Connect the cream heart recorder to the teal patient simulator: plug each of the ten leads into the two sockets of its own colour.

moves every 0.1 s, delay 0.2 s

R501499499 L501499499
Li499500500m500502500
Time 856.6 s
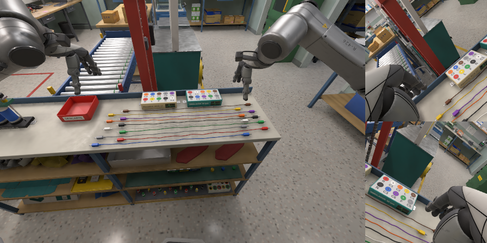C546 R551582376500600500504500600104t509490633i525612635m507613635r489613631e622556306 L416568365500600500496500400104t509510633i525388635m506387635r489387631e354558287

Li497500500m499521498r500511501
L500499498i494500500m499547484r499545493
Li493500500m500558458r499563468
Lm501541454r500553443
Lm501517468r500524450
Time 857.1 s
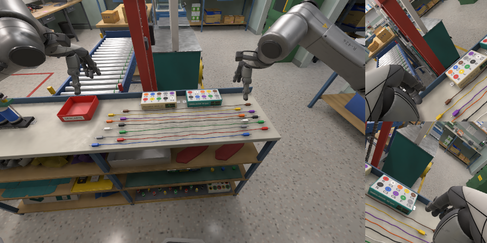C546 R552582376500600500504500600104t509490633i525612635m507613635r489613631e622556306 L416568365500600500496500400088t509510633i520388635m505425626r488419629e354558287

Lr501504474
Lm500501493r501499492
Lt500498501i499501500m500500495
R509489494 L514496507500500495500t501494501i499504501
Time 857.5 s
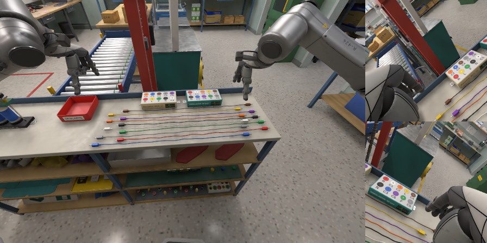C546 R552582376500600500504500600104t509490633i525612635m507613635r489613631e622556306 L416568365500600500496500400072t509510633i517389635m506453585r488457573e354558287

R523474486 L535491519500500488500t501491501i499507501
R535462482 L550488527499500483500t501490500i500507499
R539459480 L556487529499500481500i500505499
R539459480 L556488529500500480500i500503498
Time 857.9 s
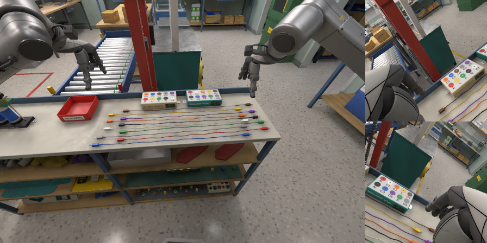C546 R557575373500600500504500600104t509490633i525612635m507613635r489613631e625553303 L425566370511599500496500400062t510504634i516398637m506453581r489456571e358560293

R537459480 L554488529500500480500t500498498i500504499
R536458480 L553489529500499480500t501494500i500508500
R536459480 L554488529500499480500t501491500i500510500
R533463481e511486479 L550490527500500481500t502490500i500511500
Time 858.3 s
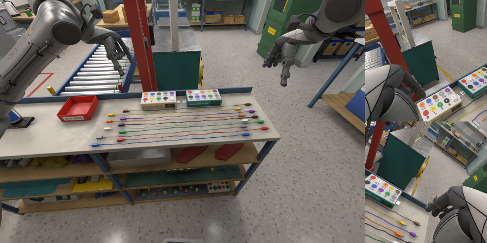C546 R573558365500600500504500600104t509490633i525612635m507613635r489613631e634544292 L448561383538593497495499400052t511497634i516404635m506453580r489456571e371566309

R529467483e508488483 L544491523500500483500t502489500i500510500
R519477489e504493491 L529494516501499488500t502489500i500510500
R508489494 L513497507t501491500i500511500
Lt501493500i500511500
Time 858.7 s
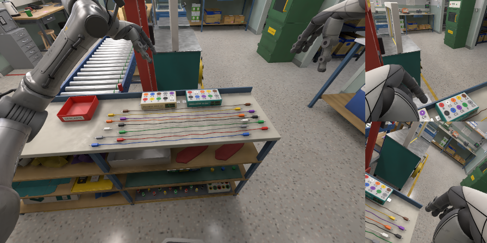C546 R586544358500600500504500600104t509490633i525612635m507613635r489613631e639537282 L469557394559581496495499400033t513484634i516417635m506453580r489456571e385571319

Lt501493501i500505500
Lt501492501i500505500
Lt500497500i500502500
L499499498t501489497i502516496m500500498r500500499
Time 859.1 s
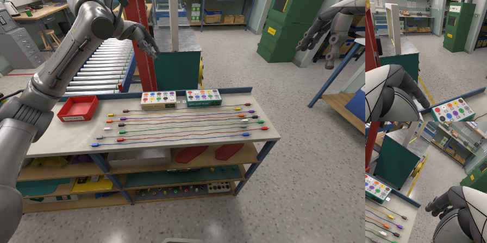C546 R587543358500600500504500600104t509490633i525612635m507613635r489613631e640536280 L471556395561579498496500400018t514475634i516427636m506453580r489456571e388572321

R499498498 L498499497t501498500i500502500m500499500r501500500
Lt500497499i500502499
Lt501486496i502511496m500500498r500500498
Lt500501501i499497501m500500501r499500500
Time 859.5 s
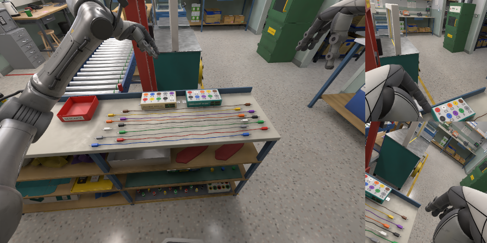C546 R587542357500600500504500600104t509490633i525612635m507613635r489613631e640536280 L470556395561579498496500400007t516467634i517435635m506453580r489456571e388573320

Lt499499500i499500500m500501500
R499500499 Lt499507503i498490503m500500502
R499504499e499506502 L500503499t499503501e502505501
R499512499e499514502 L499511498e502513501
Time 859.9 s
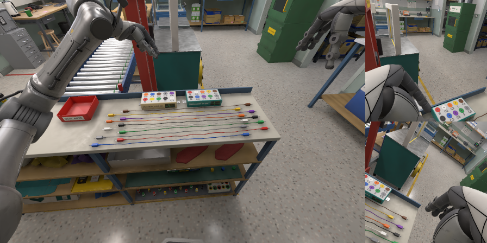C546 R587542357500600500504500600104t509490633i525612635m507613635r489613631e640536281 L470556395561579498496500400003t516464633i517437634m507453580r489456571e388573320

R499520499e499521502 L499520499r501500500e502521501
R499525499e500525501 L499526499e501526500
R499526499e500526501 L500526499e501526500
R499525498e500526501 L500525498e501525500
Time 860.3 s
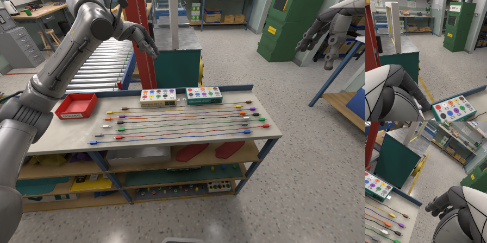C546 R587543358500600500504500600104t509490633i525612635m507613635r489613631e640535281 L470557395561579498496500400008t516467634i517432636m507453581r489456571e388572320

R499521498e499524502 L499522499e502523501
R500520498e499523503 L499521499e502522501
R499518499e499521503 L499518499e502520501
R499516499e498519503 L499516499e502518501
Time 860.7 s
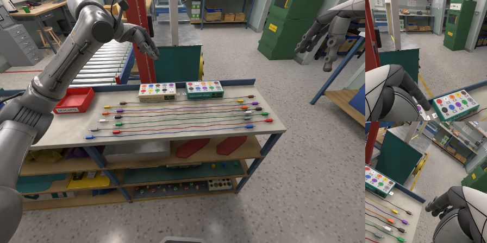C546 R587544357500600500504500600104t509490633i525612635m507613635r489613631e640535280 L470558395561579498496500400008t516467634i517432636m507453581r490456571e388573320

R499511499e497517505 L499511499e502514503
hold
hold
L499498498
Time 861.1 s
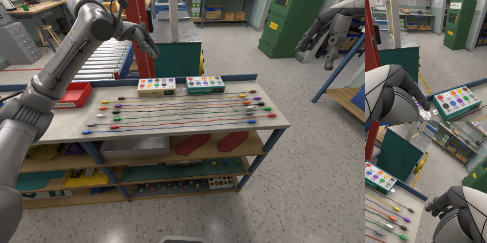C546 R587542358500600500504500600104t509490633i525612635m507613635r489613631e640535280 L471556395561579498496500400008t516467634i517432636m507453581r490456571e388572320

hold
hold
B500499500
B500494501
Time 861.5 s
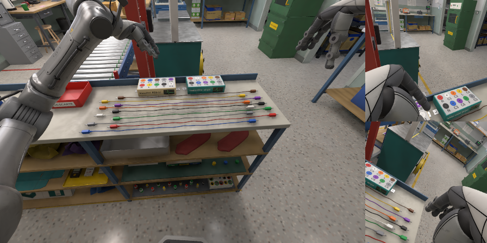C546 R587542358500600500504500600104t509490633i525612635m507613635r489613631e640536281 L470556395561579498496500400008t516467634i517432636m507453581r490456571e388572321

B500486502
B501476504
B501468505
B501460507
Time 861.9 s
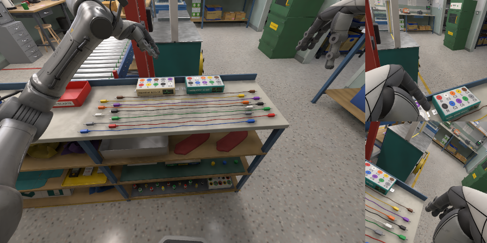C546 R587542358500600500504500600104t509490633i525612635m507613635r489613631e640536280 L471556395562579498496500400008t516467634i517432636m507453581r490456571e388572321

B501453507
B501446509
B501440509
B502435510
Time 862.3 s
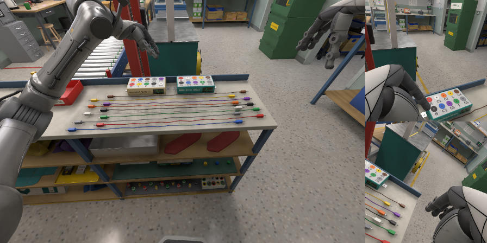C546 R587542358500600500504500600104t509490633i525612635m507613635r489613631e638536280 L471556395561579498496500400008t516467634i517432636m507453581r490456571e386572321

B502432511
B502428512
B502427512
B502426511
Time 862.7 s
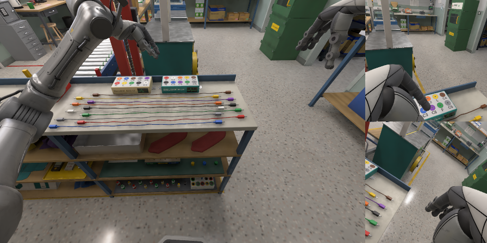C546 R587542358500600500504500600104t509490633i525612635m507613635r489613631e636536280 L471556395561579498496500400008t516467634i517432636m507453581r490456571e385572321

B502427511
B502428511
B502431511
B501435510
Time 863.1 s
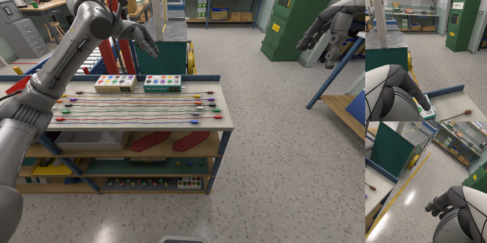C546 R587542358500600500504500600104t509490633i525612635m507613635r489613631e636536280 L470556395561579498496500400008t516467634i517432636m507453581r490456571e384572321

B501439510
B501445509
B502451508
B501459506
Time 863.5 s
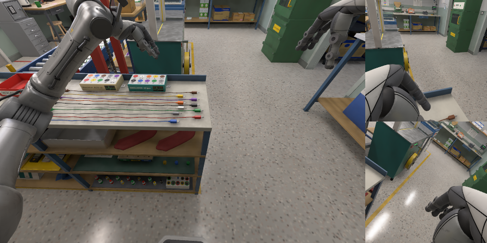C546 R587542358500600500504500600104t509490633i525612635m507613635r489613631e636536280 L470556395561579498496500400008t516467634i517432636m507453581r490456571e385572321

B501466505
B501475504
B501483503
hold
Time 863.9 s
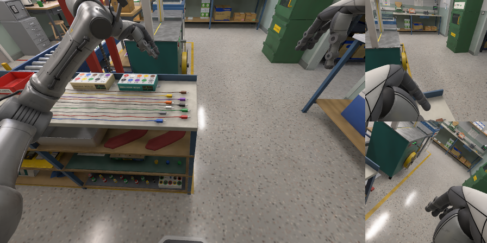C546 R586543358500600500504500600104t509490633i525612635m507613635r489613631e637536281 L470556395561579498496500400008t516467634i517432636m507453581r490456571e386572320

hold
hold
hold
hold
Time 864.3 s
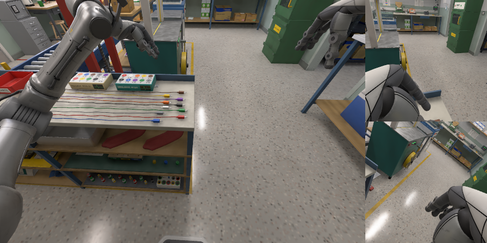C546 R586542358500600500504500600104t509490633i525612635m507613635r489613631e639536281 L470556395561579498496500400008t516467634i517432636m507453581r490456571e388572320

L504526499
L506553498
L507567498
L507566499
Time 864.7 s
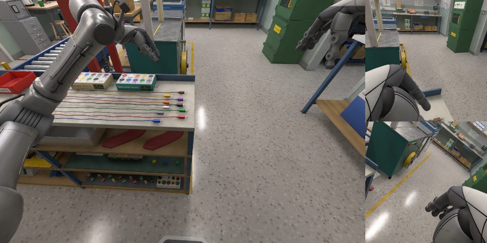C546 R587542358500600500504500600104t509490633i525612635m507613635r489613631e639536281 L471563395561579498496500400008t516467634i517432636m507453581r490456571e387574320

L508566498500501500500
L507564498
L506557498
L505547498
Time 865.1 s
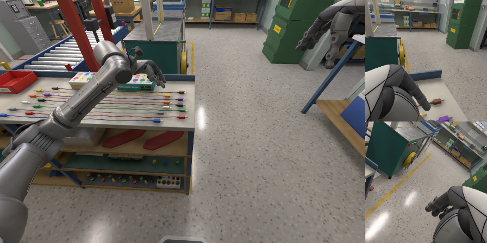C546 R587542358500600500504500600104t509490633i525612635m507613635r489613631e640536281 L475591394561579497495500400009t516467634i517432636m507453581r490456571e389592313

L502527499
L501509499
hold
hold
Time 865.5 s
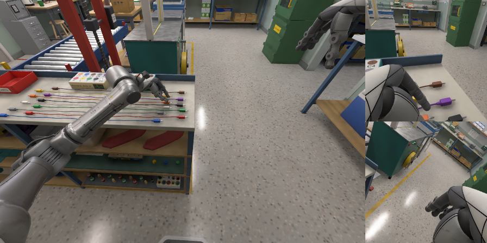C546 R587542358500600500504500600104t509490633i525612635m507613635r489613631e640536281 L477607394561579497495500400009t516467634i517432636m507453581r490456571e391603307

hold
L499499499
L505501499500500499500
L516504498500501499500
L525506497
R499499499 L529506497
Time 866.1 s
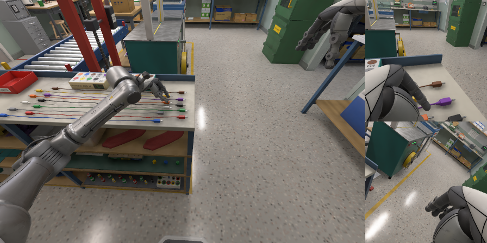C546 R587542358500600500504500600104t509490633i525612635m507613635r489613631e640536281 L477607394561579497495500400009t516467634i517432636m507453581r490456571e391603307

L524510498
L516515498
L509516498t500496500i500504500
L502510499t501494500i501505500
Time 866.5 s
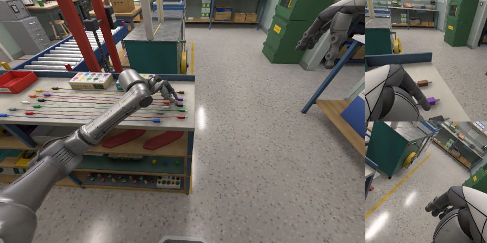C546 R587542358500600500504500600104t509490633i525612635m507613635r489613631e639536281 L488611394562579496494500400009t516467634i517432636m507453581r490456571e398606309

L500505499i501506500
L499502499t501495500i501506500
Lt500495498i500505498m500500499
Lt501485495i502516494m500500497r500500498
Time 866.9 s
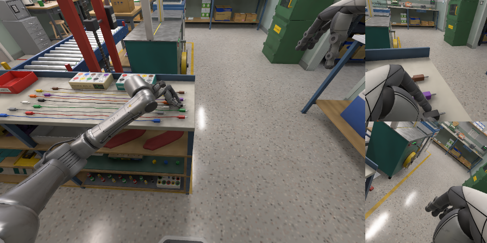C546 R587542358500600500504500600104t509490633i525612635m507613635r489613631e640536281 L490615394562579497494500400002t516463635i517436636m507453581r490456571e401609308

Lt502475490i504525489m500500496r500500497
L499501499t503472488i505526487r500500497
Lt503471488i504527487m500500497r500500497
Lt503472488m500500497r500500497
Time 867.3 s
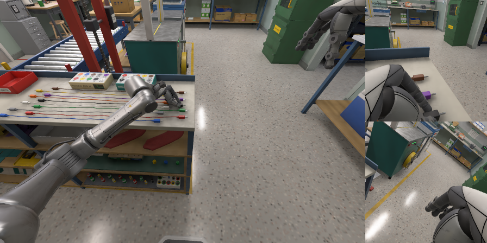C545 R587542358500600500504500600104t509490633i525612635m507613635r489613631e639536281 L490616394562579497494500400000t517462634i518438635m507453578r490456569e401609309

L499495499t503473488m500500497r500500497
L499488500t503473488m500500497r500500497
L494471503501501507500t503474489i503525488m500500497r500499497
L486457507503501516500t502482494i502518493m500500497r500499497
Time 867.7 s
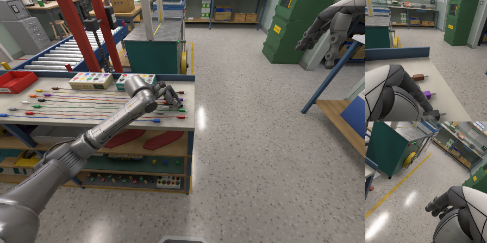C546 R587542358500600500504500600104t509490633i525612635m507613635r489613631e639536281 L490615393562579496494500400000t517461634i519438635m507453574r490456565e401609309

L476454513504501523500t502482494m500500497
L469463518504501526500t503479492i502521491m500500497r499499498
L463472522504501527500t503476491i502523490m500499497
L459479524504501528500t504474489i504526488r499499499e497453518
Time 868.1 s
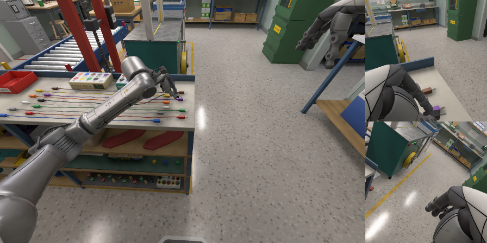C546 R587542358500600500504500600104t509490633i525612635m507613635r489613631e639536281 L485602397545589499493502400000t517461634i519438636m507453570r490455562e399595317

L457484525504500528500t504472488i505527487e498458514
L457487525504500527500t504473488
L457490525504501527500t504473488
L457492525504501527500t504473488
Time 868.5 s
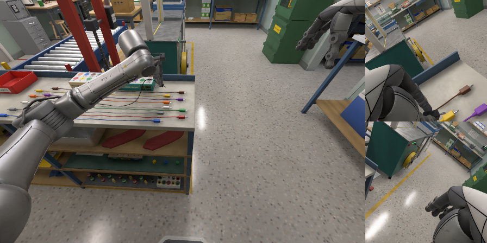C546 R587542358500600500504500600104t509490633i525612635m507613635r489613631e640536281 L467593407508600503491504400000t517461634i517438635m507452568r488454560e397576325

L456495525505501527500t503473489
L457497525505501527500t503473489
L457499524505501527500t503473489
L456502524505501528500t504473488
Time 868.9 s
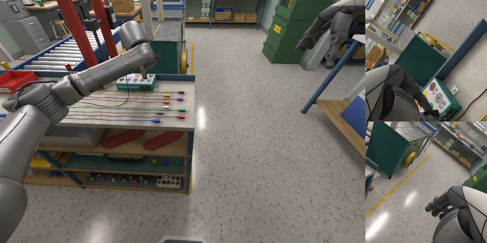C546 R587542358500600500504500600104t509490633i525612635m507613635r489613631e639536281 L448590418470595509488505401000t517461634i518438635m507452568r488454560e398566328

L455507524505501528500t504473488e506496504
L456511524504501527500t504473488e507500503
L461517520503501520500t504473488e504506500
L468525514502501511500t504473489e502513499
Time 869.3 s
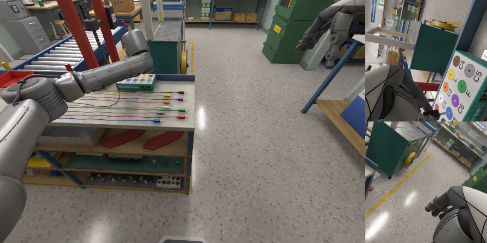C546 R587542357500600500504500600104t509490633i525612635m507613635r489613631e640536281 L428589428436575514485505401000t517461634i518438635m507452568r488454560e399562329

L480521508502501505500t504473489e500512497
Lt504473489
L500502499t504475489i504526488
Lt503483494i502518493r500499499
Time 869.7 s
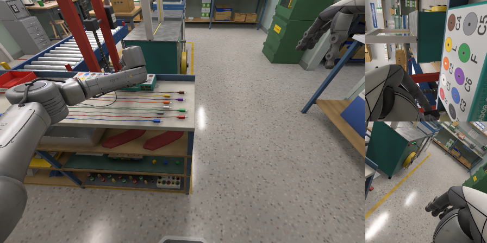C546 R587542357500600500504500600104t509490633i525612635m507613635r489613631e640536280 L414596435422561516484505401000t517461634i518438635m507452568r488454560e400564328

Lt502488496i501513495
hold
hold
L500500499
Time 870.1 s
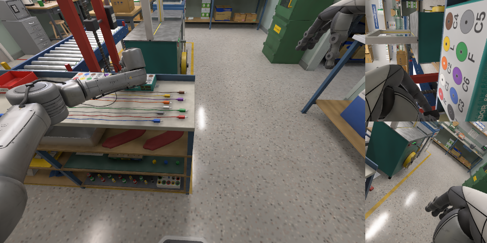C546 R587542357500600500504500600104t509490633i525612635m507613635r489613631e640536281 L414597436422560517483505402000t517461634i517438635m507452568r488453560e400565328

hold
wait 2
L500501498498500500500
L501503498497500501500
L501506498
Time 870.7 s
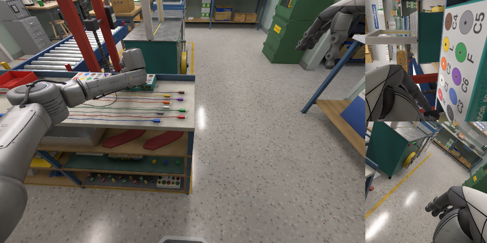C546 R587542357500600500504500600104t509490633i525612635m507613635r489613631e640536281 L414597436422560517483505402001t517461634i517438635m507452568r488453559e400565328

L500507498
L499507499
L498506499
L497506499t502486496i502514495r500500501
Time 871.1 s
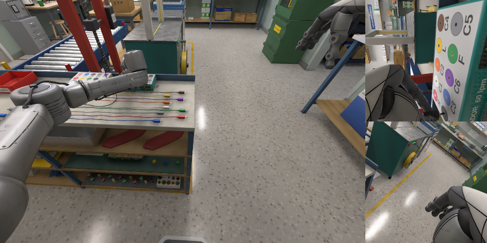C546 R587542357500600500504500600104t509490633i525612635m507613635r489613631e640536281 L415600435421560515483503401001t517461634i517438635m507452568r488453559e401566329

L497506499t502483494i503517493
L497505499t503480493i504520492
L498504499t503477491i504522491
Lt503475490i504525489
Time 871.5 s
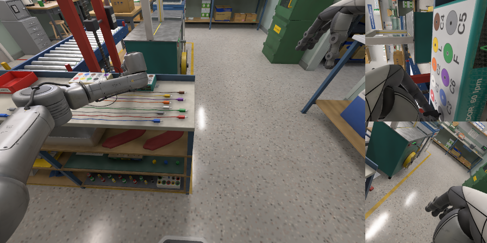C546 R587542358500600500504500600104t509490633i525612635m507613635r489613631e639536281 L414602436421560515483503401000t517461634i517438635m507452568r488453560e401567329

Lt504472488i504527487
Lt503474489i504526488
L499501499t502487496i502513496
L500499499t500501500i499500500
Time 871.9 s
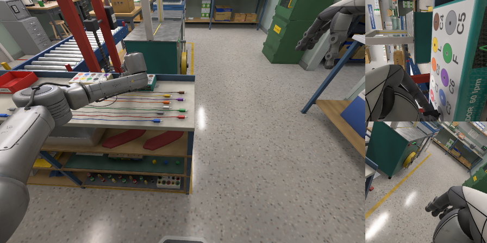C545 R587542358500600500504500600104t509490633i525612635m507613635r489613631e639536281 L414602436421560515483503401000t517461634i518438635m507452568r488453560e401567329

L499492499i499500500
L495481500m500501503r500501503
L494478500500500500500t501489497i501511496m500501511r501504510
Lt502481494i503518493m500501507r501503506
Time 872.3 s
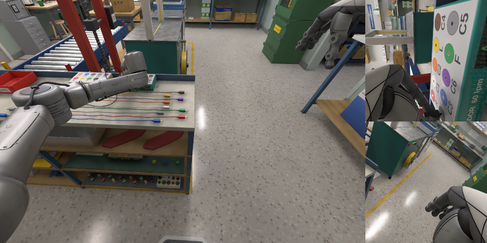C546 R587542358500600500504500600104t509490633i525612635m507613635r489613631e640536280 L414600435422560515483502401003t516463634i517436636m507452568r488453560e401567329

L500498498t502482494i503517493m500499500r501500500
L500500499t501482493i503517493m500500497r500500497
L500501499t502480492i504520491m500500497r500500497
Lt502477490i504523489m500500497r500499497
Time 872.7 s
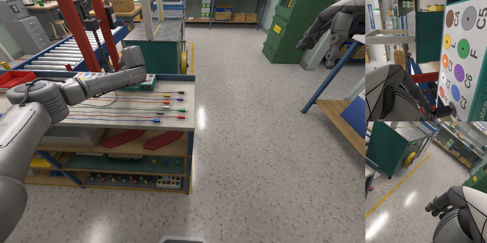C546 R587542357500600500504500600104t509490633i525612635m507613635r489613631e640536281 L413596436421560515483502401000t517457633i518441634m507452573r490455566e400564329

L499502499t503476489i505524488r500499497
L499503499t503476489m500500497
L499505499t502476489m500499497r500499498
L499508499t503476489
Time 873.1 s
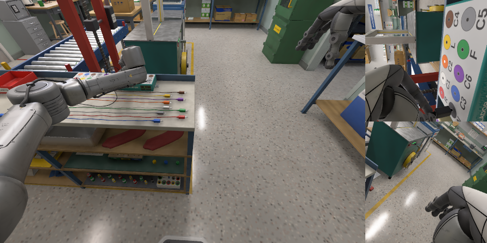C546 R587542358500600500504500600104t509490633i525612635m507613635r489613631e640536281 L413596436421560515483502401000t517457633i518441634m507452570r489455562e400565329

L498511499t503476489
L497514499t503476489
L497516499t503476489
L497515499t503476489
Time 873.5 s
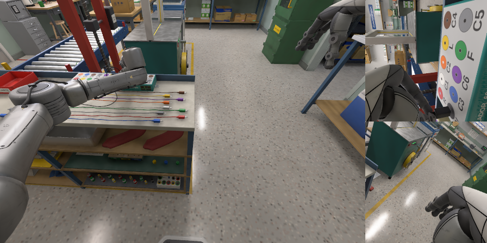C545 R587542358500600500504500600104t509490633i525612635m507613635r489613631e639536281 L413598436421560515483503401000t517457633i518441634m507451568r489454561e401565329

L497516500t503476489
Lt503476489
Lt503476489
Lt503476489
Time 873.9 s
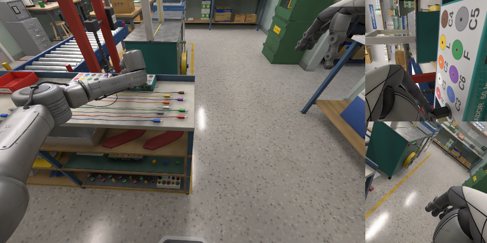C545 R587542358500600500504500600104t509490633i525612635m507613635r489613631e639536282 L413598437421559516483503402000t517457633i518441634m507451568r489454561e401567330

Lt503476489
L498509499t502479492i504520491m500501501r500500501
L499500499t500492497i501508497m500500502r500501505e500495501
L508489494499500497500t498506500i499494500m500503508r500503507e499490502
L524477484499500494500t498510501i498490501m500501507r500501506
L534470474499499488500t498512502i499489502r500501506
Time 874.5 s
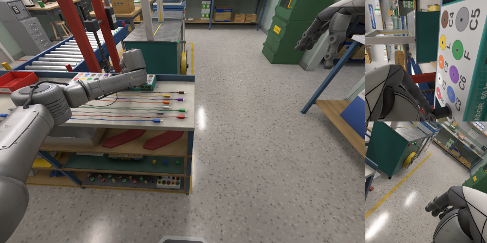C545 R586543358500600500504500600104t509490633i525612635m507613635r489613631e639536282 L413598436421560515483503401000t517458633i518441634m507452569r489454562e401566330

L536475469498499481500t499507501i499494501m500500502
L533484467497498476500t500502500m500500502
L531491467496498474500m500500502
L531495466496498474500m500500502e489505494
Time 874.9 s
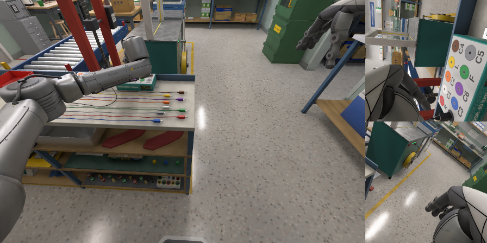C546 R587542357500600500504500600104t509490633i525612635m507613635r489613631e639535281 L426589427432572514484504401009t516468634i517431636m507453576r489456570e398562328

L531497464496498474500m500500502
L531498464496498475500m500500502
L530500463496498475500
L529502464496498474500
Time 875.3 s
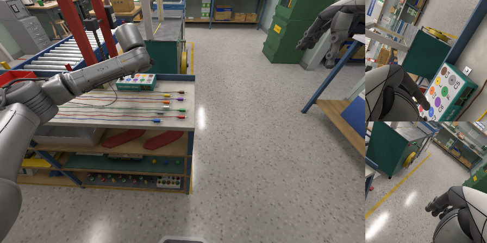C546 R587542358500600500504500600104t509490633i525612635m507613635r489613631e640536281 L440588414461592510487505401009t516468634i516431635m507453578r489456571e393564325

L528504464496498474500
L528506464496499474500
L529508463497499474500
L529510464496498474500
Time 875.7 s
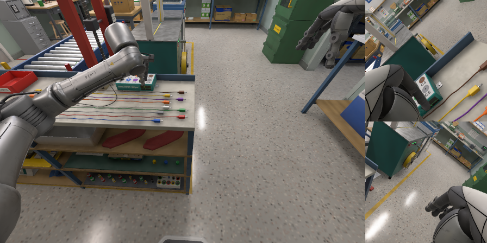C546 R587542358500600500504500600104t509490633i525612635m507613635r489613631e639536281 L454589399496600505491504400009t516468634i516431635m507453580r489456571e388573321

L528513465496498475500
L527518466496499475500
L525524467497499474500
L521529473497499477500
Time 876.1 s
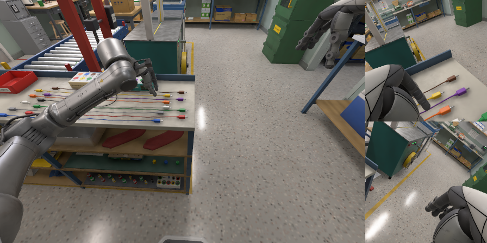C546 R587542358500600500504500600104t509490633i525612635m507613635r489613631e640536281 L468593385531595501495503400009t516468634i516431635m507453580r489456571e385587313

L513532482498499483500
L507525490499500490500e501525478
L502513495
L500503498500500499500
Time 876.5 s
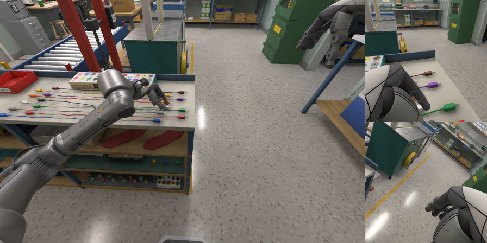C546 R587542358500600500504500600104t509490633i525612635m507613635r489613631e640536281 L478604374559581499497500400009t516468634i516431635m507453580r489456571e386607300

hold
hold
hold
L499498500
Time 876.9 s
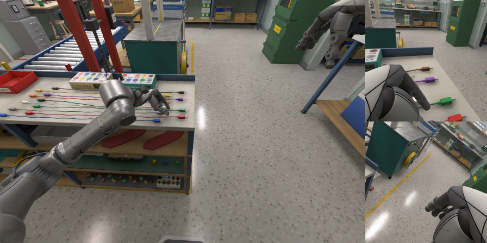C546 R587542358500600500504500600104t509490633i525612635m507613635r489613631e639536281 L479607373562579498497500400009t516468634i516431635m507453580r489456571e386610297

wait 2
L501499499
L511502498
L522505498
L528507498499501500500
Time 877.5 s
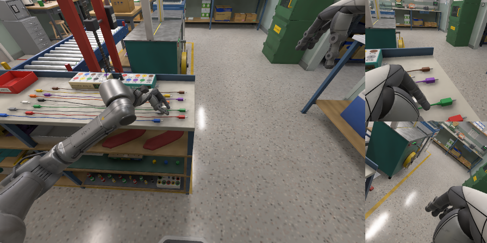C546 R587542358500600500504500600104t509490633i525612635m507613635r489613631e640536281 L479607373562579498497500400009t516468634i516431635m507453580r489456571e386609298

L528509498
L521513497
L513516498i500502500
L505513498t501496500i501505500
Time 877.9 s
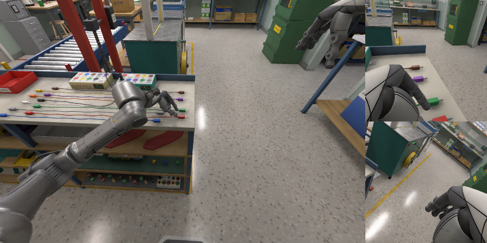C546 R587542358500600500504500600104t509490633i525612635m507613635r489613631e639536281 L489610373561579497496499400009t516468634i516431635m507453580r489456571e394612301

L501507499
L499503499i501505500
L499502499t500497500i500505500
Li500505500
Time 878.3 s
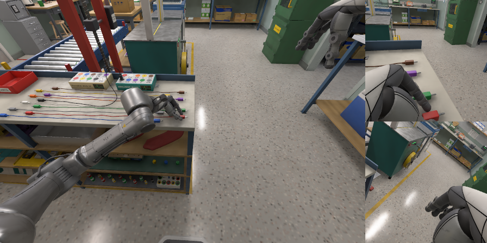C546 R587542358500600500504500600104t509490633i525612635m507613635r489613631e639536281 L493615373561579497496499400005t516465634i517435635m507453580r489456571e397616300

L499501499t500498499i500505498
Lt501487496i503514494m500500498r500500498
Lt502477491i504523489m500500496r500500497
L499500499t503473489i505525488r500500497
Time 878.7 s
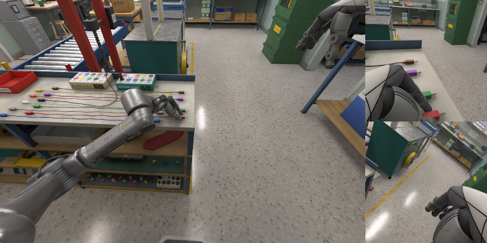C545 R587542358500600500504500600104t509490633i525612635m507613635r489613631e639536281 L493615373562579497496500400002t516464634i517438636m507453580r489456571e397616300

L499494499t503473489m500500497r500500497
L498484501501500501500t503474489m500500497r500500497
L492468507502500508500t502481493i502517493m500500497r500500497
L484456516502501515500t501489497i502510497m500500497r500500497
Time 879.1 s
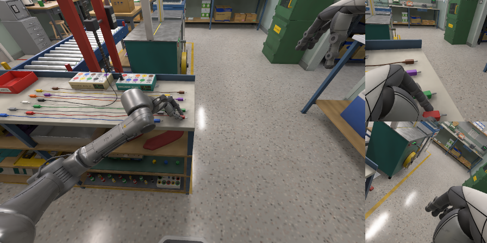C546 R587542358500600500504500600104t509490633i525612635m507613635r489613631e639536281 L493615372561579497496499400000t516462633i518440635m507453576r490456568e397616300

L476456525503501521500t501488496i502511496m500500497r500499497
L469465533503501524500t502485495i503515494m500500497r500499497
L464474537504501525500t501487496i502513495m500500497
L462481539504501525500t501485495i502515494m500499497r500499498
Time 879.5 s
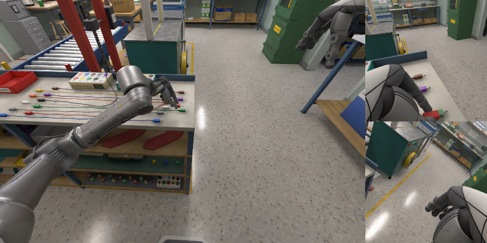C546 R587542358500600500504500600104t509490633i525612635m507613635r489613631e639536281 L487601379546589499495501400001t516463634i518439635m507453572r490456564e395600312

L462486539504501525500t502482494i503518493
L462488539504501525500t502479492i503520491r499499499e503461516
L462491540504501524500t503476491i504523490r499499499e505464514
L461493540504500524500t503474489i505525488
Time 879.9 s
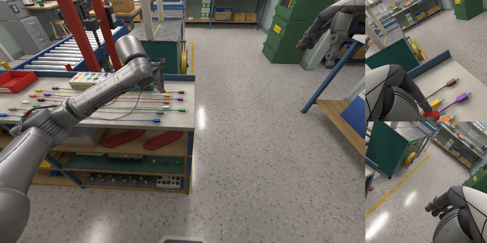C546 R587542358500600500504500600104t509490633i525612635m507613635r489613631e639536281 L470593395512599503493504400001t516463634i518439635m507452568r489455561e395581322

L461495540504500525500t503474489
L461496540504501525500t503474489
L461498540505502525500t503475489
L461500540505502525500t503475489
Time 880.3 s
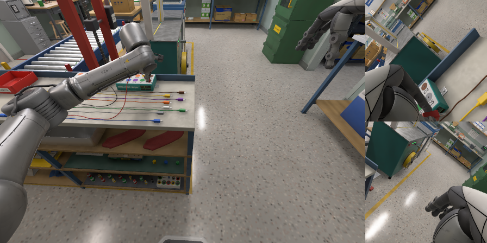C546 R587542358500600500504500600104t509490633i525612635m507613635r489613631e640536281 L453590412477597507490505401000t517462633i517439635m507452568r489454560e397568327

L461502540505501525500t503475490
L460504540505501525500t503475490
L460509539505502525500t503475490
L461514537504502523500t503475490
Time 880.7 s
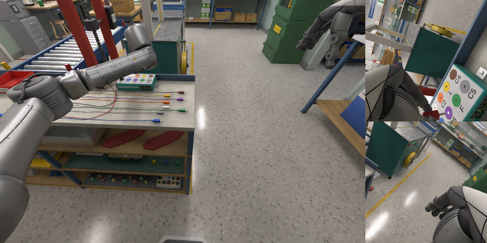C546 R587542357500600500504500600104t509490633i525612635m507613635r489613631e640536281 L435589429445583512487505401000t517462633i518439635m507452568r488454560e403561331

L467520529503502516500t503475490
L474523520t503475489e516510504
L485517509502501502500t503475489
Lt503475490
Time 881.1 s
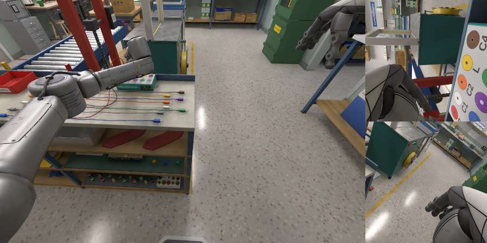C546 R587542357500600500504500600104t509490633i525612635m507613635r489613631e639536280 L418593445423562515484504401000t517462633i518439635m507452568r488454560e412562333

Lt502478491i504522490
Lt501486496i502514495m500499499
L500501499t501490497i502511496
Lt501490497
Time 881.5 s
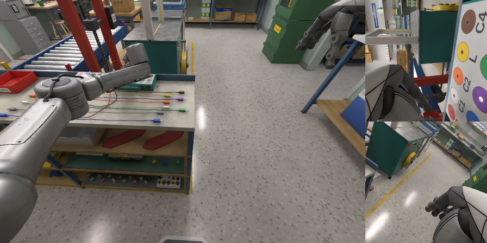C546 R587542357500600500504500600104t509490633i525612635m507613635r489613631e640536280 L415597447422560516484505401000t517462633i517439635m507452568r488454560e413564333

Lt501489496i502511496
L500502498t501489496
L500504499499501501500t501489496
L500507499t501489497
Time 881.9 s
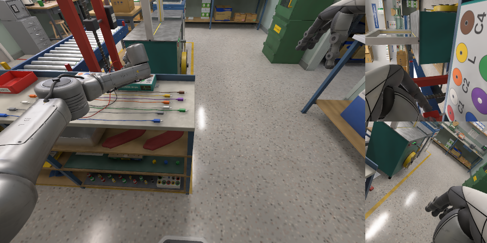C546 R587542357500600500504500600104t509490633i525612635m507613635r489613631e640536280 L415597448422560516484506402002t516463634i518439635m507451567r488454560e413564333

L500507499t501489497
L499507498t501489497
L498506498t501488496
L498506498t501488496
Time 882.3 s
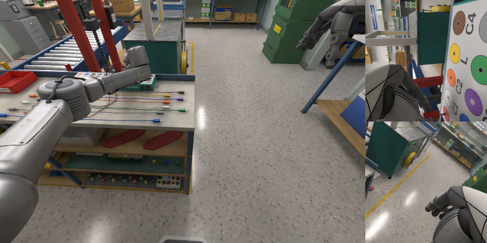C546 R587542357500600500504500600104t509490633i525612635m507613635r489613631e639536280 L415600448421560517483504402002t516463634i518439635m507451567r488454560e414565333

L497507499t501485495i502514495
L498506499499500500500t502482494i503517493
L498504499t502480493i504519492
Lt502477491i504522490
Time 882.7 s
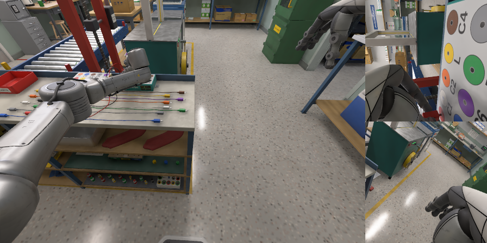C546 R587542357500600500504500600104t509490633i525612635m507613635r489613631e639536281 L415602448421560517483505402002t516463633i517439635m507451567r488454560e415567334

Lt502475490i503525488
Lt503475490
L499503498t502484495i501516494
L500501498t500497499i501503499
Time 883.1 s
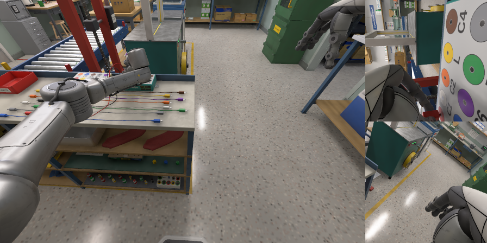C545 R587542358500600500504500600104t509490633i525612635m507613635r489613631e639536281 L414602448421560516483504402001t517462633i520439635m507451567r488454560e415567334

L499496498t500501500i501500500
L497485498i501499500
L495479499t501493499i498506498m499502512r501503511
L497484498t502483495i499516494m499502509r501502508
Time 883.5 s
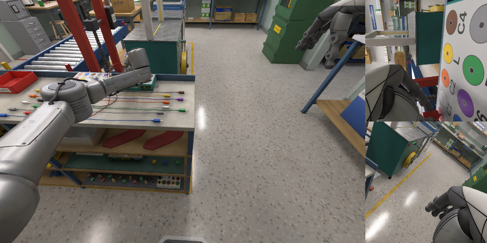C546 R587542358500600500504500600104t509490633i525612635m507613635r489613631e639536281 L415601448421560516483504402003t516463634i520438636m507451567r488454560e415566334

L498495498t501482494i500518493m500501503r500500503
L499500499t501483494i502517493r500500497
L499501499t502480492i504519491m500500497r500500497
Lt502477491i504521490m500500497r500499497
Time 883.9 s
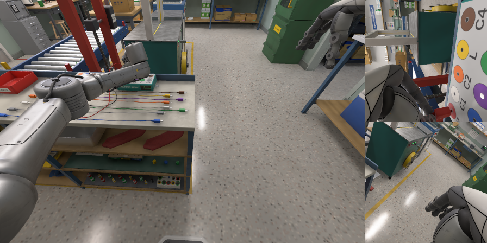C546 R587542357500600500504500600104t509490633i525612635m507613635r489613631e640536281 L414596448422560516483504402000t517459633i518442634m507453575r489456567e414564333

L499502498t503476490i505523489m500500497r500499497
Lt502476490m500500497r500499497
L499504499t503476489i505524488m500499497
L499507499t503475489r500499498
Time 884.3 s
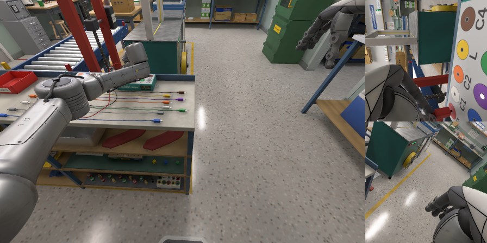C546 R587542357500600500504500600104t509490633i525612635m507613635r489613631e639536281 L414596448421560516483504402000t517458633i518442634m507453571r489455563e414564334

L498510498t503475489m500499498
L498514498t503476489
L497516499t503475489
L497515499t503475489
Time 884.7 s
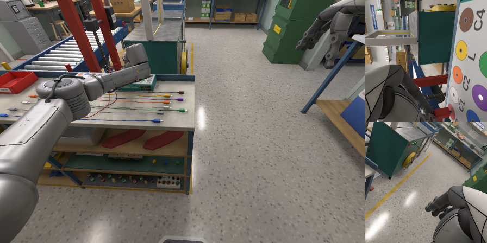C545 R587542358500600500504500600104t509490633i525612635m507613635r489613631e639536281 L414597448421559516483504402000t517458633i518442634m507451568r489454560e414565334

L496515499t502479492i504520491
Lt501485495i503515494m500500501r500500501
Lt501490497i502510497m500501502r500500502
Lt500496499i501505499m500501504r500501503
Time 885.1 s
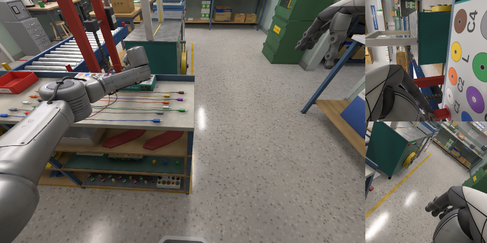C545 R586542358500600500504500600104t509490633i525612635m507613635r489613631e639536282 L414599449421559517483505402000t517457633i518444634m507451568r489454560e414566335

Lt500496499i500504499m500501504r500501504
L496512499t500496499m500501503r500501503
L497504499t499500500i500499500m500501503r500501504
L503494495499500498500t499506500i499492500m500500506r500501505
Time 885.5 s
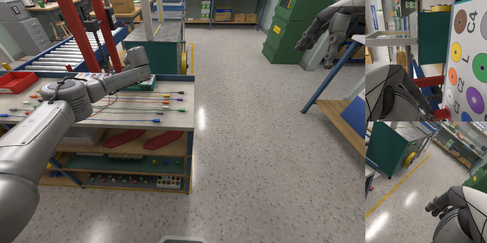C545 R586542358500600500504500600104t509490633i525612635m507613635r489613631e639536283 L414599449421559517482505402000t517458633i518443635m507452571r489455563e415566335

L515481483499500495500t499509501i499489501r500501506e485487498
L525471471499499489500t499508501i499490501m500500505r500501504
L525472461498499482500
L522481457497499477500
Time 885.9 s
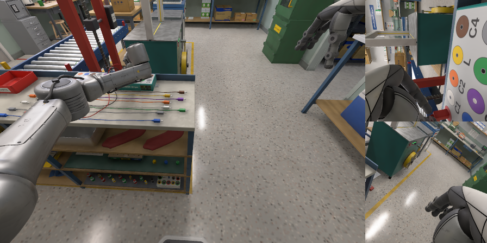C546 R586542358500600500504500600104t509490633i525612635m507613635r489613631e639536280 L417596445423562516482504402002t516463634i517436635m507453577r489456569e412563332

L517489456496498475500
L515494457495498475500
L514497456495498475500i500500499e470507483
L514498454496499474500
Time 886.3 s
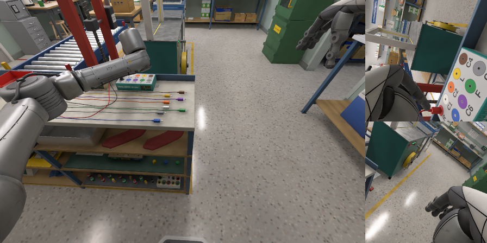C546 R587542357500600500504500600104t509490633i525612635m507613635r489613631e639536281 L428589429444582514485506401009t516468635i517431636m507453580r489457571e398561328

L513499453496499474500
L512501454495498474500
L512503454495498474500
L513505454495499475500
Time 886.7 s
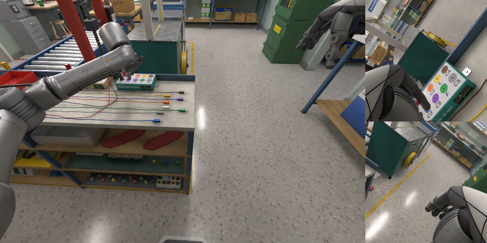C546 R587542357500600500504500600104t509490633i525612635m507613635r489613631e640536281 L436589411476597509488507401009t515468635i517431635m507453580r489457571e384566320

L512507454496499475500
L512509455496499474500e475524467
L512512455495499474500
L511516456495499474500
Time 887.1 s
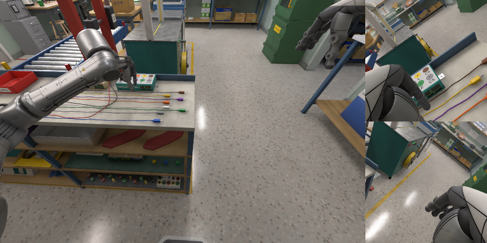C546 R587542358500600500504500600104t509490633i525612635m507613635r489613631e640536281 L442591392511599504492505400009t515468635i517431635m507453580r489457571e373575308

L511522458496499474500
L509527464497499476500
L506532474497500481500
L503529485498500488500
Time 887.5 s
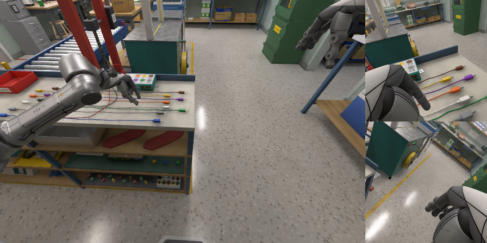C546 R587542358500600500504500600104t509490633i525612635m507613635r489613631e640536281 L449597375545589500495502400009t515468635i517431635m507453580r489457571e364587292

L502517493499500494500
hold
hold
hold
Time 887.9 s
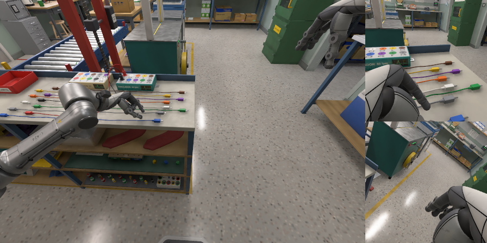C545 R587542358500600500504500600104t509490633i525612635m507613635r489613631e640536281 L452607368562579498496501400009t515468635i517431635m507453580r489457571e363599280

L512502498499500500500
L524505497
L531506497
L529506497500501500500
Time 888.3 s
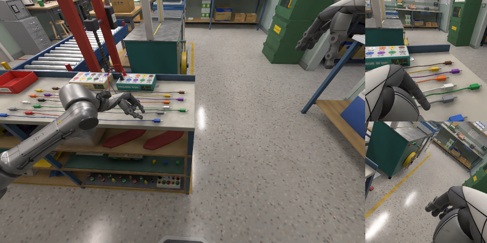C545 R587542358500600500504500600104t509490633i525612635m507613635r489613631e640536281 L453608368562579498496500400009t515468635i517431635m507453580r489457571e364600281

L522511497
L513516498t500497500
L505514499500500500500t501494500i500503501
L501507499t501494500
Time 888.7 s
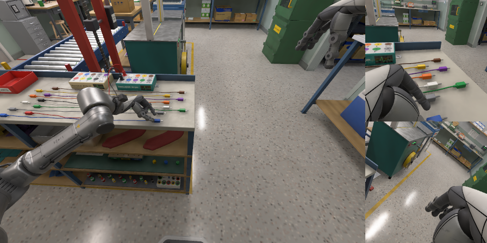C546 R587542358500600500504500600104t509490633i525612635m507613635r489613631e639536281 L464612367562579496495500400009t515468635i517431635m507453580r489457571e371606285

L500502499t501494500i500504500
L500502499t501495500i501506500
Lt501494500i501506500
Lt501490496i502511496m500500499r500500499
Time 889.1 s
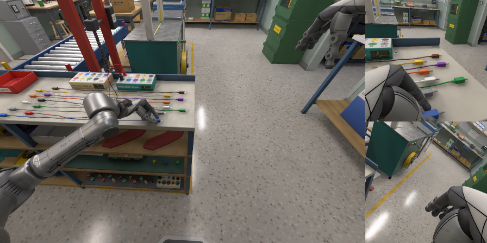C545 R587542358500600500504500600104t509490633i525612635m507613635r489613631e640536281 L466615367562579496495500400002t516462635i517434636m507453580r489457571e373608285

Lt502480491i503520491m500500497r500500497
Lt503471486i505528486m500500496
L499500499t503471487i504526488r500500497
L499494499t503472488i505526488m500500497r500500497
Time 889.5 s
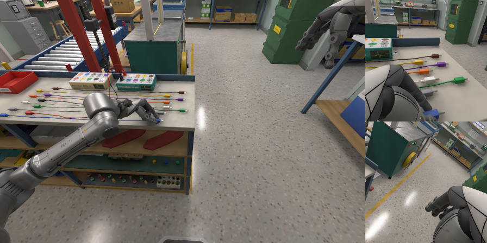C545 R587542358500600500504500600104t509490633i525612635m507613635r489613631e640536281 L466616367562579496495500400000t517461634i517437635m507453579r489457570e373608285

L499485500500500502500t503473488m500500497r500500497
L497469506502500509500t502480492i501519492m500500497r500500497
L494457513503501518500t502483494i502515494m500500497r500499497
L489458523504501524500t502481493i503518493m500500497r500499497
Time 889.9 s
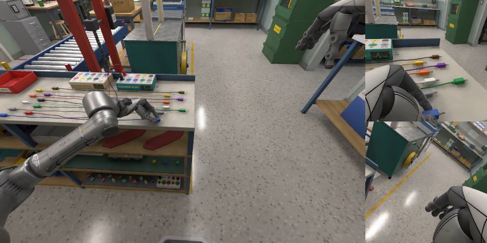C546 R587542358500600500504500600104t509490633i525612635m507613635r489613631e640536281 L466613367561579496495499400000t517460634i518437635m507453574r489457566e373607286

L485465531504501527500t502478491i504521491m500500497r500499497
L481473537504501527500t503475490i505524490m500500497r500499498
L480479539504501527500t503473488i505527488m500499497
L479484540504500527500t503473488r500498499
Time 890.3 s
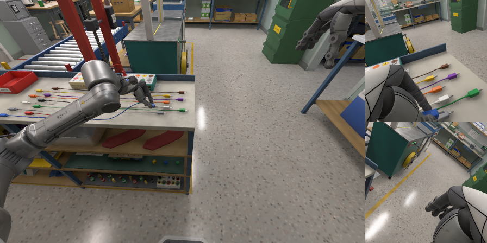C546 R587542358500600500504500600104t509490633i525612635m507613635r489613631e639536281 L461599376534594500493502400000t517460634i517436635m507453571r489456562e374588303

L479487540504500527500t503473488
L479491541505501527500t503473488
L479494542505501527500t503473489
L478496542505501527500t503473489
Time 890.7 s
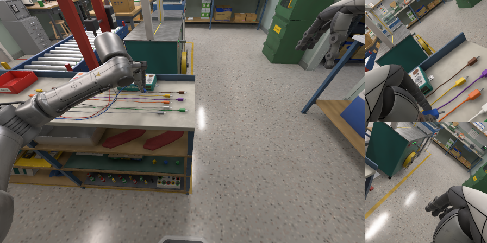C546 R587542358500600500504500600104t509490633i525612635m507613635r489613631e640536281 L451592393496600504491504400000t517459634i517437635m507452568r489454561e382573316

L478498541505501527500t503473489
L477501541505501528500t503473489
L477504541505501528500t503473488e527490515
L477507541505502527500t503473488e527493514
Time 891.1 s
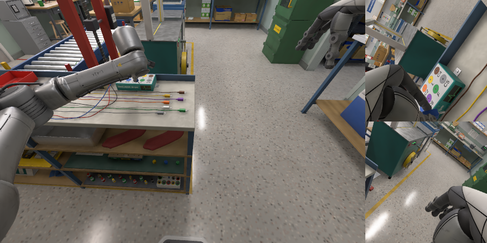C546 R587542358500600500504500600104t509490633i525612635m507613635r489613631e639536281 L440589411459591509488505401000t517459634i517436635m507452568r489453560e391564324

L476512539505502526500t503474488e527500512
L478521532504502519500t503474488
L481526523503502511500t503474488
L487520511t503474489
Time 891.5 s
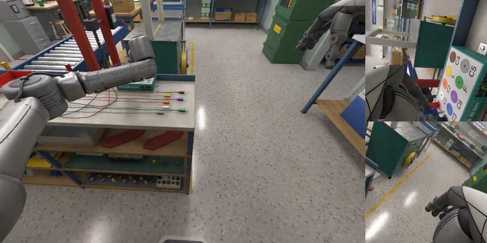C546 R587542357500600500504500600104t509490633i525612635m507613635r489613631e639536281 L429590428428568514485505401000t517459634i517436635m507452568r489453560e402561330

L495509503501501501500t503474489
L499502499t502477491i504524490
Lt501485495i502516494m500499499r500500499
Lt501489496i502512496
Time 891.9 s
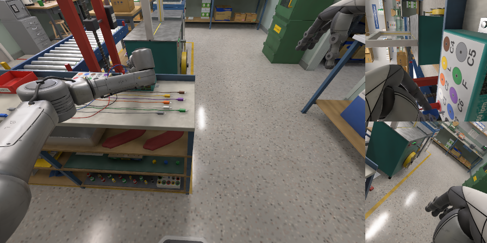C546 R587542357500600500504500600104t509490633i525612635m507613635r489613631e640536280 L424597434422560516484506401000t517459634i517436635m507452568r489453560e405564331

Lt501488496
L499501499t501488496
L499501498t501488496
Lt501488496
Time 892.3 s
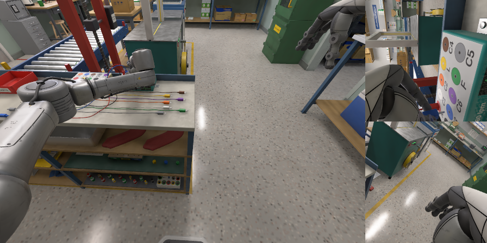C546 R587542357500600500504500600104t509490633i525612635m507613635r489613631e640536281 L424597435422560517484506402000t517460634i517436635m507451567r489453560e405564331

Lt501488496r500500501
Lt501488496
hold
L499500499499500500500
L500501499498500500500
L500503499498500500500
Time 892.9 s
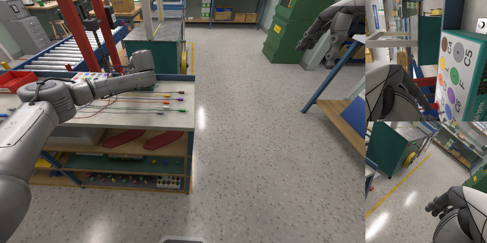C546 R587542357500600500504500600104t509490633i525612635m507613635r489613631e640536281 L424598434422560517484506402000t517460634i517436635m507451567r489453560e405565331

L500505499
L499507499
L499506499
L498506499
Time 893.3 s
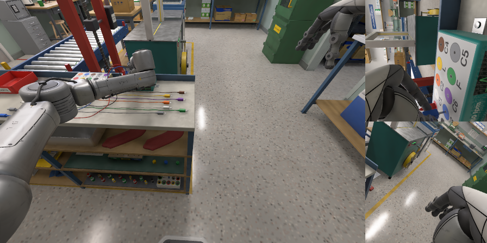C546 R587542357500600500504500600104t509490633i525612635m507613635r489613631e640536281 L424599434422561515484503401000t517460634i517436635m507451567r489453560e406565331

L497507499t501485495i502515495m500500501
L497507499t502482493i503518493
Lt502479492i503521492
Lt502477491i504523490
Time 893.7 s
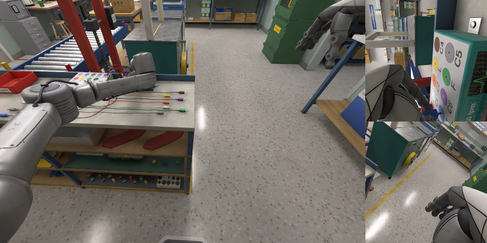C545 R587542358500600500504500600104t509490633i525612635m507613635r489613631e639536281 L423602435422561515483504401000t517460634i517436635m507451567r489453560e406566331

L498503499499500500500t503475489i505526488
Lt503473489i505527488
Lt503473489
L498502499t501486495i502514495
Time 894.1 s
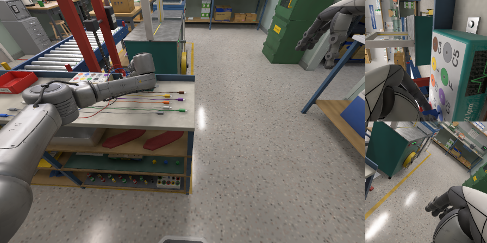C545 R587542358500600500504500600104t509490633i525612635m507613635r489613631e639536281 L423602435422560515483503401000t517460634i517437635m507451568r489453560e406567331

L499500499t500501500i499500500
L499492500
L496481501t500501500i500499500
L495478501t501490497i502509497m499502511r500503510
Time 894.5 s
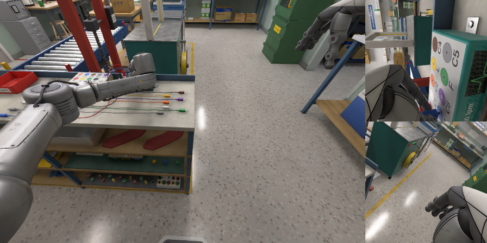C546 R587542358500600500504500600104t509490633i525612635m507613635r489613631e639536281 L424602435422560515483503401001t517460634i517436635m507451568r489453560e406567331

Lt502483495i503516495m499502507r500503506
Lt502482494i503517494m500501502r500500501
L499500499t501483493i502517493r500500497
L499501499t502480491i503520491m500500497r500499497
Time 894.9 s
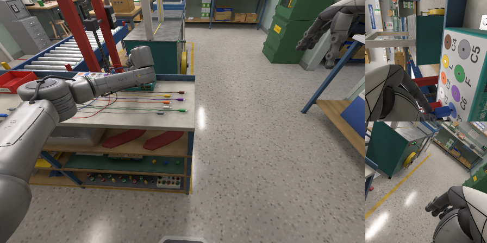C546 R587542357500600500504500600104t509490633i525612635m507613635r489613631e640536281 L423596435422561515483503401000t517457633i518440634m507453576r489456567e405564331

L499501499t502477490i504522490m500500497r500499497
L499502499t502476489i504523489m500500497r500499497
Lt503476489i504523489m500500497r500499498
L499505499t502476489m500499498r500499498
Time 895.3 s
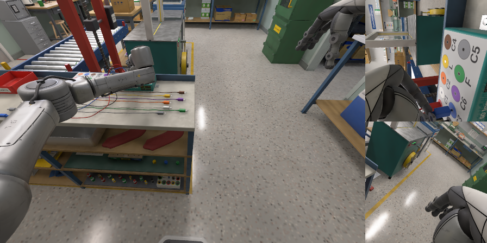C546 R587542357500600500504500600104t509490633i525612635m507613635r489613631e640536281 L423596435422561515483503401000t518456633i518440634m507453572r489455563e405564331

L499508499t502476489m500499498
L499510499t502477490i504522490e503503500
L498514499t501483493i503517493r500500501e502505499
L497515499t500489496i502512496m500500501e503507500
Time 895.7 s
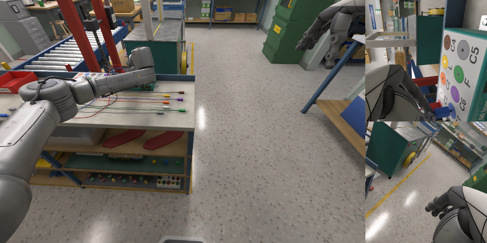C545 R587542358500600500504500600104t509490633i525612635m507613635r489613631e639536281 L423597436422560515483503401000t518455633i518441634m507452568r489454560e406564331

L496517500t501487495i502513495m500500502r500501502e502509498
L495517500t501486495i503514494e502506500
L494514500t501486495e501506499
Lt501485494m500500501e500506498
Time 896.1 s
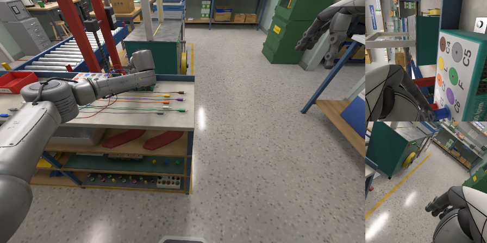C545 R586542358500600500504500600104t509490633i525612635m507613635r489613631e639536282 L423599436422560516483504401000t518454632i518444634m507452569r489454561e406565332

Lt501484494i502515493
Lt501483493i502516492
L495510500t501486494i502514494r500500501
L498501499t500497498i501504498m500502503r500501504
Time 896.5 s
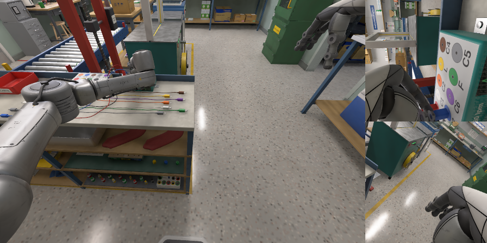C545 R586543358500600500504500600104t509490633i525612635m507613635r489613631e639536283 L423599436422560516483504402000t518453633i519443634m507452570r489454562e406565333

L506489495499500496500t498509501i499492501m500500505r500501506
L517476488499500491500t498514502i498488502m499501508r500501506
L525469480498500484500t498513502i498489502r500501505
L526474475497499478500m500501504e490490497
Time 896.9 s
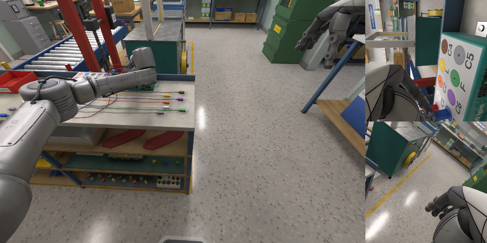C546 R586543358500600500504500600104t509490633i525612635m507613635r489613631e639536281 L426596434424563515483503401000t517457633i518440634m507453574r489456567e406564331

L523484473496499474500m500500502r500501502e486496495
L520491472496498473500r500500501e484503493
L519496471495498472500e482507491
L518498469495499472500
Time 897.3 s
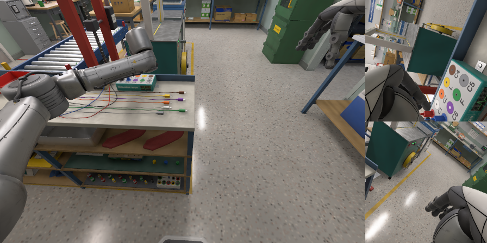C546 R587542357500600500504500600104t509490633i525612635m507613635r489613631e639536281 L437588425447584512485505401009t516467634i517432636m507453580r489457571e400560330

L518500468496499472500
L517503468496499472500
L516506469495499473500
L516508469495499473500
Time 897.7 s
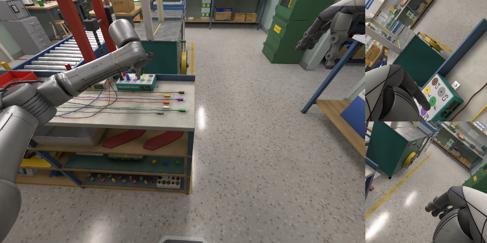C546 R587542357500600500504500600104t509490633i525612635m507613635r489613631e640536281 L447589412483598507488505401009t516468634i517432636m507453580r489456571e392565325

L516511469495499472500
L515515470495499472500
L513520473495499472500
L512526476496499472500
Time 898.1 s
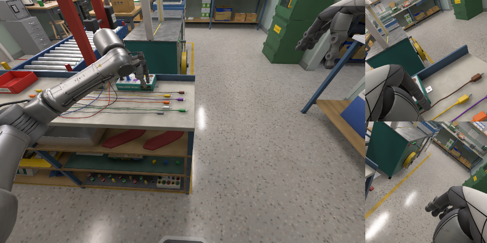C546 R587542358500600500504500600104t509490633i525612635m507613635r489613631e640536281 L455592400521598501491503400009t516468634i517432636m507453580r489456571e383576316

L508529481496499475500
L504531487497499480500
L502524493498499487500
L501513497
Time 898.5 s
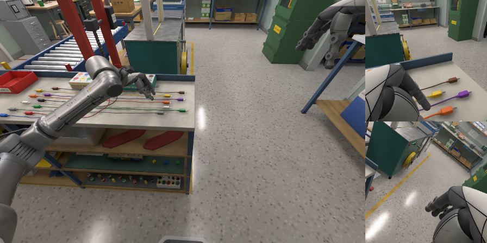C546 R587542358500600500504500600104t509490633i525612635m507613635r489613631e640536281 L461602391555584496493500400009t516468634i517432636m507453580r489456571e378592304

L500503499500500498500
hold
hold
L520505497
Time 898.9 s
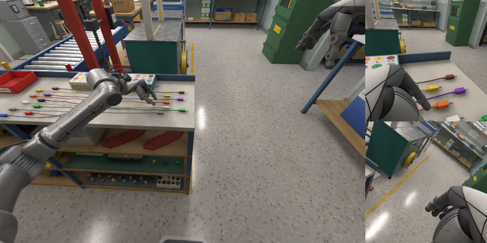C546 R587542358500600500504500600104t509490633i525612635m507613635r489613631e640536281 L462607390562579496493500400009t516468634i517432636m507453580r489456571e378599299

L538512495
L536517495
L519518497t500498500i500503500e513511502
L506514498500499500500t501494500i500506500e505506499
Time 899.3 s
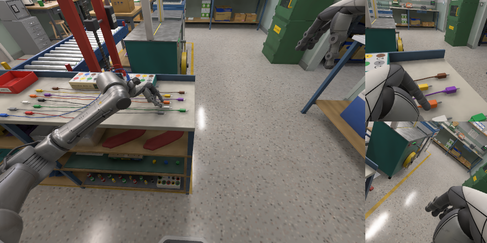C546 R587542358500600500504500600104t509490633i525612635m507613635r489613631e640536281 L472611389562579496493500400009t516468634i517432636m507453580r489456571e383602301

L500507499i500506500
L499502499t501495500i501506500
L499502499t500499499i500503499
Lt501488496i502513495m500500498r500500499
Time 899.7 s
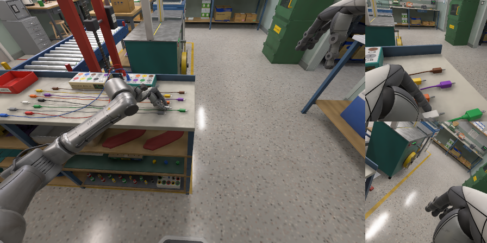C546 R587542358500600500504500600104t509490633i525612635m507613635r489613631e640536281 L475616389562579496494500400002t516463635i517436636m507453580r489456571e386606301

Lt502477492i504523490m500500496r500500497
Lt504470488i506529487
Lt503470488m500500497r500500497
L500500500t503471488m500500497r500500497
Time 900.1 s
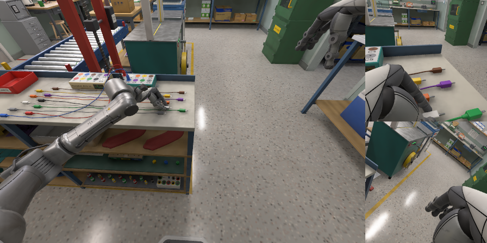C545 R587542358500600500504500600104t509490633i525612635m507613635r489613631e640536281 L475616389562579496494500400000t516462634i517439635m507453578r489456569e386606301

L500495500t503471488m500500497r500500497
L499486500500500502500t503471488m500500497r500500497
L496469504502501509500t503474490i505525489m500500497r500499497
L492457510503501518500t502477492i504522491m500500497r500499497
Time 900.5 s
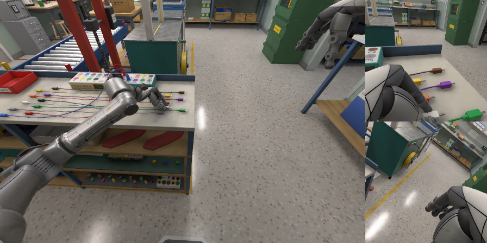C546 R587543358500600500504500600104t509490633i525612635m507613635r489613631e640536281 L475615389561579496494500400000t516462634i517439636m507453574r489456566e386605301

L486458519504501524500t502480493i503519492m500500497r500499497
L481465526504501527500t502478492i504522491m500500497
L477473531504500527500t502479493i504520492m500499497r500499498
L476478533504500527500t502478492i504522491
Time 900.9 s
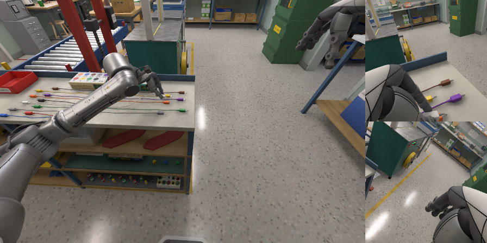C546 R587542358500600500504500600104t509490633i525612635m507613635r489613631e640536281 L470600395539592499493502400000t516462634i517439636m507453570r489455562e386591312

L474484534504501527500t503475490i504525488r500498499
L474488535504501527500t503473488i502528486
L473491536505501527500t503471488i502529486
L474494536505501527500t504471488
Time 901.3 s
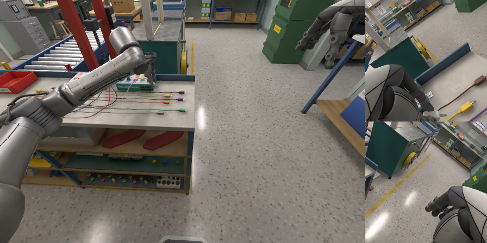C546 R587542358500600500504500600104t509490633i525612635m507613635r489613631e640536281 L458592409501600503490504401000t516462634i519439636m507452568r489453560e392574323

L473496535505501527500t504471488
L473498535505501527500t504471488
L472500536505501527500t504471488
L471503536505501528500t504471488
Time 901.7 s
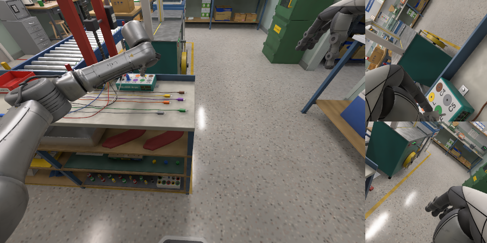C546 R587542357500600500504500600104t509490633i525612635m507613635r489613631e640536281 L445590424464593509488505401000t516462634i518439636m507452568r489453560e401563329

L471508535505501528500t504471488e531497510
L471513533505502526500t504471488e530503508
L474520527504502519500t504471488
L478525519503501511500t504471488
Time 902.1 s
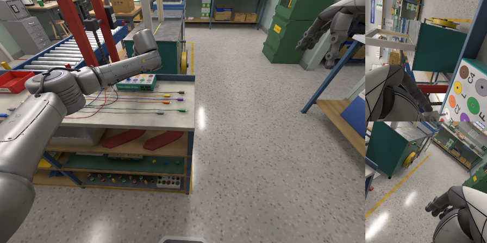C546 R587542357500600500504500600104t509490633i525612635m507613635r489613631e639536281 L432590440431571513485504401000t517462634i518439636m507452568r489453560e412559334

L487519509502501505500t505471488
L495509502t505471488
Lt504474490i504525488
L499501498t503483494i502518493
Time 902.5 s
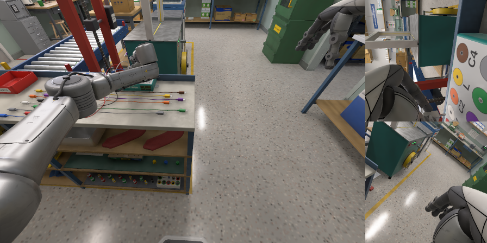C546 R587543357500600500504500600104t509490633i525612635m507613635r489613631e640536280 L424597447422560516484505401000t517462634i518439636m507452568r489453560e419563335

Lt503486496i502514495
L499503499501501498500
L499505498502501497500
L498507498
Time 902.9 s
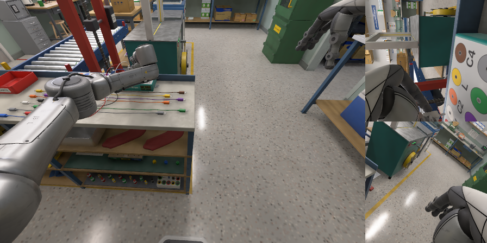C546 R587543357500600500504500600104t509490633i525612635m507613635r489613631e640536280 L424598447422560517483505402001t516462635i517439636m507452568r489453560e419564335

L499507498
L499506499
L499506499
L497507499t503483494i502517493
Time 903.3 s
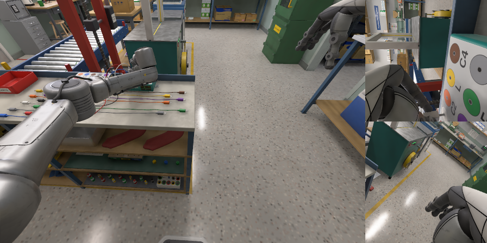C546 R587543357500600500504500600104t509490633i525612635m507613635r489613631e640536280 L424600447423562518483507402001t516462635i518439636m507452568r489453560e418565334

L497508499t504480493i503520492
L497507499t504477491i504522490
Lt505474490i505524489
Lt505472488i505527487
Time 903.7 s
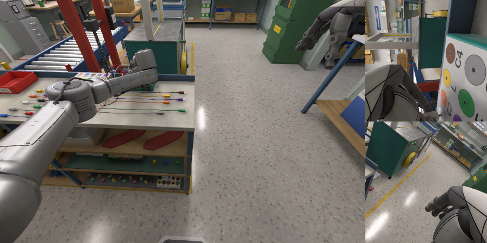C546 R587543358500600500504500600104t509490633i525612635m507613635r489613631e639536281 L424602448423561519482508402001t516462635i518439636m507452568r489453560e418567334

Lt505471488i506528487
Lt504478492i504521491
L498502499t501492498i501508498
L499498499t500501500i500499500
L497489498
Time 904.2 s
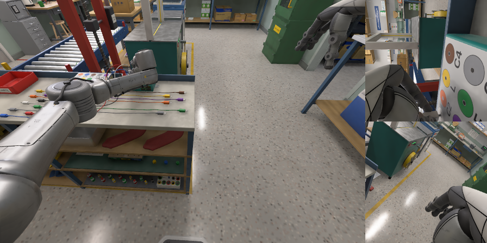C545 R587543358500600500504500600104t509490633i525612635m507613635r489613631e639536281 L424602448423561519482508402001t516462634i518439636m507452568r489453560e418567335

L495479498t501493498i501506498m500501512r500504511
L496481498t502483495i503516495m500501510r500503509
L498491498t502479493i503520492m500500503r500501503
L499500498t502481493i503519492m500500497r500500497
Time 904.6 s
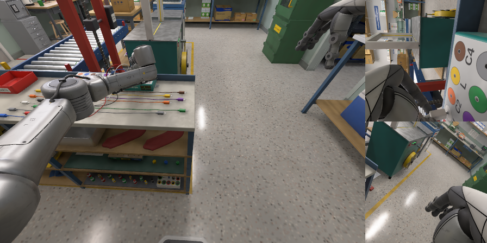C546 R587543357500600500504500600104t509490633i525612635m507613635r489613631e640536280 L423597447423562518482507402000t517462634i518440635m507453574r489456566e417565334

Lt502479492i504521491r500500497
L499501498t502477490i504523489m500500497r500499497
L499502499t503474488i505525487m500500497r500499497
Lt503474488m500500497r500499497
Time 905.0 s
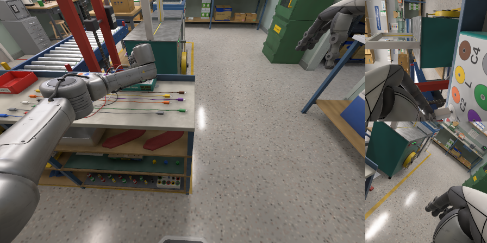C546 R587543357500600500504500600104t509490633i525612635m507613635r489613631e640536280 L423597447423562518483507402000t517458634i518443635m507453574r489456565e416564334

L499503499t502477490i504523489m500500497r500499497
L497506498t501484493i503517492m500499498
L497509498t501483493i503518492r500499500
L496512499t502481493i504519491
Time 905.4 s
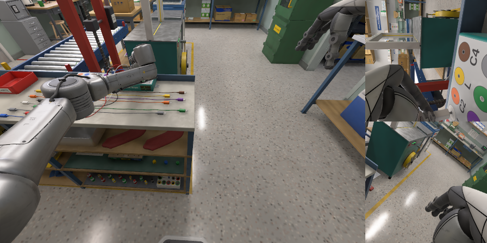C546 R587543358500600500504500600104t509490633i525612635m507613635r489613631e639536281 L424597447423561519482508402000t518455632i518445634m507453570r489454561e417564334

L496516499t500498500i500503499m500501510r500502510
L495518500t500498500m500501509r500503508
L494519500t500497499m500500505r500501505
L494515500t500498500r500500499
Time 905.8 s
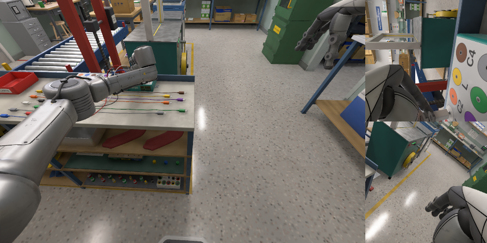C545 R586543358500600500504500600104t509490633i525612635m507613635r489613631e639536282 L424598448423561519482508402000t518454633i518445634m507453575r489456567e417565335

hold
L493515500
Lt500498499m500500499
L493514500t500498499
L496507499t499501500i500500499m500501500r500500501e500498501
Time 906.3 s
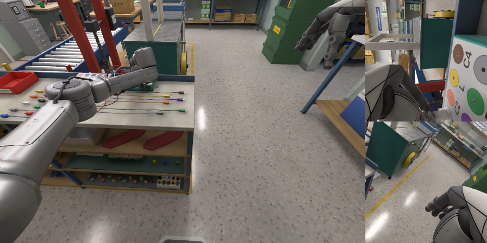C545 R586543358500600500504500600104t509490633i525612635m507613635r489613631e638536283 L424599448423561519482508402000t518454633i518445634m507452577r489456568e417566336

L501497498499499498500t498508501i499493500m500501503r500500502
L513484492498499494500t498512502i498487501m500500504r500500504
L526472484498500488500t498513502i498487502
L533470477498500481500i499493501
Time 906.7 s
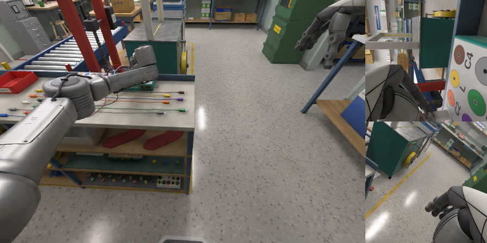C546 R586543358500600500504500600104t509490633i525612635m507613635r489613631e639536281 L425598447424563518483507402000t517458633i518441634m507453578r489456569e418564335

L532478474497499476500t500503500
L530487474495499473500
L529494474495499472500
L528498474495499473500e486506495
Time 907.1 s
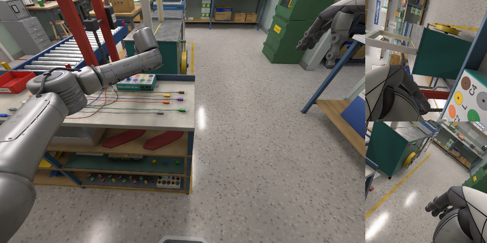C546 R587542357500600500504500600104t509490633i525612635m507613635r489613631e639536281 L439589438444581515485508401009t516468634i516432635m507453580r489456572e412560334

L529499472495499473500e486509494
L528501472495500472500e486515493
L528503472495500472500e486520491
L527507472495499472500
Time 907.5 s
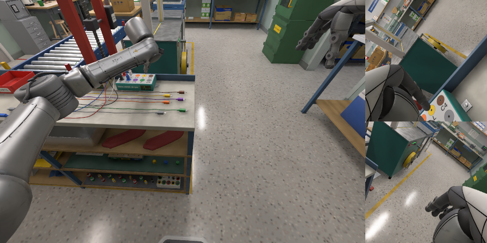C546 R587542357500600500504500600104t509490633i525612635m507613635r489613631e639536281 L453589427479597509489507401009t516468634i516432635m507453580r489456572e406562331

L527509472495499472500
L526512473495499472500
L525516474495500472500
L524522475495500472500
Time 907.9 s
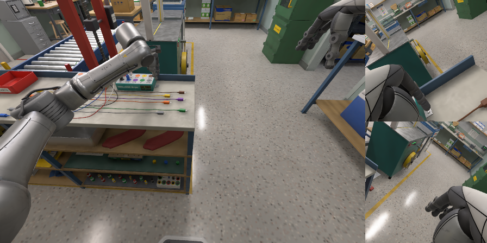C546 R587542358500600500504500600104t509490633i525612635m507613635r489613631e640536281 L466592416517598504492505400009t516468634i516432635m507453580r489456572e399572327

L520527478496500473500
L513531484496499477500
L507531490497500483500
L503520496498500491500
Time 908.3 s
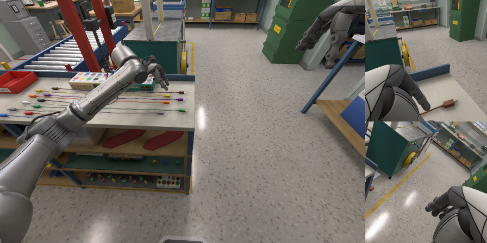C546 R587542358500600500504500600104t509490633i525612635m507613635r489613631e640536281 L477601407552585498494502400009t516468634i516432635m507453580r489456572e396589319

L501508498
hold
hold
hold
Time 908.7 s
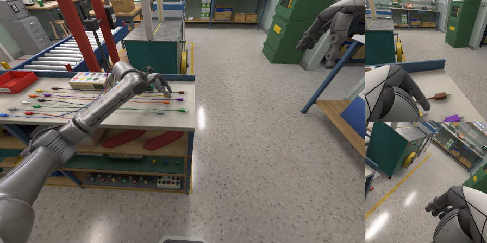C546 R587542358500600500504500600104t509490633i525612635m507613635r489613631e640536281 L479608405562579496494500400009t516468634i516432635m507453580r489456572e396598313

hold
L499498499
hold
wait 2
L520505498
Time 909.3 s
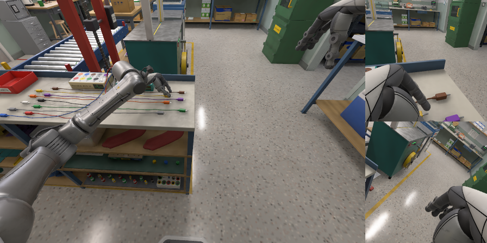C546 R587542358500600500504500600104t509490633i525612635m507613635r489613631e640536281 L479607405562579496494500400009t516468634i516432635m507453580r489456572e395598314

L538511497
L536517497
L519518498t500498500i500501500
L505514498t501495500i501505500
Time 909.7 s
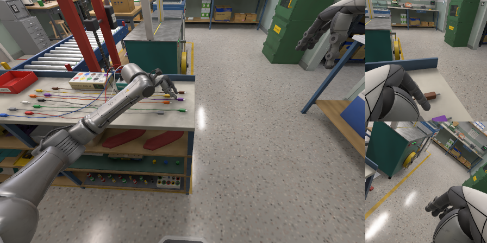C546 R587542358500600500504500600104t509490633i525612635m507613635r489613631e640536281 L489610405562579496494500400009t516468634i516432635m507453580r489456572e401600315

L500507498
L499502499t501496500i501505500
L499501499t500496500i500505500
Lt500496499i500505499
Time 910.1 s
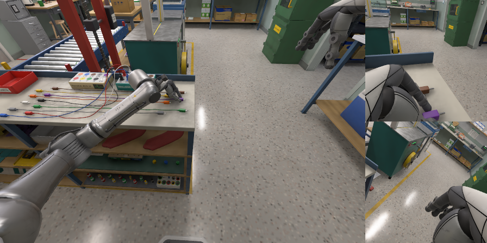C546 R587542358500600500504500600104t509490633i525612635m507613635r489613631e640536281 L491616405562579496494500400003t516464634i517436636m507453580r489456572e405603315

Lt501486495i502514494m500500497r500500497
Lt502476490i504524489
Lt503473488i505525488m500500496r500500497
Lt503473489i503525488m500500497r500500497
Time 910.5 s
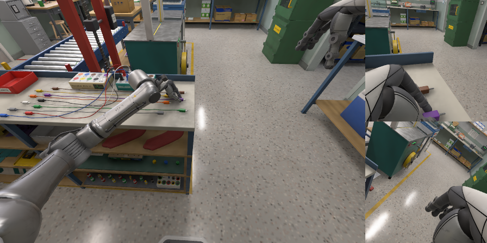C546 R587542358500600500504500600104t509490633i525612635m507613635r489613631e639536281 L491616405562579496494500400001t516462634i518438635m507452578r489456570e404603315

Lt503474489i500526487m500500497r500500497
L499495499t503474490i504526488m500500497r500500497e499496502
L499488499t503474489m500500497r500500497e498492505
L497473501502500507500t502479492i503520491m500500497r500499497e499479513
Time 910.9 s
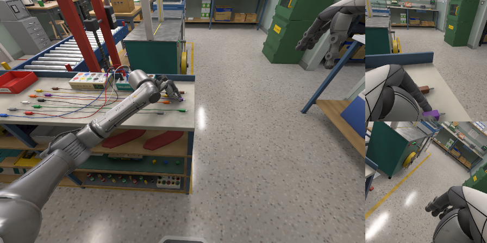C546 R587542358500600500504500600104t509490633i525612635m507613635r489613631e639536281 L491616405562579496494500400000t517461634i517438635m507452574r489456566e404603315

L493462503503500516500t501488496i501512495m500500497r500499497
L487458507504501523500t501486496i502514495m500500497r500499497
L481464511504501526500t502483494i503517493m500500497
L475471514504501527500t502480493i504520492m500499498r500499498
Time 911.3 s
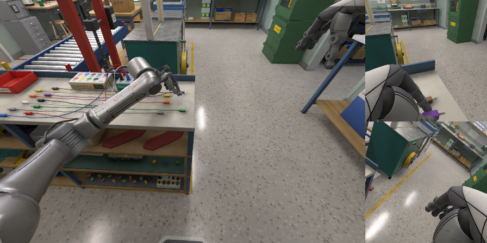C546 R587543358500600500504500600104t509490633i525612635m507613635r489613631e640536281 L489605406550587499494502400000t517461634i517438635m507452571r489455562e404596319

L470477516503501527500t502477491i504522490r499498499
L468482517504501527500t502480493i503520492m500499499
L468485518504501527500t502478491i500523490
L467489518504500527500t503476490i500525488
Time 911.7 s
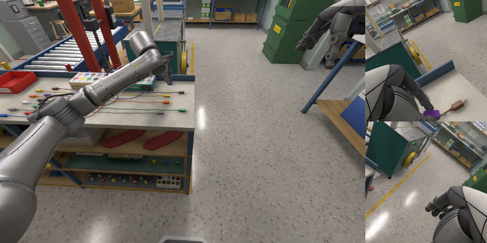C546 R587543358500600500504500600104t509490633i525612635m507613635r489613631e639536281 L477595412513599503491504400000t517461634i522438635m507451568r489453560e405577328

L467491518504500527500t503474489i501526487
L466494518504501527500t504474489
L466496518504501527500t504474489
L466499517504501526500e507487504
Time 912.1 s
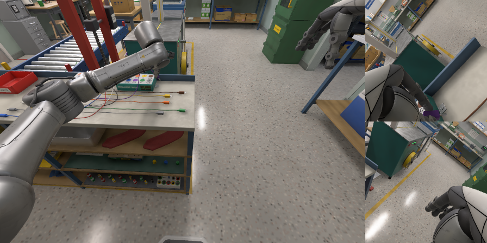C546 R587543357500600500504500600104t509490633i525612635m507613635r489613631e639536281 L462590421475596508489505401000t517461634i519438635m507451568r488453560e408566331

L466501517505501526500e507490504
L465505517505501526500
L466510517504501526500
L469519514503501521500
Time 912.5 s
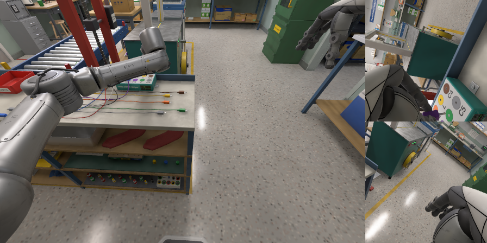C546 R587542357500600500504500600104t509490633i525612635m507613635r489613631e639536281 L446589429441580514485506401000t517461634i518438635m507451568r488453560e410560333

L475524510502501513500
L483519505502501506500
L493508501t503479492i503520492
Lt503488496i502512496
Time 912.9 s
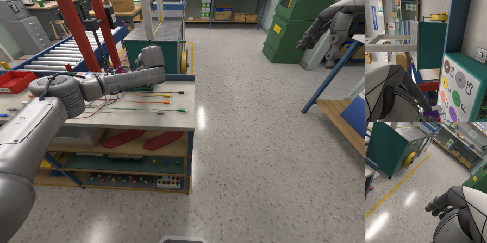C546 R587542357500600500504500600104t509490633i525612635m507613635r489613631e639536280 L434596434423561516483505402000t517461634i518438635m507451568r488453560e411562333

L500499498500500500500i502511496
Lt502489496
L499501499498499500500
L500503498497499500500
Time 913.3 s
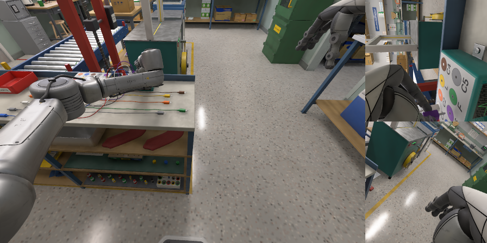C546 R587542357500600500504500600104t509490633i525612635m507613635r489613631e639536281 L433597435422561517482505402001t517461634i517437635m507451567r488453560e411564333

L500505498
L500507498499500500500
L499507498
L498506499
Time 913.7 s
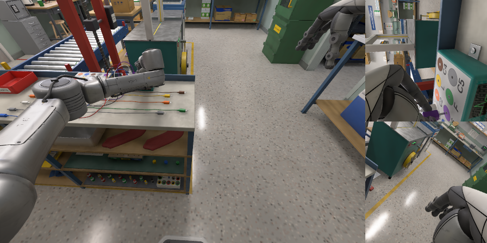C546 R587542357500600500504500600104t509490633i525612635m507613635r489613631e639536281 L433599434422561515483503401001t517462634i517438635m507451567r488453560e412564333

L498506499
L497507499t502486496i502514495
L497506499t503483494i503517493
Lt503480493i504520492
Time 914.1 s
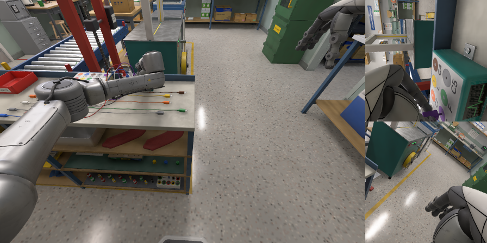C546 R587542357500600500504500600104t509490633i525612635m507613635r489613631e639536281 L433601435422561515483502401001t517462634i517438635m507451568r488453560e413565333

Lt503477491i504522490
Lt504475490i504525489
Lt504474489i502527487
Lt503480492i501522490
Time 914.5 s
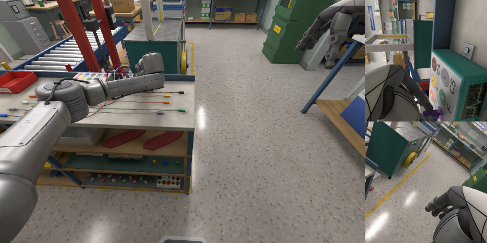C546 R587542358500600500504500600104t509490633i525612635m507613635r489613631e639536281 L433602435422561515483503401000t517461634i521438635m507451568r488453560e413566333

L499500498t501493498i502507498
L499496499t500500499i504499501
L497486499t500501500i504499500e501489503
L495477499t500497500i499503499m499502513r501504511e499485503
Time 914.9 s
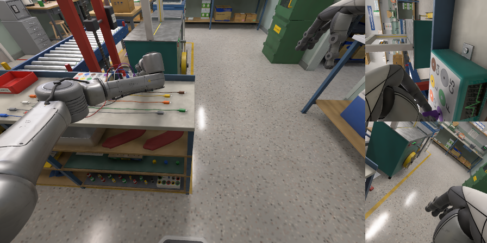C546 R587542358500600500504500600104t509490633i525612635m507613635r489613631e639536281 L433602434422561515483502401001t517462634i518437635m507451567r488453560e413566333

L496481499500500500500t501488497i498512496m499502510r501503509e501491502
Lt502480493i500519492m500501504r500501504
L498501499t502477490i503522490m500500497r500500497
L499501499t502477490i504521490r500500497
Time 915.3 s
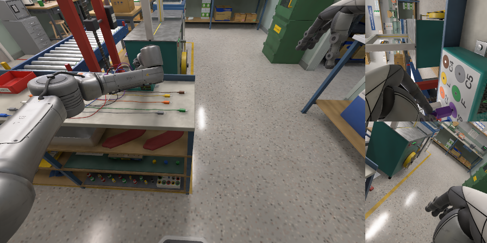C546 R587542357500600500504500600104t509490633i525612635m507613635r489613631e639536281 L432596435422561514483502401000t517458633i518442634m506453577r489456569e411562333

L499502499t502481492i503518492m500500497r500499497
Lt501483493i502516493m500500497r500499497
L499503499t501489496i501511496m500500497
L499504499t500494498i500506498m500499499
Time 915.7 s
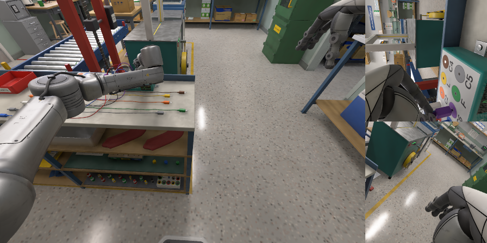C546 R587542357500600500504500600104t509490633i525612635m507613635r489613631e639536281 L432596435422561514483502401000t517457633i519442634m507453573r489455564e412562333

L498507499t500497499i500503499m500500501r500500502
L498510499t500495499i501505499m500500502
L498512499t500496499i501504499m500500502
L497513499
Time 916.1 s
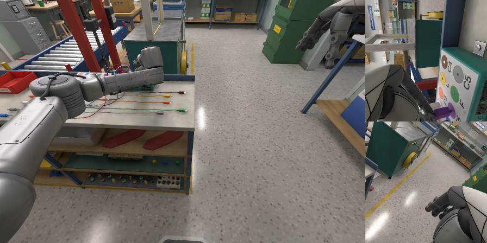C545 R587542358500600500504500600104t509490633i525612635m507613635r489613631e639536281 L432597435422561514483502401000t517458633i518442634m507453572r489455564e412562334

L497514499t500496499m500500502r500501502
L496513499
L496513499
hold
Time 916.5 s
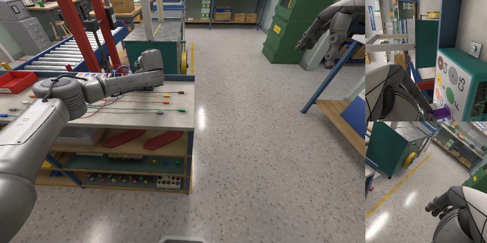C545 R586542358500600500504500600104t509490633i525612635m507613635r489613631e639536282 L432599435422560515483503401000t517458633i518441635m507453574r489456566e412564334

hold
L497505499t500496499m500500501
L501496498499500498500t499499500i500501500m500500502r500500501
L509484493498500493500t499506501i499495501m500500502r500500503
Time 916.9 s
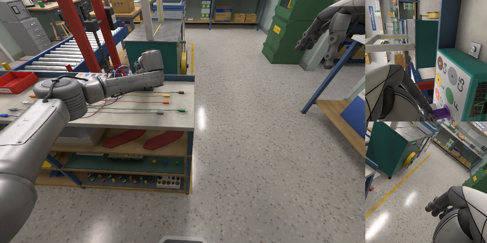C545 R586542358500600500504500600104t509490633i525612635m507613635r489613631e639536282 L432599436422560515483503401000t517458633i518441635m507453575r489456567e412564334

L518472488498499486500t499509501i499491501m500501504r500500504
L521470482497499480500t499509501i499491501m500500502e493485500
L519478479497499476500i499494500m500500502e487492497
L516488478496499474500m500500501e483500494
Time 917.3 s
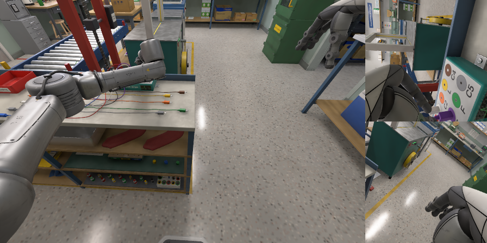C546 R587542357500600500504500600104t509490633i525612635m507613635r489613631e640536280 L438592431431571513484503401003t516464634i517435635m507453579r489456570e411561333

L514494478496499473500e481504493
L513497476495499473500e480509491
L513499474495499472500e478513489
L512502473496499472500e477518487
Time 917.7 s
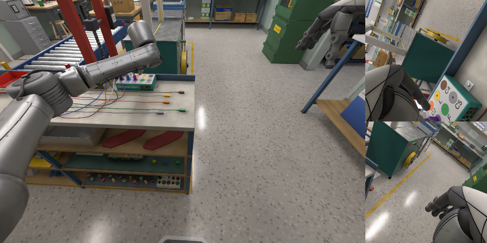C546 R587542358500600500504500600104t509490633i525612635m507613635r489613631e639536281 L447588423460591509486503401008t516467634i516432635m507453580r489456571e403559331

L511505474496498473500
L510509474495499473500
L510512475495499473500
L509516477496499473500
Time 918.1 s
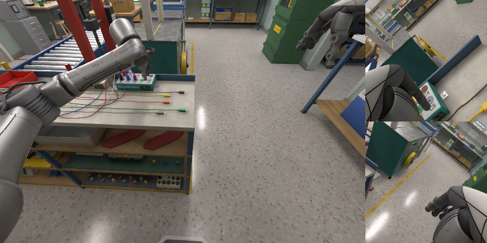C546 R587542357500600500504500600104t509490633i525612635m507613635r489613631e640536281 L454590412497600503488503401008t516467634i516432635m507453580r489456571e393566325

L508519479496499472500
L506524482495499473500
L504527485496499474500
L502528490497499477500
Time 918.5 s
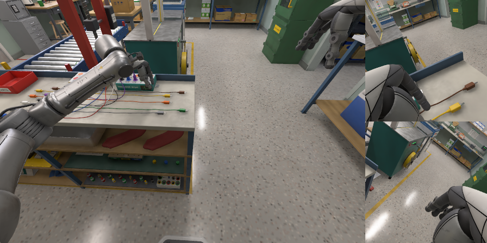C546 R587542358500600500504500600104t509490633i525612635m507613635r489613631e640536281 L459596403535594498490502400008t516467634i516432635m507453580r489456571e385579316

L499526494497499482500
L499516497498500490500
L500506498
hold
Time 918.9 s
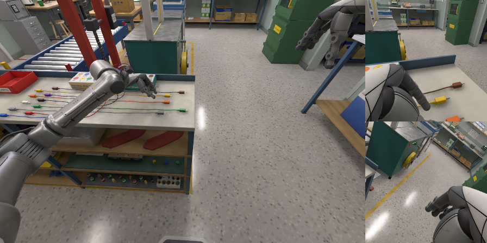C546 R587542358500600500504500600104t509490633i525612635m507613635r489613631e640536281 L461606399561579494492499400008t516467634i516432635m507453580r489456571e381594306

hold
hold
hold
L520506498
L538512497501499500500
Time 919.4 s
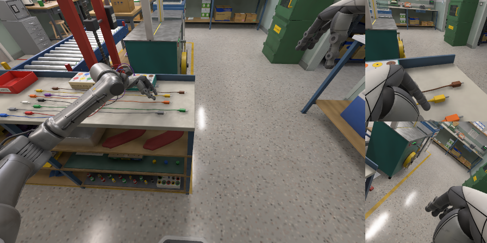C546 R587542358500600500504500600104t509490633i525612635m507613635r489613631e640536281 L461607399561579494491499400008t516467634i516432635m507453580r489456571e381595305

L536518497
L519518498t500497500i500501500
L506513498t501494500i501505500
L500507498
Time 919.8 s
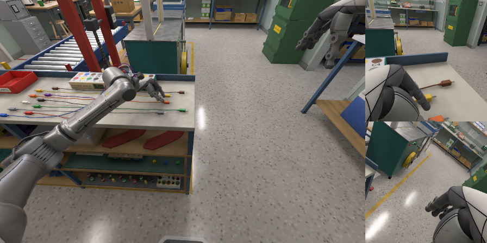C546 R587542358500600500504500600104t509490633i525612635m507613635r489613631e639536281 L472612399561579495492500400008t516467634i516432635m507453580r489456571e388600307

L499503499t501495500i501505500
L499502499t500499500i500501500
Lt501490497i501510497m500500499r500500499
Lt502480492i503520492m500500497r500500497
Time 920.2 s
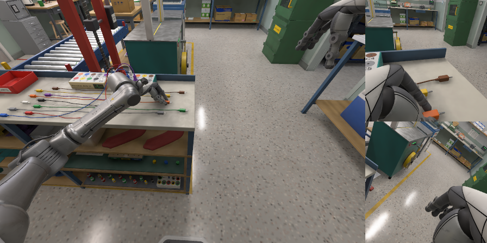C546 R587542358500600500504500600104t509490633i525612635m507613635r489613631e640536281 L474615399562579495492500400002t516462635i517435636m507453580r489456571e389602307

Lt503473488i505527487m500500496
Lt503474489r500500497
L499500500t503473489i505526488m500500497r500500497
L499495500t503473489m500500497r500500497
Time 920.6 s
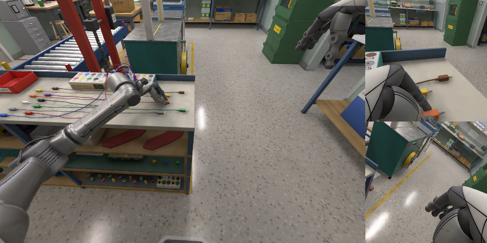C545 R587542358500600500504500600104t509490633i525612635m507613635r489613631e639536281 L474616399562579495492500400000t517460634i517437635m507453577r489456568e389602307

L499486500500500502500t503473488m500500497r500499497
L498471502502501510500t502476490i504523490m500500497r500499497
L496461506503501519500t501485495i503515495m500500497r500499497
L492460513504500524500t501487496i500513495m500500497r500499497
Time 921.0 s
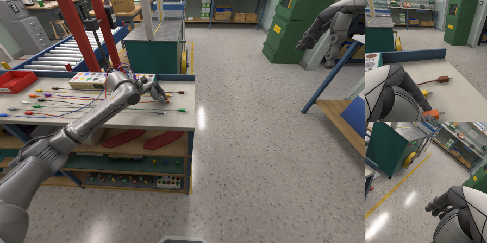C546 R587542358500600500504500600104t509490633i525612635m507613635r489613631e640536281 L474614399561579495492500400000t517460634i517437635m507453574r489456565e389601307

L488465519504500526500t501485495i498516494m500500497
L484472523504501526500t501486495i500515494m500499497r500499498
L481477526504501526500t502483494i502516494r500499499
L480483527505500527500t502481493i503519493
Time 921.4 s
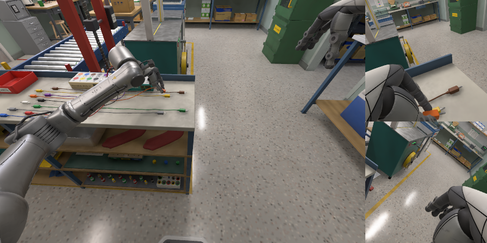C546 R587542358500600500504500600104t509490633i525612635m507613635r489613631e639536281 L470600404534594499491502400000t517461634i518437635m507453570r489454561e392584319

L480486528505500527500t502478491i504521491m500499499e521465519
L479490529505501527500t503475490i505524490e522471516
L478492530505501527500t503473489i505526488e526478515
L478496530505500526500t503473489e527483513
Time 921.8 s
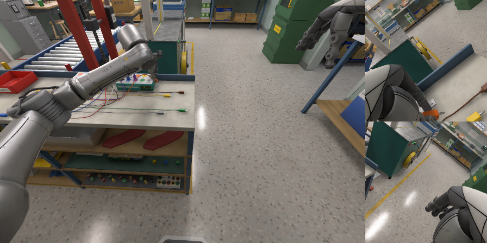C546 R587542358500600500504500600104t509490633i525612635m507613635r489613631e640536281 L460592416496600504489504401000t517460634i517437635m507452568r489453560e399569327

L478497530505500526500t503473489
L478500530505501527500t503473489
L477503529505501527500t503474489
L477507529505501527500t503474489
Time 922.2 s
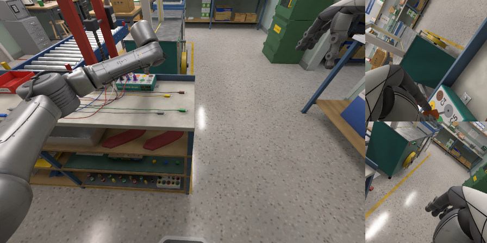C546 R587542357500600500504500600104t509490633i525612635m507613635r489613631e639536281 L450590429460591510487505401000t517460634i517437635m507451567r489453560e409560333

L477512527505501526500t503474489
L478520522504501520500t503474489
L482525515503502512500t503474489
L489519507502502505500t503474489
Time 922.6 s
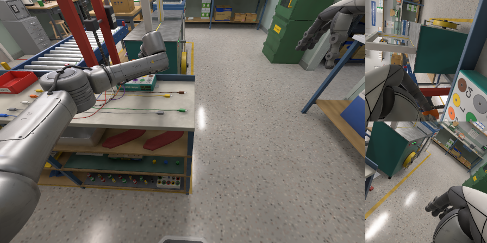C546 R587542357500600500504500600104t509490633i525612635m507613635r489613631e639536281 L439591442429569514485505401000t517460634i517437635m507451567r489453560e421559336

L495509501t502474489
Lt502477491i504524490
Lt501485494i503516494
Lt501489496i501512495
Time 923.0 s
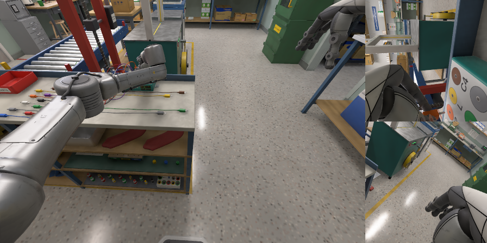C546 R587542357500600500504500600104t509490633i525612635m507613635r489613631e640536280 L434597446422560517483505402000t517460634i517437635m507451567r489453560e424563336

L499500499t501489496i498512495
Lt501488496i500512496
Lt501487496
hold
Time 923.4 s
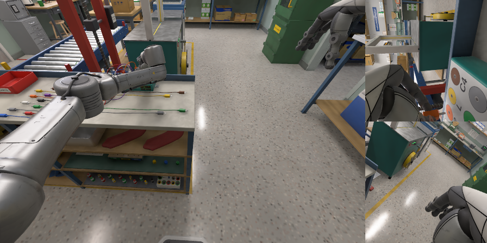C546 R587543357500600500504500600104t509490633i525612635m507613635r489613631e639536280 L434598446422560517483506402001t517461634i518437635m507451567r489453560e424564336

L499501499498499501500
L499504499497499501500t501488496
L500506499
L499507498499500500500t501488496
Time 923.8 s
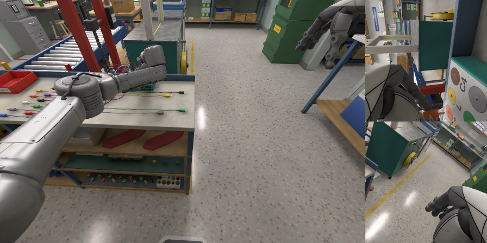C546 R587542357500600500504500600104t509490633i525612635m507613635r489613631e640536281 L434598446422560516483505402001t517461634i517437635m507451567r489453560e425564336

L498507498t501488496
L498506498t501488496
L497506499t501487496i502514495
L497507499t501484495i503517494
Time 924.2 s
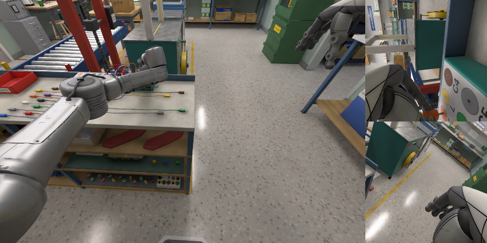C546 R587542357500600500504500600104t509490633i525612635m507613635r489613631e639536281 L434601446421560515483502401001t517461634i517437635m507451567r489453560e427565336

L497505499t502481493i504519492
Lt502478492i504522491
Lt502476490i504524489
Lt503473489i504526488
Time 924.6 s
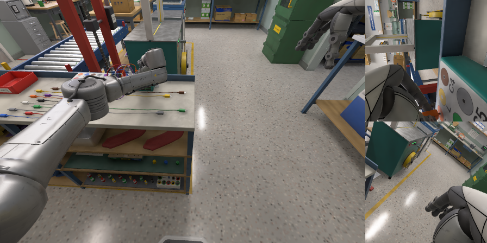C546 R587543358500600500504500600104t509490633i525612635m507613635r489613631e639536281 L433602447421560515483503401000t517461634i518437635m507451567r489453560e427566336

L498503499t503473489
L499502499t502483494i503516494
L500501499t500497499i500503499
L499495499t500501500i500499500
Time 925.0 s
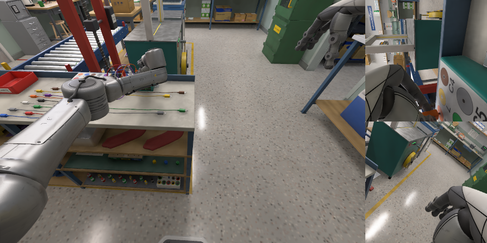C545 R586543358500600500504500600104t509490633i525612635m507613635r489613631e639536281 L433602447421560515483503401000t517461634i517438635m507451567r489453560e427566336

L497484499
L495478500t501492498i501507498m499502512r500503511e500486503
L496484499t502482495i503516495m500502509r500503508
L498495498t503476491i504522491m500500503r500501503
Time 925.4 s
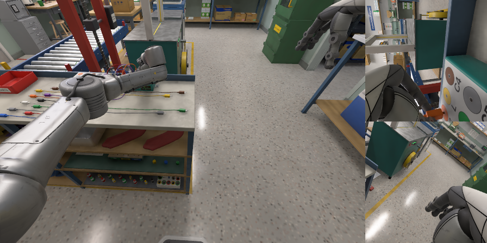C546 R587543357500600500504500600104t509490633i525612635m507613635r489613631e639536280 L433598447421560515483502401003t516463634i517436635m507451568r489454560e427565336

Lt502476490i504522490m500500497r500500497
L500501499t502476489i503523489m500500497
L499502498t503476489m500500497r500499497
L499502498t502475489i504523489m500500497r500499497
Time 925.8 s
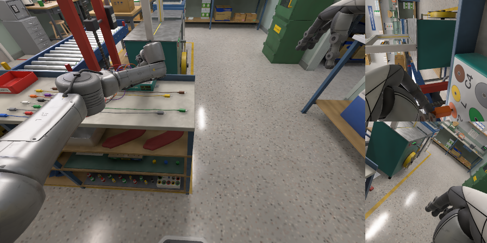C546 R587542357500600500504500600104t509490633i525612635m507613635r489613631e639536281 L433596447421560515483502401000t517457633i519441634m507453573r489456565e426562336

L499503498t502475489m500500497r500499497
L499505499t502475489m500499497r500499498
L498507499t502475489r500499498
L498511499t502475489r500499499
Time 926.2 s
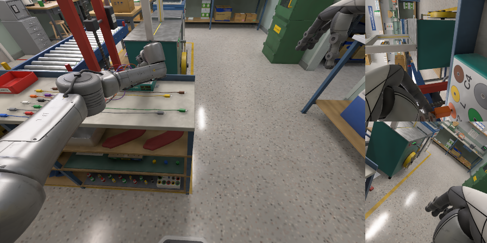C546 R587542358500600500504500600104t509490633i525612635m507613635r489613631e639536281 L433596447421560515483503401000t517457633i518441634m507453570r489455562e426562337

L498514499t502475489r500499499
L497516499t502475489i504524489
L498515499t503475489
L498516499t503475489
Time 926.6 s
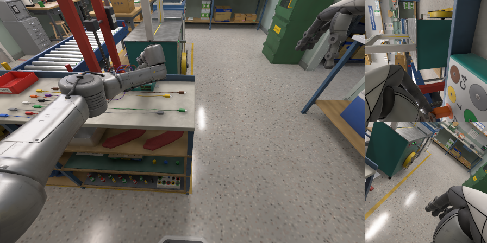C545 R586542358500600500504500600104t509490633i525612635m507613635r489613631e639536282 L433598448421559515483503401000t517457633i518441634m507452568r489454560e427563337

L497514500t503475489
Lt503474489
Lt503474489i504524488
Lt503474488
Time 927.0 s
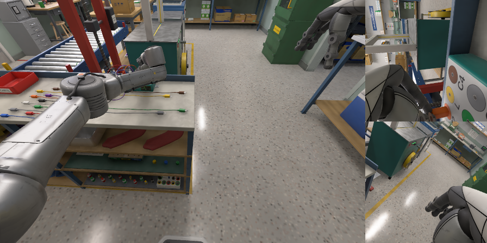C545 R586542358500600500504500600104t509490633i525612635m507613635r489613631e639536282 L432599448421559515483503401000t517457633i518441635m507452568r489453560e427564338

L497511499t503476489i504523489
L498504499t501487494i502512494m500501503r500502504
L504493495499500497500t499502499i500498499m500501505r500503508
L518479486498500493500t498510501i498490501m500501507r500500508
L529470475498499487500t498511502i498490502r500501506
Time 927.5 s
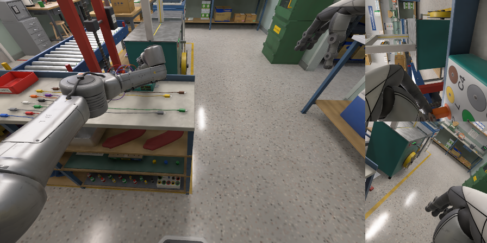C545 R586543358500600500504500600104t509490633i525612635m507613635r489613631e639536282 L433598447421560515483503401000t517458633i518441634m507452570r489455562e427564337

L532472466497499479500t499509502i499492502r500501504
L529481462496499474500t500503500m500500502e475495496
L525489462496498472500m500500502e473500494
L524495462495498472500m500500502
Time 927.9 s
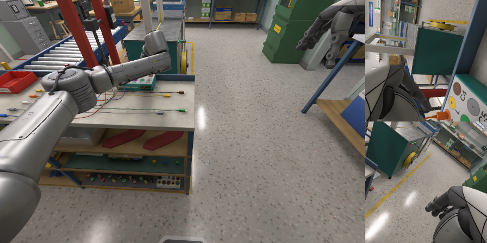C546 R587542357500600500504500600104t509490633i525612635m507613635r489613631e639536281 L445590437436576513484503401009t515468635i516431636m507453576r489457571e420559336

L523497461495499472500m499500502
L523499459495499472500m499500502
L522501458495498472500m500500502
L521504459495498472500
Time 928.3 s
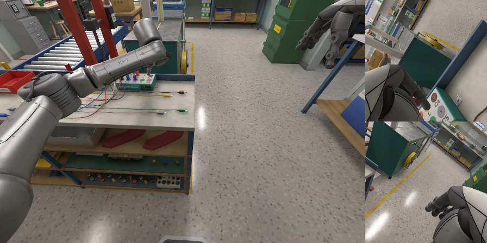C546 R587542357500600500504500600104t509490633i525612635m507613635r489613631e639536281 L457588421470595508487504401009t516468634i517431636m507453578r489457571e408561332

L521506460495499472500m500500501
L521509460495499471500e479532481
L521512460495499471500e481537478
L519517462495499472500
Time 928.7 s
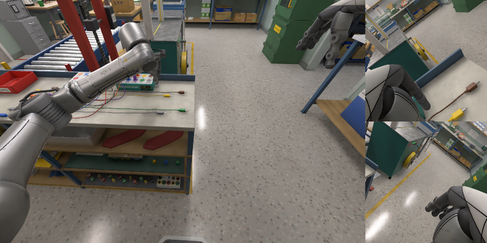C546 R587542358500600500504500600104t509490633i525612635m507613635r489613631e639536281 L468591404509600502490503401009t516468634i517431636m507453580r489457571e398573326

L519523464495499472500
L516528469496499474500
L510533478497499478500
L505530486498500485500
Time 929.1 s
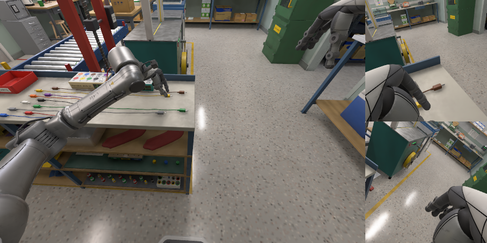C546 R587542358500600500504500600104t509490633i525612635m507613635r489613631e639536281 L478598389546589497492501400009t516468634i517431636m507453580r489457571e391590315

L502518493498500492500
hold
hold
hold
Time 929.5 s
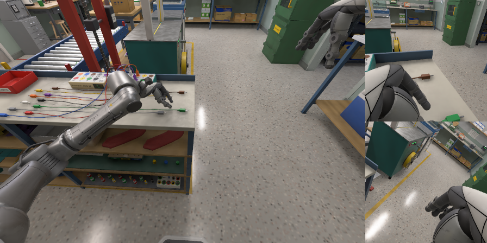C546 R587542358500600500504500600104t509490633i525612635m507613635r489613631e640536281 L481607384562579495493499400009t516468634i517431636m507453580r489457571e389605305

L520505498501501501500
L538511497
L535516497
L519518498501500500500t500499500i500503499
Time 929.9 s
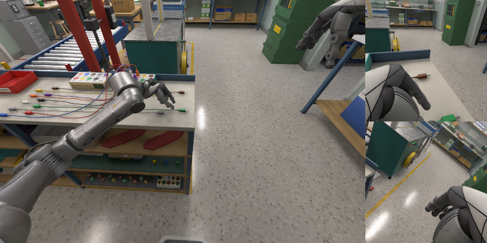C546 R587542358500600500504500600104t509490633i525612635m507613635r489613631e640536281 L487609384561579495492500400009t516468634i517431636m507453580r489457571e392606305

L505514498t500496501i500506500
L500507498
L499503499t501495500i501505500
Lt501493500i501506500
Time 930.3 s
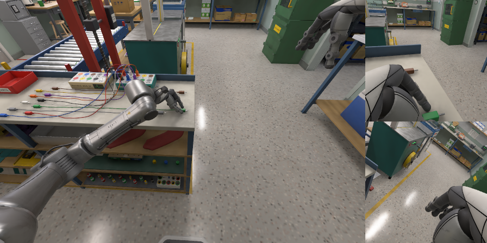C546 R587542358500600500504500600104t509490633i525612635m507613635r489613631e639536281 L494615384561579495492500400006t516466635i517434636m507453580r489457571e399610306

Li501506500
Lt501493498i501507498
L499503499t502482493i503517492m500500497r500500497
Lt503472488i504526487
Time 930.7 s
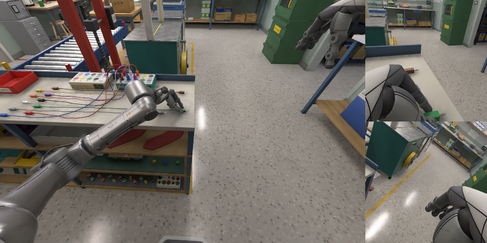C545 R587542358500600500504500600104t509490633i525612635m507613635r489613631e639536281 L494615384561579495492501400001t516463636i517438637m507453580r489457571e399611306

L499501500t504470487i505526487m500500496r500500497
L499495500t504470487i504527487m500500497r500500497
L499486500500500501500t504471488m500500497r500500497
L496470503502500509500t503474490i505524489m500500497r500500497
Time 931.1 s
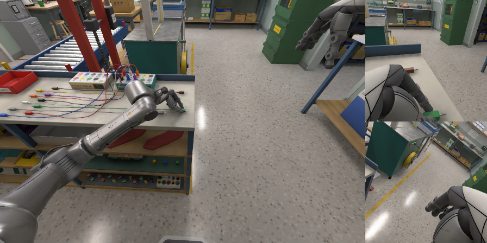C545 R587542358500600500504500600104t509490633i525612635m507613635r489613631e639536281 L494615384561579495492500400000t516462634i518439635m507453576r489457568e399611306

L492459508503500518500t502483494i503516494m500500497r500499497
L487458516504501524500t501485495i502514495m500500497r500499497
L482465522504501527500t502482494i503517494m500500497r500499497
L477472526504500527500t502484494i503516494m500500497r500499497
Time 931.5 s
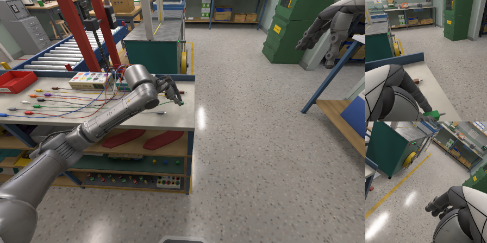C546 R587542358500600500504500600104t509490633i525612635m507613635r489613631e640536281 L491604386547588497491502400000t516462635i517439636m507453573r489456564e399602313

L474478528504500527500t502482494i503518493m500500497r500499498
L472483530505501527500t502479492i503521491m500499497r500498499
L472487530505501527500t502476491i504523490
L473490531505500527500t503474489i505525488e514466514
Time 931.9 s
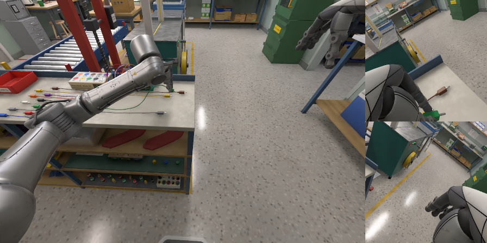C546 R587542358500600500504500600104t509490633i525612635m507613635r489613631e639536281 L480594398510599502490503401000t516462634i517439636m507453569r489455561e402581325

L473493531505500527500t503471488i505528487
L472495531505501526500t503471488
L471497531505501526500t503471488
L471499531505501527500t503471488
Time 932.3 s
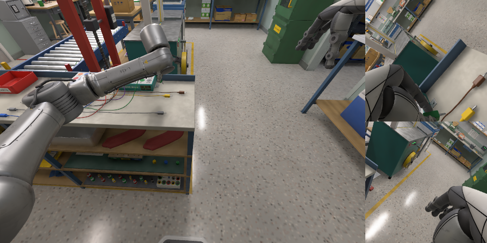C546 R587542358500600500504500600104t509490633i525612635m507613635r489613631e639536281 L467590411472596508487505401000t517462634i518439636m507452568r489453560e407567331

L471503531505501527500t503471488
L470507530505501527500t503471488i504528486
L471512528505501525500t503471488
L473520523504501519500t503471488e513506502
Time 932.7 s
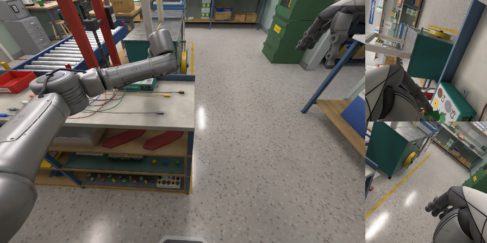C546 R587542357500600500504500600104t509490633i525612635m507613635r489613631e639536281 L454589425438578513485505401000t517462634i519439636m507452568r489453560e414560334

L478526516503501511500t503471488
L486519508502501505500t503471488
Lt503471488
Lt503474490i504524489
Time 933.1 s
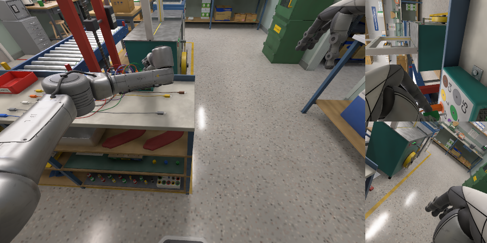C546 R587543357500600500504500600104t509490633i525612635m507613635r489613631e639536280 L443596434422560516484505401000t516462634i517439636m507452568r489453560e418562335

Lt502483494i503516493r500500499
Lt501487496i501513495
Lt502486496
L499501499t502487496
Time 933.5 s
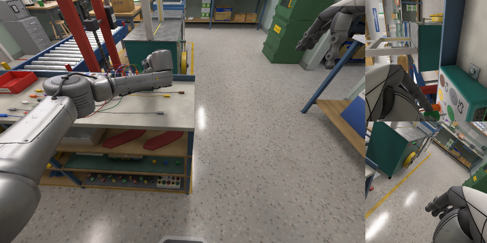C546 R587543357500600500504500600104t509490633i525612635m507613635r489613631e639536281 L443597434422560517483505402001t516462634i519439636m507452568r489453560e418563335

Lt502486495
hold
hold
L499501498498500500500
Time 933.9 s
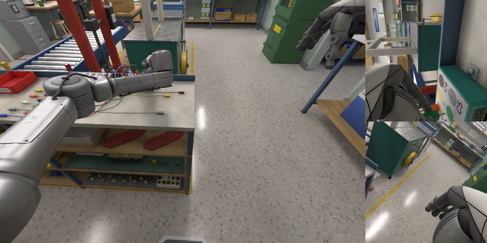C546 R587543357500600500504500600104t509490633i525612635m507613635r489613631e639536281 L443598434422560517483505402001t516462634i517438636m507452568r489453560e418563335

L499503498497500500500
L500504498
L500506499499500500500t501486496r500500501
L499506499
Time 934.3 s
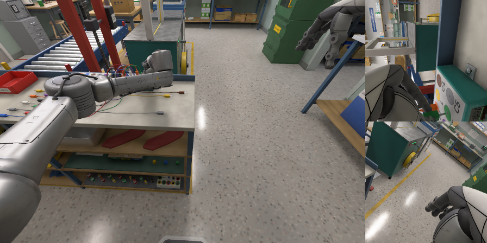C546 R587543357500600500504500600104t509490633i525612635m507613635r489613631e639536281 L443599434422560515483503402001t516462634i517438636m507452568r489453560e419563335

L498506499
L497506499t502485495i503515494
L496507499t502482494i503518493
L496507499t502479493i504520492
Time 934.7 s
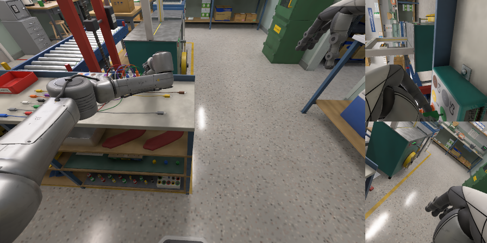C546 R587543357500600500504500600104t509490633i525612635m507613635r489613631e639536281 L443601434422560515483502402001t516462634i517438636m507452568r489453560e419564335

Lt502476491i504523490
Lt503474490i504525489
Lt503472488i503528486
Lt502479492i501522490
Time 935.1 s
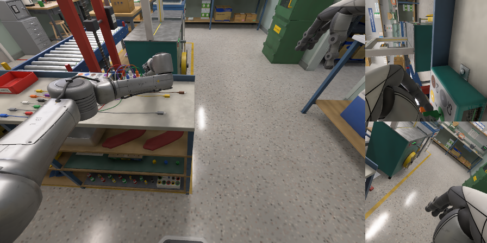C545 R587543358500600500504500600104t509490633i525612635m507613635r489613631e639536281 L443602435421560515483503402000t517462634i520439636m507452568r489453560e419565335

L498501498t501493498i502508498
L499497498t500501500i499500500
L497487498i496498500
L494478499t500495499i496504498m500501513r500503511
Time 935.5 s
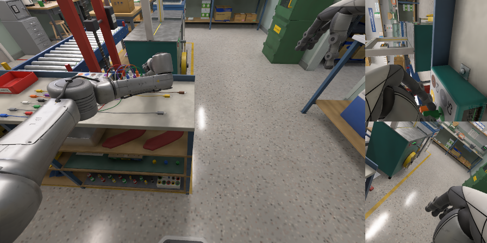C546 R587543358500600500504500600104t509490633i525612635m507613635r489613631e639536281 L443602434422560515483503402001t516462634i524438636m507452568r489453560e419565335

L495482499t501486496i498513495m500501510r500503509
Lt501485496i499515495m500500503r500501503
Lt501486495i502513495m500500497
L499500499t502484494i503515494m500500497
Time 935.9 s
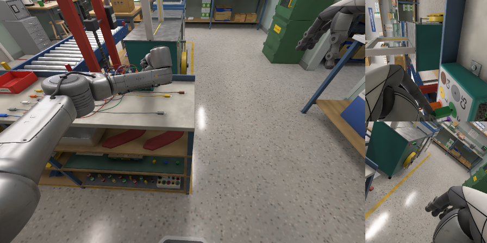C546 R587542357500600500504500600104t509490633i525612635m507613635r489613631e639536281 L441596434422560515483502402000t517459634i518442634m507453577r489456569e418562335

L499501498t502481492i503517492m500500497r500500497
L499502498t502478491i503520491m500500497
Lt502476489i504523489m500500497r500499497
L499503499t503474489m500500497r500499497
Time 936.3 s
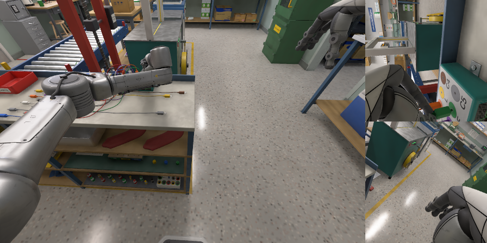C546 R587543357500600500504500600104t509490633i525612635m507613635r489613631e639536281 L441596434422560515483502402000t517458634i518443634m507453573r489456565e418562335

L499506499t503474489i504524488m500500497
L498509499t503474489m500499498r500499498
L498512499t503474489m500499498
L498515499t503474489
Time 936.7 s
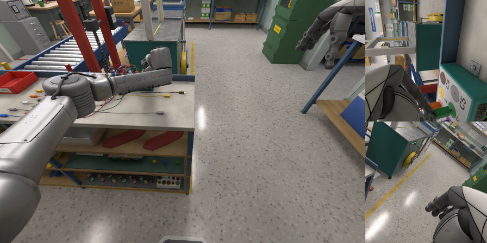C545 R587543358500600500504500600104t509490633i525612635m507613635r489613631e639536281 L442597434421560515483503402000t517458634i518442634m507452569r489455561e418563335

L497517500t503474489
L497517500t503474489
Lt503474489
Lt503474489
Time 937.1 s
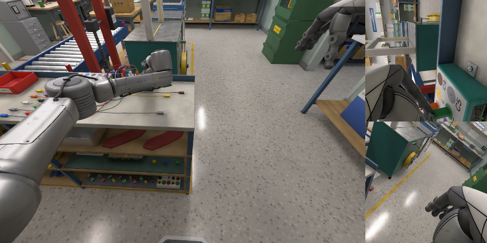C545 R586543358500600500504500600104t509490633i525612635m507613635r489613631e639536282 L441598435421560516483503402000t517458634i518442634m507451568r489454561e418564336

Lt502480492i503519492
Lt501485495i502514495m500500501r500500501
L495512499t501488496i501511496m500500502
L497505499t500493497i500506497m500501504r500501503e501498501
L499496498499499498500t499502499i499496499m500501504r500501506
L506486496498499491500t499509500i499490500m500501508r500501506
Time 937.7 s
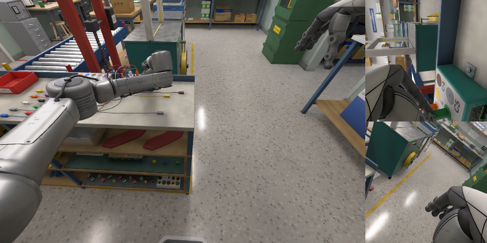C545 R586543358500600500504500600104t509490633i525612635m507613635r489613631e639536282 L442599435421560516482503402000t517458634i518443635m507452568r489454561e419565336

L513476493498499484500t498510501i498489501m500500505r500501506
L515473489498499478500r500501505
L512480487497499475500t499503501m500500502r500501503
L510489487496499474500i500499500m500500502
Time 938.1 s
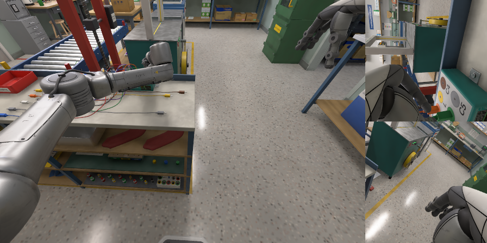C546 R587542357500600500504500600104t509490633i525612635m507613635r489613631e639535280 L445594433429569514484503401005t516465634i517434635m507453576r489455568e418560334

L509494487496499474500t500499500m500500502e483502495
L509499485496499474500m499500502e480505493
L508502483496499474500e479512491
L506505482496499473500
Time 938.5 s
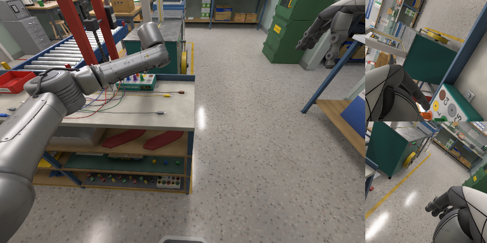C546 R587542357500600500504500600104t509490633i525612635m507613635r489613631e639536281 L452590428458590509486504401010t515468635i516431635m507453578r489456571e410560333

L505508482496499473500m500500501
L503511484496498473500
L504513485496498473500
L503515486496499474500i500501500
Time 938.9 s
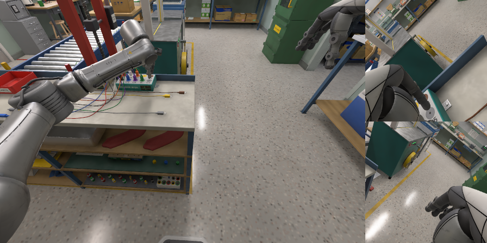C546 R587542357500600500504500600104t509490633i525612635m507613635r489613631e640536281 L457592421494600504489503401009t516467635i517431635m506453580r489456571e400566328

L502517487496499474500
L500520489496499474500
L500521491497499474500
L499521494498499477500e491528482
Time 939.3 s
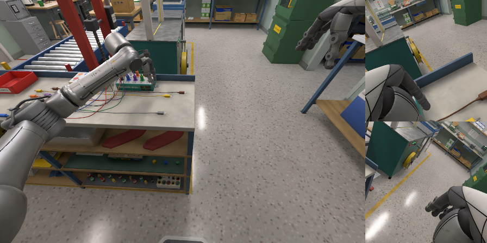C546 R587543358500600500504500600104t509490633i525612635m507613635r489613631e640536281 L460598415531595499491502400009t516467635i517431635m507453580r489456571e392578321

L498519496498499482500
L498512498
L499504499499500497500
L500499499500500499500
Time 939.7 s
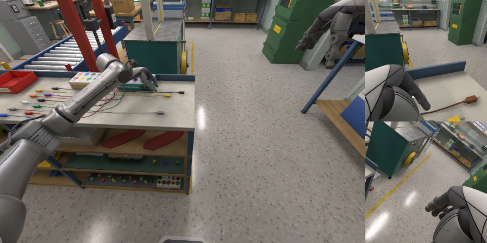C546 R587542358500600500504500600104t509490633i525612635m507613635r489613631e640536281 L461606413559580496493500400009t516467635i517431635m507453580r489456571e388590313

hold
hold
hold
hold
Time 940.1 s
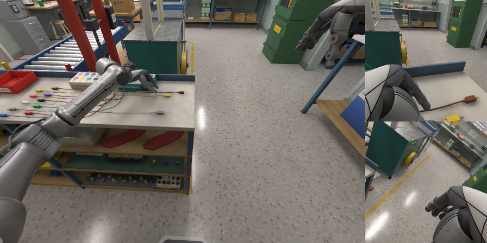C546 R587542358500600500504500600104t509490633i525612635m507613635r489613631e640536281 L461607413562578496493500400009t516467635i517431635m507453580r489456571e388591313

L501499499
hold
hold
hold
L520505498
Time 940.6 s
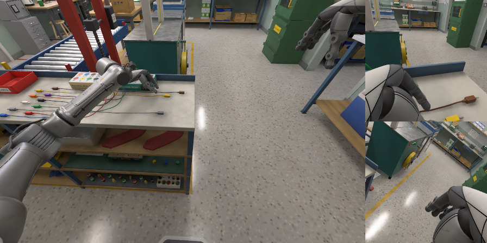C546 R587542358500600500504500600104t509490633i525612635m507613635r489613631e640536281 L461607413562579496493500400009t516467635i517431635m507453580r489456571e388591313

L538512496
L535518496500501501500
L519519498t501497500
L506513499500500500500t501494500i500504500
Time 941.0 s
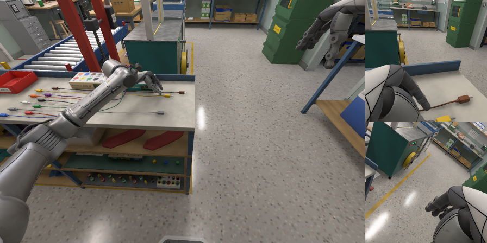C546 R587542358500600500504500600104t509490633i525612635m507613635r489613631e640536281 L469610412562578496493500400009t516467635i517431635m507453580r489456571e392593314

L500506498
L499502498t501495500i500504500
L500502499t501495500i500504500
Lt500496499i500504499
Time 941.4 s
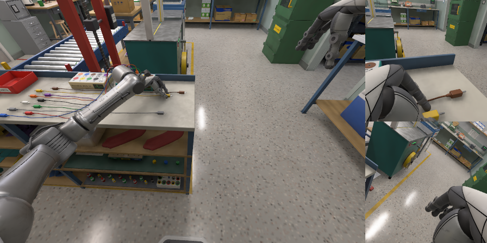C546 R587542358500600500504500600104t509490633i525612635m507613635r489613631e640536281 L474615412561579495493500400003t516463635i517434635m507453580r489456571e395597314

Lt501485495i502514495m500500497r500500498
Lt502475489i504523490r500500497
Lt503472487i505526488m500500496r500500497
L499500499t503472488i505527488m500500497r500500497
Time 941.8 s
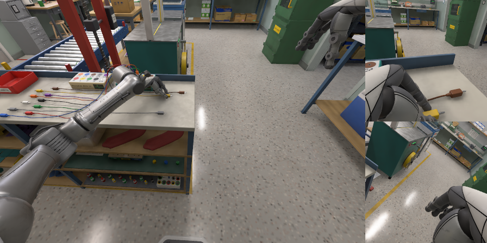C545 R587542358500600500504500600104t509490633i525612635m507613635r489613631e640536281 L474616412561579495493500400000t517461635i517436635m507453580r489456571e396597315

L499494499t503473488m500500497r500500497
L499486499500500501500t503473488m500500497r500500497
L499474500502500509500t502480492i503519492m500500497r500499497
L499465502503500519500t501488496i501512496m500500497r500499497
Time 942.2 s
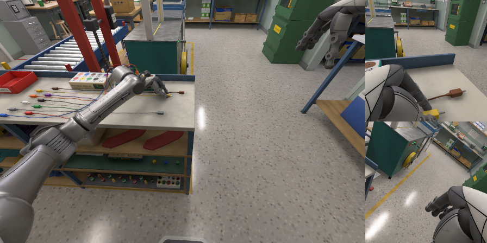C546 R587542358500600500504500600104t509490633i525612635m507613635r489613631e640536281 L474615412561579495493500400000t517460634i518437635m507452576r489456566e395597314

L497464506504501524500t501487495i501514495m500500497r500499497
L495467510504501526500t502483494i502517494m500500497r500499497
L491472514504501527500t501485495i502515495m500500497
L488475516504501527500t502483494i503516494m500500497r500499499
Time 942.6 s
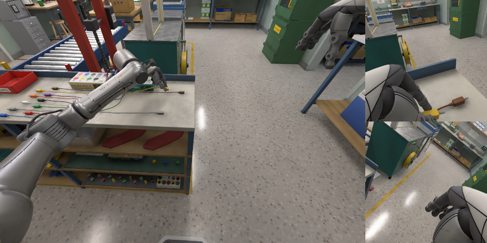C546 R587542358500600500504500600104t509490633i525612635m507613635r489613631e640536281 L473604414543590498492502400000t517460634i517436635m507452572r489455563e397586321

L486480518504501526500t502480493i503519493m500499498r500499499
L485484520504500526500t502477491i504521491
L484488522505500526500t503475490i505524490
L483491522505501527500t503472488i505527488
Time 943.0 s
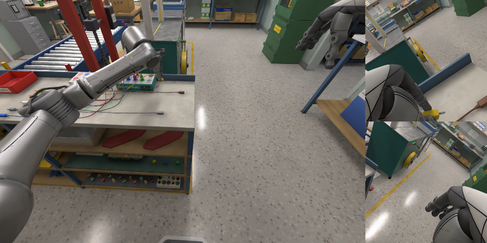C546 R587542358500600500504500600104t509490633i525612635m507613635r489613631e639536281 L467594421506600503490503401000t517460634i517437635m507452568r489454560e404570329

L483494522504501527500t503472488e527479510
L482496522504501526500t503473488
L481498522505501526500t503473488
L481502522505501526500t503473488
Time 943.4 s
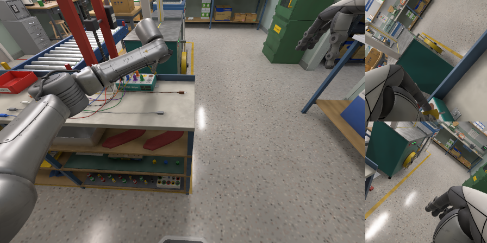C546 R587542357500600500504500600104t509490633i525612635m507613635r489613631e639536281 L458590430469595508488504401000t517460634i517437635m507451568r489454560e414560334

L481507522505501526500t503473489
L481513520505501525500t503473489
L483520515504501520500t503473488
L486524509503501514500t503473488
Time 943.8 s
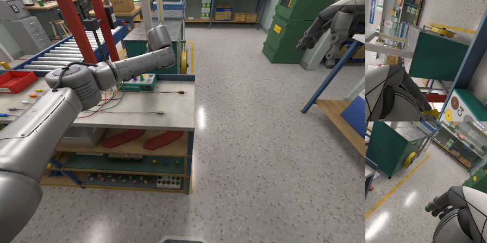C546 R587542357500600500504500600104t509490633i525612635m507613635r489613631e639535281 L449590440437576513485505401000t517460634i517437635m507451568r489454560e425557337

L491518504t503473488
L495508500t502476490i504524489
Lt501485495i503516494m500500499
Lt501488496i500513495
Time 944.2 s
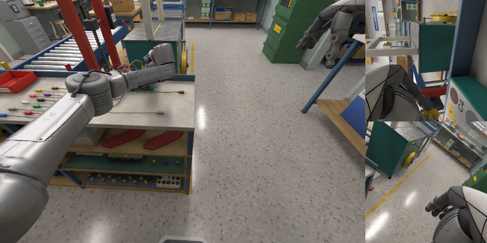C546 R586542357500600500504500600104t509490633i525612635m507613635r489613631e639535280 L443597445422560516484505401000t517459634i517437635m507451568r489454560e431562337

L500500498500500500500t501488496
Lt502487496i500512496
Lt502487496
L498500499501500500500
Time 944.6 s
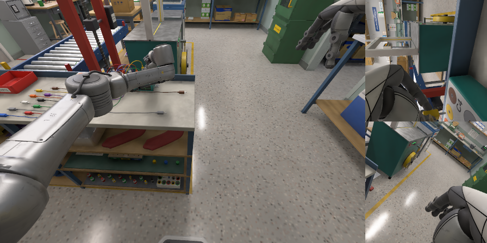C546 R587542357500600500504500600104t509490633i525612635m507613635r489613631e639535281 L443597445422560517483506402000t517460634i518436635m507451567r489454560e431563337

L498502498
L499505498501500500500
L499507498
L499507499
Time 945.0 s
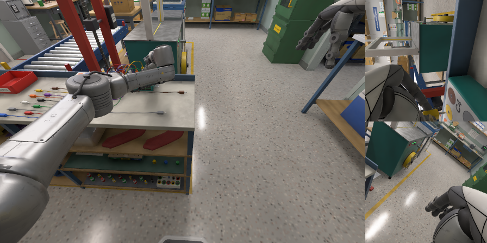C546 R587542357500600500504500600104t509490633i525612635m507613635r489613631e639535281 L443598445422560517483506402000t517460634i518436636m507451567r489454560e431563337

L498506499
L497506498i501513495m500500501
L496507499t502484494i502516494
L496507499t503481493i503519493
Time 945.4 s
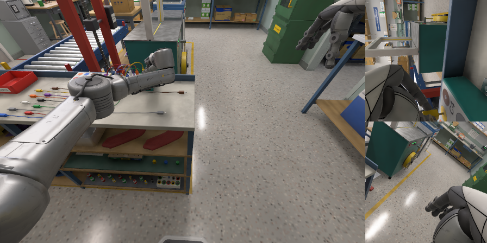C546 R587542357500600500504500600104t509490633i525612635m507613635r489613631e639535281 L443600446422560517483507402000t517460634i518436636m507451567r489454560e432565337

Lt503478491i504521491
L497504499t503476490i504524490
Lt504473489i505527488
Lt504474489i502528487
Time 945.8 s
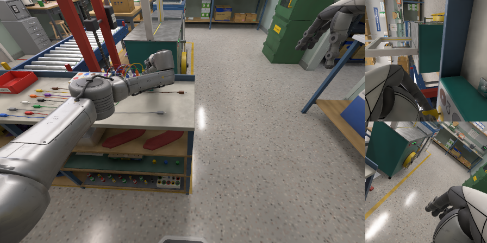C546 R586542358500600500504500600104t509490633i525612635m507613635r489613631e639536281 L443601446422560518483507402000t517460634i517436635m507451568r489454560e432566337

Lt503477491i497527487
L498501498t501490496i502511496
L499497499t500499500i505500501
L497489500i503499500e502492501
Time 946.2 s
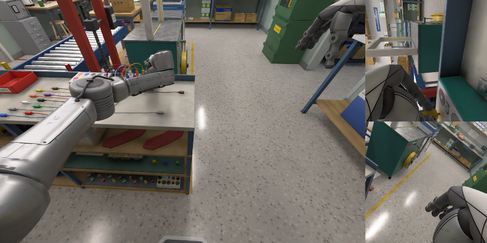C545 R586542358500600500504500600104t509490633i525612635m507613635r489613631e639536281 L443602446422560517483507402000t517460634i518437635m507451568r489454560e432566337

L495479500i501501500m500502509r500503508e500487502
L496480499t501489497i495510496m500502510r500503510
Lt502481493i497518493m500501505r500501505
Lt502480492i500519492m500500497r500499498
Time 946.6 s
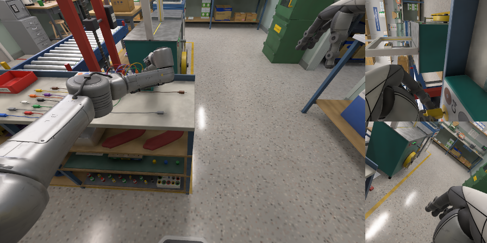C546 R587542357500600500504500600104t509490633i525612635m507613635r489613631e639535280 L442598446422560517483507402002t516462635i523435636m507452570r489455562e431563336

L498501499t502479491i503520491m500500497r500500497
Lt502477490i503522490m500500497r500500497
L498502499t502476489i503523489m500500497r500499497
L499502499t502476489m500500497r500499497
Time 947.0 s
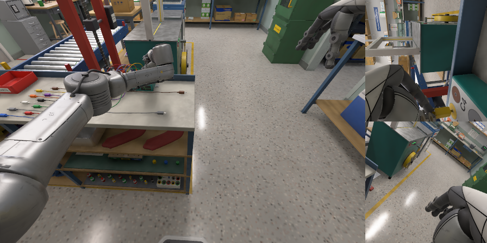C546 R587542357500600500504500600104t509490633i525612635m507613635r489613631e639536281 L442596446422560517483507402000t517456633i519441634m507453573r489456565e431562337

L499503498t503475489m500500497r500499497
L499505498t502480492i503518492m500499498r500499498
L498508499t501486495i502513495r500499500
L498512499t501492497i501508497m500499501r500500502
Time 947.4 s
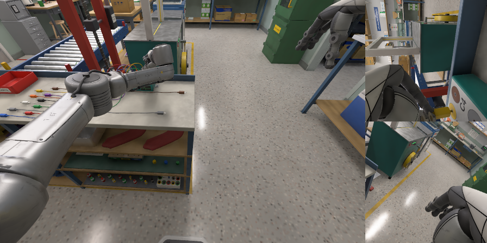C546 R587542358500600500504500600104t509490633i525612635m507613635r489613631e639536281 L442596446422560517483507402000t518456633i518441634m507453570r489455562e431562337

L498515499t500496499i500503499m500500503r500501503
L497517499t500496499m500501504r500501503
L497517500t500496499m500501504r500501503
L496514500t500495499m500500503r500501503
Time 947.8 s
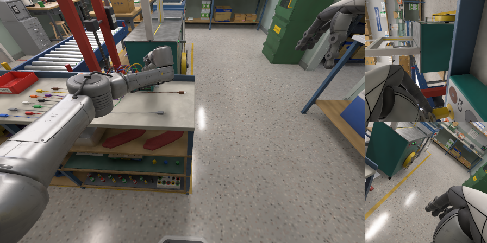C545 R586542358500600500504500600104t509490633i525612635m507613635r489613631e639536282 L442598447421559518483507402000t517456633i518441634m507452570r489455563e431563338

Lt500495499m500500502
Lt500495499
Lm500500501
Lt500495498
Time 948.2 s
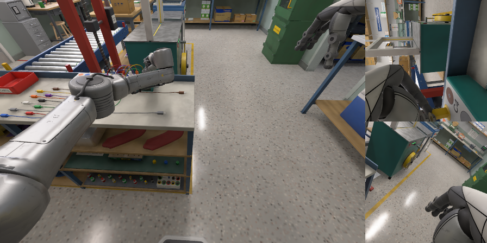C545 R586542358500600500504500600104t509490633i525612635m507613635r489613631e639536283 L442599447421559518483507402000t517457634i518440634m507453575r489456567e432564338

L497507500t500498499i500502500m500500501r500500501
L499499498t499504500i500497500m500500502r500500503
L507486489499500494500t498510501i499492501m500500502r500501504
L515472477499500488500t498510501i499491501m500500502
L517468466498499482500m499500502e468482498
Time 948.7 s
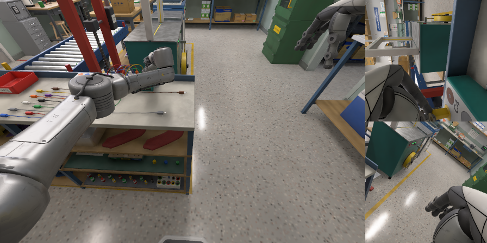C545 R586542358500600500504500600104t509490633i525612635m507613635r489613631e639536282 L443598446422560517483507402000t517458633i517440635m507453576r489456568e432564337

L512476460497499477500m499500502e462489495
L506486459496499474500m500500502
L502493459495498472500
L500497458495498472500
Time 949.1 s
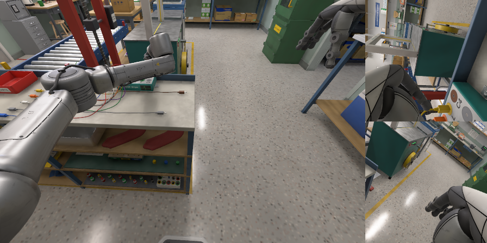C546 R587542357500600500504500600104t509490633i525612635m507613635r489613631e639535281 L450589434437576516485508401009t516467634i517431636m507453579r489457571e417558335

L500499457495499472500
L499500456495499472500
L498502457495499472500
L497505458495499472500e463524473
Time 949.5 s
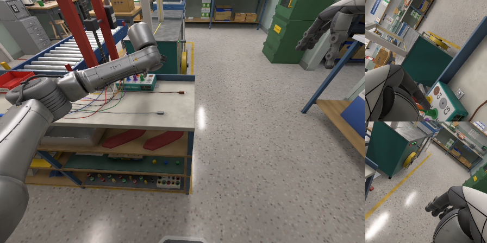C546 R587542357500600500504500600104t509490633i525612635m507613635r489613631e639536281 L452589417471595511489508401009t516467634i517431636m507453580r489457571e399564328

L497508458495499473500e463525469
L497511458495499472500
L497514459495499472500
L497520462495499472500
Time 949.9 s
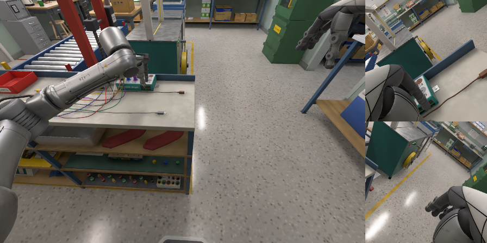C546 R587542358500600500504500600104t509490633i525612635m507613635r489613631e640536281 L453591400509599505493506400009t516467634i517431636m507453580r489457571e383574317

L498526465495499472500
L498530474496499476500
L497531484497500482500
L499522492498500489500
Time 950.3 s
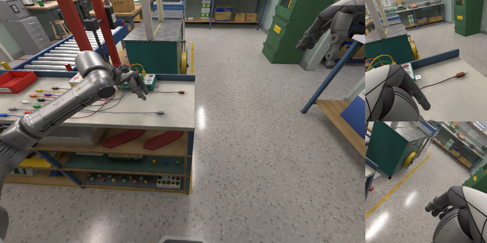C546 R587542358500600500504500600104t509490633i525612635m507613635r489613631e640536281 L454599385547588500496502400009t516467634i517431636m507453580r489457571e371588299

L500510496
hold
L499499499
L500499499
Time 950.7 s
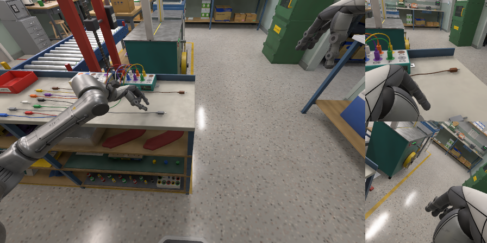C546 R587542358500600500504500600104t509490633i525612635m507613635r489613631e640536281 L455607380562579498497500400009t516467634i517431636m507453580r489457571e369598290

L509501499
L521504498500501500500
L528506497
L529507497501501500500
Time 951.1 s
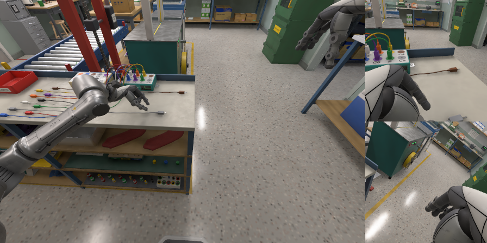C545 R587542358500600500504500600104t509490633i525612635m507613635r489613631e640536281 L456608380561579498497500400009t516467634i517431636m507453580r489457571e370598290

L523511497
L514516498t500498500i500502500
L506515498t501495500i500505500
L502508498t501494500i500506500
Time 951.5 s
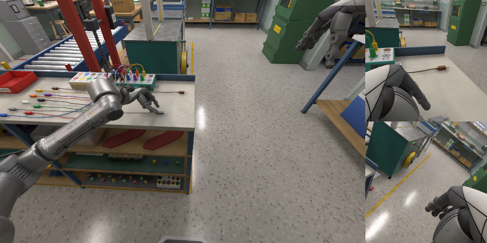C546 R587542358500600500504500600104t509490633i525612635m507613635r489613631e639536281 L467611379561579497495500400009t516467634i517431636m507453580r489457571e376603294

L500503499t501495500i501506500
Lt501495500i501506500
L500502499t501492497i502508497m500500499
Lt502482493i503518492m500500497r500499497
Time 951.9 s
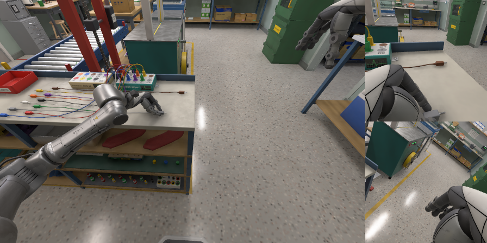C545 R587542358500600500504500600104t509490633i525612635m507613635r489613631e640536281 L468615379561579498496500400002t516463635i517436636m507453580r489457571e378606293

Lt503473488i505527487m500500496r500500497
Lt503472488r500500497
L499501500t503473489m500500497r500500497
L499496500t503473489m500500497r500500497
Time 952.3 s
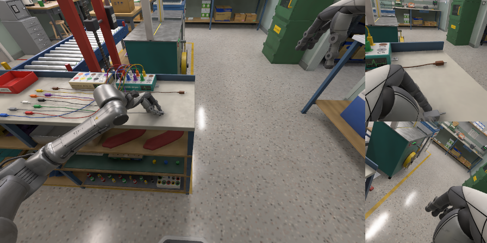C545 R587542358500600500504500600104t509490633i525612635m507613635r489613631e640536281 L469616379561579498496500400000t517461634i517438635m507453577r489456569e378606293

L500489500t503473489m500500497r500500497
L511482500500501502500t503475490i505525489m500500497r500499497
L523479500501501506500t502483494i503517494m500500497r500499497
L525481500502500512500t501489496i502512496m500500497r500499497
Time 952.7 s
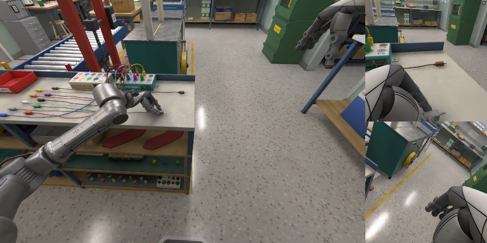C546 R587542358500600500504500600104t509490633i525612635m507613635r489613631e640536281 L469614379561579497496500400000t517461634i517438635m507453574r489457565e378605294

L519485502503500518500t501487496i502513495m500500497r500499498
L513486503503501521500t501484495i503516494m500500497
L510486504503501521500t502481493i504519492m500499498r500498499
L507486505503501519500t502478491i504521491
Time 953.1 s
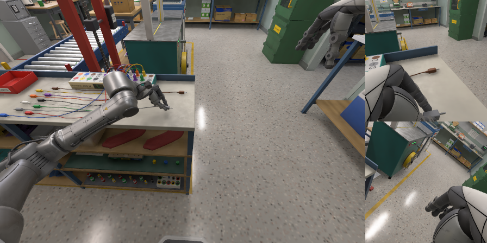C546 R587542358500600500504500600104t509490633i525612635m507613635r489613631e639536281 L477607380548588499495502400000t517461634i517438635m507452570r489455561e385600305

L505488505502501517500t503475490i504524489m500499499
L500481512502501518500t503476490i502524489
L494471522503501521500t502484495i502516494
L488466529504501524500t502484494
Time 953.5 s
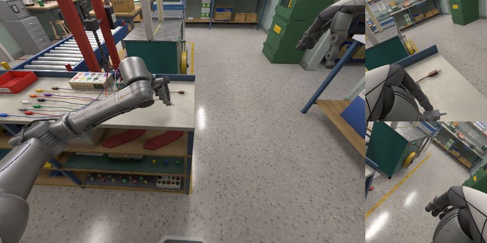C546 R587542358500600500504500600104t509490633i525612635m507613635r489613631e639536281 L479603383522597502493503400000t517461634i518438635m507451568r489453560e392589317

L484468531504501525500t502481493i503518493e520453523
L481473534504500524500t503478492i504521491e518457518
L480478537504500524500t503476490i505524489
L480487540504501524500t503473488i504527487
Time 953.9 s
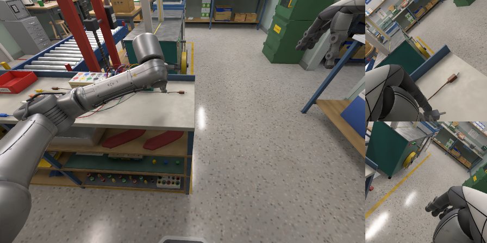C546 R587542358500600500504500600104t509490633i525612635m507613635r489613631e639536281 L474591394490599506490505401001t517461634i517438635m507451568r489453560e400571327

L481494542504501524500t503473488
L482500543504501524500t503473489i505526488
L482505543505502525500t503474489
L483513541505502524500t503474489
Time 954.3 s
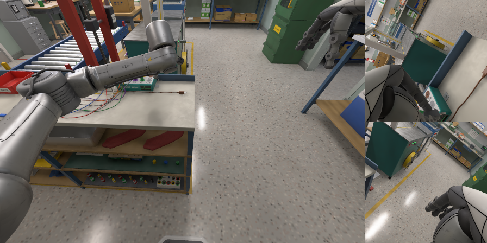C546 R587542358500600500504500600104t509490633i525612635m507613635r489613631e639536281 L464585411457590510488505401000t517461634i518438635m507451568r489453560e409559333

L482521538505502524500t504474489
L483529529504502518500t504474489
L486533518503502511500t504474489e514514501
L491525507502501505500t504474489e508513500
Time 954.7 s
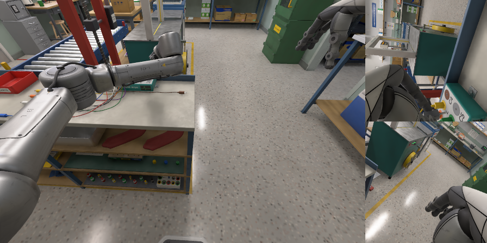C546 R587542357500600500504500600104t509490633i525612635m507613635r489613631e639536281 L456588428429569514485505401000t517461634i517438635m507451568r489453560e422557336

L495512501t504474489e504508500
Lt503475490i504525489
Lt502483494i502517493
Lt502489497i501512496
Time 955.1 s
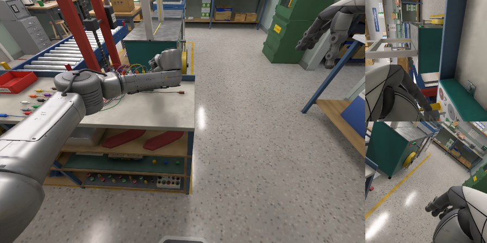C546 R587542357500600500504500600104t509490633i525612635m507613635r489613631e639536280 L452597433422560516484505402000t517461634i517438635m507451568r489453560e425561336

Lt502489496
L500502499499500500500t502488496
L501503498498501500500
L501505498498501500500
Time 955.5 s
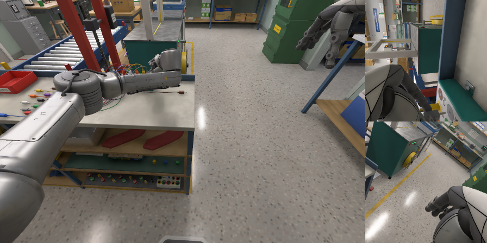C546 R587542357500600500504500600104t509490633i525612635m507613635r489613631e639535281 L452597433422560517483506402001t517462634i517438636m507451568r489453560e425561336

L499507498
L498507499
L498506499
L498506499t502487496i502514495
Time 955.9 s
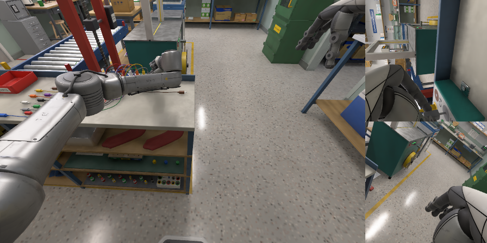C546 R587542357500600500504500600104t509490633i525612635m507613635r489613631e639535281 L452599433422560516482503402001t517461634i517437636m507451568r489453560e425562336

L497507499t502484494i503517493
Lt503481493i504519492
Lt503478492i504521491
Lt503476490i504524489
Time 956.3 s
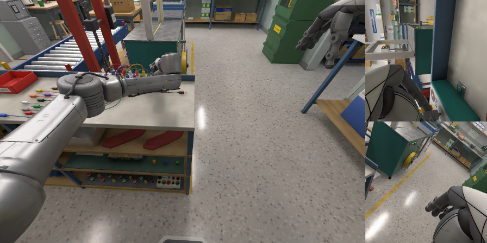C546 R587542358500600500504500600104t509490633i525612635m507613635r489613631e639536281 L452601434422560516482504402001t517461634i517438635m507451568r489453560e426563336

Lt504474489i504527488
Lt502481493i502519492
L499500499t501494498i502506498
L500496499t500501500i501500500
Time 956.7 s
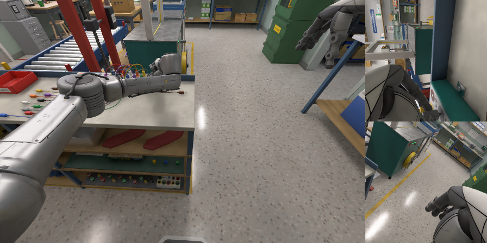C546 R586542358500600500504500600104t509490633i525612635m507613635r489613631e639536281 L452601434422560516482504402000t517461634i517438635m507451568r489453560e426563336

L498486499i501499500
L496479500t500496499i499504499m499502512r500503511
L496482499t501487497i501512496m499502510r500503508
L498493498t501487496i501513495m500500503r500501503
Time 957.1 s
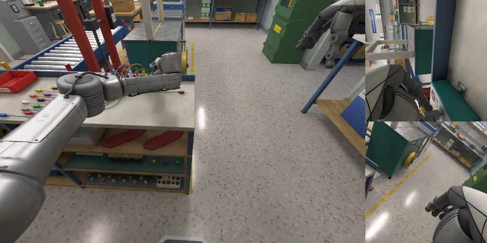C546 R587542358500600500504500600104t509490633i525612635m507613635r489613631e639535281 L452600433422560516482503402003t516463634i518436636m507451568r489453560e425562336

L498501499t501488496i502512496m500500497r500500497
Lt500494498i501506498
L499502499t500497499i501502499m500500498r500499498
Lt500497499i501503499m500499500r500499500
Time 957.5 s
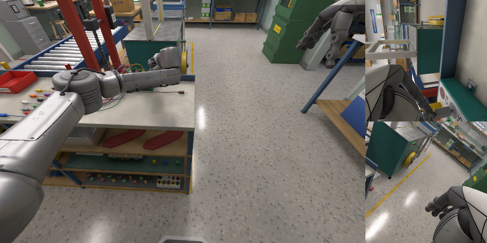C546 R587542357500600500504500600104t509490633i525612635m507613635r489613631e639535281 L451596434422560516482503402000t517457633i518442634m507453574r489456566e425560336

L499503499t500496499i500503499m500500501r500500501
L499504499t500496499
L498506499t500496499m500500502r500501501
L498508499t500497499r500500501
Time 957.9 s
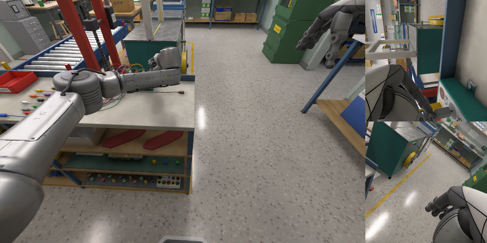C546 R587542358500600500504500600104t509490633i525612635m507613635r489613631e639536281 L451596434422560516482504402000t517457633i518441634m507452574r489455565e425561336

L498511499t500497499m500500501
L497514499t500497499
L497515499t500497499
L497513499t500497499
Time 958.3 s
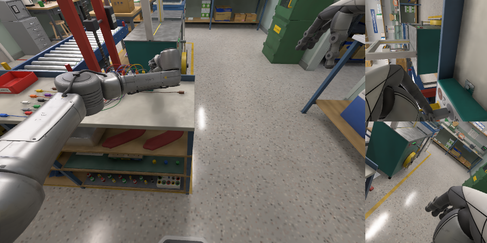C545 R586542358500600500504500600104t509490633i525612635m507613635r489613631e639536281 L451597434422560516482504402000t517457633i518441634m507453575r489456567e425562337

L496513500
hold
hold
L498505499t500497499
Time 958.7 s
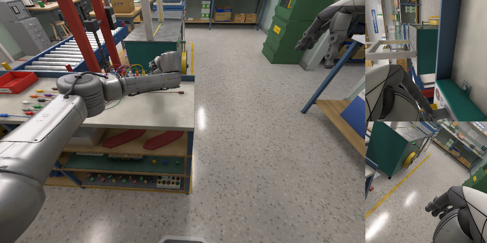C545 R586542358500600500504500600104t509490633i525612635m507613635r489613631e639536282 L451599435422560517482504402000t517458633i518441634m507453576r489456567e425563337

L501496498499499498500t499500500i500499500m500500501r500500502e502493501
L507486497498499492500t499506501i499494501m500500502r500501503
L515476494498499485500t499509501i499490501m500501504r500501504
L517474491497499479500
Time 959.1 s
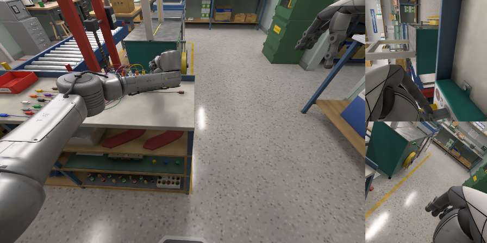C545 R586542358500600500504500600104t509490633i525612635m507613635r489613631e639536282 L452598434422561516483504402000t517458633i518441634m507453576r489456567e426562337

L516479491497499475500m500500502
L514487491497499474500
L515493491497499473500
L515497491496499473500
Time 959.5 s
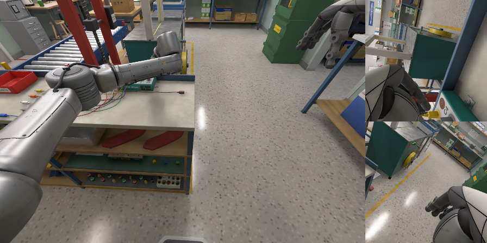C546 R587542357500600500504500600104t509490633i525612635m507613635r489613631e639535281 L459590431441580512485504401007t516466634i517432635m507453580r489457571e422557337

L515500490496499473500e486508496
L514504489496499474500e485514494
L513507489497499474500e486520494
L512511490496499474500e486524492
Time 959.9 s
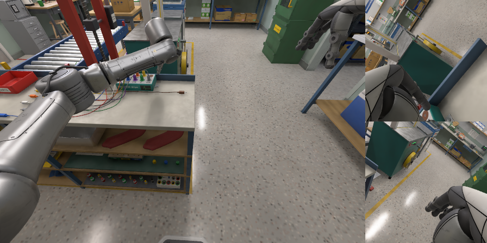C546 R587542357500600500504500600104t509490633i525612635m507613635r489613631e639536281 L468590427475597507488504401008t516467634i517432635m507453580r489457571e416560335

L511513491496499473500e486526491
L510515491496499473500
L508518492497499473500
L505520493497499474500
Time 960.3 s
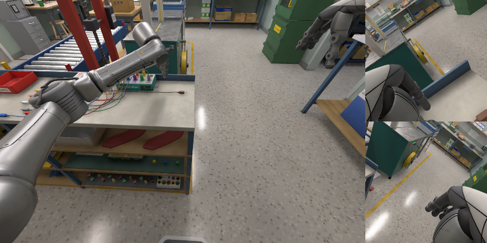C546 R587542357500600500504500600104t509490633i525612635m507613635r489613631e639536281 L475594424512599502491503400008t516467634i517432635m507453580r489457571e409569331

L503522495497499474500
L501522496497499478500
L500521497497499482500
L499512498499499490500
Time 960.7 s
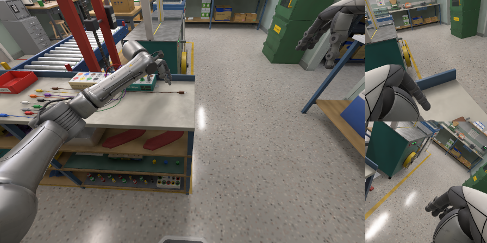C546 R587542357500600500504500600104t509490633i525612635m507613635r489613631e640536281 L480602421548588498493502400008t516467634i517432635m507453580r489457571e404583325

L499504499
hold
L499499499500500500500
hold
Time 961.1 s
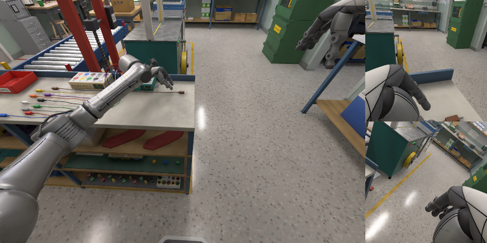C546 R587542357500600500504500600104t509490633i525612635m507613635r489613631e640536281 L480607420562579497495501400008t516467634i517432635m507453580r489457571e403590322

L502500499
L519506498
L536512497499501500500
L534517496
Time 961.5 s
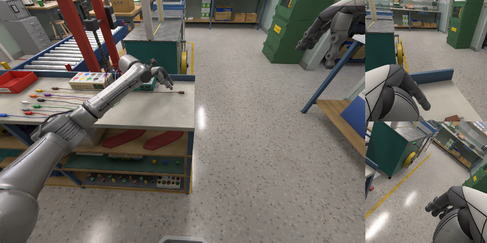C546 R587542358500600500504500600104t509490633i525612635m507613635r489613631e640536281 L481607421562579497495500400008t516467634i517432635m507453580r489457571e403590322

L519517498t500499500
L505513498t501496500i500504500
L499507499
Li500504500
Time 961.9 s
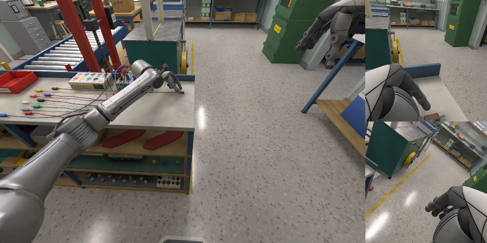C546 R587543358500600500504500600104t509490633i525612635m507613635r489613631e639536281 L492614420562579495494499400008t516467634i517432635m507453580r489457571e411593323

L500502499t500497500i500504500
L500502499i500504500
Lt500498499i501504499
Lt501487496i502514495m500500498r500500498
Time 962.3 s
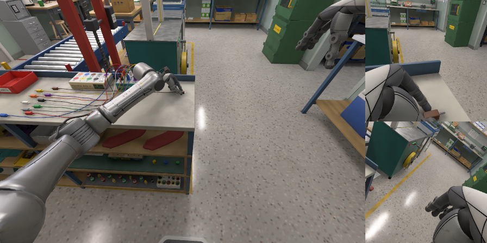C546 R587542358500600500504500600104t509490633i525612635m507613635r489613631e640536281 L493616420562579496494500400002t516463634i517436635m507453580r489457571e412594323

Lt502477491i504523490m500500496r500500497
L499500499t503473489i505524488r500500497
L499495499t503473489i505525489m500500497r500500497
L499486499501500502500t503473489m500500497r500500497
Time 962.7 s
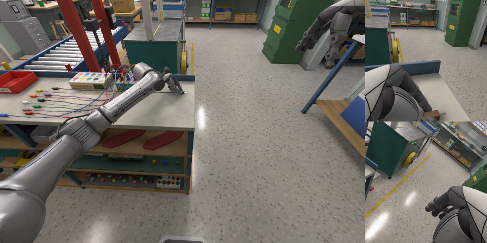C546 R587542358500600500504500600104t509490633i525612635m507613635r489613631e639536281 L493616420562579496494499400000t517462634i517438635m507453578r489457569e412594323

L499473500503501510500t502477491i504521491m500500497r500500497e500477511
L497464501505502518500t501485495i503514494m500500497r500500497
L494462504506502523500t501483494i503516493m500500497r500499497
L491467507505503525500t502481493i503519492m500500497r500499497
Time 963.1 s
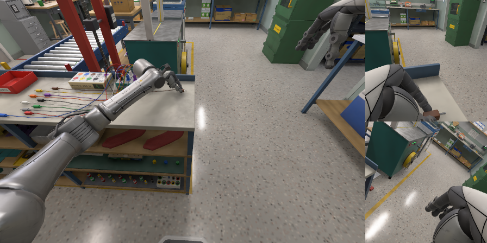C546 R587542357500600500504500600104t509490633i525612635m507613635r489613631e640536281 L492611420557582497493500400000t517461634i517438635m507453574r489457566e411591324

L486472511505503526500t502478492i503522491m500500497
L482476512506503527500t503475490i504525489m500500497r500499498
L479480513506503527500t502478491i502523490m500499498
L478483514506502526500t503476490i505524489m500499498r500498499
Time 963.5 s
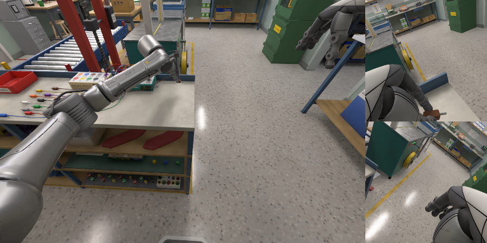C546 R587542357500600500504500600104t509490633i525612635m507613635r489613631e639536281 L488598424526597502489505401000t517461633i519438635m507453570r489456562e414574332

L478487515506502526500t503475489i503526487
L477491516506503526500t503475489
L476494516506503526500t503474489i504525488
L475496516506503526500t504474489e515486504
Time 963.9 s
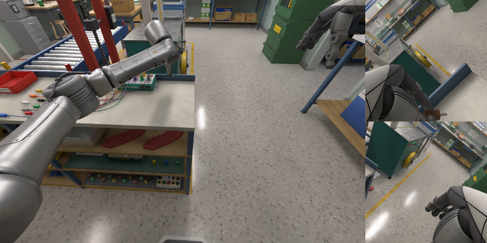C546 R587542357500600500504500600104t509490633i525612635m507613635r489613631e639536281 L477591430488599510483508402000t517461633i518438635m507452568r489454560e420563335

L475498515506503526500t503474489
L475500515507503526500t504474489
L475506514507503525500t504475489i502526488
L475511514506503524500t504475489
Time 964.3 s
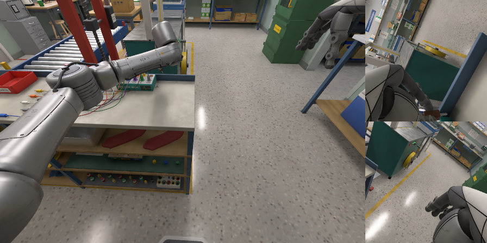C546 R587542357500600500504500600104t509490633i525612635m507613635r489613631e639536281 L466589438454587518475507403000t517461633i520438635m507452567r489453560e425557337

L478519511504502519500
L482523507503501513500
L489516502502501507500t504478492i504523490
L495506499t503486495i502515494r499500499
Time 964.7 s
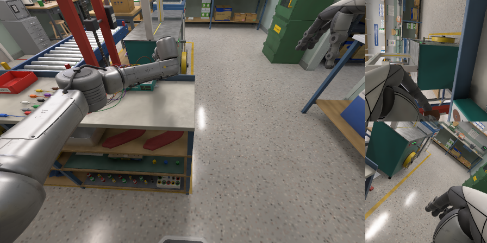C546 R587542357500600500504500600104t509490633i525612635m507613635r489613631e639536281 L455593444429565526470505405000t517461633i518438635m507452567r489453560e428560337

L499500498t503490497i502511496
hold
hold
hold
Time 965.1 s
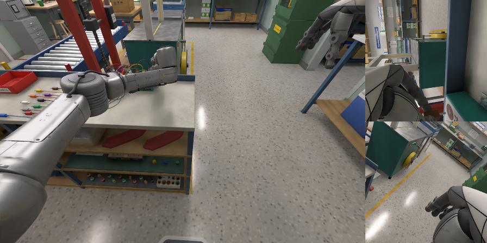C546 R587542357500600500504500600104t509490633i525612635m507613635r489613631e639536281 L452597445425560528469505405000t517461634i517437635m507452567r489453560e428562336

L499500498500500499500
L499502498
L499505498
L499507499
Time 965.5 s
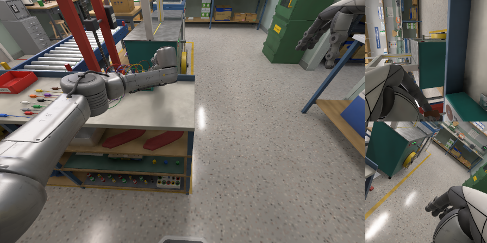C546 R587542357500600500504500600104t509490633i525612635m507613635r489613631e639536281 L453598445426561528469505405001t517462634i517437635m507452567r488454560e428562336

L499507499
L499506499
L498506498t503487496i502513495
L496507499t503484495i502516494r500500501
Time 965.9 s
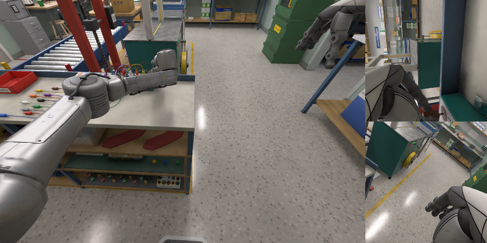C546 R587542357500600500504500600104t509490633i525612635m507613635r489613631e639536281 L453600445426561528469505405001t517462634i517438635m507452567r488454560e429564336

Lt503482494i503518493
Lt504479492i504521491
Lt504477491i504523490
Lt504474489i505526488
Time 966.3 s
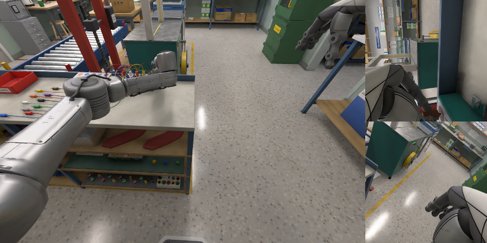C546 R586542358500600500504500600104t509490633i525612635m507613635r489613631e639536281 L452602445426560528468505405000t517461634i517438635m507452567r488454560e429565336

Lt504475489
L498503498t503485495i500518493
L499500498t501497499i502503499
L499494498t500501500i503499500
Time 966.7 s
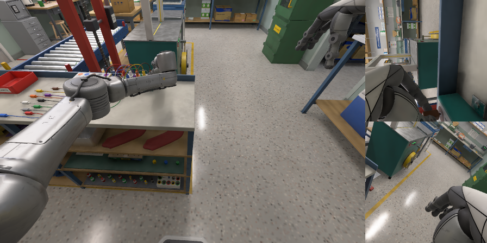C546 R586542358500600500504500600104t509490633i525612635m507613635r489613631e639536281 L452602445426560528468505405000t517461633i517438635m507452567r488453560e429565336

L497484499e501489502
L496478500t500495499i498506498m499501512r501503510
L497484499t502486496i499514495m500501509r501503508
L498496499t502481494i501519493m500500503r500501502
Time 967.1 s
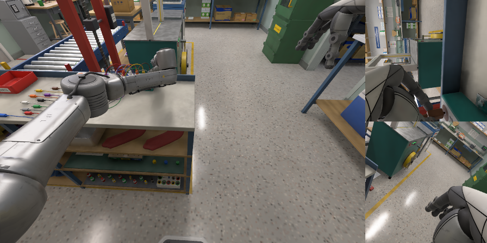C546 R587543357500600500504500600104t509490633i525612635m507613635r489613631e639536280 L452598445425561528469505405002t516463634i520436635m507452568r488454561e428563336

Lt501485494i502514494m500500497
L499502499t500491497i501508497m500500497
Lt500497499i500503499m500500498r500499498
L498503498t500498500i500502500m500500501r500499500
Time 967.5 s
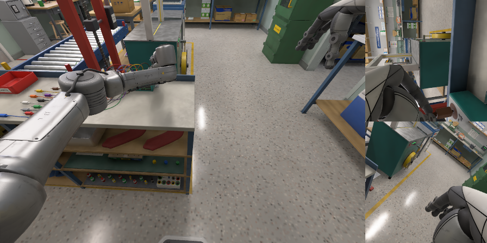C546 R587542357500600500504500600104t509490633i525612635m507613635r489613631e639536281 L452596446426561528469505405000t517457633i518442634m507453573r489456565e428561337

L498503499t500498499r500500501
L498505499t500497499m500500502r500501502
L498506499t500496499i501504499r500501502
L498509499t500496499m500500501
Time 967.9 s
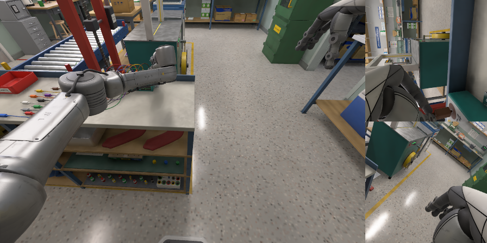C546 R587542358500600500504500600104t509490633i525612635m507613635r489613631e639536281 L452596446426561528469505405000t517458633i518441635m507453574r489455565e428561337

L498511499t500496499
L497514499t500496499
L497514500t500496499
L496513500
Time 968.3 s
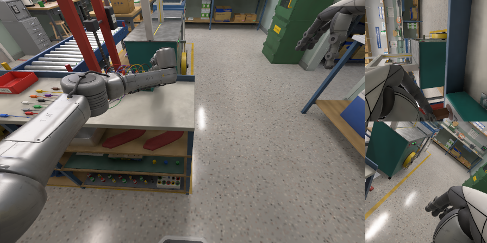C545 R586542358500600500504500600104t509490633i525612635m507613635r489613631e639536281 L452599446425560528469506405000t517457633i518441635m507453575r489456567e428563337

L496513500
hold
hold
hold
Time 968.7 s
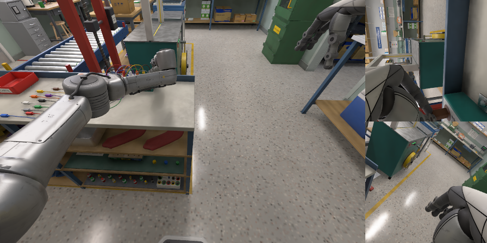C545 R586543358500600500504500600104t509490633i525612635m507613635r489613631e639536282 L452599447425560529468506405000t517458633i518441635m507453575r489456567e428564338

hold
Ri498500500m499486499r500495501
Ri495500500m498458489r499471498
Ri493500500m499441463r499437474
Ri494500499m501453449r500439447
Rm502478460r506466449
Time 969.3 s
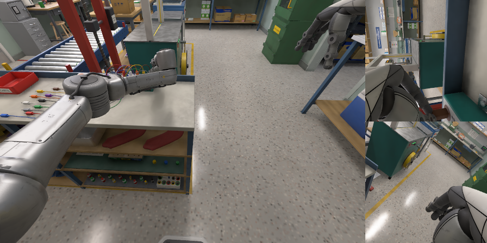C545 R586543358500600500504500600097t509490633i523612635m505594633r488603632e639536283 L452599447425560529468506405000t517458633i518441635m507453575r489456567e429564338

Rm501495481r503493468
Rr500498491
Rm500500498r499500495
R494502502500500501500t501505501i499500500r499501497 L496510500t500497499i500503499m500500501r500500501
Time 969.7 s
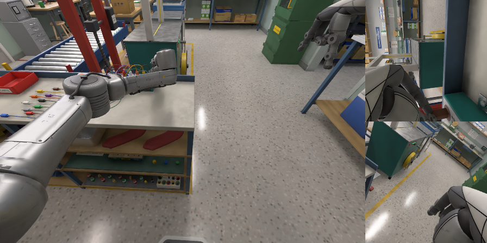C545 R586542358500600500504500600072t509490633i517608636m507547582r490543577e639536283 L452599447425560529468506405000t517458633i518441635m507453575r489456567e429564338

R482506504500500504500t501508501i499497500 L498502499t500501500i500499500m500500502r500500502
R472511507500500507500t502510501i500494500 L503489497500499499500t499507501i499493501m500501503r500500504
R468512507500500508500t501510500i500491500 L512467494500499498500t499510501i499491501m500501504
R468511504501500509500t501509500i500491500 L519446491499499495500m500500502e508470504
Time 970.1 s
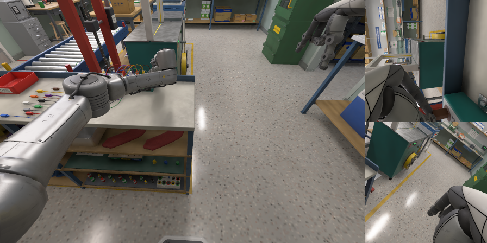C545 R583544359497600500504500600066t509495634i516606636m507547580r489544572e638537283 L452599446425560528468505405000t517458633i518441635m507453576r489456568e429563337

R468511502501500509500t502509500i500491500 L517435490498498491500m500499502e509462504
R469512503501500509500t501510500i500491500 L508435490497497488500
R468513506501500509500t501509500i500491500 L496439487497496486500
R467513507501500509500t501509500i500491500 L486448478496496486500
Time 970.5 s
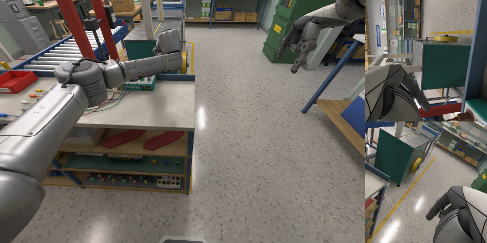C546 R570549361485599500504500600048t511507634i516595636m507547580r489544571e636541288 L459581443429566526471506405008t516467634i517432636m507453580r489456571e429552337

R467512506501500509500t501509500i500490500 L476458465496496486500
R467512505501500508500t501508500i500490500 L471466455496496486500
R467512505501500508500t501507500i500489499 L468474449496496486500e447495485
R468513505500500509500t501508500 L467480447496496486500e446496481
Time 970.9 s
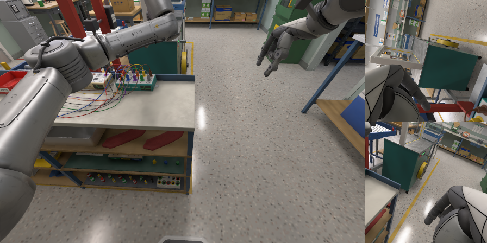C546 R557555363473596501504500600031t513518634i516583636m507547580r489544571e632547294 L455560434443580520477507403009t516468634i517432636m507453580r489456571e419542336

R469513506500500509500t502509500i500493500 L467484447495495486500
R469513506501501509500t501504500i500495500 L466487447495495485500
R469514506501501509500t501504500 L466489446495496485500
R468513505501500509500t501506498i501494498 L466490445495496486500
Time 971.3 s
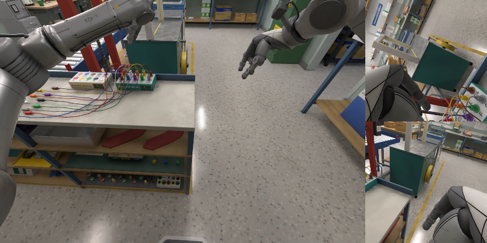C546 R544559366461592501504500600016t515528634i516572635m507547580r489544571e628554300 L443550413459590514483507402009t516468634i517432636m507453580r489456571e397540328

R468513505501500509500t500501500i500499500e482523514 L466490445495495486500
R469513505501500508500t499500500 L466491446495495486500
R469513506501500508500t500506498i501493498m500500498r500500498 L467491446495496486500e458496458
R471512505501500508500t500501500i500501500m500501500r500499500 L468491448495496487500e460495455
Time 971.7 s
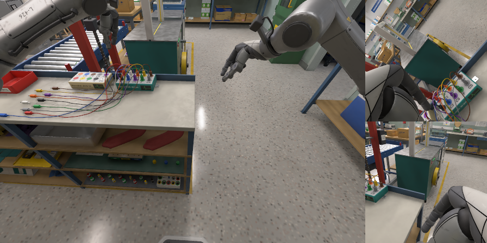C546 R530565369450587502505500600007t516534633i517567635m507547580r489544571e622562305 L431546390478597508489506401009t516468634i517432636m507453580r489456571e377542315

R474512504500500508500t500499501m500500501r500500501 L472491453495497488500
R481509503500500506500r500500501 L479494464496498490500
R490505502 L490497481
R498501500501501501500
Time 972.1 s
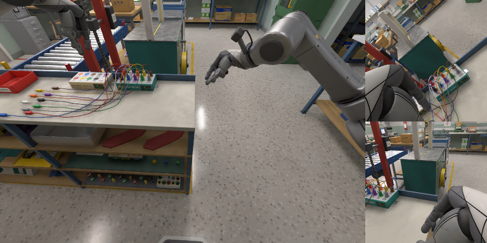C546 R518570372441581502504500600007t516534634i517567635m507547580r489543571e616569309 L419543369496600502495502400009t516468634i517432636m507453580r489456571e360540296

R502499500 L501500500499499500500
hold
hold
hold
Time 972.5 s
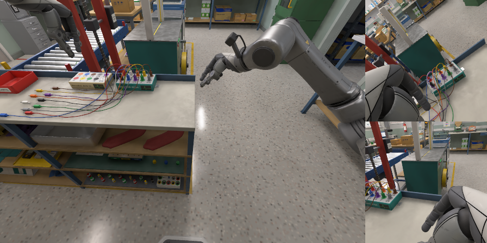C546 R515572373439579503505500600009t516532635i517569635m507547581r489543571e614571310 L416542365501600500496500400009t516468634i517432636m507453580r489456571e357540291

hold
R501499498
hold
hold
R501499499
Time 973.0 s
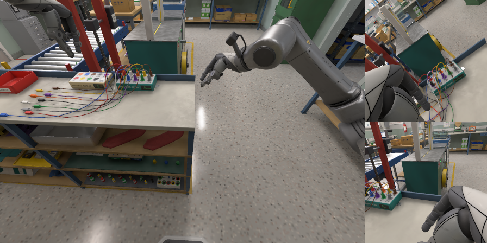C546 R515571372439579503505500600009t516532635i517569635m507547581r489543571e614571310 L416542365501600500497500400009t516468634i517432636m507453580r489456571e357540291

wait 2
B500502500
B501507500
B501513500
B502520500
B502526501
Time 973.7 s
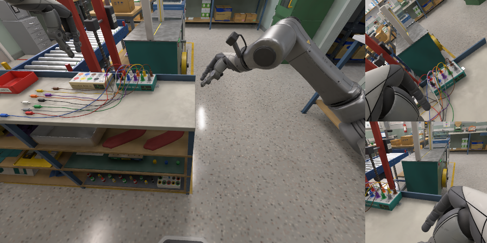C546 R515571372438579503505500600009t516532635i517569635m507547581r489543571e614571310 L416542365500600500497500400009t516468634i517432636m507453580r489456571e356540291

B503532501
B503537501
B503542500
B503547500
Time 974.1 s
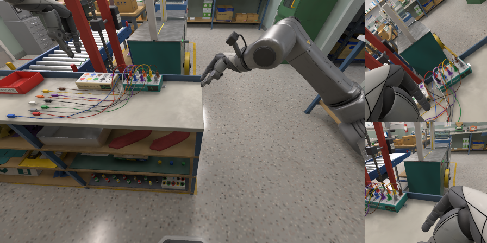C546 R515571372438579503505500600009t516532635i517569635m507547581r489543571e614571310 L416542365500600500497500400009t516468634i517432636m507453580r489456571e356540291

B504552501
B505557501
L499500499 B505561501
B505564501
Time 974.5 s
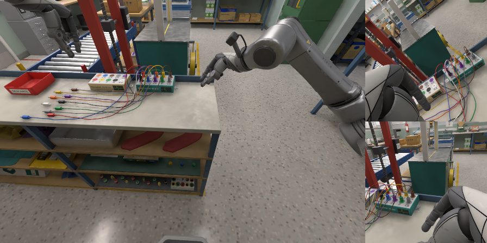C546 R515571372438579503505500600009t516532635i517569635m507547581r489543571e614571310 L416542365500600500497500400009t516468634i517432636m507453580r489456571e356540291

B505567502
B506570501
B506573501
B506575501
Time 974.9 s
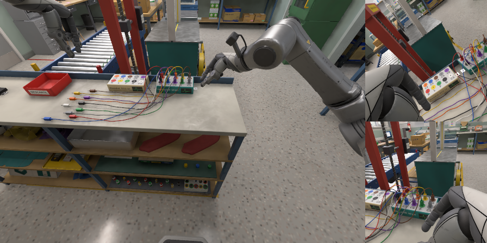C546 R515571372438579503505500600009t516532635i517569635m507547581r489543571e614571310 L416542365500600500497500400009t516468634i517432636m507453580r489456571e356540291

B506576502
B506576501
B506577501
B506577501
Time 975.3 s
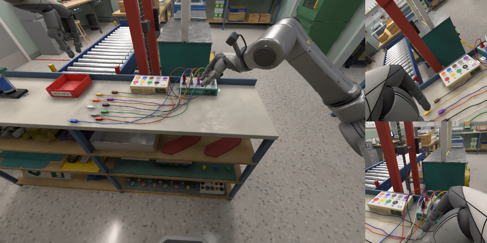C546 R515571372439579503505500600009t516532635i517569635m507547581r489543571e615571310 L416542365501600500497500400009t516468634i517432636m507453580r489456571e357540291

B507576502
B507575501
B506573501
B505572501
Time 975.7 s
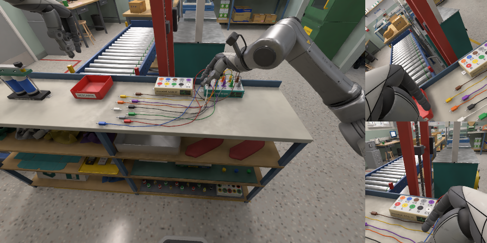C546 R515571372439579503505500600009t516532635i517569635m507547581r489543571e615571310 L416542365501600500497500400009t516468634i517432636m507453580r489456571e357540291

B505568502
B505566501
B505562501
B505558501
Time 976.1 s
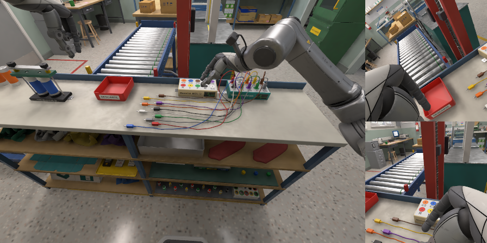C546 R515571372439579503505500600009t516532635i517569635m507547581r489543571e615571310 L416542365501600500497500400009t516468634i517432636m507453580r489456571e357540291

B505553501
B504549501
B503544501
B503539501
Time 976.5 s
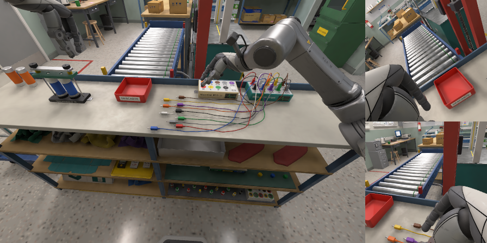C546 R515571372439579503505500600009t516532635i517569635m507547581r489543571e615571310 L417543365501600500497500400009t516468634i517432636m507453580r489456571e357540291

B503533500
B503527500
B502521500
B501515500
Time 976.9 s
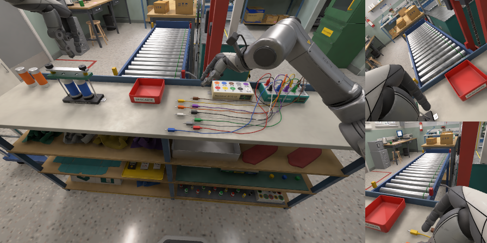C546 R515571372439579503505500600009t516532635i517569635m507547581r489543571e615571310 L417543365501600500497500400009t516468634i517432636m507453580r489456571e358540291

B500509500
hold
hold
hold
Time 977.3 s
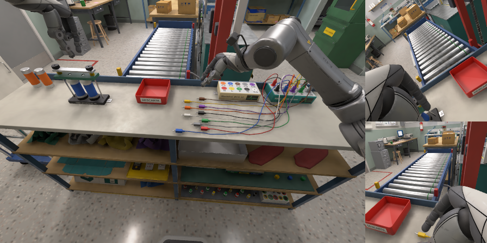C546 R515571372439579503505500600009t516532635i517569635m507547581r489543571e615571309 L417543365501600500497500400009t516468634i517432636m507453580r489456571e357540291

hold
hold
hold
hold
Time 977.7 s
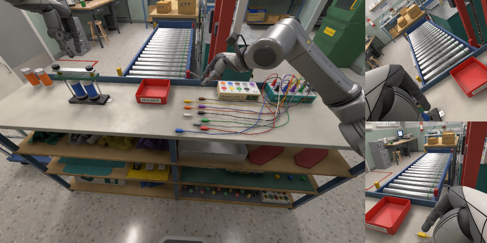C546 R515571372439579503505500600009t516532635i517569635m507547581r489543571e614571310 L416542365500600500497500400009t516468634i517432636m507453580r489456571e356540291

hold
R502525500
R502551501500501500500
R503564502
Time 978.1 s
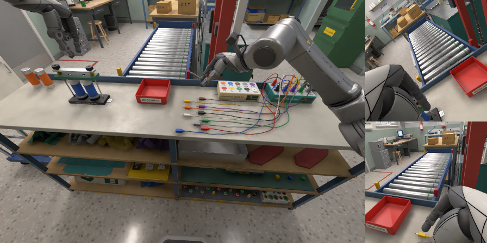C546 R515572373439579503505500600009t516532635i517569635m507547581r489543571e615571310 L416542365501600500497500400009t516468634i517432636m507453580r489456571e357540291

R503562502
R503556501500501500500e499534484
R502545500
R501526499
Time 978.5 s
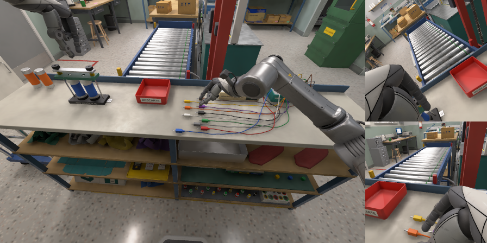C546 R516598374439579503506500600009t516532635i517569635m507547581r489543571e616583304 L416542365501600500497500400009t516468634i517432636m507453580r489456571e357540291

R500509499
R501500499501501500500
hold
hold
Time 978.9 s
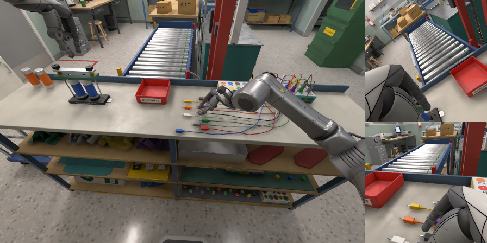C546 R516607374439579504507500600009t516532635i517569635m507547581r489543571e616591300 L416542365501600500497500400009t516468634i517432636m507453580r489456571e357540291

R489502500
R478505501
R472507501499500500500
R474508500
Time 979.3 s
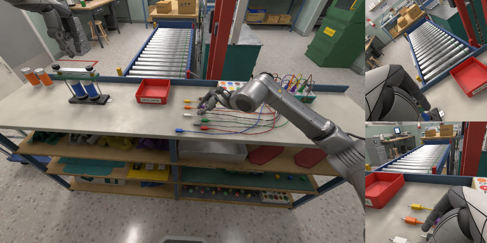C546 R513608374438579505507500600009t516532635i517569635m507547581r489543571e615591300 L416542365500600500497500400009t516468634i517432636m507453580r489456571e356540291

R480512500
R488515500t501504500i500499500
R495513499t501507500i500496500
R499506499i500496500
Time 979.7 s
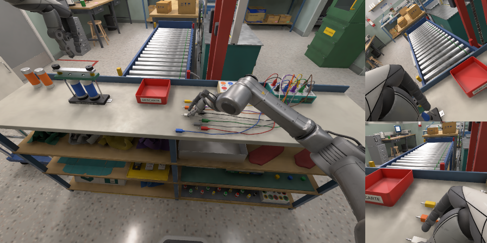C546 R504613375439579504507501600009t516532635i517569635m507547581r489543571e607594305 L416542365501600500497500400009t516468634i517432636m507453580r489456571e357540291

R501503499t501506500i500495500
Rt500501500i500495500
Rt501510497i501491497m500500498r500500499
Rt502520492i503481492m500500496r500500497
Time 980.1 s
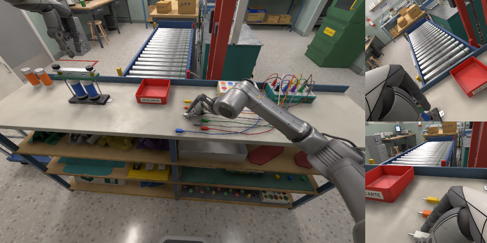C546 R503615375438579504507500600001t517539635i517565636m507547581r489543571e606596305 L416542365501600500497500400009t516468634i517432636m507453580r489456571e357540291

R501501499t503529487i505474487r500500497
R501501499t503528487m500500497r500500497
R501500499t503528488i505474488m500500497r500500497
R501494499t503527488m500500497r500500497
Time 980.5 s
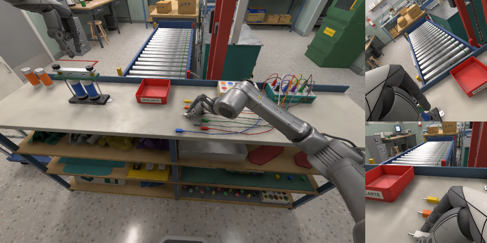C546 R503616375438579504507501600000t517541634i517563635m507547577r489543569e606596305 L416542365501600500497500400009t516468634i517432636m507453580r489456571e357540291

R502484500500500498500t502527489m500500497r500500497
R508468503501500491500t501520492i503480492m500500497r500501497e498474517
R516455508501499482500t501512496i502488496m500500497r500501497e498456525
R527456513500499476500t501514495i502487495m500500497r500501497e499445526
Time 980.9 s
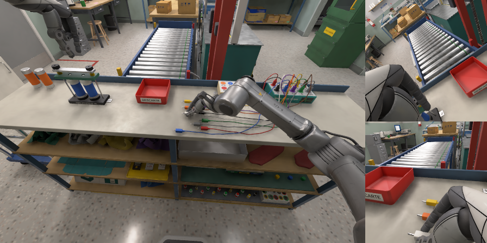C546 R503612375440580504507500600000t517541634i517563635m507547573r489544565e606595305 L416542365501600500497500400009t516468634i517432636m507453580r489456571e357540291

R536464518500499473500t501516494i503483494m500500497e499444522
R542474520500499472500t502519493i504481493m500500497r500501498e499451516
R545479522500499472500t502522491i504478491m500501498e498457512
R546485522500499472500t502525490i504475489r500502499
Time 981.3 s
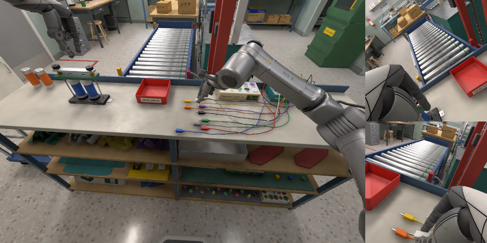C546 R516597382470595504506497600000t517540634i517564635m507547570r489545561e606575315 L416542365501600500497500400009t516468634i517432636m507453580r489456571e357540291

R545488522500499472500t503527488i504473487m500501499
R546491522501499472500t503527488i505473488
R546493522501499472500t502527488
R546496522501499472500t502527489
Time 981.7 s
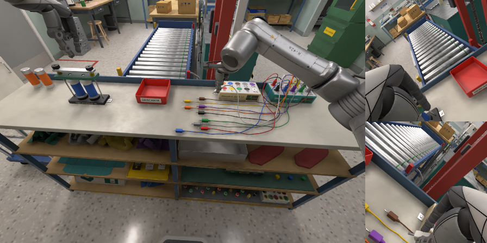C546 R537591391509599504503496600000t517541634i517563635m507549568r489547560e606558319 L416542365500600500497500400009t516468634i517432636m507453580r489456571e357540291

R547497523501499472500t502526489e494486505
R547500522501499472500t502527489e493485505
R547503522501499473500t502527489e492479505
R547506521501499473500t502527489e490476505
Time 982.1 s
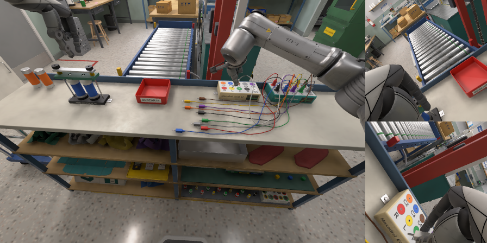C546 R557589401547588505499494600000t517541634i518564635m507549568r489547560e604549320 L416542365501600500497500400009t516468634i517432636m507453580r489456571e357540291

R546511520501499474500t502526488e487476505
R540519516501499481500t502526488e489484504
R532523512501499490500t502526488e494497503
R519518505t502526488
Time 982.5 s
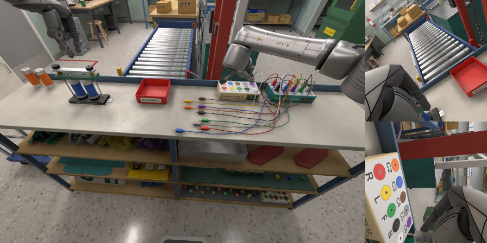C546 R578592410576565506496495600000t517541634i518564635m507549568r489547560e601539321 L416542365501600500497500400009t516468634i517432636m507453580r489456571e357540291

Rt502526489
Rt502523491i503476490
Rt501515495i502484494
Rt501511496i497487495
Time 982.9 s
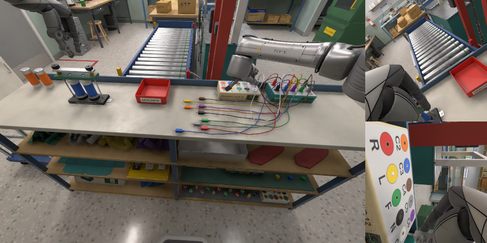C546 R584598412579561507496495600000t517541634i519564635m507549568r489547560e600538321 L416542365500600500497500400009t516468634i517432636m507453580r489456571e357540291

hold
R501500500
R500500500t502513496i501488496
hold
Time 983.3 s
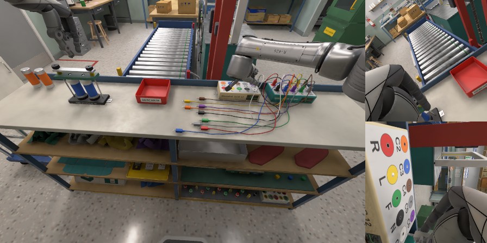C546 R584598412579561507496494600000t517539634i517563635m507549567r489547560e600538321 L416542365501600500497500400009t516468634i517432636m507453580r489456571e357540291

hold
R501499499
hold
R501500498499500499500
R502502497498500499500e495499503
R502504498498499499500e494496503
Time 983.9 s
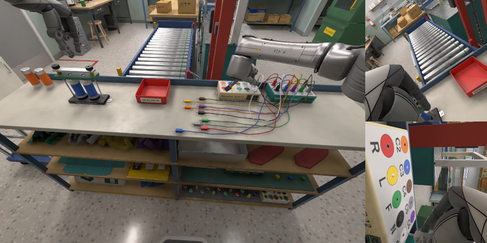C546 R584598413579561507495494600000t517540634i517564635m507549567r489547560e600538321 L416542365501600500497500400009t516468634i517432636m507453580r489456571e357540291

R501505498e494497503
R501507498e495502503
R501506499
R502505499
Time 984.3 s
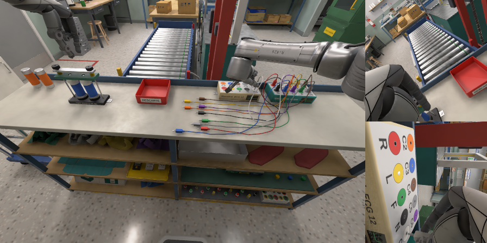C546 R584600412580560506495497600000t517540634i517564635m507549567r489547560e599537322 L416542365501600500497500400009t516468634i517432636m507453580r489456571e357540291

R503506499t502514495i502486495
R503506499t503517494i503484494
Rt503520493i504481493
Rt503522491i504478491
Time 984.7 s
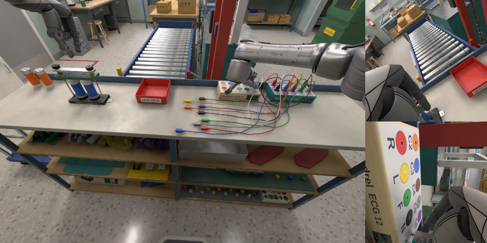C546 R585602412580560506495497600000t517540634i517564635m507549567r489547560e599537322 L416542365501600500497500400009t516468634i517432636m507453580r489456571e357540291

Rt504525490i504476489
Rt504527488i504473487
R501501499t502514495i503486495
R500499499t500501500i501500500
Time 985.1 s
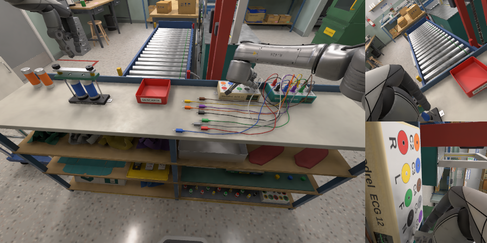C546 R585602413580560506495497600000t517540634i517563635m507549567r489547560e599538322 L416542365501600500497500400009t516468634i517432636m507453580r489456571e357540291

R501491499t500499500i501501500
R504480500i501501500
R504477500t501509497i500492497m500498512r500497510
Rt502517494i501485495m500498508r500497507
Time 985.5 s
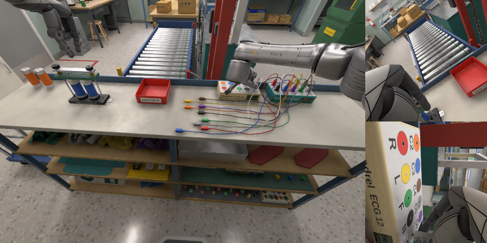C546 R585601412580560506495497600002t517539634i518565635m507549567r489547560e598537322 L416542365501600500497500400009t516468634i517432636m507453580r489456571e357540291

R501498499t501514496m500500502r500499502
Rt500508498i501492498m500500497
R501502499t500503499i500498499m500500497
Rt500504499i501497499m500501498r500501498
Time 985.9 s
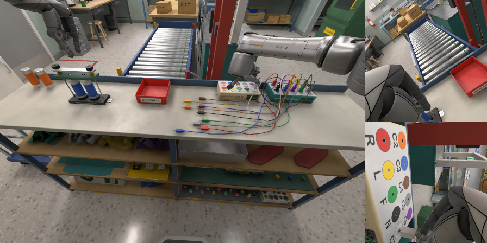C546 R585596413580560506495497600000t518544633i518560634m507547575r489544567e599534321 L416542365501600500497500400009t516468634i517432636m507453580r489456571e357540291

R501503499t500504499m500501500r500501500
R501504499t500505499i501495499r500500501
R501505499t500506498i500494498
R502507499t501508498i501493498
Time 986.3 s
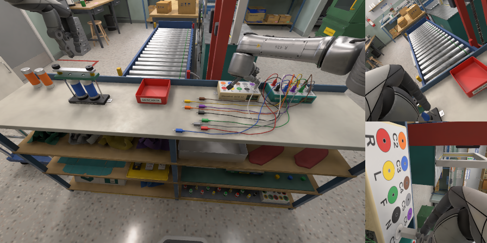C546 R585596413580560506495497600000t517544633i518561634m507548572r489546564e599534322 L416542365501600500497500400009t516468634i517432636m507453580r489456571e357540291

R502510499t500509497i501492497
R503512499t500506498i501495499
R503514499t500504498i500497499m500499502r500499501
R504514499
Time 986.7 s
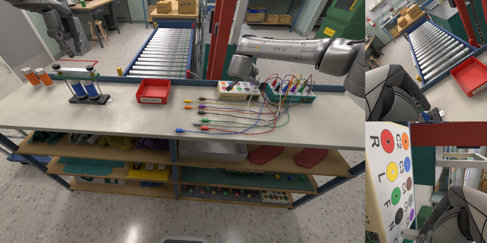C545 R585598413580560507494496600000t517544634i518560634m507548573r489545565e599535322 L416542365501600500497500400009t516468634i517432636m507453580r489456571e357540292

R504513499t500505499r500499502
hold
Rt501507499i501496499
Rt501508498i501494499r500501500
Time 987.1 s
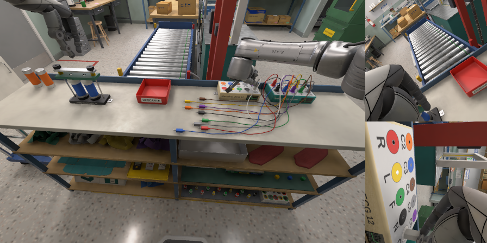C545 R585599414580559507495496600000t517543634i518560634m507547574r489544567e599536323 L417542365501600500497500400009t516468634i517432636m507453580r489456571e358540293

Rt501509497i501493498r500501499
R504508499t501507497i501495498
R502500499t500500499i500501500m499500502r500499502
R494490497499501504500t499492500i499507501m499500505r500499504
R481476494500501510500t499490501i499509501m500500505r500499505
R471470490500501517500i499508501m500500502
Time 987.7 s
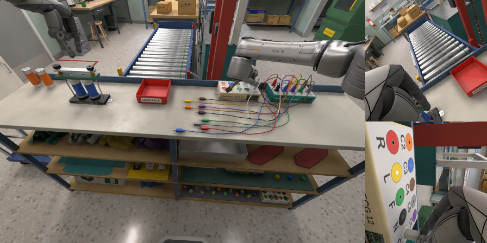C545 R585599413580560506495497600000t517542633i518560634m507547575r489544567e599536323 L417542365501600500497500400009t516468634i517432636m507453580r489456571e357540292

R469474487500501523500m500500501
R471484486500501526500i500501500
R473491486500501527500
R472496485500501528500
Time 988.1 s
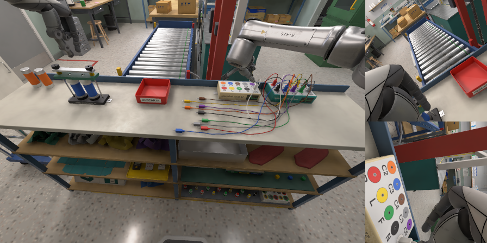C546 R574590410565575505497496600009t516533634i517568635m507547580r489543572e601531320 L416542364501600500497500400009t516468634i517432636m507453580r489456571e357539291

R472498484500502528500
R472500483500502528500
R472503483500501528500
R473507483500501528500
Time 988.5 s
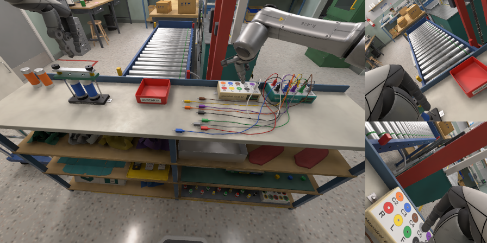C546 R561588404532594504500495600009t516533634i517568635m507547580r489543572e608532316 L416542365501600500497500400009t516468634i517432636m507453580r489456571e357540291

R473509483500501528500
R474512484499501528500
R474516484499501528500
R477521485500502529500
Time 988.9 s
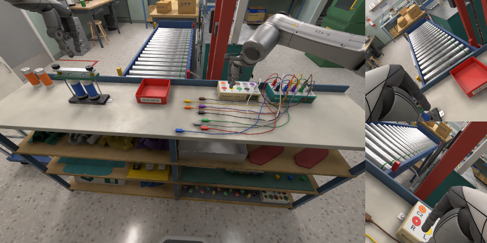C546 R547590397495600504503496600009t516533634i517568635m507547580r489543572e615539312 L416542365501600500497500400009t516468634i517432636m507453580r489456571e357540291

R480526486500502529500
R486530489500501526500
R492532493500501521500
R497525496500501514500
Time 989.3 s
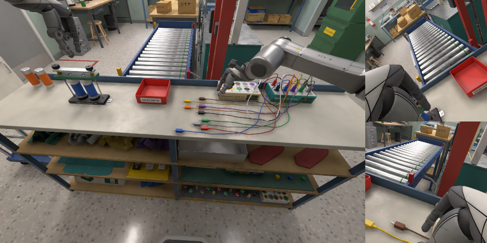C546 R536598392457590504507498600009t516533634i517568635m507547580r489543572e622552306 L416542365501600500497500400009t516468634i517432636m507453580r489456571e357540291

R499513498
hold
R500500498501500501500
R500499499
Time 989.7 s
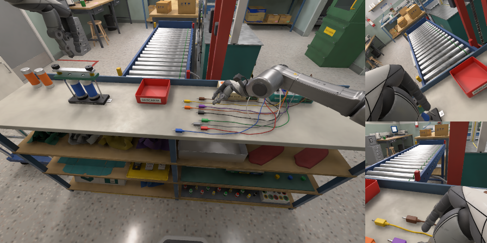C546 R533607390439579504508500600009t516532634i517568635m507547580r489543572e625563302 L416542365501600500497500400009t516468634i517432636m507453580r489456571e356540291

R500499499500500500500
R490503499
R471509500500499500500
R464515501
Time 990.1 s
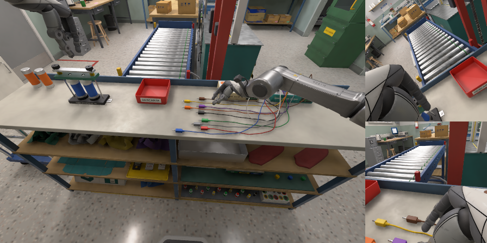C546 R533607390439579505508500600009t516532634i517568635m507547580r489543572e625563302 L416542365500600500497500400009t516468634i517432636m507453580r489456571e357540291

R474518501
R489516499t501504500i500498500
R497510498t501506500i500496500
R500504498
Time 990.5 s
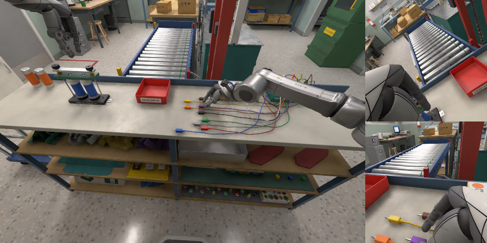C546 R522613390439579504507500600009t516533634i517568635m507547580r489543572e619567307 L416542365501600500497500400009t516468634i517432636m507453580r489456571e357540291

R501502499t501505500i500496500
Rt501505500i500496500
Rt501506498i501495498r500500499
Rt502518494i503483494m500500497r500500497
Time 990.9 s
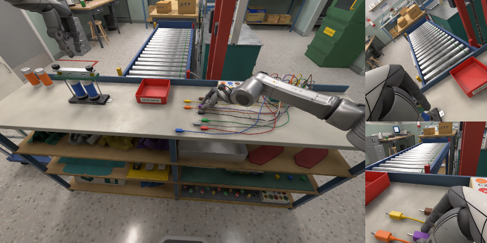C545 R521615390439579504507500600003t516537635i517565636m507547580r489543572e617569308 L416542365500600500497500400009t516468634i517432636m507453580r489456571e357540291

Rt503528489i505474489
R501502499500500500500t503530487i505472487m500500496r500500497
Rt503530487m500500497r500500497
Rt503529487m500500497r500500497
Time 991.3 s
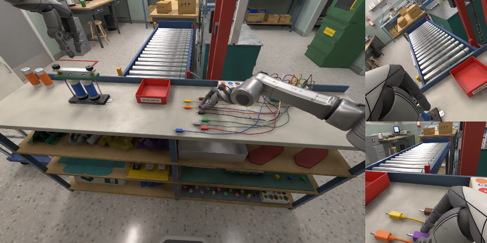C545 R521615391439579504507500600000t517539634i517562635m507547578r489543569e617569308 L416542365501600500497500400009t516468634i517432636m507453580r489456571e357540292

R501498500t503529487m500500497r500500497
R501492500t503529487m500500497r500501497
R503478501500500495500t503526490i504476490m500500497r500501497
R506462503500500486500t502517494i502483494m500500497r500501497
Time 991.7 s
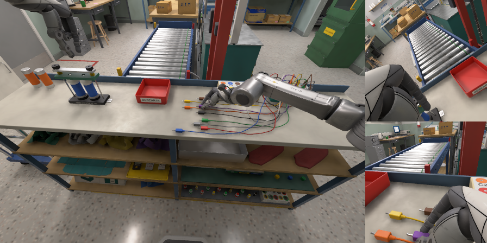C545 R521615391439579504507500600000t517540634i518562635m507547574r489543566e617569308 L416542365501600500497500400009t516468634i517432636m507453580r489456571e357540292

R513456507501499478500t501515495i502486495m500500497r500501497
R521461512501499474500t502518494i503482494m500500497
R528469516500499473500t502521492i504480492m500501497r500501499
R532476518500499472500t502524490i504477490r500501499
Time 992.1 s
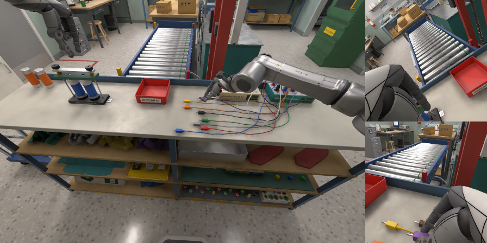C546 R524604392453588504506498600000t517539634i517563636m507547570r489545562e616557311 L416542365500600500497500400009t516468634i517432636m507453580r489456571e357540291

R534481520500499472500t503527489i504475489
R535485520500499472500t504529488i503472487
R536489520500499472500t504529488
R537492521501499472500t504529488
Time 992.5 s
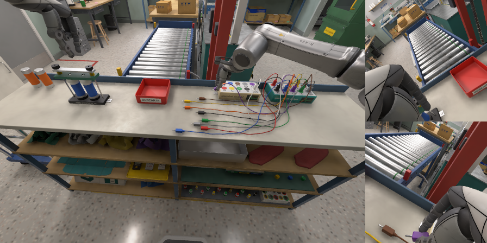C546 R538594400489599504504496600000t517540634i521562636m507548568r489546560e610542316 L416542365500600500497500400009t516468634i517432636m507453580r489456571e357540291

R537494521501499472500t504529487i505473487
R538496521501500472500t504529487
R538498521501500472500t504529487
R538500521501499472500t504529487
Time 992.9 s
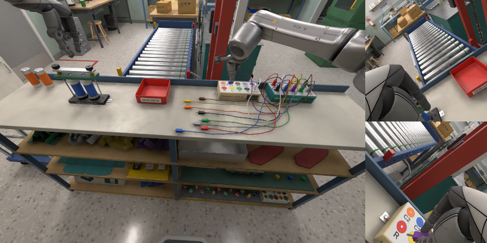C546 R554590409528596505500495600000t517540634i517563636m507548567r489546560e603534319 L416542365500600500497500400009t516468634i517432636m507453580r489456571e357540291

R538504520501499472500t504529487
R538509519501499472500t504528487
R536515517500499477500t504528488
R531523513500499484500t504528488
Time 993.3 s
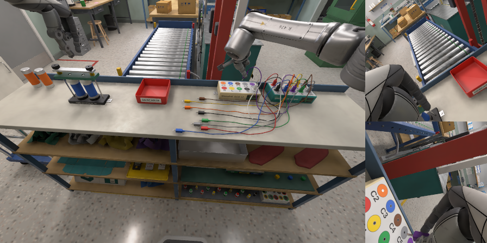C546 R571590418562578506498494600000t517540634i517563636m507548567r489546560e595532323 L416542365500600500497500400009t516468634i517432636m507453580r489456571e357540291

R522522507501499491500t504528488
R511513502t504529487
Rt504525489i505475489
Rt502517494i503483494r500501500
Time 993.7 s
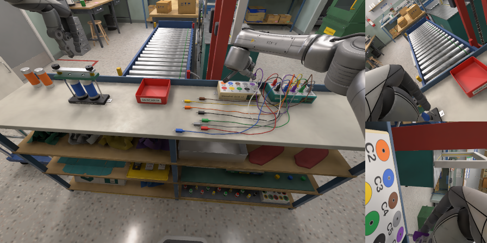C546 R584597424579561506496495600000t517540634i517563636m507548567r489546560e590536326 L416542365500600500497500400009t516468634i517432636m507453580r489456571e357540291

Rt502513496i502487496
R501501499
R500503498499500500500i502486495
R500505498
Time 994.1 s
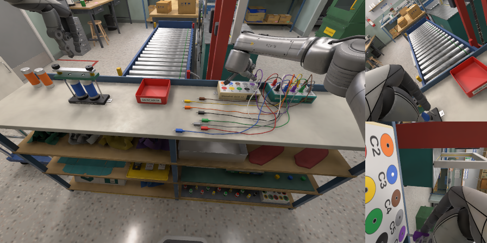C546 R585597424580560507495494600000t517540634i517563636m507548567r489547560e591537326 L416542365501600500497500400009t516468634i517432636m507453580r489456571e357540291

R500507498
R501507499
R501506499
R502506499
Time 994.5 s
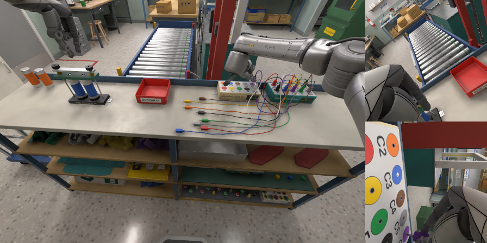C546 R585599424580560507495495600000t517539635i517563636m507548567r489547560e590538326 L416542365501600500497500400009t516468634i517432636m507453580r489456571e357540291

R503507498t503517494i503484494
R503507498t503520493i503481493
R503506499t503523491i504478491
Rt504525490i505476490
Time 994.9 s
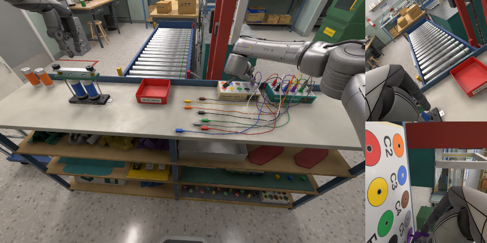C545 R585601424580560507495495600000t517539635i517563636m507548567r489547560e590539327 L416542365501600500497500400009t516468634i517432636m507453580r489456571e357540291

Rt504528489i505473488
Rt504529488i506472487
R502503499t502515495i503485495
R501500499t500499500i500499500
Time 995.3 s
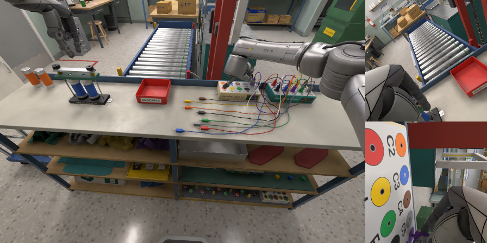C545 R585602425580560507495495600000t517540634i517563636m507548567r489547560e590540327 L417542365501600500497500400009t516468634i517432636m507453580r489456571e357540292

R502493499i500501500
R505482499t500499500e504496498
R505479499t501511497i502488497m500499512r500496510
R503487499t502518494i503481494m500499508r500497507
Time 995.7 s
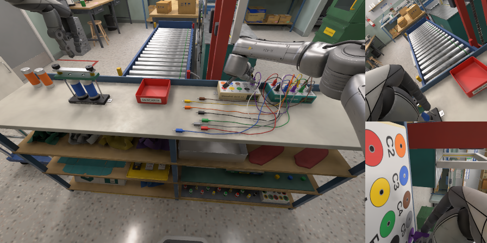C546 R585601424580560507495495600003t516538635i517565636m507548567r489547560e590539326 L416542365501600500497500400009t516468634i517432636m507453580r489456571e357540291

R501497499t501515495i502485495m500500502r500499502
Rt501515495i502485494
R501501499t501509497i502491497
Rt500505498i501495498
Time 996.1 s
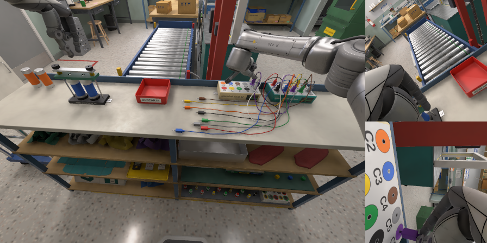C546 R586596425580560507495495600000t517543634i518558635m507547575r489544566e591537325 L416542365501600500497500400009t516468634i517432636m507453580r489456571e357540291

R501502498t500506498m500500501r500500501
R501503499t500506498m500500502r500500502
R501504499
R501507499t500506498m500500502
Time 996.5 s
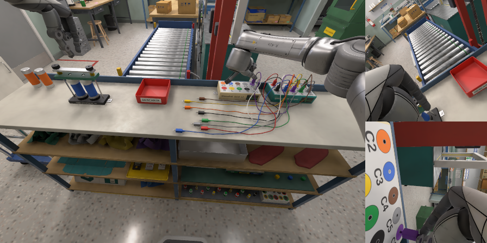C546 R586596425580560507495495600000t517543634i518559635m507548573r489545565e591537326 L416542365501600500497500400009t516468634i517432636m507453580r489456571e357540291

R502510499t500506498r500500501
R502512499
R503514499
R504516499
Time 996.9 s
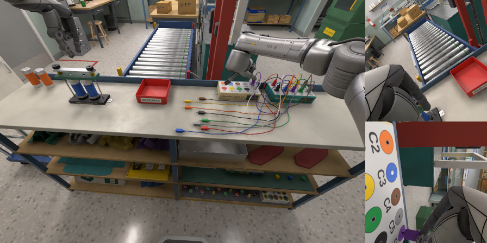C545 R586598425580560507495495600000t517543633i518559635m507548575r489545566e591538326 L416542365501600500497500400009t516468634i517432636m507453580r489456571e357540292

R504516499
hold
hold
hold
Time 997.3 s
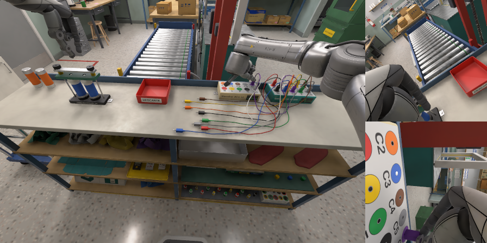C545 R586599426580560507495494600000t517543633i518559635m507548575r489545567e591539327 L417542365501600500497500400009t516468634i517432636m507453580r489456571e358540293

R502505499t500504499i501495499m500499501r500499501
R498496498499500502500t499498500i500501500m500500502r500499502
R486483492499500506500t498492501i499507500m500500502r500499504
R472472484500500512500t498490501i499509500m499500502
R466470477500501519500m499500502
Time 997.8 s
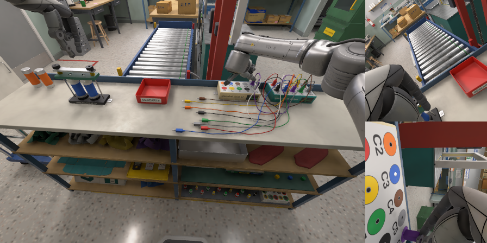C546 R585598424579561507495495600000t517542633i518560635m507547577r489544568e590538326 L417542365501600500497500400009t516468634i517432636m507453580r489456571e357540292

R467478473500501525500m500500502r500500501
R470487472499501528500m500500502
R472493472499501528500
R473497471499502528500
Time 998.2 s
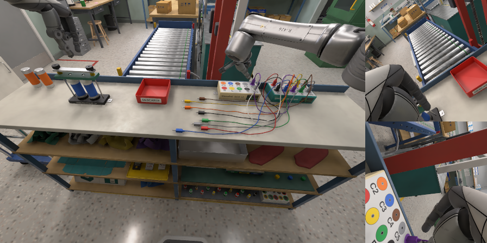C546 R570589416558581507497494600009t516533634i517568635m507547579r489543571e597532323 L416542365501600500497500400009t516468634i517432636m507453580r489456571e357540291

R472499469499502528500
R473501468499501528500
R473503468500501529500
R474505468500501529500
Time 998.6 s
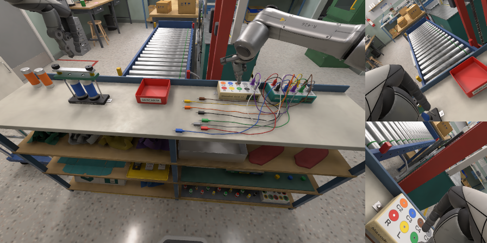C546 R557589403524597505501495600010t516532634i517568635m507547580r489543571e607533316 L416542365501600500497500400009t516468634i517432636m507453580r489456571e357540291

R475508468499501529500
R475512469499501528500
R475516470499501528500
R477521472499501529500
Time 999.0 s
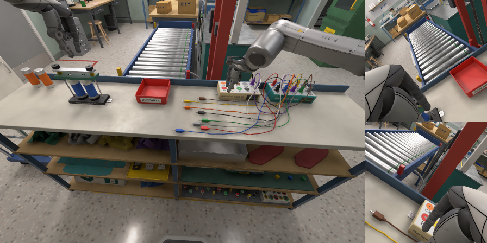C546 R544592391484599505504496600010t516532634i517568635m507547580r489543571e618539309 L416542365501600500497500400009t516468634i517432636m507453580r489456571e357540291

R480526475499501528500
R486531481500501524500
R492531487500501518500
R497521493500500510500
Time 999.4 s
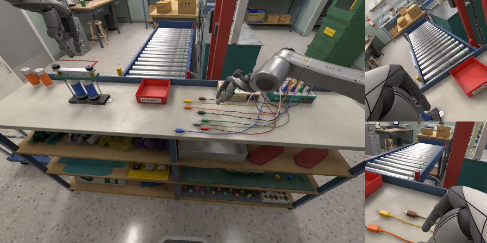C546 R534600380449586504507499600010t516532634i517568635m507547580r489543571e627551301 L416542365501600500497500400009t516468634i517432636m507453580r489456571e357540291

R499508497500500504500
hold
hold
R479505501
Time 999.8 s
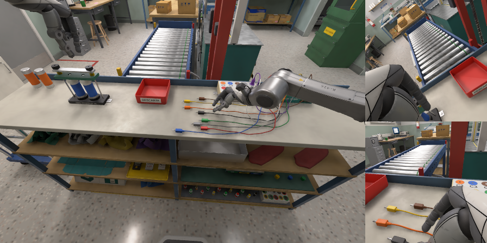C546 R532607378439579505507500600010t516532634i517568635m507547580r489543571e630560297 L416542365501600500497500400009t516468634i517432636m507453580r489456571e357540291

R461512503
R463518503500499500500
R480518501t501503500i500499500
R493513499500500500500t501506500i500496500
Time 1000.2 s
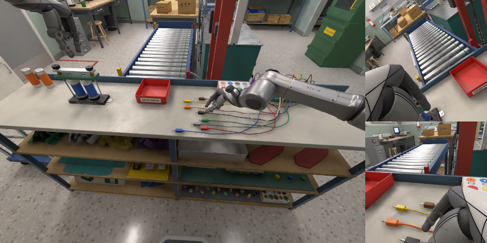C546 R522611379438579504507500600010t516532634i517568635m507547580r489543571e625563302 L416542365500600500497500400009t516468634i517432636m507453580r489456571e357540291

R499506498
R501502498t501505500i500496500
R501502499t501505500i501496500
Rt501504499i501496499
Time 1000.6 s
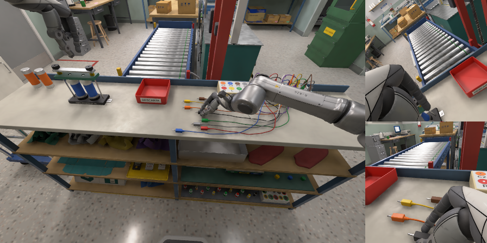C546 R519615379438579504507500600003t516537635i517565635m507547580r489543571e621568305 L416542365500600500497500400009t516468634i517432636m507453580r489456571e357540291

Rt501515495i502486495m500500497r500500498
Rt503525489i504477489r500500497
Rt503528487i505475488m500500496r500500497
Rt503528488i505474488m500500497r500500497
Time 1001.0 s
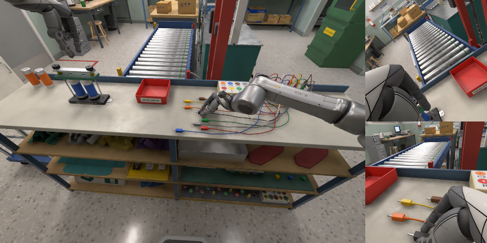C545 R519615380438579504507500600000t517539634i517563635m507547579r489543570e621568305 L416542365501600500497500400009t516468634i517432636m507453580r489456571e357540292

R500495499t503527489m500500497r500500497
R501486500500500498500t503527489m500500497r500500497
R503471502500500490500t502524490i504477490m500500497r500500497
R507460505501499481500t501516495i502485495m500500497r500501497
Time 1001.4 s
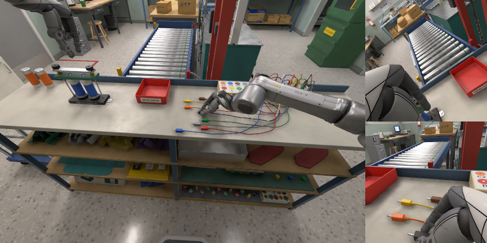C546 R519615379439579504507501600000t517540634i517563635m507548575r489543566e621567305 L416542365501600500497500400009t516468634i517432636m507453580r489456571e357540291

R513459509501499476500t501513496i500487496m500500497r500501497
R519465513500499474500t502516495i498484494m500500497r500501497
R525472517500499472500t502519492i502481492m500500497r500501498
R528477519500499472500t503522491i503478491m500501497r500501499
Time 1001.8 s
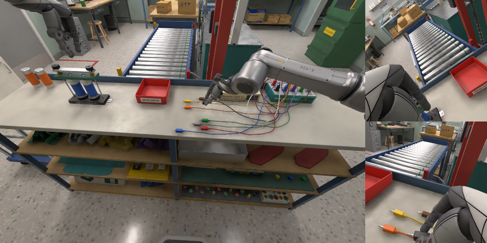C546 R524601383461592504506498600000t517540634i517564635m507548571r489544562e618554310 L416542365500600500497500400009t516468634i517432636m507453580r489456571e357540291

R530482520501499472500t503525489i504476489r500502499
R531486520501499472500t503527488i505474488
R532489520500499472500t503527488
R532492521500500472500t503527488
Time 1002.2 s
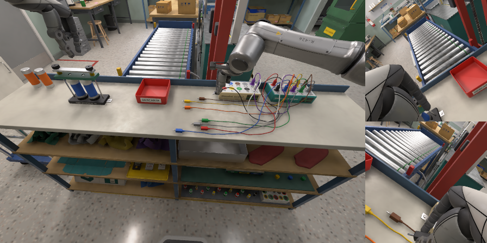C546 R537593391499600505503495600000t517540634i517563635m507549568r489546560e611540315 L416542365500600500497500400009t516468634i517432636m507453580r489456571e357540291

R533495521501500472500t503527489
R533497522501499472500t503527489
R534499521501499472500t503527489
R534502521501499472500t503527488
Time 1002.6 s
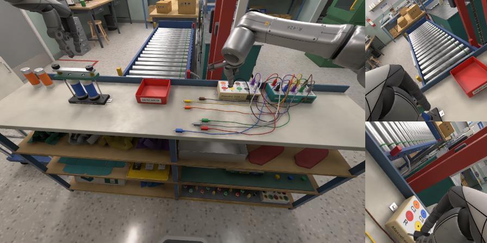C546 R551590400536593505500494600000t517540634i518563635m507549568r489547560e603532319 L416542365500600500497500400009t516468634i517432636m507453580r489456571e357540291

R534506520501499472500t504527488
R533511519501499474500t504527488
R529519515501499480500t504527488
R524523510500499487500t504527489
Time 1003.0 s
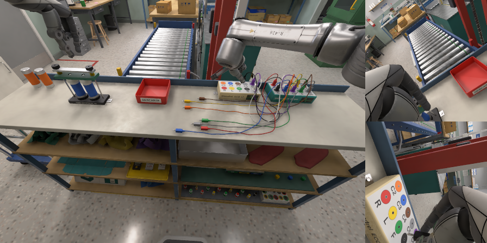C546 R566591409569572506497494600000t517540634i518563635m507549568r489547560e595530323 L416542365500600500497500400009t516468634i517432636m507453580r489456571e357540291

R515517504t504526489
Rt503523490i504477490
R501500499t502515494i502485494
Rt502512496i502488496
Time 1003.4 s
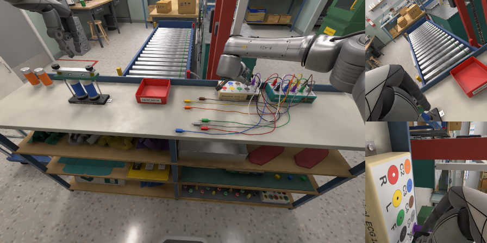C546 R575598413579561507496495600000t517540634i517563635m507549568r489547560e591534325 L416542365500600500497500400009t516468634i517432636m507453580r489456571e357540291

Rt502512496
R501502499499500499500t502512496
R501504500498500499500
R501506500498500499500
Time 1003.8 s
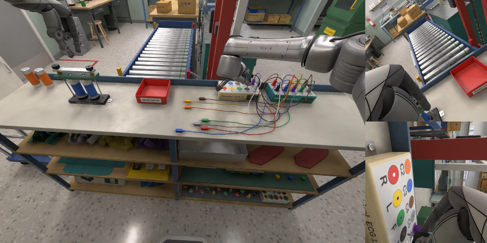C546 R575598413579561507495495600000t517539634i517563635m507549568r489547560e592534325 L416542365501600500497500400009t516468634i517432636m507453580r489456571e357540291

R501507499
R501507498
R502506498
R503506499t502514495i502486495
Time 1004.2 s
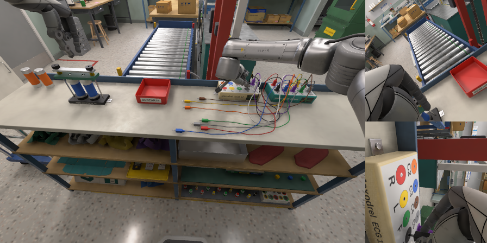C546 R575601413580560505495497600000t517539634i517563635m507549568r489547560e590535326 L416542365501600500497500400009t516468634i517432636m507453580r489456571e357540291

R504507499t502517495i502484494
R504507499t502519493i503481492
Rt503522492i504478491
Rt503525490i504476490
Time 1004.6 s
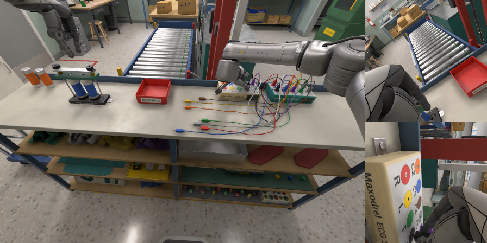C545 R575602414580559506495497600000t517540634i517563635m507549568r489547560e590537326 L417542365501600500497500400009t516468634i517432636m507453580r489456571e357540291

Rt504527488i505474488
Rt503527489
R502503498t502518493i499481492
R501500499t500504499i501496499
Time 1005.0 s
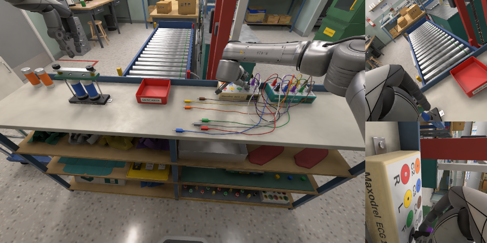C545 R575602414580559506495497600000t517540634i520563635m507549568r489547560e590537326 L417542365501600500497500400009t516468634i517432636m507453580r489456571e357540292

R501495499t500499500i503500500
R503484499i503501500
R505477499t501507498i499494498m500498512r500497511
R503482499t502517495i499485495m500498509r500497508
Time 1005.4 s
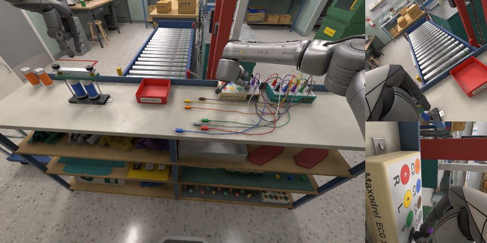C546 R575601413580560505495497600003t516538634i520565636m507549568r489547560e590536326 L416542365501600500497500400009t516468634i517432636m507453580r489456571e357540291

Rt503524491i501478491m500500503r500499503
R501500500t502523490i503479490m500500497r500500497
R501501500t503524489i504477489m500500497
Rt502524489m500500497r500501497
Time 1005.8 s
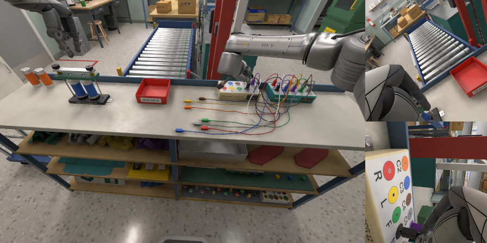C546 R576596413580560505495497600000t518544633i518560634m507547575r489544567e591533325 L416542365501600500497500400009t516468634i517432636m507453580r489456571e357540291

R501502498t502524489m500500497r500501497
Rt502524489m500500497r500501497
R501504499t502524489m500500497r500501497
R501506499t502524489
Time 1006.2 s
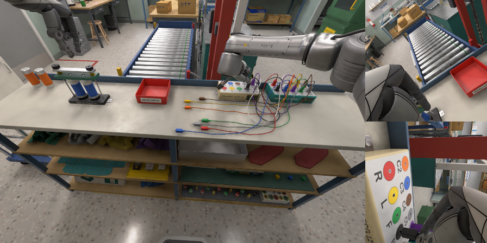C546 R576596414580560506495497600000t518544633i518559634m507547571r489545563e591533325 L416542365501600500497500400009t516468634i517432636m507453580r489456571e357540291

R501509499t502524489m500501498r500501499
R502513499t502524489
R503516499t502523490m500501499e500514502
R504517499t501518493i503483493
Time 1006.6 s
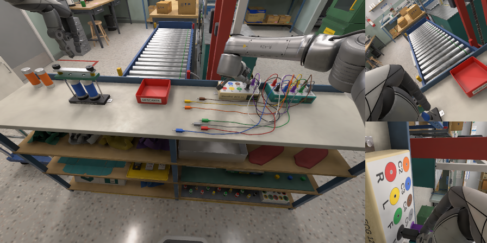C545 R576597414580559506495497600000t518544633i518559634m507548568r489546560e591534326 L416542365501600500497500400009t516468634i517432636m507453580r489456571e357540292

R505515499t500513495i502488495m500500501r500500501
Rt501514494i503486494m500500502
Rt501514494
Rt500508497i501492497m500500502r500499501
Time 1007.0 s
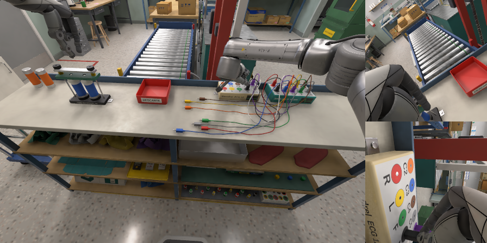C545 R576599415580559506495496600000t518547632i518557634m507548568r489546561e591536327 L417542365501600500497500400009t516468634i517432636m507453580r489456571e358540293

Rt500502499i500497499m500499502r500499502
R506511500t499500500i499499500m500500502r500499503
R503503499t499496501i500503501m500500502r500499504
R497493497499500502500t498491502i499509502m500500502r500499506
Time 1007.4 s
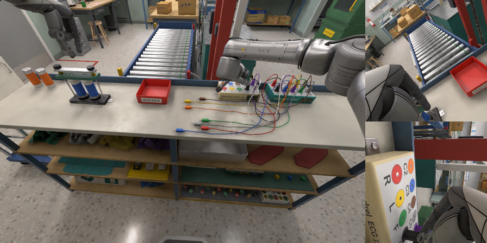C545 R576599415580559506495496600000t518546632i518557633m507548571r489545563e591536327 L417542365501600500497500400009t516468634i517432636m507453580r489456571e358540293

R483480490499500507500t498487502i499511502m500498506r500499506
R470470481500501513500t498489501i498509501r500499505
R464471473500501520500m500499504
R467480469500501526500t500498500m500500502
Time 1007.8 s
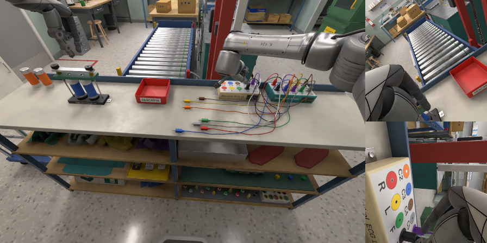C546 R570594411576564505495498600005t516536634i517566635m507547576r489544570e591533324 L416542365500600500497500400009t516468634i517432636m507453580r489456571e357540291

R470489469500501528500m499500502
R472495468499502528500m499501502
R472498467499502529500
R472499465499501529500
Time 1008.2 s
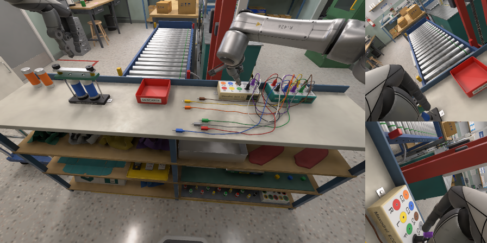C546 R555588400550586505497496600009t516532634i516569635m507546579r489543571e599528321 L416542365501600500497500400009t516468634i517432636m507453580r489456571e357540291

R473501464499501529500
R474504464499501529500
R475506465499502529500
R475509466499502529500
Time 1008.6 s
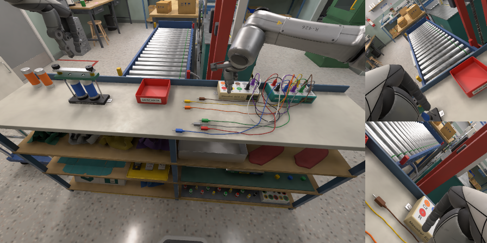C546 R542589385512599504501496600010t516532634i516569635m506547580r489543571e610532315 L416542365501600500497500400009t516468634i517432636m507453580r489456571e357540291

R474512466500501529500
R475517466500501529500
R477522468499501529500
R481528473499501527500
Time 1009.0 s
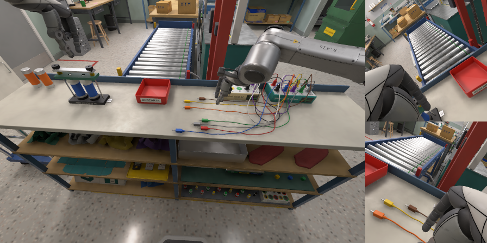C546 R530593372473596504504497600010t516532634i516569635m506547580r489543571e620540307 L416542365501600500497500400009t516468634i517432636m507453580r489456571e357540291

R486533480499501522500
R492530488500500516500
R497518494500500509500
R499506497
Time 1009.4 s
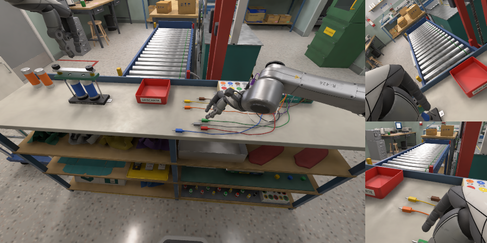C546 R521604362443582503506500600010t516532634i516569635m506547580r489543571e628555300 L416542365501600500497500400009t516468634i517432636m507453580r489456571e357540291

Ri501500500
hold
R497501499
R487507498i499500500
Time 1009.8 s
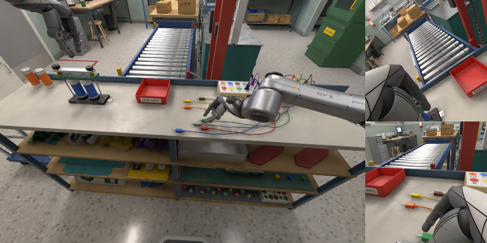C546 R520607361439579503506500600010t516532634i517569635m506547580r489543571e629560298 L416542365501600500497500400009t516468634i517432636m507453580r489456571e357540291

R479513498500501500500
R481518498
R488518499t500502500i500498500
R495512499t501504500i501495500
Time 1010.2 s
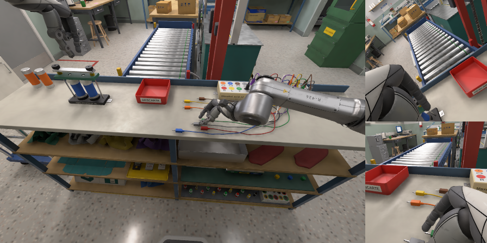C546 R514611361439579503506500600010t516532634i517569635m506547580r489543571e626564301 L416542365500600500497500400009t516468634i517432636m507453580r489456571e357540291

R499505499t501504500
R501502499t500504500i500495500
R501502499t501504500i500495500
Ri500495500
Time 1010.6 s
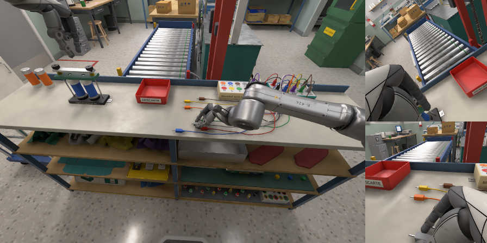C546 R512615361439579504506500600005t516536634i517565636m506547580r489543571e623569303 L416542365500600500497500400009t516468634i517432636m507453580r489456571e357540291

Rt500502499i500497499
Rt501513496i502487495m500500498r500500498
Rt502523491i504477490m500500496r500500497
R501500499t503529488i505474487r500500497
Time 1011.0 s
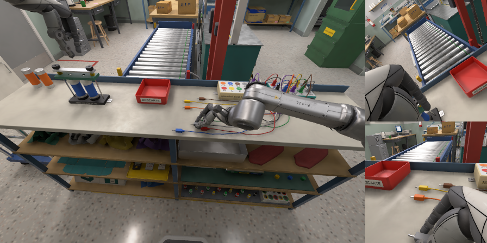C545 R512616361439579504506500600003t516536634i517562636m506547580r489543571e623569303 L416542365501600500497500400009t516468634i517432636m507453580r489456571e357540292

R501494500501500500500t503528489i504475488m500500497r500500497
R503482502501500497500t503526490m501500497r500500497
R507465507501500489500t502519493i502483493m501500497r500500497
R513454515500499481500t502516495i503486495m500500497r500500497
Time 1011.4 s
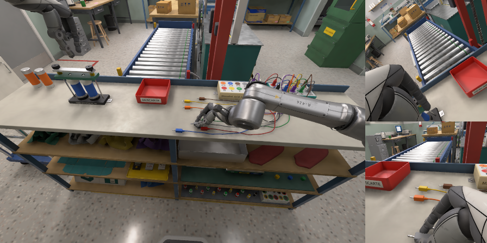C546 R512614361439579504506500600000t516538634i518561635m506547576r489543567e623568303 L416542365501600500497500400009t516468634i517432636m507453580r489456571e357540291

R521458525500499475500t501515495i502487495m500500497r500501497
R527467532500499473500t502518494i503484494m500500497r500501497
R532476536500499472500t502520493i503481492m500500497r500501497
R534481537500499472500t503523491i504478490m500500497r500501498
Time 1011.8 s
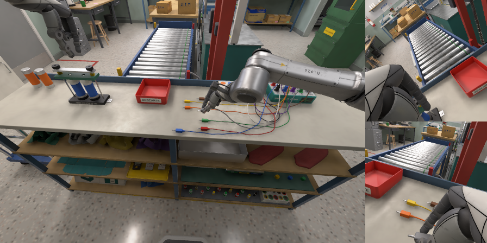C546 R520599370463593504505498600001t516538634i517561635m507548572r489544563e620552309 L416542365500600500497500400009t516468634i517432636m507453580r489456571e357540291

R534486538501499472500t503526489i504475488m500501497
R534489539501499472500t503527488i504474487r500502499
R534493539501499472500t503527489
R535495539501500472500t503527489
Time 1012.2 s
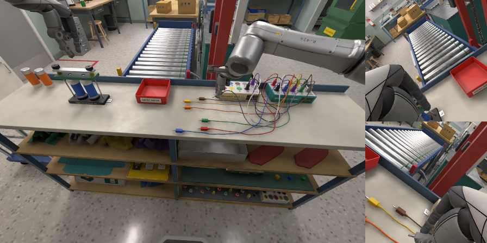C546 R535592385501600504502496600000t517538634i517561635m507548568r489545561e612538314 L416542365500600500497500400009t516468634i517432636m507453580r489456571e357540291

R536496539502500471500t503527489
R536498539502499471500t503527489
R536501539501499472500t503527489
R536504539501499472500t503527489
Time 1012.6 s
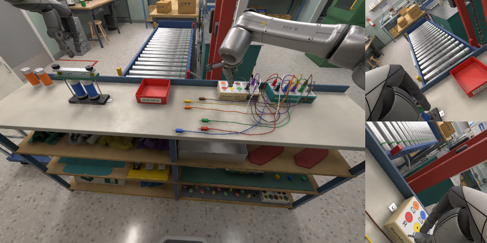C546 R551590402540592505500495600000t517538634i519561635m507549568r489547560e601532320 L416542365500600500497500400009t516468634i517432636m507453580r489456571e357540291

R537508538502499472500t504527489
R536513535502498474500t504527489
R532521527501498482500t504527489i504474488
R525524518501499491500t504527489
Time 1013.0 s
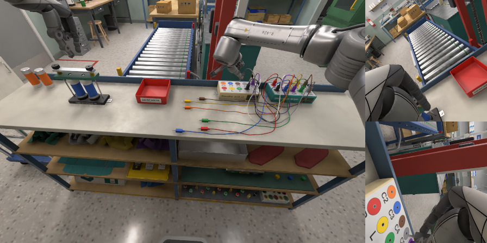C546 R567591418572570506497495600000t517538634i519561635m507549568r489547560e589532326 L416542365500600500497500400009t516468634i517432636m507453580r489456571e357540291

R515516508t503527489
Rt504527489
Rt504526489i505475488
Rt502518494i503482493
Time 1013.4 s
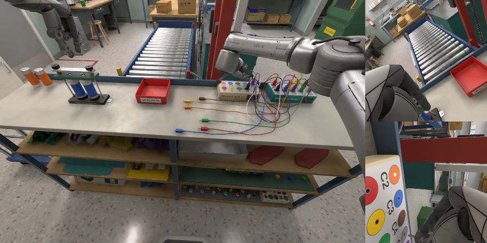C546 R576598425579560506496495600000t517538634i517561635m507549567r489547560e583538328 L416542364500600500497500400009t516468634i517432636m507453580r489456571e357540291

Rt502512496i502488496
R500502500500499499500t502512496
R500504500499499499500t502512496
R500506499
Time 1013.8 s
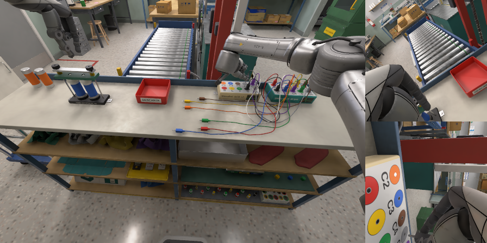C546 R576599425579560507495495600001t517538634i517562636m507549567r489547560e584538328 L416542365501600500497500400009t516468634i517432636m507453580r489456571e357540291

R501507499
R502507499e493503503
R502506499e492499502
R502506499t502514496i503485495e494502502
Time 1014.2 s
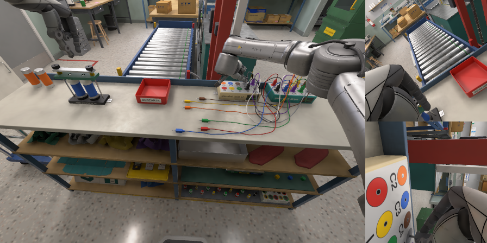C546 R576601426580560507494496600001t517538634i517562636m507549567r489547560e583540329 L416542365501600500497500400009t516468634i517432636m507453580r489456571e357540291

R503506499500500500500t502517494i503482493
Rt502520493i503480491
Rt503523492i504477490
R502503499t503526490i505475489
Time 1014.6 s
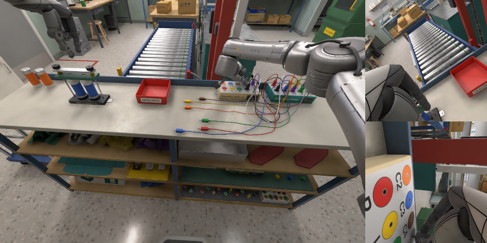C546 R576603426580559507494496600001t517538634i517561636m507549567r489547560e582539329 L417542365501600500497500400009t516468634i517432636m507453580r489456571e357540291

Rt503527489i505474488
Rt502518494i503482493
R501500499t501504499i501496499
R501495499t500499500i500501500
R502483498t500499500
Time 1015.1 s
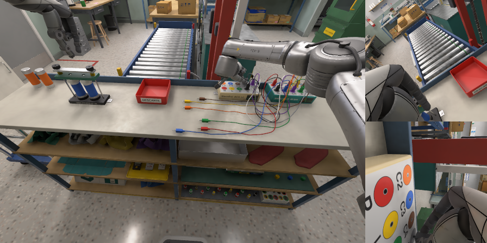C545 R576603426580559507494496600000t517538634i517561635m507549567r489547560e582539329 L417542365501600500497500400009t516468634i517432636m507453580r489456571e357540292

R504475498t501506499i501493498m500498512r500497511
R503480498t502517495i503484494m500498510r500497508
Rt502521493i503480492m500500503r500499503
R501501499t502519492i503482492m500500497r500500497
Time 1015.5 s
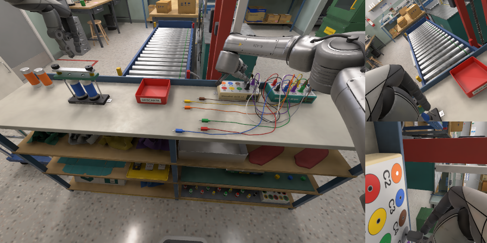C546 R576598425580560507494496600002t516537634i517562636m507547570r489545563e583536328 L416542364501600500497500400009t516468634i517432636m507453580r489456571e357540291

Rt501516494i503485494
R501502498t501512496i502489496m500500497r500501497
R501503498t501513495i502487495
Rt501510497i501491497
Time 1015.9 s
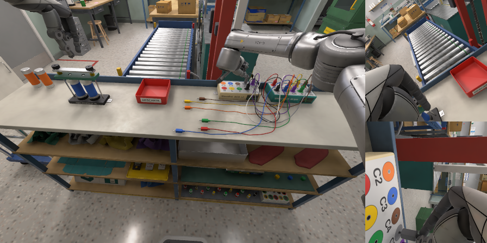C546 R577596426580559507494496600000t517542633i518557634m507547574r489544565e583535328 L416542365501600500497500400009t516468634i517432636m507453580r489456571e357540291

R501505499t500504499i500496499m500500501r500500501
R501507499
R502510499t500505499m500500503r500499503
R502511499t500505499
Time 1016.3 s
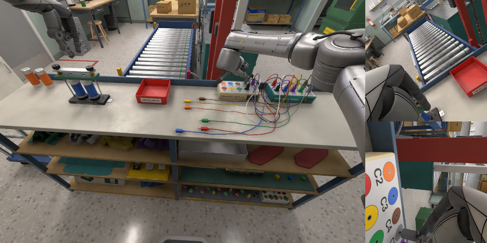C546 R577596426580559507494496600000t517542634i518557635m507547572r489545563e583535328 L416542365501600500497500400009t516468634i517432636m507453580r489456571e357540291

R503514498t500505499m500500502
R504515499t500505499r500500501
R504513499i501495498
hold
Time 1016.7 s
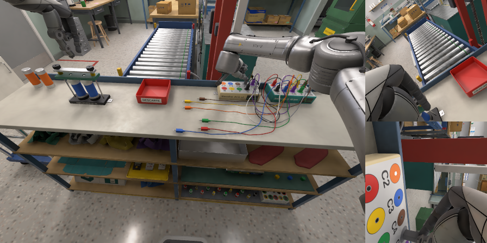C545 R576599426580559507494495600000t517542634i518557635m507547574r489544566e582537329 L417542365501600500497500400009t516468634i517432636m507453580r489456571e357540292

hold
R503505499
R498496498499500502500t500503499i501497499m499500501r500500501
R486483490499500506500t499497500i499504500m499500502r500499503
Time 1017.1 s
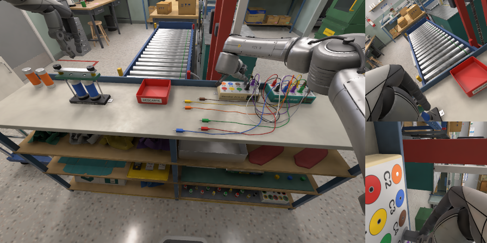C545 R576599427580559508494495600000t517542634i518557634m507547575r489544567e582537330 L417543365501600500497500400009t516468634i517432636m507453580r489456571e358540293

R474471480500501512500t499491500i499510501m500500502r500499504
R470469471500501519500t498490501i498512501m500500502
R473478466500501525500i499508501m500500502
R478488464500501528500m500500502
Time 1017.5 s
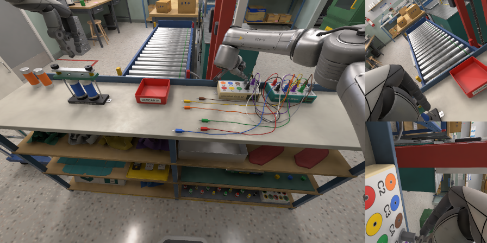C546 R570594422575566507495496600000t517540634i517561635m507547577r489543570e584532326 L416542365500600500497500400009t516468634i517432636m507453580r489456571e357540290

R480494463499501528500m500500502e537502483
R481498462499502528500
R481499461499502529500
R482501460499501529500
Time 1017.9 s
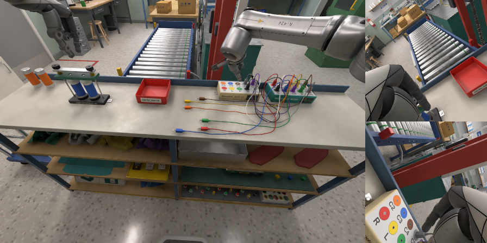C546 R559588408547588507497494600009t516533635i517568635m507547579r489543571e598527321 L416542365501600500497500400009t516468634i517432636m507453580r489456571e357540291

R483503460499501529500
R483506460499501529500
R483508461499501528500
R483511461499501528500
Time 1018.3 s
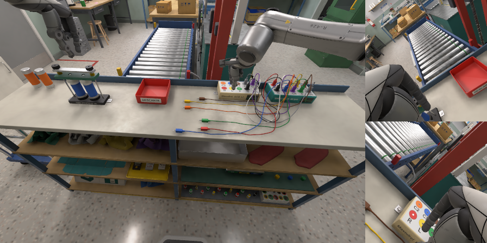C546 R549589392509599506501494600009t516533635i517569636m507547580r489543571e614531311 L416542365501600500497500400009t516468634i517432636m507453580r489456571e357540291

R484515462499501529500
R485521464499501529500
R487527468499500528500
R491532476499500524500
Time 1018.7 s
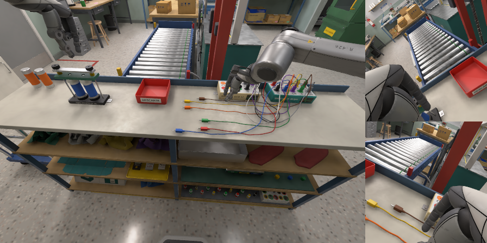C546 R540594377471596505505496600009t516533635i517569636m507547580r489543571e627539301 L416542365501600500497500400009t516468634i517432636m507453580r489456571e357540291

R495532485499501518500
R497521492499500510500
R499507496500500504500
hold
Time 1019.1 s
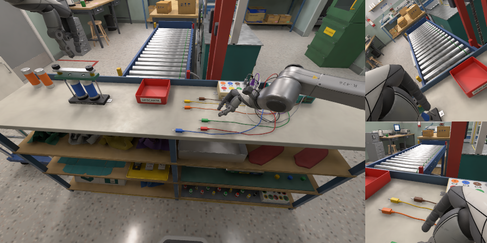C546 R535605367442581504506499600009t516533635i517569636m507547580r489543571e634552292 L416542365501600500497500400009t516468634i517432636m507453580r489456571e356540291

hold
R480506500500499500500
R462513501499499501500
R464518501499499501500
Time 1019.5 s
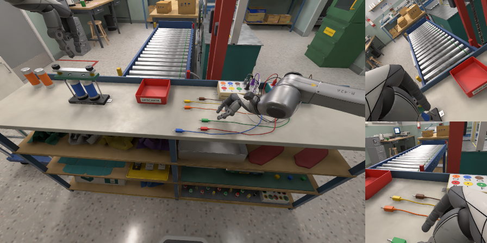C546 R535607366439579504506499600009t516533635i517569636m507547580r489543571e635553291 L416542365501600500497500400009t516468634i517432636m507453580r489456571e357540291

R480519500t501503500i500498500
R493513498t501506500i500495500
R499506498t501506500
R501503498t501505500i501494500
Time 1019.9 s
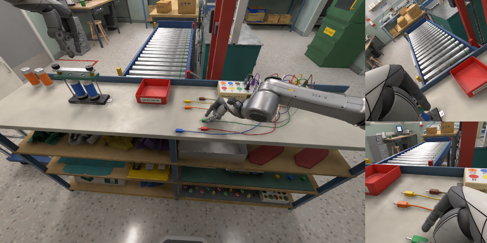C546 R523614367438579502505501600009t516533635i517568636m507547580r489543571e629561299 L416543365501600500497500400009t516468634i517432636m507453580r489456571e357540291

Rt500501500i500499500
Rt501510496i502489496m500500499r500500499
R501503500t502520492i504479491m500500496r500500497
Rt503528488i505473487
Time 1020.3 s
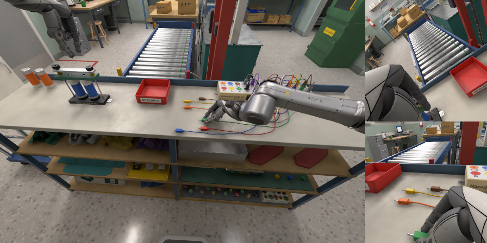C545 R522616367438578503505500600002t516538635i517565636m507547580r489543571e628563299 L416542365500600500497500400009t516468634i517432636m507453580r489456571e357540292

Rt503528488m500500497r500500497
R501501500t503527488i503475488m500500497r500500497
R501495500t503527489m500500497r500500497
R501486500501500498500t503527489m500500497r500500497
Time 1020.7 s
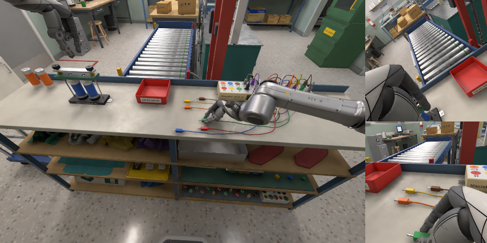C545 R522616367438578503505500600000t517539634i518562635m507547576r489543568e628563299 L416542365501600500497500400009t516468634i517432636m507453580r489456571e357540292

R502471502501500490500t503523491i502478490m500500497r500501497
R504461506501499481500t502515495i500485495m500500497r500501497
R508459513500499475500t502513496i499488496m500500497r500501497e481453523 Le501502502
R513465519500499473500t502516495i500484494m500500497r500501498e476455523
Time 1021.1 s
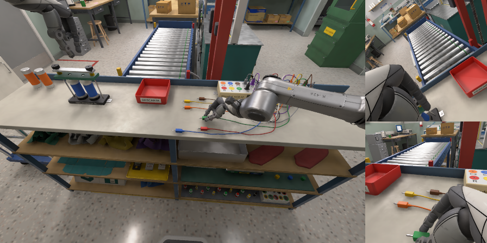C546 R522611367442582503505500600000t517540634i520562635m507547572r489544564e627558300 L416542365500600500497500400009t516468634i517432636m507453580r489456571e356540291

R518472524501499473500t503519493i503481492m500501498
R520477527501499473500t503522492i504479491m500501498r500502499
R522482528501500472500t503524490i504476489
R523486529501500472500t504527488i504474488
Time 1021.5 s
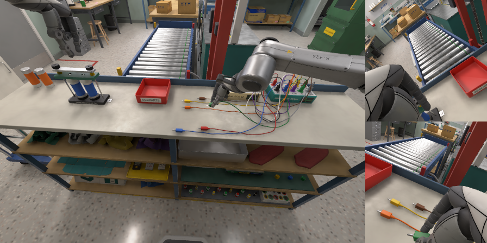C546 R529597375475597504503497600000t517539634i517563635m507548569r489545561e619541308 L416542365501600500497500400009t516468634i517432636m507453580r489456571e357540292

R523490530501500472500t504527488
R523492530501500472500t504526489
R524494530501499472500t504526489
R525496530501499473500
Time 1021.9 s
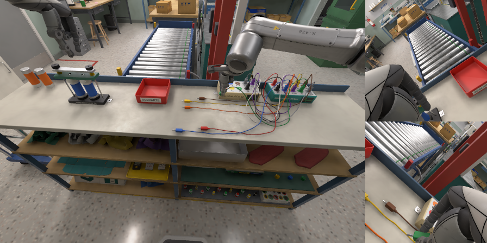C546 R540591387513599504501495600000t517540634i518562635m507548567r489547560e608531316 L416542365500600500497500400009t516468634i517432636m507453580r489456571e357540292

R525499530501499472500t504527488
R525502530501499472500t504527488
R526505529502499472500t504526488
R526510527502499474500t504526489
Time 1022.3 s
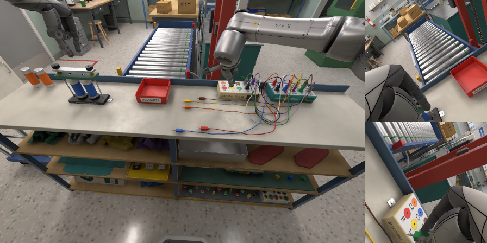C546 R551590400549587505498495600000t517540634i517562635m507548567r489547560e596527322 L416542365500600500497500400009t516468634i517432636m507453580r489456571e357540291

R524518521501500480500
R520524515501500487500
R513518508501499494500t504526489
R506507502t504526489
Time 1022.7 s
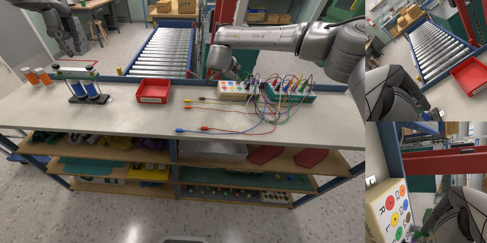C546 R562593411576565506496495600000t517540634i517562635m507548567r489547560e585529327 L416542365500600500497500400009t516468634i517432636m507453580r489456571e357540291

Rt503523491i504477490
Rt503515495i503485494
Rt502511497i500488496
Ri497488495
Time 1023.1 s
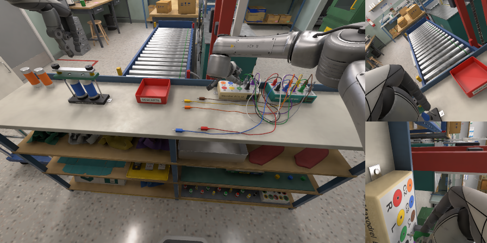C546 R565597414579561507495495600000t517540634i519562635m507548567r489547560e583532327 L416542364501600500497500400009t516468634i517432636m507453580r489456571e357540291

Rt503512496i500489496
Rt503513496
R502499499
hold
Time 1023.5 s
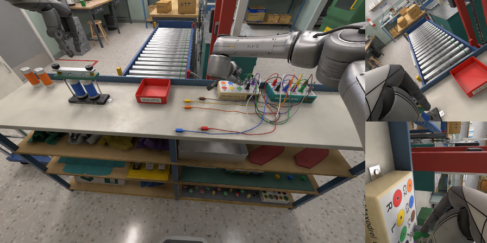C546 R565598414579561507495495600001t517539634i517563635m507548567r489547560e583532327 L416542365501600500497500400009t516468634i517432636m507453580r489456571e357540291

hold
hold
R500501499
R500503498500500499500
R500505498
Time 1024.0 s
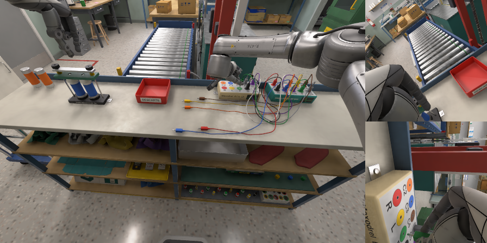C546 R566598414579561507495495600001t517539634i517563635m507548567r489547560e584532327 L416542365501600500497500400009t516468634i517432636m507453580r489456571e357540291

R500507499500500500500
R501507499
R502506499
R502506498t504514495i502487495
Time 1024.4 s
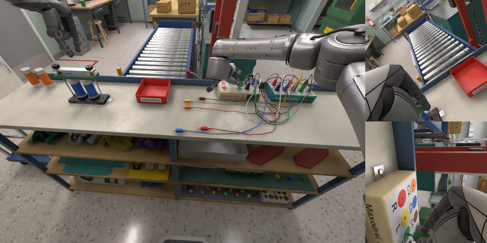C546 R565600414580560507495495600001t517539634i517563635m507548567r489547560e583533328 L416542365501600500497500400009t516468634i517432636m507453580r489456571e357540291

R503507498t504517494i502484494
Rt504519493i503482493
Rt504521491i504479491
R502503499t505524490i505476490
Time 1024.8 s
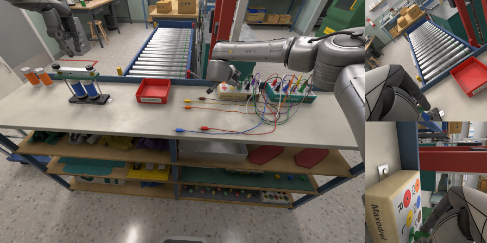C546 R566602414580560507495495600000t517539634i517563635m507548567r489547560e583534328 L416542365501600500497500400009t516468634i517432636m507453580r489456571e357540292

Rt505526489i505474488
Rt505526489
R501502499t503517494i503482493
R500500499t501504499i501496499
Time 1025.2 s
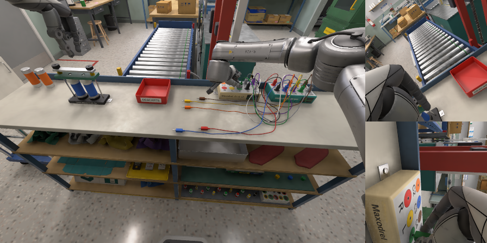C546 R566602414580560507495495600000t517540634i517563635m507548567r489547560e583535328 L417542365501600500497500400009t516468634i517432636m507453580r489456571e357540292

R500495499t500499500i500501500
R502484499
R504477499t501506499i501494499m500499512r500497511
R503483499t501516495i502485495m500499510r500497508
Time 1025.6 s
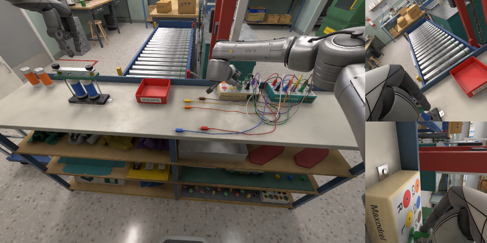C546 R566601414580560507495495600003t516538634i517565635m507548567r489547560e583534328 L417542365501600500497500400009t516468634i517432636m507453580r489456571e357540291

Rt502519493i503481493m500500503r500499503
Rt502517493i503484493m500500497r500500497
R501501499t501511496i502490496
R501502499t500505499i501496499m500500498r500501498
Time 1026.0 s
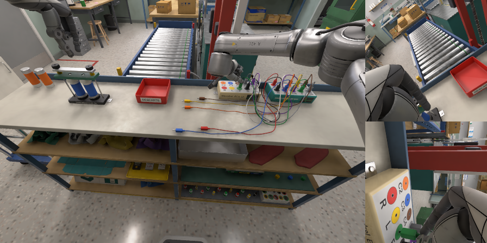C546 R566596414580560507495495600000t517543633i518559634m507548575r489544567e584531327 L416542365501600500497500400009t516468634i517432636m507453580r489456571e357540291

Rt500503499i500497499m500500499r500501500
R502503499t500503499m500500501
R502505499t500504499m500500502r500500502
R501507498
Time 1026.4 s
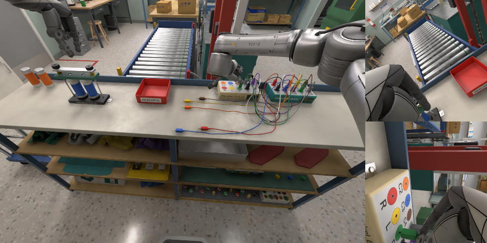C546 R566596414580560507495495600000t517543633i518560635m507547573r489545565e584531327 L416542365501600500497500400009t516468634i517432636m507453580r489456571e357540291

R501508498t500504499m500500501
R502510499t500504499m500500501
R503513499t500504499
R504514499t500504499r500499501
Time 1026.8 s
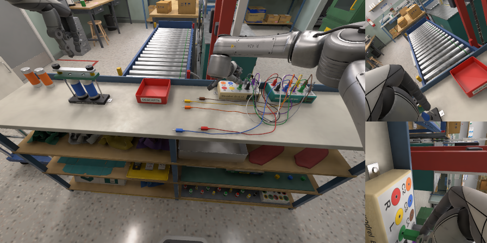C545 R566597414580560507495495600000t517543633i518559634m507547575r489545566e584532328 L417542365501600500497500400009t516468634i517432636m507453580r489456571e357540292

R504512499
hold
R504512500
hold
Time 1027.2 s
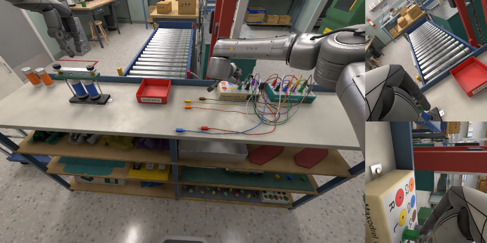C545 R566599415580560508495494600000t517543633i518559634m507547575r490544567e583533329 L417542365501600500497500400009t516468634i517432636m507453580r489456571e358540293

hold
R503505499t500503499i500498499
R500496499499500502500t500501500i500499500
R492485498499500508500t500499500i500501500
R485476496500501515500t500499500
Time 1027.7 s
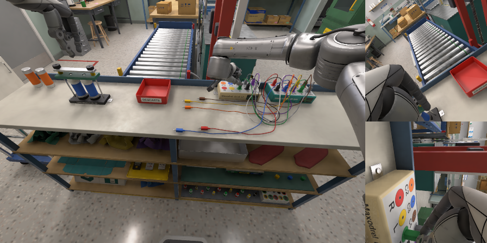C545 R566598415580560507495495600000t517543633i518559634m507547575r490544567e583533329 L417542365501600500497500400009t516468634i517432636m507453580r489456571e358540293

R482474493501501521500t499496500i499504500m500500501r500500501
R483480493500501525500t499492501i499508501m500500502r500500502
R484487494500501527500t499492501m500500502r500500503
R484493494500501527500i499505501m499500502e522509493
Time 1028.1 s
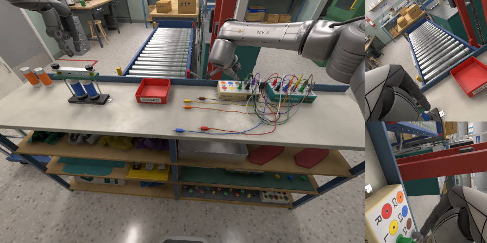C546 R559591413564577506497494600000t517540634i517561634m507547576r490544568e587528326 L416542364501600500497500400009t516468634i517432636m507453580r489456571e357540291

R483498492499501527500m499500502r500500502e523516493
R483501492499501527500e522516492
R484505491500501528500t500499500i500501500m500500502e522519492
R485508491500501528500
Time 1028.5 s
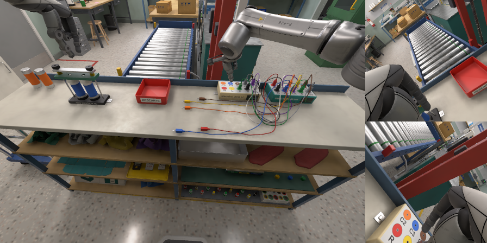C546 R550590410531595505501495600008t516534634i517568635m506547579r489544571e596531322 L416543365501600500497500400009t516468634i517432636m507453580r489456571e357540291

R486511492500501527500
R487513492500501527500
R489516493500501527500
R490519493499501528500
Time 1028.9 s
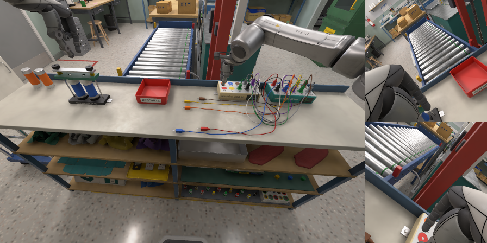C546 R541593407494600504504496600009t516533634i517568635m507547580r489544571e605538318 L416542365501600500497500400009t516468634i517432636m507453580r489456571e357540291

R493522494499501528500
R496524495500501527500
R498524497500501523500
R500522498500501518500
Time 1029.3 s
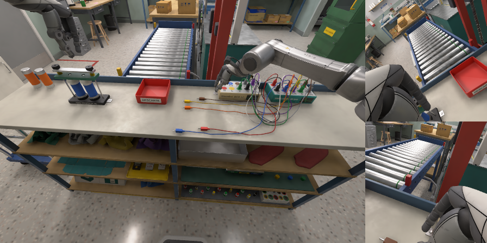C546 R536600405457590504506499600009t516533634i517568635m507547580r489544571e614552313 L416542365501600500497500400009t516468634i517432636m507453580r489456571e357540291

R500514498500501511500
R500506498
R500500499501500501500
hold
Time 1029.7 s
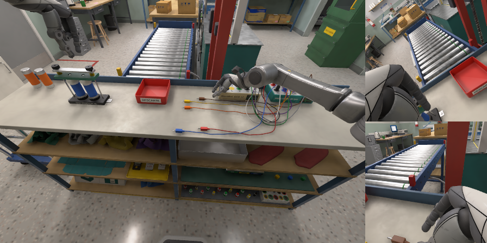C546 R535607404439579504507501600009t516533634i517568635m507547580r489544571e617565308 L416542365501600500497500400009t516468634i517432636m507453580r489456571e356540291

hold
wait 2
R499499498
hold
hold
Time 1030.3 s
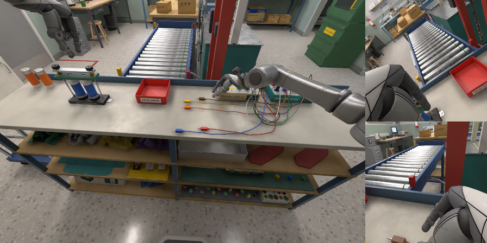C546 R535607405439579504507500600009t516533634i517568635m507547580r489544571e618566308 L416542365500600500497500400009t516468634i517432636m507453580r489456571e357540291

hold
R480504501
R462511503500499501500
R465517503
R481521501t501502500i500499500
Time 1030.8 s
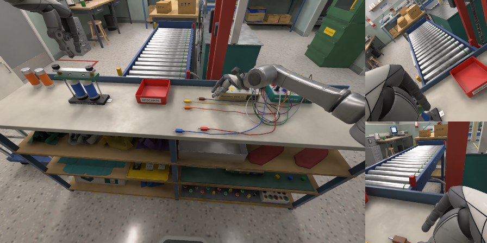C546 R532608405439579504507500600009t516533634i517568635m507547580r489544571e616566310 L416542365500600500497500400009t516468634i517432636m507453580r489456571e356540291

R494513499t501506500i500496500
R499506498
R501502499t501505500i500495500
Rt501505500i501495500
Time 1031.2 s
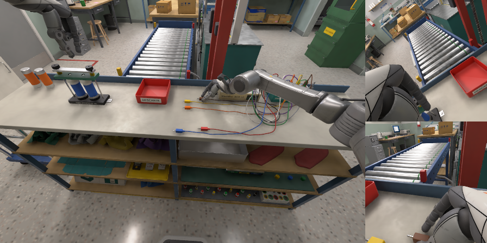C546 R522615405438579503506501600006t516535634i517567635m507547580r489544571e610570313 L416543365501600500497500400009t516468634i517432636m507453580r489456571e357540291

R500502499t501506498i501494498m500500499
R500502499t502516494i503485494m500500497r500500497
Rt503526489i505476489
Rt503527488i504475488m500500497r500500497
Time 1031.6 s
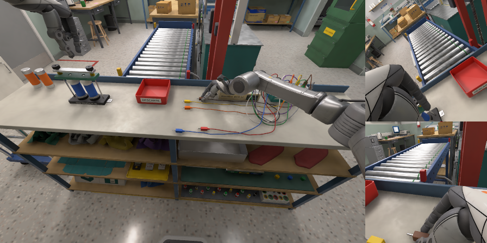C545 R522616406438579504506500600001t516538635i517564636m507547580r489544571e610570314 L416542365501600500497500400009t516468634i517432636m507453580r489456571e357540291

Rt503527488i505474488m500500497r500500497
R501497499t503527488m500500497r500500497
R501490499t503526489m500500497r500500497
R501478500501500494500t502522491i503478491m500500497r500500497
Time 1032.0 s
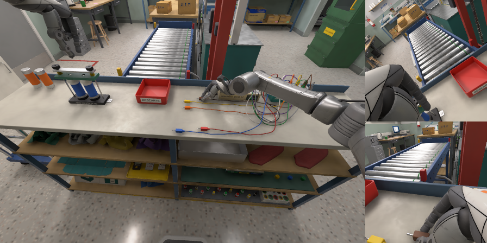C546 R522616406438579504506500600000t517540634i518563635m507548576r489544567e610570314 L416542365501600500497500400009t516468634i517432636m507453580r489456571e357540292

R502467501501499484500t501514495i501486495m500500497r500501497
R504462502501499477500t501513496i501487496m500500497r500501497
R508464504500499474500t502516495i502484494m500500497
R514469507500499473500t502519493i503481492m500500497r500501498
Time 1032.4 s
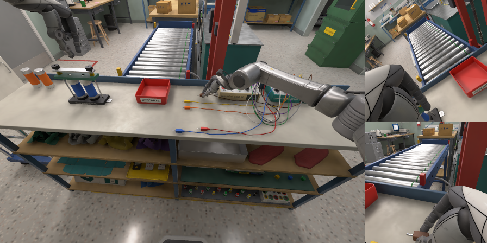C546 R523609406446584504506499600000t517540634i518563635m507548573r489544563e609562315 L416542365500600500497500400009t516468634i517432636m507453580r489456571e356540291

R519474510500499473500t503522491i504479491m500500497
R522479511500500472500t503525490i505477490m500501498r499502499
R524483512500500472500t503527488i505474488
R524486512500499472500t503527488
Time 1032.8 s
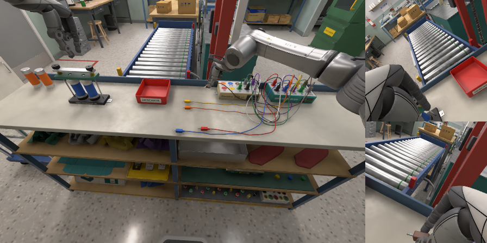C546 R529597409480598504504496600000t517540634i517563635m507548569r489545561e602545321 L416542365500600500497500400009t516468634i517432636m507453580r489456571e357540291

R526490512500499473500t503527488
R527493513501499473500t503526488
R528495513501499473500t503526489
R527497513501499472500t503526489
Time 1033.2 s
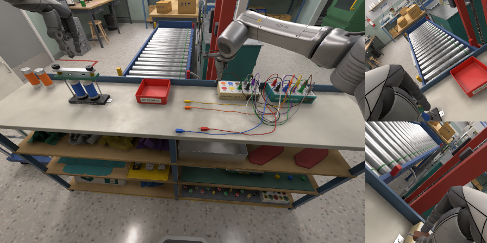C546 R541591415518598505501495600000t517540634i517563635m507549568r489547560e593534324 L416542365500600500497500400009t516468634i517432636m507453580r489456571e357540291

R528500513501499472500t503526489
R528505512500499472500t503527488
R528509511500499473500t503527488
R525516509501499477500t503527489
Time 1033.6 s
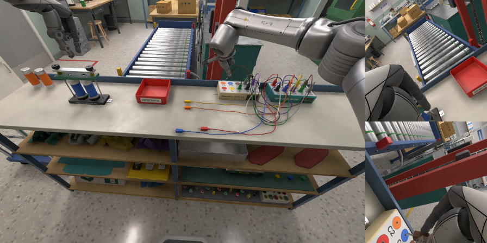C546 R554589421554584506498494600000t517540634i517563635m507549568r489547560e584530327 L416542365500600500497500400009t516468634i517432636m507453580r489456571e357540291

R521523506501500483500t503526489
R515521502500500490500t503526489
R507511500t503527489
Rt502523491i504478491
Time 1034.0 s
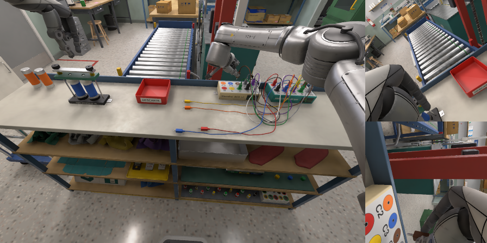C546 R565595425577563507496494600000t517540634i517563635m507549568r489547560e576533330 L416542365501600500497500400009t516468634i517432636m507453580r489456571e357540291

R501499498t501514495i502486495m500500499
Rt501512496i502489496
R501501499t501512496i502488496
R501503499498500500500t501512496
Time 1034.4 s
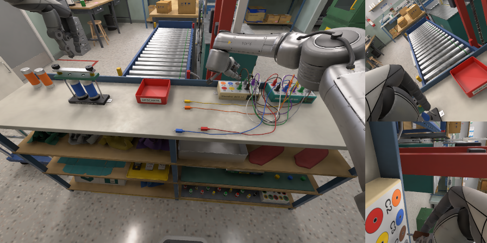C546 R566597425579560507495495600000t517540634i517563635m507549568r489547560e575535330 L416542364501600500497500400009t516468634i517432636m507453580r489456571e357540291

R501505499t501512496
R501506499t501512496m500500501
R501507499t501512496
R501506498t501512496
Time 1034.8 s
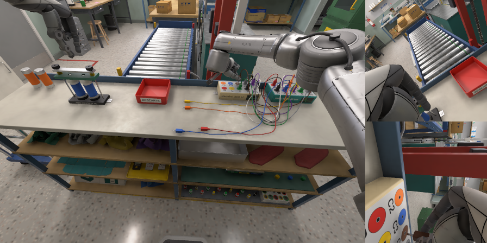C546 R566599425580560506495497600000t517540634i517564635m507549567r489547560e575536330 L416542365501600500497500400009t516468634i517432636m507453580r489456571e357540291

R502506498t501512496
R503507498t501514495i503485494
R503507499t501517494i503482493
Rt502520493i504479492
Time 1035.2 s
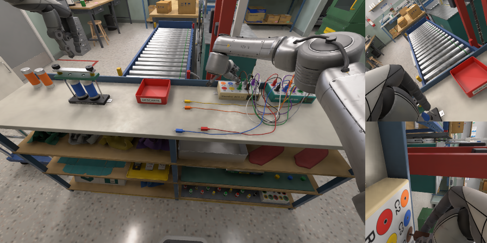C546 R566601426579560506495496600000t517540634i517564635m507549568r489547560e575537331 L416542365501600500497500400009t516468634i517432636m507453580r489456571e357540291

Rt502523491i504477490
Rt502525490i504474489
Rt502525489i503473487
R502503498t502518493i502480492
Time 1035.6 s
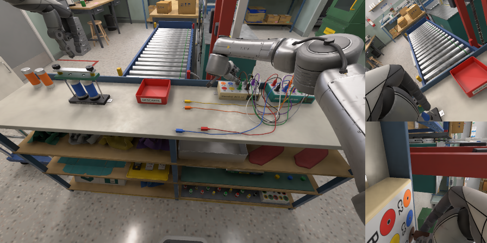C545 R567602426579560506495496600000t517541634i519564635m507549568r489547560e575538331 L417542365501600500497500400009t516468634i517432636m507453580r489456571e357540292

R501501498t500505498i499494498
R500496498t500499500i499500500
R502486499i500501500
R505478499t500504499i499496499m500498512r501497511
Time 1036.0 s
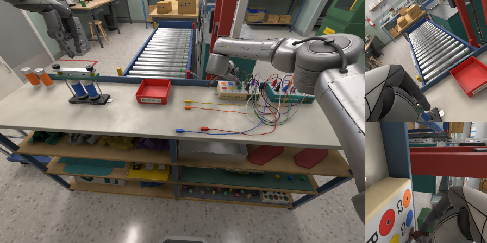C546 R567602426579560506495496600000t517540634i519564635m507549568r489547560e574538331 L417542365501600500497500400009t516468634i517432636m507453580r489456571e357540292

R504482499t501512497i500488496m500498509r501497508
Rt501512496i500487495m500500503r500499503
R501501499t501512496i502488496m500500497r500500497
Rt501514495i502486495m500500497
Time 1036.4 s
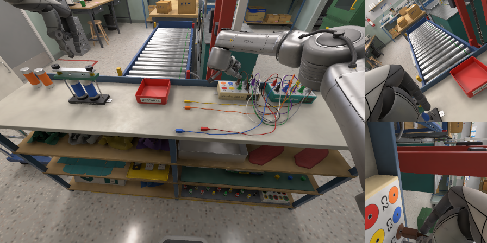C546 R567596426579560506495496600000t517543633i518561634m507547577r489544568e576534330 L416542364501600500497500400009t516468634i517432636m507453580r489456571e357540291

R501502499t501517493i503484493m500500497r500501497
Rt502520491i504481491m500500497r500501497
R501503498t502523490i504478490m500500497r500501497
R501504498t502524490i502477489m500500497r500501497
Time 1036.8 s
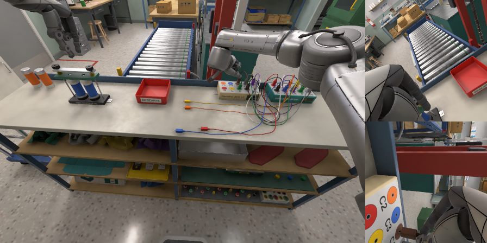C546 R567596426579560506495496600000t517543633i518559634m507547573r489544565e576535330 L416542365501600500497500400009t516468634i517432636m507453580r489456571e357540291

R501507498t502519492i498482492
R502509499t501513495i500489495m500501499r500501500
R503513498t501511496m500501501r500500501
R504517499t500506498i497495498m500500502r500499502
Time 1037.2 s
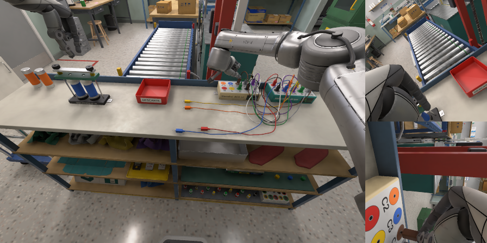C546 R567597426580560506495496600000t518547632i520556633m507547569r489546561e575535330 L417542365501600500497500400009t516468634i517432636m507453580r489456571e357540291

R505517499t500504499i499498500m500499503r500499502
R505515499t500503499i500500501m500499503r500499503
R506515499t500503499m500500503r500499503
R506515499498500501500t500504499i500499500m500500503r500499503
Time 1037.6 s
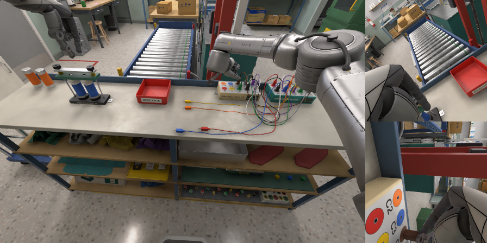C545 R567598427580560507495496600000t518545633i518556633m507548571r489545563e575537331 L417543365501600500497500400009t516468634i517432636m507453580r489456571e358540292

Rt500506498
Rt500507498i500497499
R506513499t500507497
R503505499t500502499i500502501m500500501r500500501
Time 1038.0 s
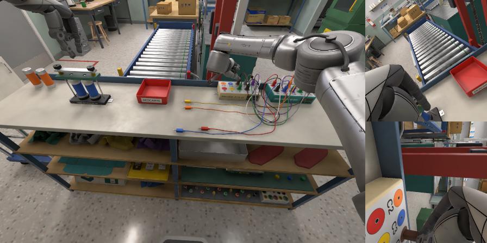C545 R567599427580560507495496600000t517543634i518555633m507547575r489544566e575537332 L417543365501600500497500400009t516468634i517432636m507453580r489456571e358540293

R498495497498500502500t499494500i499509502m500500502r500499503
R486482494499500508500t498490501i498513502m500499504r500499505
R475470490500501514500t498490501i498512502
R469470485501501521500i499506501m499500502
R470480483500501525500m499501502e518496495
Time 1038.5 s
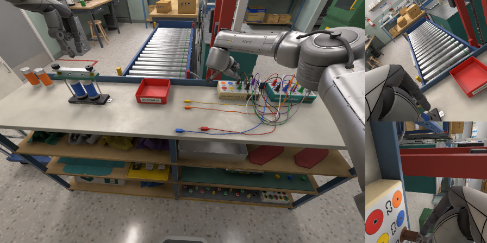C546 R564596425577564506495497600000t517539634i517563635m507547577r489543569e575534329 L417543365500600500497500400009t516468634i517432636m507453580r489456571e357540291

R473489484500502527500
R474496484500502528500
R473499482500501528500
R473501480500501528500
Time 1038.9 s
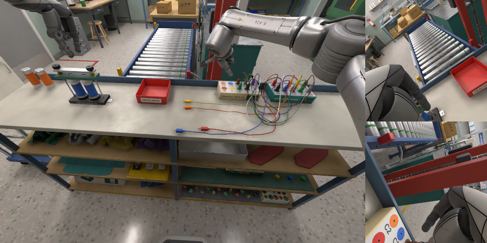C546 R551588420553585505498495600010t516532634i517569636m506547580r489543571e582530328 L416542365501600500497500400009t516468634i517432636m507453580r489456571e357540291

R474502480500502528500
R475505480499502528500
R475508481499501528500
R475512481500501528500
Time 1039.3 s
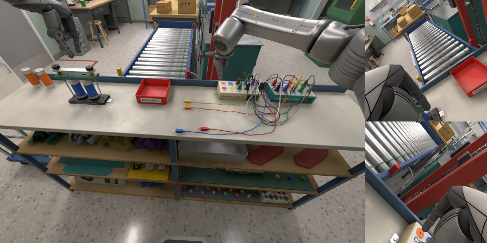C546 R537589412517598505502495600010t516532634i517569636m506547581r489543571e593533324 L416542365501600500497500400009t516468634i517432636m507453580r489456571e357540291

R476515482500502528500
R477519482500501528500
R481524484500501528500
R485530486500501527500
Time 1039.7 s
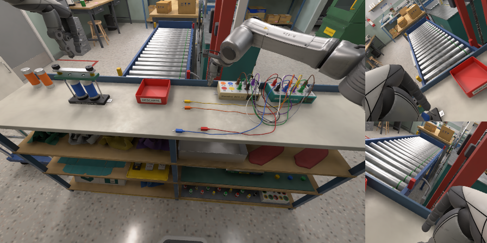C546 R525593405479598505505496600010t516532634i517569636m506547581r489543571e602542321 L416542365501600500497500400009t516468634i517432636m507453580r489456571e357540291

R491532491500501523500
R496529494500501518500
R499518497500501510500
R500507498
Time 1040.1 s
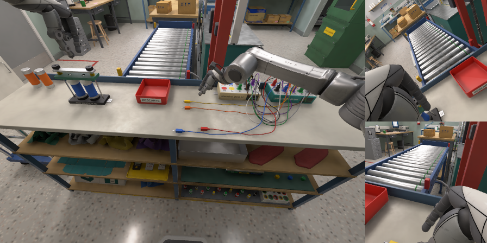C546 R517603400446584505507499600010t516532634i517569636m506547581r489543571e610558316 L416542365501600500497500400009t516468634i517432636m507453580r489456571e357540291

hold
R500500498
R496501499
R478506501500499500500
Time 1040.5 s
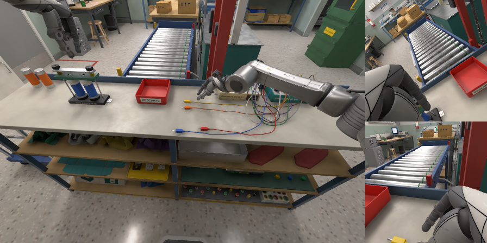C546 R516607399439579505508500600010t516532634i517569636m506547581r489543571e611563314 L416542365501600500497500400009t516468634i517432636m507453580r489456571e357540291

R463512503
R467518502500499500500
R482518500t500503500i500497500
R495512498t501506500i501494500
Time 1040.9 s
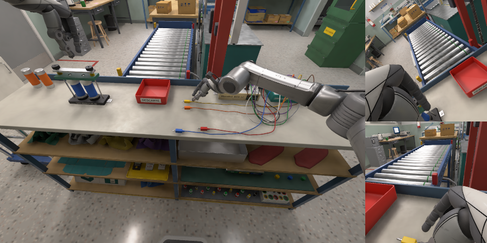C546 R508610400439579504507500600010t516532634i517569636m506547581r489543571e605565318 L416542365500600500497500400009t516468634i517432636m507453580r489456571e357540291

R500506498i501493500
R502503499t501505500i501493500
R501503499t500501500i500498500
Rt501511496i502488495m500500498r500500498
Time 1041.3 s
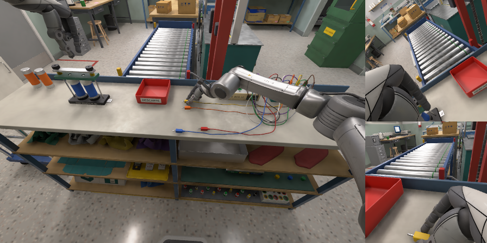C546 R503616400438579504507500600003t516537634i517564636m506547581r489543571e601568319 L416542365500600500497500400009t516468634i517432636m507453580r489456571e357540291

Rt502521492i503478490m500500496r500500497
Rt503529488i505473487r500500497
Rt503528488m500500497r500500497
R501501500t503528489m500500497r500500497
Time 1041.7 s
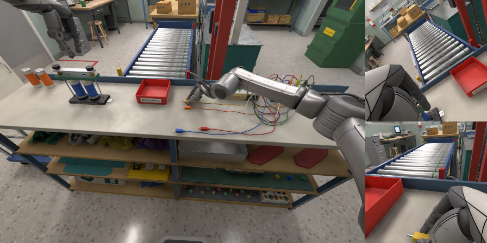C545 R503616400438579504507500600001t516537634i517561635m506548579r489543570e601569320 L416543365501600500497500400009t516468634i517432636m507453580r489456571e357540292

R501495500t503527489m500500497r500500497
R502486500500500498500t503527489m500500497r500500497
R503471500500500490500t502524491i504478491m500500497r500501497
R505462500501499481500t501516495i502486495m500500497r500501497
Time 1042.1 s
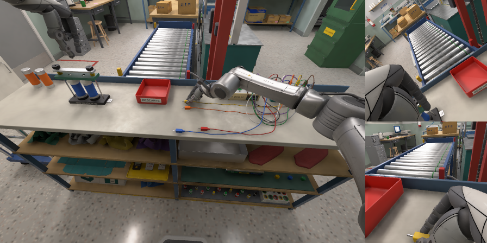C546 R503615400439579504507500600000t517538634i517561635m506548575r489543566e601568319 L416543365501600500497500400009t516468634i517432636m507453580r489456571e357540291

R510460502501499475500t501514495i502487495m500500497r500501497
R516466504500499473500t501516494i502483493m500500497r500501498
R522472506500499472500t502519493i504481492m500500497
R526476507500499472500t502522492i504479491m500501497r500502499
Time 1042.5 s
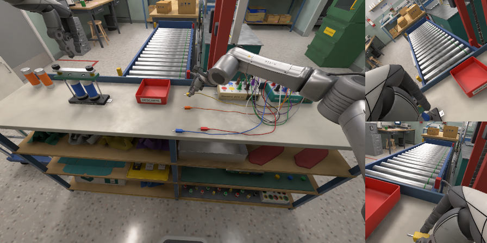C546 R506603401457590505506498600001t517538634i517562636m506548571r489544562e598554323 L416542365500600500497500400009t516468634i517432636m507453580r489456571e357540291

R529481508500499472500t502525490i504476489
R530485509500499472500t503528488i503474487
R531488509500499472500t503527488
R532491508500499472500t503527488
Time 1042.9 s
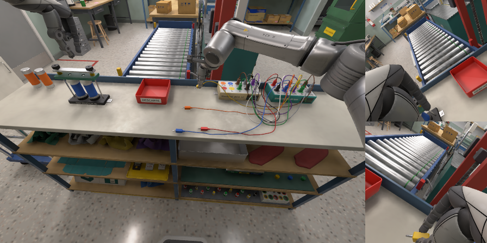C546 R518594404494600505504496600001t517538634i520561636m507549568r489546560e591538326 L416543365500600500497500400009t516468634i517432636m507453580r489456571e357540291

R533494509501500472500t503527489
R533496509501500473500t503527489
R532499508500499473500t503527489
R533502508500499472500t503527489
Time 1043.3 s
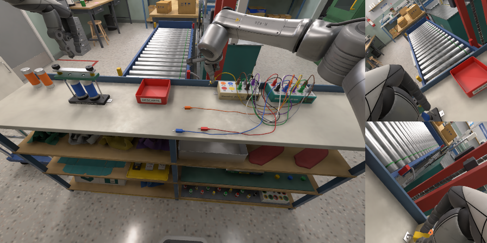C546 R532591409533594505501494600000t517539634i517561635m507549568r489547560e584530327 L416543365500600500497500400009t516468634i517432636m507453580r489456571e357540291

R533506508500499472500t503527489
R532511507501499474500t503527489
R527519505501499480500t503527489
R521523503500499487500t503527489
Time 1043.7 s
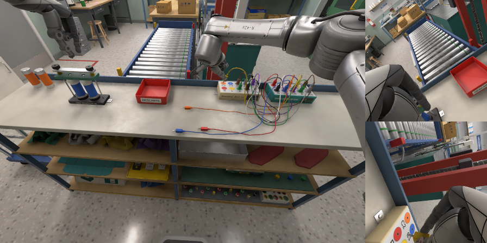C546 R547591413565575506497494600000t517539634i517561635m507549568r489547560e577527328 L416543365500600500497500400009t516468634i517432636m507453580r489456571e357540291

R512516501500500494500t502523491i504478490
R505505499t502520493i504480492
Rt501512496i501488496r500500499
R501499498t501512496
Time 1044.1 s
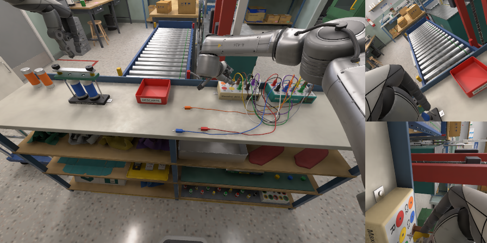C546 R556598415579560507495495600001t517539634i518561635m507549568r489547560e574531330 L417543365501600500497500400009t516468634i517432636m507453580r489456571e357540291

Rt501512496
Rt501512496
R502500499
hold
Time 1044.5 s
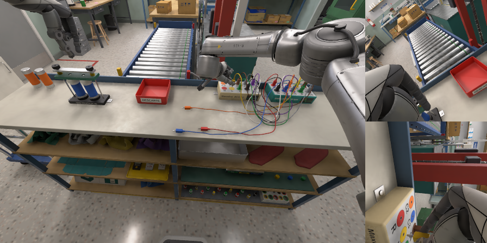C546 R556598415579560507495495600001t517538634i517562636m507549568r489547559e574531330 L416543365501600500497500400009t516468634i517432636m507453580r489456571e357540291

hold
hold
R501500499t501512496r500500501
R501501499501500501500t501512496
R501504498t501512496
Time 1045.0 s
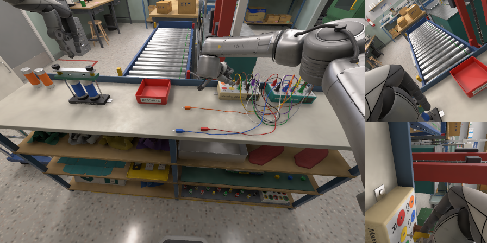C546 R556598415579560507495495600001t517538634i517562636m507549567r489546559e574532330 L416543365501600500497500400009t516468634i517432636m507453580r489456571e357540291

R501506498t501512496
R501507499t501512496
R502506499t501512496
R502506499t501513496i503485495
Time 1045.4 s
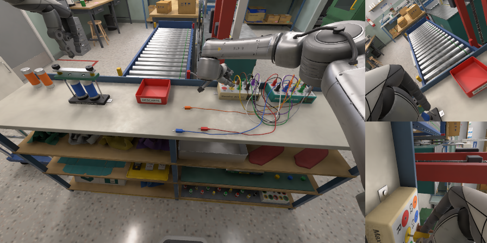C546 R556601415579561507495494600001t517538634i517562636m507549567r489547560e575532330 L416543365501600500497500400009t516468634i517432636m507453580r489456571e357540291

R503507499t501516495i503483493
Rt501519494i503480492
Rt502521492i504477490
Rt503525490i505476489
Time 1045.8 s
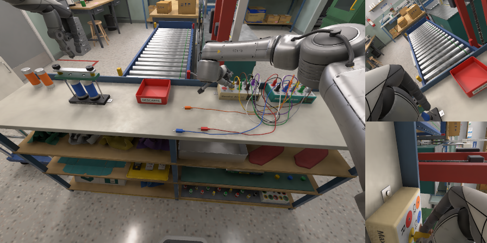C546 R557602415579561508495493600001t517538634i517562635m507549567r489547560e574534330 L417543365501600500497500400009t516468634i517432636m507453580r489456571e357540291

Rt502527488i505473487
Rt502520492i504479491
R501501499t500507498i501493498
R500497499t500499500i499500500
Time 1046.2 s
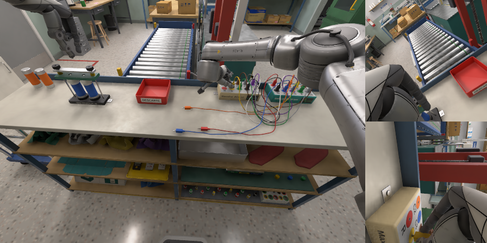C546 R557602415579561508495494600000t517539634i517562635m507549567r489547560e574534330 L417543365501600500497500400009t516468634i517432636m507453580r489456571e357540292

R502486499t500499500
R504477499t500503500i501495499m500498513r500497511
R504480498t501512497i502487496m500498510r500497509e505495498
Rt502519494i503482493m500499504r500499503
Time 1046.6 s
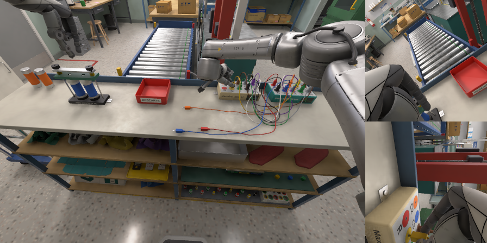C546 R557599415579561507495494600004t516536634i517563636m507549568r489546561e575533330 L417543365501600500497500400009t516468634i517432636m507453580r489456571e357540291

R501501499t502519493i504482492m500500497
R501502500t502521491i504480490
Rt502522491i500479490m500500497r500500497
R502504498t502520492i496483492m500500497
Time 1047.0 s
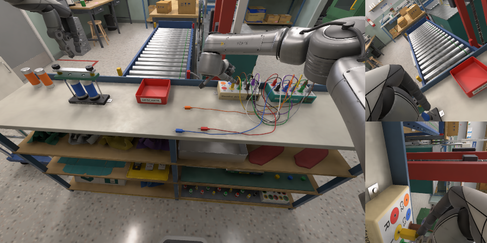C546 R557596415579561508495493600000t517542633i526556634m507547574r489544566e576531329 L416542365501600500497500400009t516468634i517432636m507453580r489456571e357540291

Rt501511496i500487495m500500497r500501497
R503502498t501512495m500501498
R503504499t499497502i499505502m500500509r500499508
R503507499t499500500i499499499m500500509
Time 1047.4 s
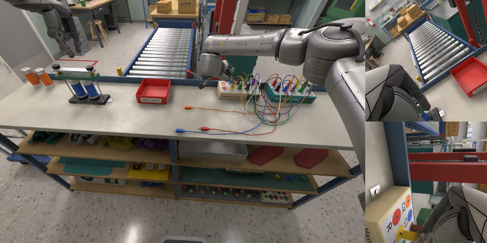C546 R557597415579561508495494600000t518545632i518555634m507547571r489545563e576531329 L417542365501600500497500400009t516468634i517432636m507453580r489456571e357540291

R503510499t500503499i500496498m500500505r500499505
R504513499t500503499r500500499
R504515499t500503499m500500498
R505517499t500503500m500500498r500501498
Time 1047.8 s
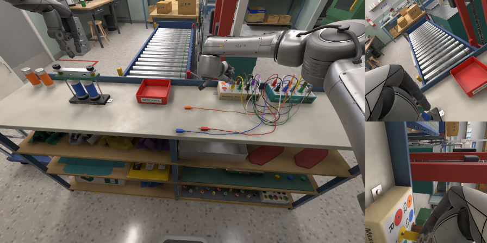C545 R557598415579561508495493600000t518544633i518556634m507547579r489543570e576532330 L417542365501600500497500400009t516468634i517432636m507453580r489456571e357540292

hold
R506512499499500501500
R507512499
hold
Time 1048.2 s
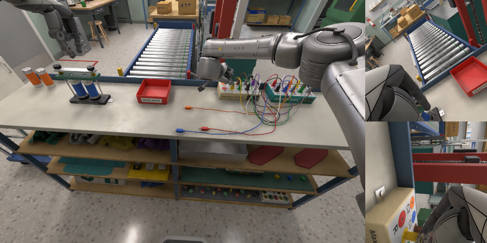C545 R557599416579561508495493600000t518545633i518556634m507547576r489544568e576533331 L417543365501600500497500400009t516468634i517432636m507453580r489456571e358540293

R507511499t500502499i501495499
R504505499t499499500i500499500r500500501
R499496497499500501500t498492501i499507501m500500502r500499502
R486482489499500505500t498488502i499512501r500499503
R473470479500500511500t498488502i499512501m500500502r500499503
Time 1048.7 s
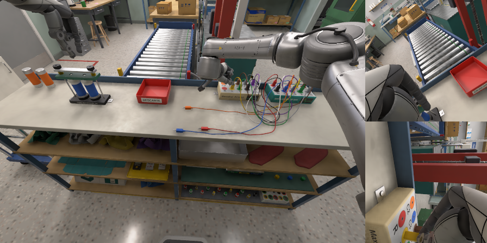C545 R557599416579561508495493600000t518545633i518556635m507547576r489544568e576533331 L417543365501600500497500400009t516468634i517432636m507453580r489456571e358540293

R466469469500501519500t499493500i499507500m500500502
R468478463500501524500
R472488461499501527500
R475494461499501528500
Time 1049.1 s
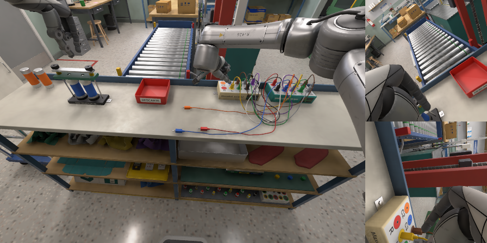C546 R546591407569572508496493600009t516533635i517568635m507547579r489543571e578526327 L416542364501600500497500400009t516468634i517432636m507453580r489456571e357540291

R476498460499501529500
R476499459499501529500
R476501457498501528500
R477503457498501528500
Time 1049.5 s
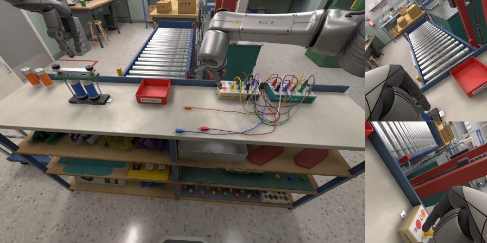C546 R534588392537593507499493600010t516532634i517569635m507547580r489543572e591524323 L417542365501600500497500400009t516468634i517432636m507453580r489456571e357540291

R477506458499501528500
R478508458499501529500
R478511458499501529500
R479515459499500529500
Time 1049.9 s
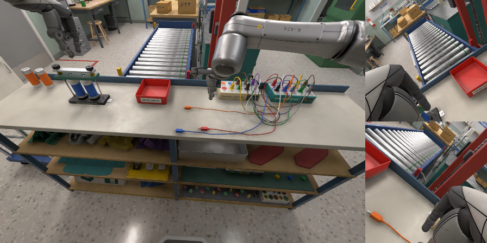C546 R522590375499600506503494600010t516532634i517569635m507547580r489543572e604529318 L416542365501600500497500400009t516468634i517432636m507453580r489456571e357540291

R479521461499500529500
R481527465498500528500
R486532473499500523500
R492532482499500517500
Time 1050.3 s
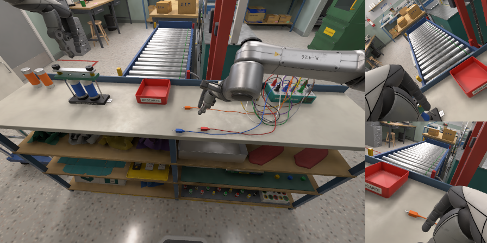C546 R512596359460592505506497600010t516532634i517569635m507547580r489543572e615541312 L416542365501600500497500400009t516468634i517432636m507453580r489456571e357540291

R497521490499500510500
R499508496
hold
hold
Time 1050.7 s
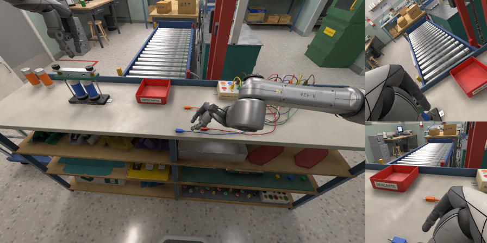C546 R507607351439579504506500600010t516532634i517569635m507547580r489543572e621557307 L416542365501600500497500400009t516468634i517432636m507453580r489456571e357540291

hold
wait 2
R500499500
hold
hold
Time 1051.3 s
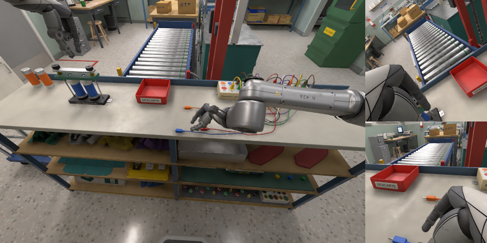C546 R507607351438579504506500600010t516532634i517569635m507547580r489543572e621558307 L416542365501600500497500400009t516468634i517432636m507453580r489456571e357540291

hold
R481505500501500500500
R464512502
R466518502
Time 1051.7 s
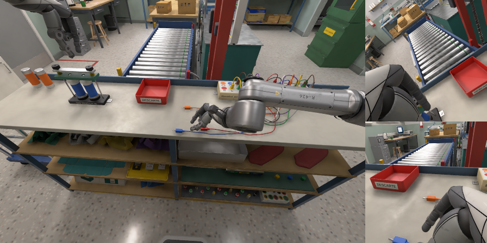C546 R506607351439579504506500600010t516532634i517569635m507547580r489543572e621558307 L416542365501600500497500400009t516468634i517432636m507453580r489456571e357540291

R481519500t500501500i500499500
R494514499t500504500i500496500
R500506498
R501502498t500503500i500496500
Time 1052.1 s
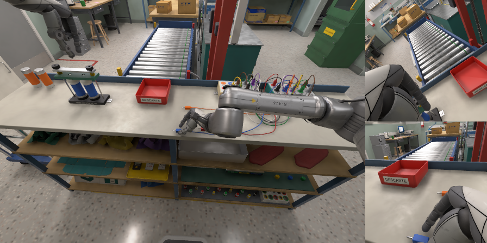C546 R494615352439579504506500600009t516533634i517568635m507547580r489543572e611566314 L416543365501600500497500400009t516468634i517432636m507453580r489456571e357540291

R501502499t500503500i500496500
Ri500496500
Rt500503500i500499500
Rt501508498i502491497m500500499r500500499
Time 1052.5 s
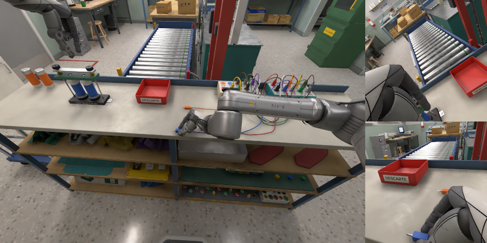C545 R494616352438579504506500600003t516536634i517564636m507547580r489543572e610567315 L416542365501600500497500400009t516468634i517432636m507453580r489456571e357540292

Rt502518493i504481492m500500496r500500497
R500501500t503527489i505474488
R500495499t503526489m500500497r500500497
R502485501500500498500t503526489i504475488m500500497r500500497
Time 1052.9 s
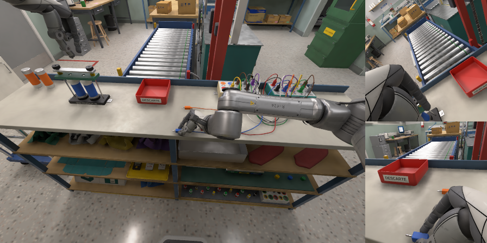C545 R494616352438579504506500600000t517538634i519561635m507547577r489543570e610567314 L416543365501600500497500400009t516468634i517432636m507453580r489456571e357540292

R507468508501500490500t502522491i504478490m500500497r500500497
R513455518501500482500t502519493i504481492m500500497r500500497
R520455528500499476500t501516495i502484494m500500497r500501497
R527464537500499473500t502518494i501481492m500500497r500501497
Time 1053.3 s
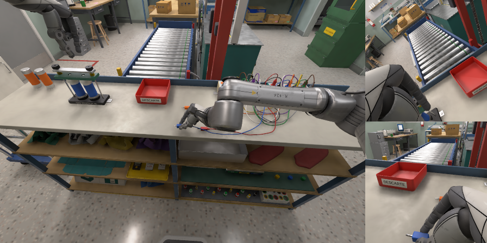C546 R496608354446584505506498600000t517539633i519561635m507547574r489543566e609561316 L416542365500600500497500400009t516468634i517432636m507453580r489456571e357540291

R532473542500499472500t502521492i501478490m500500497r500501497
R533480543501499472500t503525490i503476489m500500497
R534485544501499472500t503525489i499474487m500501498r500501498
R534488544501500472500t504526489i496474487m500501498
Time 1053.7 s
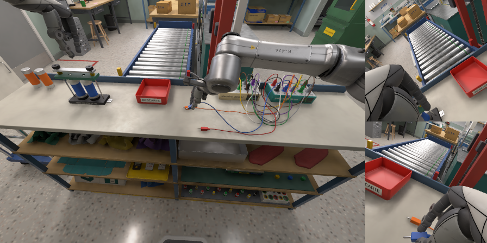C546 R509595370480598504504497600000t517539633i526560635m507548570r489544562e603539320 L416542365500600500497500400009t516468634i517432636m507453580r489456571e357540291

R533491544501500472500t504526489r500502499
R534493545501499472500i503474488
R535496546502499472500
R535498545502499472500
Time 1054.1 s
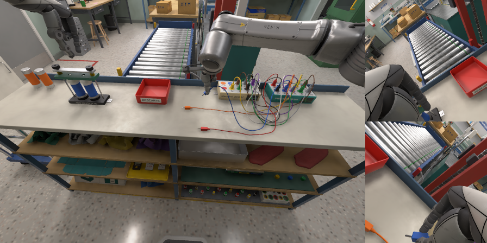C546 R524591389520598504501495600000t517538634i519561635m507549568r489546560e594529323 L416542365500600500497500400009t516468634i517432636m507453580r489456571e357540291

R535500545502499472500
R535502545502499472500
R536506544502499472500
R536512542502499473500
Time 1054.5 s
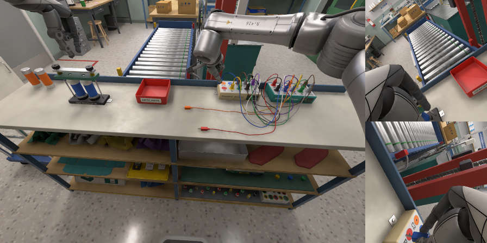C546 R540589408556583505498495600000t517539634i518561635m507549567r489547560e581526327 L416542365500600500497500400009t516468634i517432636m507453580r489456571e357540291

R533520533502499481500
R527524524502498490500
R516517512
R506508503501499499500
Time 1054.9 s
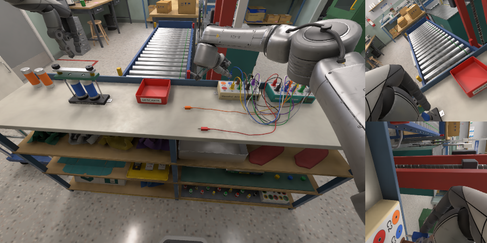C546 R555594424579562506496495600000t517539634i518561635m507549567r489547560e568532331 L417543365501600500497500400009t516468634i517432636m507453580r489456571e357540291

hold
Rt505519493i502481492
Rt504511497i500489496
Rt504512496
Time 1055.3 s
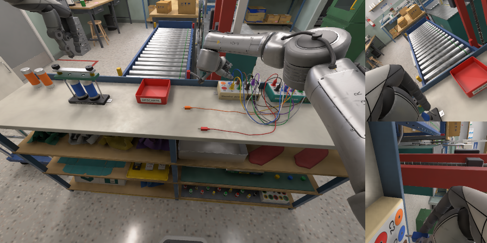C546 R557597426580560507495495600000t517538634i518561635m507549567r489547560e567536332 L416542364501600500497500400009t516468634i517432636m507453580r489456571e357540291

Rt505512496i502489496
R501500498t505512496
Rt505512497i502488496
Rt504511497
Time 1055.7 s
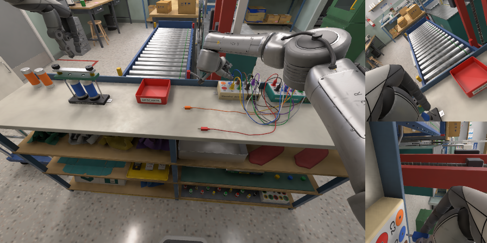C546 R557598426580560508495494600001t517538634i517562635m507548567r489547560e567536331 L417542365501600500497500400009t516468634i517432636m507453580r489456571e357540291

Rt505511497
Rt505512496
R501500499499500500500t505512496
R501501500498500500500t505512497
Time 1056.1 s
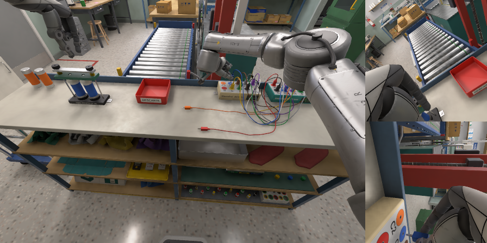C546 R557598426580560508495494600001t517538634i517562635m507548567r489547560e567536331 L417542365501600500497500400009t516468634i517432636m507453580r489456571e357540291

R501503500498500500500t504511497
R502505500t504511497
R502506499t505511496
R502506498t505512496
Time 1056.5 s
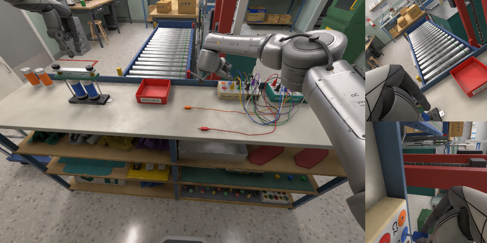C546 R557599427580560506495497600001t517538634i517562636m507548567r489547560e566537332 L417542365501600500497500400009t516468634i517432636m507453580r489456571e357540291

R502506498t505512496
R503507499t505514495i503485494
R503506499t505517494i503482493
R502504499t505519493i504479492
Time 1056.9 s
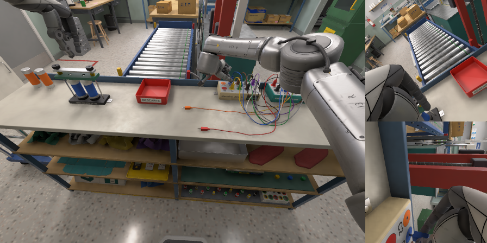C546 R557601427580560506495497600001t517538634i517562636m507548567r489547560e566538332 L417542365501600500497500400009t516468634i517432636m507453580r489456571e357540291

Rt505522491i504477490
Rt506525490i504474488
Rt506525490i503472487
R501502498t503513496i502485495
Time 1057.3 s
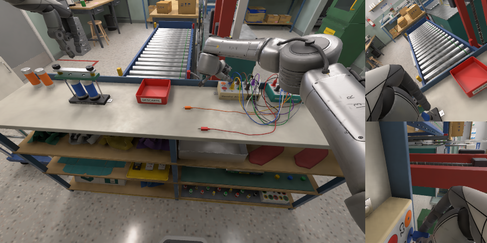C546 R558602427580560506495496600000t517539633i519562636m507548567r489547560e566539332 L417543365501600500497500400009t516468634i517432636m507453580r489456571e357540292

R500499498t500501500i502500500
R501492499t500500499i502501500
R504482499t500500499i501501500
R504479499t501509498i500489497m500499512r500497510
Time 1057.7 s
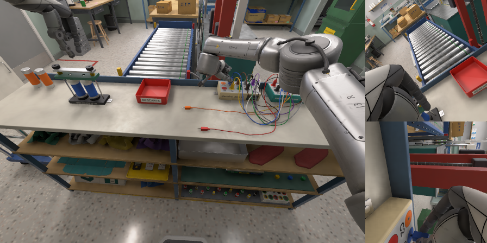C546 R557602427580560506495497600002t516538634i519563636m507548567r489547560e566539332 L417543365501600500497500400009t516468634i517432636m507453580r489456571e357540291

R503487498t502517495i501482493m500499508r500498507
R501498498t502522492i502477490m500500503r500499502
Rt502522491i503477489m500500497
R501501499t502523490i503476488m500500497r500500497
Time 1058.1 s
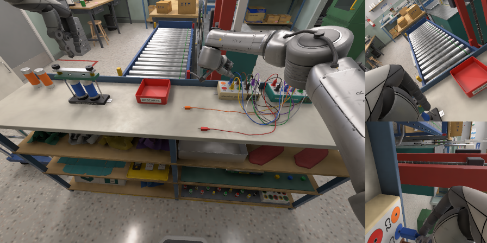C546 R558596427580560506495497600000t517542633i519558635m507547576r489544567e568535332 L416542364501600500497500400009t516468634i517432636m507453580r489456571e357540291

R501502498t502523490m500500497r500501497
Rt502523490m500500497
R501503498t502523490m500500497r500501497
R501505499t502523490m500501497
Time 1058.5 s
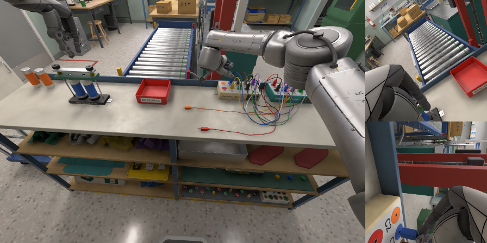C546 R558596427580560506495496600000t517543633i519558635m507548571r489545563e568535332 L417542365501600500497500400009t516468634i517432636m507453580r489456571e357540291

R501508499t502523490r499501498
R502511499t502523490
R503514498t502523490
R503516499t502523490
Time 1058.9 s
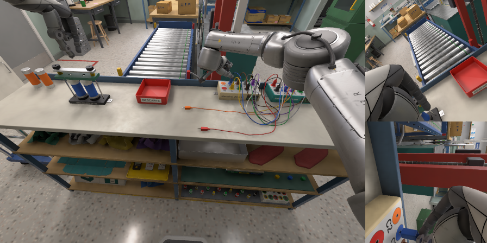C545 R558597427580560507495496600000t517543633i519558635m507548568r489546560e567536332 L417542365501600500497500400009t516468634i517432636m507453580r489456571e357540292

R503515499t502523490
R503515499t502523490
Rt502523490
Rt501519492i503479490
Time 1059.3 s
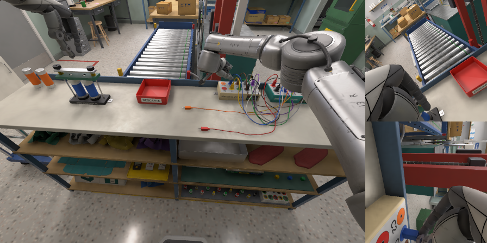C545 R558599428580560507495496600000t517543633i519558635m507549568r488546560e567537333 L417542365501600500497500400009t516468634i517432636m507453580r489456571e358540293

R505512499t501514495i502485494m500500501r500500501
Rt500508497i501490496m500500502r501499502
Rt500503500i500496499m500499503r501499503
Rt500502500m500499504r500499504
R505510499t500503500i501496499m500499503
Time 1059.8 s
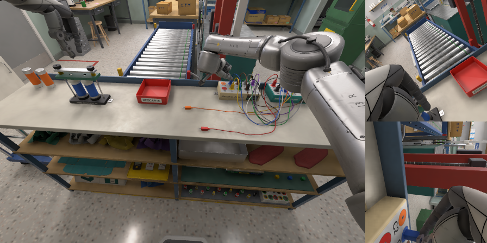C545 R558599428580560507495496600000t517543633i518558634m507548569r489546561e567538333 L417543365501600500497500400009t516468634i517432636m507453580r489456571e358540293

R503504499t499499500i500500499m500499503r500499504
R499494496499501502500t499494501i499506501m500498504r500499505
R489480486499501506500t499490501i499510501m500498505r500499505e510488497
R479469474500500512500i499509501r500499504e520477494
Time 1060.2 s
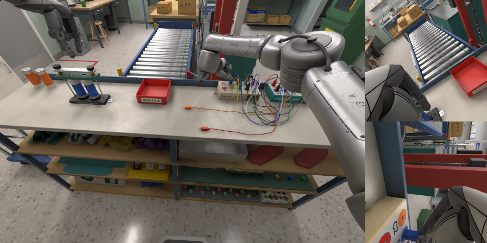C545 R558599427580560506495497600000t517542633i518559634m507547574r489545566e566537333 L417543365501600500497500400009t516468634i517432636m507453580r489456571e358540292

R477470462500500520500m500500502e533476490
R482479456499501525500m500501502
R488489455499501528500
R490495456499501529500
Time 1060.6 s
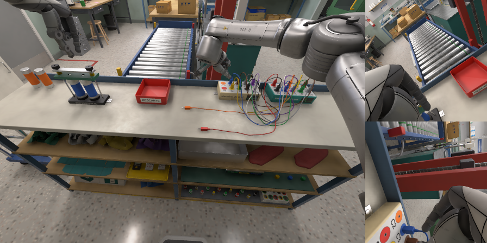C546 R549590416566575506496496600008t516533634i517569636m507545578r489543571e575529329 L416542364501600500497500400009t516468634i517432636m507453580r489456571e357540291

R491498454498501529500i500499500m499501501
R492500452498501528500
R493501452498502528500
R494503452498501529500
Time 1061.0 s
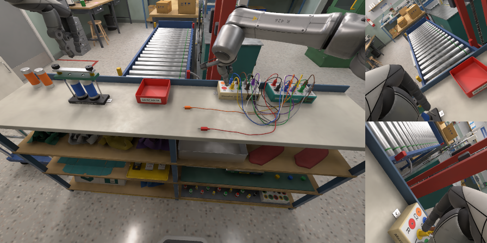C546 R543588397532595505498496600009t516533634i517569636m507546580r489543571e596526321 L416542365501600500497500400009t516468634i517432636m507453580r489456571e357540291

R494506453498501529500
R495509453498501529500
R494512454499501529500
R495515455499501529500
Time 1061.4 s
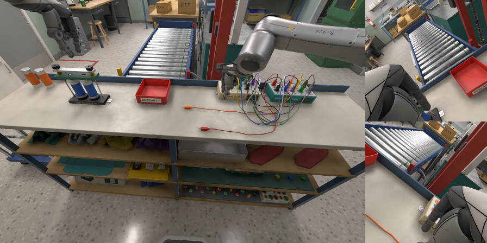C546 R538591378493600503501497600009t516533634i517568636m506547580r489543571e616531310 L416542365501600500497500400009t516468634i517432636m507453580r489456571e357540291

R495521457499500529500
R496527461499500527500
R497532471499500523500
R498532482499500517500
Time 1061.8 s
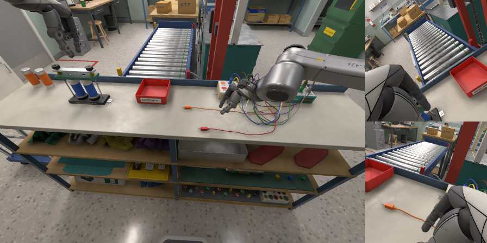C546 R534597361455589503502498600009t516533634i517568636m506547580r489543571e631540295 L416542365501600500497500400009t516468634i517432636m507453580r489456571e357540292

R499520491499500509500
R499507496
hold
hold
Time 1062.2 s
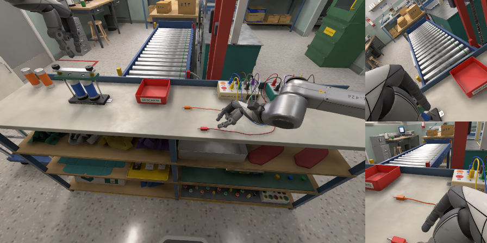C546 R533607354439579502503500600009t516533634i517568636m506547580r489543571e638550287 L416542365500600500497500400009t516468634i517432636m507453580r489456571e356540292

hold
hold
R500499500
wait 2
R496500499
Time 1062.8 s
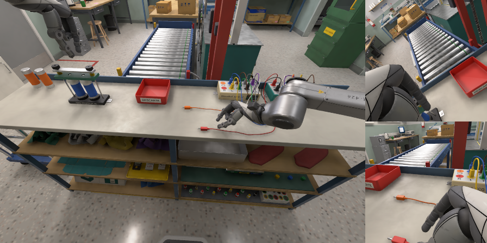C546 R533607354439579502503500600009t516533634i517568636m506547580r489543571e638551287 L416542365500600500497500400009t516468634i517432636m507453580r489456571e357540292

R479506500500500501500
R463513501500499501500
R466518501
R481518500t500502500i500497500
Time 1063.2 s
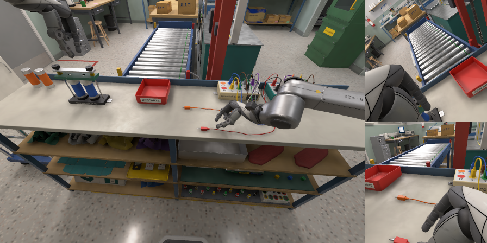C545 R529608355438579502503500600009t516533634i517568636m506547580r489543571e636553290 L416542365500600500497500400009t516468634i517432636m507453580r489456571e357540292

R494513498t501505500i501494500e494510506
R499506498e498502503
R500502498t501504500i501494500
R500502499t500499500i500497500
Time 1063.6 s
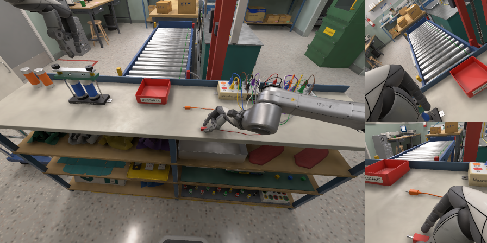C546 R520615355438579501502500600006t516534634i517566636m506547580r489543571e630561296 L416542365501600500497500400009t516468634i517432636m507453580r489456571e357540291

Rt501510497i501489496m500500499r500500499
Rt502520493i503479491m501500496r500500497
Rt503528489i505473487
Rt503528489i505475488m500500497r500500497
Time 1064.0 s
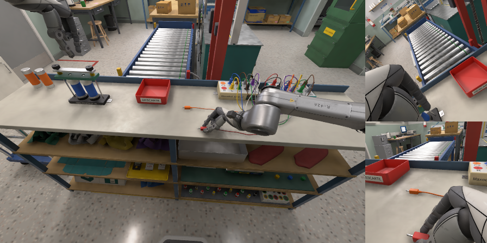C545 R520616355438578501502500600002t516536634i517562636m506547580r489543571e630561297 L416542365501600500497500400009t516468634i517432636m507453580r489456571e357540292

R501501500t503528489i505474488m500500497r500500497
R501495500t503527489m500500497r500500497
R501486500500500498500t503527489m500500497r500501497
R501471504501500490500t502524490i504477489m500500497r500501497
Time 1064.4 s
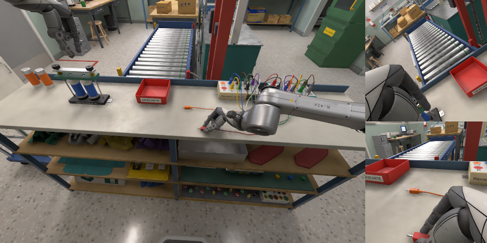C545 R520616355438578501502500600000t516538634i517561635m507547576r489543567e630561297 L416542365501600500497500400009t516468634i517432636m507453580r489456571e357540292

R501460509501500482500t502521492i504480491m500500497r500501497
R503459518501500476500t502523491i503477489m500500497r500501497
R506465525501500473500t502525490i501474488m500500497
R509472531501499472500t503527489i499473487m500501497r500501498
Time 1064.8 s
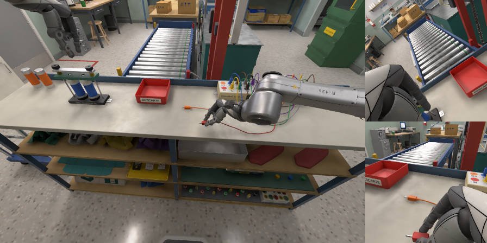C546 R521606357448586502502499600000t517538634i521561636m507547572r489544563e627552301 L416542365500600500497500400009t516468634i517432636m507453580r489456571e357540292

R510478534501499472500t503527489r500502499
R511483536501500472500t503527489m500501499
R511486537501500472500t504527489
R512489538501500472500t504527489
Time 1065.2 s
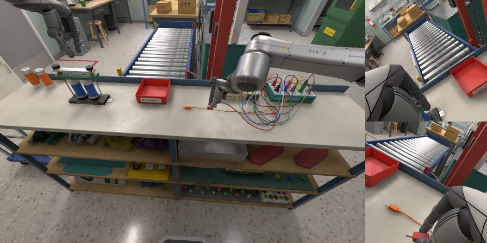C546 R526595369484599503501497600000t517538634i519561636m507548568r489546560e615537311 L416542365500600500497500400009t516468634i517432636m507453580r489456571e357540291

R512492539502500473500t504527489
R513495539502500473500t504527489
R513497539502500472500t504527489
R514499539502500472500t504527489
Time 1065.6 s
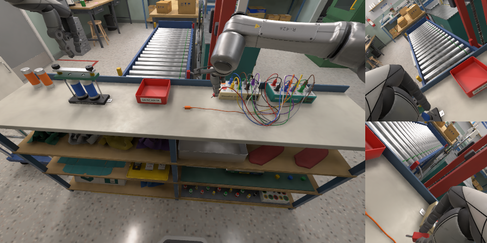C546 R532591385522597504499496600000t517538634i519561636m507548568r489547560e599528320 L416542365500600500497500400009t516468634i517432636m507453580r489456571e357540291

R515501538502500472500t504527489
R516505538502500472500t504527489
R516510536502499474500t504527489
R516518529502499480500t504527489
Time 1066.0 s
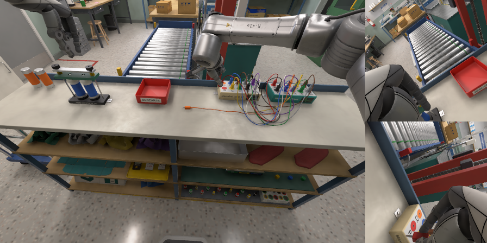C546 R539590402557582505498496600000t517538634i519561636m507548568r489547560e581526327 L416542365500600500497500400009t516468634i517432636m507453580r489456571e357540291

R515523520502499487500
R511517510
R505507503
Rt504524491i503476489
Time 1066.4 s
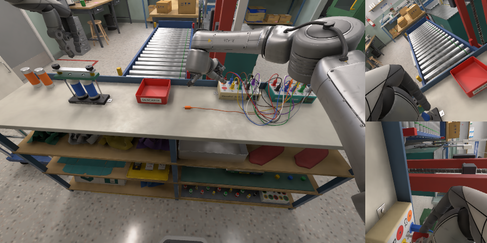C546 R545596414578562506496495600000t517538634i519561636m507548568r489547560e568532331 L417542365500600500497500400009t516468634i517432636m507453580r489456571e357540291

Rt503515495i501484494m500500499
Rt503512496i501488495
Ri502488496
hold
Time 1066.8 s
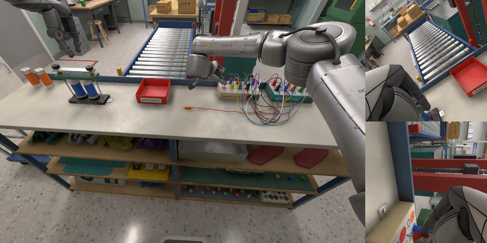C546 R546598415579561507495494600001t516538634i517561635m507548568r489547560e567533331 L417542364501600500497500400009t516468634i517432636m507453580r489456571e357540291

R502499498m500500501
hold
hold
hold
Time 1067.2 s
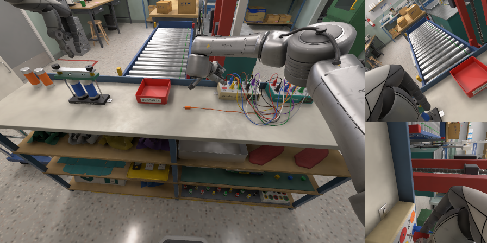C546 R546598415579561507495494600001t517538634i517562636m507548567r489547560e567533331 L417542365501600500497500400009t516468634i517432636m507453580r489456571e357540291

R501501500498500500500
R502503500497500499500
R501505499
R501506499
R502506499
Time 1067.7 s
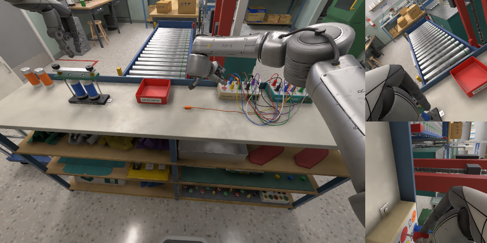C546 R547599415579560506495497600001t517538634i517562636m507548568r489547560e567534331 L417542365501600500497500400009t516468634i517432636m507453580r489456571e357540291

R502505499
R503506499t502513496i503485494
R503507499t502515495i503482493
Rt503518494i504479492
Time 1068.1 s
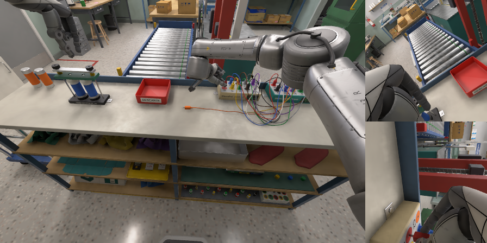C546 R547601416580560506495497600001t517538634i517562636m507548568r489547560e566535332 L417542365501600500497500400009t516468634i517432636m507453580r489456571e357540291

Rt503521492i504477490
Rt503524490i504475488
Rt504526489i503472486
Rt504526489
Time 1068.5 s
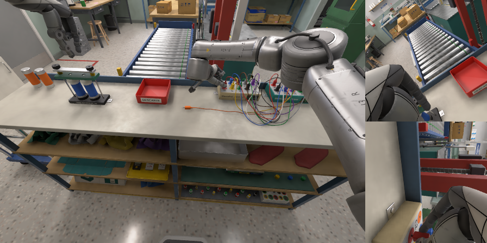C546 R547602416580560506495497600000t517539634i520562636m507549568r489547560e566536332 L417542365501600500497500400009t516468634i517432636m507453580r489456571e357540292

Rt502518494i503482493
R501499499t501504499i501496499
R501494499t500499500i500501500
R503484499
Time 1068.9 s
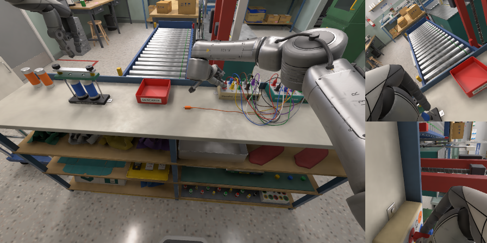C546 R547602416580560506495497600000t517538634i517561635m507549568r489547560e566536332 L417542365501600500497500400009t516468634i517432636m507453580r489456571e357540292

R505477498t501506499i501494498m500499512r500496511
R504483498t501513497i502487496m500498509r500497508
R502495498t501514496i502486495m500500502r500499502
Rt501510497i502490497m500500497
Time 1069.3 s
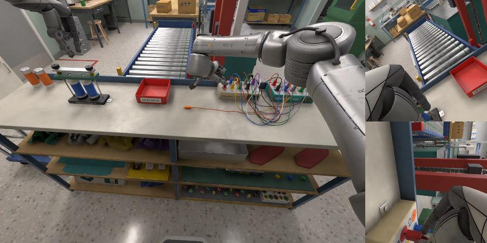C546 R548597415580560506495497600001t516537634i518561635m507548571r489545563e567532331 L417542364501600500497500400009t516468634i517432636m507453580r489456571e357540291

R500501499t501510497m500500497
R501502499t501511496i502490496m500500497r500501497
R501503499t501514495i502486494m500500497
Rt501517494i502483493m500500497r500501497
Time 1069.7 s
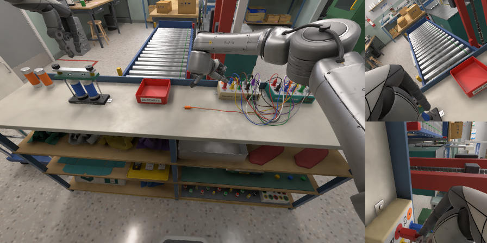C546 R548596416580560506495497600000t517541634i519557635m507547574r489544565e568532331 L417542365501600500497500400009t516468634i517432636m507453580r489456571e357540291

R501505499t502520492i503481491m500500497r500501498
R501507499t502523491i504479490m500501498r500501498
R502510498t503526489i505476488m500501498
R502513498t503526489
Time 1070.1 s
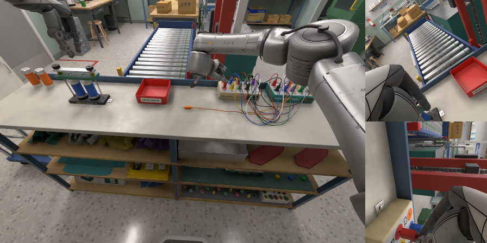C546 R548596416580560506495497600000t517541634i518557635m507547570r489546561e567532331 L417542365501600500497500400009t516468634i517432636m507453580r489456571e357540292

R503515499t503526489
R503515499t503526489
R503516499t503526489i505475488
R503516499t503526489
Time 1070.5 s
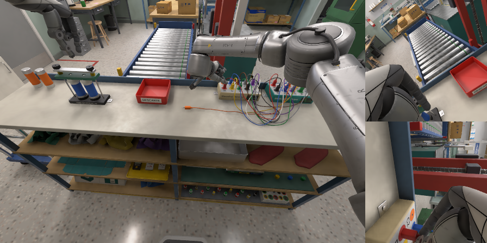C545 R548598416580560506495496600000t517542634i518557635m507548568r489546560e567534332 L417542365501600500497500400009t516468634i517432636m507453580r489456571e357540292

Rt503526489
Rt503526488
Rt503526488
Rt503526488
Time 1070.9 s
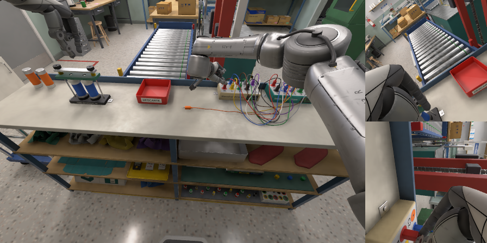C545 R548599417580560506495496600000t517541634i518557635m507548568r489546560e567535333 L417542365501600500497500400009t516468634i517432636m507453580r489456571e358540293

R504513498t503526489
R504505499t502520492i504481491m500500502r500499501
R502496499499500501500t500505498i501496497m500500504r500499505
R494485497499500507500t499493501i499509500m499499510r500497510
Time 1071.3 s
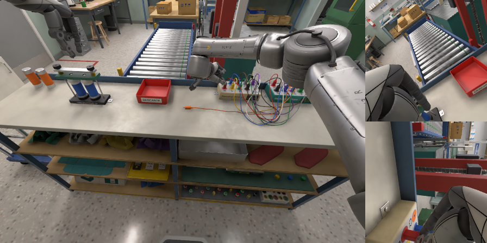C545 R548599417580560506495496600000t517542633i518557635m507548568r489546560e567535333 L417542365501600500497500400009t516468634i517432636m507453580r489456571e358540293

R485473493499500513500t498490501i498512501m499499506
R479470488500500520500t498489501i498513502
R480477484500500524500t499495501i499506501m500500502r500500502
R482487483499500527500t500499500i500501500e529501495
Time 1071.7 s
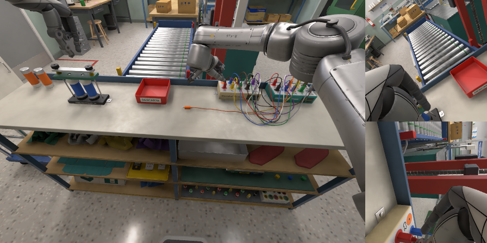C546 R543592414572569505495497600005t516535634i517566635m507547576r489543570e568530330 L417542364500600500497500400009t516468634i517432636m507453580r489456571e357540291

R483493483498500527500m500500502
R485497481498501527500m500500502
R485500479498501527500m500500502
R485502478499500528500
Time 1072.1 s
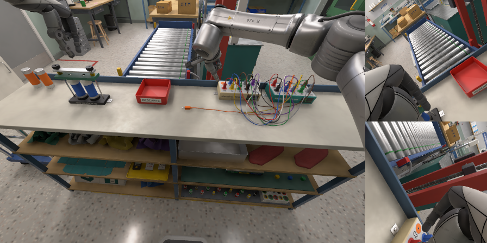C546 R533588408542591504496497600009t516533634i517569635m507547578r489543571e580528328 L417542365501600500497500400009t516468634i517432636m507453580r489456571e357540291

R486505477499500528500
R487509478498500528500
R488512479498500528500
R489516481498500528500
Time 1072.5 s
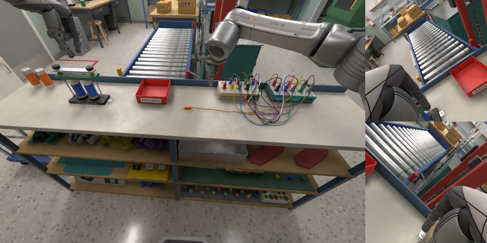C546 R525590399505600503498497600009t516533634i517569635m507547580r489543571e594533324 L416542365501600500497500400009t516468634i517432636m507453580r489456571e357540291

R490519482498500528500
R492524484499500528500
R495527487499500527500
R498529491499500524500
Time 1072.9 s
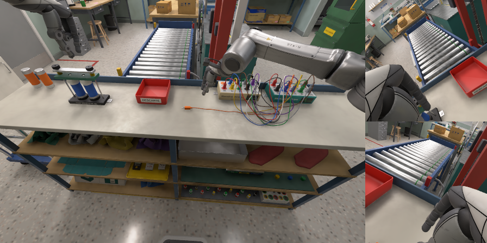C546 R518596392467595500498499600009t516533634i517569635m507547580r489543571e607545318 L416543365501600500497500400009t516468634i517432636m507453580r489456571e357540291

R500527495499501520500
R501519497499501512500
R501508498500500505500
hold
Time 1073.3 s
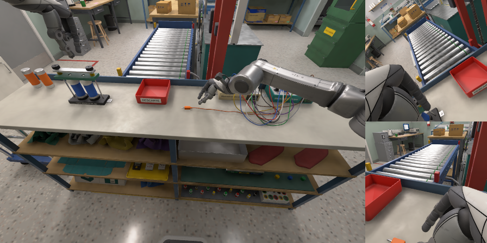C546 R516607389440580499499500600009t516533634i517569635m507547580r489543571e615561311 L416543365501600500497500400009t516468634i517432636m507453580r489456571e357540291

hold
hold
hold
R480506499
R462512499500501501500
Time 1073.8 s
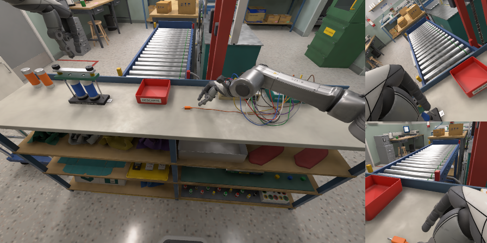C546 R516607389439579499499500600009t516533634i517569635m507547580r489543571e616564310 L416543365501600500497500400009t516468634i517432636m507453580r489456571e357540291

R464518499
R480519499t500501500i500499500
R494514498500500500500t501504500i500496500
R500506498i500496500
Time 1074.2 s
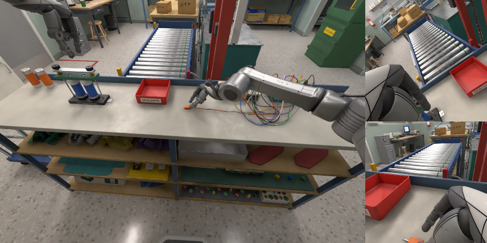C546 R505612389438579499499500600009t516533634i517569635m507547580r489543571e609567315 L416543365501600500497500400009t516468634i517432636m507453580r489456571e357540291

R501502499t500504500i500495500
Rt501504500i501495500
R500503499t501504500i501495500
Rt500504499i500496499
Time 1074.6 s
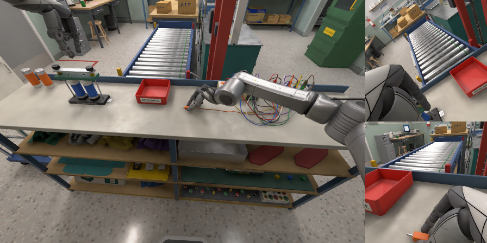C545 R504616389438578499499500600004t516536634i517565635m507547580r489543571e607569316 L416542365500600500497500400009t516468634i517432636m507453580r489456571e357540291

Rt501514495i502486494m500500498r500500498
Rt502524490i504476489m500500496r500500497
R501501500t503528488i505474487r500500497
R501495500t503528489i504475488m500500497r500500497
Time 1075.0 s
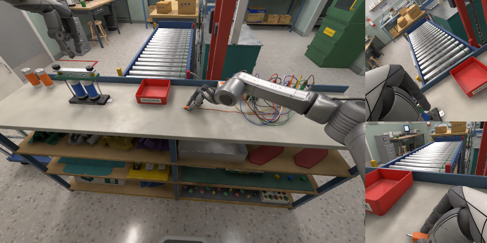C545 R504616389438578499499500600002t516537634i517562635m507547580r489543571e607569316 L416543365501600500497500400009t516468634i517432636m507453580r489456571e357540292

R501486500501500498500t503526489m500500497r500500497
R502472501502499491500t502524491i503478490m500500497r500500497
R504462504502499482500t502516495i503486495m500500497r500501497
R508460509503499476500t502513496i502488496m500500497r500501497
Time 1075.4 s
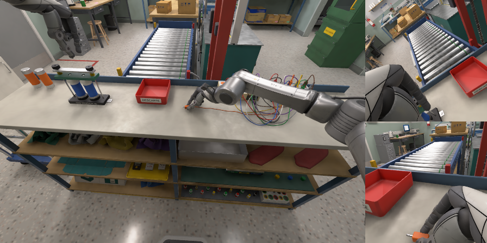C546 R504614389439579499499500600000t517538634i517561635m507547575r489543567e608568315 L416543365501600500497500400009t516468634i517432636m507453580r489456571e357540291

R512465514503498473500t502516495i500485494m500500497r500501497
R517472518503498472500t502519493i501481492m500500497r500501497
R521477520503498472500t503522492i503479491m500500497
R524482522504498473500t503524490i504477489m500501498r500501499
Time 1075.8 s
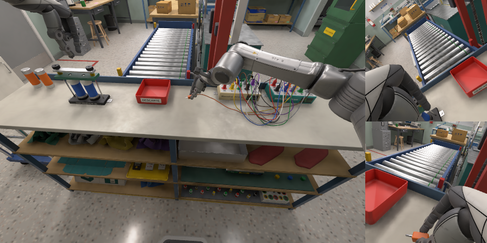C546 R508600393465594502497497600000t516538634i518562635m507547571r489545563e602550321 L416543365501600500497500400009t516468634i517432636m507453580r489456571e357540291

R524485523504498473500t503527489i505474488m500501498r500501499
R524489524504498473500t504527489
R524492524504499473500t504526489
R526495524504499473500t504526489
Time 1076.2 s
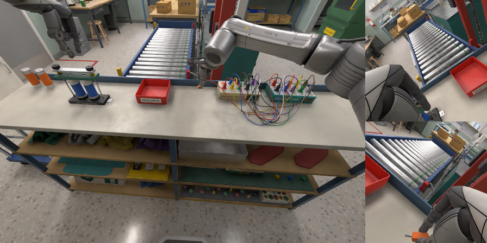C546 R518593402503600506492494599000t517539634i520561635m507548568r489546561e592537325 L416543365500600500497500400009t516468634i517432636m507453580r489456571e357540291

R526496524504498473500t504527489
R526499524504498473500t504526489
R527501524504498473500t504526489
R527506523504498472500t504526489
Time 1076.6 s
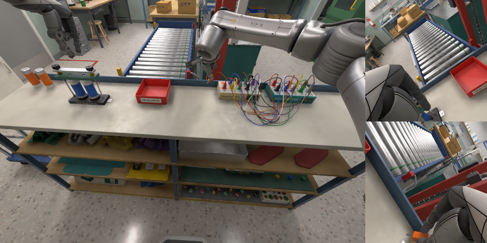C546 R530590413539591512487493599000t517539634i518561635m507548567r489546560e581530328 L416543365500600500497500400009t516468634i517432636m507453580r489456571e357540291

R527511522504498473500t504526489
R524520517503499480500t504526489
R521524511502499488500t504526489
R513518505501499494500t504526489
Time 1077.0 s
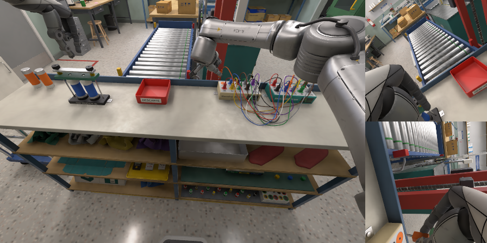C546 R542591423570569517482494598000t517539634i518561635m507548567r489546560e570531330 L417543365500600500497500400009t516468634i517432636m507453580r489456571e357540291

Rt504523491i504477490
Rt503515495i502485494r500501500
R500500498t502511497i502489496
hold
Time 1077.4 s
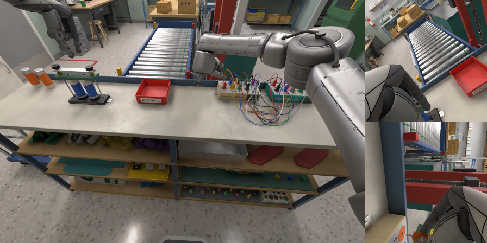C546 R547598427577561519481495598000t517539634i517561635m507548567r489546560e568535331 L417543364500600500497500400009t516468634i517432636m507453580r489456571e357540291

hold
R501502499499500499500t503512496
R501504499498499499500
R501506499498499499500
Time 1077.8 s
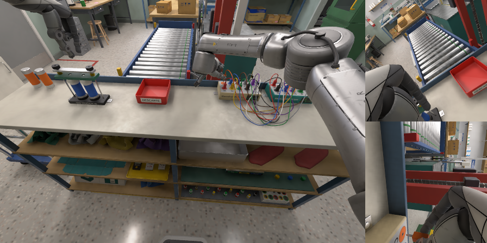C546 R547598427577561519481494598002t516538634i517562635m507548567r489547560e568535331 L417543365501600500497500400009t516468634i517432636m507453580r489456571e357540291

R501507499499500500500
R501507499
R502505499
R503506499t503515495i502485495
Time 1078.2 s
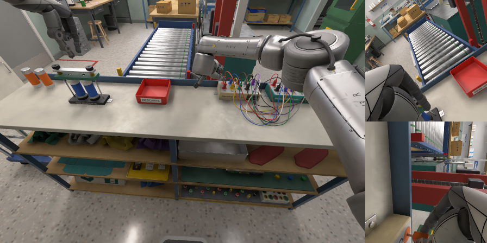C546 R547600427578560518480497598001t516538634i517562635m507548567r489547560e567537332 L417543365501600500497500400009t516468634i517432636m507453580r489456571e357540291

R504508499t503518494i503483493
Rt504520493i504480492
Rt503523491i504477490
Rt504525490i504475489
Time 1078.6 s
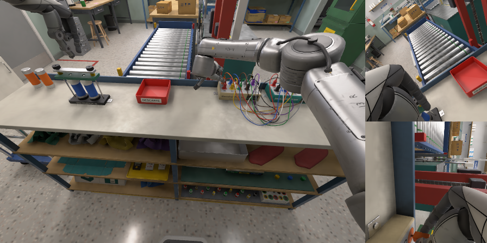C546 R548602427578560518480497598001t517538634i517562635m507548567r489547560e567538332 L417543365501600500497500400009t516468634i517432636m507453580r489456571e357540292

Rt504526489i502473487
Rt503520492i501478490
R502501498t501507498i502493498
R501497499t500500499i503500500
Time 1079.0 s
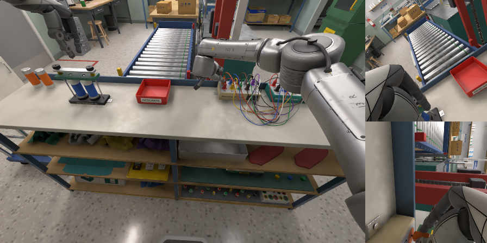C545 R548602428578560518480497598000t517539634i518562635m507548567r489547560e567538332 L417543365501600500497500400009t516468634i517432636m507453580r489456571e357540292

R503487499t500499500i503501500
R505479499t500504500i498496499m500499513r500496511
R504481499t501514496i499486495m500499510r500497509
R502493498t502518494i501482493m500500504r500499503
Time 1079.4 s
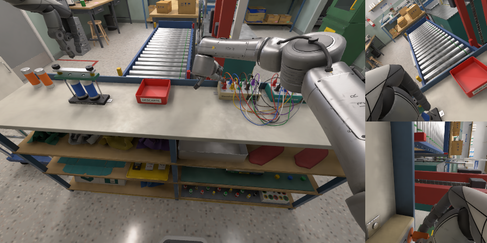C546 R548601427578560518480497598003t516537634i520563636m507548567r489547560e567537332 L417543365501600500497500400009t516468634i517432636m507453580r489456571e357540291

Rt502517493i503484493m500500497
R501501499t501519493i503482492
R501502499t502521491i503479490m500500497r500501497
Rt502524490i504477489m500500497
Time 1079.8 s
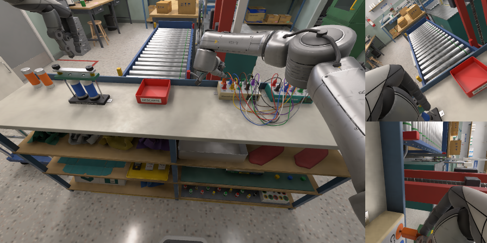C546 R549596427578560518480497598000t517542633i518558634m507548575r489544566e568535331 L416542365501600500497500400009t516468634i517432636m507453580r489456571e357540291

R501503499t502524490m500500497r500501497
R501504499t502524490m500500497r500501497
R501507498t502524489i503476488m500500497
R502510498t502524489m500501498r500501498
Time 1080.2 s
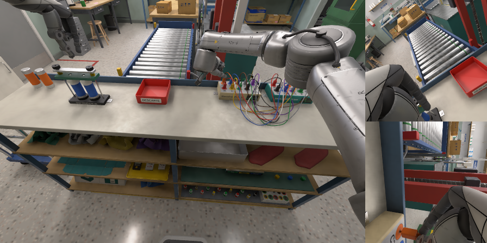C546 R549597428578560518480497598000t517543633i519558634m507547571r489546563e568535332 L417543365501600500497500400009t516468634i517432636m507453580r489456571e357540291

R502513499t502524489m500501498
R502516499t502524489
R502517499t502524489e499514501
R503515499t502524489
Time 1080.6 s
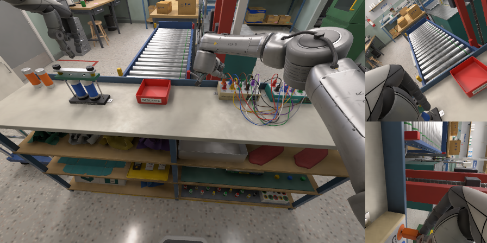C545 R549598428578560518480496598000t517543633i518559634m507548568r489547560e568536332 L417543365501600500497500400009t516468634i517432636m507453580r489456571e357540292

Rt502524489
Rt503524490
Rt503524490
Rt503524490
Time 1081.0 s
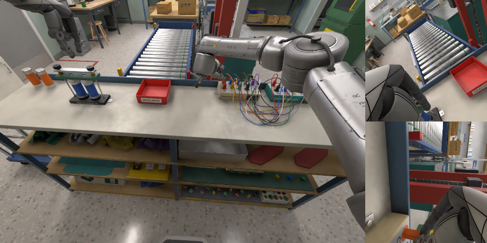C545 R549599428578560518480496598000t517543633i518558634m507548568r489547560e568538333 L417542365501600500497500400009t516468634i517432636m507453580r489456571e358540293

R504512499t502523490
R503506499t501516493i503484493m500500502r500499503
R500496498t499501499i500498499m500499508r500497507
R491480493t499491501i499509501m500500508r500498506
R481464486t498490501i498511501m499499509r500498508
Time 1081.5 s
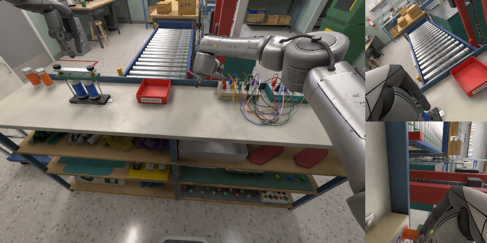C545 R549599428578560518480497598000t517543633i518558634m507548569r489546562e568537333 L417543365501600500497500400009t516468634i517432636m507453580r489456571e358540293

R475453477t498490501
R475454473t499496501i499504501m500499504
R478457472i500501500
R479460471
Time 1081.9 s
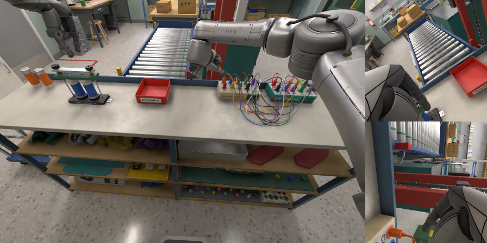C546 R540585421578560518480497598009t516533634i516568635m506547579r489543571e567528330 L416542364501600500497500400009t516468634i517432636m507453580r489456571e357540291

R480461470e496478494
R480461469
R483465471
R486471475
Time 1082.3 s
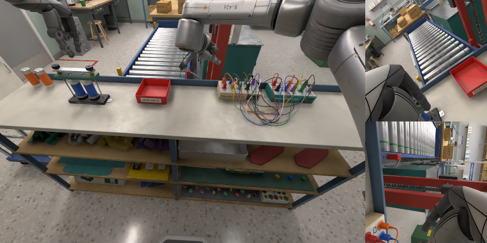C546 R531568409578560519479496598010t516532635i517569635m507547581r489543571e567516327 L417542365501600500497500400009t516468634i517432636m507453580r489456571e357540291

R492483485
hold
hold
R502500499
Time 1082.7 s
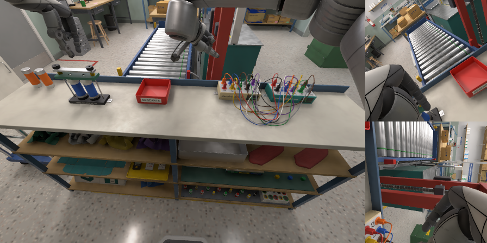C546 R526559402578560518480497598010t516532635i517569635m507547581r489543571e566509325 L417542365501600500497500400009t516468634i517432636m507453580r489456571e357540292

hold
hold
hold
hold
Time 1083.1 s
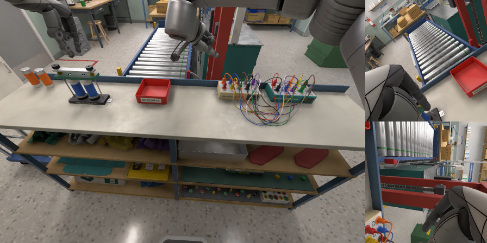C546 R526559401578560518480497598010t516532635i517569635m507547581r489543571e566509324 L417542365501600500497500400009t516468634i517432636m507453580r489456571e357540291

hold
hold
hold
hold
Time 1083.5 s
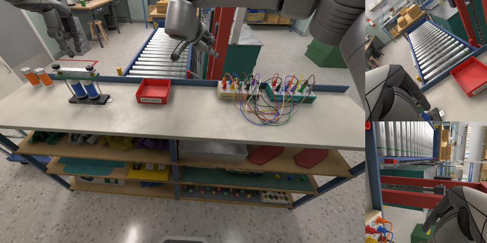C546 R526559401578560518480497598010t516532635i517569635m507547581r489543571e566509324 L417542365501600500497500400009t516468634i517432636m507453580r489456571e357540291

hold
hold
hold
hold
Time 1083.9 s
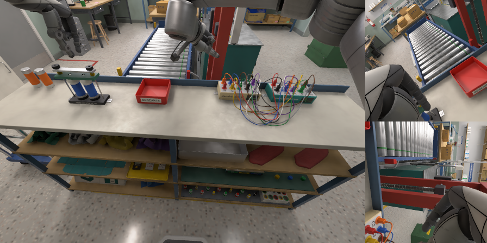C546 R526559401578560518480497598010t516532635i517569635m507547581r489543571e566509324 L417542365501600500497500400009t516468634i517432636m507453580r489456571e357540291

done
